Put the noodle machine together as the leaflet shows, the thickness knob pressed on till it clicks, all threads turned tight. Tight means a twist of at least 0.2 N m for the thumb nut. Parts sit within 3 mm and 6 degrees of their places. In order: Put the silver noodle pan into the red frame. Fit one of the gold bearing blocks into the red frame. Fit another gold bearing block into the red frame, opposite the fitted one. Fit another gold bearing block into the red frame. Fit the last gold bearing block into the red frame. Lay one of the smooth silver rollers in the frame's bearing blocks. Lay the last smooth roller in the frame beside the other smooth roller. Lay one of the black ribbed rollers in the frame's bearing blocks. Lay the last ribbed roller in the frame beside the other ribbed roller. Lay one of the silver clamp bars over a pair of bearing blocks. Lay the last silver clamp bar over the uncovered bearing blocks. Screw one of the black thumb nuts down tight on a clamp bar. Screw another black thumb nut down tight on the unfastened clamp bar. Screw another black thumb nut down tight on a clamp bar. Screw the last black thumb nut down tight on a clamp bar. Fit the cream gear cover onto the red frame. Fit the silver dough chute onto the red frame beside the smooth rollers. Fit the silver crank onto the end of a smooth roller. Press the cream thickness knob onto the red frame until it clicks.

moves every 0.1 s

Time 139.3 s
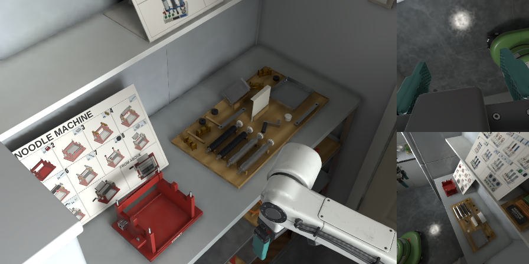C547 R544711372500600500577500563094e613662328

hold
B501500500
B505500501
B509501502
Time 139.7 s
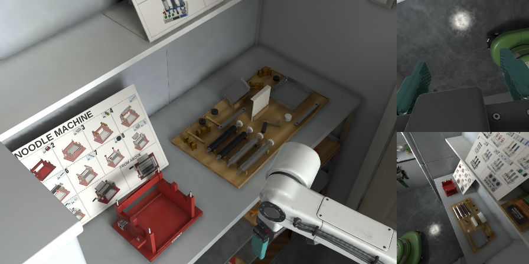C547 R543711373500600500577500563094e612662328

B514501503
B518501504
R500500501 B522501505
B526502506
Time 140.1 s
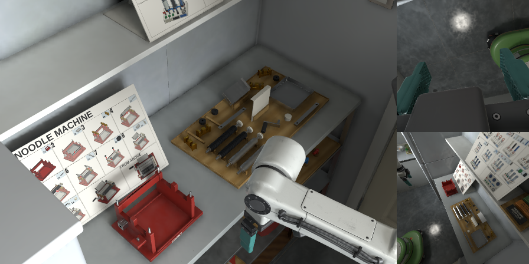C547 R537711377500600500577500564094e607662332

B530502507
B534502507
B536502508
B539503509
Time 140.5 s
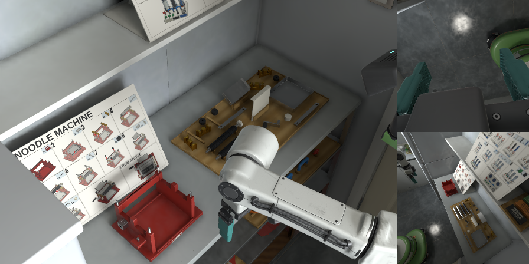C547 R526711383500600500575500566094e598662340

B541503509
B542503509
B543503509
B543503509
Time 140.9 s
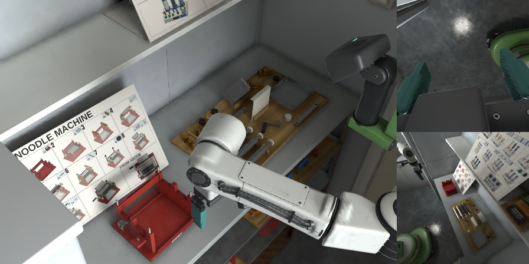C547 R511711391500600500573500568094e585662350

B544503510
B543503510
B542503509
B540502508
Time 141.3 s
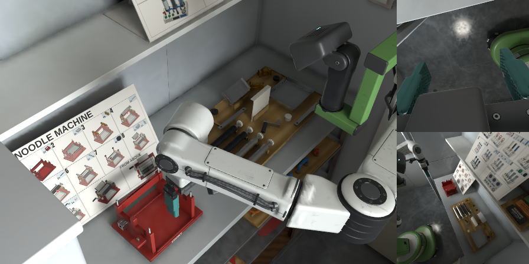C547 R497711399500600500571500570094e571662360

B538502508
B535502508
B532502507
B529502506
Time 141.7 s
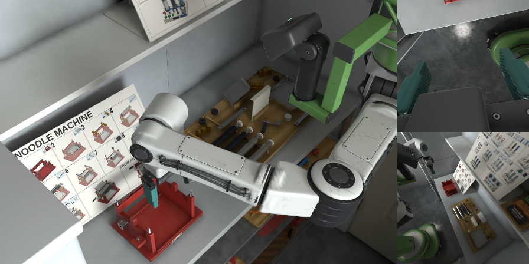C547 R485711405500600500570500572094e560662367

B525502506
B521502505
B517501503
B513500502
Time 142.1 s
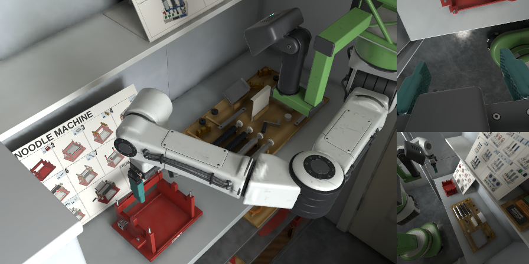C547 R478711408500600500569500573094e553662372

B508500502
hold
hold
hold
hold
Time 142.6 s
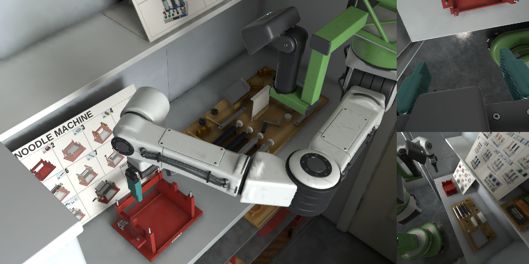C547 R477711408500600500568500573094e552662373

hold
hold
Re498512500
Re495524501
Re494529502
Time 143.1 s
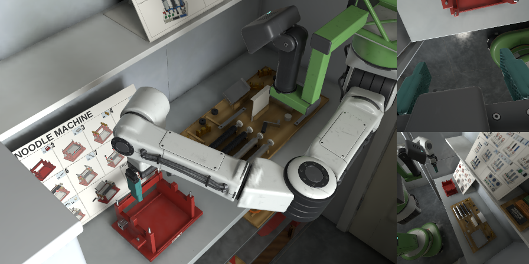C547 R478711408500600500568500573094e551667373

hold
hold
hold
hold
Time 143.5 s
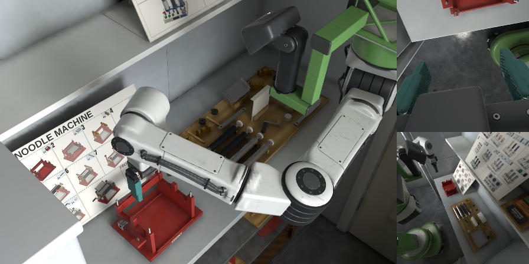C547 R478711408500600500568500573094e550671373

R507504506500502500500
R515509514500505500460e504521498
R523516523500508500460e508511495
R528522530500510500460e511495493
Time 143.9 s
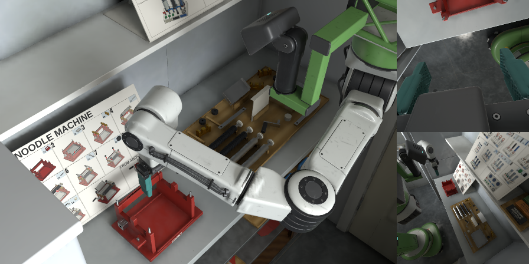C547 R484716415500600500574500567094e552676372

R534525536500512500500e511497493
R536528542501514500460e506511497
R535530545501514499460e498517502
R534528547500514499460
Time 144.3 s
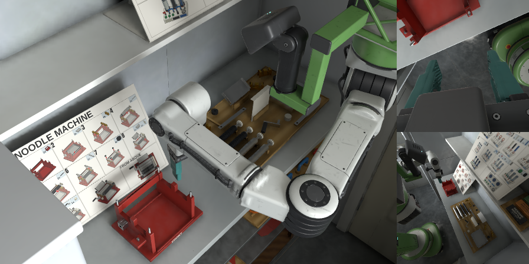C547 R499728433500600500586500551058e554678371

R531528549500515500460
R529525551501515500460
R527524553501515499500
R526523554500515499500e470514526
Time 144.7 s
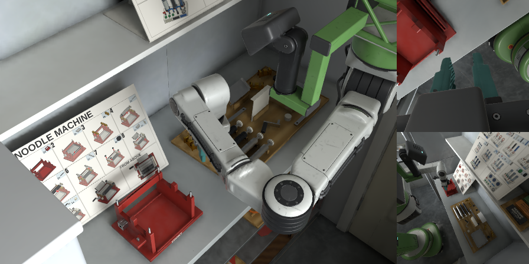C547 R511739454500600500595500531022e546686378

R525521555500515500500e467512532
R526520555500515500500e466513537
R527518555501514500500e467515541
R528516555501514500500e467513547
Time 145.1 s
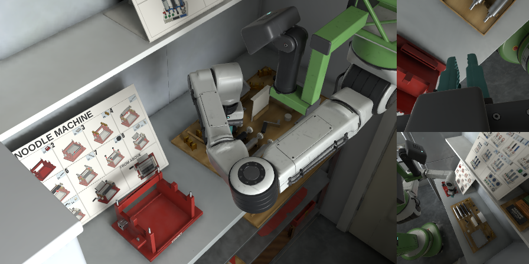C547 R522748478500600500599500510014e532691393

R531514554500514500500
R534514553500514500500
R537512551501514500500
R539510549501513500500
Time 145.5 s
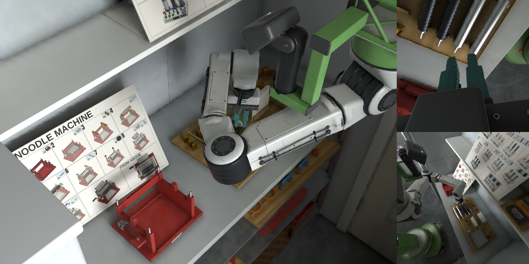C547 R537753500500600500599500489014e520697416

R542509547500512500500
R545509545500512500500e489512566
R546509544500512500500e493509566
R546509543501512500500e499510566
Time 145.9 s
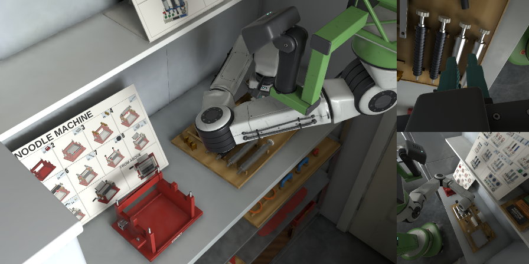C547 R556757519500600499596500472014e515702444

R546509543501512500500e505511567
R547510543500512500500e511511568
R547511543500512499500e516509566
R545512543501512499500e521508562
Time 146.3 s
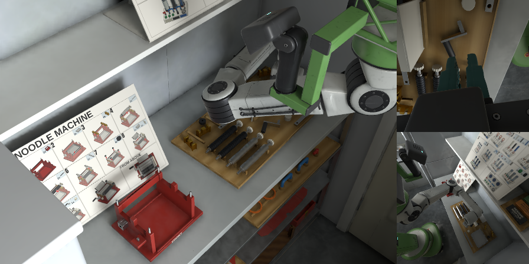C547 R576762537500600499590500456014e519707473

R544514543501511500500e525508558
R543517544501511500500e529507555
R541520543501511500500e532507551
R538523541501511500500e533507545
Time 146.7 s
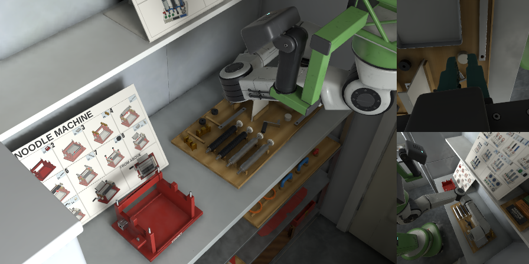C547 R594770555500600500581500442014e531710497

R531526534501509500500
R523527526501507500500e527514521
R513524516501504500500e519515509
R506518509501502500500e510511503
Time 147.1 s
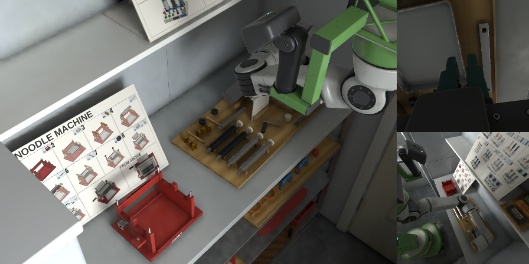C547 R603780565500600500576500435014e543715508

R501510503
hold
hold
hold
hold
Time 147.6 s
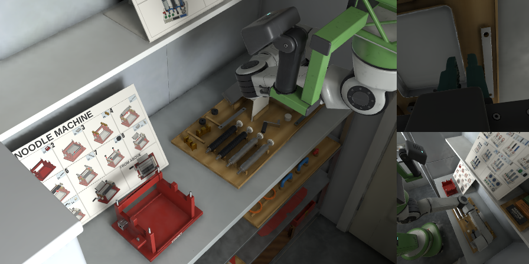C547 R603782565499600500575501434014e544716508

R499499500
R499499501
hold
hold
hold
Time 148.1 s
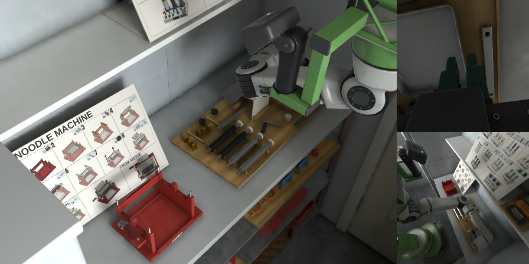C547 R603782565500600500575501434014e544716508

R498507499499501499500
R497515499
R497520499
R499520500
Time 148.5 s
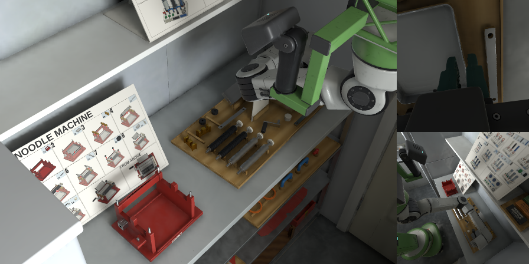C547 R602787565500600499575499434014e544718506

R500517500
R501513499
hold
hold
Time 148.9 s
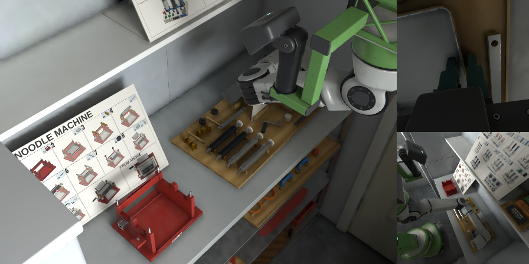C547 R602793565500600499575499434014e546721506

hold
R500500500500500500486
hold
hold
hold
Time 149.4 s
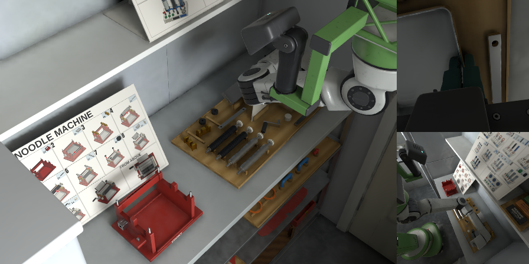C547 R602793565500600500575499434003e546721506

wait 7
R501499500
hold
hold
hold
R500489500
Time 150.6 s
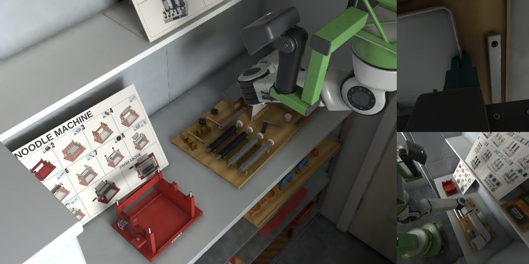C547 R602793565500600500575499434003e546721506

R499477499
R497462498e489482503
R496451494e485477502
R491442489e481474498
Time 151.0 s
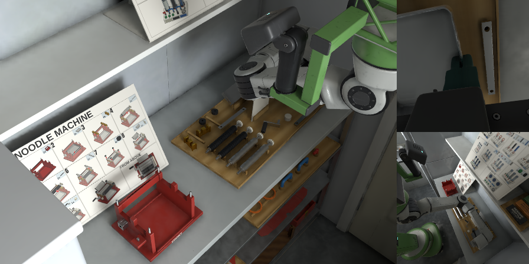C547 R601778564501600500575499434003e542715506

R485442482e477475491
R478447474e473477482
R471455467e470481472
R463465461e468485461
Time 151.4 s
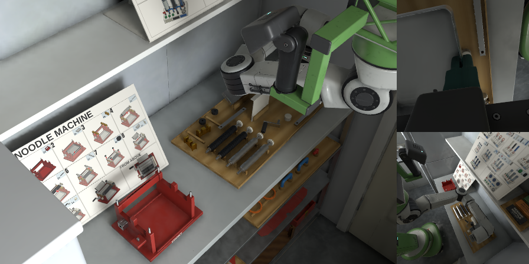C547 R592756554501600500575499434003e531705499

R458474458e464478452
R454483456e465472446
R452489455500500501500e470480437
R451494455e478489432
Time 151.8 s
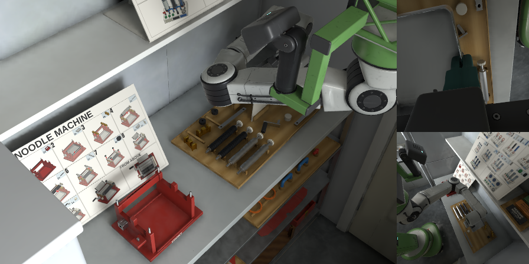C547 R574748536500600500575500434003e517697476

R450497455e484491427
R450499455
R451499455
R453499454
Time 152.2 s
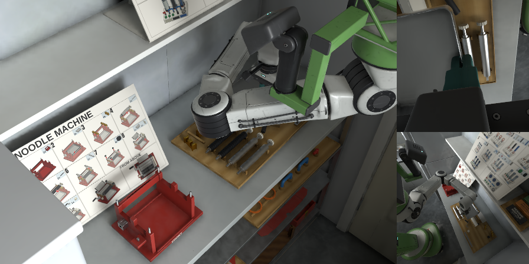C547 R553748517501600500575500434003e512694445

R454498453
R455497452e514486431
R456496452
R458495450
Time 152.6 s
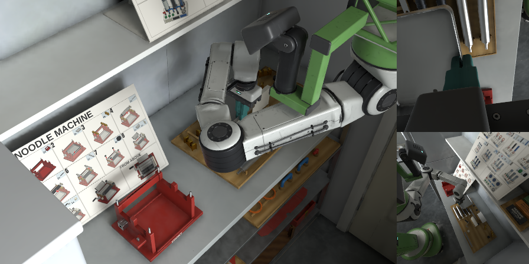C547 R533747497500600500575500434003e518689416

R459494449500501500500
R460493448
R461494447500500501500e530487455
R462496447e530488460
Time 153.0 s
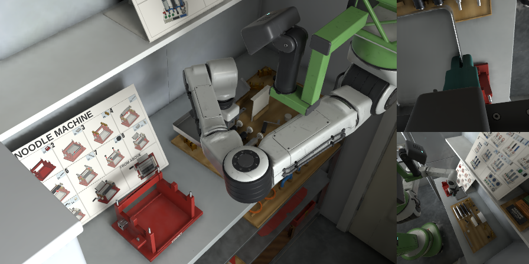C547 R516745475501600500574499433003e530685394

R462498447e529491466
R461501447e527500473
R461504447e524505479
R461508448e520507484
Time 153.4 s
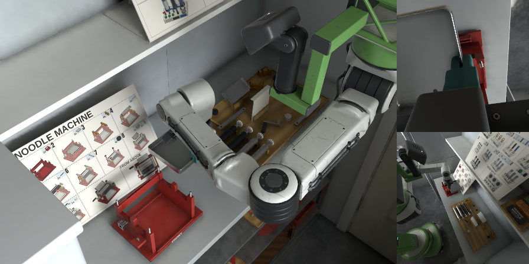C547 R500746452501600500574499433003e541684381

R461511450e514503489
R460515451e510505493
R461517452e505505497
R465518457e500506501
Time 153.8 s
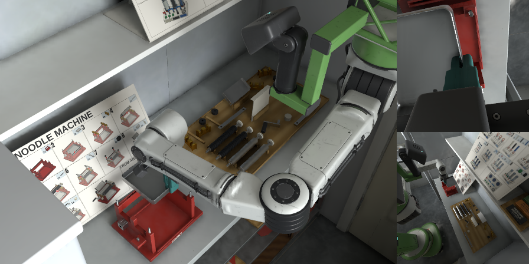C547 R483752431501600500574499433003e546686378

R470517465e498507503
R479514476500501501500e497507504
R486511485e498505503
R493506494
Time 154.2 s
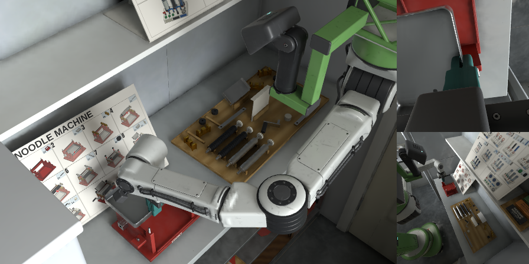C547 R474758420501600500574499433003e545689380

hold
hold
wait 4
R500499501
hold
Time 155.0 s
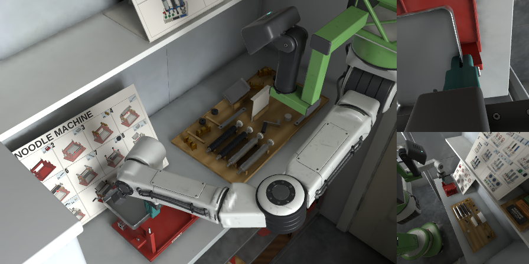C547 R473759419500600500574500432003e544689380

hold
hold
R507499502
R514499504
R517499505
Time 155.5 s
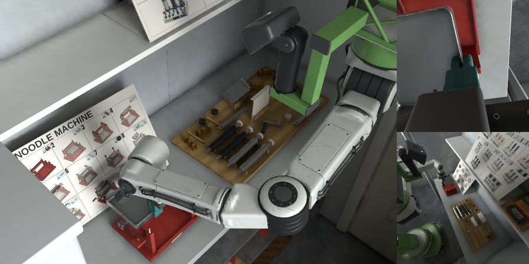C547 R476759420500600500574500432003e546690379

R517499505
R517500505
R517500504
R514501504
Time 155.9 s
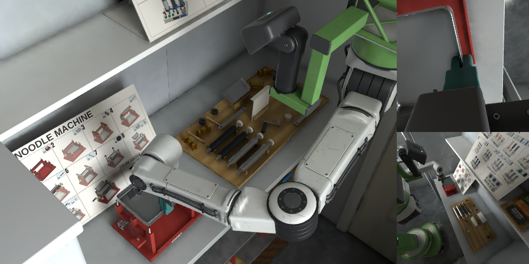C547 R483759422500600500574500432003e550690376

R511502503
R506503502
R502503500
R500504500501500501500
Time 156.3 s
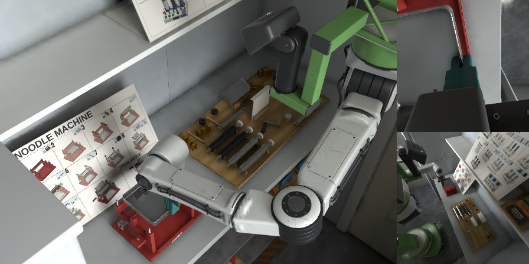C547 R486761423500600500574500432003e552691375

R500506500
R500510500e500504501
R500514500e499505502
R500513500
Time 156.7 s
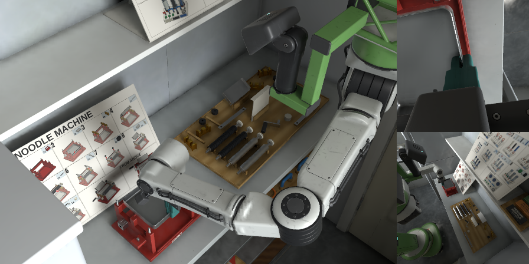C547 R486765423500600500574500433003e552693375

R500509500
R500504500
hold
hold
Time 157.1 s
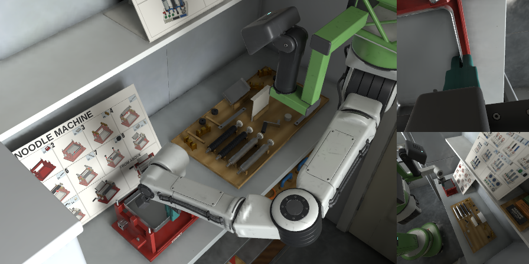C547 R486768423500600500574500433003e552695376

hold
R500507501
R500517501
R500524500
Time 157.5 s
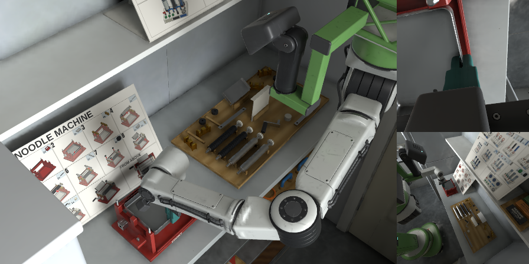C547 R486773423500600500574500432003e552697376

R500526500
R500526500
R501526500
R501524500e499510505
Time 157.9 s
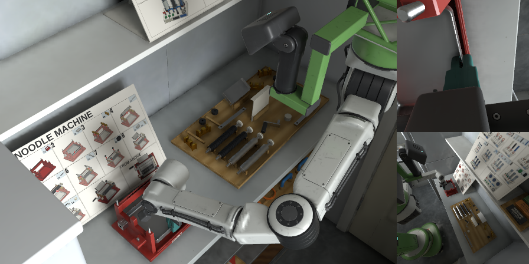C547 R486785423500600500574500433003e553703379

R500523500
R500516500
R501510500
R500503500
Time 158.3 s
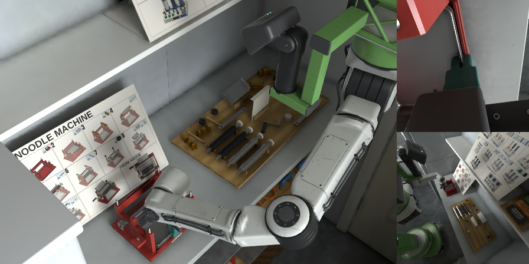C547 R486791423500600500574501433003e552707380

hold
hold
R500500500500500500510
R500500500500500500506
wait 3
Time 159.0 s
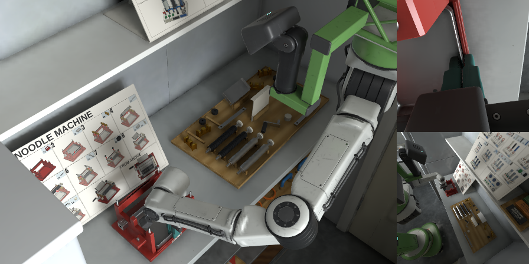C547 R486791423500600500574500432007e552707380

hold
R500500500
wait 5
R500501499
hold
hold
R500491500
R500481500
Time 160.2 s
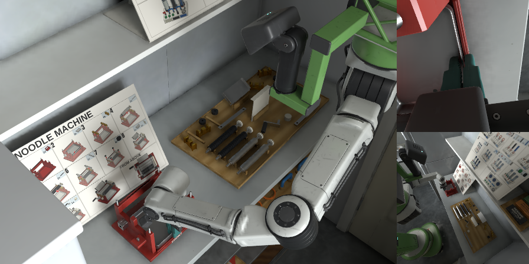C547 R486789423499600500574501432007e552706380

R500469500
R500464500
R500466502
R500472505500500499517
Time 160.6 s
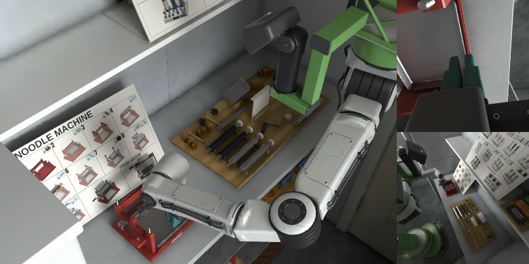C547 R486775423499600500574501433007e553700377

R500476515500501499500
R499478526e485487506
R501478539500502500500
R503479548500503500500
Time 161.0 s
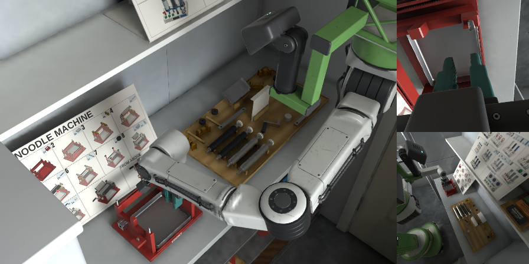C547 R486765436500600500572500431024e547695379

R507486553500503500500
R510494555500502500500
R514503557500502500500e475505527
R516511557500502500500e475508530
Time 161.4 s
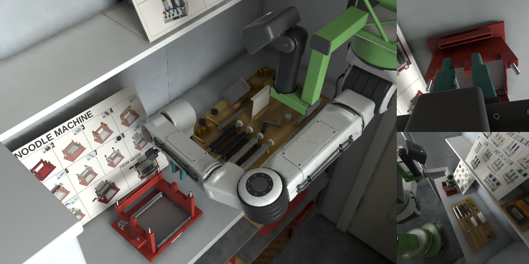C547 R491764460500600500570500428024e537695389

R516516557500502500500
R514517557
R513516557500502500500
R513516558
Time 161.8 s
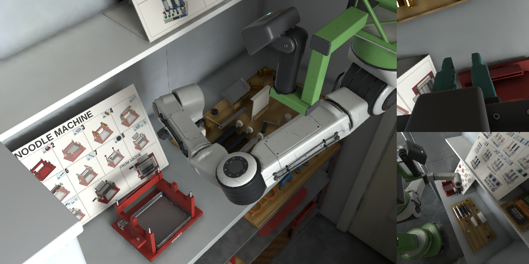C547 R497771484500600499568500427024e527701405

R513514558501502500500
R513513558501502500500e483509548
R514511557500502500500
R515511556
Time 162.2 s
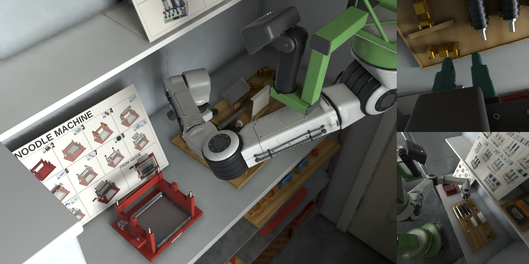C547 R503777508500600499566499425024e519706426

R513510550500501501500
R511508542501501501500
R508506530501501500500
R505504519
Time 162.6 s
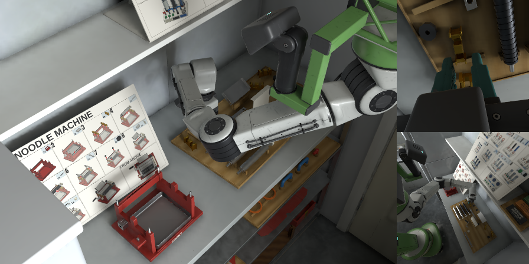C547 R507780524500600500565500424024e518709442

R503502510500501500500
hold
hold
hold
hold
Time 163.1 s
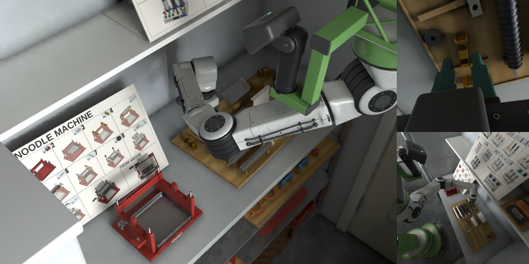C547 R507781526500600500564500424024e518709445

R500508499500501500500
R499516499500503500500
R500521499
R500521500e503507502
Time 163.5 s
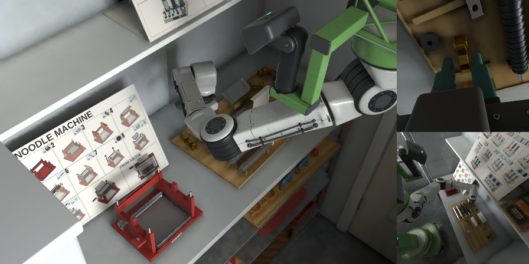C547 R507786525500600500562500422024e519712445

R501519500
R500513500
R500506500
R500502500
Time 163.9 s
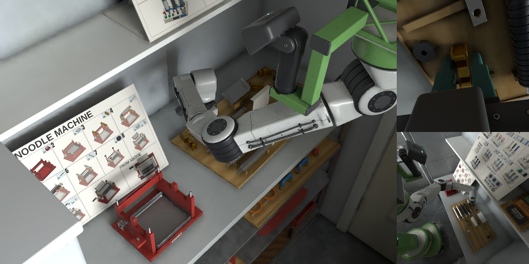C547 R507792525500600500562500422024e520714446

hold
R500500500500500500476
hold
hold
hold
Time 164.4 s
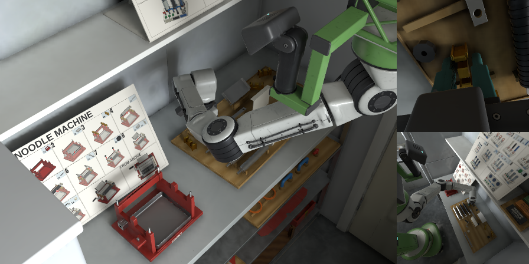C547 R507792526500600500562500422022e520714446

hold
hold
hold
hold
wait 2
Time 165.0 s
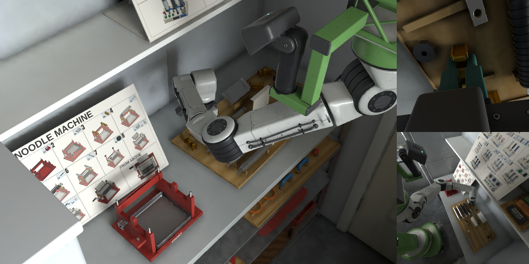C547 R507792526500600500562500422012e520714446

R499491498500499500500
R498482494500497500500
R494475486501491500500
R491471476500486500500
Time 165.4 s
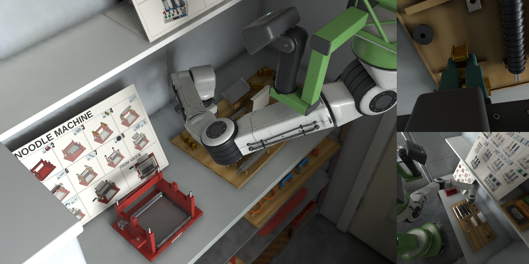C547 R505785521500600501569500428012e519712442

R486466466500481500500
R483463459500478500500e500482461
R478464455500476500500
R476468453499477499500
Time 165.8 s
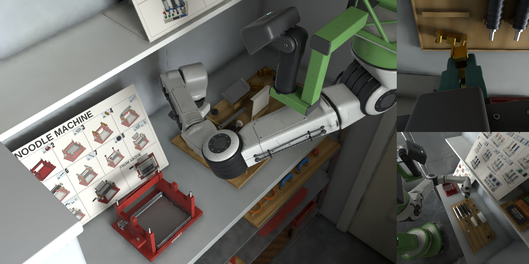C547 R497770504500600501588501453012e519706426

R474472452499478499500
R472474451500479500500
R471478450500478500500e510487467
R470481449500478500500
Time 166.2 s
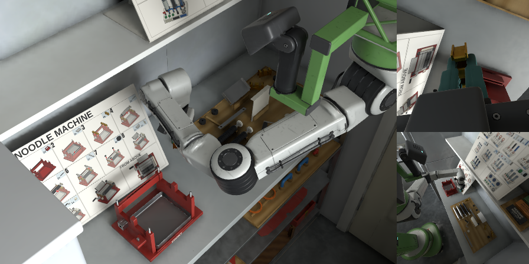C547 R485760483500600500599500484012e523701411

R469483448499476500500
R469485448499474500500
R469488448500473500500e510492480
R470491446500472500500e510492481
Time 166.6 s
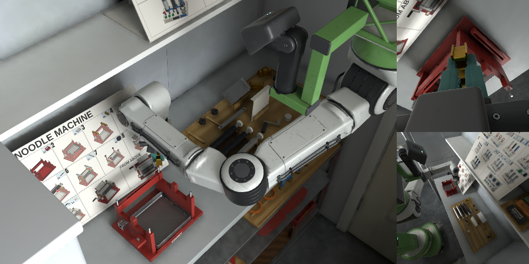C547 R472754461500600500598500522012e528697401

R470495446500472501500e508493485
R470499446499472501500
R471501447499473500500
R473503450500475500500
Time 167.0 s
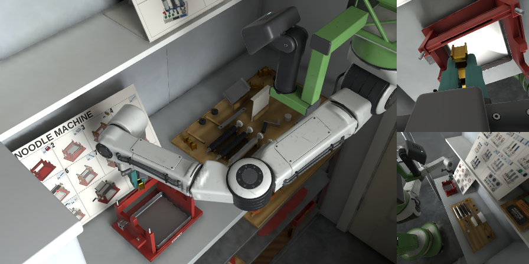C547 R459754438501600500581499559012e530696397

R477505459500480501500
R482507468499485501500
R488512481499490500500e498501504
R494517491500495500500e499503503
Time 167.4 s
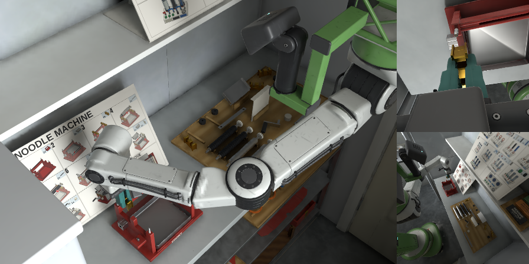C547 R453758426500600500568500574012e530696397

R498519497
R500516499
R501510501
hold
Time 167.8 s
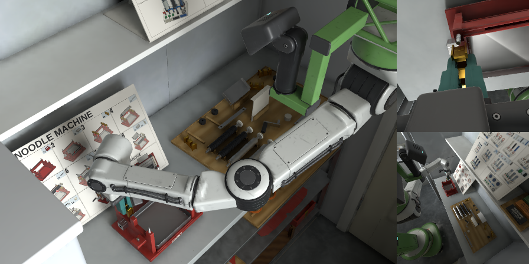C547 R453764426500600500567500574012e530698398

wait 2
R500499500
hold
R500502500
R500504500
R500505500
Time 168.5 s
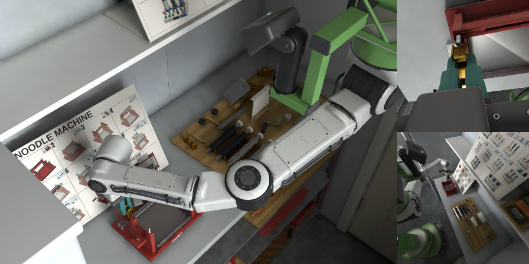C547 R452765426500600500567500574012e530699399

R500503500
hold
R500500501
hold
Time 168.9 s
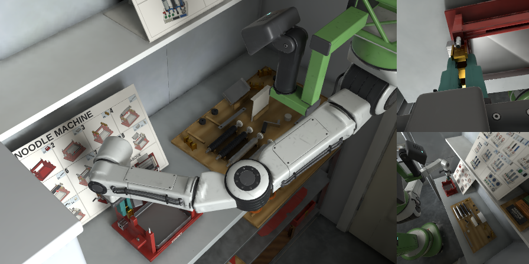C547 R452766426500600500567500574012e530699399

R501501500
R501502499
R500502499
hold
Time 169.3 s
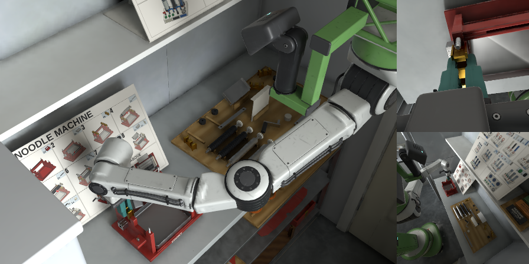C547 R452767426500600500567500574012e530700399

hold
R500499500
hold
R500500500
R500504500
R500508500
R500510500
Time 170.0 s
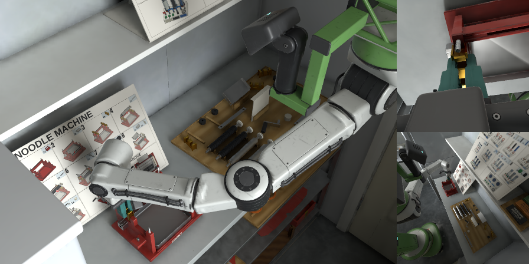C547 R452769426500600500567500574012e530701400

R500510500
R500509500
R500506500
R500503500
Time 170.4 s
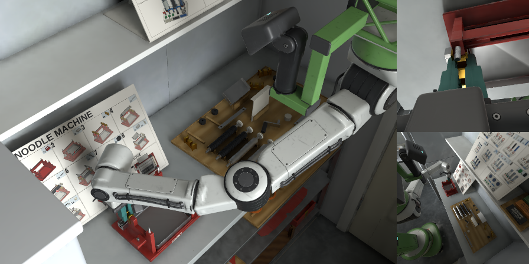C547 R452773426500600500567500574012e530703401

hold
hold
R500500499500500500510
R500500499500500500509
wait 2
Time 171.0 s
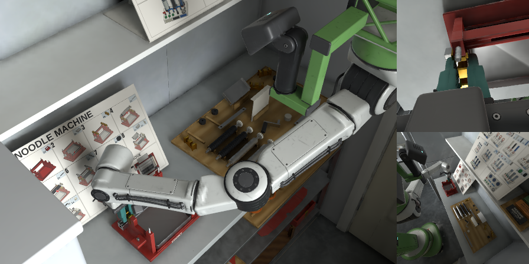C547 R452773426500600500567500574020e530703401

hold
hold
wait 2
R500490501
R501480502
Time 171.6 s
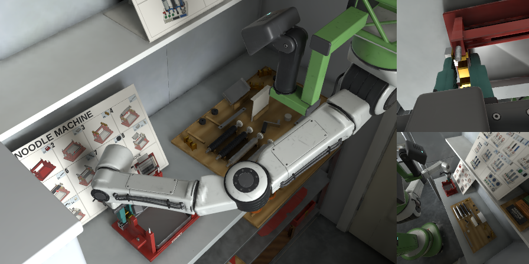C547 R452772426500600500567500574021e530702400

R506476506500498500500
R513479512500495500503e505492489
R521479524500492500500
R529478535500491500500
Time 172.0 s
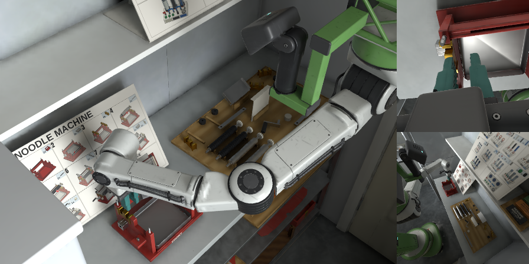C547 R457762432500600500562500578022e532699396

R534481544500490500500
R536485549500490499500e501503501
R536492554500491499500e497505507
R536498556500493499500e494509513
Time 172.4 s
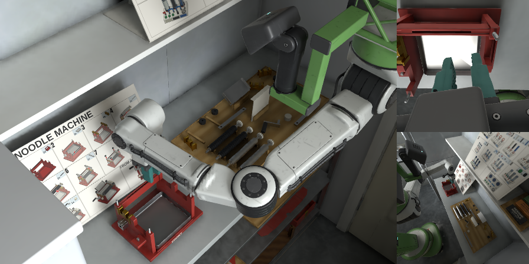C547 R472756451499600499551501586024e533701396

R535504557501494499500e492513518
R534506557501495500500e490514522
R534508556500495500500e489515526
R534510555500496499500e489515530
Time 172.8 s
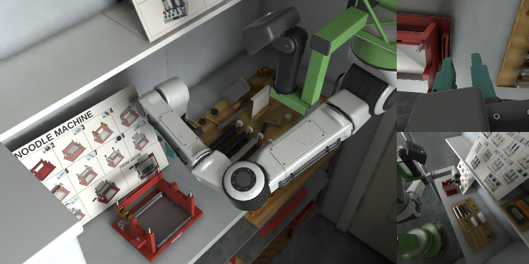C547 R487759475499600500544501590024e529707405

R534510555500496499500e489514533
R534511555500496500500e489514536
R536510555500495500500e490514538
R537509554501495500500e492514540
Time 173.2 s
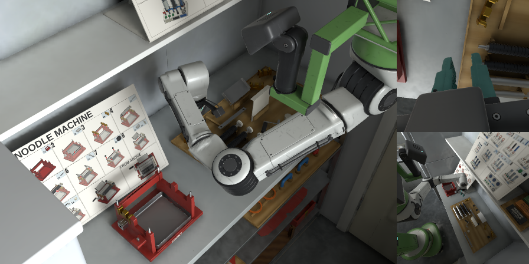C547 R501763498500600499538501593024e525712420

R538507553501494500500e493513542
R539506552500493500500e495513545
R540505551500493500500e497511547
R540504551501493500500e499510549
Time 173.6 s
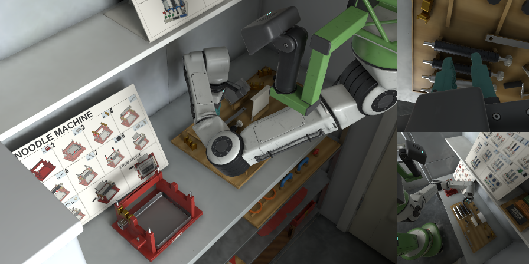C547 R518766521500600499529501596024e522717439

R539505552501492500500e502509551
R539506552500491500500e505508553
R537507553500491500500e508506555
R536509554501491500500e511506555
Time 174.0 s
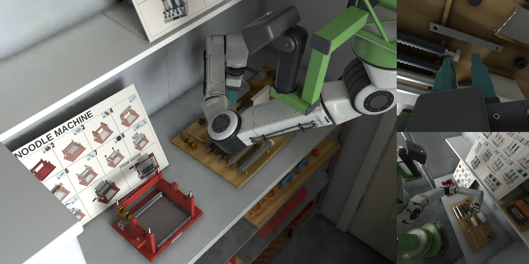C547 R534769543500600499516501599024e524721462

R534511554501491500500e515504554
R533513555501492500500e518501555
R531514556501492500500e521498555
R530515555501491500500e524497553
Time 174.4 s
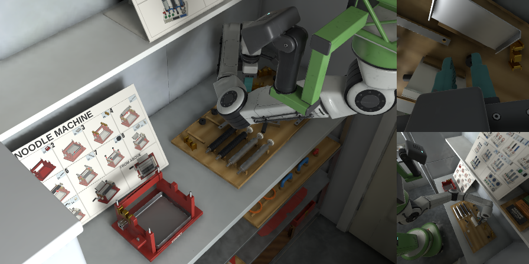C547 R548774566500600499504501600024e532721485

R526514549501492500500
R521512542501494501500
R514509531501495501500
R509507521501497500500
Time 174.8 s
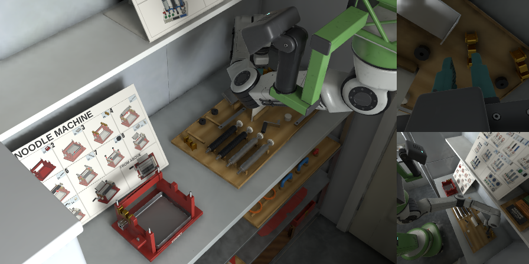C547 R558779584500600499494501600024e542719503

R503504511
hold
hold
hold
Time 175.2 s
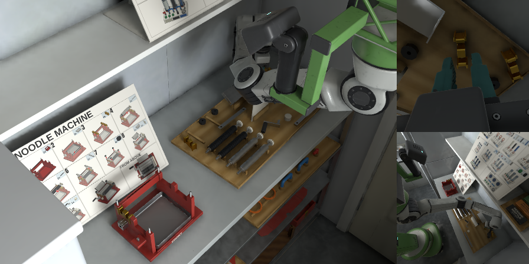C547 R559781586500600500493500600024e544719505

R499507498500506500500
R499514497500510500500
R499520498500508500500
R499522499500504501500
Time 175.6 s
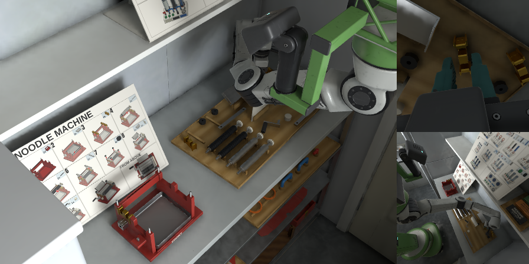C547 R559786586500600500502500600024e545721504

R500520500
R501515500
R500507500
Re498498500
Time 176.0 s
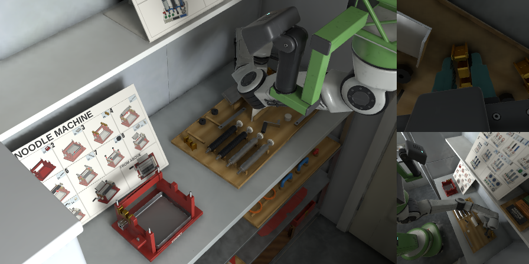C547 R559792586500600500504500600024e547723505

hold
R500499500500500500476
hold
hold
hold
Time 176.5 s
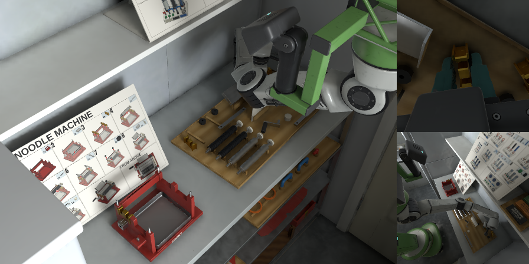C547 R559792586499600500504500600024e546722505

hold
hold
hold
hold
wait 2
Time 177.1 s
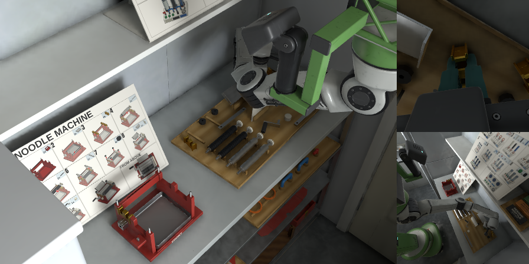C547 R559792586500600500504500600012e546722505

R500490500
R500479499
R499466495500501500500
R498458489500502499500
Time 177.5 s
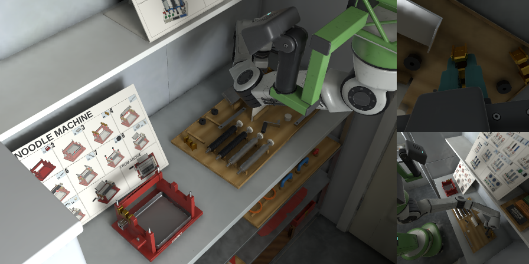C547 R559782584500600500505500600012e543720504

R494454481500504500500e478488484
R490456472500506500500e475489477
R485463462499508500500e474493468
R480470454499509499500e474496461
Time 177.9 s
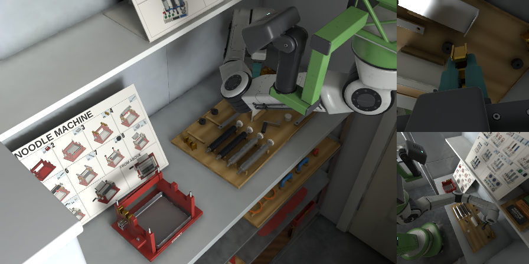C547 R554765571499600501514499599012e533717494

R474477450499509500500e471490454
R471483447499509500500e471487450
R469488446499509500500e472481446
R468491446499509499500e477483444
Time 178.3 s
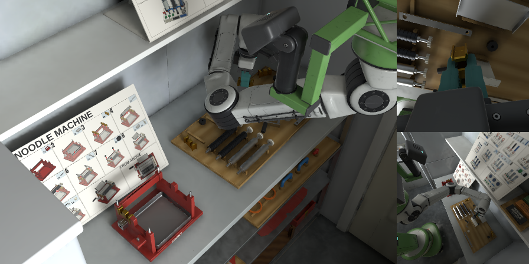C547 R541759550499600501527500596012e522712473

R467492446499508499500e484487443
R468493446499507500500e490493442
R468492446500507500500e495493442
R468492446500506500500e499493442
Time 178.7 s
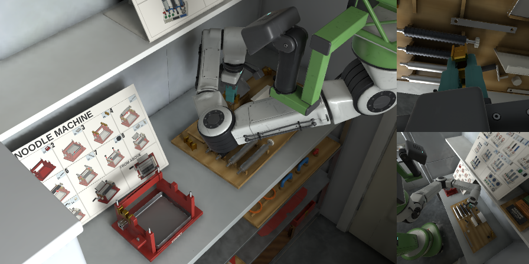C547 R528756527500600501537499593012e517708449

R468493446499506500500e503492443
R468494446499505500500e506491446
R468494447499505500500e509490447
R467496447500506500500e513492450
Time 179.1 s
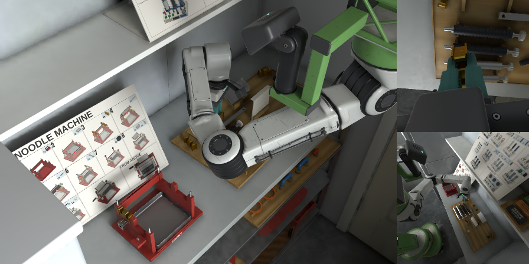C547 R514753505500600500544500590012e519704425

R466498448500507500500e515491453
R465500448499507500500e515490459
R465501449499508500500e516490462
R464502449500508500500e516490466
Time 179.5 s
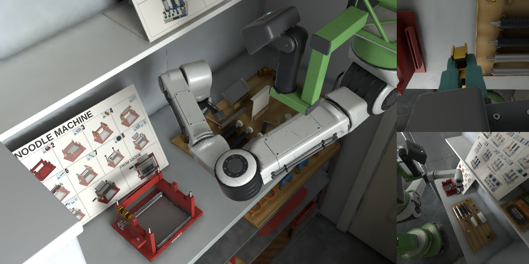C547 R499754483500600500554500584012e526701407

R464503449500508500500
R464504451500509500500
R466505455500509500500
R470506460500507501500
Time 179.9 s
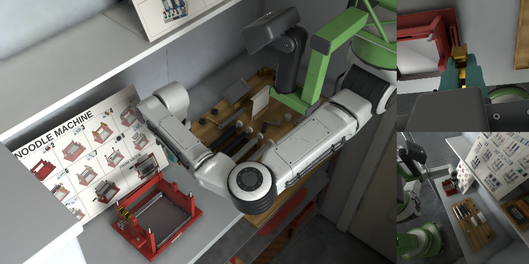C547 R484756463501600501564499577012e532698396

R479510470499505501500e506497491
R487514482499504501500
R494517492
R498516498
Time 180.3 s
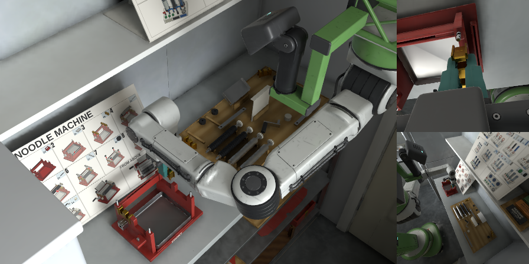C547 R479762456500600500568500574012e534699394

R500510500
hold
hold
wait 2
R500502500
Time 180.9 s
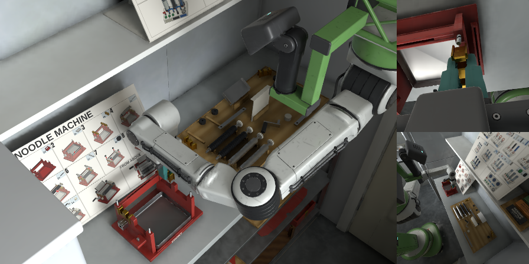C547 R479764456500600500567501574012e534700394

R500505500
R501505500
R501503500
R500501500
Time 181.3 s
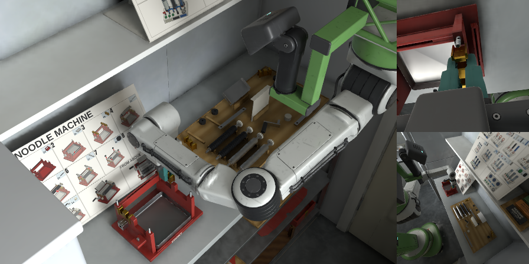C547 R479766456500600500567501574012e534702394

hold
R500500501
hold
R501501500
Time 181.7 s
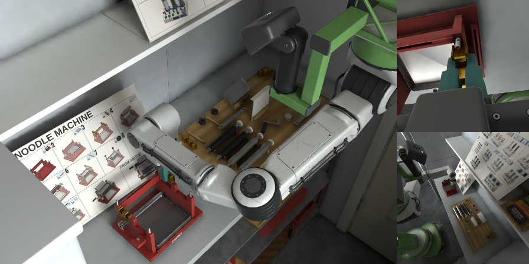C547 R479766456500600500567501574012e534702395

R500502499
hold
R500500500
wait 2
R500504500
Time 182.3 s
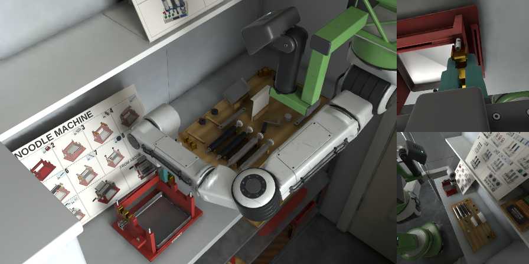C547 R479767456500600500567501574012e534702395

R500508500
R501511500
R501510500
R501508500
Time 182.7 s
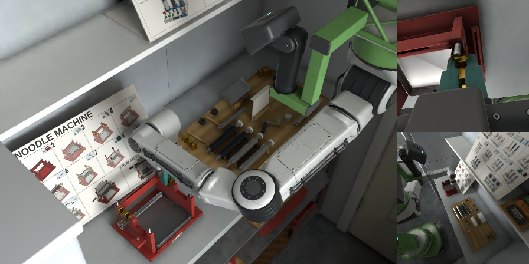C547 R479771456500600500567501574012e535705395

R500506500
hold
hold
hold
R500500501500500500510
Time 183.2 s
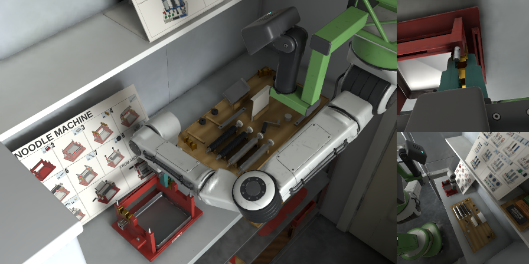C547 R479773456500600500567501574012e535705396

R500500501500500499509
hold
hold
hold
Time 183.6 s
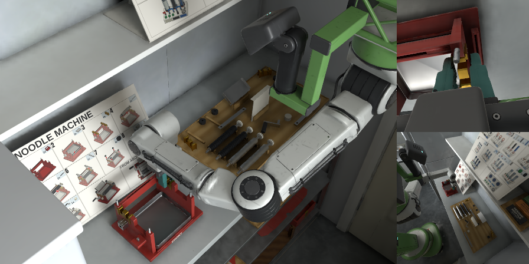C547 R479773456500600500567500574021e535705396

hold
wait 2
R500490499
R501480500500500501503e498487495
R503476501
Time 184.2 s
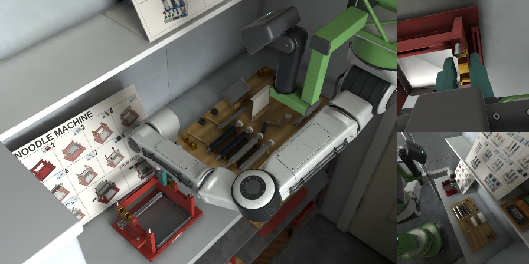C547 R479769456500600500567500574021e535703395

R506479504500501500500
R510486511500502499500
R513494521500504500500
R516503535500505500500
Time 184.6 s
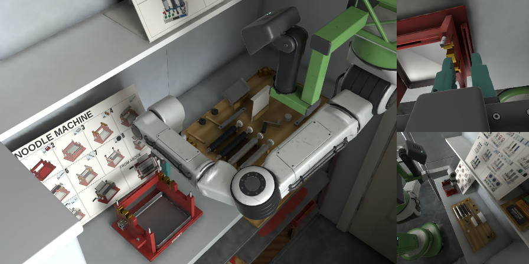C547 R483763461500600500570500572024e533701395

R517508546500505500500e485508525
R515513556500506500500e480508534
R512517560500506500500e479510542
R512521561500506500500e481513546
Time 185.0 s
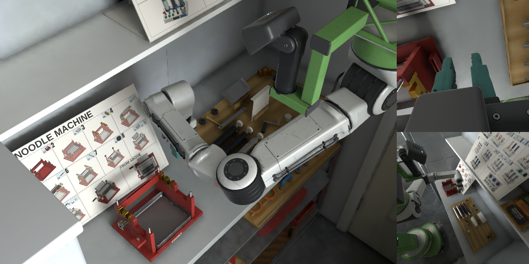C547 R489768483500600500575501566024e526704409

R513523559501505500500e485514546
R512522553501504500500e489513543
R511519545e492510539
R508515533500502500500
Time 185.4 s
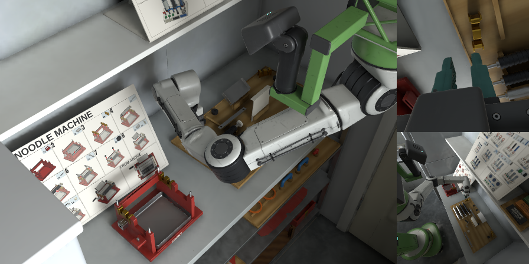C547 R494777505500600500579500561024e521710428

R505511521
R502505510
hold
hold
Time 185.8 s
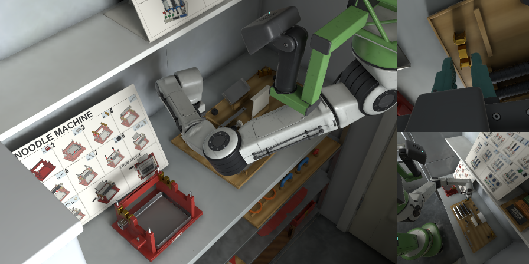C547 R496781511500600500580500560024e520711433

hold
R500507500
R500514500
R500519500
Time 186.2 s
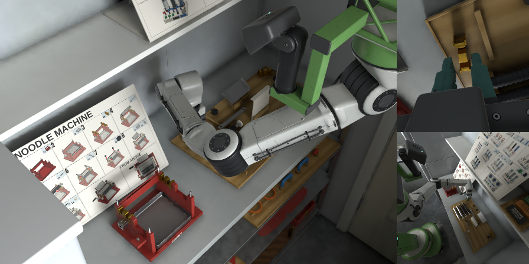C547 R496785511500600500580500560024e521713433

R500519500
R500516499
R500512500
R500506500
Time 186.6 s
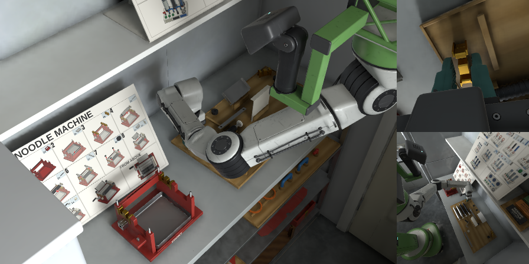C547 R496791511500600500580500560024e522716434

hold
hold
R500499499500499500476
hold
hold
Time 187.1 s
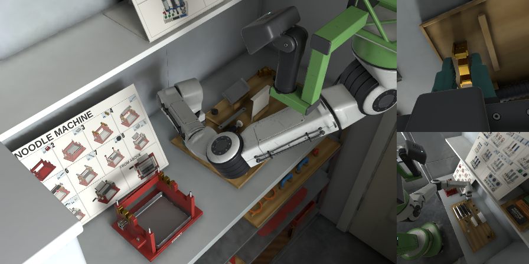C547 R496791511500600500579500561022e522716434

hold
hold
hold
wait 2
R499493497
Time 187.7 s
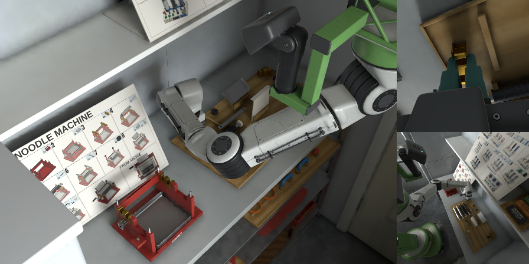C547 R496791511500600500579500561011e522716434

R497484491
R493477480e498487479
R489473470e499484471
R487469461500499500500e502482465
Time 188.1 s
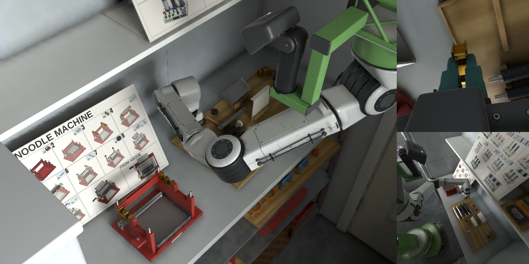C547 R493783503500600500579500561011e522712427

R485465456e505481462
R485464454500498500500e507480462
R486465453e508480464
R486465452500497500500e510480465
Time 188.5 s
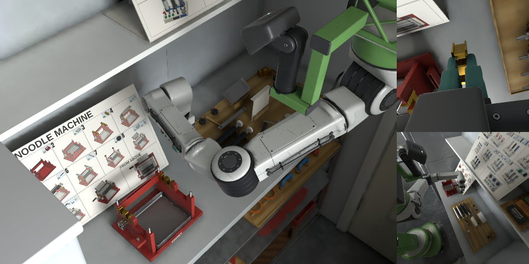C547 R487768484500600500578500563011e525704411

R485466452500496500500e511480468
R483470451500496500500e512480470
R482476449499496499500
R479482446499496500500
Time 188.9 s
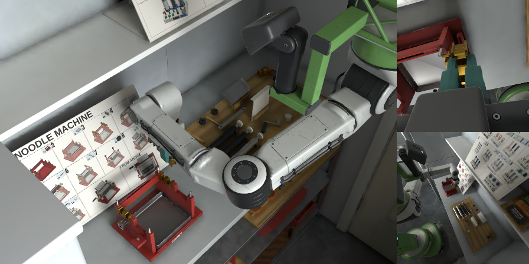C547 R480756463500600500574500567011e530696397

R477489446500497500500
R478497444500497500500
R480502444500496500500e512494484
R483508444500496500500
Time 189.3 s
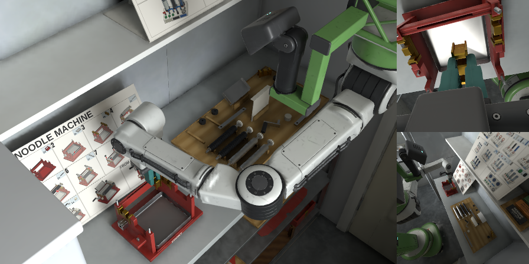C547 R470753440500600500571499571011e536693389

R485512446500497501500
R489515453499498501500
R492515462499498500500
R495514474
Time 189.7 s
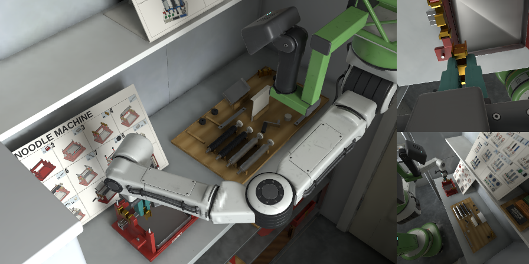C547 R465759420500600500568500573011e540695386

R498511484500499500500
R499505493
R500501498
R500499500
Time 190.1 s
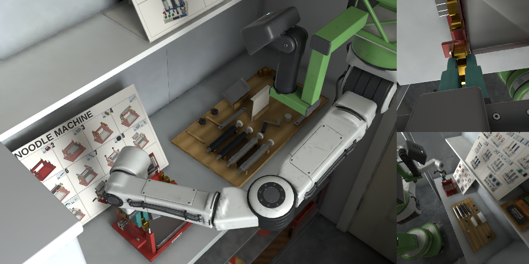C547 R464763415500600500567500574011e541696385

hold
R500500500
R500502500
R500505500
R500505500
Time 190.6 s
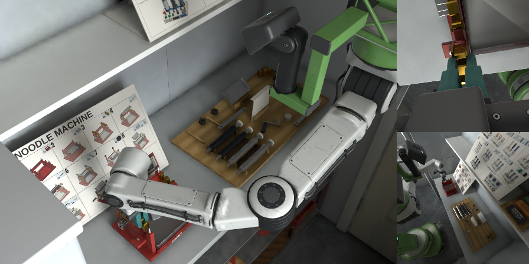C547 R464764415500600500567500574011e541697385

R500503500
R500501501
hold
R501500501
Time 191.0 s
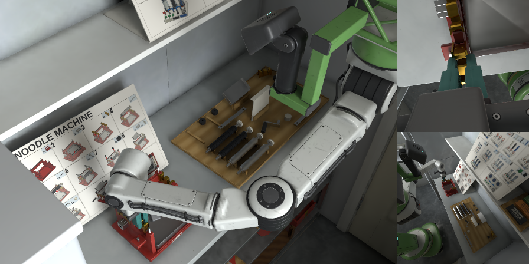C547 R464765415500600500567500574011e541698386

R501501500
R501501499
R500502499
R500501500
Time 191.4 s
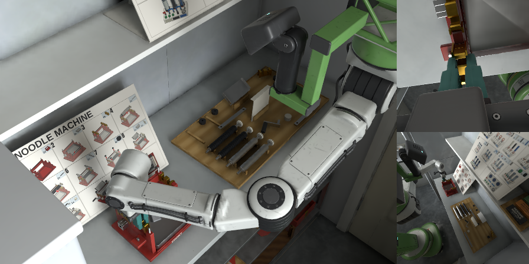C547 R464766415500600500567500574011e541698386

hold
hold
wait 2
R500504500e500499500
R500508500e500501501
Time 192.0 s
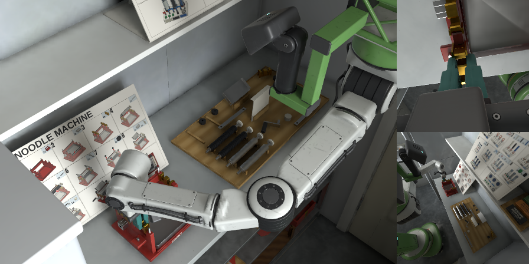C547 R464766415500600500567500574011e541698386

R500511500e500504502
R500511499
R500508499
R500505500
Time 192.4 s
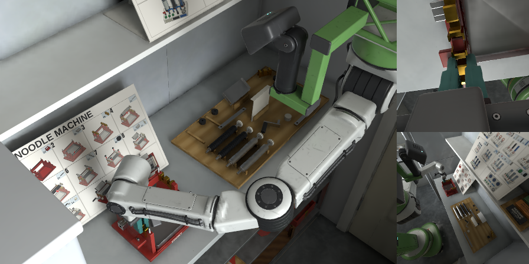C547 R464771415500600500567500574011e541700387

R500503500
hold
hold
R500500500500500501510
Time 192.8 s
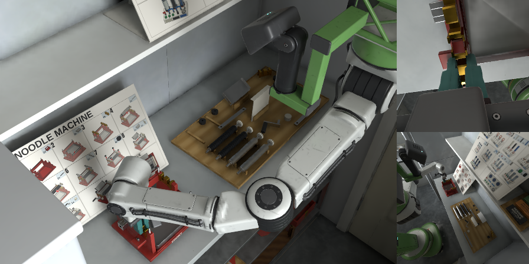C547 R464772415500600500567500574011e541700387

hold
R500500500500500500500
hold
hold
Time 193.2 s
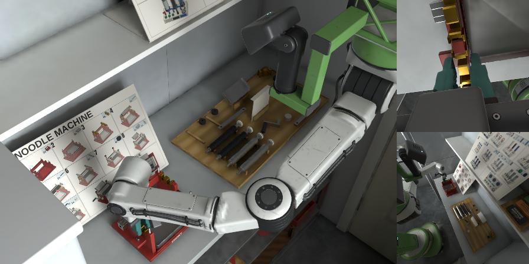C547 R464772415500600500567500574021e541700387

hold
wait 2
R500490500
R501481501
R504479506
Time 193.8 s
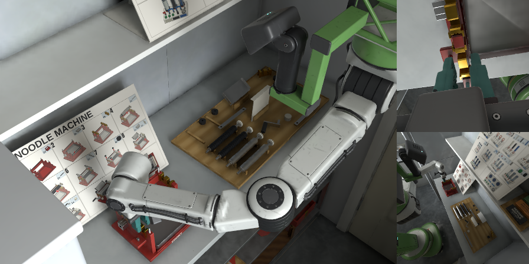C547 R465767416500600500567500574021e541699386

R507484513
R512487524
R517490535500499500503e499496499
R523492547500498500500
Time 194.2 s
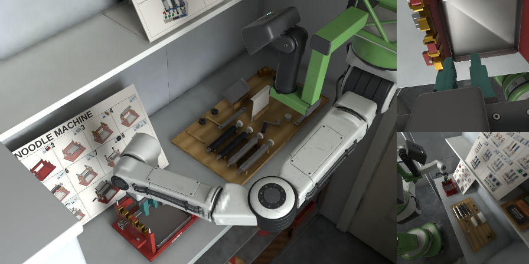C547 R470762427499600500566501575021e541697385

R527494554500497500500
R529495558500497499500
R529497558500496499500e489506514
R530499558501495500500e487506517
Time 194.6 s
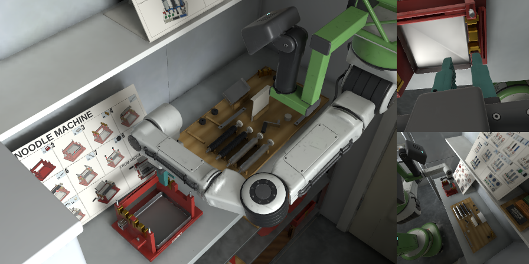C547 R482760452500600499562501578024e538699389

R530502557501494500500e486509520
R531504557500494499500e484512525
R531506557500493499500e482513530
R530507557500491500500e483514533
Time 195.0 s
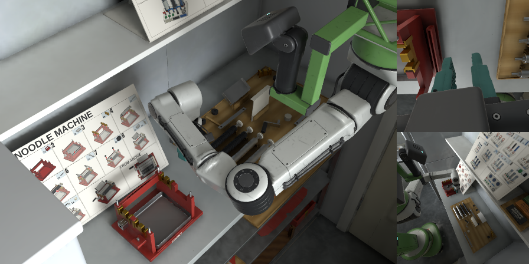C547 R495762476500600500554500584024e531703399

R531508557500490500500e484516537
R531509557501489500500e485516540
R531510556501489500500
R531510556500488500500
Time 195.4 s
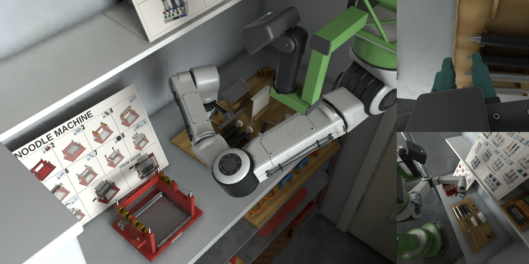C547 R509766500500600500540500592024e525710416

R532509556500488500500
R532509556500488500500e493515551
R532507556501487500500e495511553
R532507556501487500500e498510554
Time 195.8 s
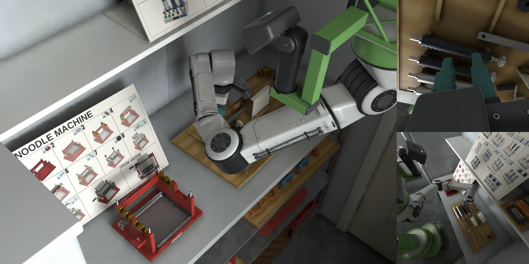C547 R522770523500600500522500597024e522717438

R532506556500487500500e502510556
R532505556500487500500e505508557
R532505556501487500500e508506557
R531505556501487500500e511503557
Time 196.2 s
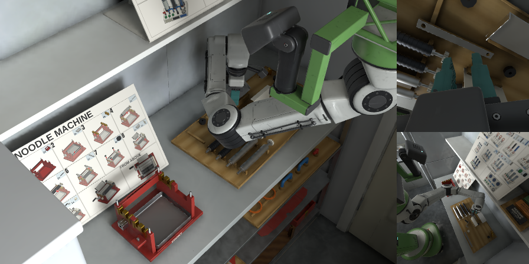C547 R536772547500600499503501600024e524720463

R532505556501488500500e514501557
R532505556501489501500e518499557
R531505557501489501500e522496557
R531506557501489500500e525493556
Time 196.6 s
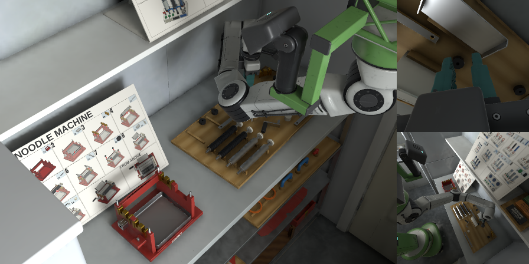C547 R549775571500600499486501599024e531719487

R530507557501490500500
R530507557501490500500
R529506556501491500500
R526507550501492500500
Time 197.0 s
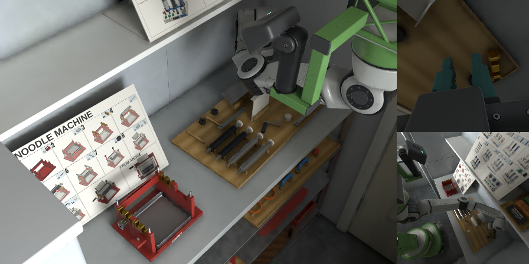C547 R563778594501600499473501596024e546715511

R522507543501494501500
R515505532501496501500
R509503521501497501500
R503501511
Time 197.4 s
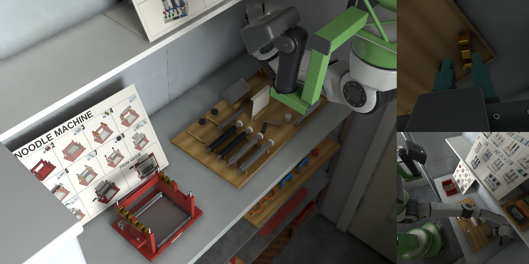C547 R569780606500600499467501594024e560709525

hold
R499499501501500500500
hold
hold
hold
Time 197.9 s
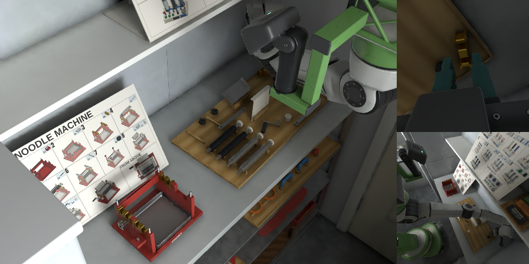C547 R569780607500600500467500594024e561709525

R499507500
R499514500
R500519500500501500500
R500520499
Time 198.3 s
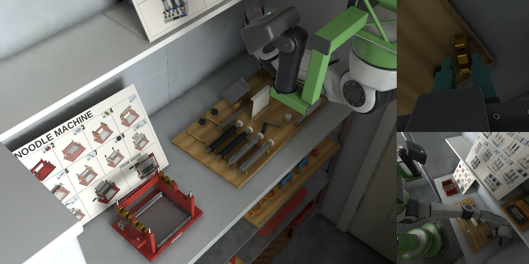C547 R569785607500600500467500594024e563710526

R501517499
R500512500
hold
R500502500
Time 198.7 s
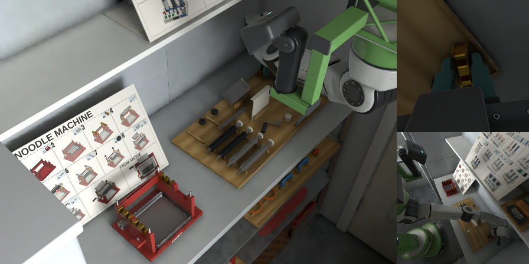C547 R569791607500600500467500595024e566711527

hold
R500500500500500500476
R500499500
hold
hold
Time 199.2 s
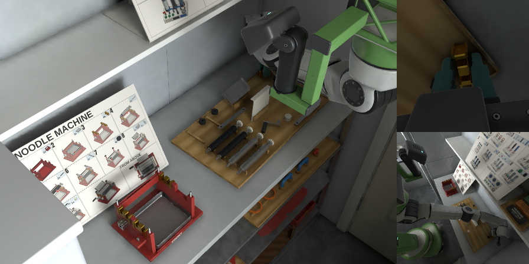C547 R569791607500600500467500595024e566711527

hold
hold
hold
hold
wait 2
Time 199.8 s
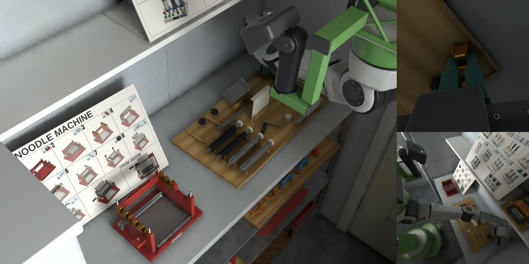C547 R569791607500600500467500595012e566711527

R499492496
R496484490e477502486
R490478477500501500500e463507473
R485475465500502499500e456511463
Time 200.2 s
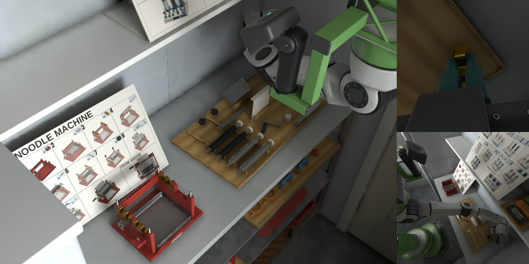C547 R566784600499600501468499595012e557713521

R481473455500503499500e454512456
R478472450499504500500e457509453
R476472447499505500500e462507453
R475473447499506500500e467504452
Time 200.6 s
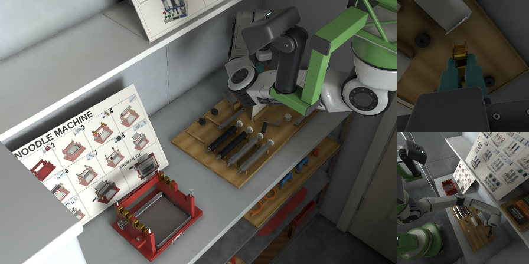C547 R557773580500600501475499597012e539717501

R473475447499507500500e471502452
R472478447498509499500e473500452
R470481446498511499500e476499450
R468483447499512500500e475490448
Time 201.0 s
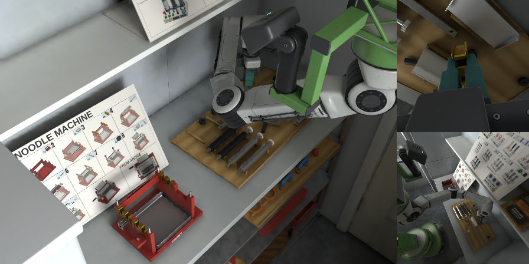C547 R545764557500600501488499599012e527718480

R467485447500514500500e475482446
R466488446499516500500e480484445
R466490446499518500500e486488444
R467490446499520500500e491489444
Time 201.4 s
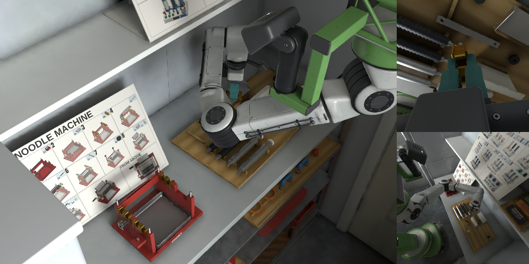C547 R531759535500600501512499599012e519712457

R469490445499521500500e495488443
R470489444499521500500e499486443
R473489443499521500500e503486442
R475490442500520500500e508486442
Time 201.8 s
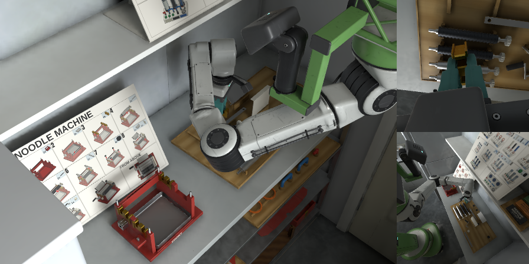C547 R519755512500600500542500591012e518707432

R476493442500517500500e512486443
R477495441499514499500
R477499441499512500500
R477502442500509500500
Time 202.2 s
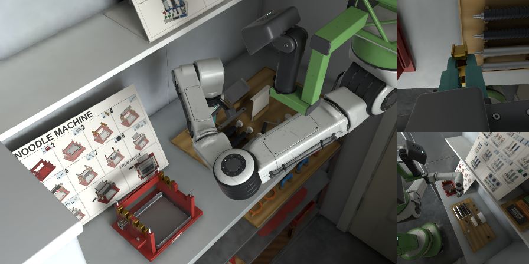C547 R509754487500600500559500581012e525702409

R477505442500507500500e526493455
R476508442499506500500e526492460
R476510442499505500500e527494464
R477510445500503500500e526497470
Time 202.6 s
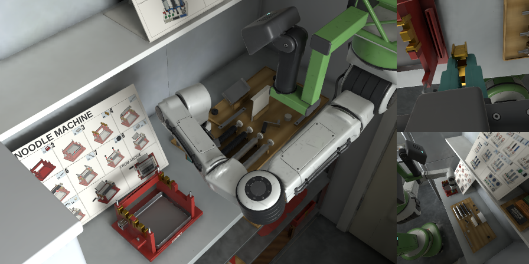C547 R499758462500600500565500576012e536700391

R479510451500502500500e523499476
R482510459500502500500e517498483
R487509470
R492507480
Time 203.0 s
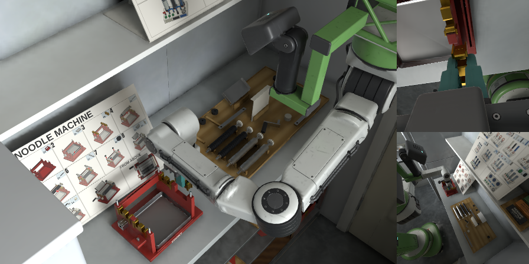C547 R492762447501600500567499574012e544700384

R496503490
hold
R500499500
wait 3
R500503500
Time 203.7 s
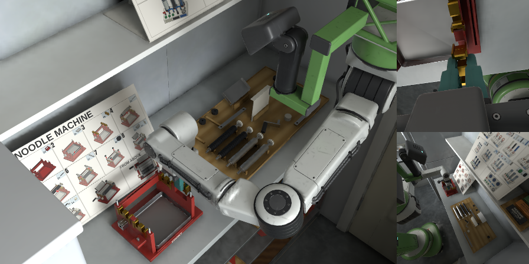C547 R491763445500600500567500574012e545700383

R500505500
R500505500
R500503500500500501500
hold
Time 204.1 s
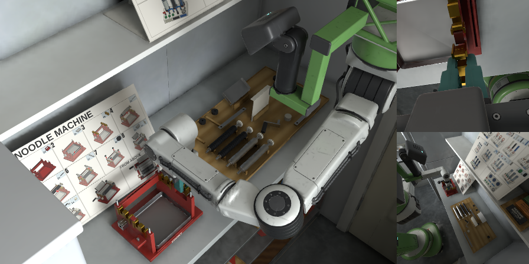C547 R491765445500600500567500574012e545701383

R500500501
R501500501
R501501501
R501502500
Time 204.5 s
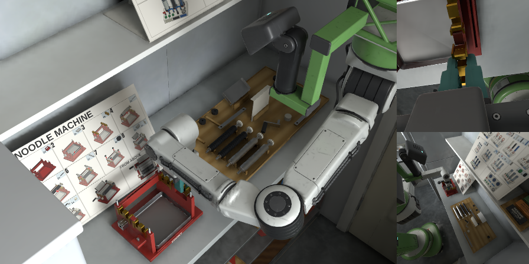C547 R491765445500600500567500574012e546701383

R500502500
hold
R500500500
hold
hold
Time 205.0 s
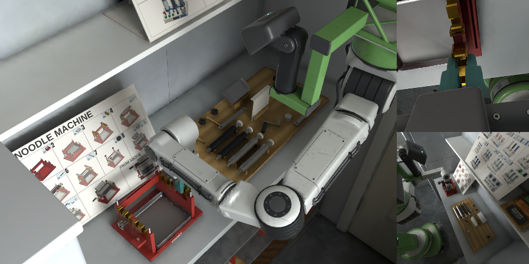C547 R491766445500600500567500574012e546702383

R500504500
R500508500
R500510500
R500510500
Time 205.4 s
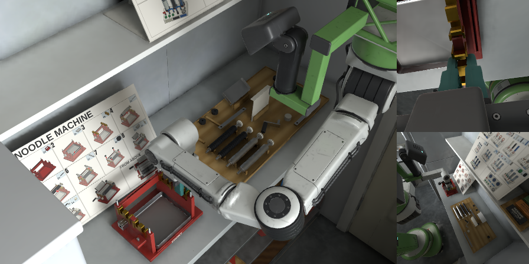C547 R491769445500600500567500574012e546703384

R501509500
R501506500
R500502500
hold
hold
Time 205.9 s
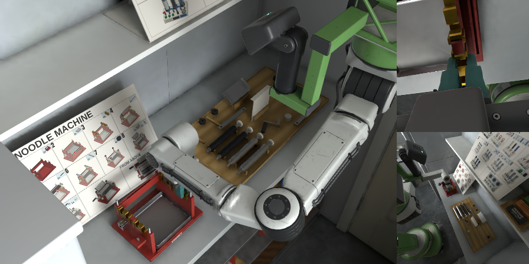C547 R491772445500600500567500574012e546705384

hold
R500500500500500500510
R500500500500500500509
hold
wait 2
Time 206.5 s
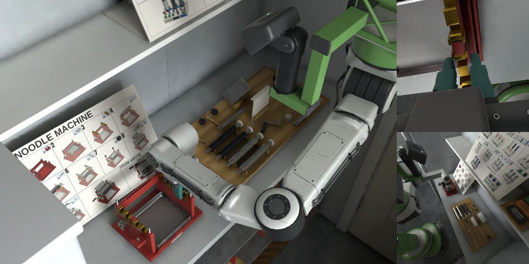C547 R491772445500600500567500574021e546705384

hold
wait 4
R501490500
R501481501500501500500
R503480504500503500500
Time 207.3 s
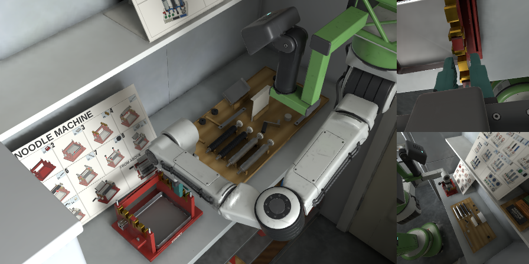C547 R491768445499600500567500574021e546703383

R507483509500507500514e495488499
R515484519500515500500
R523484529500522500500
R531489539500528500500
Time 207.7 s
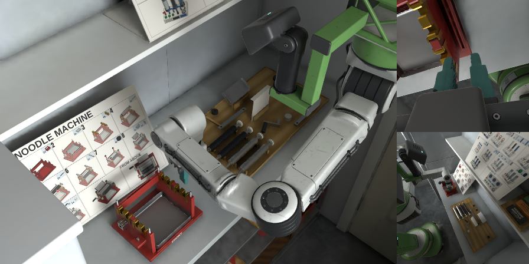C547 R497761453499600500581500559026e543699384

R536495545499533500500
R539505548499536499500e478500522
R540513548500536499500e477503526
R542518545501535499500
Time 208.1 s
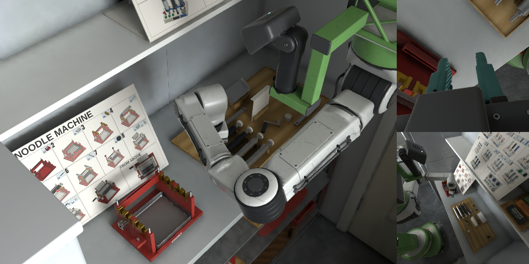C547 R513763472500600499599500512035e535699393

R544520543500536500500
R544522542500536500500
R542524542500535500500
R536523538501532499500
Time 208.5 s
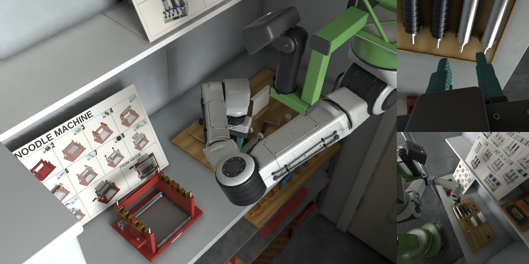C547 R531772490500600499592500461035e526705409

R528521533501527499500
R520516524500519500500
R513511516500512500500
R506506507500506500500
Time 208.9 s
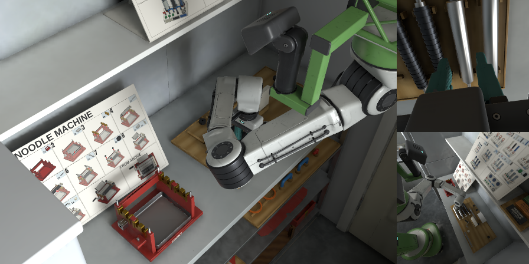C547 R541779501500600500576500435035e522709422

hold
R500500500
hold
R500501500
R500506500
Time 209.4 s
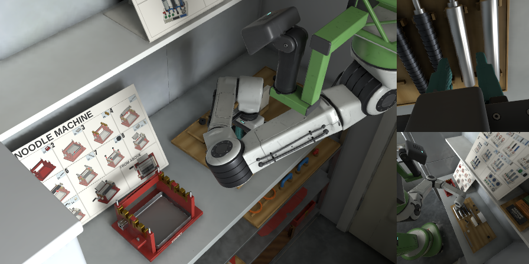C547 R541780502500600500575500434035e522709422

R500513500
R500518500
R500520499
R500517500
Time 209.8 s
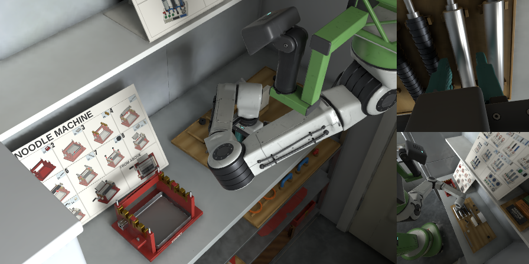C547 R541787502500600500575500434035e523712423

R500512500501500500500
R500506500
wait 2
R501499500500500500478
hold
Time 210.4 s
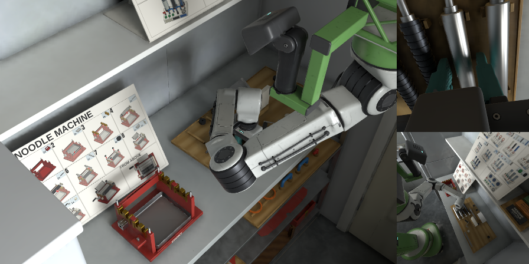C547 R541790502500600500575500434035e524714422

R500500500
hold
hold
hold
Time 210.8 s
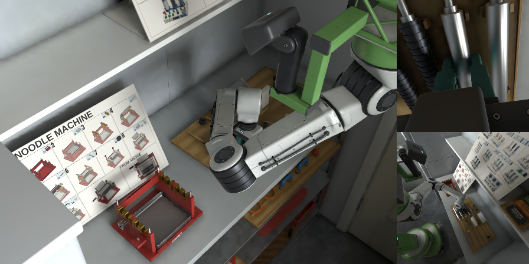C547 R541791502500600500575500434022e524714422

hold
hold
R499491499
R498482497e495488497
R491477490501500502500
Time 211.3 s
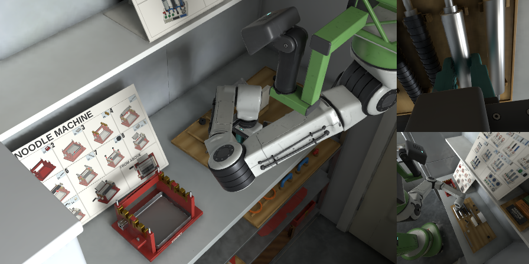C547 R540786501500600501575501434022e523712422

R482477481502500503500
R471474472504500504500
R464471467505500504500
R458470464505500506500
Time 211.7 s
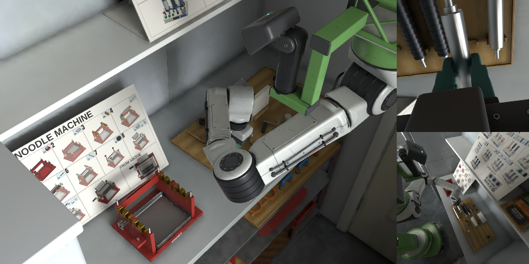C547 R527775489494600507575509434022e526701407

R453471465506500508500
R450473466508500510500
R449476466510500511500
R451478462511500512500
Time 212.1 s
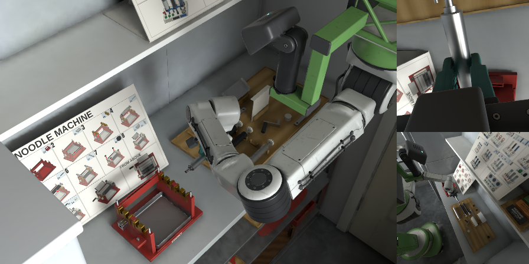C547 R506764474480596519572528436022e537691387

R454481458511500512500
R455484455511500513500e545496465
R455489455511500512500e541501473
R452496458509500511500
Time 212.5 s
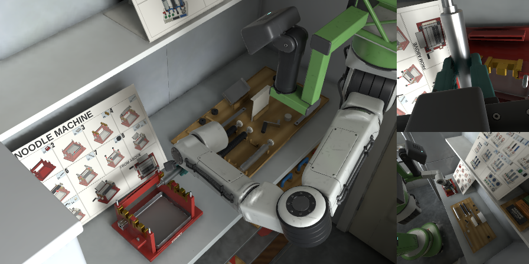C547 R487759456464587533565549442022e555689373

R450502464508500509500
R452508473506500507500
R458511480504500505500
R469511489502500504500
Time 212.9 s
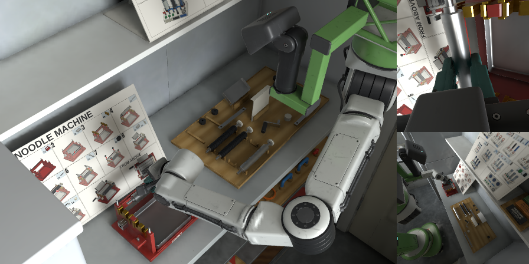C547 R467762445456581540560559446022e558697373

R479508494
R490504499
hold
R501500501
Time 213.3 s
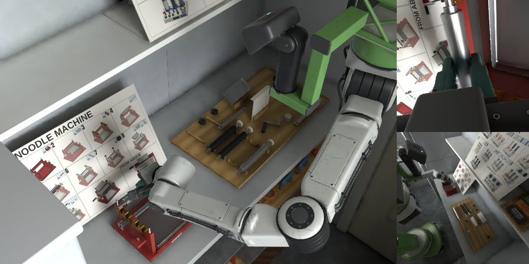C547 R463764444455580540559560446022e556700375

hold
R501499501501500500500
hold
R500502500
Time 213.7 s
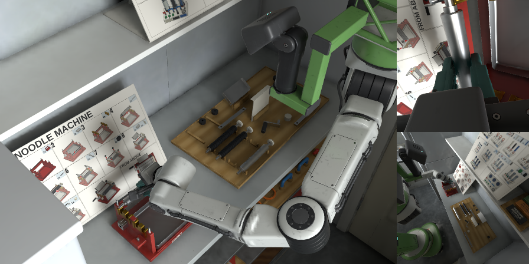C547 R464764444455580541559560447022e557700375

R500506500e499501501
R500509500
R500508500
R501507500
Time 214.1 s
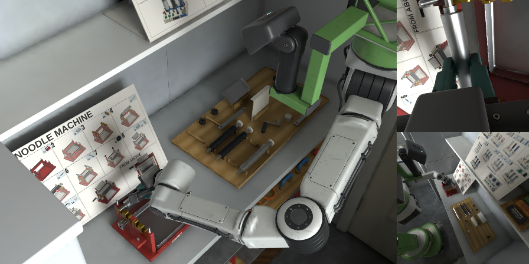C547 R464768444455580541559560447022e556702375

R501507500
R500508500
R500507500
R500504500
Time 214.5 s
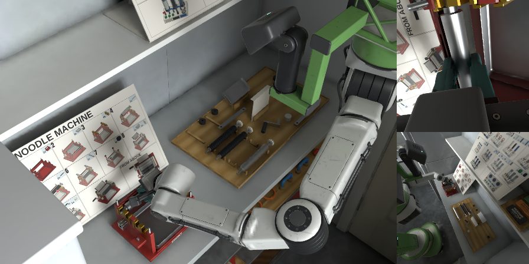C547 R464771444456580541559560446022e557704376

hold
hold
R500500500500500500510
R500500500500500500506
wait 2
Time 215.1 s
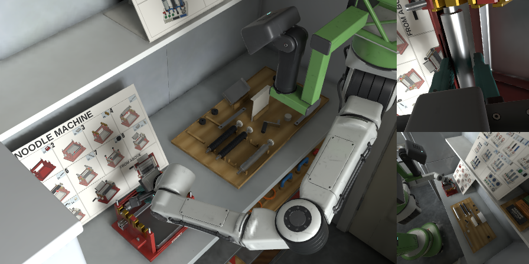C547 R464771444456580541559560446031e557704376

hold
hold
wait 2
R505493498
R510486497499500499507
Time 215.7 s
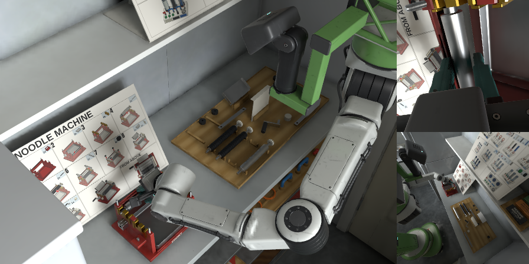C547 R464771444456580541559560446028e557704376

R518481502497500497500
R525480512495500495500e496471492
R536479521494500493500e491465494
R545480528493500491500
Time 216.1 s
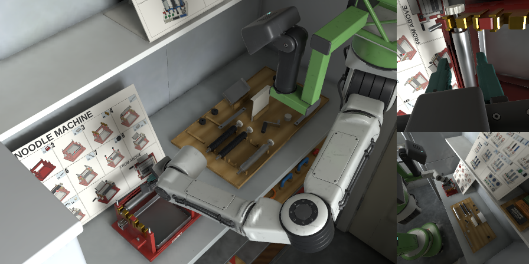C547 R475762448461585536563553443035e557693372

R551488531492500490500
R554497532492500491500
R555508533493500492500
R555515533493500492500
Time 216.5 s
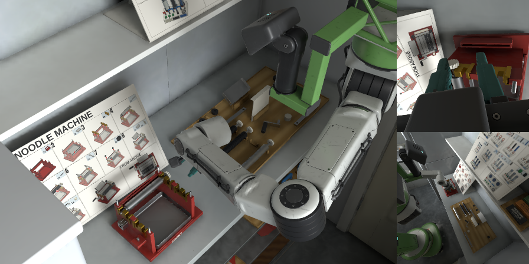C547 R497761461471592526569539438035e550686375

R555519532492500490500
R554520532491500489500
R554518533489500488500
R554516535489500487500
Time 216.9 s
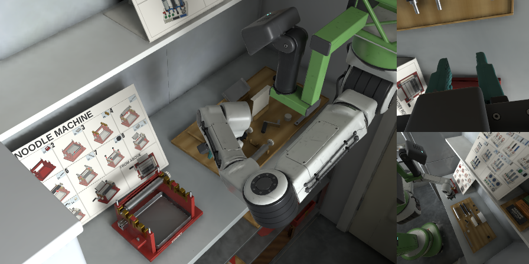C547 R520769474485598513573520435035e537692387

R553516535490500489500
R550517534493500492500
R545516531495500495500
R538515526497500496500
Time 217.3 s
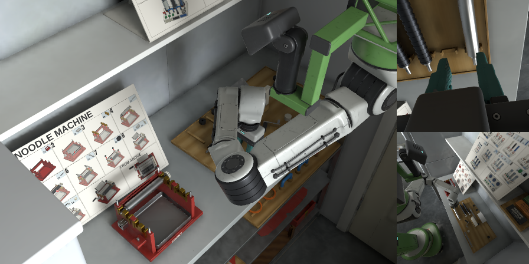C547 R541776489498600502575503434035e526703407

R528512518498500498500
R518509512499500499500
R509505506
hold
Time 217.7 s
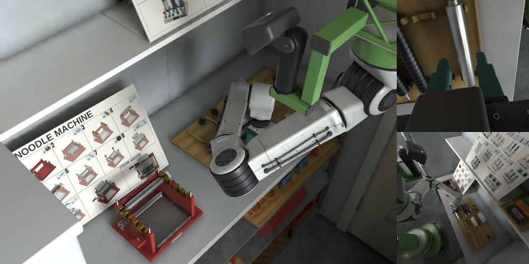C547 R549780494499600500575500434035e524709416

hold
hold
R500506500
R500514500
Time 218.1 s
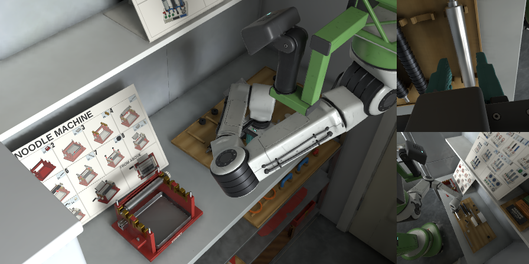C547 R549782494500600500575500434035e525710416

R500519500
R500520500
R500516500
R500512500
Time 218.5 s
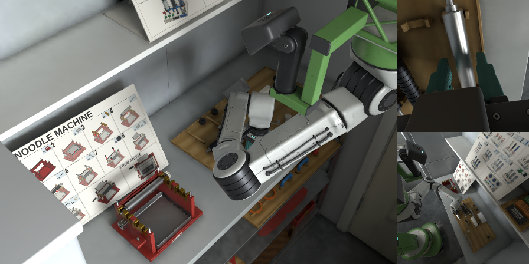C547 R549789494500600500575500434035e526713417

R500506500
hold
hold
R500500500500500500477
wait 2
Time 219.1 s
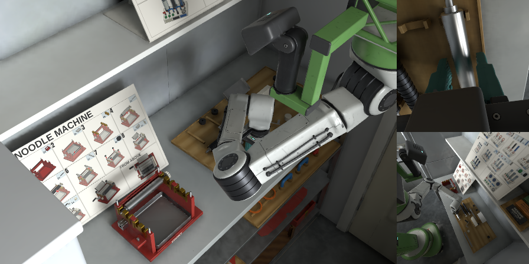C547 R549791494500600500575500434032e527714417

R501499500
hold
hold
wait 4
R500498500
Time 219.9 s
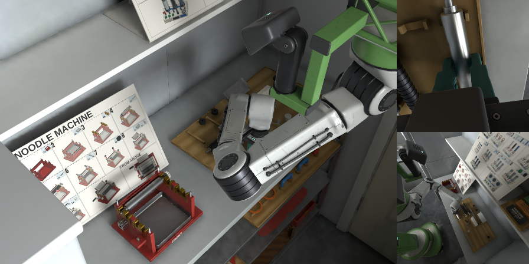C547 R550791494500600500575500434022e527714417

hold
hold
hold
R499490499
R496481498
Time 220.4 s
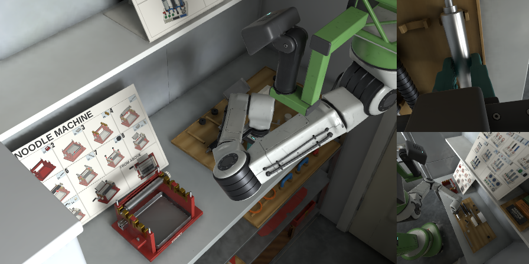C547 R549789494500600500575500434022e526713416

R485476491501500501500
R473475484502500502500
R462472477503500503500
R455469474504500504500
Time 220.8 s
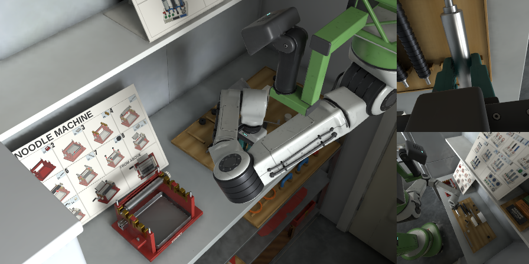C547 R539779488497600503575504434022e526703407

R452469471505500505500
R451471469506500507500
R450474468508500510500
R449476466511500513500
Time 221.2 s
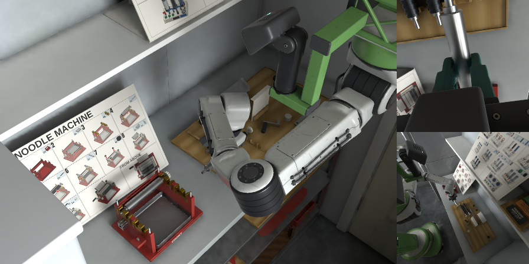C547 R518767476487598512573518434022e535690389

R448479465515500517500e550488453
R447481464518500520500
R447485463517501519500
R447490463515501516500
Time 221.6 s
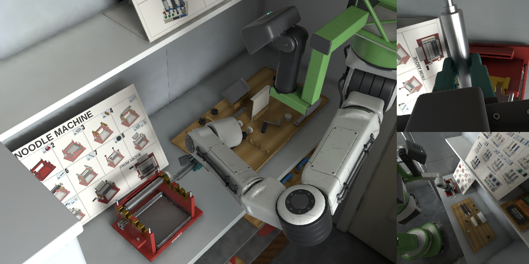C547 R496759461464587534564549442022e557688371

R448497463511500513500
R451504463508499510500
R458508468506500507500
R465510473504500505500
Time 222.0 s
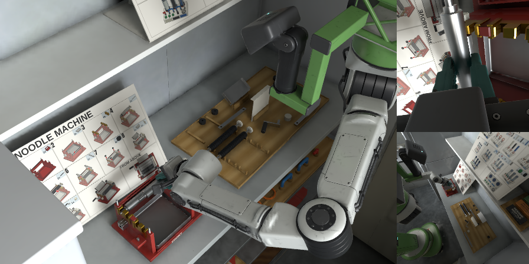C547 R475759445452576544556565449022e565694368

R476511482503500503500
R486510490
R494506496
hold
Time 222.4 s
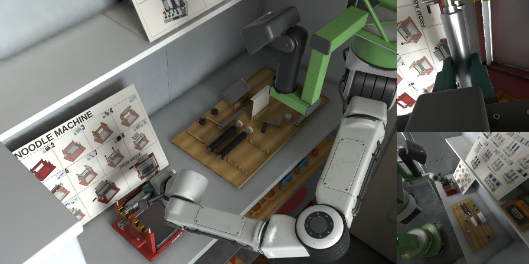C547 R468763440450573546554568451022e565700370

R500500501
hold
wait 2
R501500501
hold
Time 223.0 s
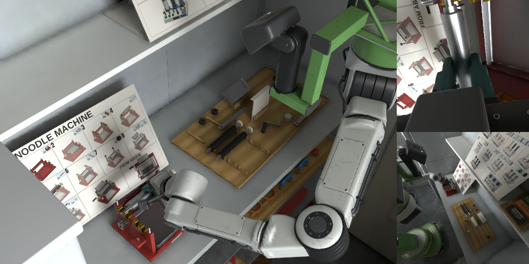C547 R468764440450573546554568451022e565701370

hold
R500499500500500501500
hold
hold
R501504500
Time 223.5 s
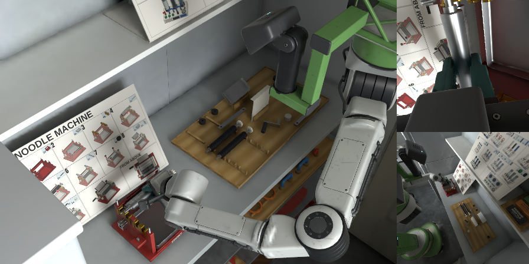C547 R468764440450573546554568451022e565701370

R501508500
R501509500e499505502
R500507499e499502501
R500507500
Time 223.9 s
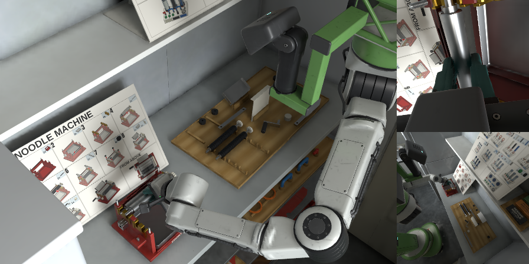C547 R468768440450573546554568451022e565703371

R500508500
R501508500
R501506500
hold
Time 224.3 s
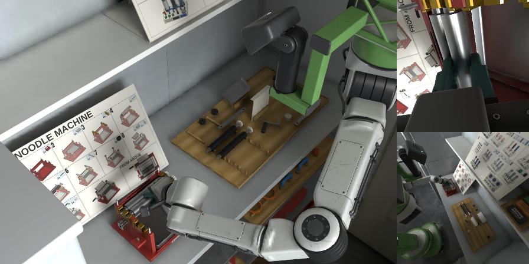C547 R468771440449573546554568451022e566705372

R500500500
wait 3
R500499500500500500510
R500499500500500500506
hold
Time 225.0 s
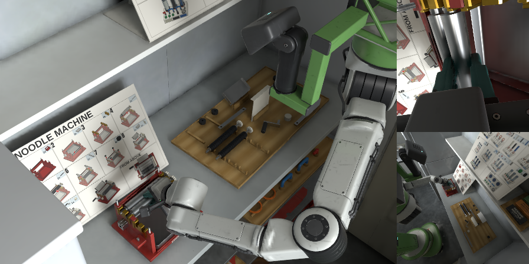C547 R468771440450573546554568451025e565705372

hold
hold
hold
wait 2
R505494496
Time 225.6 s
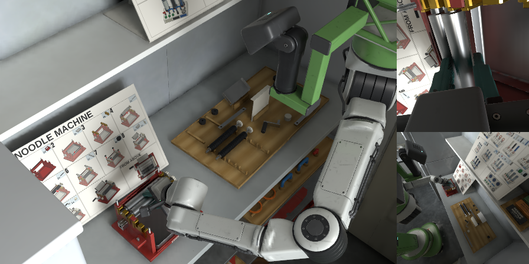C547 R468771440450573546554568451028e566705372

R510487494
R515482499499500499500
R520481509498500498507
R526479522497500496500e493466492
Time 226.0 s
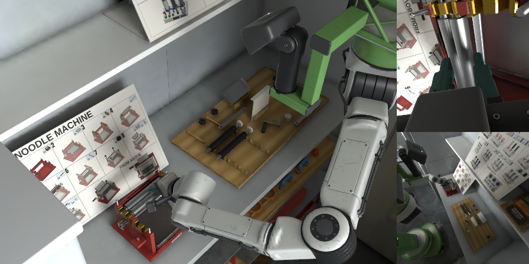C547 R474765440450574545555567450028e568699368

R532479534496500494500e484465497
R535485546494500493500e475475505
R535493552493500492500e468489513
R533504554493500491500e460501523
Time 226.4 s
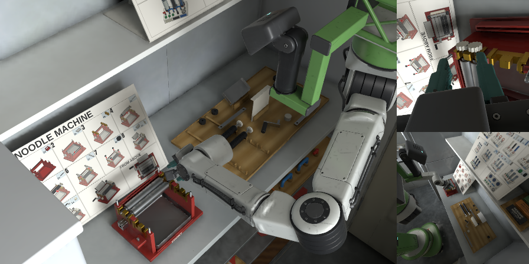C547 R488759458458582539560557445035e559689370

R532513555492499490500e453508532
R532519555490499488500
R533521553488500487500
R534522552487500485500
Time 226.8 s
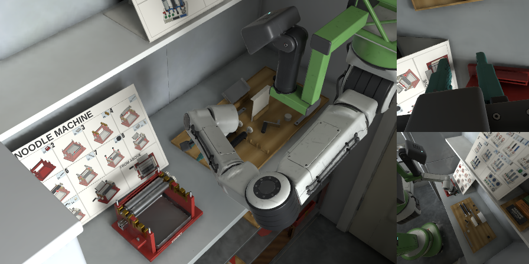C547 R502766481472592526569539438035e538693387

R535520551486500485500
R535519552487500486500
R533518552489499488500
R528517548491499490500
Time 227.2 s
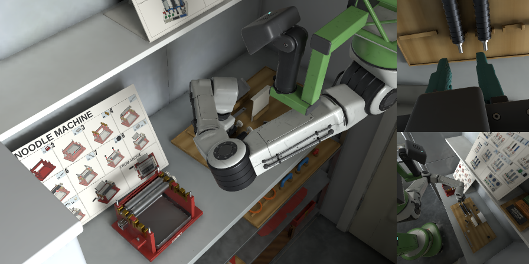C547 R516774502491599508574512434035e521700416

R523515541493500492500e486513557
R517511530496500495500e492508541
R511508520498500497500
R505504510499500498500
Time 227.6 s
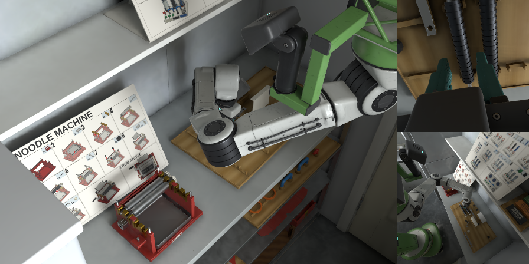C547 R524779516499600500575501434035e517704435

hold
hold
hold
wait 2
R499500499
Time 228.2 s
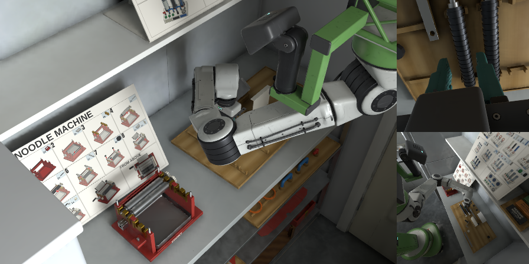C547 R524780517500600500575500434035e517705436

hold
hold
hold
R501506500
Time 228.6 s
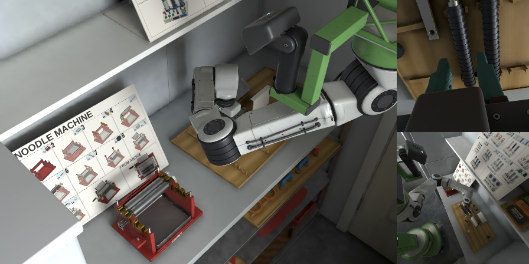C547 R524780517500600500575500434035e517705436

R501514500
R500519500
R500520500
R500517500
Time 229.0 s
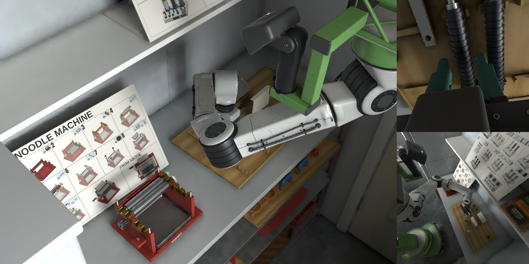C547 R524787517500600500575500434035e518708436

R501512500
R500506500
hold
hold
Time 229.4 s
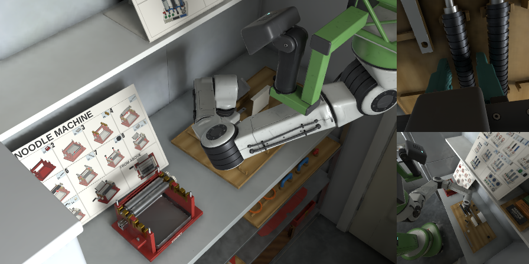C547 R524790517500600500575500434035e519710437

R500499499500500500477
hold
hold
hold
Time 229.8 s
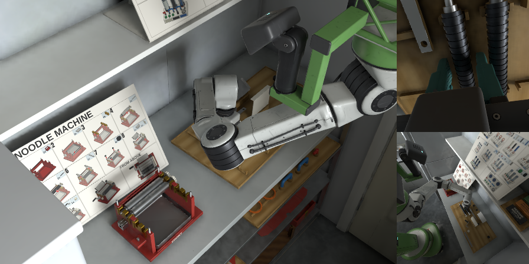C547 R524790516500600500575500434030e519710437

hold
hold
hold
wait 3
R500491500
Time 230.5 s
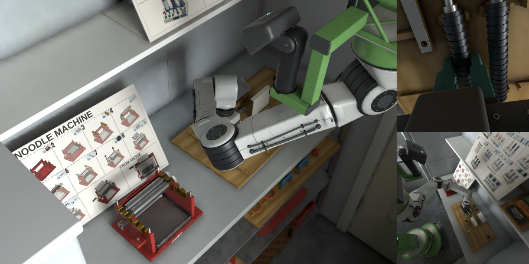C547 R524790516500600500575500434022e519710437

R498482497
R491477489
R483475479
R475472468e499477468
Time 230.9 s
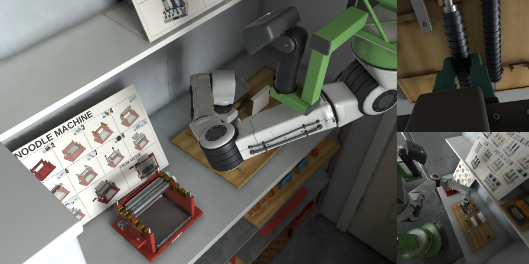C547 R520782512500600500575500434022e518705431

R471469460e502473461
R469469454e506473457
R470470451
R472473448
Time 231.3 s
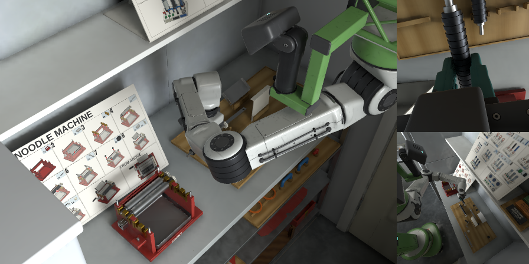C547 R508770494500600500575500434022e520695413

R474476446
R475479444
R474480443e522481462
R473484443500501500500e522481466
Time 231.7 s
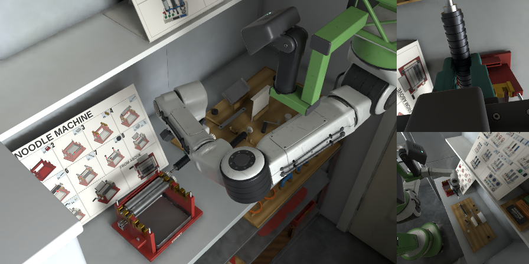C547 R497760470500600500575500434022e529687395

R472489444
R470497444
R469503445
R472509451e511501489
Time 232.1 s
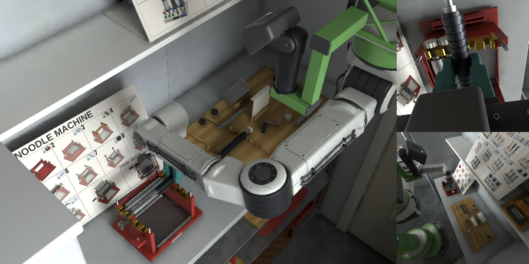C547 R484759446501600501574500433022e537685385

R477512460
R483511472
R489509481
R495505491
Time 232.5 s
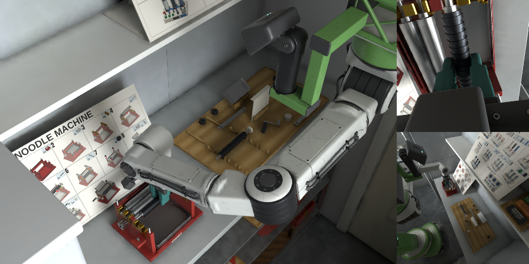C547 R476763433501600501574500433022e539687384

hold
hold
hold
R500503500
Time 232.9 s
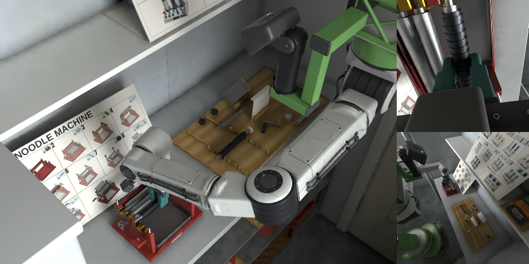C547 R476764433500600500574500433022e540687383

R500508500500501501500
R500509500
R500507500500500500500
R500507500
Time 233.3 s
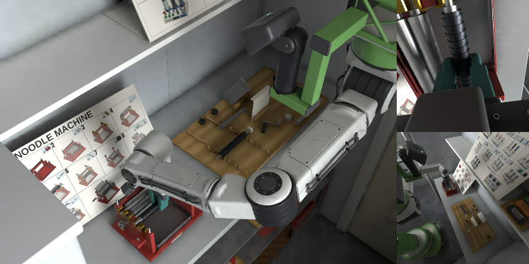C547 R476768432500600500574500433022e540689384

R500508501
R500507500
R500506500
hold
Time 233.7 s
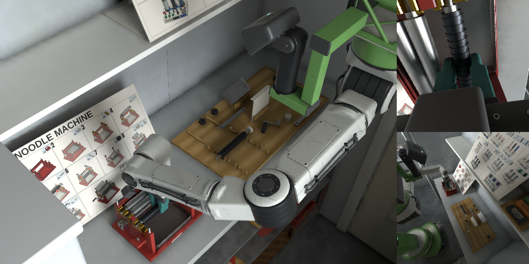C547 R476771433500600500574500433022e540691385

hold
hold
R501500500500500500510
R501500500500500500506
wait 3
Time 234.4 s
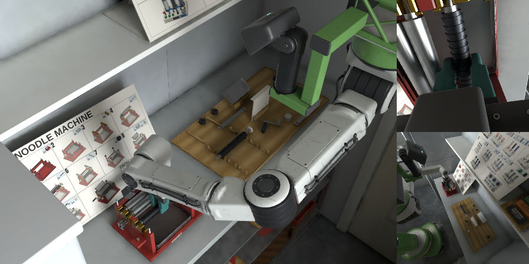C547 R476771433500600500574500433027e540691385

hold
hold
hold
R500492500
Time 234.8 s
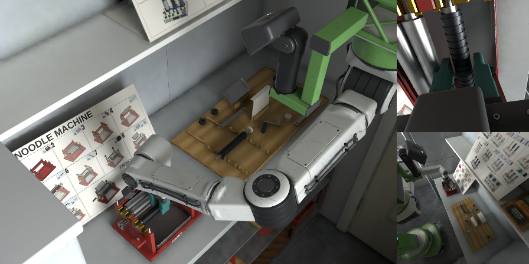C547 R476771433500600500574500433028e540691385

R502485502e499488498
R508483509
R515485519500500500507
R523487530
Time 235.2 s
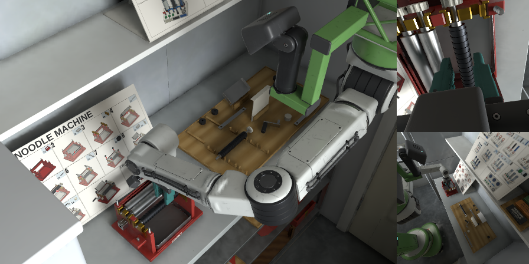C547 R480765438500600500574500433028e540687384

R530487538
R534492545e491497508
R536500548e487500513
R537508550500499500500
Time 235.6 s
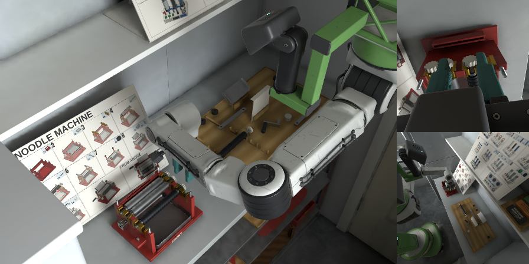C547 R495763457499600500574501433035e536686386

R537513550
R536515551
R536514551500500499500
R536514551e479516536
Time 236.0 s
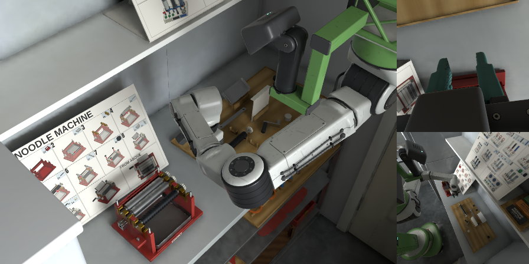C547 R510769479500600500575500433035e529693398

R536514550e480516539
R536515549e482519542
R535515548
R531515543
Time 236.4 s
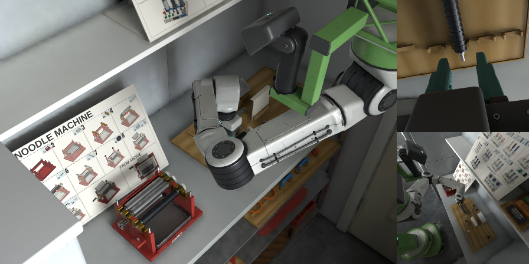C547 R525776499500600500575500433035e521701416

R527513536
R520510526
R512507517
R506503508
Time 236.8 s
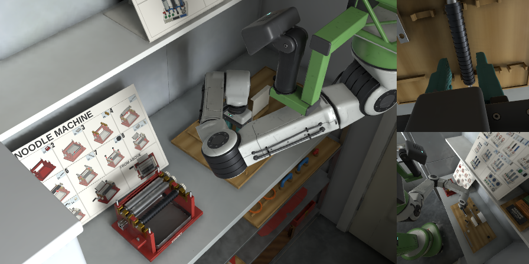C547 R532780509500600500575500433035e519707428

R502501503500499500500
hold
hold
R500506500
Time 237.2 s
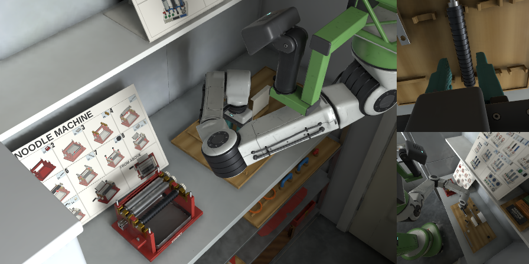C547 R533780509500600500575500434035e519708429

R500514500
R500519500
R500520499
R500517499
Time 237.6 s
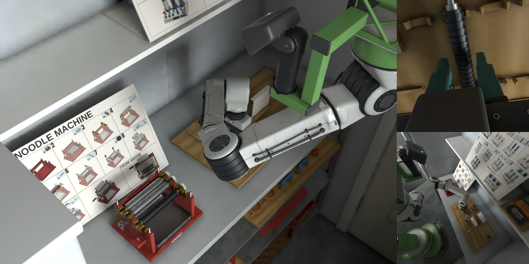C547 R532788509500600500575500434035e521711429

R501512500
R500506500
hold
hold
R500499500500500500477
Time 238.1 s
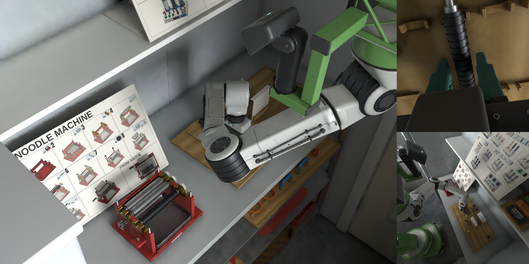C547 R532790509500600500575500434035e522713429

hold
hold
hold
hold
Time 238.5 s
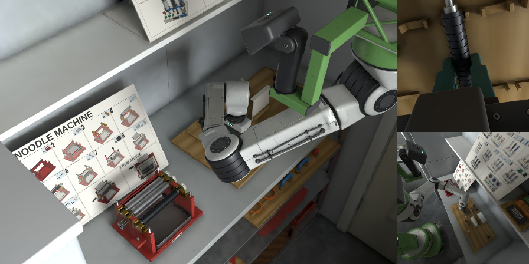C547 R533790509500600500575500434022e522713429

hold
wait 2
R499491500501500501500
R498482497
R492477488503500503500e498483482
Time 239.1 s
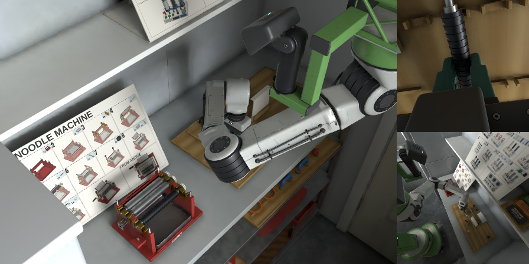C547 R532787509499600500575501434022e521711428

R485476478505500505500
R477472467506500507500
R472470459506501507500
R470470453505501506500
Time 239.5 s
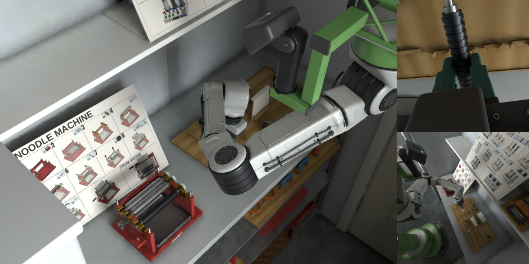C547 R523776496490599509574513434022e524701410

R470472450505500505500
R467474450507500507500
R464475452509500510500
R461475454513500515500
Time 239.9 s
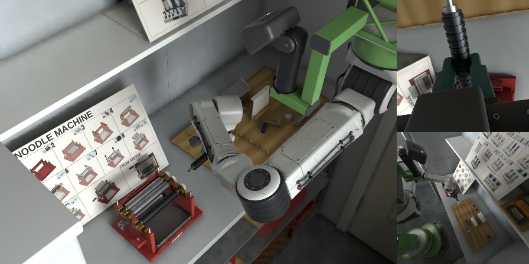C547 R509765475480596519572527436022e539691385

R459475455516500518500
R460479453517500519500e566498457
R462485450515500517500e560500468
R466496446512500514500e552506478
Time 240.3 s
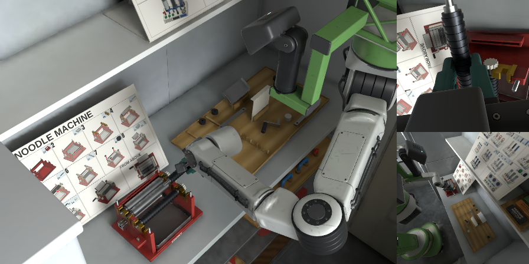C547 R492756456457582539561558445022e565690367

R470506445508500510500e540511487
R476513449505500506500
R482515457503500503500
R489514469
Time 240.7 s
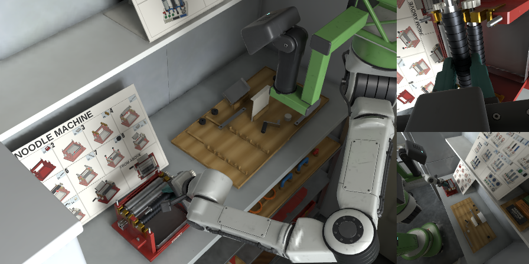C547 R482761434450573546555568451022e578696364

R494511480500500501500
R498506491
R499502497
hold
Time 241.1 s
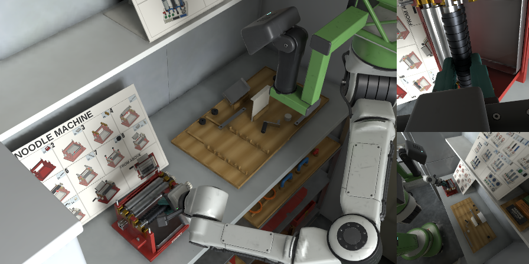C547 R480764429449573546554568451022e580700365

hold
R501504500
R501508500
R500509500
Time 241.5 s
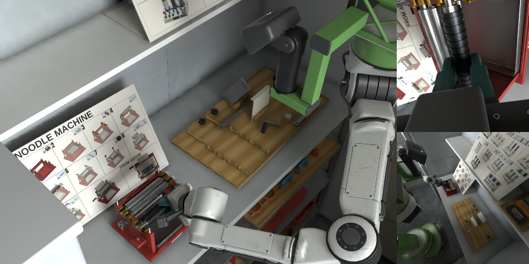C547 R480766429450573546554568451022e580702365

R500507500
R500507500
R501508500
R501508500e499502501
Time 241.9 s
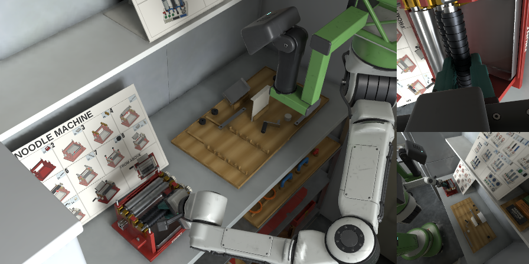C547 R480769429450573546554568451022e581704366

R500506500e499501501
hold
hold
hold
R500500500500500500510
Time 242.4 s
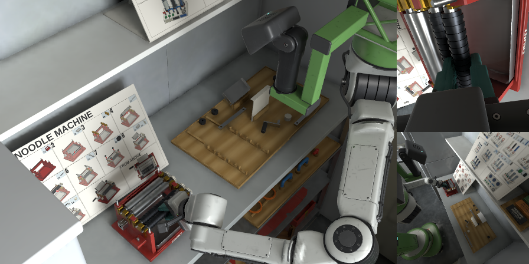C547 R480771429449573546554568451022e580705366

R500500500500500500506
hold
hold
hold
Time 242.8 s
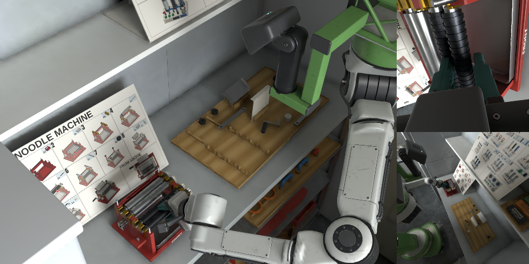C547 R480771429449573546554568451028e580705366

hold
hold
hold
R505493497
R509486495
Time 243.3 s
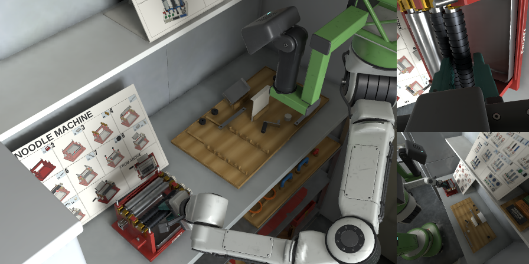C547 R481769428449573546554568451028e581704366

R510481500
R510479510500500500491
R511474524499500499500
R513472538498500498500
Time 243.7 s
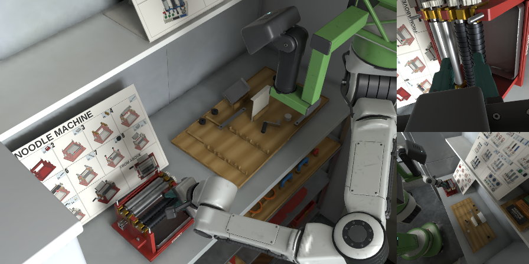C547 R486760435450574545555567450028e582697363

R516478551496500496500
R519486558494500493500
R521496560492499491500
R523504560490499490500
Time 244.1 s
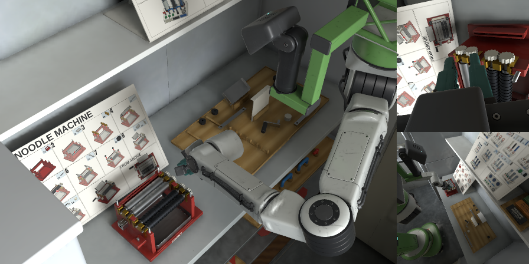C547 R494755459457582537561557444019e564687367

R524511559487499488500
R524516557485498485500
R525520556482498482500
R526522555480498481500
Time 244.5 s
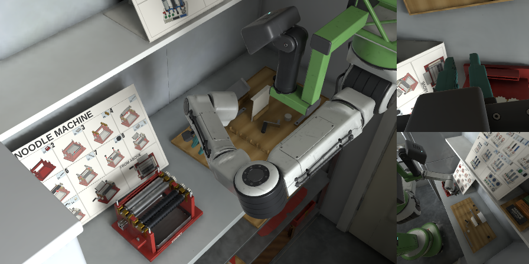C547 R504763483477596515572527436019e535690389

R526521555483499484500
R527520555487499488500e461514578
R527520556492499492500e473515573
R526520558495500495500
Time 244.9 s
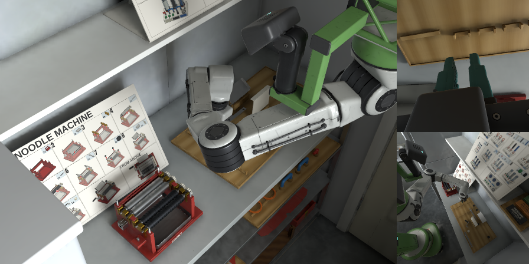C547 R515772506493600498576504435019e517695423

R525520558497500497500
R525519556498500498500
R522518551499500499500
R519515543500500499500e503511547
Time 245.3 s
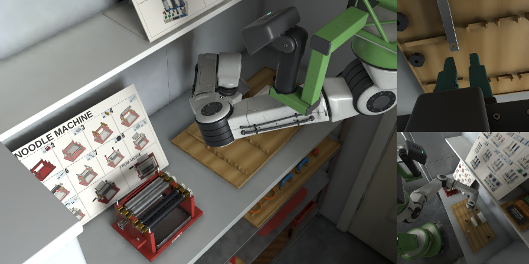C547 R525780529496600495576500435019e515703449

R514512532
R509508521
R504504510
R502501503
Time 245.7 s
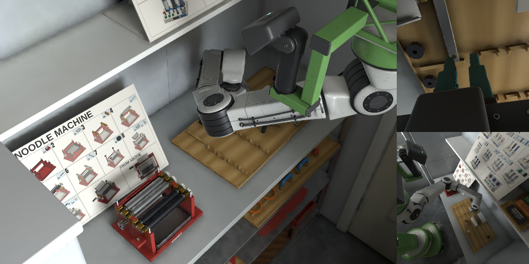C547 R529783536496600495576500435019e516706460

hold
hold
R500501506501502499507
R500502512502503498500
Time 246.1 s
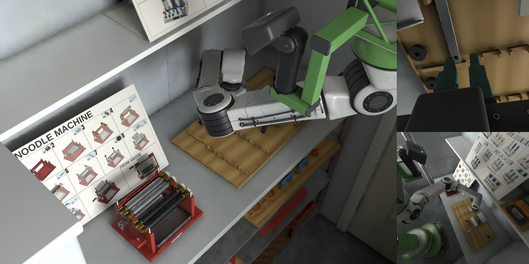C547 R529783538497600496574500433019e516706460

R501504513503504498500
R501506512503504498500
R501505508503503498500
hold
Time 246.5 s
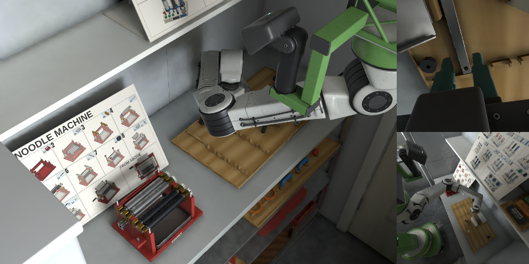C547 R529785542500600500571500430026e518708462

hold
hold
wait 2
R499509499500497500500
R497518499499494500500
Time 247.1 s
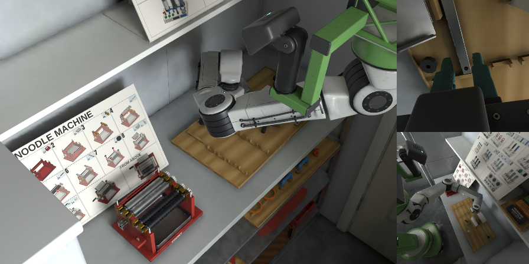C547 R529786542500600500572500431026e518709462

R498520499
R500516500500498500500
R500509500
R500503500
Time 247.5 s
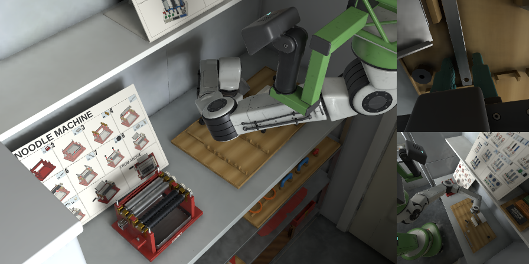C547 R528793542500600500575500434026e520713463

hold
R501500500500500500480
hold
hold
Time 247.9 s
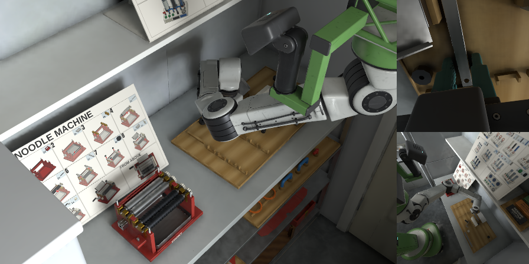C547 R528794542500600500575500434020e520713463

hold
hold
hold
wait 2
R498492494
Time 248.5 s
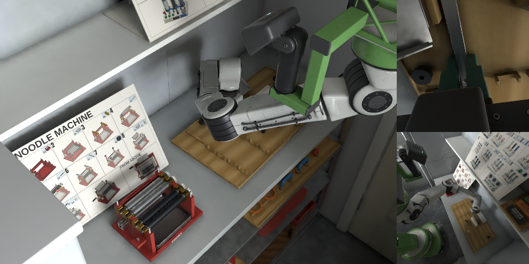C547 R528794542500600500575500434013e520713463

R496484487e493488486
R491477473
R487474461500499500500
R483472451500497500500
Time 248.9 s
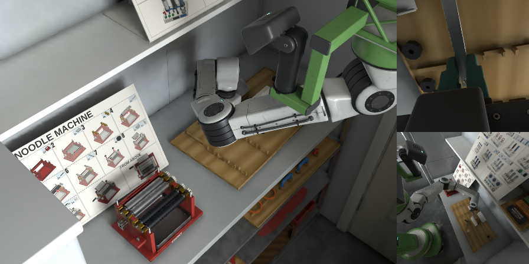C547 R525785532500600500576500435013e517708451

R481471446500495500500
R479472444500491500500e501480443
R477475443500486499500
R474478443499480499500
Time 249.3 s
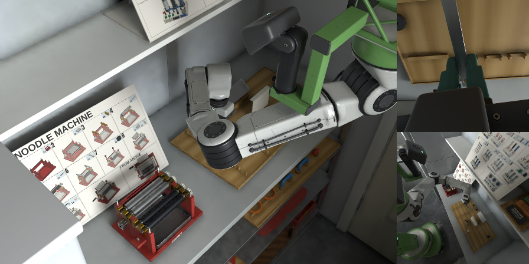C547 R516774509500600501583501445013e517700427

R472480442499475500500
R472482443500471500500e519489449
R472484442500469500500e522489451
R473484442500470500500e524491456
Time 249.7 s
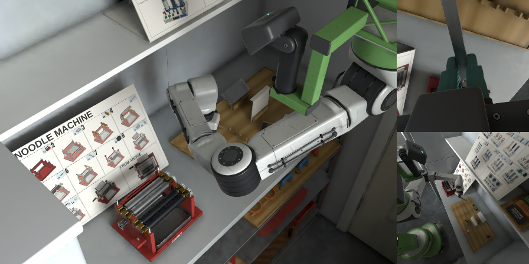C547 R504767484500600500598500483013e525696405

R473483442500471500500e524490461
R474482442500472500500e524488464
R475482441500473500500
R475484441500475500500
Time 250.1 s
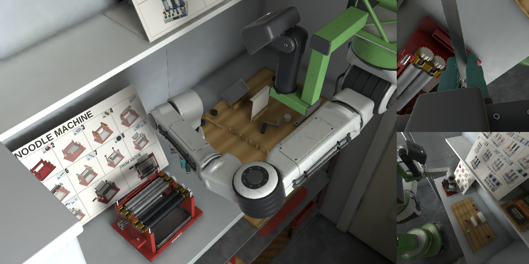C547 R493759460500600500597500524013e536692389

R474486441500476500500
R473488441499477500500e518491481
R472491441499479500500e513490486
R470496443500481500500e510493490
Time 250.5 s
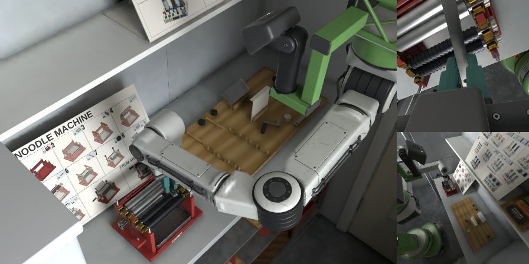C547 R482754434500600500584500555013e543688381

R469501445500482500500
R471506451500486501500
R474510460500490501500
R481511473499493501500
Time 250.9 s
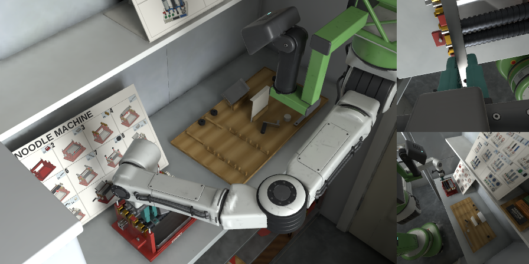C547 R469757414500600501570499571013e544689380

R488511485499496500500
R495506494
R498502498500500501500
hold
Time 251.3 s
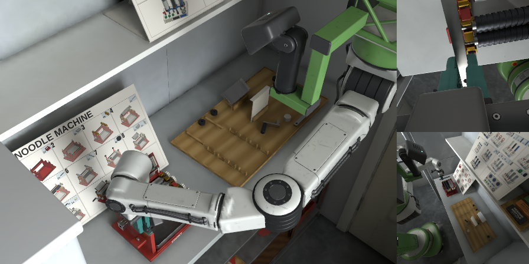C547 R466760409500600500567500574013e543691381

hold
R501499507
R501500513
R500502513
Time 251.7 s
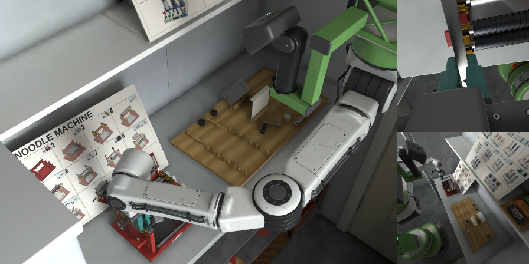C547 R466760412500600500567500574013e543691382

R500503508e496500503
R500504504e499500501
R500504501e498499501
R500504500e499502501
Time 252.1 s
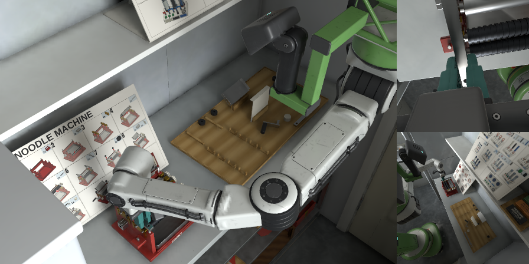C547 R466762414500600500567500574013e542691383

R500503500
R501502500
hold
hold
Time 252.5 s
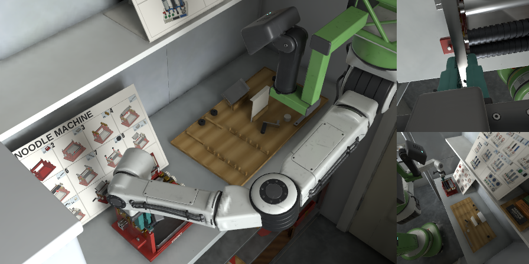C547 R466763414500600500567500574013e542692383

hold
R500505500
R500510500
R500511501
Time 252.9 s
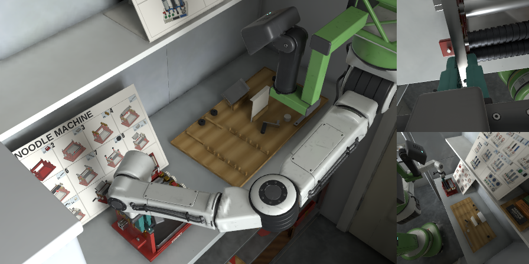C547 R466766414500600500567500574013e542693383

R500507500
R500504500
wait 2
R501500500500500500510
hold
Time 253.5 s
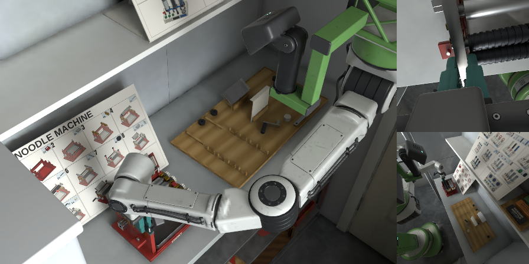C547 R466767414500600500567500574013e542695384

hold
R500500500
hold
hold
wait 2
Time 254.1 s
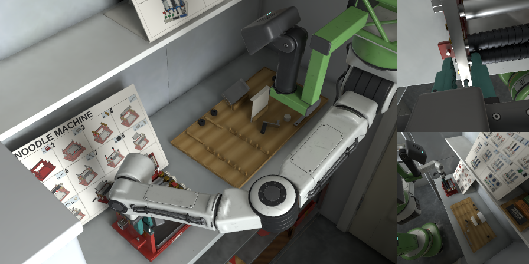C547 R466767414500600500567500574023e542695384

R500490500
R500481501
R502480507500501500500
R505486516500504500495
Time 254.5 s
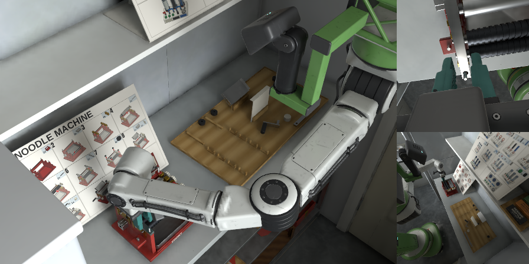C547 R466762415500600500568500574023e542692383

R510490529500507500500e495493502
R516492540500509500500e495495503
R523494549500512500500e495497504
R530496553500514499500e495501505
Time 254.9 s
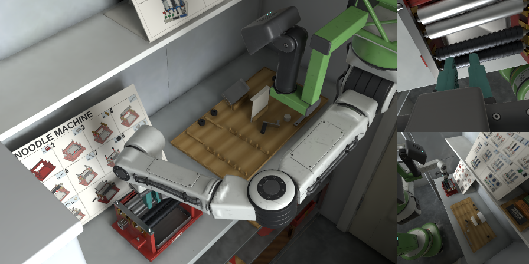C547 R473758431499600499577501564018e540690384

R536499552500515499500e496502504
R541503549501515499500e497505504
R544506545501515500500e498506504
R547508543500515500500e497508505
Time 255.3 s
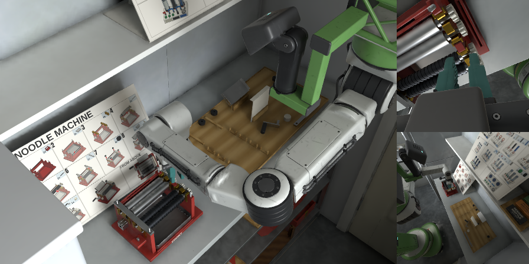C547 R489759451499600500589501546018e539692386

R548510541500515499500e495509507
R549511539500515499500e493511511
R550512538500514499500e491512514
R550512539500514500500e488514519
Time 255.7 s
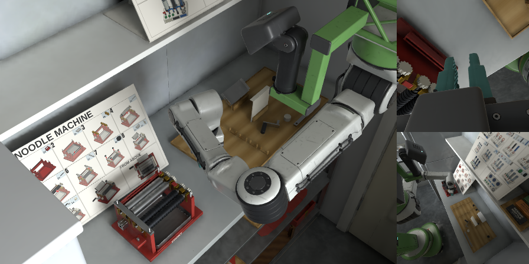C547 R510764468500600499597500526018e536696390

R549513539501514500500e486515524
R549514539501515499500
R548514539500515499500
R547514541500514500500
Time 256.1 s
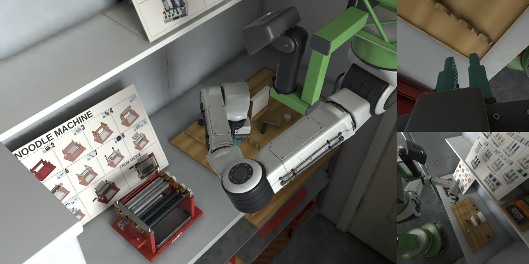C547 R531770485500600500600500504018e529703402

R546514542500514500500
R546513542500514500500
R545513543500514500500
R545512543500515500500
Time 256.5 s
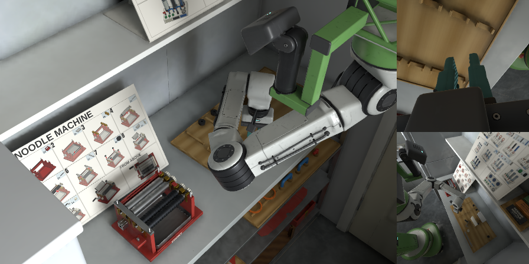C547 R550776503499600500599500484018e523712425

R546511543500515499500e495517564
R546510542500515500500
R547509542501516500500
R547509542501516500500
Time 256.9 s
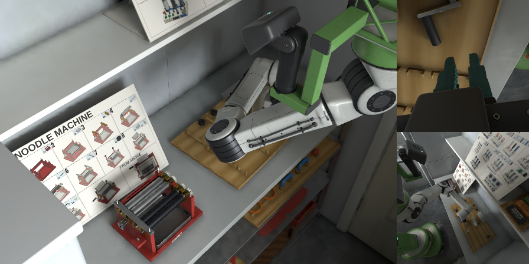C547 R570780521500600500592500462018e523720453

R548508541500516500500
R547507540500516500500
R542506536501515500500
R536505531501512499500e518502544
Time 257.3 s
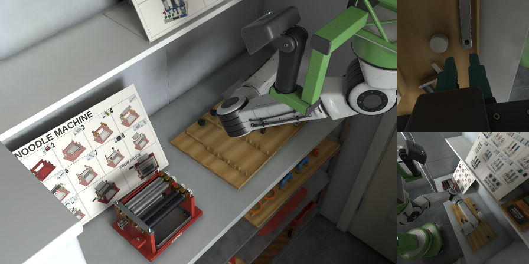C547 R589784537499600499581500442018e531724479

R526504523501509499500
R516503515501506500500
R508502507501503500500
hold
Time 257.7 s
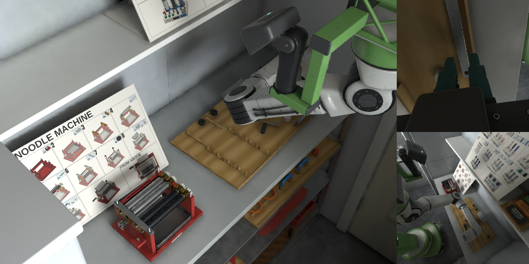C547 R598785544500600500575500434018e536724489

hold
R499500500500500500500
R500501500500500500508
R499508499
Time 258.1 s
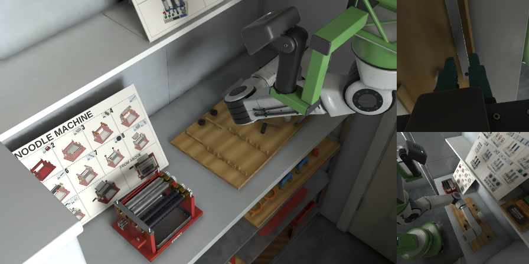C547 R598786544500600500575500434018e536724489

R498516499
R498518499
R500515500
R500508500
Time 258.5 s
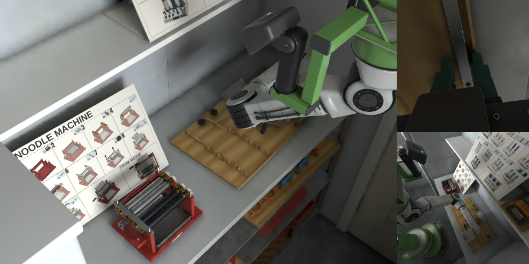C547 R597793544500600500575500434026e537727487

hold
hold
R500500500500500500480
hold
hold
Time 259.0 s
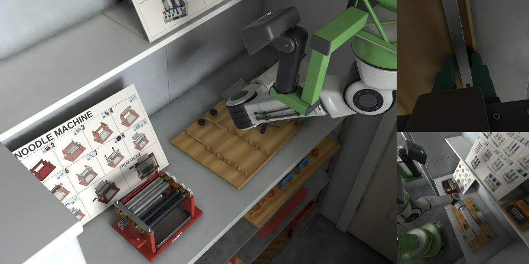C547 R597793544500600500575500434020e537727487

hold
hold
hold
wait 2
R498493497500499500500
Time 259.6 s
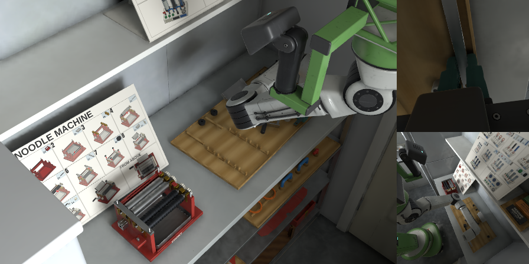C547 R597793544500600500575500434013e537727487

R494486493
R486480486500497500500
R479479477500494500500
R469477468500491500500e477488462
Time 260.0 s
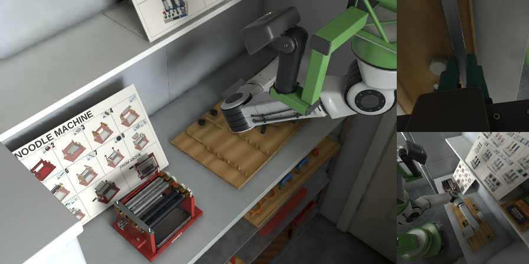C547 R591786538500600500578500438013e532725480

R462477463500488500500e475485452
R456479461499486500500
R454482461499484500500
R453485461499482500500
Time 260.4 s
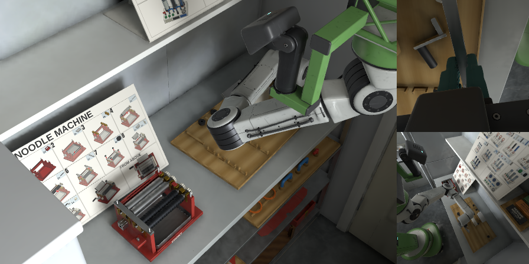C547 R574777522500600500589500454013e522719457

R451487461500480500500
R451487461500478500500
R452486461500477500500
R454484460499475500500
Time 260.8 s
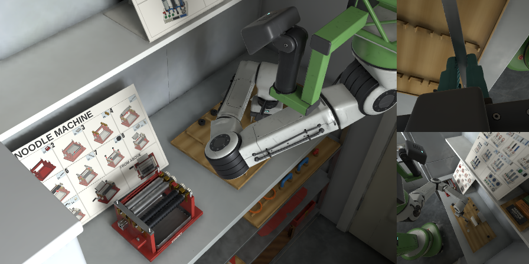C547 R553772506500600501599500484013e522713429

R455482460499474500500e511482444
R456480459500474500500
R457479458500475500500
R458479457500476500500
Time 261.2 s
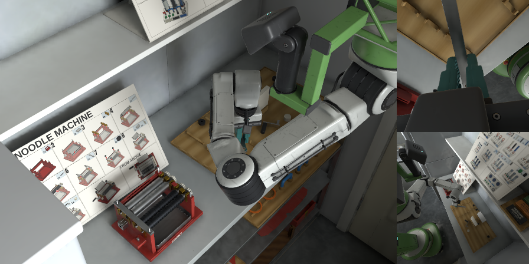C547 R535764489500600500598500522013e528706406

R459481456499477500500
R459484455500479500500
R458487455500481501500e522485467
R458490454500483501500e521487472
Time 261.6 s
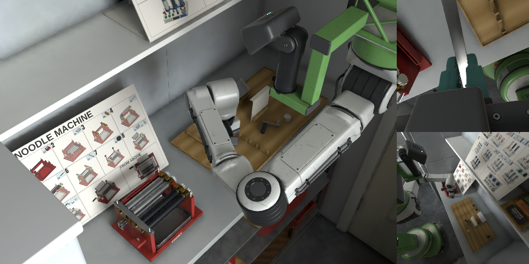C547 R517757470500600500586500551013e538700390

R458493454500485500500e519489477
R459496454500486500500e516491482
R461499456499487501500e512493487
R467502463499490501500e509497491
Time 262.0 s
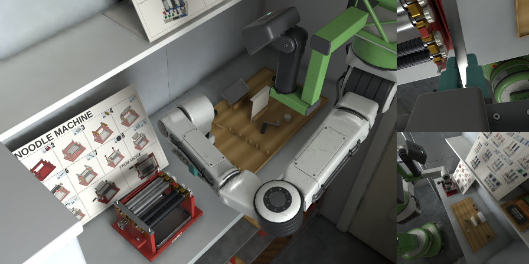C547 R500755450500600500573500568013e545696382

R474505471500493501500e506499495
R483508481500495500500
R490510489500497500500
R496507496
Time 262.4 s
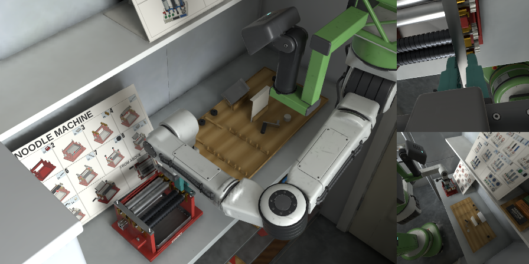C547 R491758441501600500568500574013e547697380

R499502499
R500499500
hold
R500499501
R500499507
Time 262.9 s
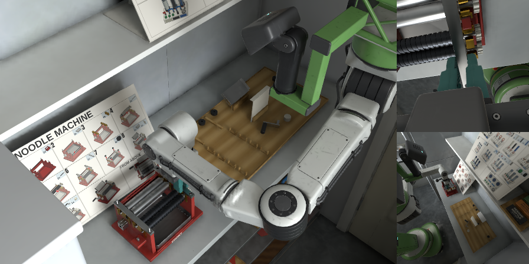C547 R491759441500600500567500574013e547697380

R500500512
R500502512
R500503508
R500504503
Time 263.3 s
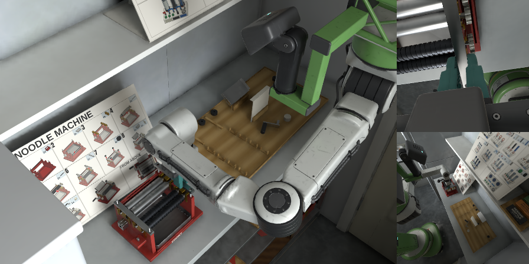C547 R491760445500600500568500574013e544698383

R501504501
R501504500
R500504500
hold
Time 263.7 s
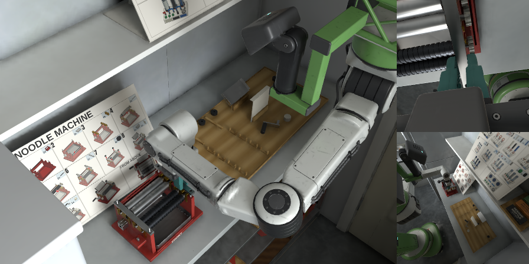C547 R491762446500600500568500574013e545700383

hold
hold
R500505500
R501510500
R501511500
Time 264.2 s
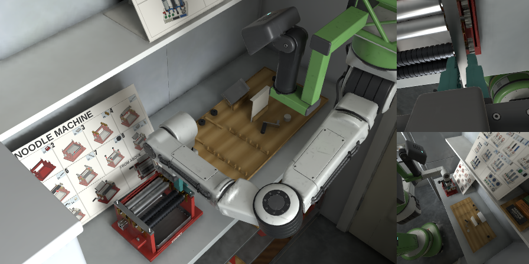C547 R491764446500600500568500574013e545701383

R500508500
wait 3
R500500500500500500510
hold
hold
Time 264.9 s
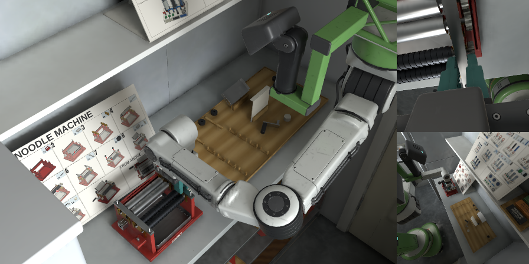C547 R491767446500600500568500574013e545702384

hold
hold
hold
hold
hold
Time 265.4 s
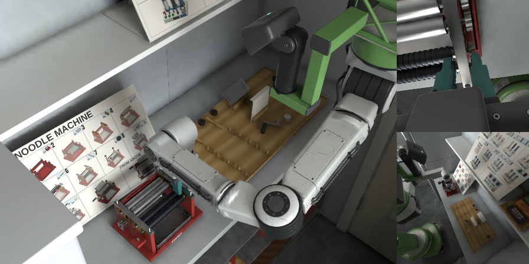C547 R491767446500600500568500574023e545702384

R500490500
R501481501
R505482509500499500500e495490500
R510490520500497500513e492495505
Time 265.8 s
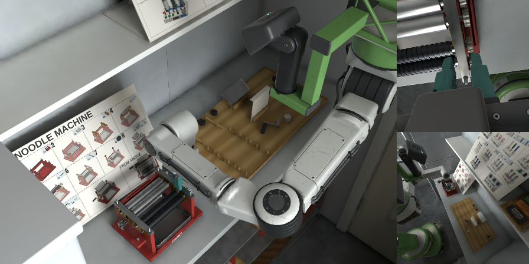C547 R492761447500600500567500574023e544699383

R515496534500495500500
R520499545500494500500
R523502554500492500500
R525503558500490500500e476513534
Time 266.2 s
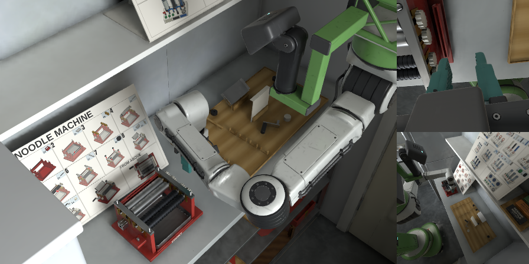C547 R499761465500600500560500580037e538703391

R526504559500487500500e476513537
R525504559500485500500e477515543
R524505560500482500500e479518547
R524506560500480500500e481518551
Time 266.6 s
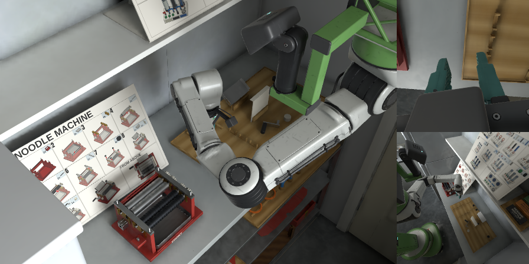C547 R510762490500600499541501591036e528709409

R524507560500479500500e485518553
R524507560501478500500e489517556
R524508560501478500500e492516557
R525508559500478500500e496515558
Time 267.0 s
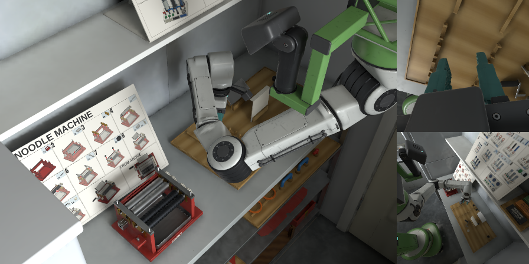C547 R520766515500600500511500599036e522716433

R526507558500479500500e500513558
R527507558501481500500e503510558
R529507557501483501500e506508557
R530507556501484501500e509505557
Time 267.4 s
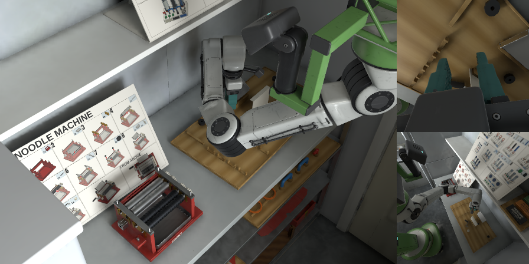C547 R532769540500600499483501598036e523720458

R533507555501485500500e513504556
R535508554501487500500e517503554
R537509552501488500500e520502553
R538510550501488501500e523500551
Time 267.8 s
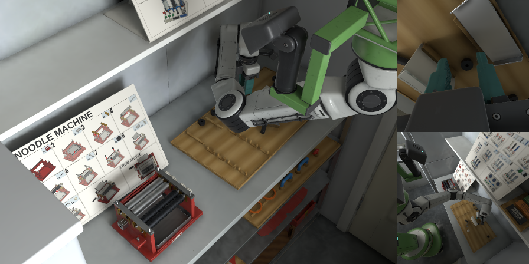C547 R547772562500600499463501593036e530721482

R540511549501488501500e526499550
R541512549501489500500e529497549
R541513548501489500500e533496548
R541512546501489500500e536494545
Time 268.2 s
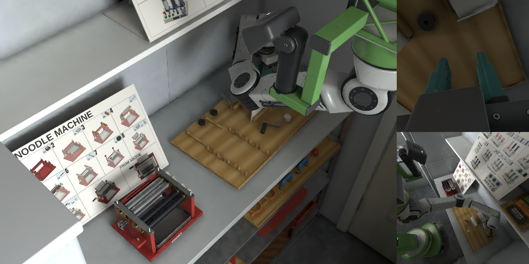C547 R564778583500600499448501585036e543720503

R537511541501490500500e535493540
R531510534501492500500e532493533
R523508525501494500500e524494523
R515506517
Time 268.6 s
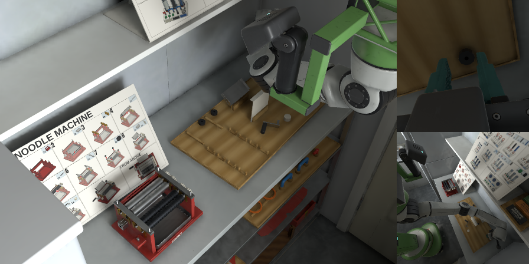C547 R578783597500600499438501578036e557717518

R506503509501499501500
hold
R499499500501500500500
R499499500
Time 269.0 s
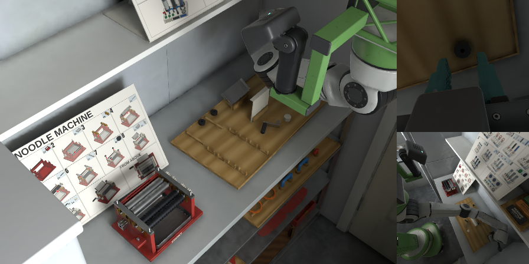C547 R580783599500600500437500578036e559717520

R499501500
R498505498
R496511496
R497516497
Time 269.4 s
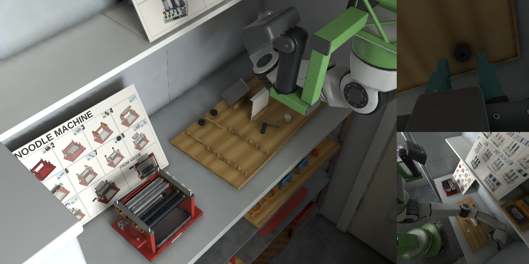C547 R579786599500600500437500578036e559718519

R499519499
R501517500
R500512500
hold
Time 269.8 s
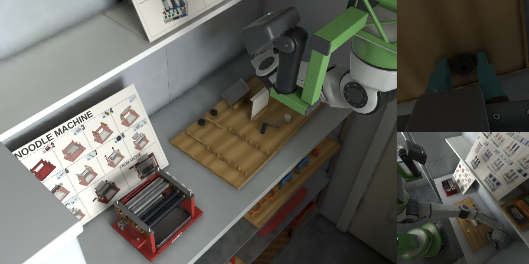C547 R579793598500600500437500578036e561720519

R500501500
R500500500
R500500500500499500478
hold
R500499500500500500500
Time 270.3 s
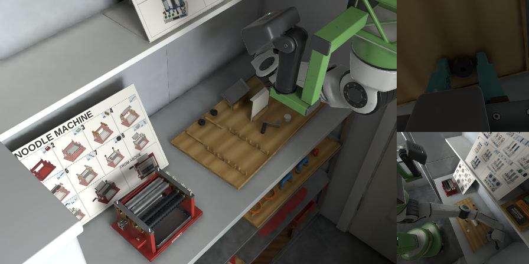C547 R579793598500600500436500577035e561720519

hold
hold
hold
hold
hold
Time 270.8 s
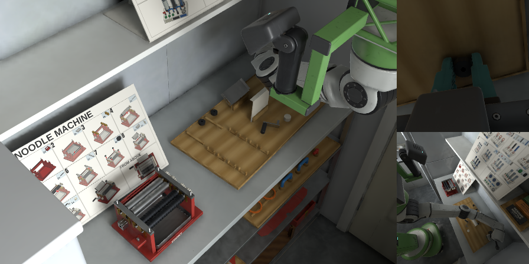C547 R579793599500600500437500577025e561720519

R499491497
R496483494
R488479487
R481480478e473501479
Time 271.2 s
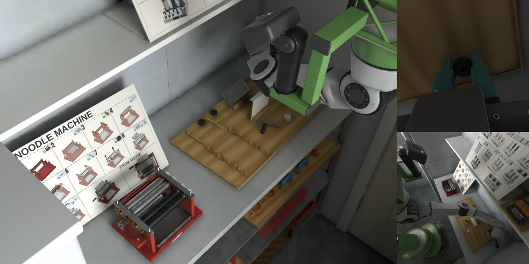C547 R575786595500600500437500577025e557720515

R472480467e466504468
R466480459499499500500e465507460
R462482453499498500500e466509454
R460484451499497500500e469508451
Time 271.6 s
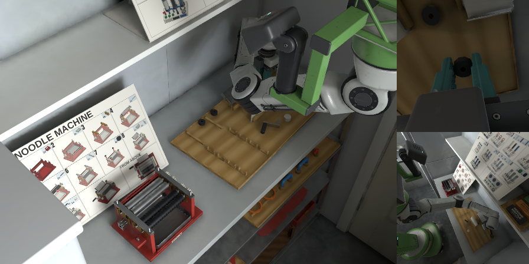C547 R561778577500600501435499576025e542723499

R459486451499496499500e473507450
R459487450499495499500e478506450
R459489449499493500500e482506449
R459490449499491500500e485505449
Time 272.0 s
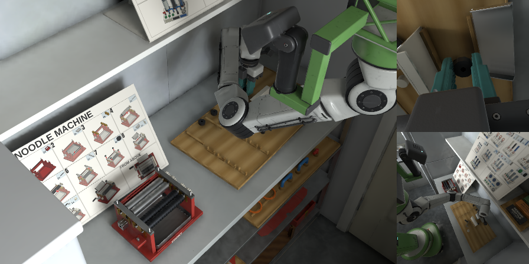C547 R543773556500600501429499570025e532726477

R460492449499489500500e489504449
R460492449499488500500e488497449
R459493448499486500500e487491449
R459494448499484500500e492494449
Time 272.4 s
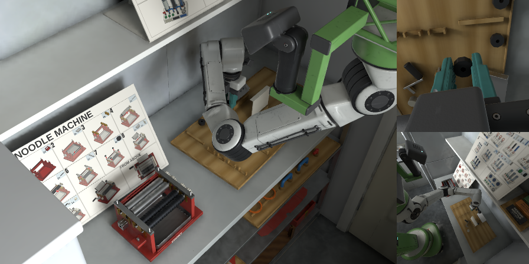C547 R526770535500600500417500556025e527726456

R459494448500482499500e499498452
R460493449500481500500e503499455
R459492449499480500500e505498459
R459491450499480500500e506497463
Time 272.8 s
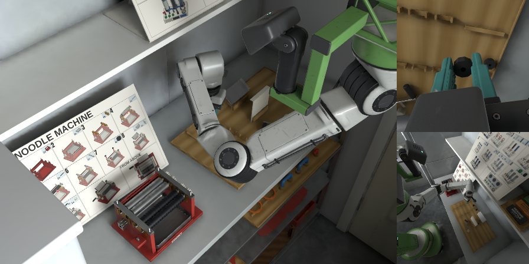C547 R509767513500600500405500530025e528725436

R459490451500479500500e505495466
R459489451500478500500e505494469
R459488451499478500500e504492473
R458487451499477500500e503491476
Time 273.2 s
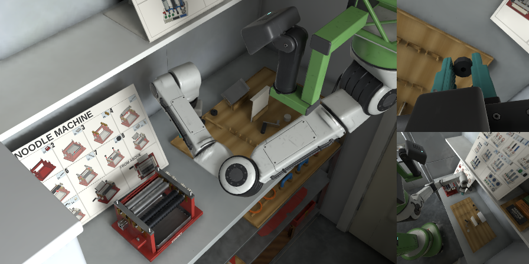C547 R491763492501600500400501499025e530723423

R458487451500477501500e502490478
R459488450500477501500e502489480
R460490450500476500500e501488483
R461491449500475500500e499488486
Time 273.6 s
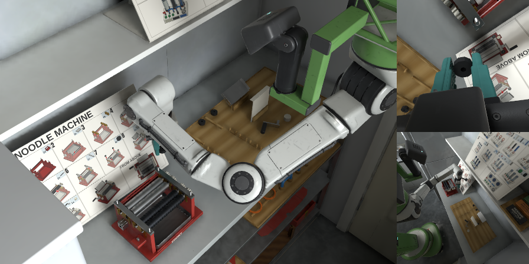C547 R474758471501600501407501464025e530718414

R461493448499475500500e499488487
R462494448499476501500e497486489
R463496447500476501500e497485491
R464498447500476501500e495484494
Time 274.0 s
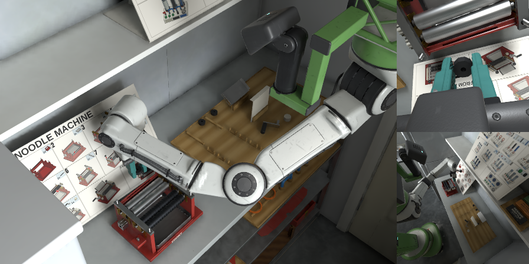C547 R458756449501600501425501433025e529712410

R468500452499478501500e493485497
R473501460499481501500e492486500
R480501470499486501500
R487501480500491500500
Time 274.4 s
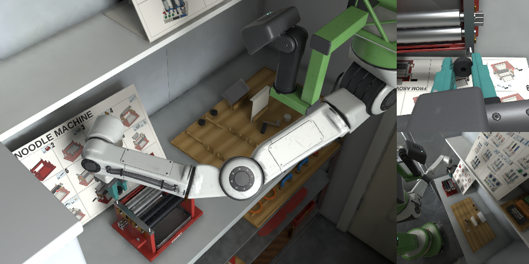C547 R447756433500600500444500417025e527706409

R494502491500495500500
hold
hold
R500500500
hold
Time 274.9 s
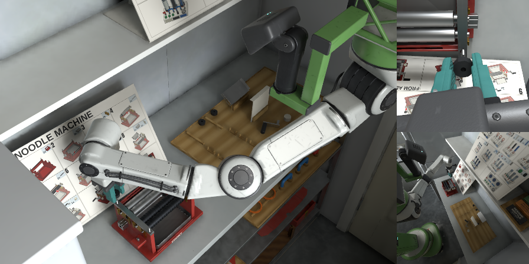C547 R446757432500600500447500415025e526705410

R500504500
R500508500
R501510500
R501508500
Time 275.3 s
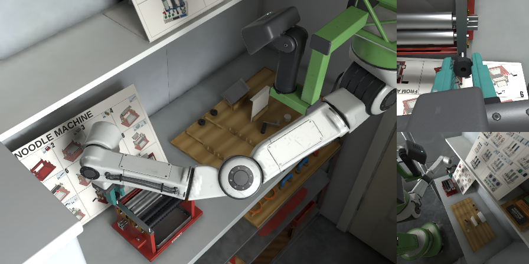C547 R446760432500600500447500415025e526706410

R501506500
R500503500
R500501501
R500500501
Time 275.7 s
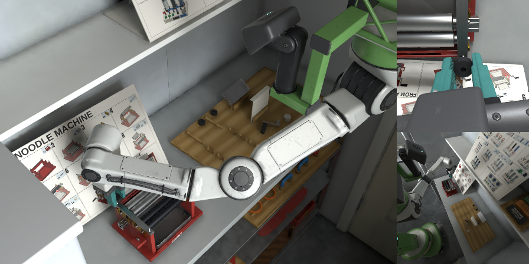C547 R446761432500600500447500415025e526707410

hold
R499500500
R499502500
R500503500
hold
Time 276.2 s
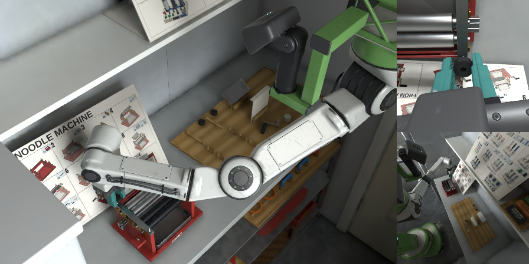C547 R446762432500600500447500415025e526708411

hold
hold
R500501500
R500503500
R500504500
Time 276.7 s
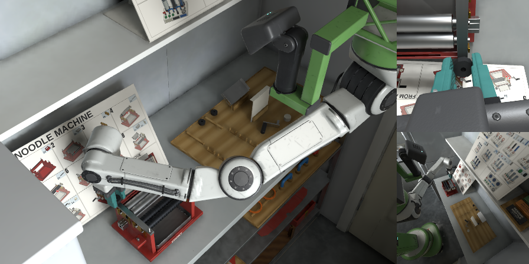C547 R446763432500600500447500415025e526708411

R500504500
hold
hold
hold
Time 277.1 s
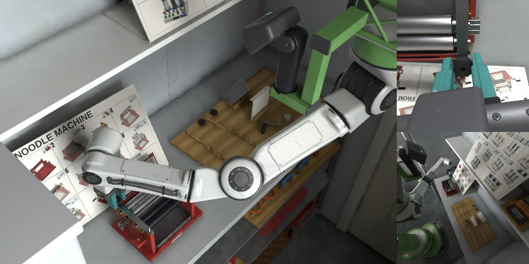C547 R446764432500600500447500415025e527708411

R500500500500523500500
R500500500500545500500e499495497
R500500500500555500500
R500500500500555500500
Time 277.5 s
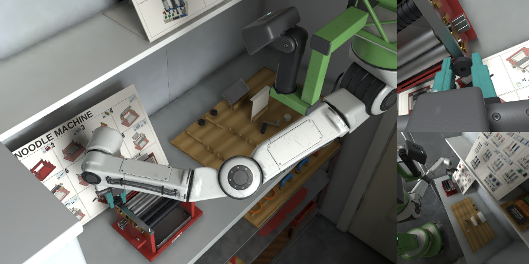C547 R446764432500600500407500462025e526707410

R500500500500555500500e499494497
R500500500500555500500
R500500500500555500500
R500500500500555500500e499494497
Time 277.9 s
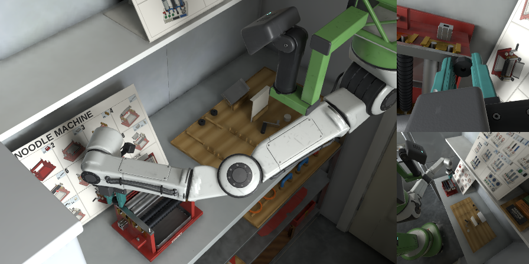C547 R446764432500600500408500540025e526705409

R500500500500555500500
R500500500500555500500
R500500500500555500500
R500500500500556500500e499494498
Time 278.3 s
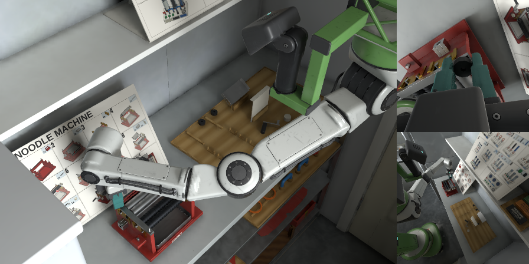C547 R446764432500600500465500594025e526703408

R500500500500556500500
R500500500500555500500
R500500500500555500500
R500500500500555500500e498494498
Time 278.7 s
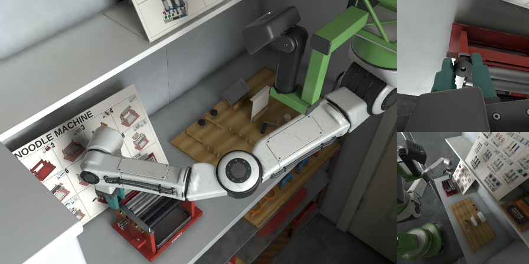C547 R446764432500600500544500590025e525701408

R500500500500555500500
R500500500500555500500
R500500500500555500500
R500500500500555500500
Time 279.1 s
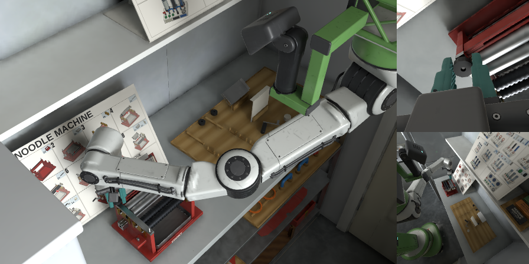C547 R446764432500600500595500531025e525700407

R500500500500555500500e498494499
R500499500500556500500
R500499500500556500500
R500499500500555500500
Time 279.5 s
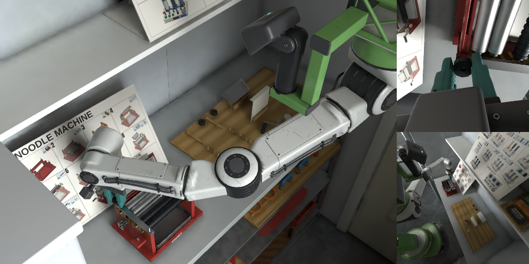C547 R446764432500600500588500452025e525698406

R500499500500555500500
R500499500500555500500e499494499
R500499500500555500500
R500499500500552500510
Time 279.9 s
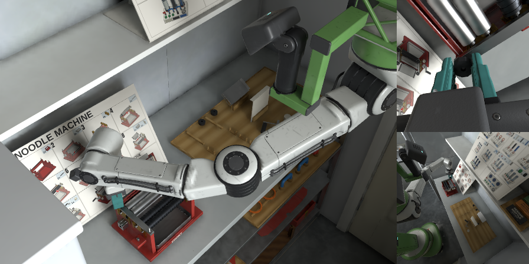C547 R446764432500600500527500404025e524696406

R500499500500533500507
hold
R500499500500502500500
hold
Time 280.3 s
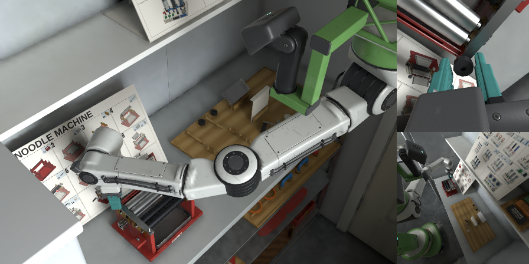C547 R446764432500600501507501400032e524696406

hold
R500500500499496500500
R500500500499478500500
R501500500500459500500
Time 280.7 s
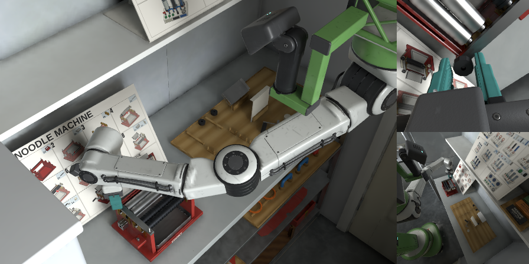C547 R446764432500600500528500404032e524696407

R501500500500449500500e502501499
R500500500500446500500
R500500500500446500500
R500500500500446500500
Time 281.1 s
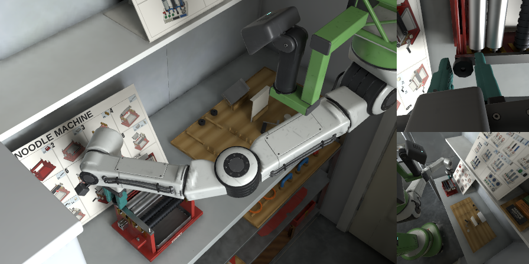C547 R446764432500600500587500451032e525698407

R500500500500446500500e500501500
R500500500500446500500
R500500500499447500500
R501500500500447500500
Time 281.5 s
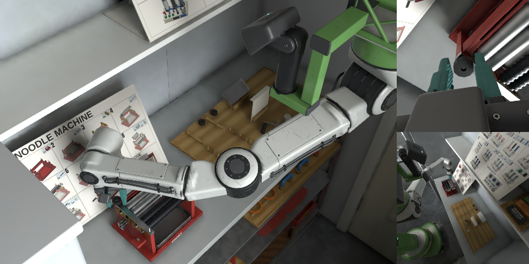C547 R446765432500600500596500527032e525699407

R501500500500446500500
R500500499500446500500e500501501
R500500501500446500500
R500500500500446500500
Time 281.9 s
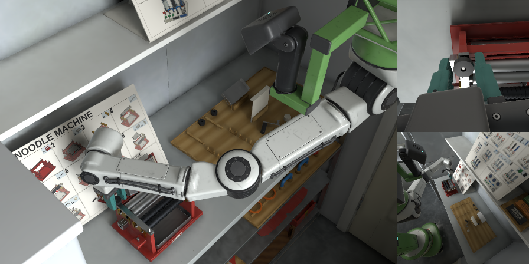C547 R446765432500600500548500588032e525700407

R500500500500447500500
R500500500500447500500
R500500500500446500500e500502501
R501500500500446500500
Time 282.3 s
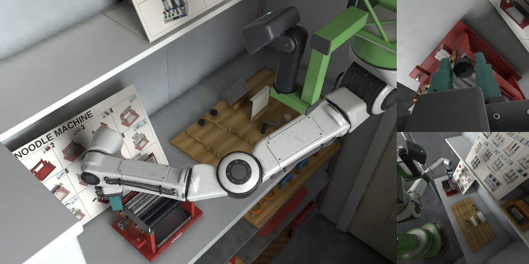C547 R446765432500600500472500596032e526702408

R500499500500446500500
R500500501500446500500
R500500501500447500500e500503502
R501500500500447500500
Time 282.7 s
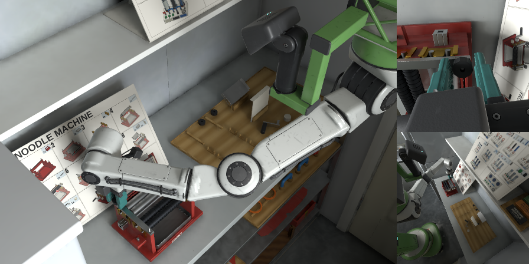C547 R446765432500600500413500549032e526704409

R500499499500446500500
R500500500500446500500
R500500500500446500500e501503501
R500499500500446500500
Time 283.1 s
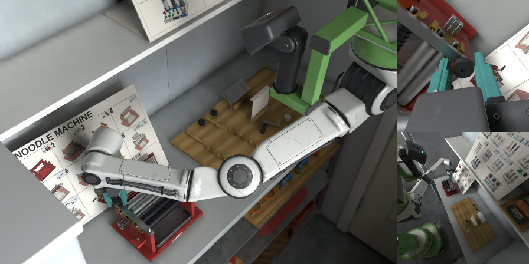C547 R446765432500600500404500472032e526706410

R500499500500446500500
R501500500500450500482
R501500500500469500500
R500499500500488500500
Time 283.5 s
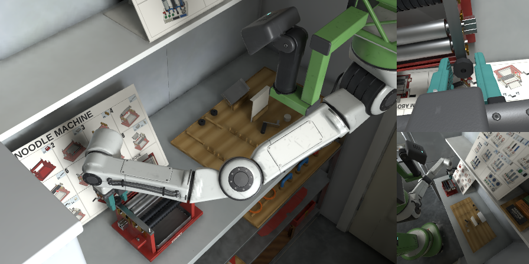C547 R446765432500600500434500425032e527708411

hold
hold
hold
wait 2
R500500500500522500500e500496498
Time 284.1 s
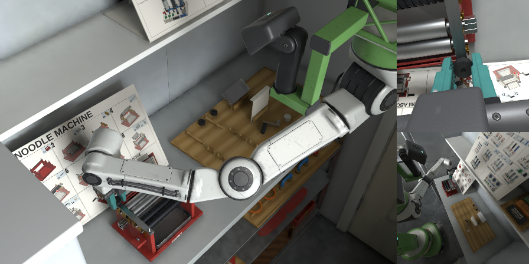C547 R446765432500600500435500424025e527708411

R500500500500544500500
R500500500500553500500
R500500500500553500500e499494497
R500500500500554500500
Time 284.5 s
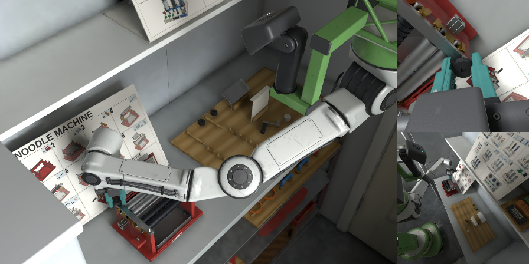C547 R446765432501600500401501483025e526706410

R500500500500554500500
R500500500500554500500
R500500500500554500500e501494496
R500500500500554500500
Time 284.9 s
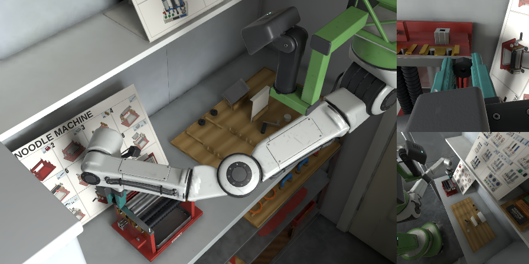C547 R446765432500600500419500558025e526704409

R500500500500553500500
R500500500500553500500
R500499500500554500500e500494497
R500499500501554500500
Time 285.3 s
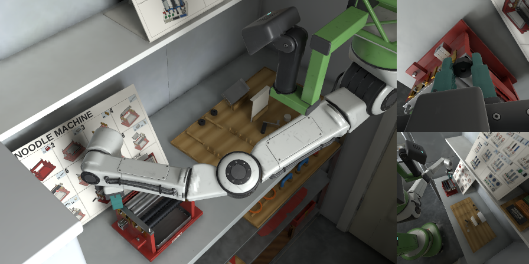C547 R446765432500600500484500599025e525702408

R500499500501554500500
R500499500500554500500
R500499500500554500500e499495498
R500499500500554500500
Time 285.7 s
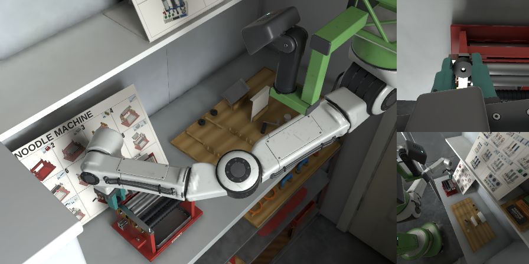C547 R446765432500600500558500581025e525701407

R500499500500554500500
R500499500500553500500
R500499500500553500500e499494499
R500499500500554500500
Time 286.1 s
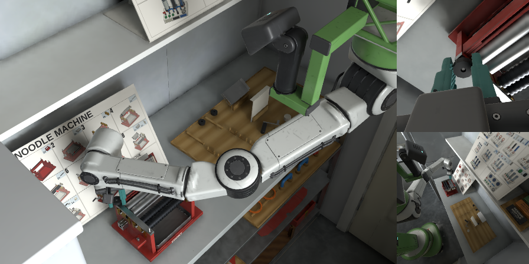C547 R446765432500600500599500517025e525699407

R500499500500554500500
R500499500500554500500
R500499500500554500500e499495499
R500499500500554500500
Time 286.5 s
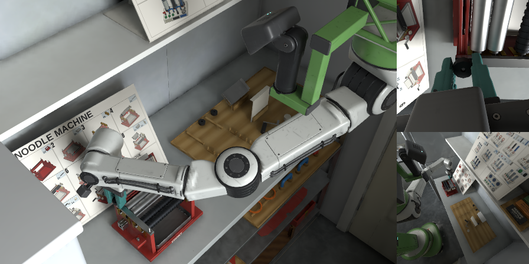C547 R446765432500600500581500442025e525698407

R500499500500554500500
R500499500500554500500
R500499500500550500510
R500499500500532500507
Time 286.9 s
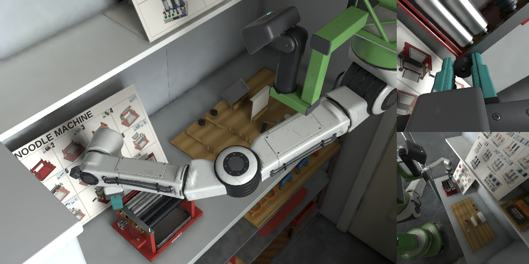C547 R446765432500600500518500402025e525697406

hold
hold
hold
hold
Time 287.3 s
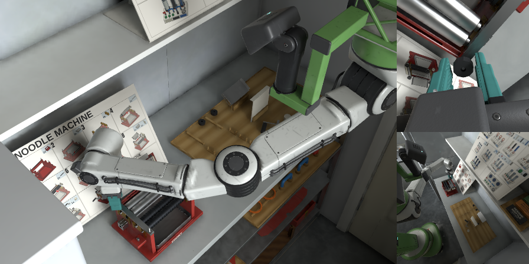C547 R446765432500600500507500400032e524697406

R501500500500497500500e499497499
R501500500500478500500e500498499
R500499500500458500500
R500500500500448500500
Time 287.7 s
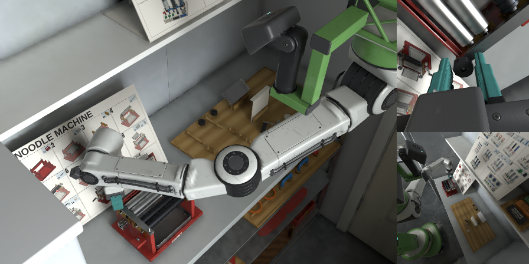C547 R446765432500600500537500407032e524697406

R500500500500447500500
R500500500500447500500e500501500
R500500500500446500500
R500499500500446500500
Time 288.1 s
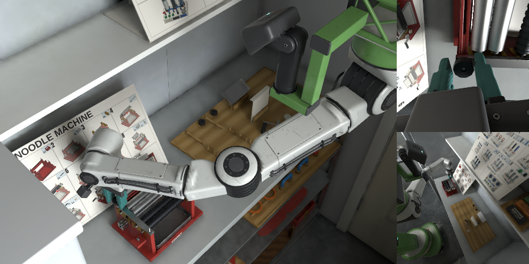C547 R446765432500600500592500460032e525698407

R501499500500446500500
R501500500500446500500
R500500500500446500500e500501501
R500500500500447500500
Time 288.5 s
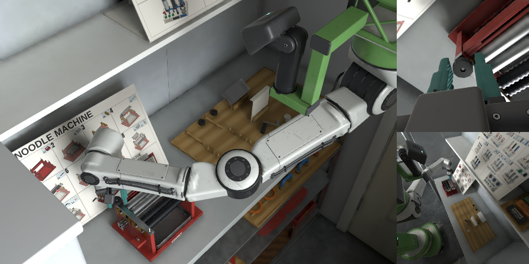C547 R446765432500600500593500537032e525700407

R500499500500447500500
R501500500500446499500
R500500500500446499500e500502502
R500500500500446500500
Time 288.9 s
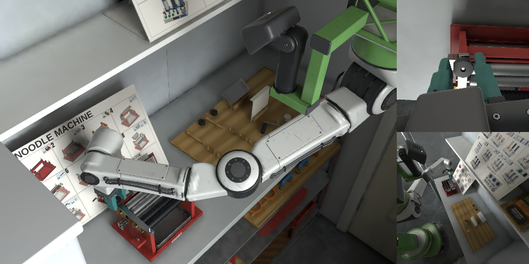C547 R446765432500600500539500592032e525701408

R500499500500447500500
R501499500500447500500
R500500500500446500500e500502501
R500500500500446500500
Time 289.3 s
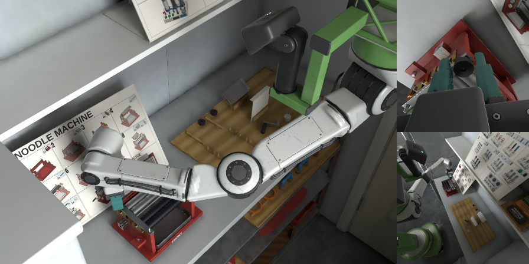C547 R446765432500600500463500593032e526703408

R500500500500446500500
R501500501500446500500
R500499500500446500500e500503502
R500499500500447500500
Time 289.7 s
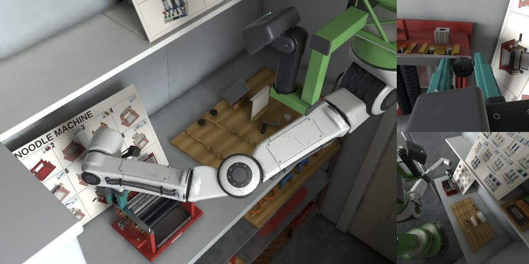C547 R446765432500600500408500539032e526705409

R500500500500450500482
R501500500500468500500
R500499500500488500500
hold
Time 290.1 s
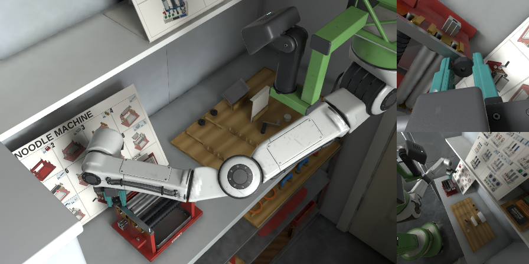C547 R446765432500600500400500493025e526706410

hold
hold
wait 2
R500500500500522500500
R500500500500544500500e499494497
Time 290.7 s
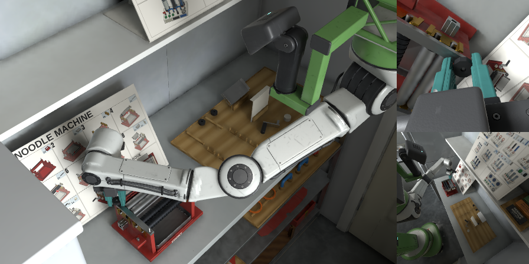C547 R446765432500600500400500504025e526706410

R500500500500553500500
R500500500500553500500
R500500500500553500500
R500500500500554500500e499494498
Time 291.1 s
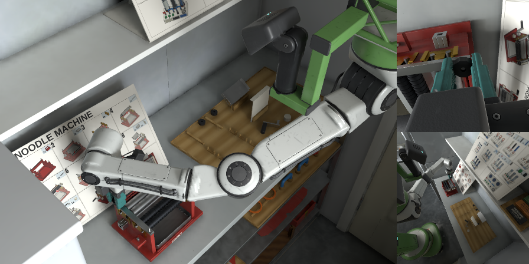C547 R446765432500600500431500573025e526704409

R500500500500554500500
R500500500500554500500
R500500500500554500500
R500499500500554500500e499494498
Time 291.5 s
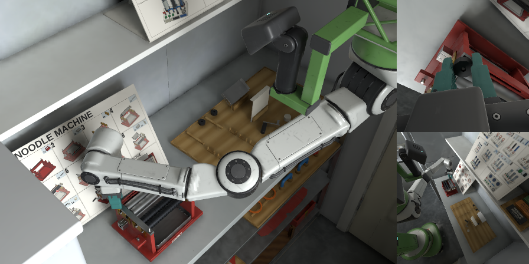C547 R446765432500600500504500600025e525702408

R500499500500553500500
R500499500500553500500
R500499500500554500500
R500499500500554500500e499495498
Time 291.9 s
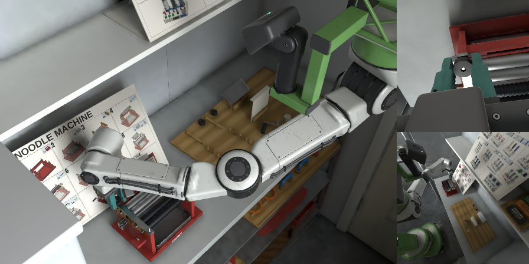C547 R446765432500600500573500568025e525700407

R500499500500554500500
R500499500500554500500
R500499500500554500500
R500499500500554500500e499495499
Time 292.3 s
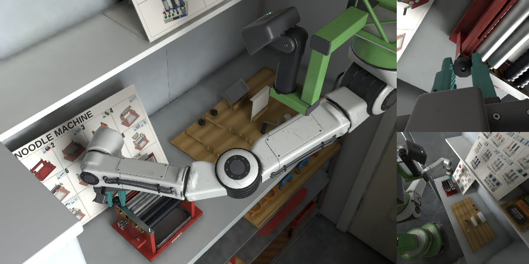C547 R446765432500600500600500497025e525699407

R500499500500554500500
R500499500500554500500
R500499500500553500500
R500499500500553500500e499495499
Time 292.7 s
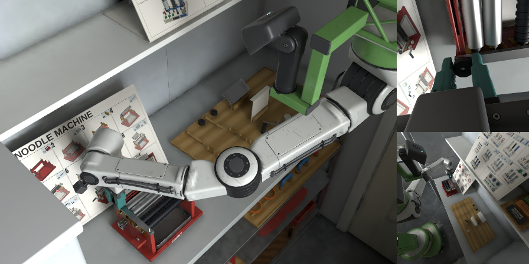C547 R446765432500600500568500427025e525698406

R500499500500554500500
R500499500500551500510
R500499500500532500507
R500499500500512500500
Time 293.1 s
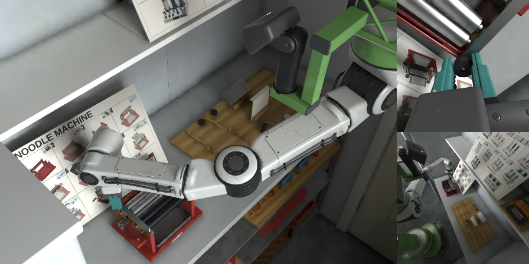C547 R446765432500600500509500400025e524697406

hold
hold
hold
R501500500500496500500
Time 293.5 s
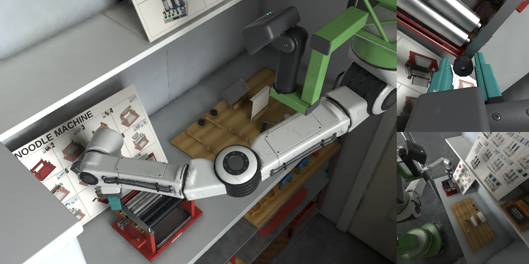C547 R446765432500600500507500400032e524697406

R501500500500478500500
R501500500500459500500e500499499
R500500500500449500500
R500499500500446500500
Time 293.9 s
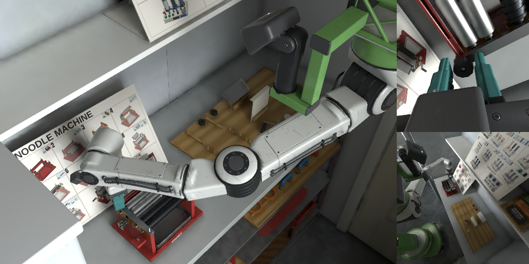C547 R446765432500600500554500416032e525697406

R500500500500446500500
R500499500500446500500
R500499500500446500500
R500500500500446500500e500501501
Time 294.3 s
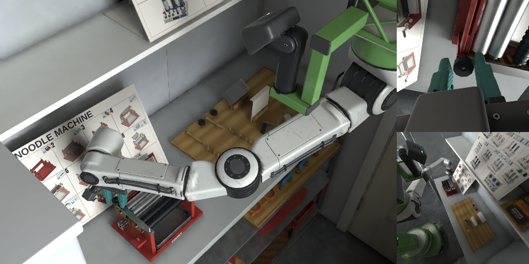C547 R446765432499600500598501479032e525699407

R501500500500446499500
R500499500500447500500
R500500501500447500500
R500500500500446500500e500502501
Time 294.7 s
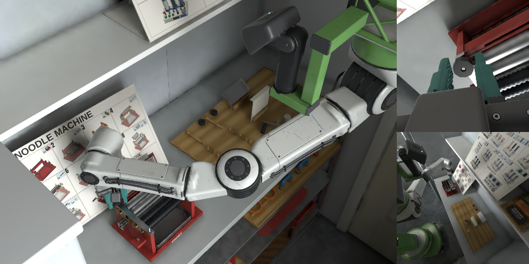C547 R446765432500600500584500554032e525700407

R501500500500446500500
R501500500500446500500
R500500500500446500500
R500499500500447500500e499501501
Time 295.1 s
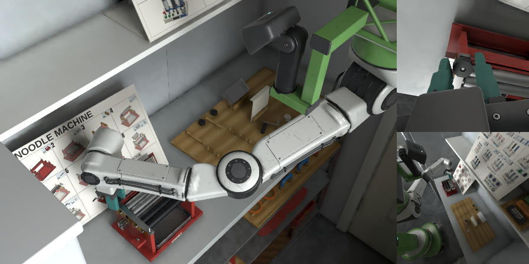C547 R446765432500600500521500598032e526702408

R500499500500447500500
R500499500500446500500
R500500501500446500500
R500500500500446500500
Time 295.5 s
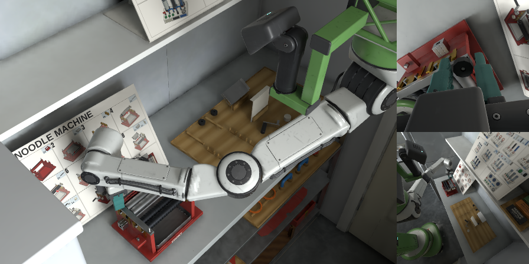C547 R446765432500600500446500584032e526703408

R501500500500446500500e501502500
R501499500500447500500
R500499499500447500500
R500500500500450500482
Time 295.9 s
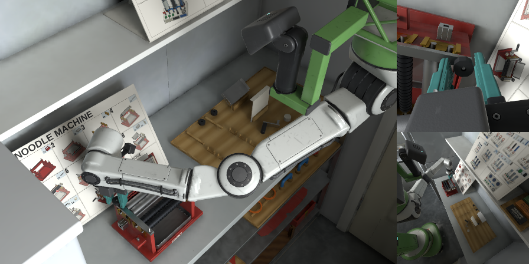C547 R446765432500600500402500521032e526705409

R500500500500468500500
R500500500500488500500
R500499500
hold
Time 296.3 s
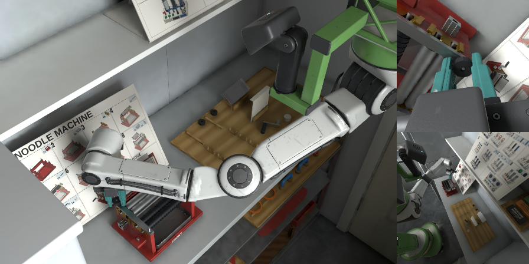C547 R446765432500600500400500493025e526706410

hold
R500499500500504500500
R500499500500523500500
R500499500500544500500e499494497
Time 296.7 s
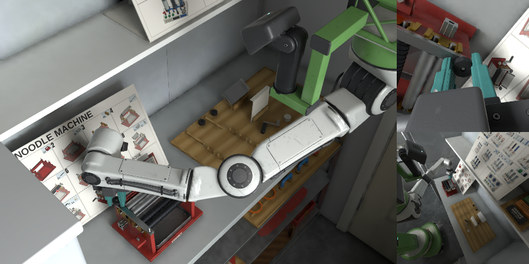C547 R446765432500600500401500515025e526706410

R500499500500554500500
R500499500500556500500
R500499500500556500500
R500499500500556500500e499493497
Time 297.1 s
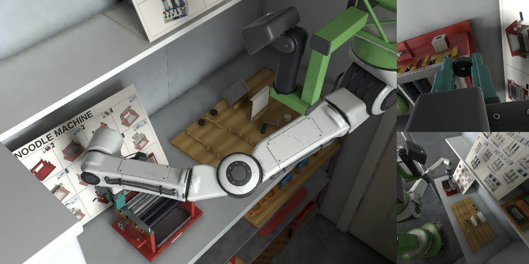C547 R446765432500600500443500582025e526704409

R500499500500557500500
R500499500500557500500
R500499500500557500500
R500499500500556500500e499494498
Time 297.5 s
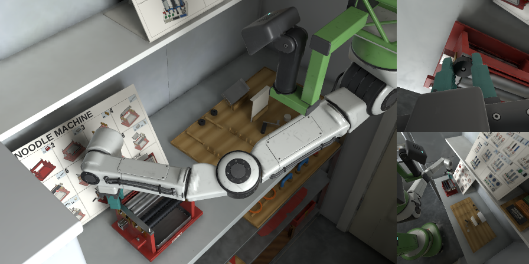C547 R446765432500600500522500597025e525702408

R500499500500556500500
R500499500500557500500
R500499500500557500500
R500499500500556500500e499494498
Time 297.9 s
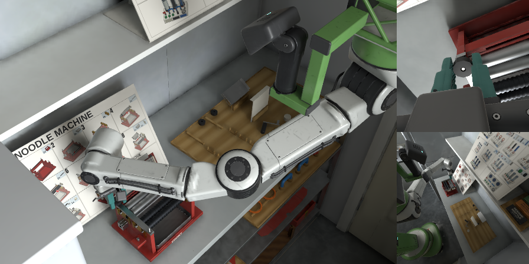C547 R446765432500600500587500550025e525700407

R500499500500556500500
R500499500500557500500
R500499500500557500500
R500499500500557500500
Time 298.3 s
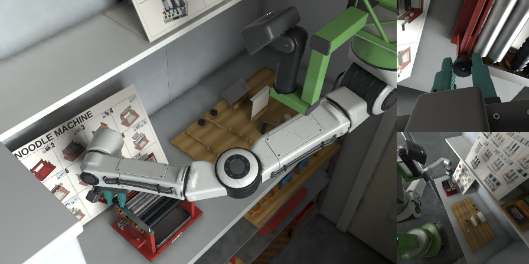C547 R446765432500600500596500471026e525699406

R500499500500557500500e497494500
R500499500500554500500
R500499500500535500500
hold
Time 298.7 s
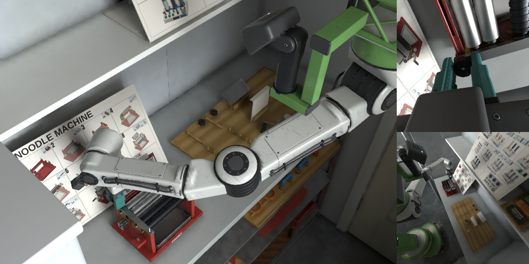C547 R446765432500600500562500422024e524697407

R500499500500503500500
hold
hold
R500499500500501500510
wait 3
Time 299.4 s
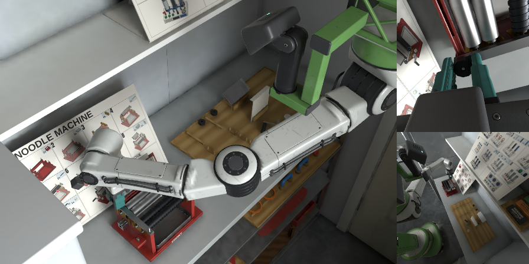C547 R446765432500600500562500421028e524697407

hold
hold
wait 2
R501491500
R501482501
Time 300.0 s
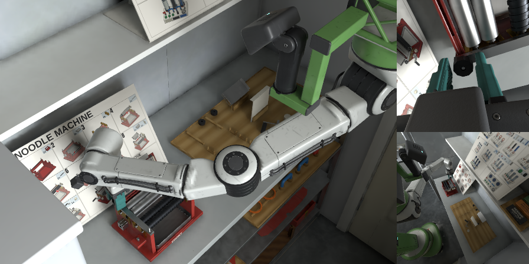C547 R446764432500600500561500421033e524696406

R504481505500498501500
R508486512500496500503
R515489522500494500500
R520491533500491500500e503502496
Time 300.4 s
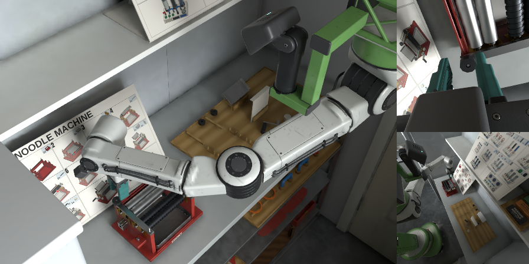C547 R450757437500600500565500424033e525695404

R527494542500487500500e502503498
R530496548500484499500e501506502
R532499552500483499500e499510507
R532503553500482499500e497513512
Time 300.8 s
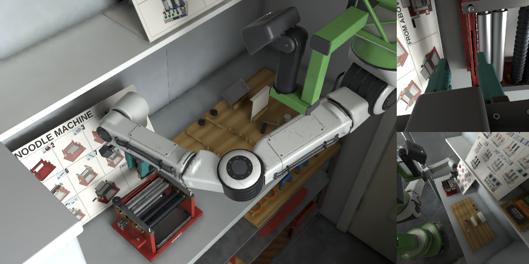C547 R462755456500600500580500440036e526698404

R531508553500480500500e496514516
R530512553501478500500e495516520
R529515553501477500500
R529517552500476499500
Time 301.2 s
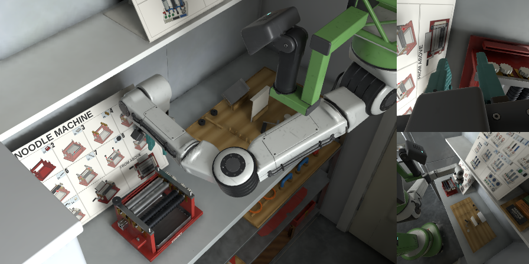C547 R475760479499600500594501467036e524704412

R529518551500475499500
R529518551500474500500
R529517551500473500500
R530517551500473500500e498517536
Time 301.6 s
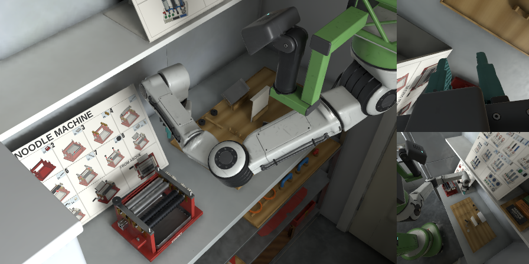C547 R487768500500600500600500504036e523714426

R530516551500473500500e499515537
R531515551500474500500
R531515551500475500500
R531515551501476500500
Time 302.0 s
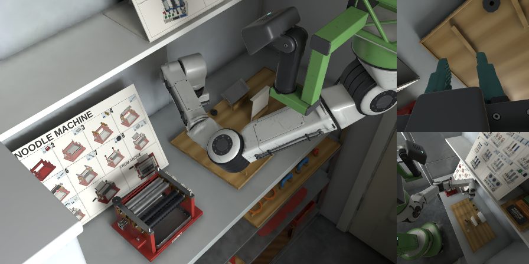C547 R500775522500600499591500541036e523720443

R531514551501477500500
R531514549500479500500e507509542
R528513543500481501500e507505538
R523511536500484501500
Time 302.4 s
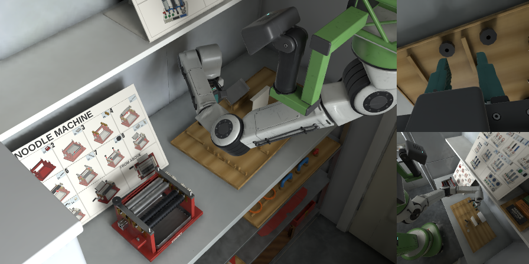C547 R513781542500600499574500567036e527725461

R517508526501489500500
R511506518501493500500
R505503509
R502501503500499500500
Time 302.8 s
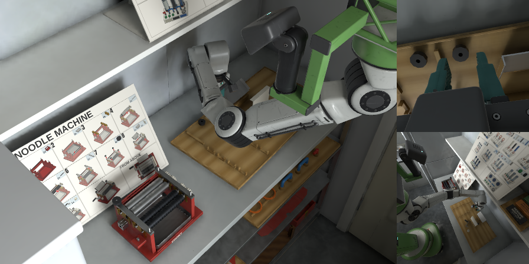C547 R518783551500600500565500576036e529726468

hold
hold
R499505498500500500493
R497512496
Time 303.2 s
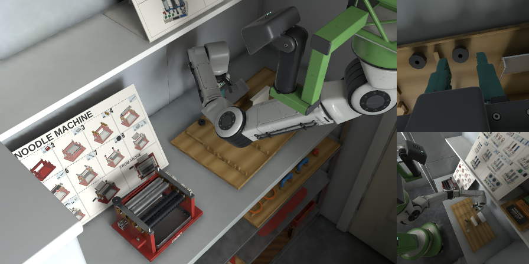C547 R517785550500600500565500576036e529726468

R498517496
R499518498
R500516500
R500512500
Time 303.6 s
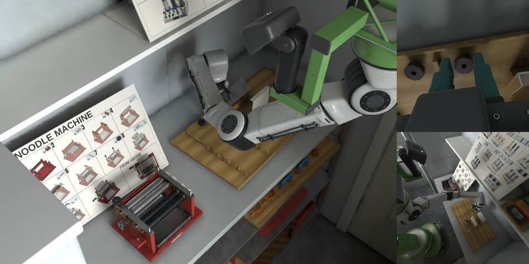C547 R517792550500600500565500576029e531729468

hold
R500501500
hold
R500500500500500500485
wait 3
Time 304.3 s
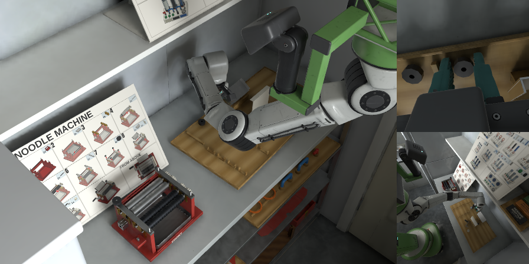C547 R517793550500600500565500576029e532729468

hold
hold
hold
hold
R500491496
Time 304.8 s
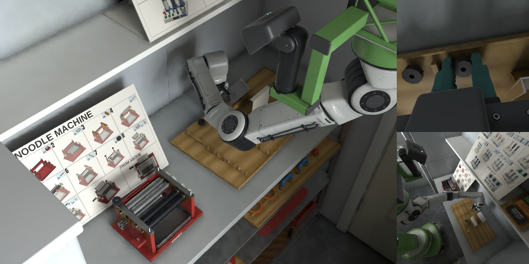C547 R517793549500600500565500576024e532729468

R500483491500498500500
R499475480500496500500e493497478
R498472468500495500500e493498468
R495468456500494500500e495499459
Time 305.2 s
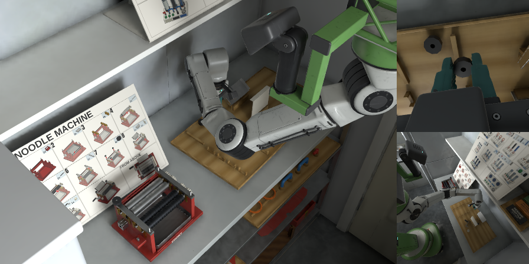C547 R516782539499600500561500579024e529729459

R491467449500494499500e497498455
R484471446499494499500e495492452
R477476444499494499500e493484451
R472481444499492500500e491475450
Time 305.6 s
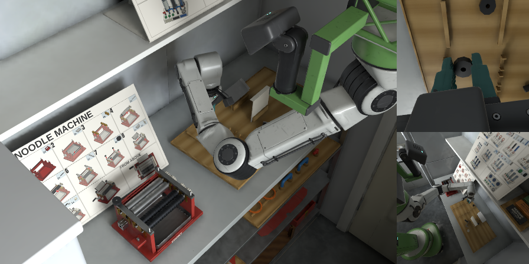C547 R508771517500600500553500585024e527726439

R468484445500488500500e495476453
R465485446500482499500e502485459
R464485447500477499500e505489464
R465485448499472500500e503482466
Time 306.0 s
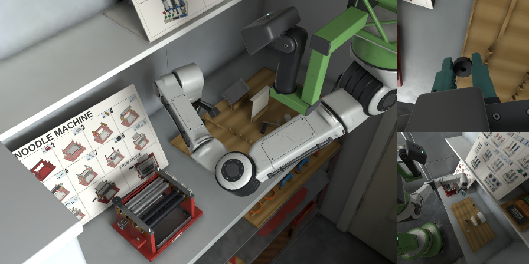C547 R494764494500600500527500596024e527718421

R466485450499468500500e503482470
R469486455500466500500
R474488460500465500500
R478490466500464500500e504492485
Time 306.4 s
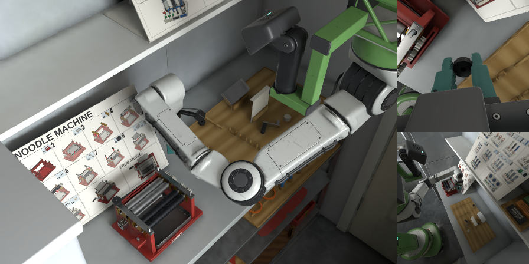C547 R481759476501600500477500597024e530714411

R482492471499464500500e501487486
R485494476499463501500e502492490
R489496480500463501500e504501494
R491497482500463500500e504502495
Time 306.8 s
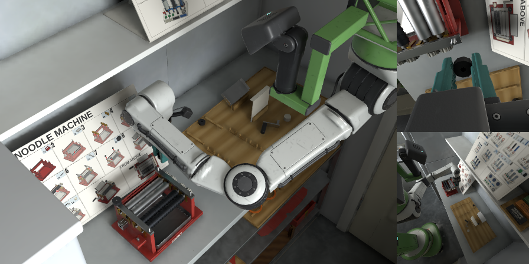C547 R475757466500600500430500571024e531711406

R493498485500465500500e502496493
R495500489500471500500e501495494
R497501493500478500500e502499497
R499500496500487500500
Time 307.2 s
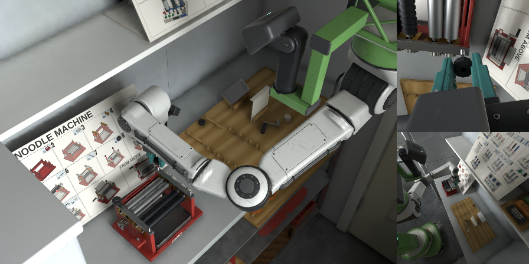C547 R473757462500600500408500539024e531710404

R500500499
hold
hold
R500504500
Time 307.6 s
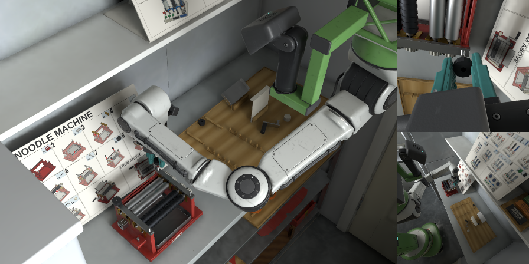C547 R473757462500600500407500538024e532710404

R500508500
R500510500
R500508500
R500506500
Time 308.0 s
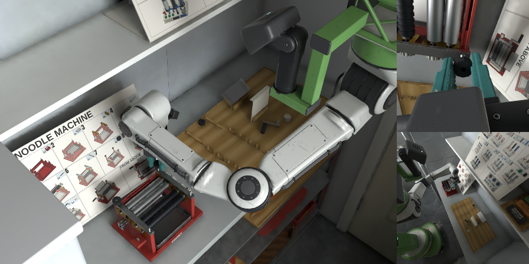C547 R473761462500600500408500538024e532712405

R500503499
R500501499
R501500500
R501500501
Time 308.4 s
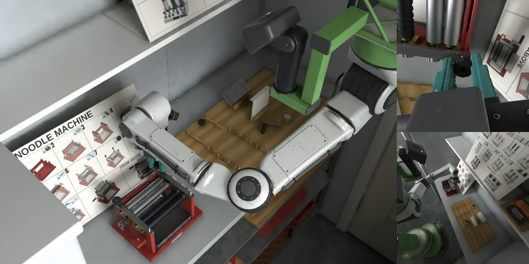C547 R473762462500600500408500538024e533713405

R500501501
R500502500
R500503500
hold
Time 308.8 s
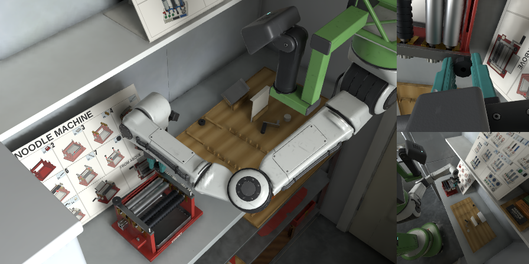C547 R473763462500600500408500538024e533713405

hold
hold
R500501500
R500503500
R500504500
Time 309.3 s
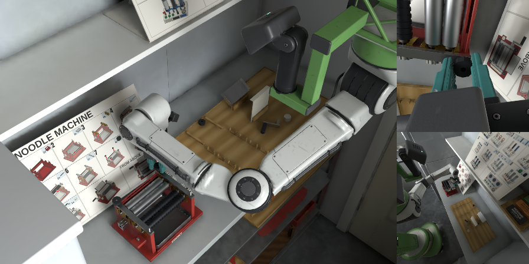C547 R473764462500600500408500538024e533713405

R500503500
R500502500
hold
hold
R500500501500522500500
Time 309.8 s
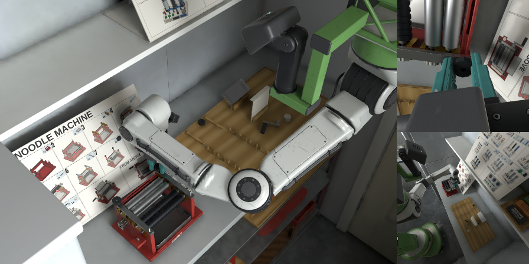C547 R473764461500600500408500538024e533714405

R500500501500544500500e496487494
R500500500500554500500
R500500500500555500500
R500500500500554500500e497488496
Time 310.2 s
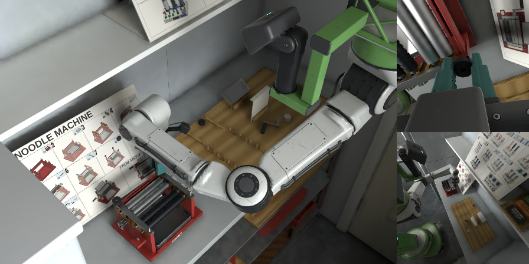C547 R473764461500600500454500589024e532709403

R500500500501554500500
R500500500500554500500
R500500500500555500500e496488497
R500500500500555500500
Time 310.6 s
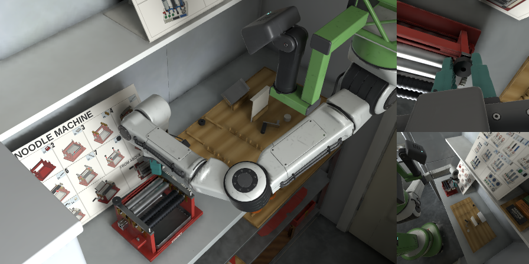C547 R473764461500600500531500595024e530704402

R500500500500554500500
R500500500500554500500e497489498
R500500500500555500500
R500500500500555500500
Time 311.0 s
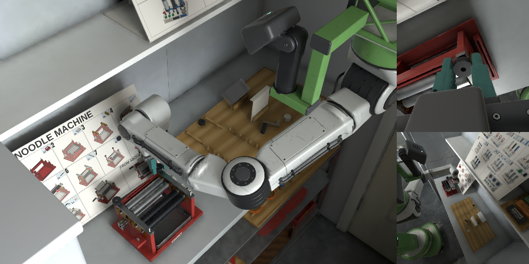C547 R473764462500600500590500544024e529700401

R500500500500554500500e497491499
R500500500500554500500
R500500500500554500500
R500500500500555500500e498491499
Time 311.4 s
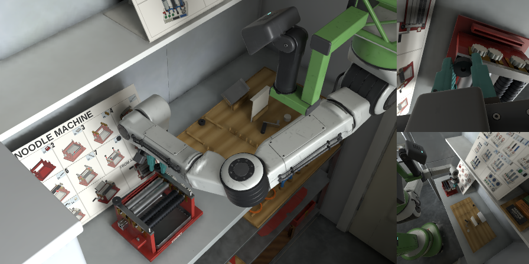C547 R473764462500600500594500467024e528697400

R500500500500555500500
R500500500500554500500
R500500500500554500500e498494500
R500500500500555500500
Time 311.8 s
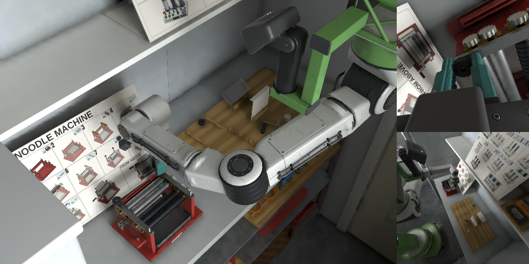C547 R473764461500600500543500410024e527694400

R500500500500555500500e498493500
R500500500500554500500
R500500500500551500510
R500500500500533500508
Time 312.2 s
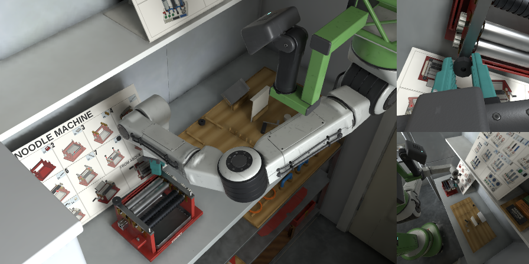C547 R473764461500600500467500406024e527691400

hold
hold
hold
hold
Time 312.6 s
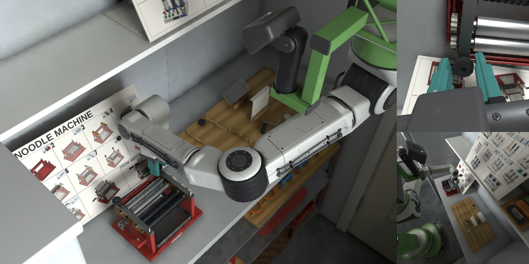C547 R473764462500600500457500410032e527691400

R500499500500496500500e499497500
R500499500500478500500e500497499
R500500500500459500500
R501500500500449500500
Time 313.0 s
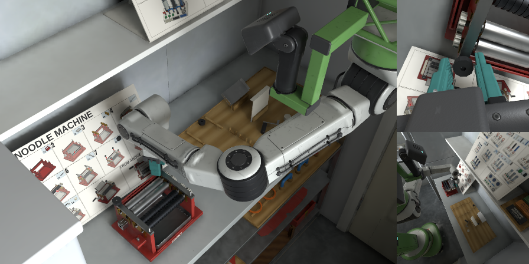C547 R473764462500600500486500401032e527691400

R500500500500446500500
R500500500500446500500e501506501
R500500500500446500500
R500500500500446500500
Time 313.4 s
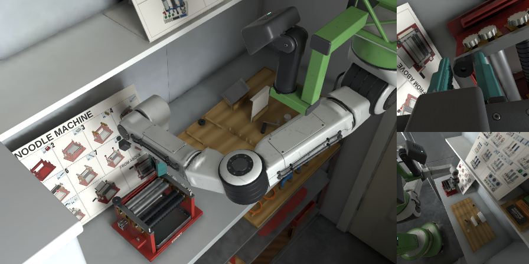C547 R473765462500600500560500420032e527694400

R500500500500447500500e502506500
R501500500500447500500
R500499500499446500500
R500500500500446500500e502508501
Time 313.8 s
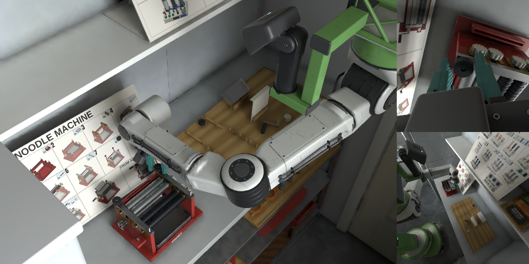C547 R473764461500600500599500486032e528698400

R500500500500446500500
R500500500500446500500e502507501
R501500501500447500500
R500500500500447500500
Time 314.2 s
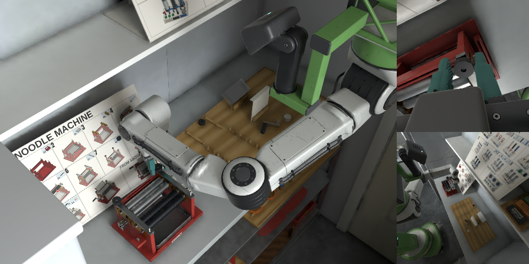C547 R473765462500600500580500560032e529701401

R500500500500446500500e502509502
R500500500500446500500
R501500500500447500500
R501500500500446500500e503510503
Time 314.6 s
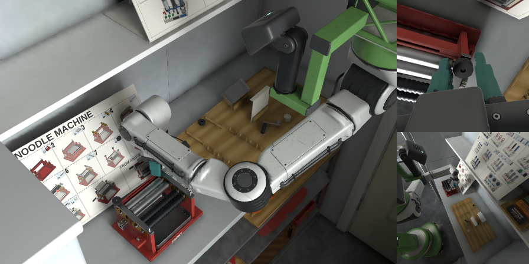C547 R473765461500600500515500599032e531706402

R500500500500446500500
R500499500500447500500
R501500501500447500500e503511504
R500500500500446500500
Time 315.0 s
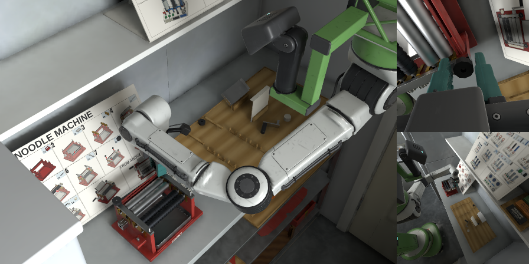C547 R473765462500600500441500580032e532710403

R500500500500446500500
R500500500500446500500e504512505
R500499500500446500500
R500499500500447500500e504511505
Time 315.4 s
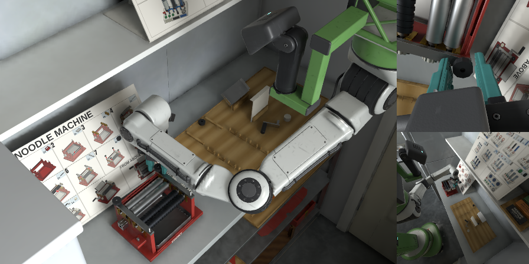C547 R473765461500600500401500514032e534715406

R501500500500450500482
R500500500500468500500
R500500500500488500500
hold
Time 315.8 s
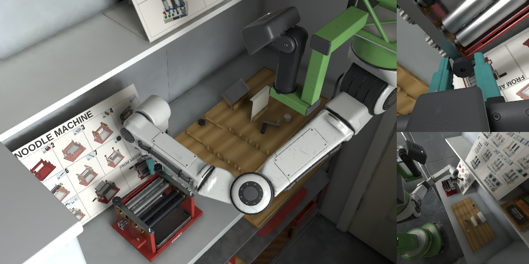C547 R473765461500600500406500467026e535719408

hold
hold
hold
hold
R500500500500522500500
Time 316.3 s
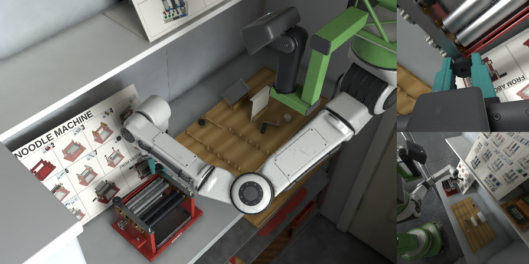C547 R473765462500600500405500470024e535719408

R500500500500544500500e496487493
R500500500500553500500
R500500500500553500500
R500500500500553500500e496486493
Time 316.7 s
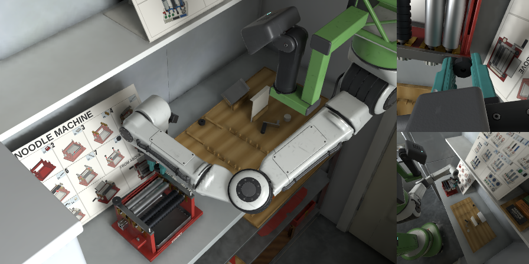C547 R473765462500600500410500544024e533714405

R500500500500554500500
R500500500500554500500
R500500500500554500500e496488496
R500500500500554500500
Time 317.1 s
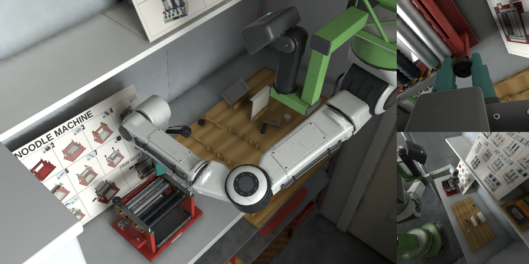C547 R473765461500600500468500595024e531709403

R500500500500554500500
R500499500500553500500e497488497
R500499500500553500500
R500499500500554500500e497488497
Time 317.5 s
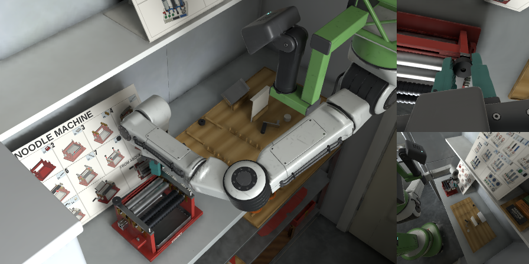C547 R473765461500600500544500590024e530704402

R500499500500554500500
R500499500500554500500
R500499500500554500500e497489498
R500499500500554500500
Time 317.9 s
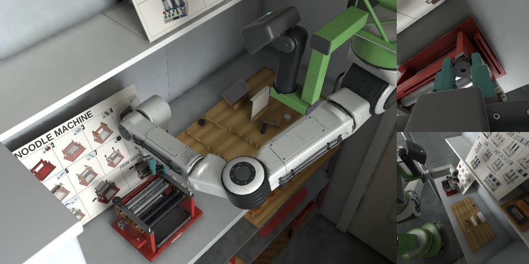C547 R473765461500600500595500532024e529700401

R500499500500553500500
R500499501500553500500e497491499
R500499501500554500500
R500499500500554500500
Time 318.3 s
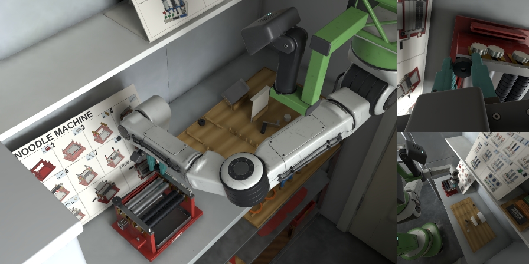C547 R473765461500600500590500456024e528696400

R500499500500554500500e498490499
R500499500500554500500
R500499500500554500500
R500499500500554500500
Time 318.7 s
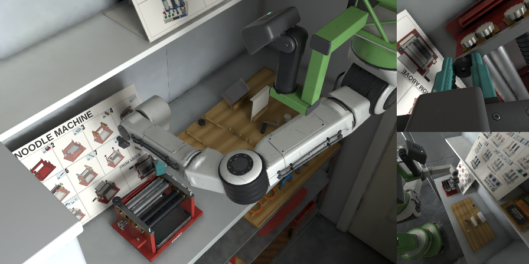C547 R473765461500600500532500405024e527693400

R500499500500554500500e497493501
R500499500500553500500
R500499500500550500510
R500499500500532500508
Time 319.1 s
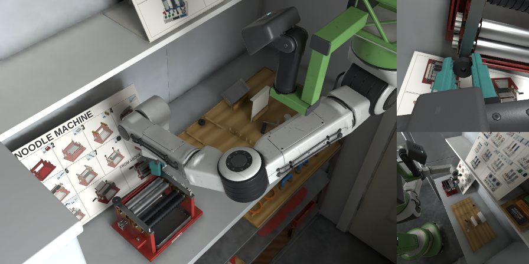C547 R473765462500600500461500408024e527691400

R500499500500512500500
hold
hold
hold
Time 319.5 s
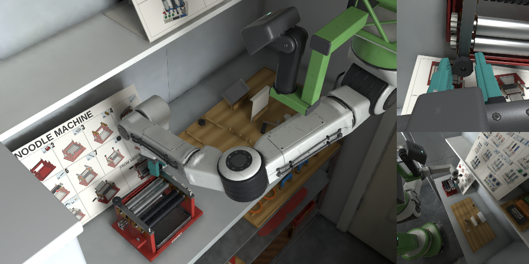C547 R473765462500600500457500410032e527691400

R501500500500497500500
R501500500500478500500e500499500
R500500500500458500500
R500499500500448500500
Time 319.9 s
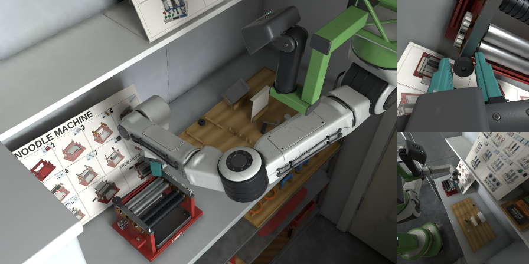C547 R473765462500600500495500400032e527691400

R500500500500447500500e501505500
R500499500500447500500
R500500500500446500500
R501500500500446500500e501506501
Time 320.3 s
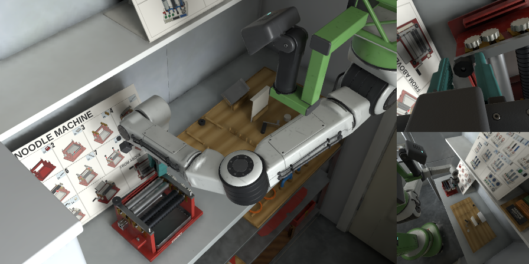C547 R473765462500600500567500426032e527694400

R500500500500446500500
R500499500500446500500
R500500500500446500500e502508501
R500499500500447500500
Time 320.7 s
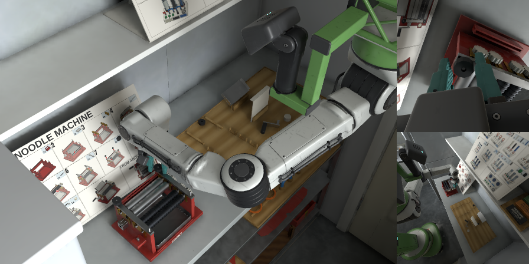C547 R473765461499600500600501496032e528697400

R500500500500447499500e501506502
R501500500500446499500
R500500500500446500500
R501500500500446500500e502509502
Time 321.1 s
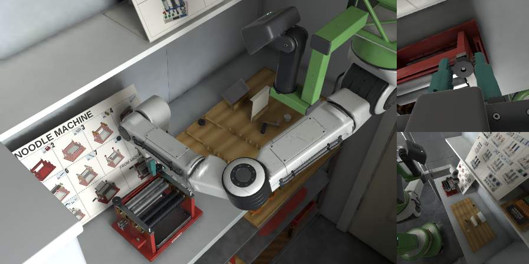C547 R473765461500600500574500567032e529701401

R500500500499447500500
R500499500499447500500
R500499501500446500500e503510502
R500499500500446500500
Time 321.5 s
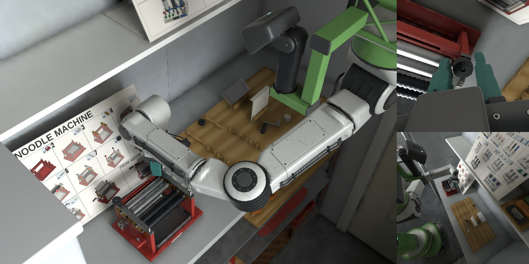C547 R473765462500600500505500600032e530705402

R500500500500446500500
R500500500500446500500e503510503
R501500500500447500500
R500500500500447500500
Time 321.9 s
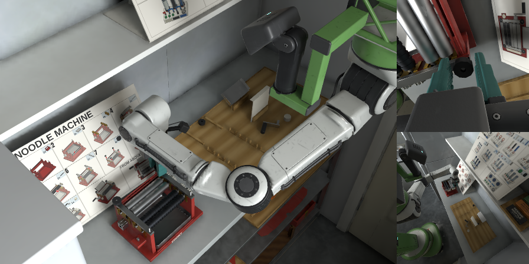C547 R473765461500600500433500574032e532709403

R500500501500446500500e504512505
R500500500500446500500
R501500500500446500500
R501500500500447500500e504512505
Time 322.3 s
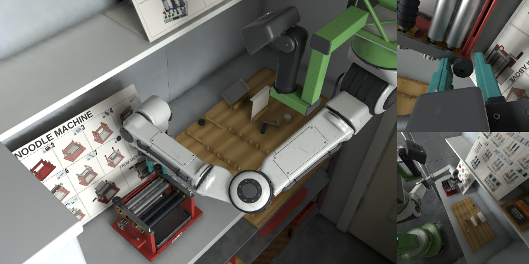C547 R473765462500600501400500504032e534715406

R500499500499450500482
R500499500499468500500
R500500500500488500500
hold
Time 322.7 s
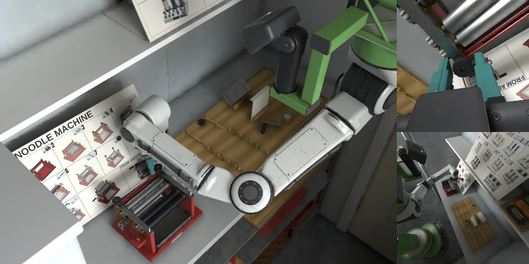C547 R473765461500600500406500467027e535718407

hold
hold
hold
hold
R500500501500522501500
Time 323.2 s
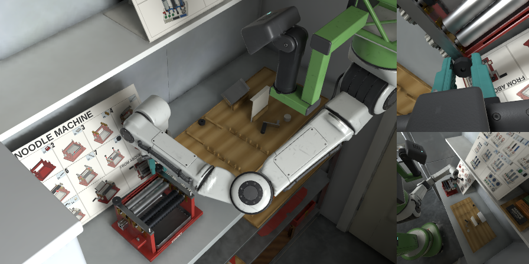C547 R473765461500600500405501470024e535718407

R500500501500544501500e496488493
R500500500500553500500
R500500500500553500500
R500499500500554500500e496486494
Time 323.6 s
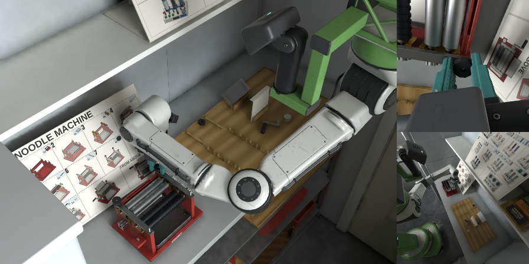C547 R473765461500600500410500544024e533714405

R500499500500554500500
R500499500500554500500
R500499500500553500500e496487496
R500499500500553500500
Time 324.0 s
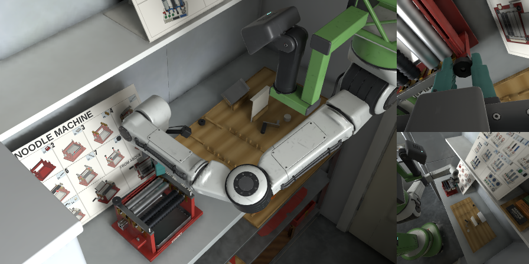C547 R473765461500600500468500595024e531708403

R500499500500554500500
R500499500500554500500e496488497
R500499500500554500500
R500499500500554500500
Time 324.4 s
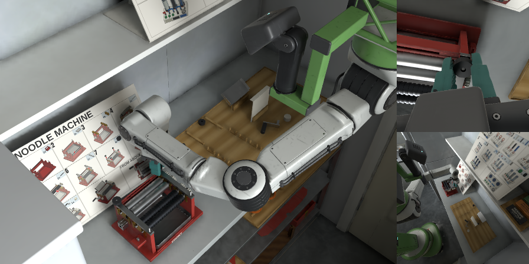C547 R473765461500600500544500590024e530704402

R500499500500554500500e497489498
R500499500500554500500
R500499500500553500500
R500499500500553500500e496489499
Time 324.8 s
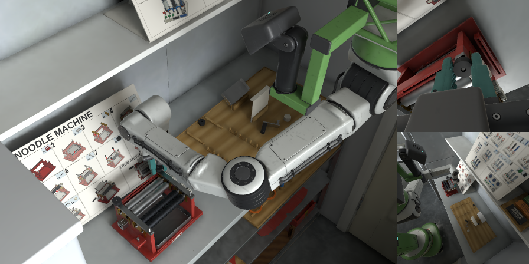C547 R473765461500600500595500532024e529700401

R500499500500554500500
R500499500500554500500
R500499500500554500500
R500499500500554500500e497491500
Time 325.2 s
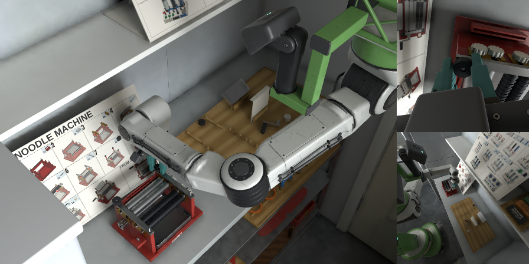C547 R473765461500600500590500456024e528697400

R500499500500554500500
R500499500500554500500
R500499500500553500500e498493500
R500499500500553500500
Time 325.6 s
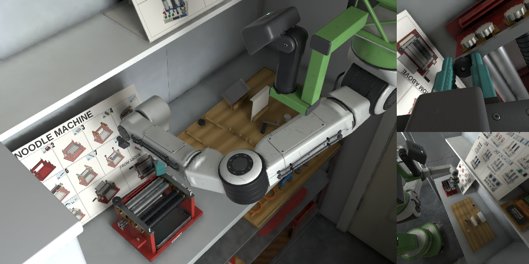C547 R473765461500600500532500405024e527693400

R500499500500554500500
R500499500500554500500e498492500
R500499500500550500510
R500499500500532500508
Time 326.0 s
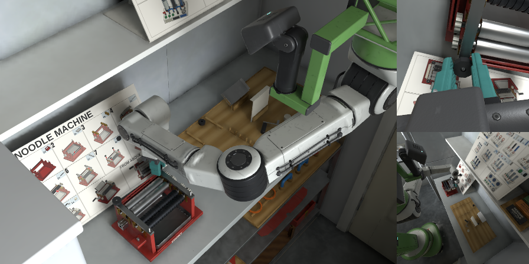C547 R473765461500600500461500408024e526691400

hold
R500499500500502500500
hold
R500499500
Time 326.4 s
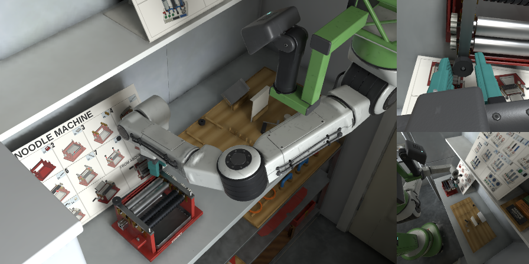C547 R473765462500600500457500410032e526690400

R500499500500496500500
R500500500500478500500
R501500500500459500500e501502499
R501500500500449500500
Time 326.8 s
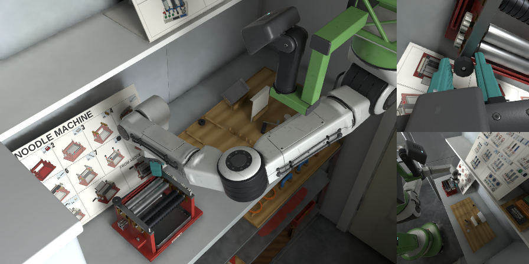C547 R473765462500600500495500400032e527691400

R500499500500446500500
R500500500500446500500
R500500500500446500500e501504500
R501500500499446500500
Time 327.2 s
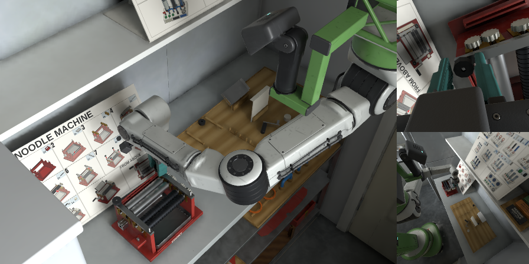C547 R473765462500600500567500426032e527694400

R500499500499446500500
R500500500500447500500
R500500500500447500500e502505500
R500500500500446500500
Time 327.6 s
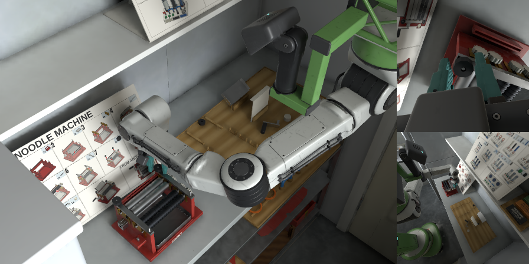C547 R473765462500600500600500495032e528697400

R500499500500446500500
R501500500500446500500
R500500500500447500500e502507501
R500500500500447500500
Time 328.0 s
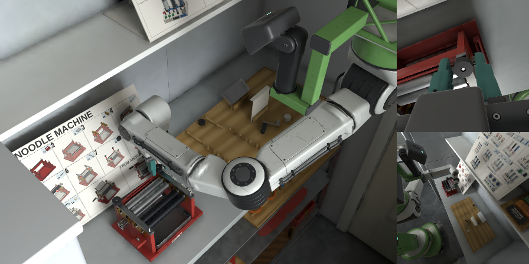C547 R473765461500600500574500567032e529700401

R500499500500446500500
R501500501500446500500e502509503
R500500500500446500500
R500500500500446500500
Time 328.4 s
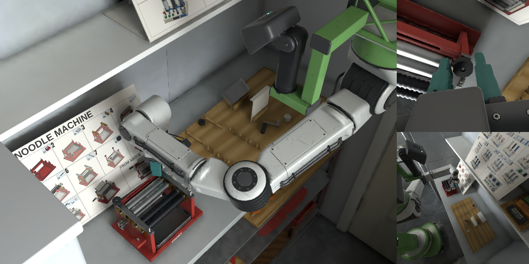C547 R473765462500600500504500600032e530704402

R500499500500446500500e502510503
R501499500500447500500
R500500500500447500500
R500500500500446500500e503511505
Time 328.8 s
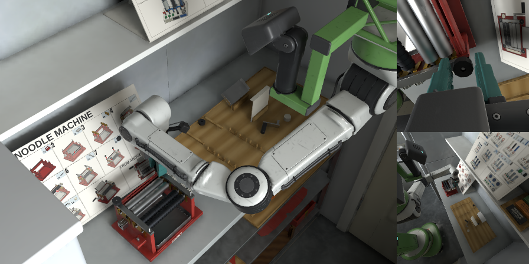C547 R473765462500600500433500574032e532709403

R500500500500450500482
R500500500500468500500
hold
hold
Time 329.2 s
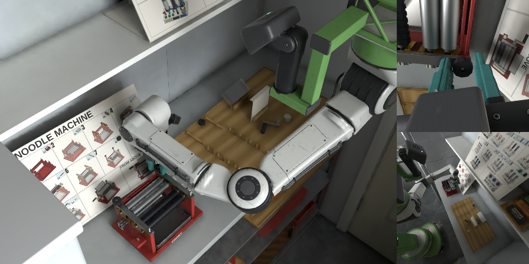C547 R473765462500600500410500543026e533712404

R501499500500500500500
R500499500
R500499500500504500500
R500499500500521500500
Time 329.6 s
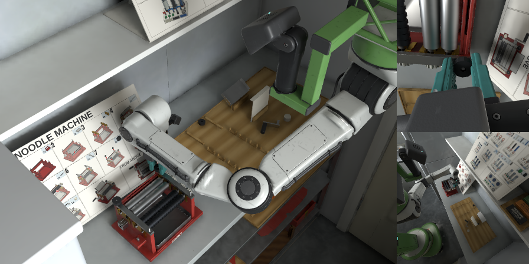C547 R473765461500600500412500548024e533712404

R500499500500540500500e496488495
R500499500500551500500
R500499500500553500500
R500499500500552500500e496488497
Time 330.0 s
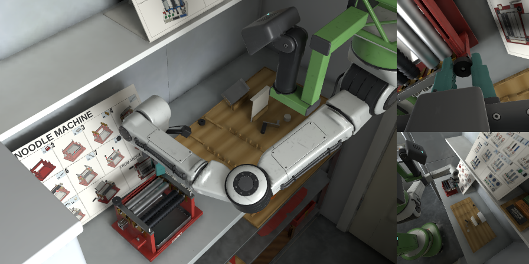C547 R473765461500600500466500594024e531708403

R500499500500552500500
R500499500500553500500
R500499500500553500500e497488497
R500499500500552500500
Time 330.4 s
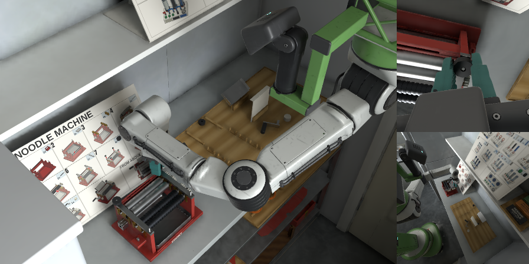C547 R473765461500600500541500591024e530703401

R500499500500552500500
R500499500500552500500e497490498
R500499500500553500500
R500499500500553500500
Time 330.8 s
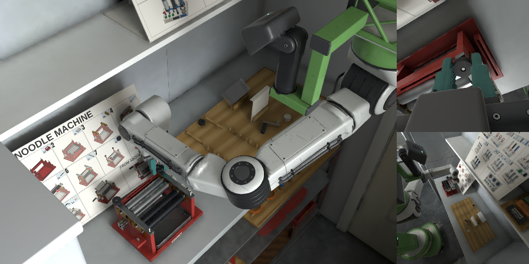C547 R473765461500600500593500537024e529699401

R500499500500552500500e497490499
R500499500500552500500
R500499500500553500500
R500499500500553500500
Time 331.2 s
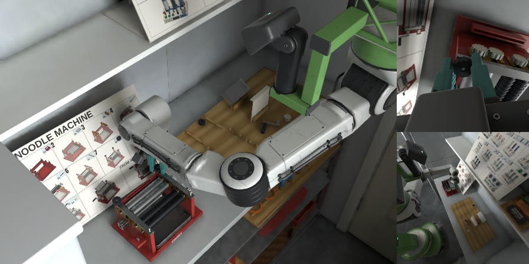C547 R473765461500600500593500463024e528696400

R500499500500552500500e497490500
R500499500500552500500
R500499500500553500500
R500499500500554500500
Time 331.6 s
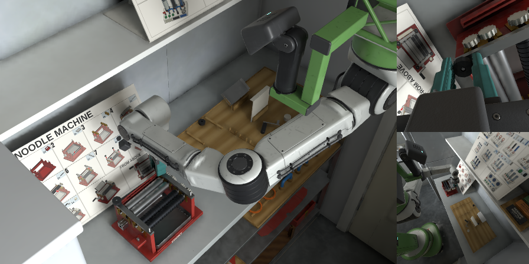C547 R473765461500600500542500409026e527693400

R500499500500550500500e498493500
R500499500500532500500
R500499500500513500500
hold
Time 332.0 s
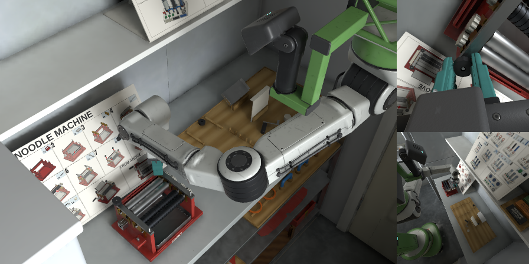C547 R473765461500600500505500400024e527692400

hold
R500499500500501500510
hold
hold
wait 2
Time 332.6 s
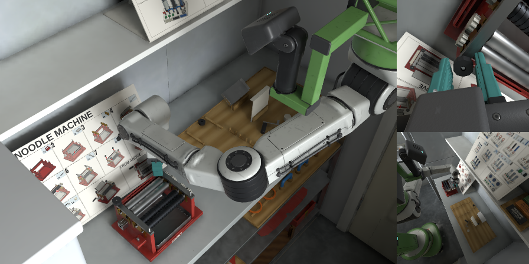C547 R473765462500600500505500400034e527691400

hold
hold
hold
R501490500
R501482501
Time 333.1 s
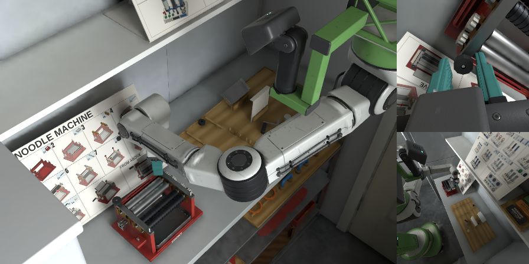C547 R473762462500600500505500400033e527691400

R503481504500498500500
R508486510500495499503
R516489519499489499500
R524492529498483498500e492495511
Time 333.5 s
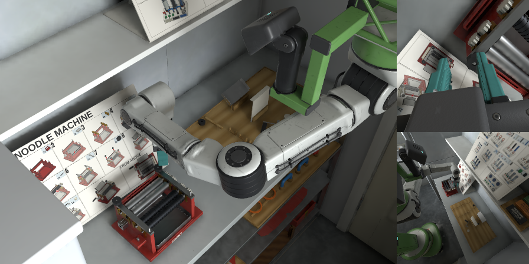C547 R478757467501600499516499401036e526688401

R532497539497477498500
R537502546496472497500
R540509549495469497500
R540514550495467497500e486515537
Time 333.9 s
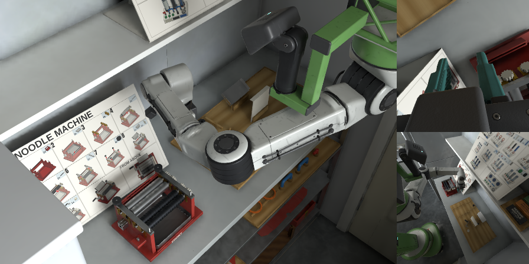C547 R494759487506600495554492416036e520690411

R539519550495466498500e487517542
R538520550494466499500e489519546
R536519551493465499500e492522549
R534516553493465499500e494520553
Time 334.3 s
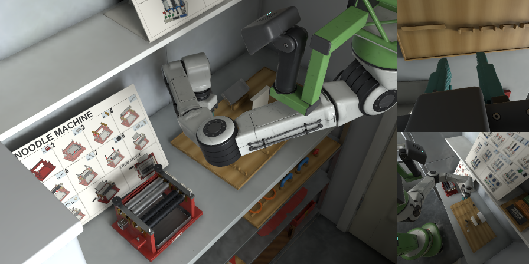C547 R509767508512599490587485454036e516698430

R533514554493464500500e497518556
R534512555492464501500e501516558
R535510554492464502500e505516558
R537510553492465503500e508513556
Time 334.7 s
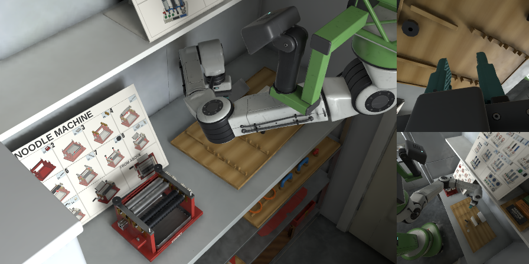C547 R524772531517598485599484505036e516705454

R541511550492466503500e512513554
R544512547492467502500e515512551
R546514543492468502500
R547515541492470503500
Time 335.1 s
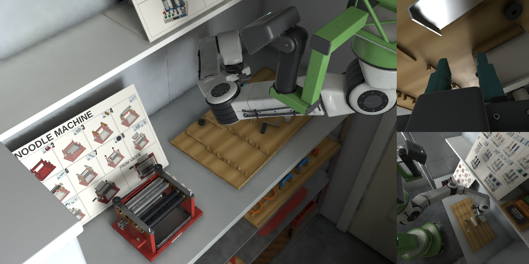C547 R543777550521596482585491552036e522711477

R544515536492474503500
R538513530494478503500
R527510521496483502500
R518507513497489501500e510502515
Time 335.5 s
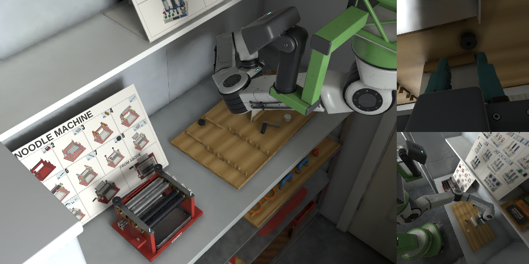C547 R557783562523595480567500574036e531716492

R509504507
R503501502500499500500
hold
hold
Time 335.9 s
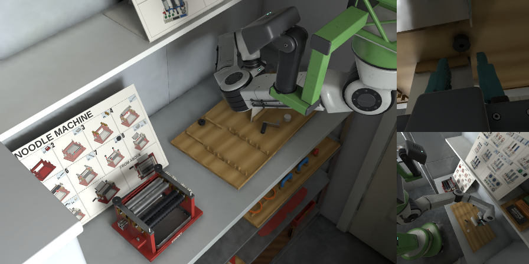C547 R558783563524595480565500576036e533715494

R500510500
R500519501
R500521501
R500516500
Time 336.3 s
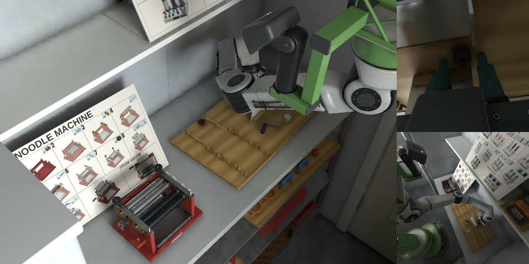C547 R558790563524595480565500576036e535718495

R500510499
hold
hold
R500499501500500500478
hold
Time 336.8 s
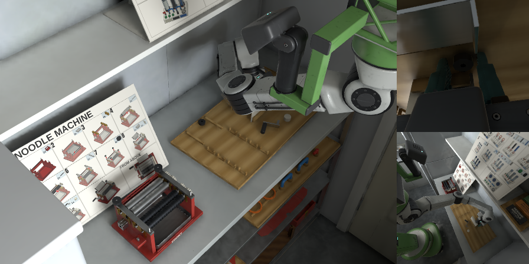C547 R558792563524595480565500576036e536719495

hold
hold
hold
hold
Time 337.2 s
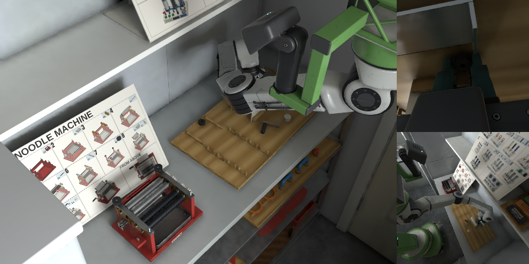C547 R558792563524595480565500576024e536719495

hold
hold
R498493497500498501500
R494486494500496501500
R485482486500493502500
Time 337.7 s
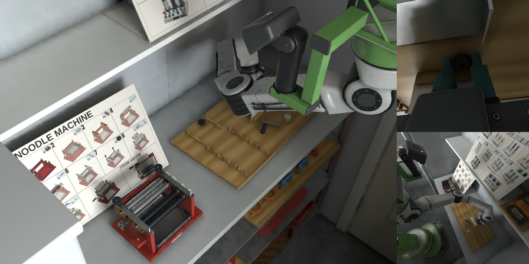C547 R556788561523595481562501578024e534718493

R477482478500489502500e480494471
R469480469500484503500
R464478463499480504500
R462478458500478504500
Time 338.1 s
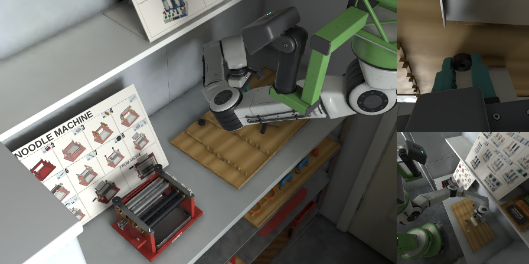C547 R543780548522597487541503591024e525717476

R462480456501478504500e485496443
R464482453501479503500e489496440
R467483451502480503500e495498439
R469486449503480502500e501501436
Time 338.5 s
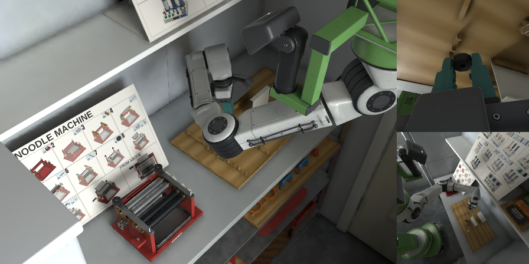C547 R528772528520598497511501599024e520716451

R471487448504479502500e507501436
R473489446504479501500e513502437
R474489446503479501500
R474490446503479500500
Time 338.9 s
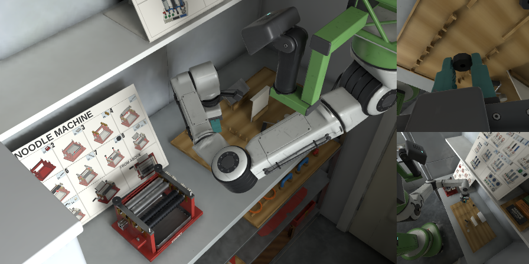C547 R516768505517598508480495598024e525717423

R474491445503479500500
R474491445502478499500e525499453
R473491445501477498500e523496460
R471491446500477497500e521495466
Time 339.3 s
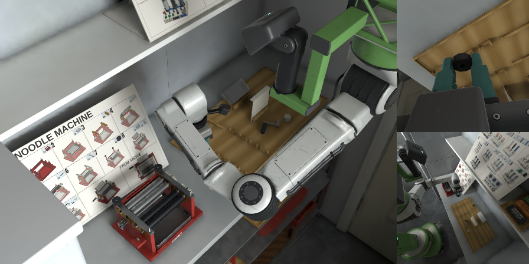C547 R505764482515597517449493586024e536717403

R471491446500477497500e520494471
R471491445499478496500e517492475
R471491445499479496500e514492479
R472492445499481497500e512491481
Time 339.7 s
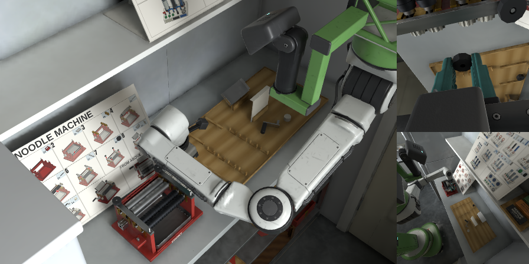C547 R492760459515597521424497565024e544714392

R473492445499483498500e510489483
R474492444500485498500e508488485
R474493444501487498500e506488488
R475494443501489498500e504488490
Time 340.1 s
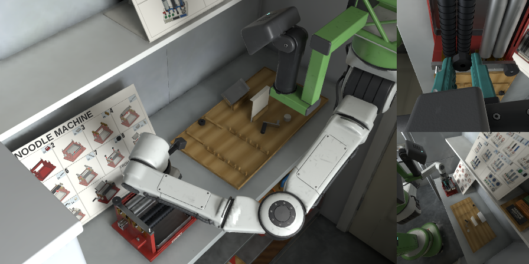C547 R481757435513596525412500548024e547709386

R477495444501491499500e501487492
R480496450501493499500e499488494
R483496458501495500500e496489497
R487498470501497500500e496491499
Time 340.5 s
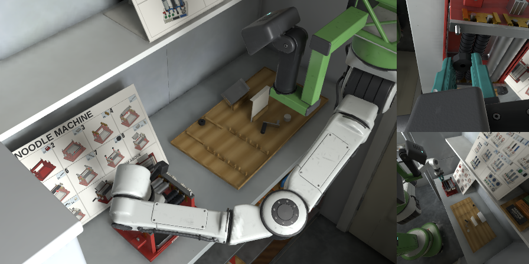C547 R473755415512595528408500539024e547705383

R492499480501498500500
R496501490
hold
hold
hold
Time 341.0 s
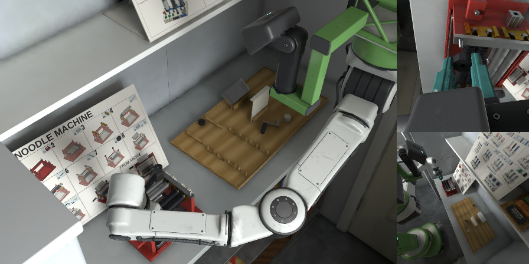C547 R471756411512595529408500538024e546703383

R500504500
R500508500
R500510501
R500509500
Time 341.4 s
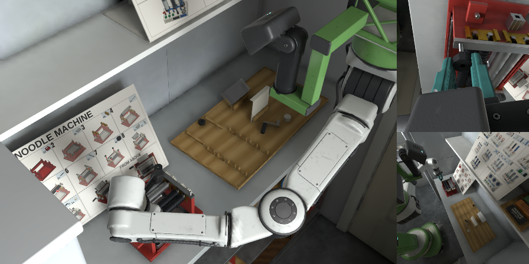C547 R471758411512595529408500538024e546704384

R500507500
R500504500
R501501500
R501500500
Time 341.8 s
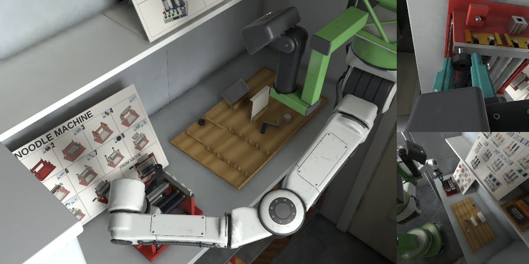C547 R471760411512595529408500538024e546705384

hold
R500501501
R500502500
R500503500
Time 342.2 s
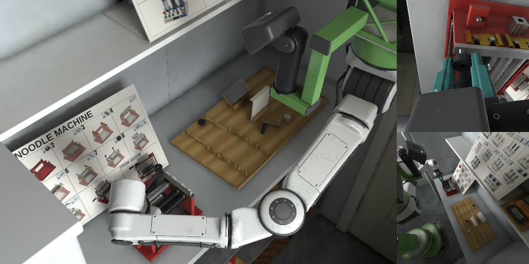C547 R471761411512595529408500538024e546705384

hold
hold
hold
R500501500
R500503500
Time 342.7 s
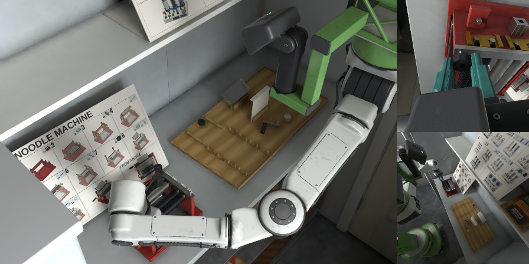C547 R471762411512595529408500538024e546706385

R500504500
R500503500
R500502500
hold
hold
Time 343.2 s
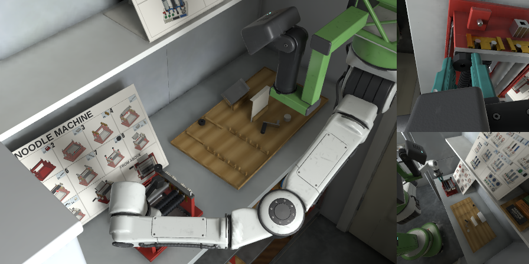C547 R471763411512595529408500538024e546706385

R501501500500514500500
R501501500500528501500
R502501500500534500500
R501501499500534500500e484487509
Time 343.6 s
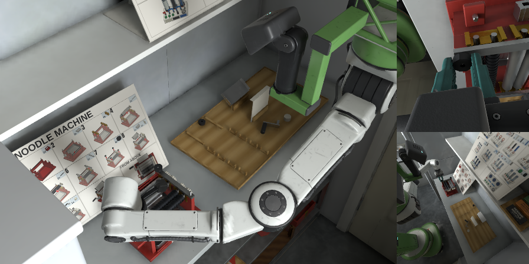C547 R472763411522595522428500569024e542704388

R501501499500534500500
R501501499500535501500
R501501499500535501500
R501501499500535500500
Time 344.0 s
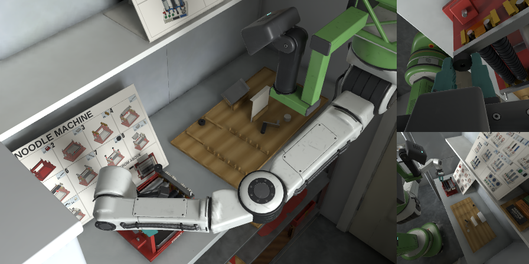C547 R472763410529595509470500595024e536699391

R501501499500535500500
R500500498500535500500e495490503
R500500498500534500500
R500500498500534500500
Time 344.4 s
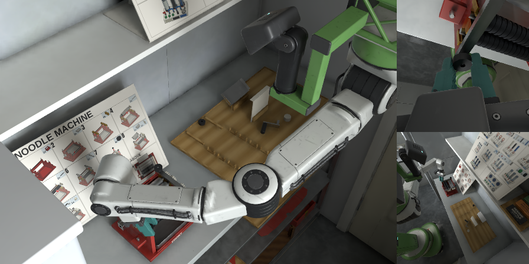C547 R472763410530595494519500598024e534696393

R500500499500535500500
R500500499500534500500
R499500499500534500500e500490496
R499500499500534500500
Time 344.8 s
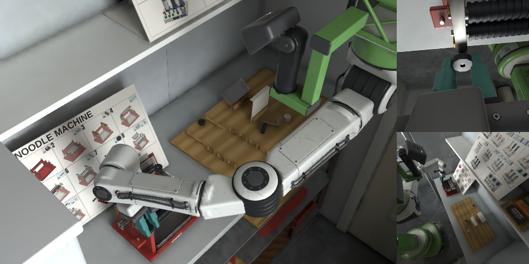C547 R472763409524595480565500576024e534693392

R499500499500534500500
R499500499500534500500
R499500499500534500500
R499500499500534500500
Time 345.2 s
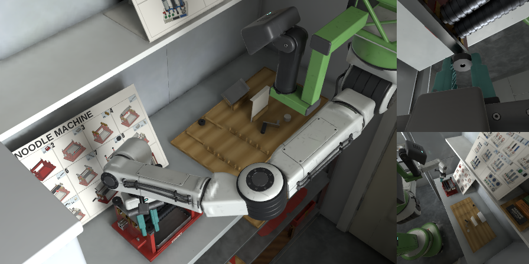C547 R471763408511595471593500536024e536690388

R498500499500533500500e509492489
R498500500500533500500
R498500500500534500500
R498500500501534500500
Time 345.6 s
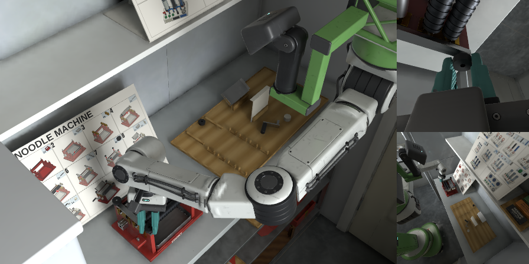C547 R470763408496595469599500487024e539688384

R498500500501534500500e513493487
R498500501500534500500
R498500501500534500500
R499500501500533500500
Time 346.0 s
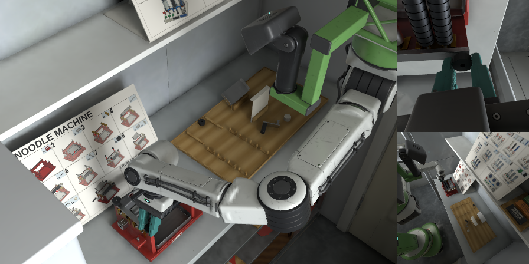C547 R470763409482595475581500441023e545685379

R499500501500533500500e515496488
R499500501500534500500
R499500501500534500500
R499500502500534500500
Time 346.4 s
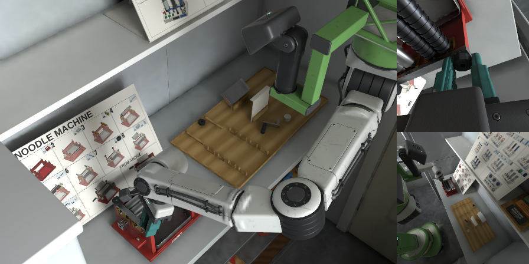C547 R469763409472595486543500410023e551684374

R499500502500534500500e512498492
R499500502500532500510
R500500501500520500508
hold
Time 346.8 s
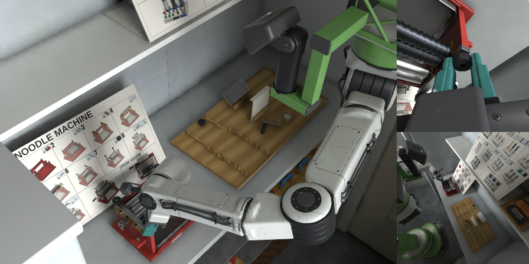C547 R469763410469595497508500400023e555684371

R500500500500501500500
hold
hold
hold
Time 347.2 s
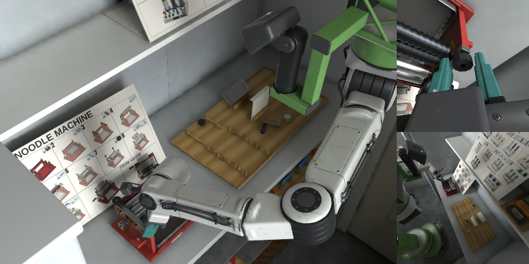C547 R469763410469595497508500400031e556684371

hold
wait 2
R500500499501486499500
R501500499501472497500
R501500499501467497500
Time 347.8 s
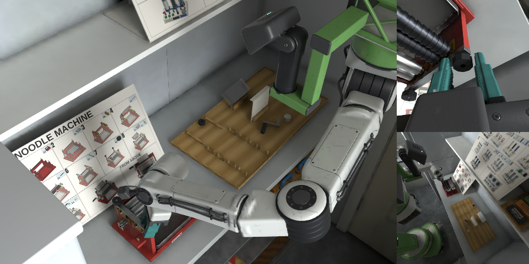C547 R469763409473596491533500405031e553684372

R501500499501466497500e484498510
R502501499501466497500
R501500499501466498500
R501500499502466498500
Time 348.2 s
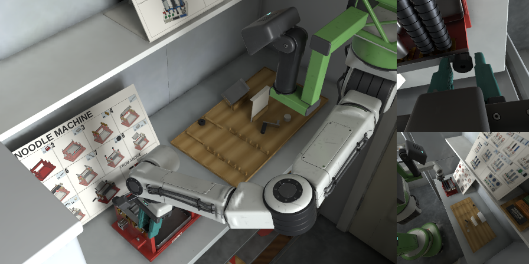C547 R470764409483597482574500433031e548684376

R502500500502466498500
R502501501502466498500e490503509
R501500500502466499500
R501500500503466499500
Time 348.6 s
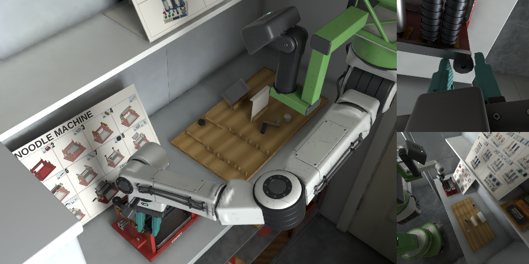C547 R470764409495598480597500476031e543686380

R502501500503466499500
R502500500503466500500
R501500501502466501500e495504505
R501500501502466501500
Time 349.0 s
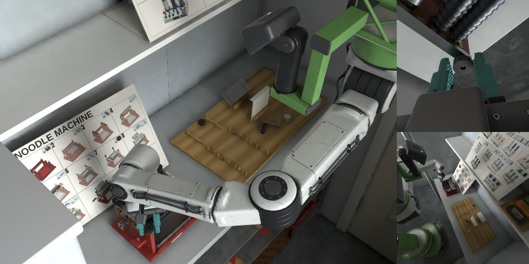C547 R471764409504599484597500526031e541690383

R501501501503467501500
R501501500503467501500
R501500500502466501500
R500500501502466502500e501504500
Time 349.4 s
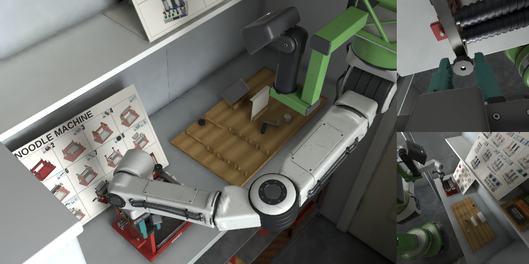C547 R471764409509599491572500569031e541693383

R500500501502466503500
R500500500501466503500
R500500501501466502500
R500500501501466502500
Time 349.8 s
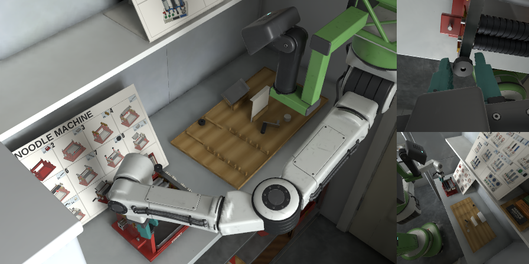C547 R471764410508600497530500595031e543696383

R500501501501466503500e506505497
R500500500500466503500
R500500500500466503500
R500500501500467503500
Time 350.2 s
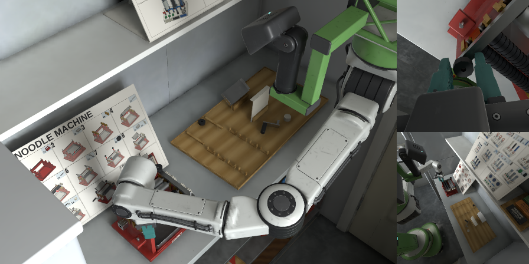C547 R471765410504600501481500598031e546698382

R499500500499467503500e506504497
R499500500499466503500
R500500500499466502500
R501500500499466501500
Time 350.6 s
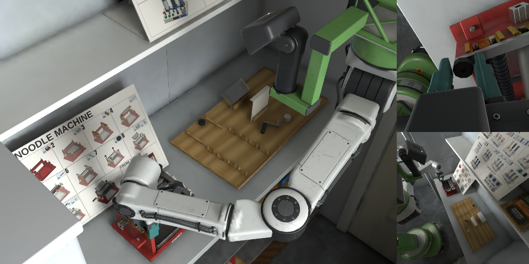C547 R471765410500600500437500577031e548701381

R500500500500466500500e501504501
R500500500500466500500
R500500500500466500500
R500500501500466500500e501504501
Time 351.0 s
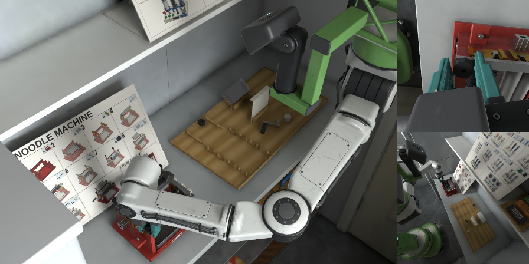C547 R471765410500600500407500537031e548703382

R500499500500466500500
R500499500500466500500
R500500500500466500500
R500500500500466500500e501504502
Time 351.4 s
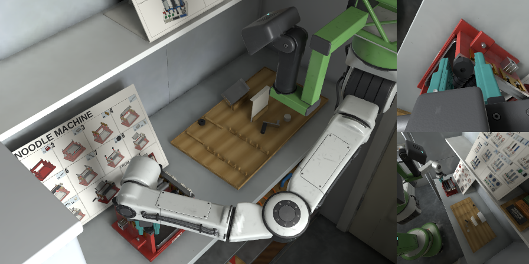C547 R471765410500600500401500488031e548705382

R500500500500466500500
R500499500500466500500
R501500500500466500500
R501500500500466500500e501505501
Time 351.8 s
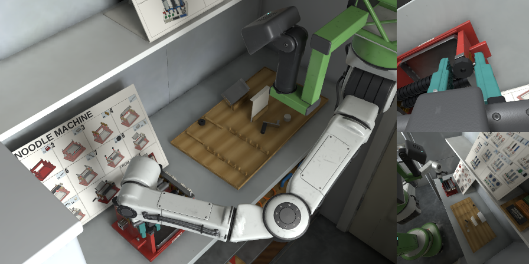C547 R471765410500600500419500442031e549708384

R500499500500469500482
R500499500500480500500
hold
hold
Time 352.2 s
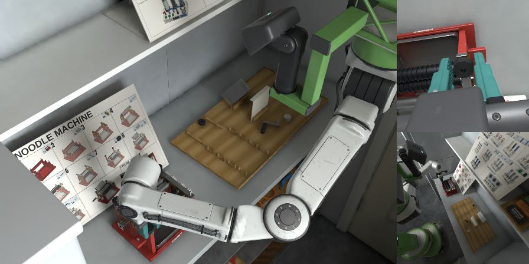C547 R471765410500600501435500424026e549709384

hold
hold
R500500500499504500500
R500500500500522500500
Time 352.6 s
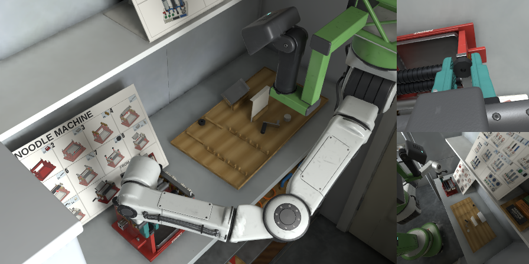C547 R471765410500600500431500428023e549709384

R500500500500541500500e499491496
R500500500500551500500
R500500500500554500500
R500500500500554501500e499491496
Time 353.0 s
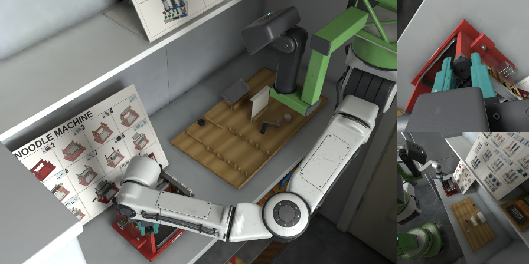C547 R471765410500600500400500494023e548706383

R500500500500554500500
R500500500500554500500
R500500500500554500500e499491497
R500500500500553500500
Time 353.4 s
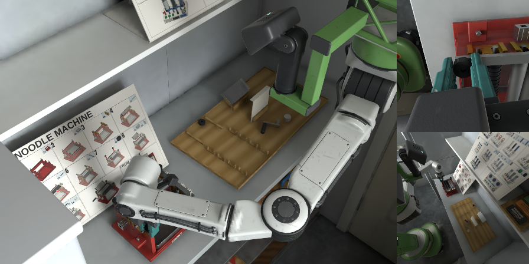C547 R471765410500600500425501566023e548702381

R500500500500553500500
R500500500501554500500e499492498
R500500500501554500500
R500500500501554500500
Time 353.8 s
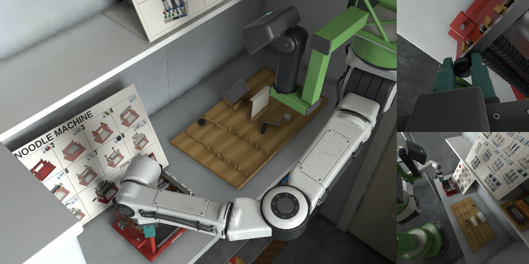C547 R471765410500600500493500600023e547698380

R500500500500554500500e499493498
R500500500500554500500
R500500500500554500500
R500500500500554500500e499494499
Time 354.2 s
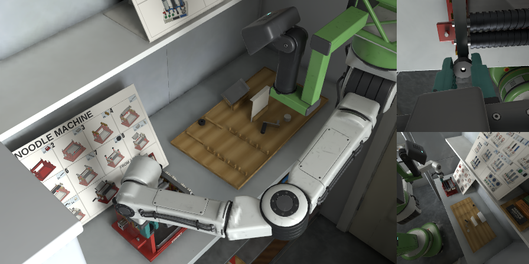C547 R471765410500600500566500575023e547696380

R500500500500553500500
R500500500500553500500
R500499500500554500500e498494499
R500499500500554500500
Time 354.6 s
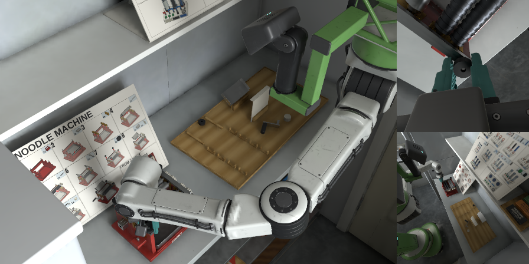C547 R471765410500600500600500506023e547694379

R500499500500554500500
R500499500500554500500e498494500
R500499500500554500500
R500499500500554500500
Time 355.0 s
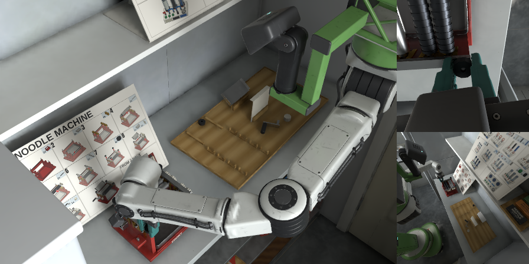C547 R471765410500600500575500434023e546692379

R500499500500554500500e498495500
R500499500500553500500
R500499500500550500510
R500499500500532500509
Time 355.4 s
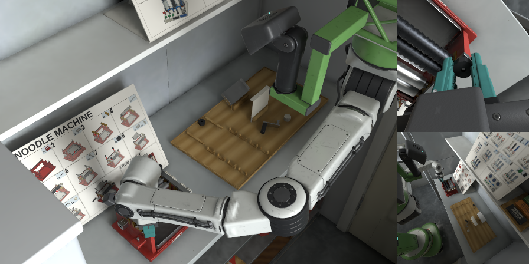C547 R471765410500600500512500401023e546691379

R500499500500512500500
hold
hold
hold
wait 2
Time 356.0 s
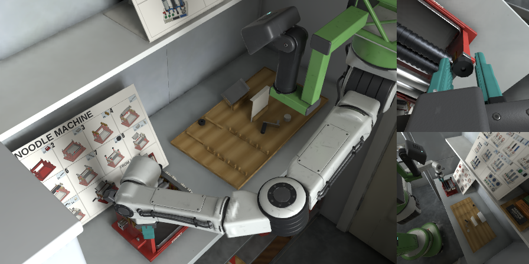C547 R470765410500600500508500400032e546691379

R501500500500478500500e499499500
R501500500500457500500
R500500500500447500500
R500500500500446500500e499503501
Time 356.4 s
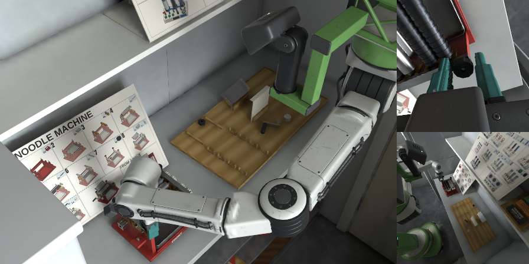C547 R471765410500600500563500422032e546692379

R500499500500446500500
R500499500500447500500
R500500500500447500500e501502500
R500500500500446500500
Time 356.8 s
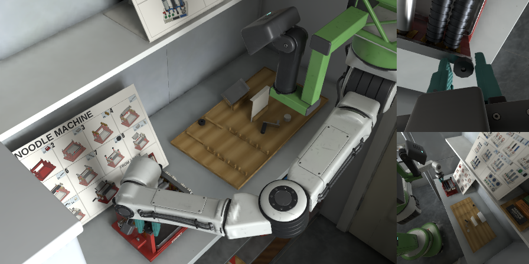C547 R470765410500600500599500489032e546693379

R500500500500446500500
R501500501500446500500
R501499500500446500500e499503501
R500499500500447500500
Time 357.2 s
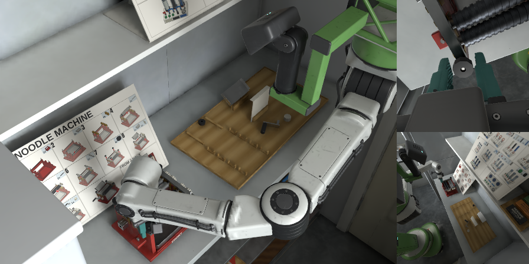C547 R471765410500600500578500562032e547695379

R500500500500447500500
R500500501500446499500e500506502
R500499500500446499500
R500500500500446500500
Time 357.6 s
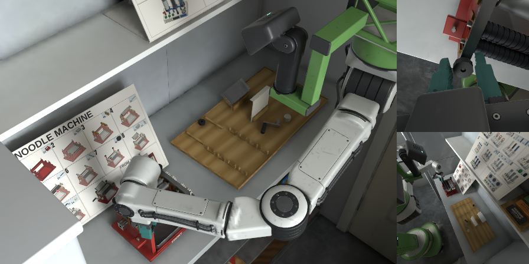C547 R470765410500600500511500599032e547697380

R501500500500446500500e502505501
R500500500500447500500
R500499500500447500500
R500500500500446500500e500507502
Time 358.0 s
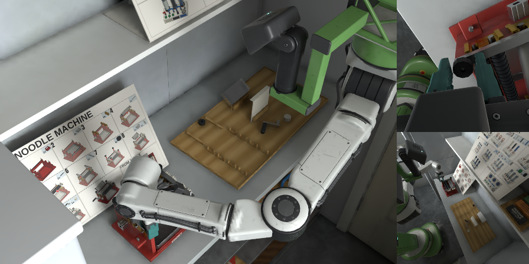C547 R471765410500600500438500578032e548700381

R500500500500446500500
R500499500500446500500
R501500500500446500500e501507502
R500500500500447500500
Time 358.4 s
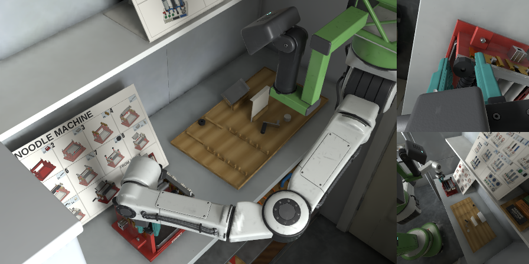C547 R471765410500600500401500511032e548703382

R500500500500447500500
R500500501500446500500e501508503
R500500500500446500500
R500499500500450500482
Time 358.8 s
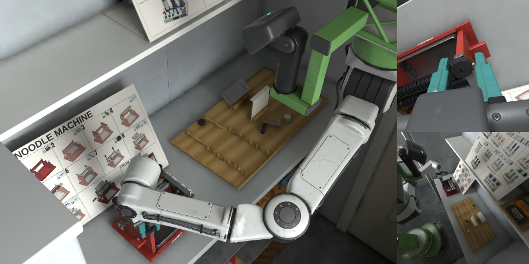C547 R470765410500600500422500438032e549707383

R501500500500468500500
hold
hold
hold
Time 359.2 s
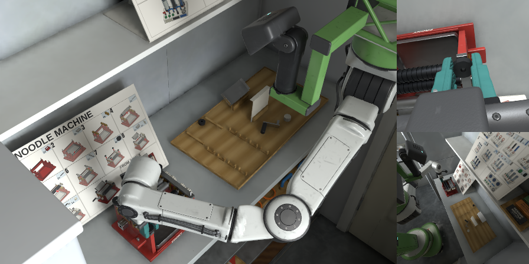C547 R471765410500600500435500424024e549709384

hold
R500500500500503500500
R500500500500521500500e498493498
R500500500500542500500
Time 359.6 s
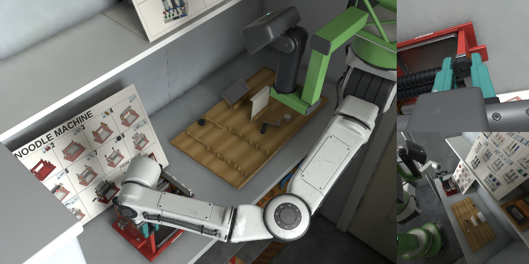C547 R471765410500600500420500439023e549708383

R500500500500552500500
R500499500500554500500e498490496
R500499500500554500500
R500499500500554500500
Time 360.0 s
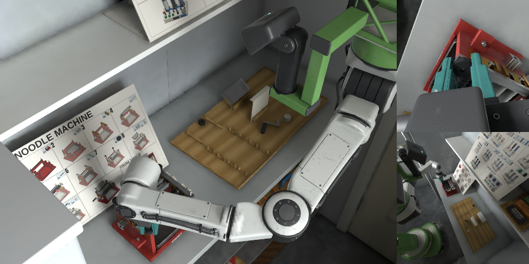C547 R471765410500600500401500513023e548704382

R500499500500553500500e498490497
R500499500500553500500
R500499500500554501500
R500499500500554501500e498492498
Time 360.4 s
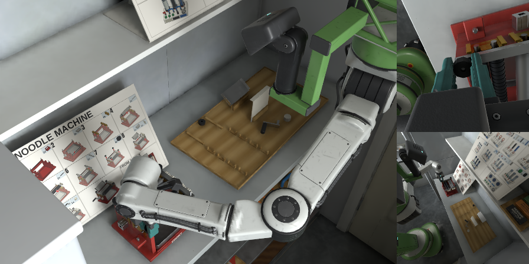C547 R471765410500600500439500579023e548701381

R500499500500554500500
R500499500500554500500
R500499500500554500500e499492498
R500499500500554500500
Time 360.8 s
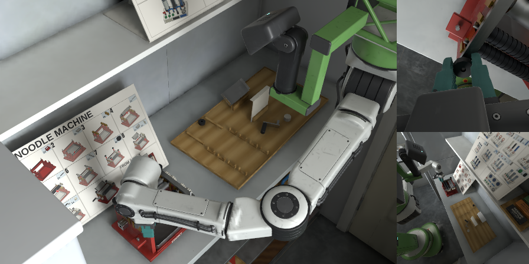C547 R471765410500600500513500599023e547698380

R500499500500554500500
R500499500500553500500e498493499
R500499500500553500500
R500499500500554500500
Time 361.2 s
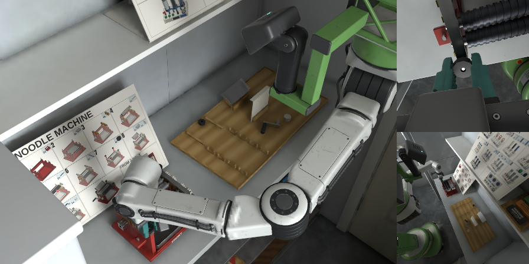C547 R471765410500600500579500561023e547695380

R500499500500554500500e498493499
R500499500500554500500
R500499500500554500500
R500499500500554500500e497494500
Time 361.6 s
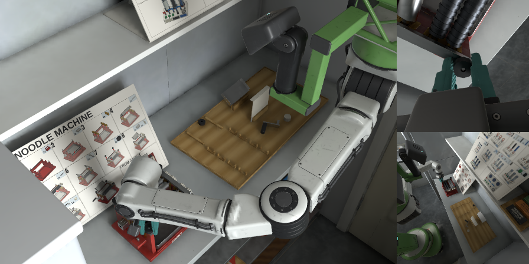C547 R471765410500600500599500487023e547693379

R500499500500554500500
R500499500500554500500
R500499500500553500500
R500499500500553500500e498494500
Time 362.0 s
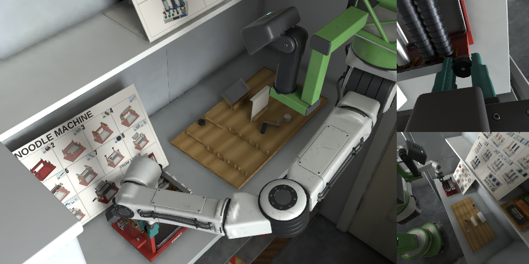C547 R471765410500600500561500421023e546692379

R500499500500554500500
R500499500500551500510
R500499500500532500508
R500499500500512500500
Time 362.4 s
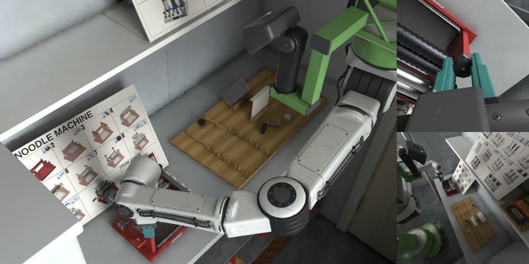C547 R471765410500600500508500400023e546690379

hold
hold
hold
hold
hold
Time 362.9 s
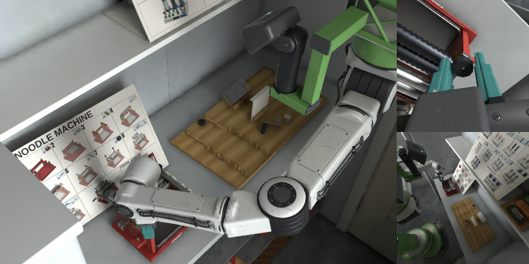C547 R470765410500600500507500400031e545690379

R500500500500478500500e499498500
R500499500500456500500
R500499500500447500500
R501500501500447500500e502504500
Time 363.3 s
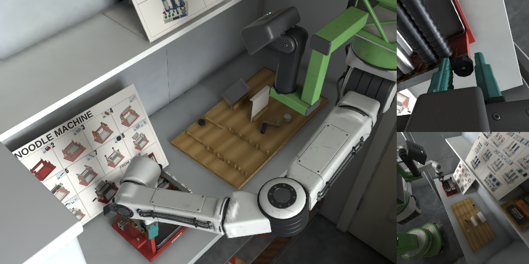C547 R470765410500600500562500422031e546691379

R501500500500446500500
R500499500500446500500
R500500500500446500500e501503500
R500500500499447500500
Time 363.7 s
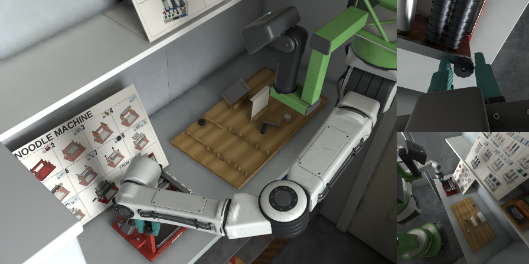C547 R471765410500600500599500489031e546693379

R500500500499447500500
R500500500500446500500e502504500
R501499500500446500500
R500499500500446500500
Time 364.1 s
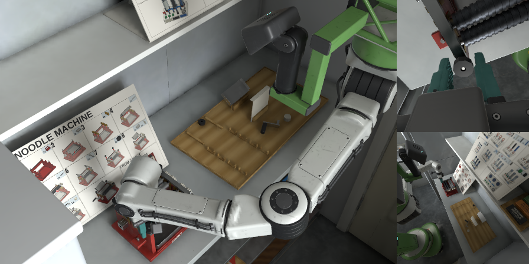C547 R471765410500600500578500562031e547694380

R500500501500446500500e501505501
R500500500500446500500
R500499500500447500500
R500500500500447500500e501505501
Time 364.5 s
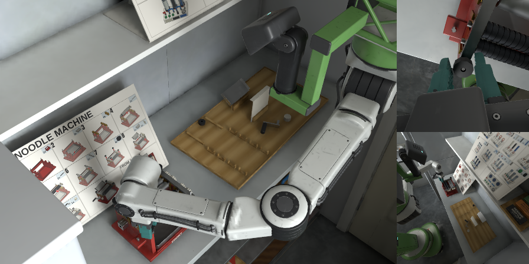C547 R470765410500600500511500599031e547697380

R501500500500446500500
R500499500500446500500
R500500500500446500500e501506502
R500500500500446500500
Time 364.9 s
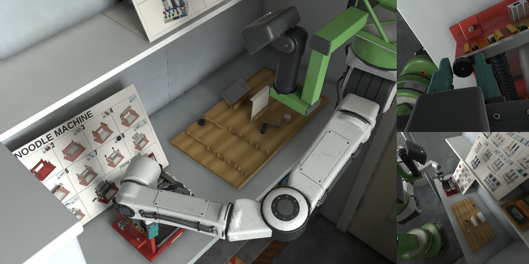C547 R470765410500600500437500578031e548700381

R501500500500447500500
R501500501500447500500e501507502
R500499500500446500500
R500499500500446500500
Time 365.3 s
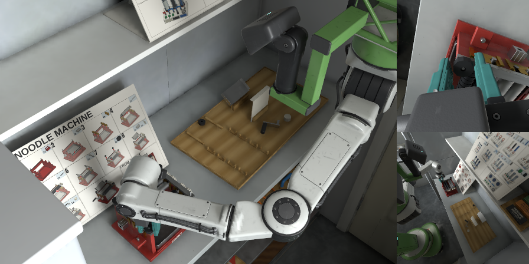C547 R471765410500600500401500511031e548703382

R500500500500446500500e502507502
R500500500500447500500
R500500500500447500500
R500500501500450500483e502509503
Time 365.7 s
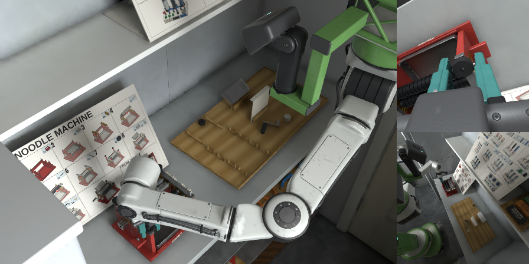C547 R471765410500600500421501438031e549707383

R500500500500468500500
R500499500500488500500
hold
hold
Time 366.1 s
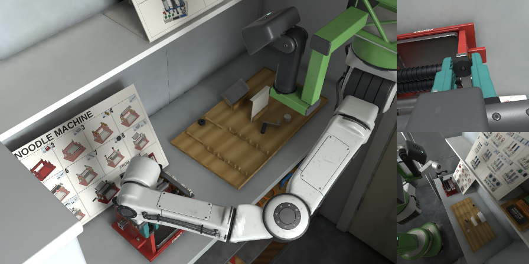C547 R470765410500600500435501424024e549708384

hold
R500500500500503500500
R500500500500522500500
R500500500500542500500e499492497
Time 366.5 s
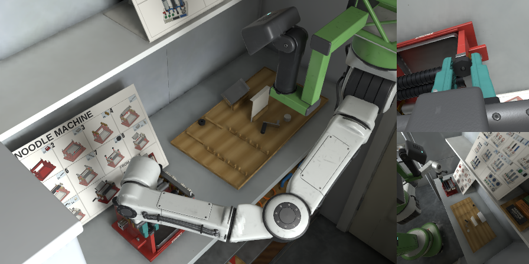C547 R470765410500600500420500440023e549708383

R500500500500552500500
R500500500500554500500e499490496
R500500500500554501500
R500500500500554501500
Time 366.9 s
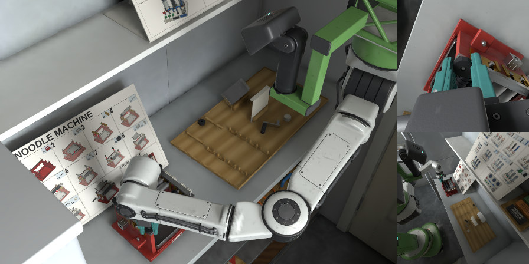C547 R471765410500600500401500514023e548704382

R500500500500554500500e499491497
R500500500500554500500
R500500500500554500500
R500499500500554500500e499492498
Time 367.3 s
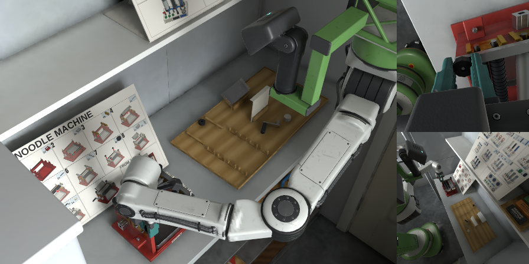C547 R471765410500600500440500580023e548701381

R500499500500554500500
R500499500500554500500e498491498
R499499500500554500500
R499499500500554500500
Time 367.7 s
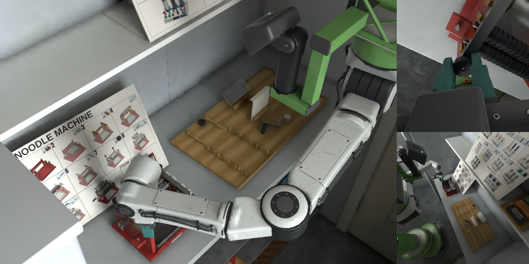C547 R471765410500600500514500599023e547697380

R499499500501554500500e499493499
R499499500501554500500
R500499500500554500500
R500499501500554500500e498493499
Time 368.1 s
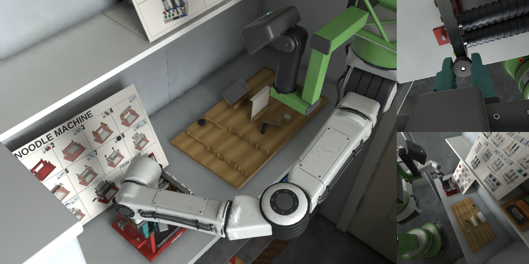C547 R471765410500600500580500560023e547695380

R500499501500554500500
R500499501500554500500
R500499501500555500500e499495499
R500499501500555500500
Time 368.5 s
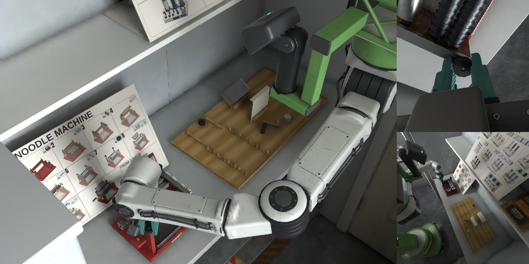C547 R471765410500600500599500486024e546693379

R500499501500555500500
R500499500500552500500e498494500
R500499499500534500500
hold
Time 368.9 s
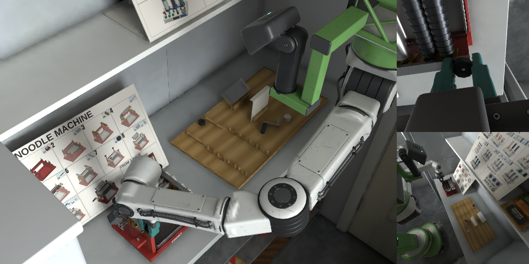C547 R471765410500600500574500433025e546691379

hold
hold
R500499500500500500510
R500499500500500500509
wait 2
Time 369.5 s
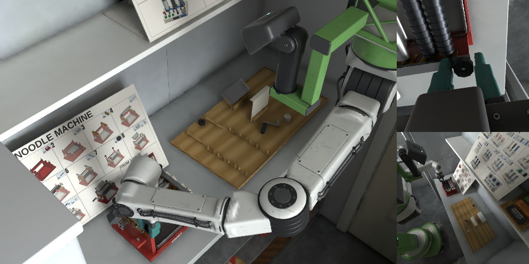C547 R471765410500600500574500433034e546691379

R500500500
hold
hold
hold
R500500500500500500481
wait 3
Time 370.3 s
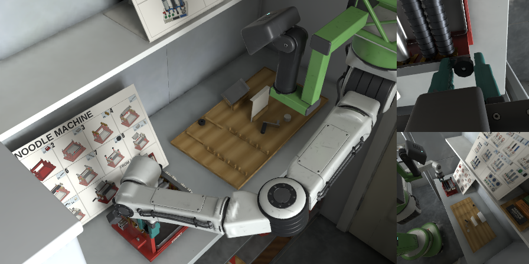C547 R470765410500600500574500433026e546691379

hold
hold
R500499500500510500500
R500499500500526500500
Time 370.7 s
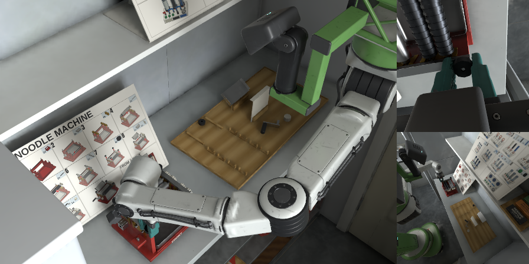C547 R471765410500600500571500429024e546691379

R500499500500529500500
R500499500500516500500
R500500500500506500500
hold
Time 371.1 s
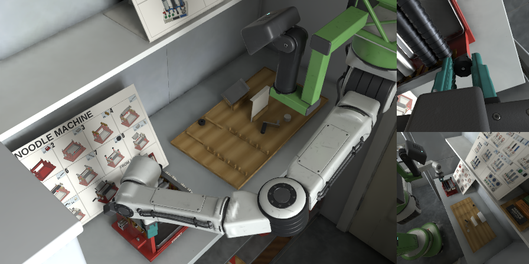C547 R471765410500600500550500414024e546691379

hold
R500500500500501500510
R500500500500501500509
hold
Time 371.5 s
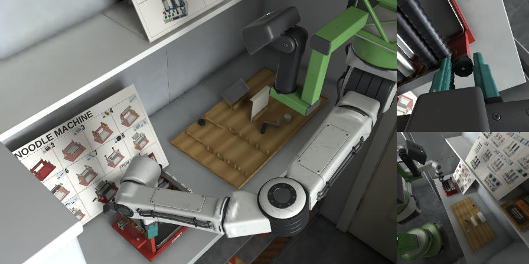C547 R470765410500600500550500413033e546691379

hold
hold
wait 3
R500490500
R501481502500499500500
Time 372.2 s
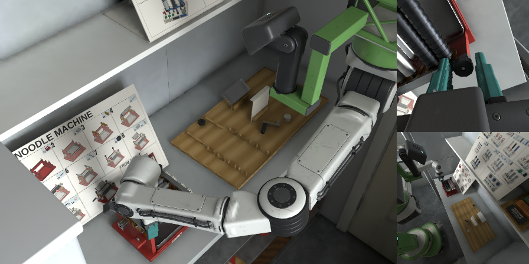C547 R470764410500600500549500413033e546690379

R504479510500495500500e500487497
R508483521500490500496e500490498
R513484535500483500500e498492500
R518486546500477500500e495495503
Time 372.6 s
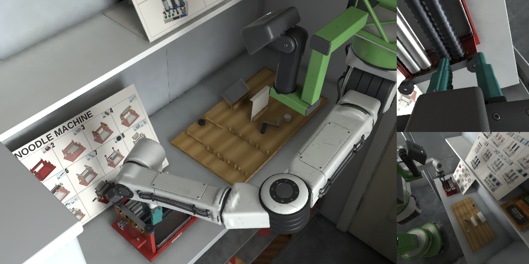C547 R474756418500600500561500421033e545686378

R520488554500473500500e490498508
R520490558500472500500e486500512
R520496560501473499500e482505517
R519503560501474499500e479507521
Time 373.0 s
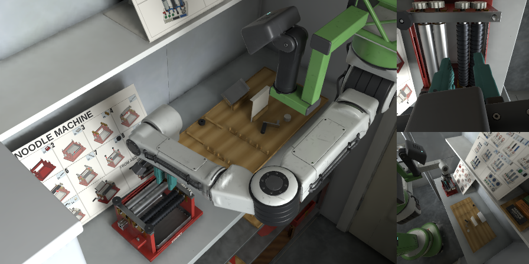C547 R482752442500600500587500451029e540686383

R517511559500475500500
R515518559500477500500
R514522558500479500500
R514524557500479500500
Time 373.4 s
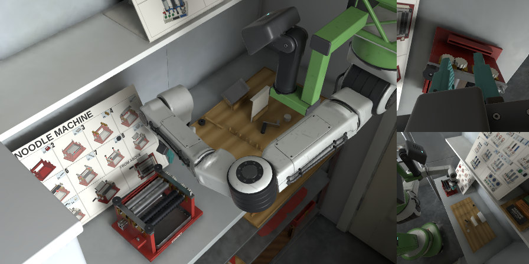C547 R489759467500600499598500482029e530693396

R516522557501478500500
R517520557501476500500e482519541
R517517558500475500500
R517516559500475500500
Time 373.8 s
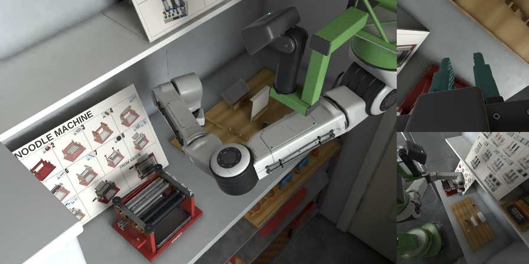C547 R496768491500600500599500516029e522701413

R516516559500474500500
R514517558500474500500
R513518559501474501500e494515553
R512519557501475501500
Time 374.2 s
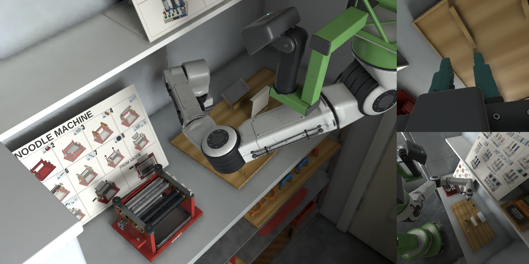C547 R502775516500600500586500552029e519709436

R510518551500478500500
R507516543500481500500
R505513531501486501500
R503509520501491501500
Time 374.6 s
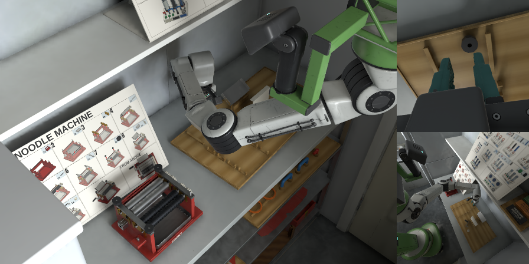C547 R506782535500600499568500573029e520714454

R501504510
R500501503500499500500
hold
hold
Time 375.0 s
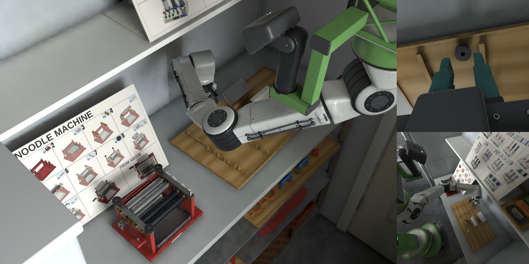C547 R506784537500600500565500576029e520715456

R500506500
R500513500
R500517500
R500518500e503505501
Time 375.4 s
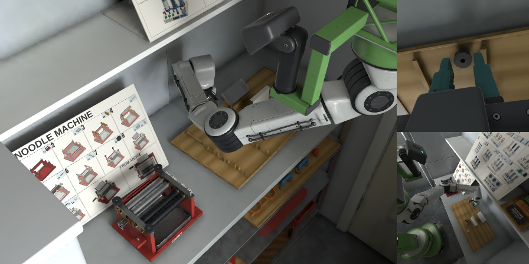C547 R506789537500600500565500576029e521717457

R500515500e502503501
R500510500
R500505499
R500502499
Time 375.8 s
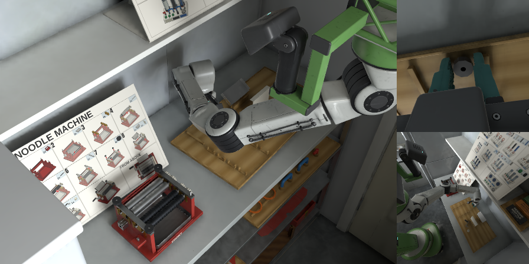C547 R506793537500600500565500576029e522718458

hold
R500500500501500500485
hold
R500499500500500500500
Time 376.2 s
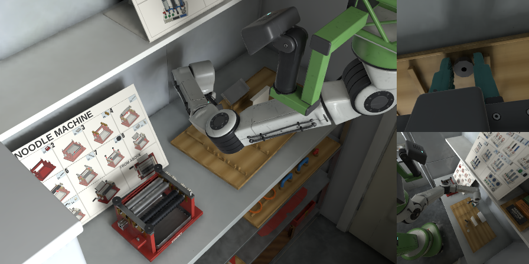C547 R506793537500600500565500576025e522719457

hold
hold
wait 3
R500494496500498500500
R499487490500495500500
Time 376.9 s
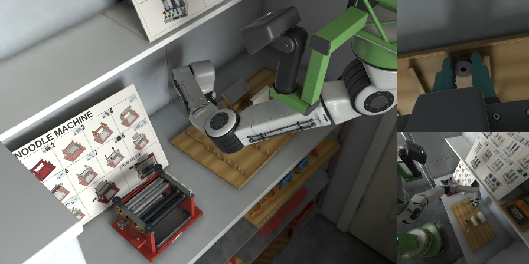C547 R506792537500600500565500576024e522718457

R496483479500489500500
R494482467500483500500
R491481454500477500500e502498455
R489480446500473500500e505498449
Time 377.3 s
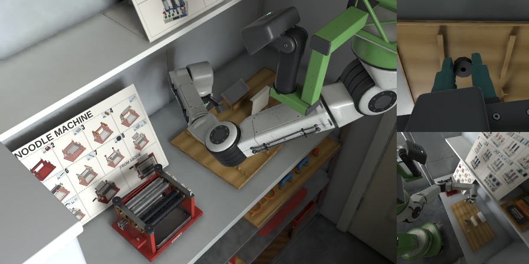C547 R503785523499600501545500589024e522718443

R487481441500470499500e509500448
R487483440499468499500e514502449
R486483440499467499500e517501452
R485483440499467500500e518499455
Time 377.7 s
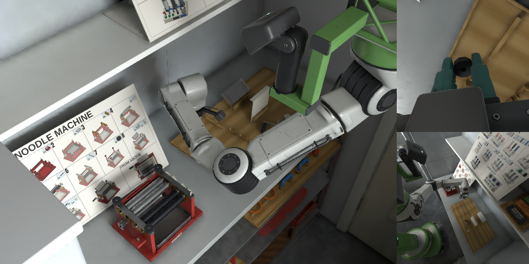C547 R497777499500600500501500600024e527718421

R486479441500467500500e519498458
R488475442500467500500e520497461
R493473442499467499500e521496463
R498474442499467499500e522493463
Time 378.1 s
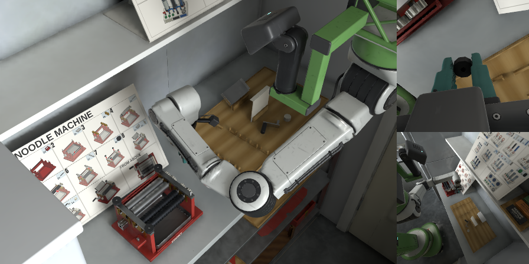C547 R492767474500600500454500589024e536717404

R503476442500466500500e524485459
R507479442500466500500e526479457
R510484447500469500500e527480462
R510489456500473499500e526490471
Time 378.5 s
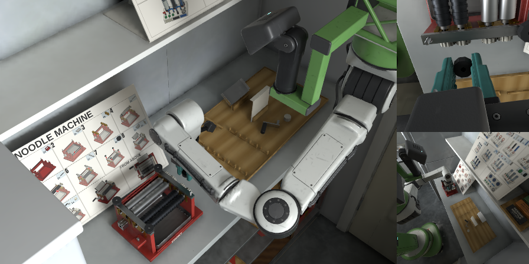C547 R495759450499600500418499557024e547710386

R509493468500480499500e521496481
R506496478499487500500e514495487
R503498489499494500500e506493492
R501500496
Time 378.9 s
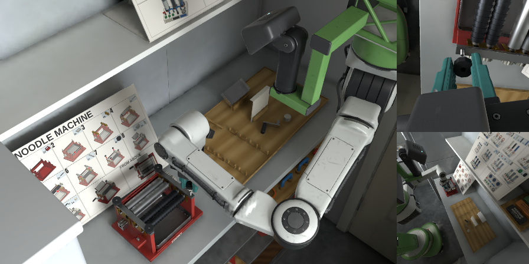C547 R497757439500600500408500538024e554708380

hold
hold
R500504500
R500508500
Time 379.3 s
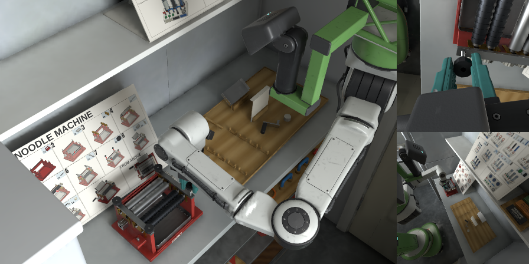C547 R497758439500600500408500538024e554708380

R500510500
R500509500
R500506500
R500503500
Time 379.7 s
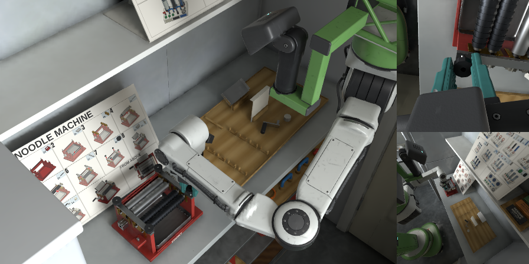C547 R497761439500600500408500538024e555710380

hold
hold
R500500501
R500501501
R500502501
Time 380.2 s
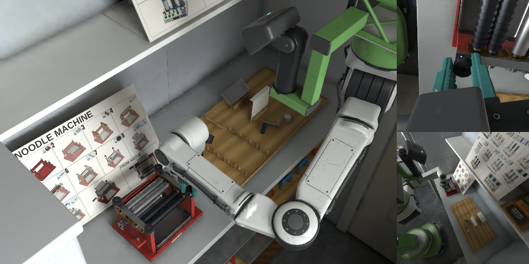C547 R497762440500600500408500538024e555710380

R500503500
hold
hold
hold
R501501500
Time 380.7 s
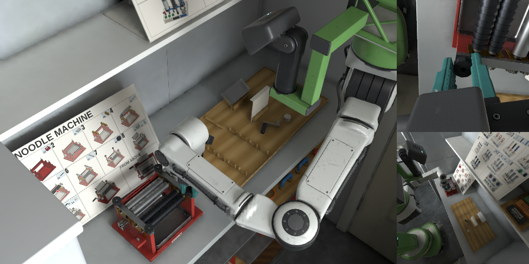C547 R497763439500600500408500538024e555711381

R501503500
R500504500
R500504500
hold
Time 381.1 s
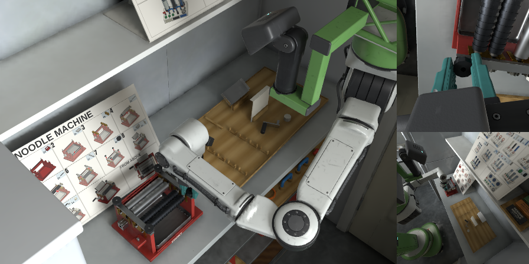C547 R497764439500600500408500538024e555712381

hold
hold
R500500500500521500500
R500500500500543500500e496484494
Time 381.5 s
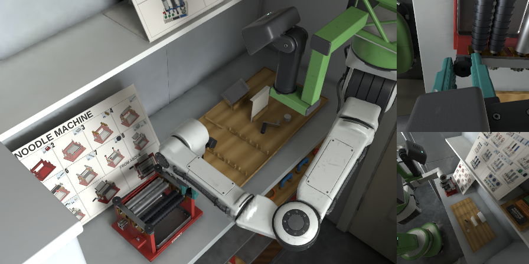C547 R497764439500600500417500556024e555711380

R500500500500553500500
R500500500500553500500
R500500500500553500500e494482496
R500500500500553500500
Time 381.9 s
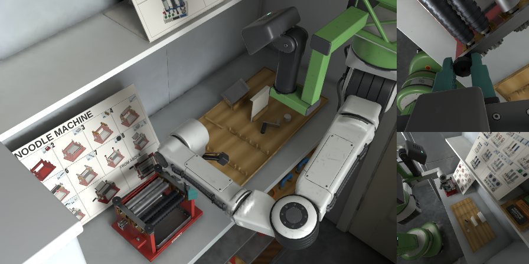C547 R498764439500600500480500598023e553703378

R500500500500553500500
R500500500500554500500e495485498
R500500500500554500500
R500500500500553500500
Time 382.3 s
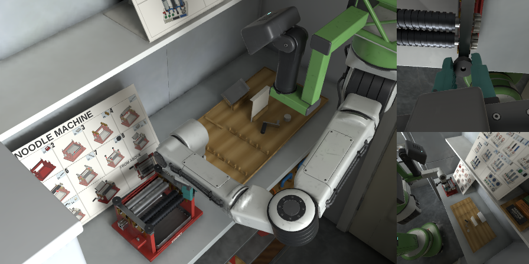C547 R498764439500600500555500583023e551697377

R500500500500553500500e495486499
R500500500500553500500
R500500500500554500500
R500500500500554500500e496489500
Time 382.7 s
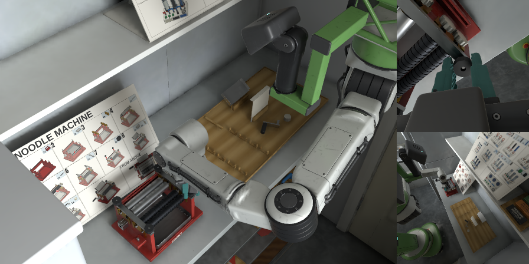C547 R497764439500600500598500520023e549692377

R500500500500553500500
R500500500500553500500
R500499500500554500500e496488500
R500499500500554500500
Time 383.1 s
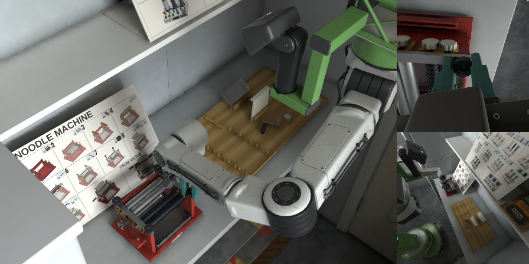C547 R497764439500600500584500446023e548687377

R500499500500553500500
R500499500500553500500e497491501
R500499500500553500500
R500499500500554500500
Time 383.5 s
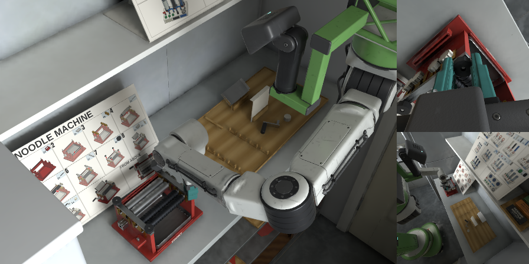C547 R497764439500600500522500402023e547683377

R500499500500554500500e497489500
R500499500500550500510
R500499500500532500509
R500499500500512500500
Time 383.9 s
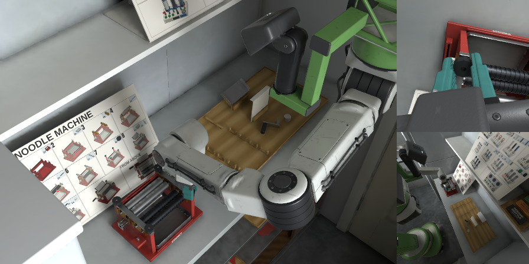C547 R497764439500600500465500406024e546681377

hold
hold
hold
R501500500500496500500
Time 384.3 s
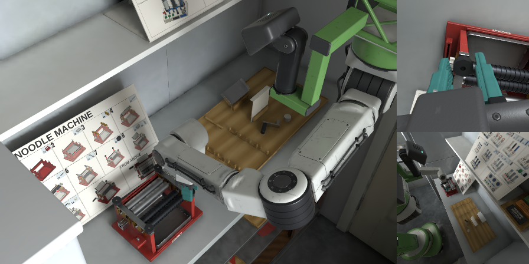C547 R497764439500600500465500406032e545680377

R501500500500478500500
R500500500500459500500
R500500500500449500500e502507500
R500500500500446500500
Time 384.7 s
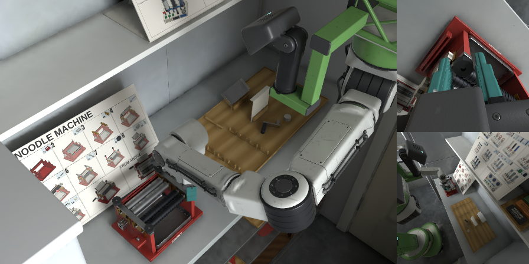C547 R497764439500600500523500403032e546683377

R500500500500446500500e502507500
R500501500500446500500
R500500500500447500500
R501500500500447500500e502507500
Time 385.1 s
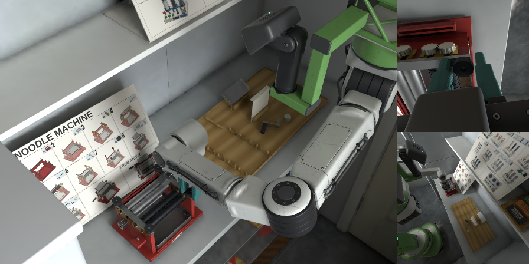C547 R497765439500600500585500448032e548687377

R500500500500446500500
R500500500500446500500
R500500500500446500500
R500500500499446500500e502510501
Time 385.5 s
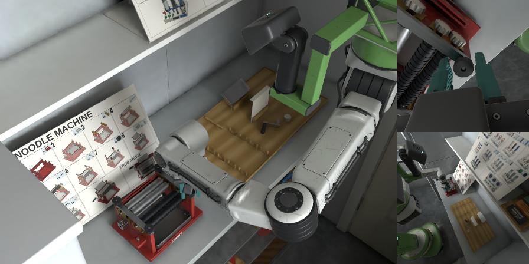C547 R497765439500600500597500524032e549691376

R500500500500446500500
R500500500500447500500
R500500500500447500500e503512502
R500500500500446499500
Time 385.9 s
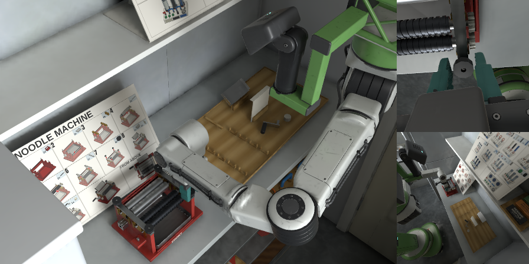C547 R497765439500600500552500585032e551696377

R500500500500446500500
R501500500500446500500e504513502
R501500500500447500500
R500500500500447500500
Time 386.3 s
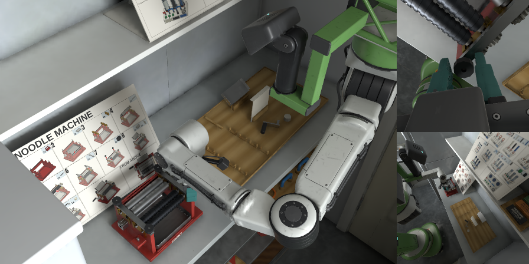C547 R498765439500600500477500597032e553702378

R500500501500446500500e504515504
R500500500500446500500
R500500500500446500500
R500500500500446500500e505518506
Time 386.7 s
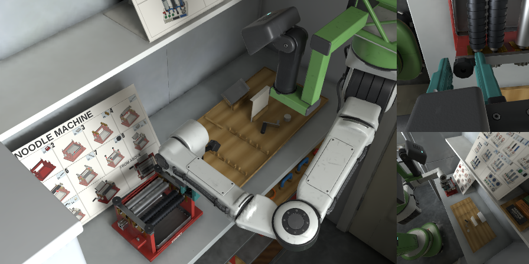C547 R497765440500600500415500552032e555709380

R500500500500447500500
R500499500500447500500e505517507
R501500500500446500500
R500500500500450500482e505517509
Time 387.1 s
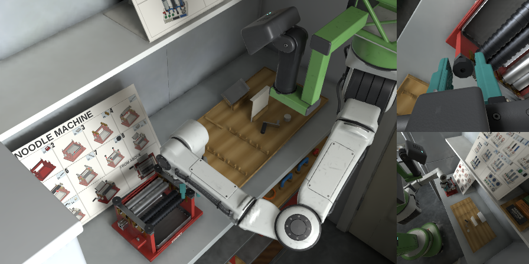C547 R498765439500600500403500477032e557717383

R500500500500468500500
hold
R501500500500498500500
hold
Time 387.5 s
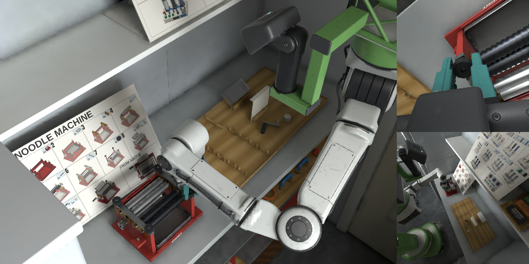C547 R498765439500600500409500459024e558720384

R500500500
hold
hold
R500500500500522500500
R500500500500544500500e494483492
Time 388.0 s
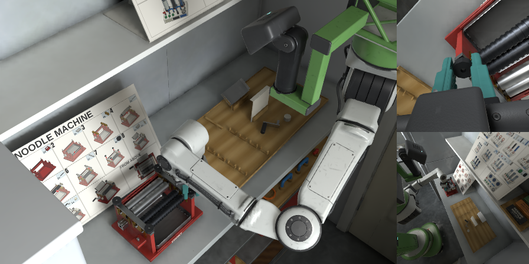C547 R498765439500600500402500479023e558719384

R500500500500553500500
R500500500500553500500e493479492
R500500500500554500500
R500500500500554500500
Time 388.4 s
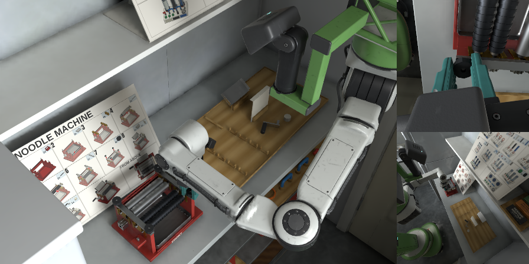C547 R497765439500600500416500554023e555710380

R500500500500554500500e494482494
R500500500500554500500
R500500500500554500500
R500499500500553500500e495483496
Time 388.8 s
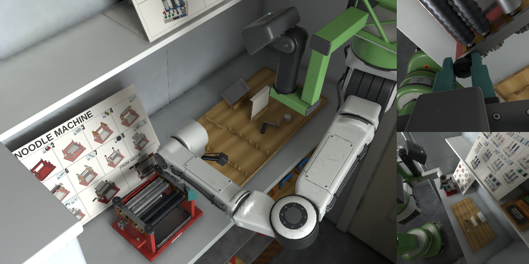C547 R497765439500600500479500598023e553704378

R500499500500553501500
R500499500500554501500
R500499500500554500500e495484498
R500499500500554500500
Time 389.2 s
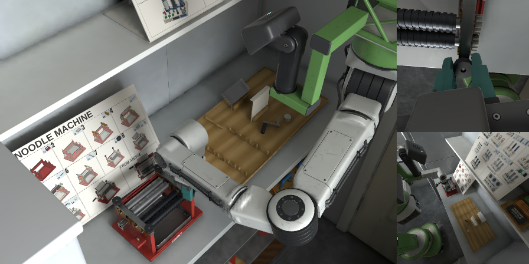C547 R497765439500600500554500584023e551697377

R500499500500554500500
R500499500500554500500e495486499
R500499500500554500500
R500499500500553501500
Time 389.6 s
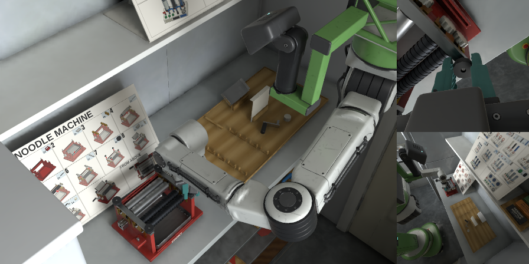C547 R497765440500600500598500521023e549692377

R500499500500553501500e497488499
R500499500500554500500
R500499500500554500500
R500499500500554500500e497489500
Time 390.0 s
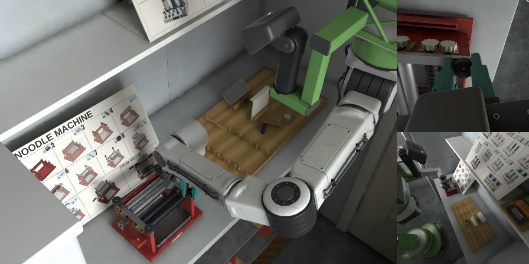C547 R498765439500600500584500446023e548687377

R500499500500554500500
R500499500500554500500
R500499500500554500500e497489500
R500499500500554500500
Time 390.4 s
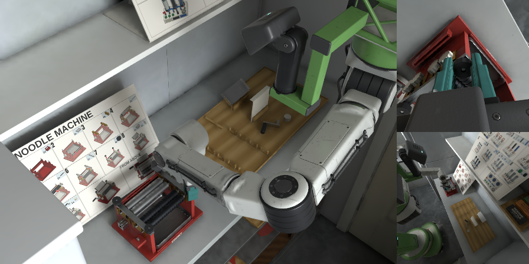C547 R498765439500600500521500402023e546683377

R500499500500553500500
R500499500500550500510
R500499500500532500509
R500499500500512500500
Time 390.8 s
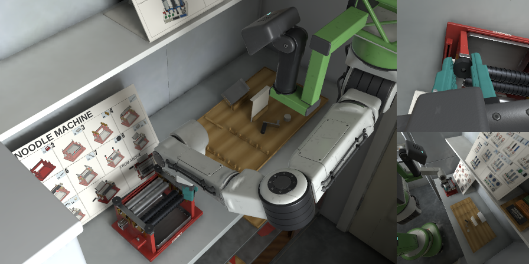C547 R498765439500600500465500406023e546681377

R500499500500502500500
hold
hold
R500500500500496500500
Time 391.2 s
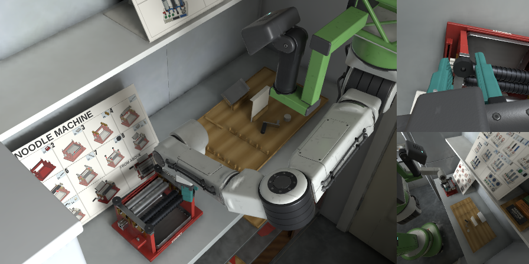C547 R497765439500600500465500406032e546681377

R500500500500478500500e500500500
R500500500500459500500
R500499500500449500500
R500500500500446500500e503508499
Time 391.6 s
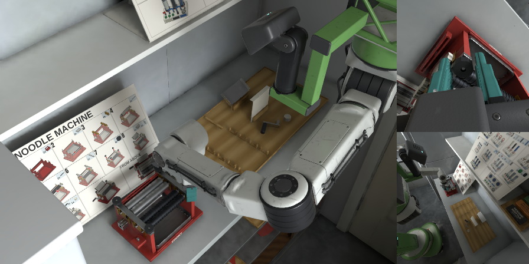C547 R497765439500600500523500403032e546683377

R500500500500446500500
R501500500500446500500
R501499500500446500500e502507500
R500499500500446500500
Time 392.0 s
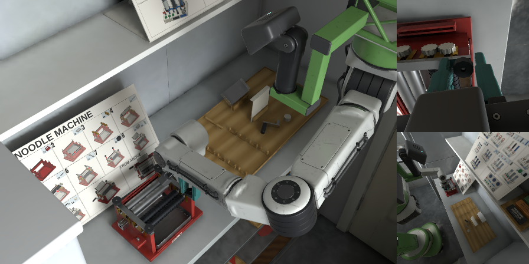C547 R497765439500600500585500448032e548686377

R500500500500447500500
R500500500500447500500e502509501
R500500500500446500500
R500500500499446500500
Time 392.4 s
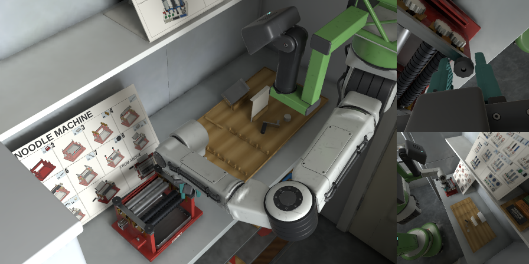C547 R497765439500600500597500524032e549690377

R500500500500446500500e503511501
R500499500500446500500
R500500499500446500500
R500500501500447500500e503513502
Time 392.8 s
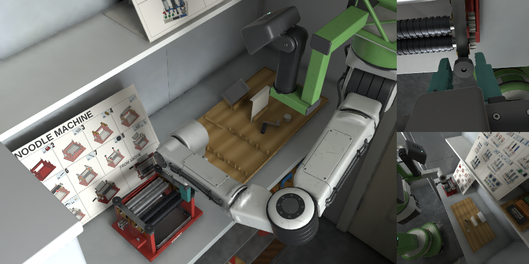C547 R497765439500600500552500585032e551696377

R501500500500447500500
R501499500500446500500
R500500500500446500500e504514503
R500500500500446500500
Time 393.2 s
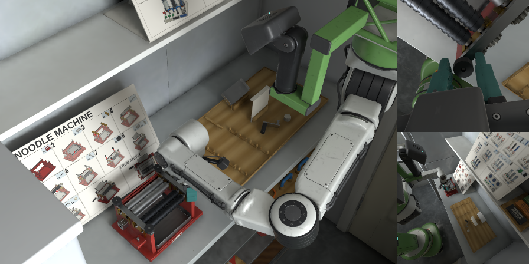C547 R497765439500600500477500597032e552702378

R500500500500446500500e504514503
R500499500500447500500
R500500500500447500500
R500500500500446500500e505517506
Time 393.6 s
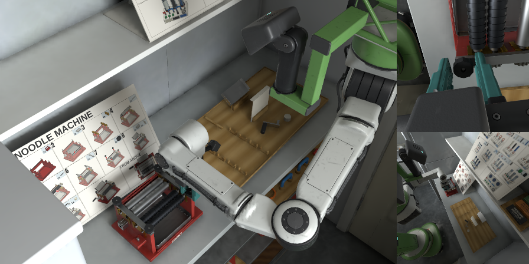C547 R497765439500600500415500552032e555709380

R500500500500446500500
R500500500500446500500e505517507
R501500501500447500500
R500499500500450500482
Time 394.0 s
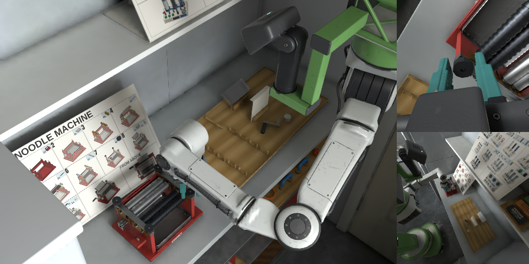C547 R498765440500600500403500477032e557716383

R500500500500468500500e503511505
hold
hold
R500499500500500500500
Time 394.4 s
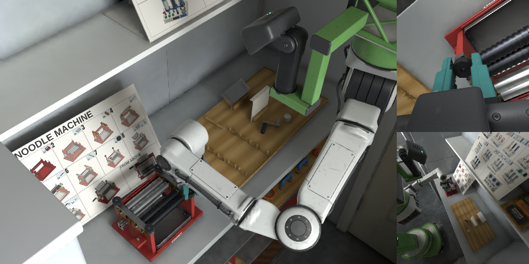C547 R497765439500600500409500459024e558719384

R500499500
hold
hold
R500499500500522500500
R500499500500544500500e495483492
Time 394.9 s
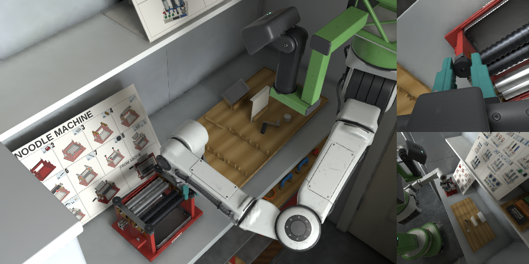C547 R497765439500600500405500470023e557718384

R500499500500553500500
R500499500500553500500e494480492
R500499500500554500500
R500499500500554500500e494480493
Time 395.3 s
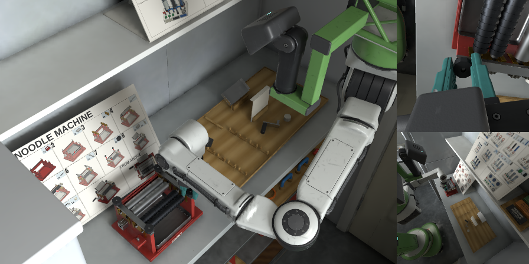C547 R497765439500600500411500545023e555710380

R500499500500554500500
R500499500500553500500
R500499500500553500500e495483496
R500499500500554500500
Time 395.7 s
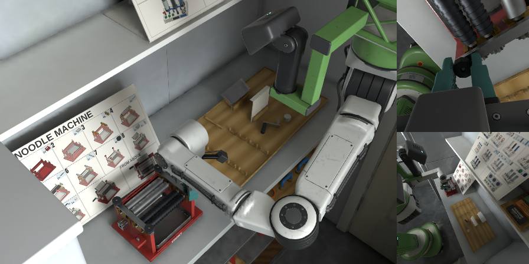C547 R498765439500600500469500595023e553703378

R500499500500554500500
R500499500500554500500e495484497
R500499500500554500500
R500499500500554500500
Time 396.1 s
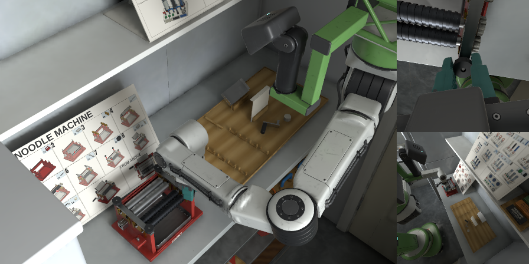C547 R498765439500600500545500589023e551696377

R500499500500554500500e496485498
R500499500500554500500
R500499500500553500500
R500499500500553500500e497489499
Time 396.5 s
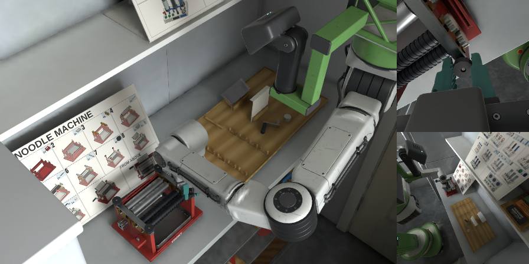C547 R497765439500600500595500531023e549691377

R500499500500554500500
R500499500500554500500e497488499
R500499500500554500500
R500499500500554500500
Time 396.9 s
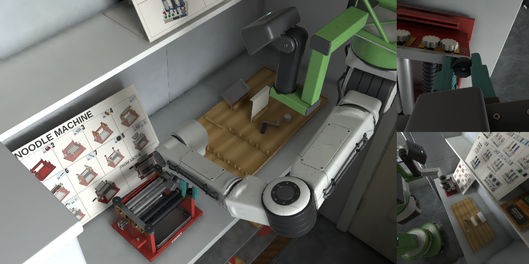C547 R497765439500600500589500455023e547687377

R500499500500554500500e497489500
R500499500500554500500
R500499500500553500500
R500498500500553500500e497491501
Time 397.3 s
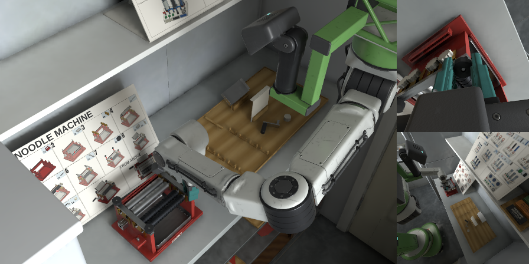C547 R497765439500600500531500405023e546683377

R500498500500554500500
R500498500500551500510
R500498500500532500509
R500498500500512500500
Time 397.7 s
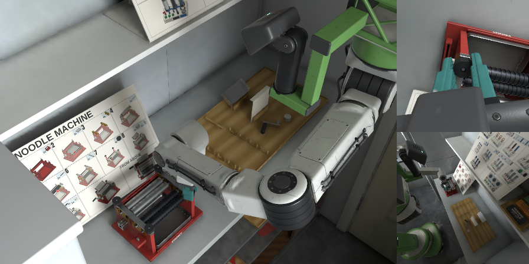C547 R497765439500600500466500406023e546681377

hold
hold
hold
R501500500500496500500
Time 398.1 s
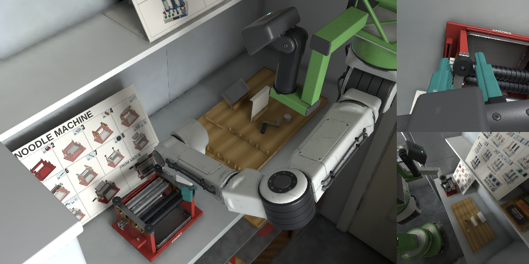C547 R497765439500600500464500407032e546681377

R501500500500478500500e500499500
R500500500500459500500
R500500500500449500500
R500500500500446500500
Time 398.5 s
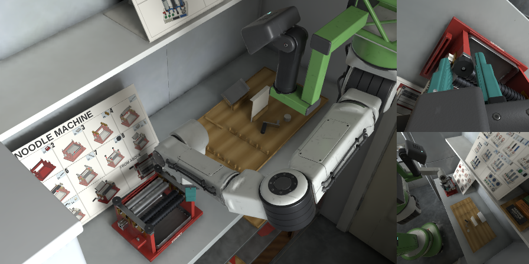C547 R498765439500600500513500401032e546682377

R500500500500446500500e502508500
R500500500500446500500
R500500500500446500500e502505499
R500500500500446500500
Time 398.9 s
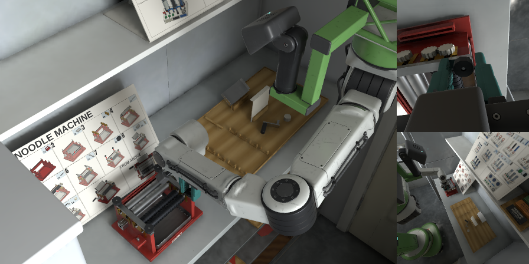C547 R497765439500600500580500440032e547685377

R500499500500447500500
R500499500500447500500
R500500500500446500500e503510500
R501500500500446500500
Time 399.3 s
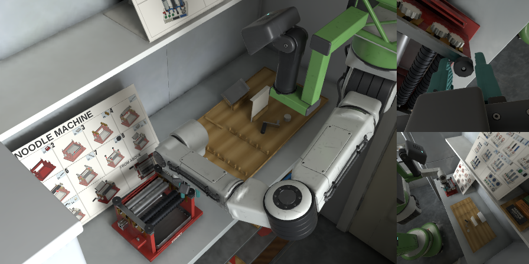C547 R497765439500600500599500514032e549690377

R500500500500446500500
R500500500500446500500e503511501
R500500500500446500500
R501499500500447500500
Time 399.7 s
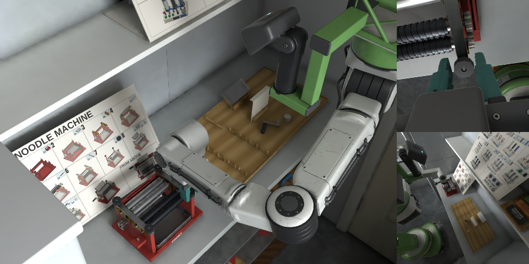C547 R497765439499600500560500580032e550695377

R501500500500447499500e504513502
R500500500500446500500
R500500500500446500500
R500500500500446500500e504514503
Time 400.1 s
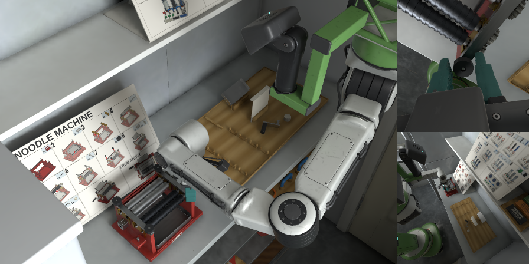C547 R498765439500600500486500599032e552701378

R500499500500446500500
R500499500500447500500
R500500501500447500500e504516505
R500500500500450500482
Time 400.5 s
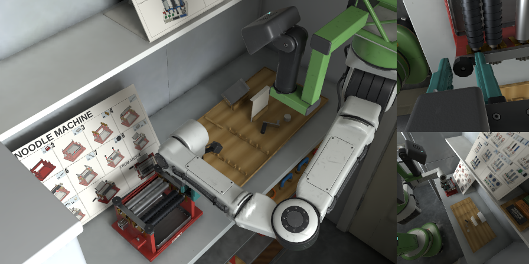C547 R497765439500600500420500560032e554708379

R500500500500468500500
R500500500500488500500
hold
R500500500500500500500
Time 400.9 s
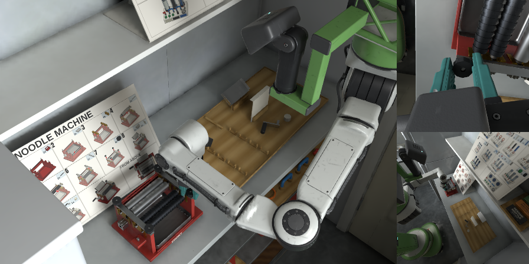C547 R497765439500600500406500535024e555711380

hold
R500500500500504500500
R500500500500522500500e497491497
R500500500500541500500
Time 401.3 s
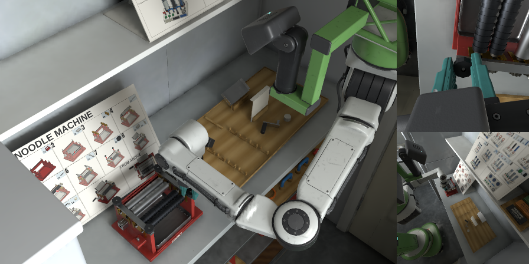C547 R497765439500600500412500547023e555709380

R500500500500551500500
R500500500500553500500e494482495
R500499500500554500500
R500499500500554500500
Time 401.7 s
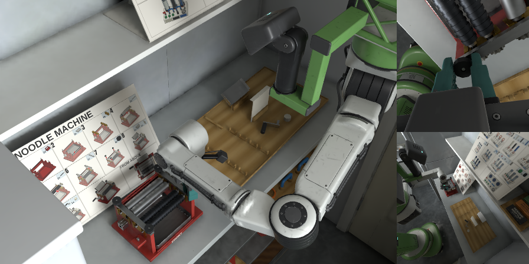C547 R497765439500600500469500595023e552702378

R500499500500554500500e495485498
R500499500500553500500
R500499500500553500500e495484498
R500499500500554500500
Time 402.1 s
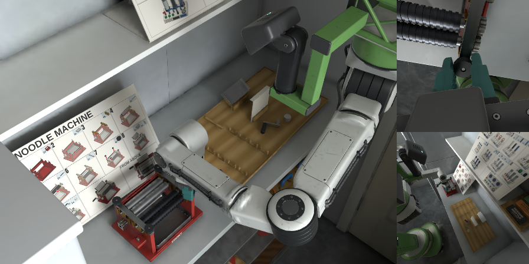C547 R497765439500600500544500590023e550696377

R500499500500554501500
R500499500500554501500e496486499
R500499500500553500500
R500499500500553500500
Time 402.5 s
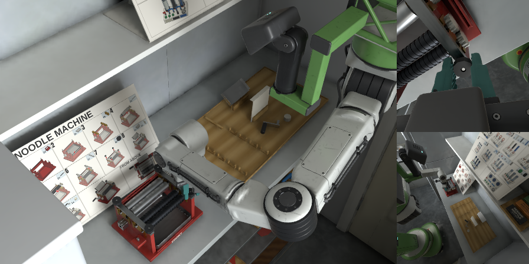C547 R497765440500600500595500532023e549691377

R500499500500554500500e497488499
R500499500500554500500
R500499499500553500500
R500499500500553500500e497489500
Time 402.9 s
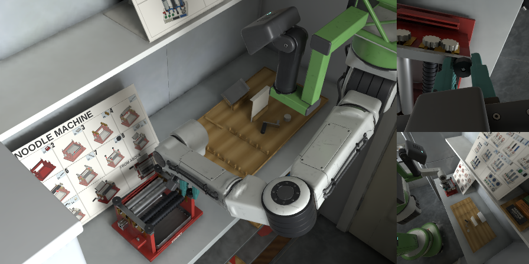C547 R498765440500600500590500456023e548687377

R500499500500554500500
R500499500500554500500
R500499500500554500500
R500499500500551500500e497491501
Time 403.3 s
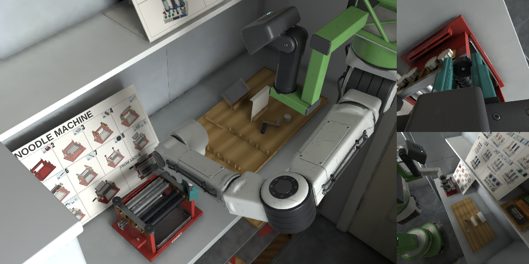C547 R497765439500600500534500406025e546683377

R500499500500534500500
R500499500500514500500
hold
hold
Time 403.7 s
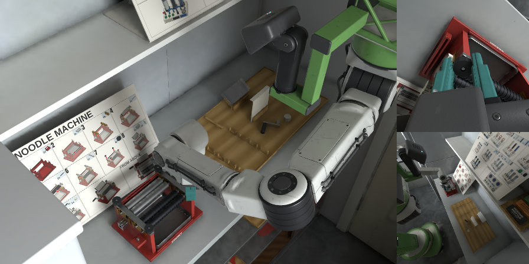C547 R497765439500600500505500400025e546681377

R500499500500500500510
R500499500500500500508
hold
hold
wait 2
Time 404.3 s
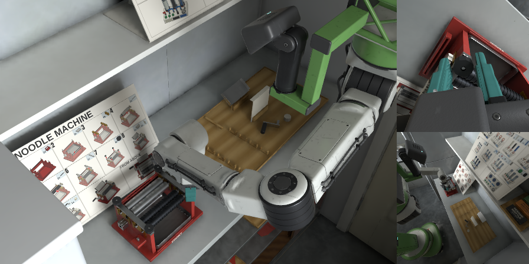C547 R497765439500600500505500400033e546681377

hold
hold
R501491500
R500483501
R500482505500498500500
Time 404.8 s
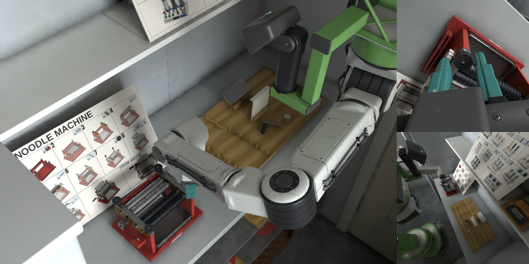C547 R497760440500600500505500400033e546679377

R500486512500494500495
R501489523500489500500
R502490535500484500500e480497516
R507492547500480500500e474500523
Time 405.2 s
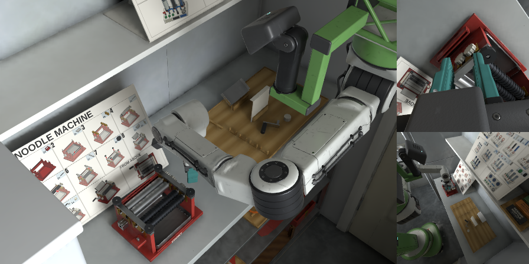C547 R498756451500600500524500403028e541678381

R513494554500478500500e473516529
R521497557500479500500e475522529
R527500555500481500500
R531501553500484500500
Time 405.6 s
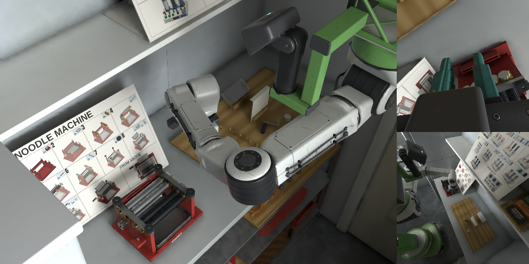C547 R508755475500600500551500414028e530684394

R534503552500487500500
R537506550500489500500
R538507549500490500500e479514543
R537507549500492500500e480513548
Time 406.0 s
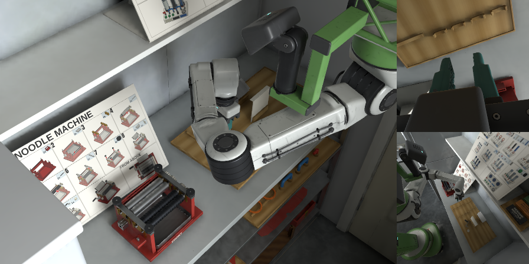C547 R523757496500600500564500423028e520690411

R537507549500493500500e483515553
R536507550501494500500e486514556
R535505551501495500500e490514559
R533504552500496500500e493512562
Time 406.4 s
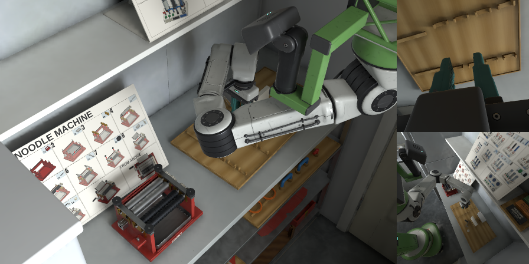C547 R538760517500600500570500428028e514696435

R533503553500496499500e495504565
R531501553500496500500e499500565
R530500552500496500500e504502561
R526500547501497500500
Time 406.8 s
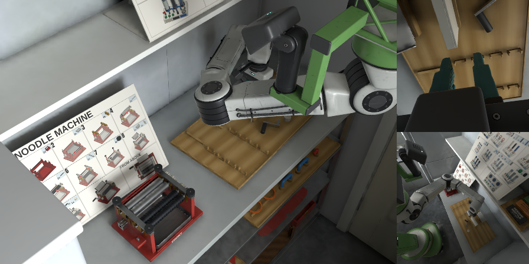C547 R551761539500600499574499432028e514698463

R522500539501498500500
R516500528501498500500
R510501519
R505501510
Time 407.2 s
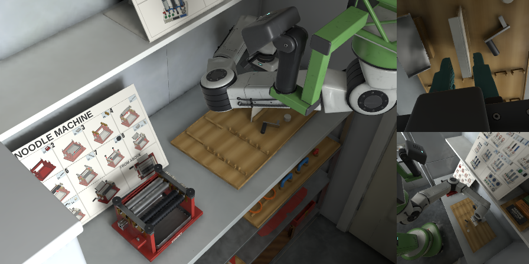C547 R557761550500600500575500434028e518699477

hold
R500499500500500500500
hold
R500501500
R500509500
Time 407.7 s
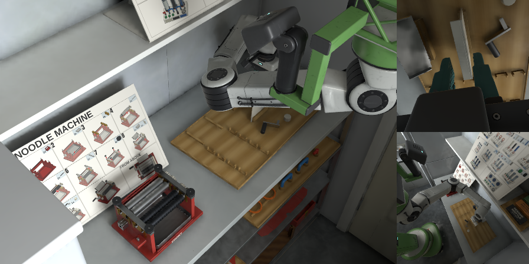C547 R557762551500600500575500434028e518700478

R500517500
R500519499
R500515499
R500508500
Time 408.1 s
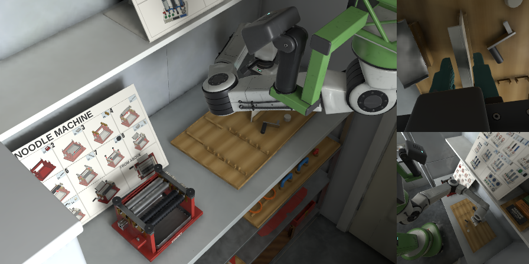C547 R557769550500600500575500434028e519703477

hold
R500500500
R500500500500500500480
hold
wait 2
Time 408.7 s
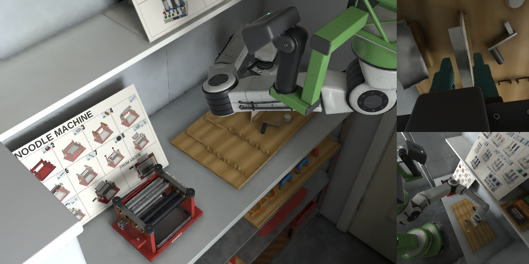C547 R557769551500600500575500434026e519704477

hold
hold
hold
hold
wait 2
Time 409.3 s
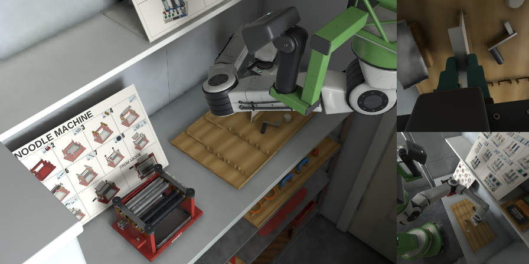C547 R557769551500600500575500434015e519704477

R500490500e497492501
R500480499e495487500
R498476497e495486499
R495478493500498500500
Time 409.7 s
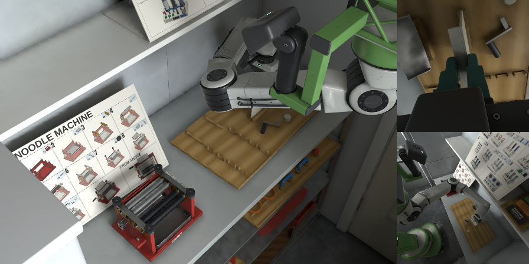C547 R556762550500600500575500434015e518700477

R488482482500496500500
R480487470500493500500
R471488459500490500500
R466488451500487500500e491492441
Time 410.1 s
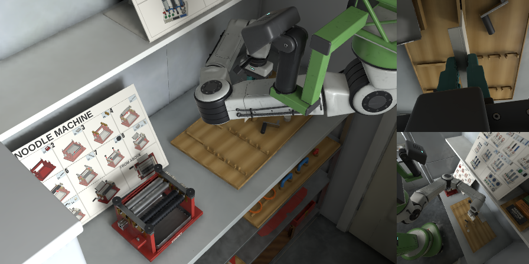C547 R547756536500600501583501444015e514697463

R464487447500483500500e494490435
R464487447500479500500
R464487447500474500500
R464486447500470501500
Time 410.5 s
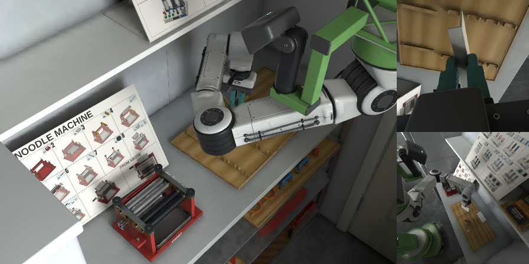C547 R531750513499600501597501475015e513695435

R463487446501467501500e516495438
R463488446501466500500e520495440
R463489447501468500500e523496443
R463490447501471501500e524494451
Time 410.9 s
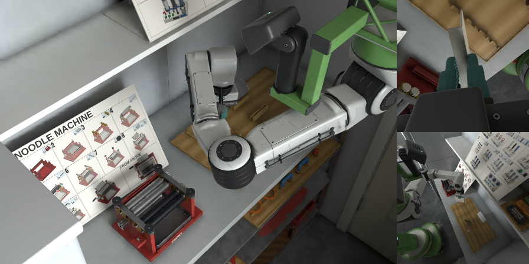C547 R516746491498600503598502522015e522693410

R463490447501474501500e526494454
R463489447501476500500e526494460
R463488448501476500500e524494467
R464488449501477500500e522494472
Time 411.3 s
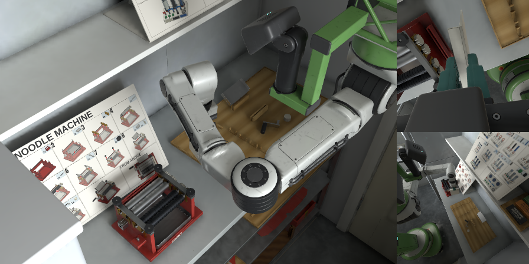C547 R500741469497600504583501555015e532691392

R468489454501479500500e518493478
R473492461500482500500e513494485
R481498473500488500500e508498492
R489506484500493500500e506503495
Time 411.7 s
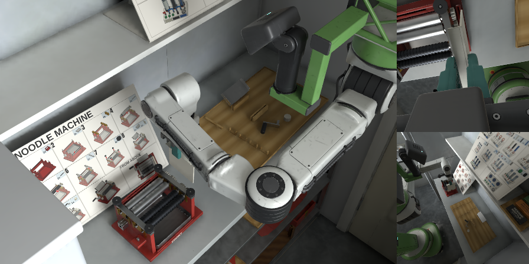C547 R490739454496600504569500572015e539689385

R495519493500496500500e505510498
R498528498e504514500
R500532500
R501531500
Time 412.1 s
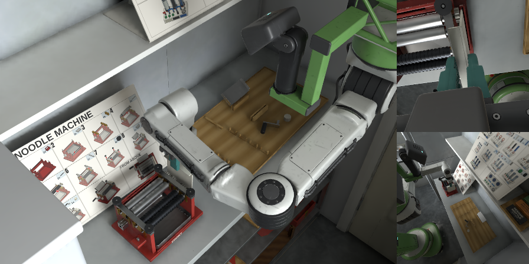C547 R489751453496600503567500574015e540694385

R501526500
R500521500
R500512500
hold
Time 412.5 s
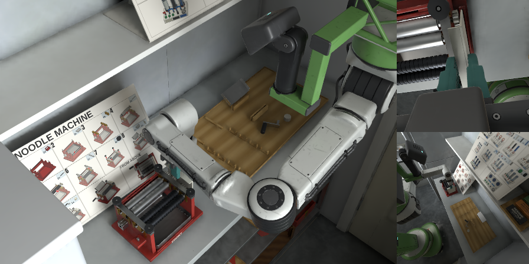C547 R489758453496600503567500574015e542699386

hold
hold
R500503500
R500507500
R500507501
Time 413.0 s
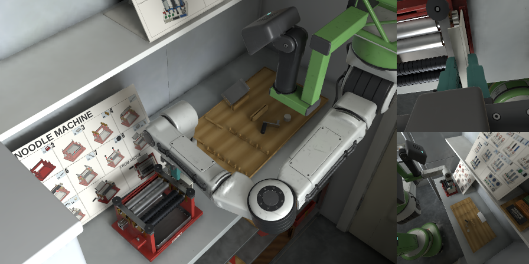C547 R489760453496600503567500574015e542700386

R500504501
hold
R501500501
R502500501
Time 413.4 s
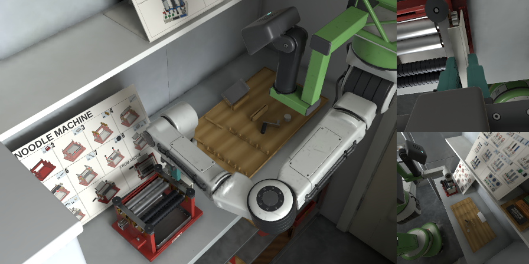C547 R489761453496600503567500574015e542701386

hold
R501500501
R501500502
R502501501
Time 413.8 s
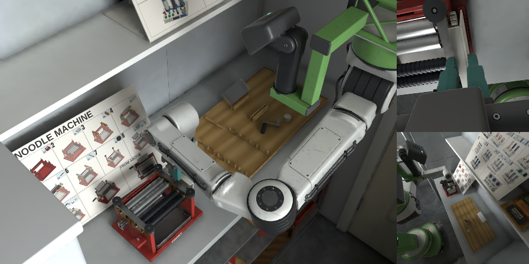C547 R489761454496600503567501574015e542701386

R501502499
R501502498
R501501498
R500502500499500499500
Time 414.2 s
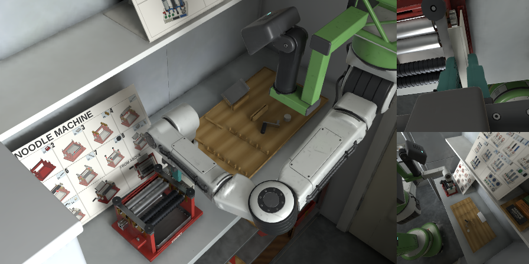C547 R490762453496600503567500574015e543701386

R498503501498500498500
R498503501
hold
hold
hold
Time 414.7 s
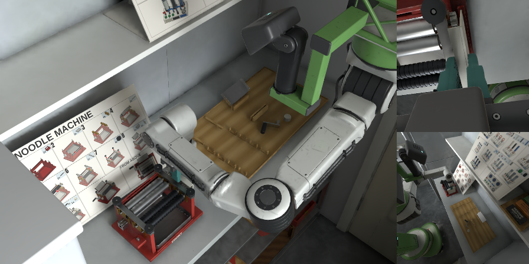C547 R489763453498600502567500574015e541701387

R499503501499500499500
R499506502498500498500
R499507502
R499505501
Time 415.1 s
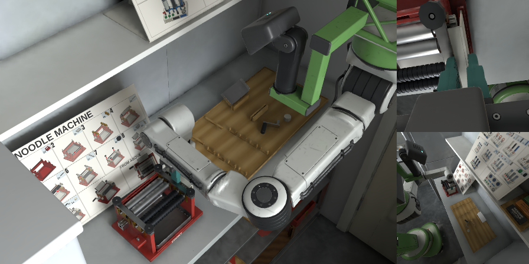C547 R489765454500600500567500574015e540702389

hold
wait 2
R500499500500500500510
R500499500500500500505
hold
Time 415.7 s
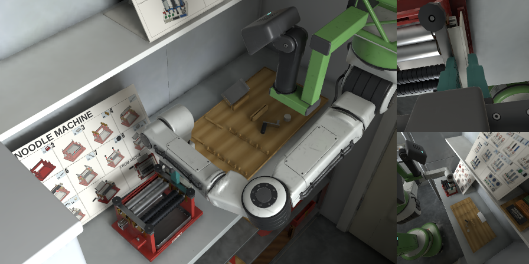C547 R488765454500600500567500574015e540702389

hold
hold
hold
hold
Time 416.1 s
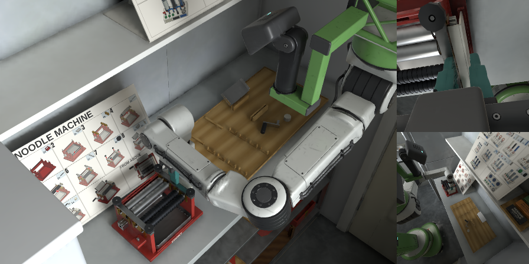C547 R488765454500600500567500574020e540702389

hold
R501491500e498492498
R501482501
R503483508501500501500
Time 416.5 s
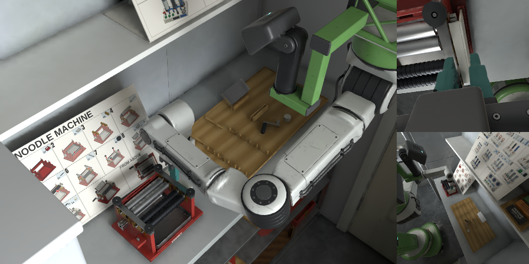C547 R488761454499600500567500574020e539700388

R506491517502500502494
R511499531503500503500
R515503543504500505500
R519505553506500506500e491514518
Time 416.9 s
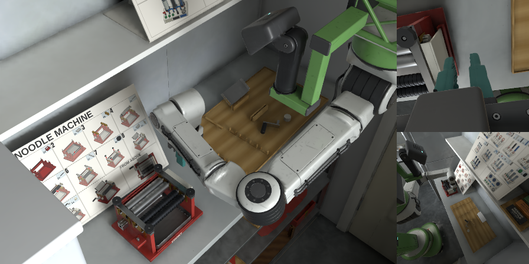C547 R494761469494600505567501574019e537702392

R521505558507500507500e489514522
R522505561507500508500
R522504562507500508500
R523504562508500508500
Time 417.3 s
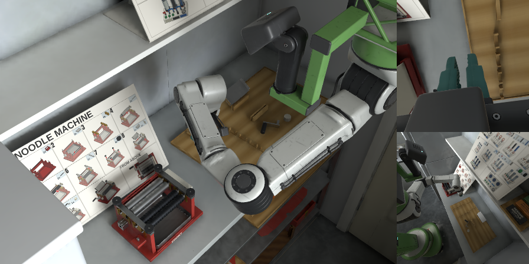C547 R503763494483597515567500574014e532709403

R523504561508500509500e488518536
R523505561508499510500e489517539
R522505561509499510500e491518542
R522506561508500508500e493519546
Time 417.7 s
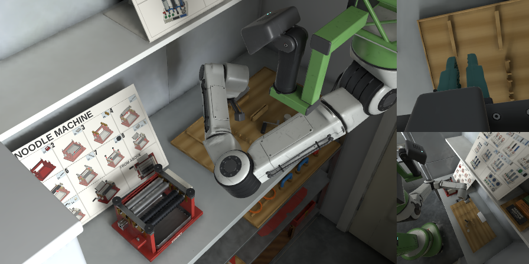C547 R512765520470592526566501575014e527717420

R522507560507500507500e494517551
R522507560505500506500e496514555
R522507559504500505500e499512556
R519506553504500504500e501509551
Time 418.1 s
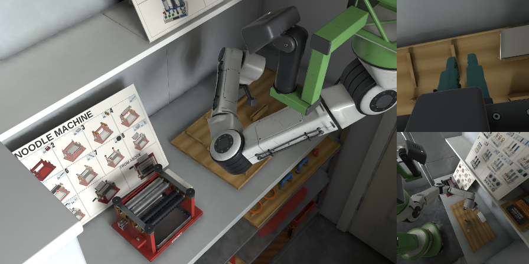C547 R522768546463587532566500575014e525723443

R516506545503500503500e503507543
R511505533502500502500e503505532
R508504521e503503521
R503501510501500501500e502501509
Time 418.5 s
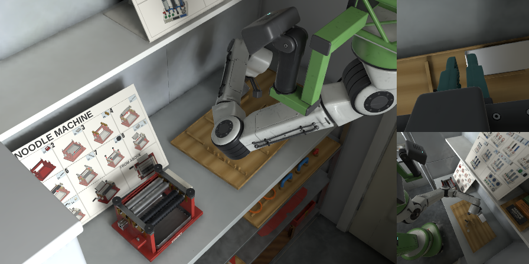C547 R526770558461585534566500575014e526725457

Re501500502
hold
hold
R500507499
R500515499
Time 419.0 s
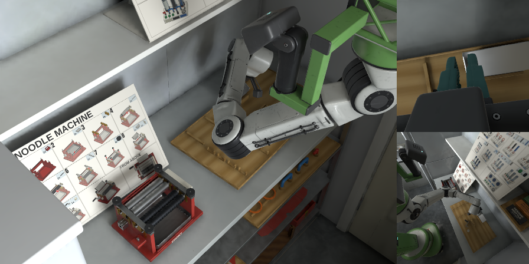C547 R526771558460585535566500575014e527726458

R500521500
R500521500501500500500
R500518500
R500513500e502503499
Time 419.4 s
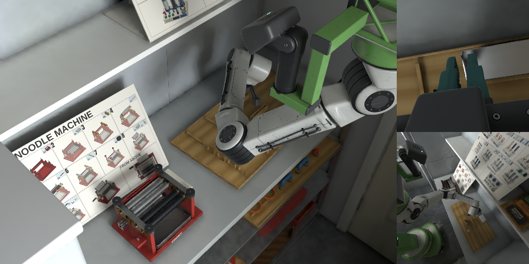C547 R526780558460585535566500575014e530730456

R500506500
hold
hold
R500500500500500500486
hold
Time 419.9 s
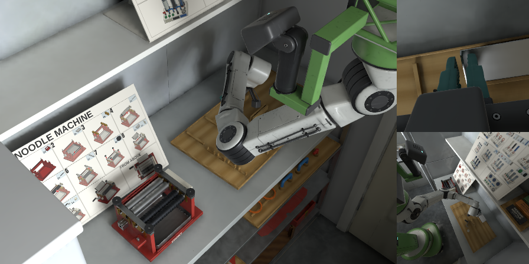C547 R526781558460585535566500575014e530729456

hold
hold
hold
hold
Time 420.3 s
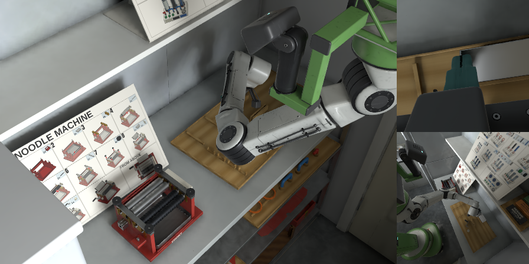C547 R526781558460585535566500575001e530730456

hold
hold
R500490500
R500481500
R500475499
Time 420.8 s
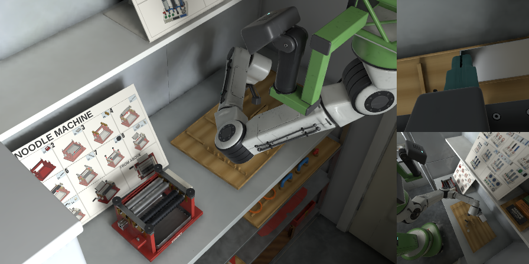C547 R526776558460585535566500575001e529728457

R499475497
R492478486e492489488
R483482473e492489473
R474482462e493489458
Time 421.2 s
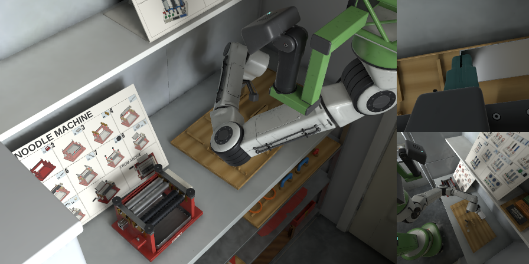C547 R521768550460585535566500575001e526724451

R470481455e496488450
R468481451e499487446
R467482450e502485446
R466483450501500500500e506484446
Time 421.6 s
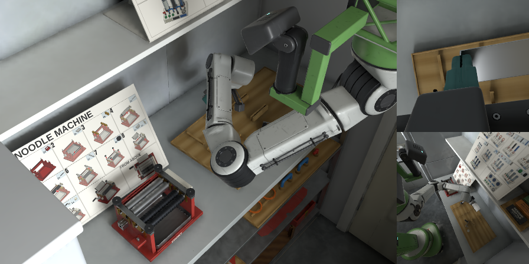C547 R507760530460584536566499575001e525719429

R466483450
R466485449
R466486449
R465486449501500500500e517483457
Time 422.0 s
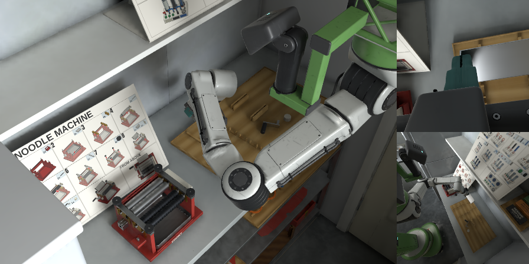C547 R493754508460584537566499575001e530713408

R465487449e518483460
R465487448501500500500e519485464
R466487448e519488469
R466486448501500500500e519489473
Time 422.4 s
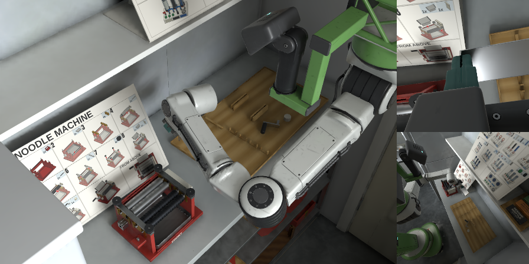C547 R478748487460584538566498575001e538706392

R467486449e517489477
R467487448501500500500e515490481
R467489448501500500500e513493485
R466492448502500500500e511496489
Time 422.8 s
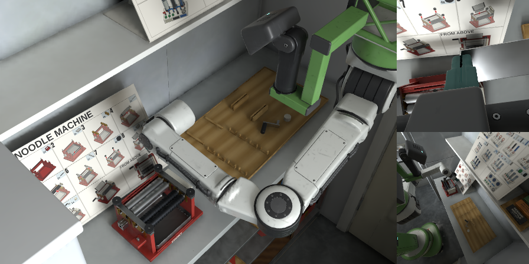C547 R464743465461583539567496575001e545702384

R465495449e506498494
R465502452501500501500e502502499
R468509458501501501500e499505503
R474518468
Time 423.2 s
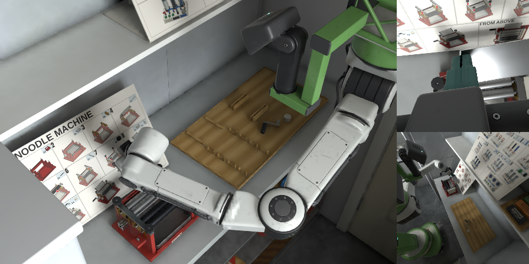C547 R450745445461582541567495574001e546703383

R480522477501500500500
R488522488
R494518494
R498510499
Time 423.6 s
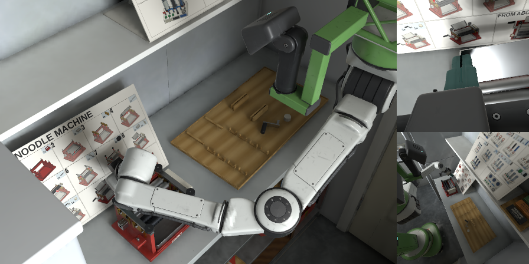C547 R445753440461582542567494574001e545707386

hold
hold
hold
R501504500
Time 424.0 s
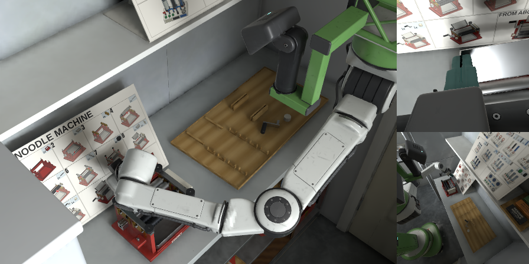C547 R445754441461582542567495574001e545708387

R501508500
R501507500
R500503500
hold
R499501501
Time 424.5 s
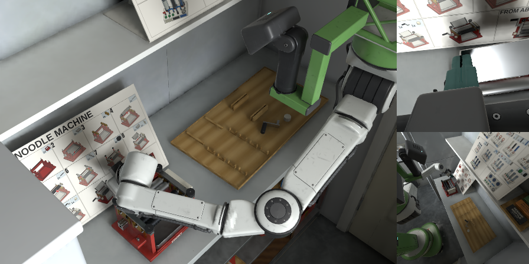C547 R445756440461582542567495574001e546709387

hold
R499501502
R499501502
R499500501
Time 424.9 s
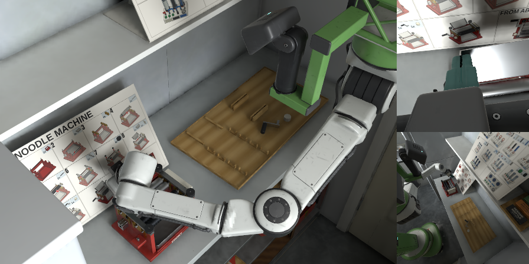C547 R445757441461582542567495574001e545709388

R499500500
R499501498
R499501498
R500501498
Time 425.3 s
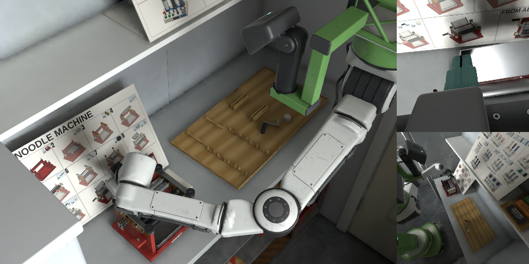C547 R444757441461582542567495574001e545709388

R501501499500500502500
R501502500498500502500
hold
R500500501499500501500
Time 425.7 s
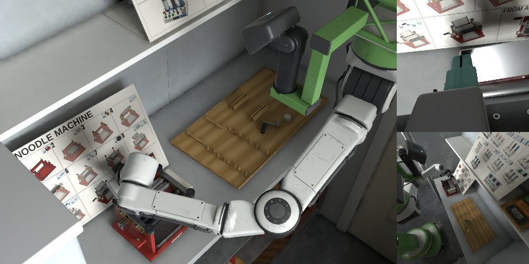C547 R445758441459582540567497574001e546710387

hold
hold
R501504501
R502508501499500501500e501501499
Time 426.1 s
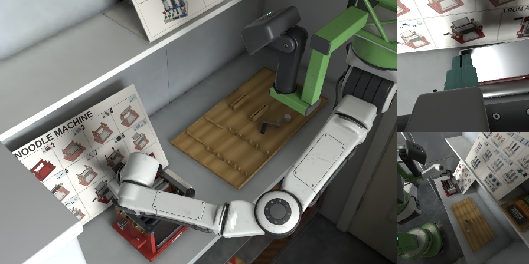C547 R445759441458582540567498574001e546710387

R502509501
R500506500499500501500
R500504500
hold
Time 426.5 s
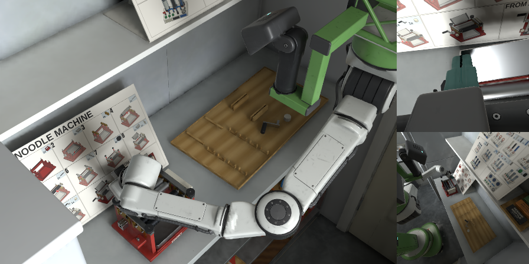C547 R445762441458582539567500574001e546711387

hold
R500500500500500500510
R500500500500500500509
hold
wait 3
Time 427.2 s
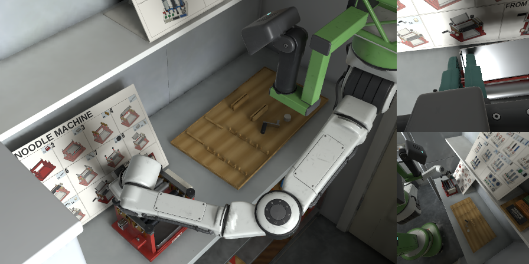C547 R445762441458582539567500574010e546711387

hold
hold
R503491498
R506484497
R508483500498498499500
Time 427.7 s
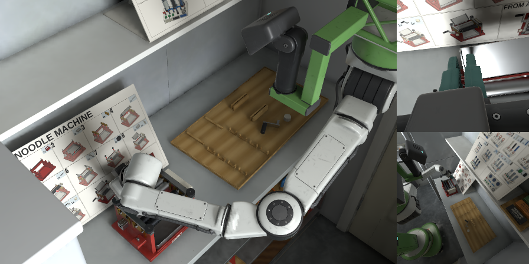C547 R446759440457582539567500574010e547710386

R510488506496497498540
R515490516494494497540
R522491524492491496540e491476496
R530491533489488495540e485474501
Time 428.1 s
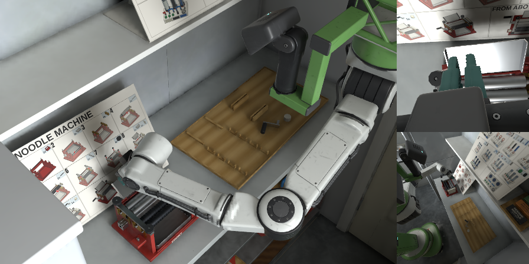C547 R452754446458586528561504580010e546703384

R537491538488487495540e480477508
R542492541490488496540e478482513
R545493540492489497533e478487517
R546495540493490497500e478493520
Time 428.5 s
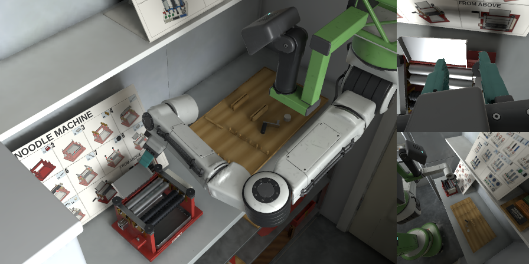C547 R469751462459591508546513588047e538695388

R547496540494491497500e476496526
R547499541495493498500e476501530
R547500541496494498500e476504534
R546503542497495498500e477509539
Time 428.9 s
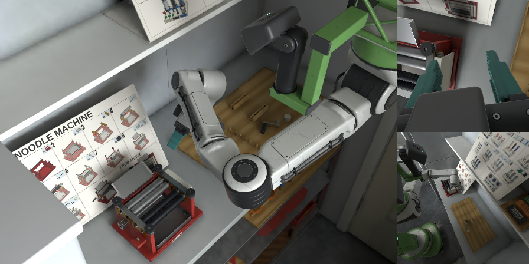C547 R489750479461592497537519591062e528695400

R545505543498495499500e478512543
R544510544500496500500e482517545
R544514543501497500500e483511545
R544518540503499500500e486507544
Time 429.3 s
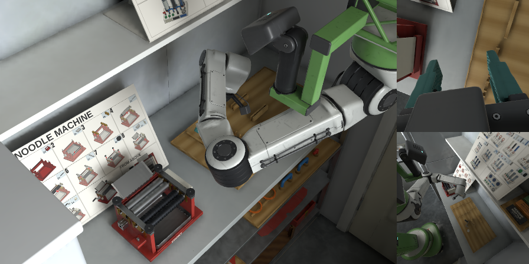C547 R508754497462592494531519593062e520700419

R545521538504499500500e492514542
R547524535505499500500e494514542
R547525533505499501500e496514543
R547526531506499501500e503521541
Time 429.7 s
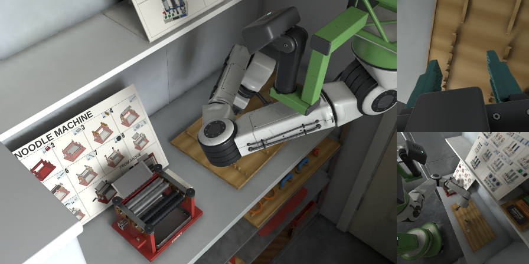C547 R527764512461592499529514595062e517706437

R548527530506499500500e510530539
R549527529506500500500e514532538
R547527528506500501500e516532536
R542524524506499501500e517527532
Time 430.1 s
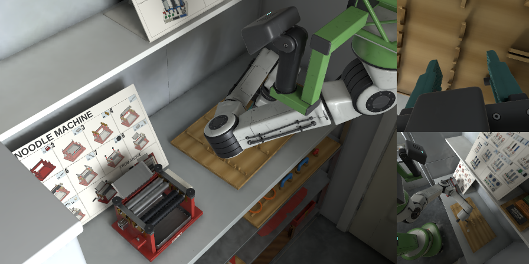C547 R547775525460591506528506596062e522719454

R536521519505499500500
R526515514504500500500
R517511509
R508505505
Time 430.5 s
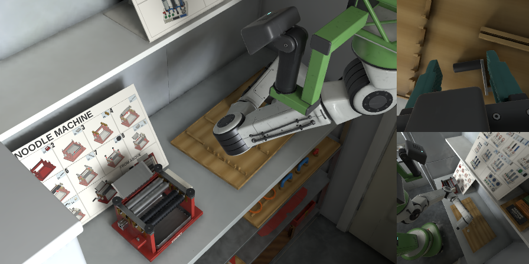C547 R559783531459591511528501596062e528726462

R503502502501500500500
hold
hold
R499505500
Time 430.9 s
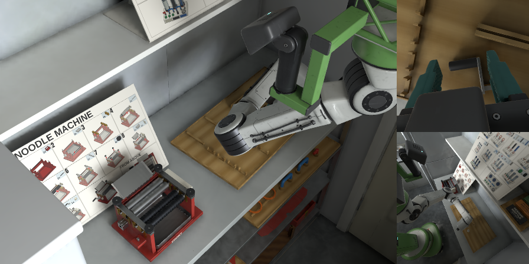C547 R560783532459591512528500596062e528727462

R499511499
R500516499
R500516500
R500514500
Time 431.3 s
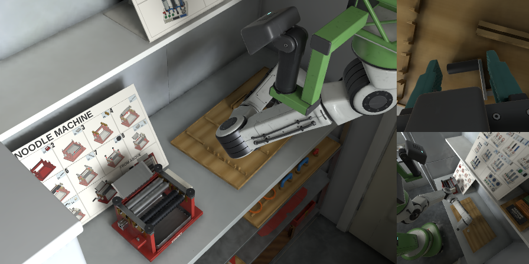C547 R559789532459591512528500596062e530729461

R501510500
R501505500
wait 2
R500500500500500500478
hold
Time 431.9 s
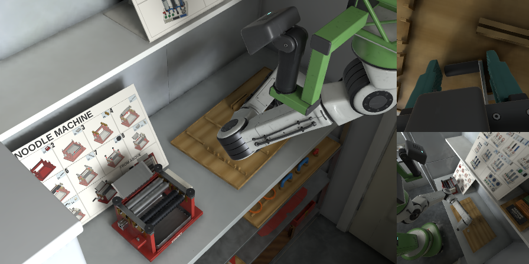C547 R560792532459591512528500596062e530730461

hold
hold
hold
hold
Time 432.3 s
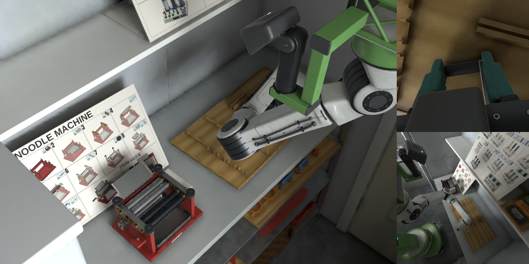C547 R560792532459591512528500596049e531730461

hold
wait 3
R495491498e494493498
R489482495e489487493
R477475490501501499500e483480480
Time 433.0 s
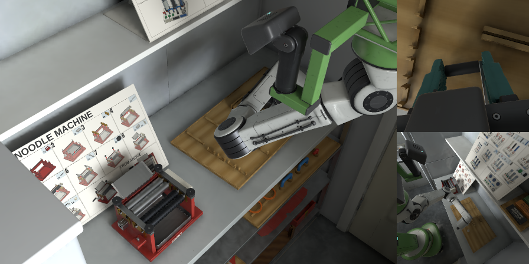C547 R557787530460591512528500596049e528727460

R467472485501503499500e480474468
R457468480501503499500e479468458
R452466477502503499500e482464451
R450467476502504499500e486462448
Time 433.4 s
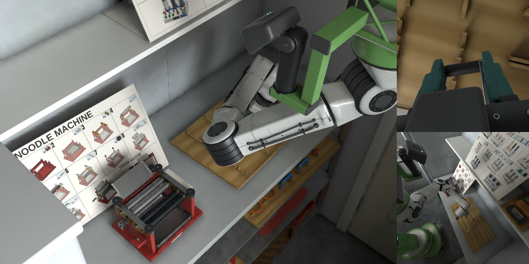C547 R538774522462591516532497595049e520714443

R450469475501504499500e491462449
R449472473501504499500e497462449
R448474471501504500500
R447477469500504500500
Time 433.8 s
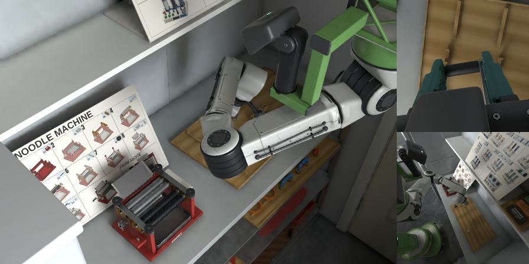C547 R516762510464591520538495592049e518698421

R448481467500504500500
R448485465500504500500e513472458
R449487462500505500500
R450488460500505501500e519487465
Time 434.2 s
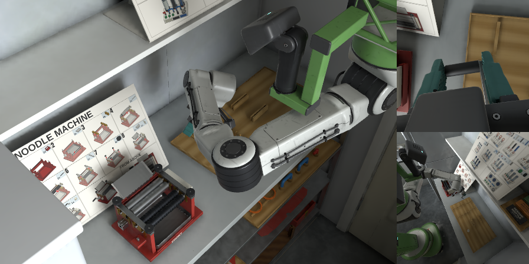C547 R494756495465591522544496589049e524687404

R451489458500505501500e522502469
R453490457499504501500
R454491455499504501500
R455491454499505501500
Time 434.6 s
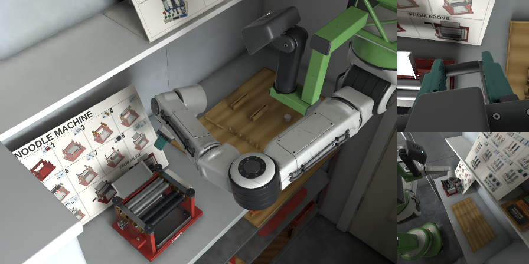C547 R474752477466591523550497587049e532686392

R456492453500505501500e512497486
R457492452500504501500e510496488
R458493451499504501500
R459495450499505501500
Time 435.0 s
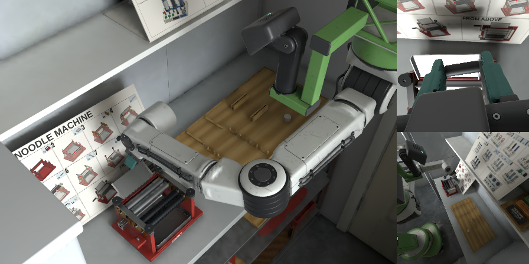C547 R456749456467591525556498583049e536685387

R460499450499505501500
R460503449500505501500e499509504
R462508450499505501500e495510509
R466515453499505502500e491512513
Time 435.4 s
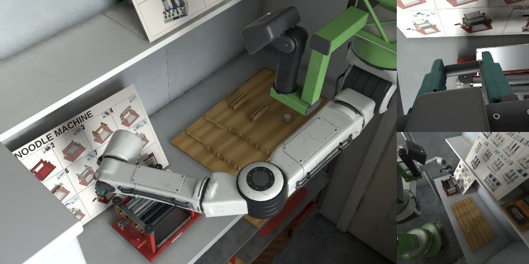C547 R439751435468591527562498578049e535690389

R471524458499505501500e489516518
R476533465499504501500e488519522
R482542473499504501500e487522526
R489546482
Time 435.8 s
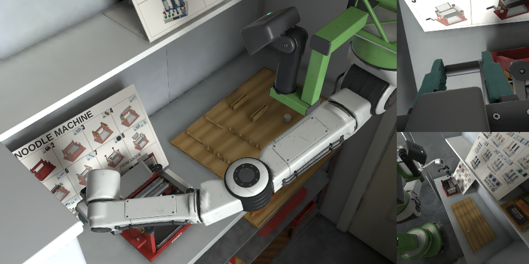C547 R430766421469591529567499574049e530697398

R494545490499501501500
R498536496
R499524499
R500512501
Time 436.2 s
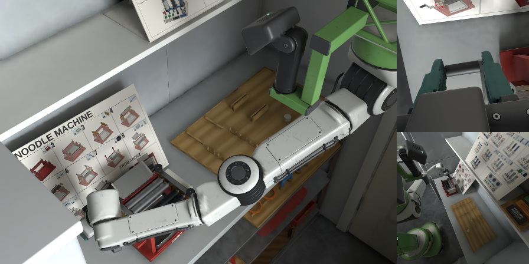C547 R429779418468591528567500574049e527705406

hold
hold
hold
R502499502
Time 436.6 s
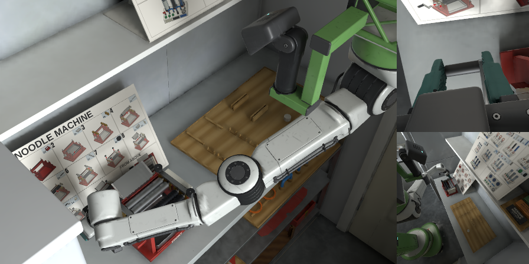C547 R429780419468591528567500574049e527706407

R504499505
R505500505
R504500505
R502500503
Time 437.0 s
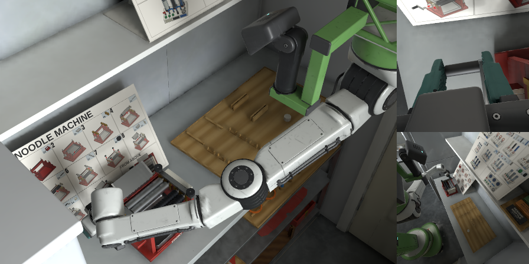C547 R431779421468591528567500574049e529706404

R501500503
R502500502
R503499501
hold
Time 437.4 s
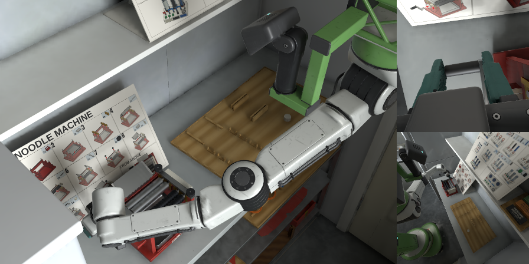C547 R431779421468591528567500574049e530706403

R501501500
R499500500
R499498501500501500500
R500498502
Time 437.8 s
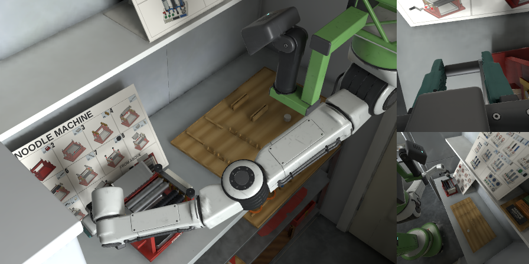C547 R431779421469591529568500574049e530706404

R502499502
R502500502
hold
hold
hold
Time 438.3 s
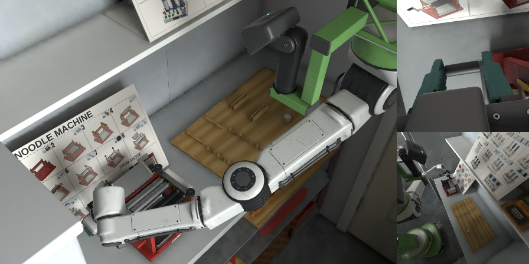C547 R432779422469591529568500574049e530706403

R503499503
R506499506
R507500507
R505500505
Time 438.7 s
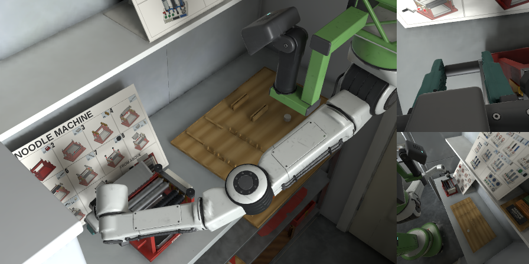C547 R433779424469591528568500574049e532707401

R503500503
hold
hold
R501500501500500499510
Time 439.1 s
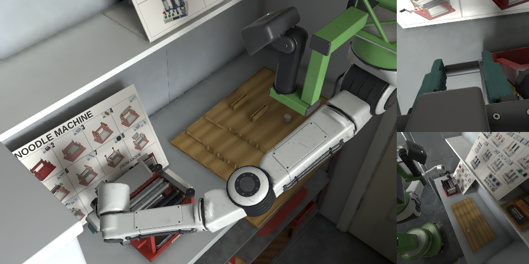C547 R434779424468591528568501574049e532707400

R501500501500500499506
hold
R501500501501499500500
hold
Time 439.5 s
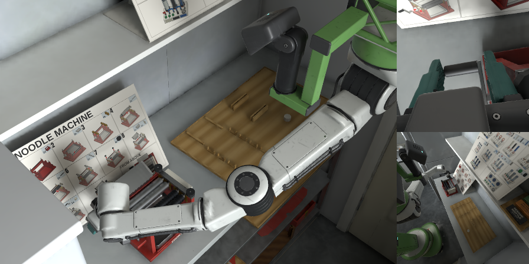C547 R434780424469591528567500574057e532707401

hold
hold
hold
R502490499e502492493
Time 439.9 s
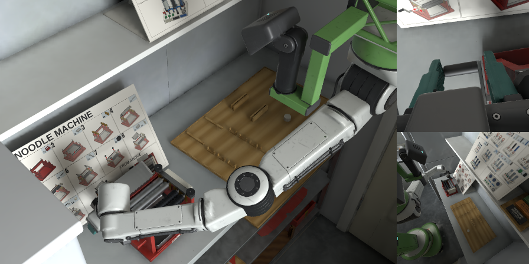C547 R434780425469591529567500574054e532707401

R504479497
R507469495
R509464494
R512454494500501500500
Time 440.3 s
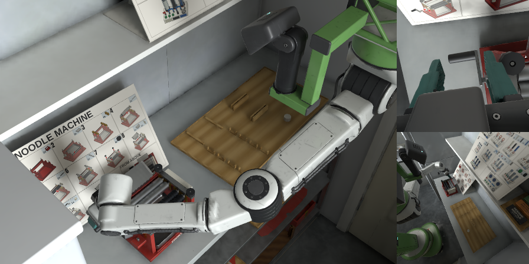C547 R437766422469591528567500574055e535701393

R516446495499502500500e515469472
R521445496499502500500e515467472
R525449499499503500500e518470474
R530459504498504499500
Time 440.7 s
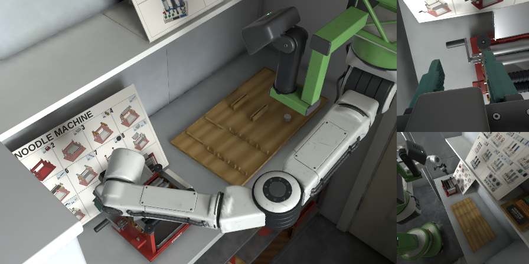C547 R446744421469591528570502572055e542689382

R533470509497505499483
R536483516497506500500
R538495521496508500500
R541508528495510499500e514496490
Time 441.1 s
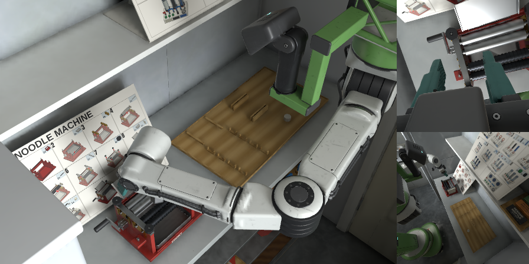C547 R462739429471592525576506564047e550683374

R544517533495511499500e509498494
R544522537494512499500e505502497
R543524539493513499500e497501502
R542524542493514498500e489500507
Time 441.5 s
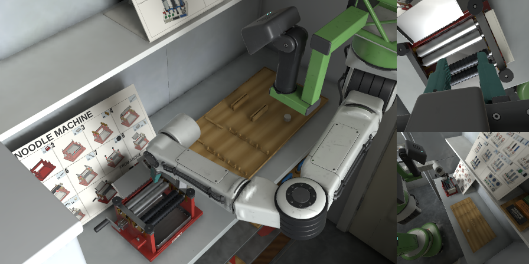C547 R480748444476595521587511549038e552683373

R541522543493515498500e483500512
R540520545492516497500
R540517546492516496500
R540515547492515496500
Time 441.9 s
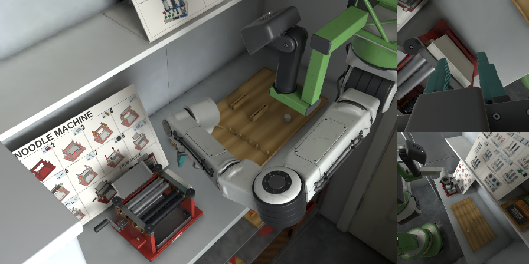C547 R497756463484598514596511527038e543683380

R541514547492514496500e464500534
R541514546493513495500
R542514545494510495500
R544515543495508495500
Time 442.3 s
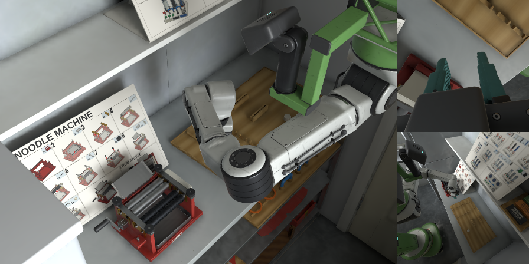C547 R515762483492599507599507509038e528686396

R546516542496506495500e474516547
R546516541496504496500
R547516540497503497500
R547516539498503497500
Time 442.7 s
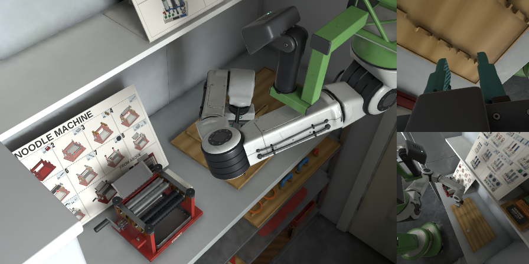C547 R535770500498600502600502503038e519694417

R547515539498503498500
R547514540498503498500e493524559
R547513540499504499500e497521561
R547513540500505499500e502520561
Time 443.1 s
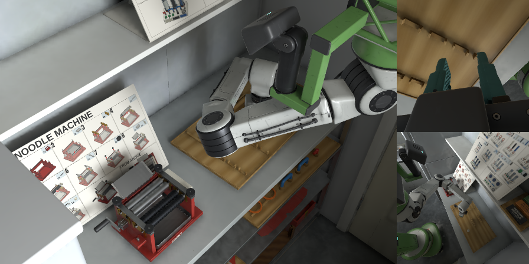C547 R554776516500600499600500497038e516704442

R547512541500506499500
R546511542500506500500
R545510541501507500500
R541510536501507500500
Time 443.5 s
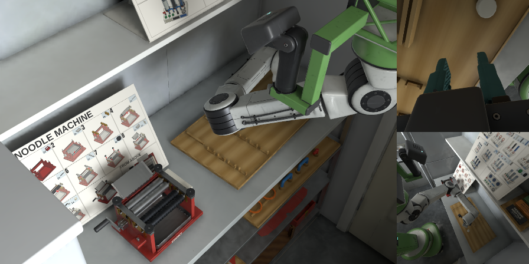C547 R574781534501600499599499488038e521712468

R534508530501506500500e516508544
R525506523501504501500
R516504516501503501500
R508502507
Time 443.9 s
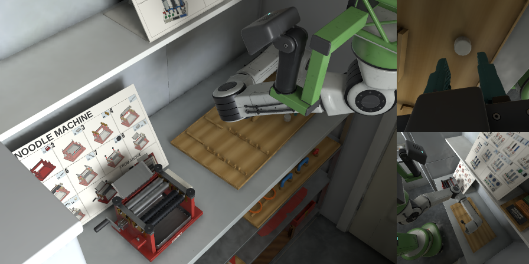C547 R583783542499600500598500482038e527715483

R502501502
R500500500
hold
R500501500
R500506500
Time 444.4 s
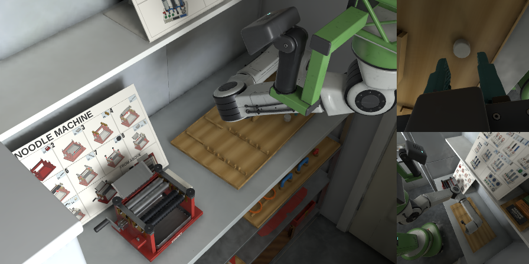C547 R583784543500600500598500482038e527716483

R499512499
R499516499
R500517500
R500515500
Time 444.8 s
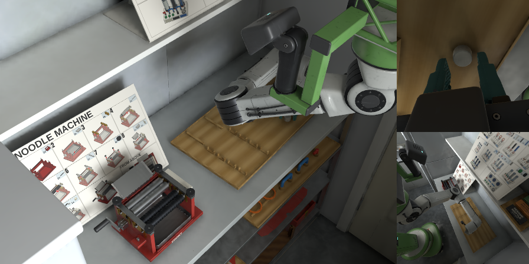C547 R583791542500600500598500482038e528718482

R500511500
R500506500
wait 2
R500499500500500500477
hold
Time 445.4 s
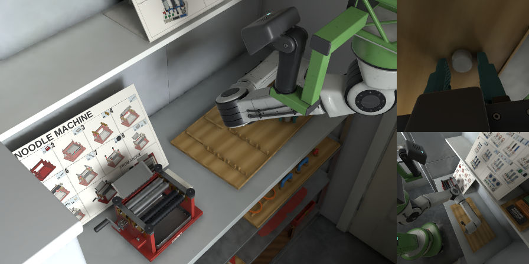C547 R583793542500600500598500482038e529720482

hold
hold
hold
hold
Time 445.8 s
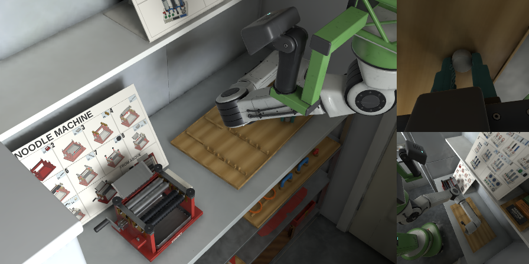C547 R583793542500600500598500482025e529720482

hold
hold
R495491498
R489482495500501500500
R477475489e482481482
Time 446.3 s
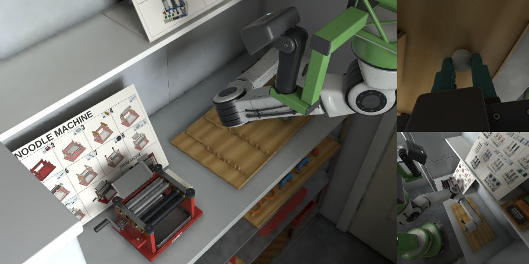C547 R580788541500600500598500481025e527718480

R466471484500502499500e478476472
R456467479500503499500e476472462
R453466475500503500500e477471457
R451467472500503500500e480470453
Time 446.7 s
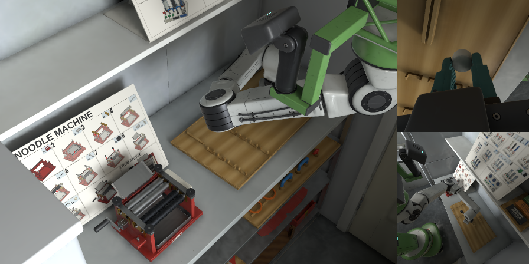C547 R561774532500600501597500478025e517707465

R450469470499503500500e485471451
R450473466499503500500e490472448
R452478463500503500500e495475445
R452482459500504500500e500477443
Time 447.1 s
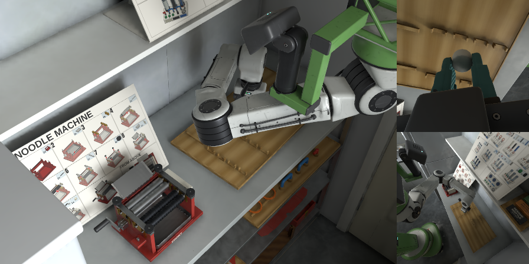C547 R541764517500600501596500473025e513695443

R452485457500504500500e505479443
R454490454500505500500e510482444
R455494453500505500500e513483448
R455496451499505501500e516486451
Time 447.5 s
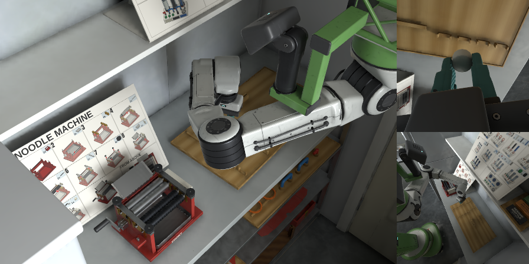C547 R521760498501600500594500466025e516687419

R456497451499506501500e522503452
R456497451500506500500e524506456
R456497452500506500500
R456497451500507500500
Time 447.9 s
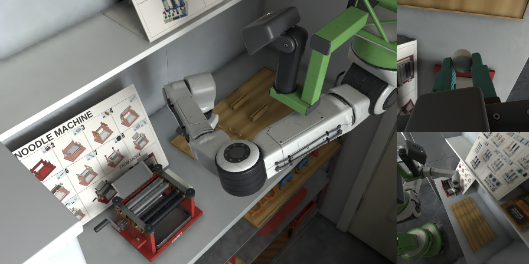C547 R502758477501600500591500458025e525687401

R457497451500507501500
R457497450500507501500e515491478
R459497449499507501500e512491483
R461497447499508500500e512495485
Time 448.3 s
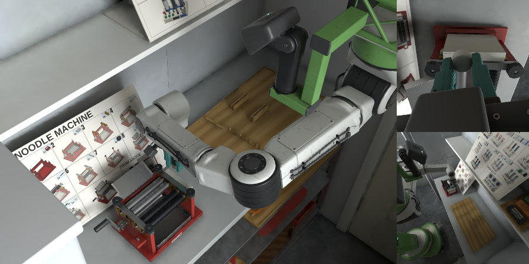C547 R484757456500600500586500449025e532684391

R463497446500508500500e511496487
R465498444500507500500e511497488
R468498443500507501500e509498490
R472499441500507501500e508499491
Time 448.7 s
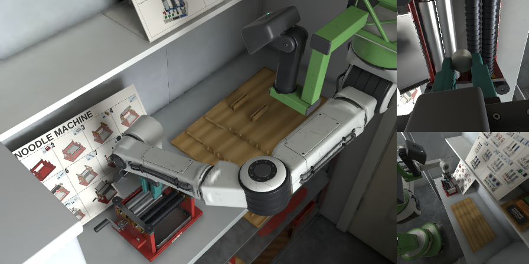C547 R470756432500600500580500440025e536683386

R475500442500507501500e505500494
R479502449499506501500
R484503459499505500500
R490506471
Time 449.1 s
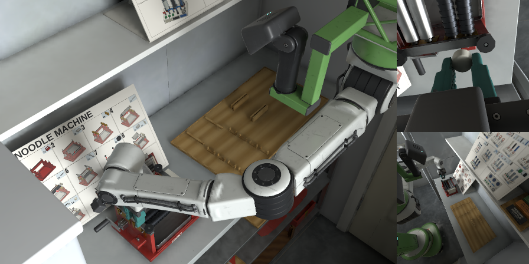C547 R461758411501600500575499434025e538683385

R494506482500502501500
R498505492
hold
R500500500
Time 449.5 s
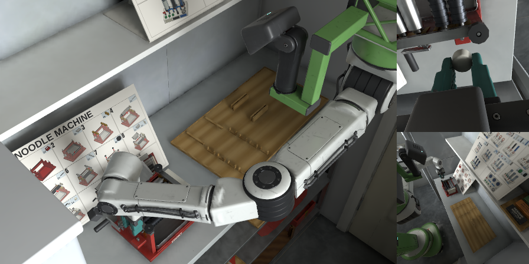C547 R460759408500600500574500433025e538685384

hold
R500501500
R500507500
R501515500
R501520500
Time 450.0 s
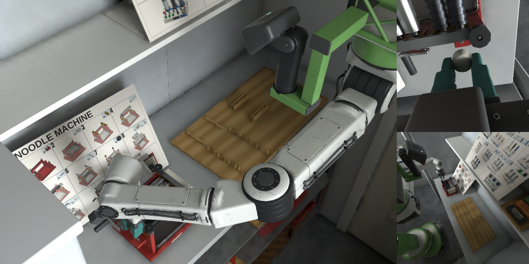C547 R460764408500600500574500433025e538687385

R500522500e496509505
R500522501
R500518501
R501513501500500500500
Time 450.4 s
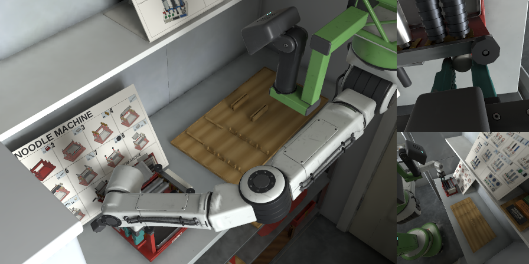C547 R460772408500600500574500433025e537691387

R502510501
R501507500
R501505500
R500504500
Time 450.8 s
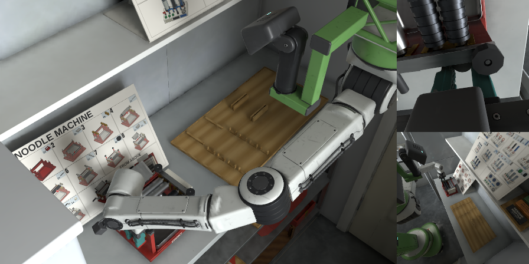C547 R461775409500600500574500433025e537693388

R500505500
hold
hold
hold
R500502500
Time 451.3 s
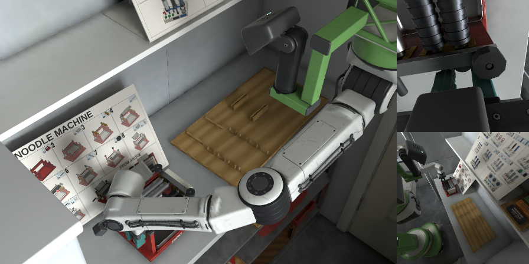C547 R461776409500600500574500433025e537694388

R500505500
R500506500
R500506500
R500509500
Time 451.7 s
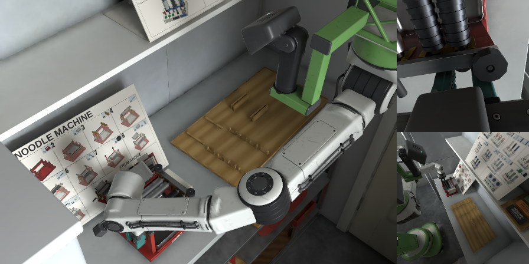C547 R461777409500600500574500433025e537695388

R500510500
R500510500
R500510500
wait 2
R500506500
R500503500
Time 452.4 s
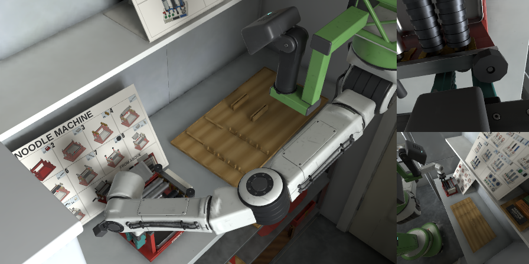C547 R461777409500600500574500433025e537695388

R500500500
R500497500
R500496500
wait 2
R500498500
R500499500500500500510
R500499500500500500507
hold
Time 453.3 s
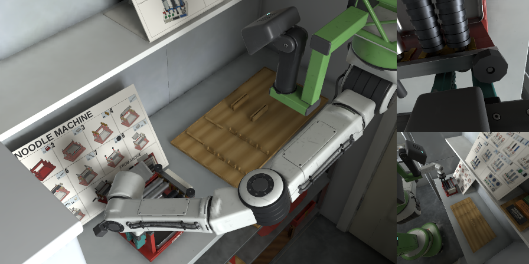C547 R461777409500600500574500433025e537695388

hold
hold
hold
hold
hold
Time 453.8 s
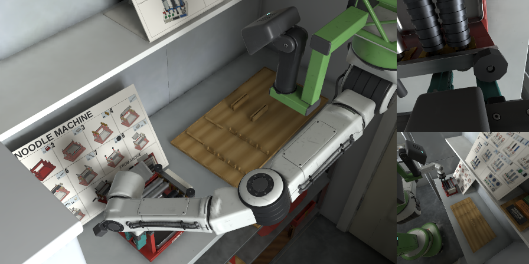C547 R461777409500600500574500433032e537695388

R500492499
R499482498
R498475498e498484496
R499476498
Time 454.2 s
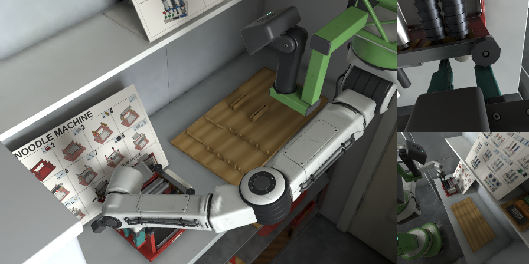C547 R460771408500600500574500433032e537691387

R499484499e500495498
R500494500e501507500
R500499500500500499540e502512502
R499491500500500500540e501504500
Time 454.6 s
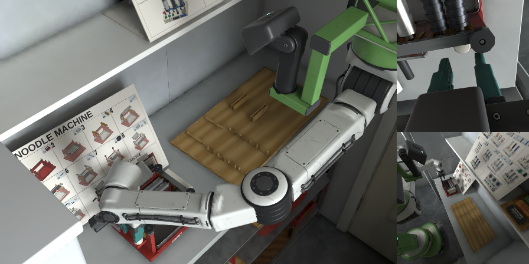C547 R460767408500600500574500433032e538692386

R496477501500500500540e499491499
R492463504500500500540
R487453509500500500540
R486453512500500500540
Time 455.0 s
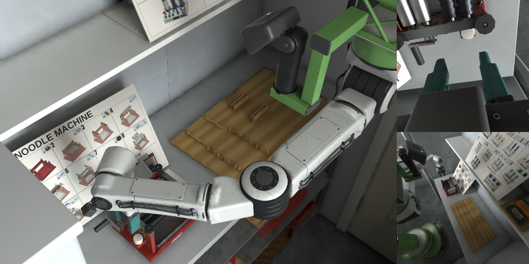C547 R457753410500600500574500433047e536686387

R486457511500500500533
R489467508e491489509
R493476505e494498507
R497487503
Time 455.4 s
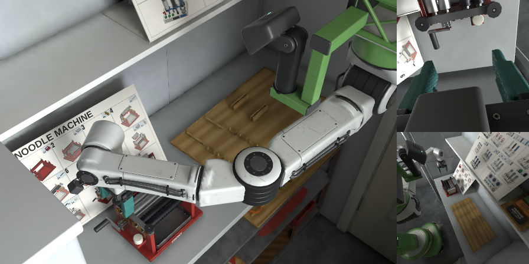C547 R452738413500600500574500433079e532680391

hold
hold
hold
hold
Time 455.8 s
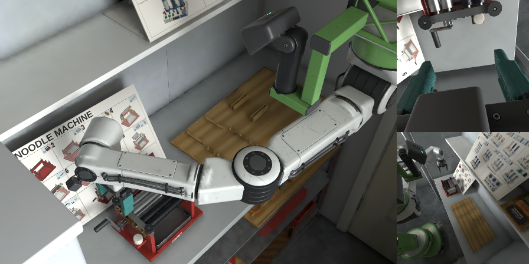C547 R452737414500600500574500433080e531680391

hold
R500499500
hold
hold
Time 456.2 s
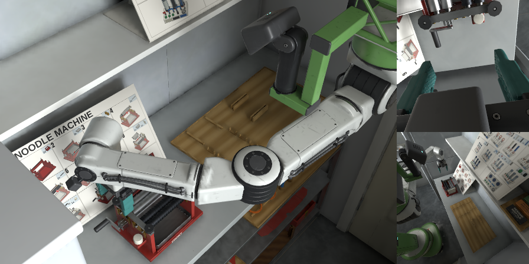C547 R452737413500600500574500433080e531680391

hold
hold
hold
hold
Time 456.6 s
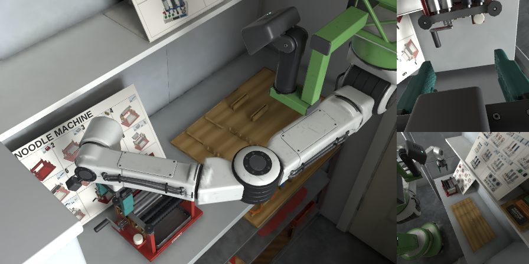C547 R452737414500600500574500433080e531680391

done
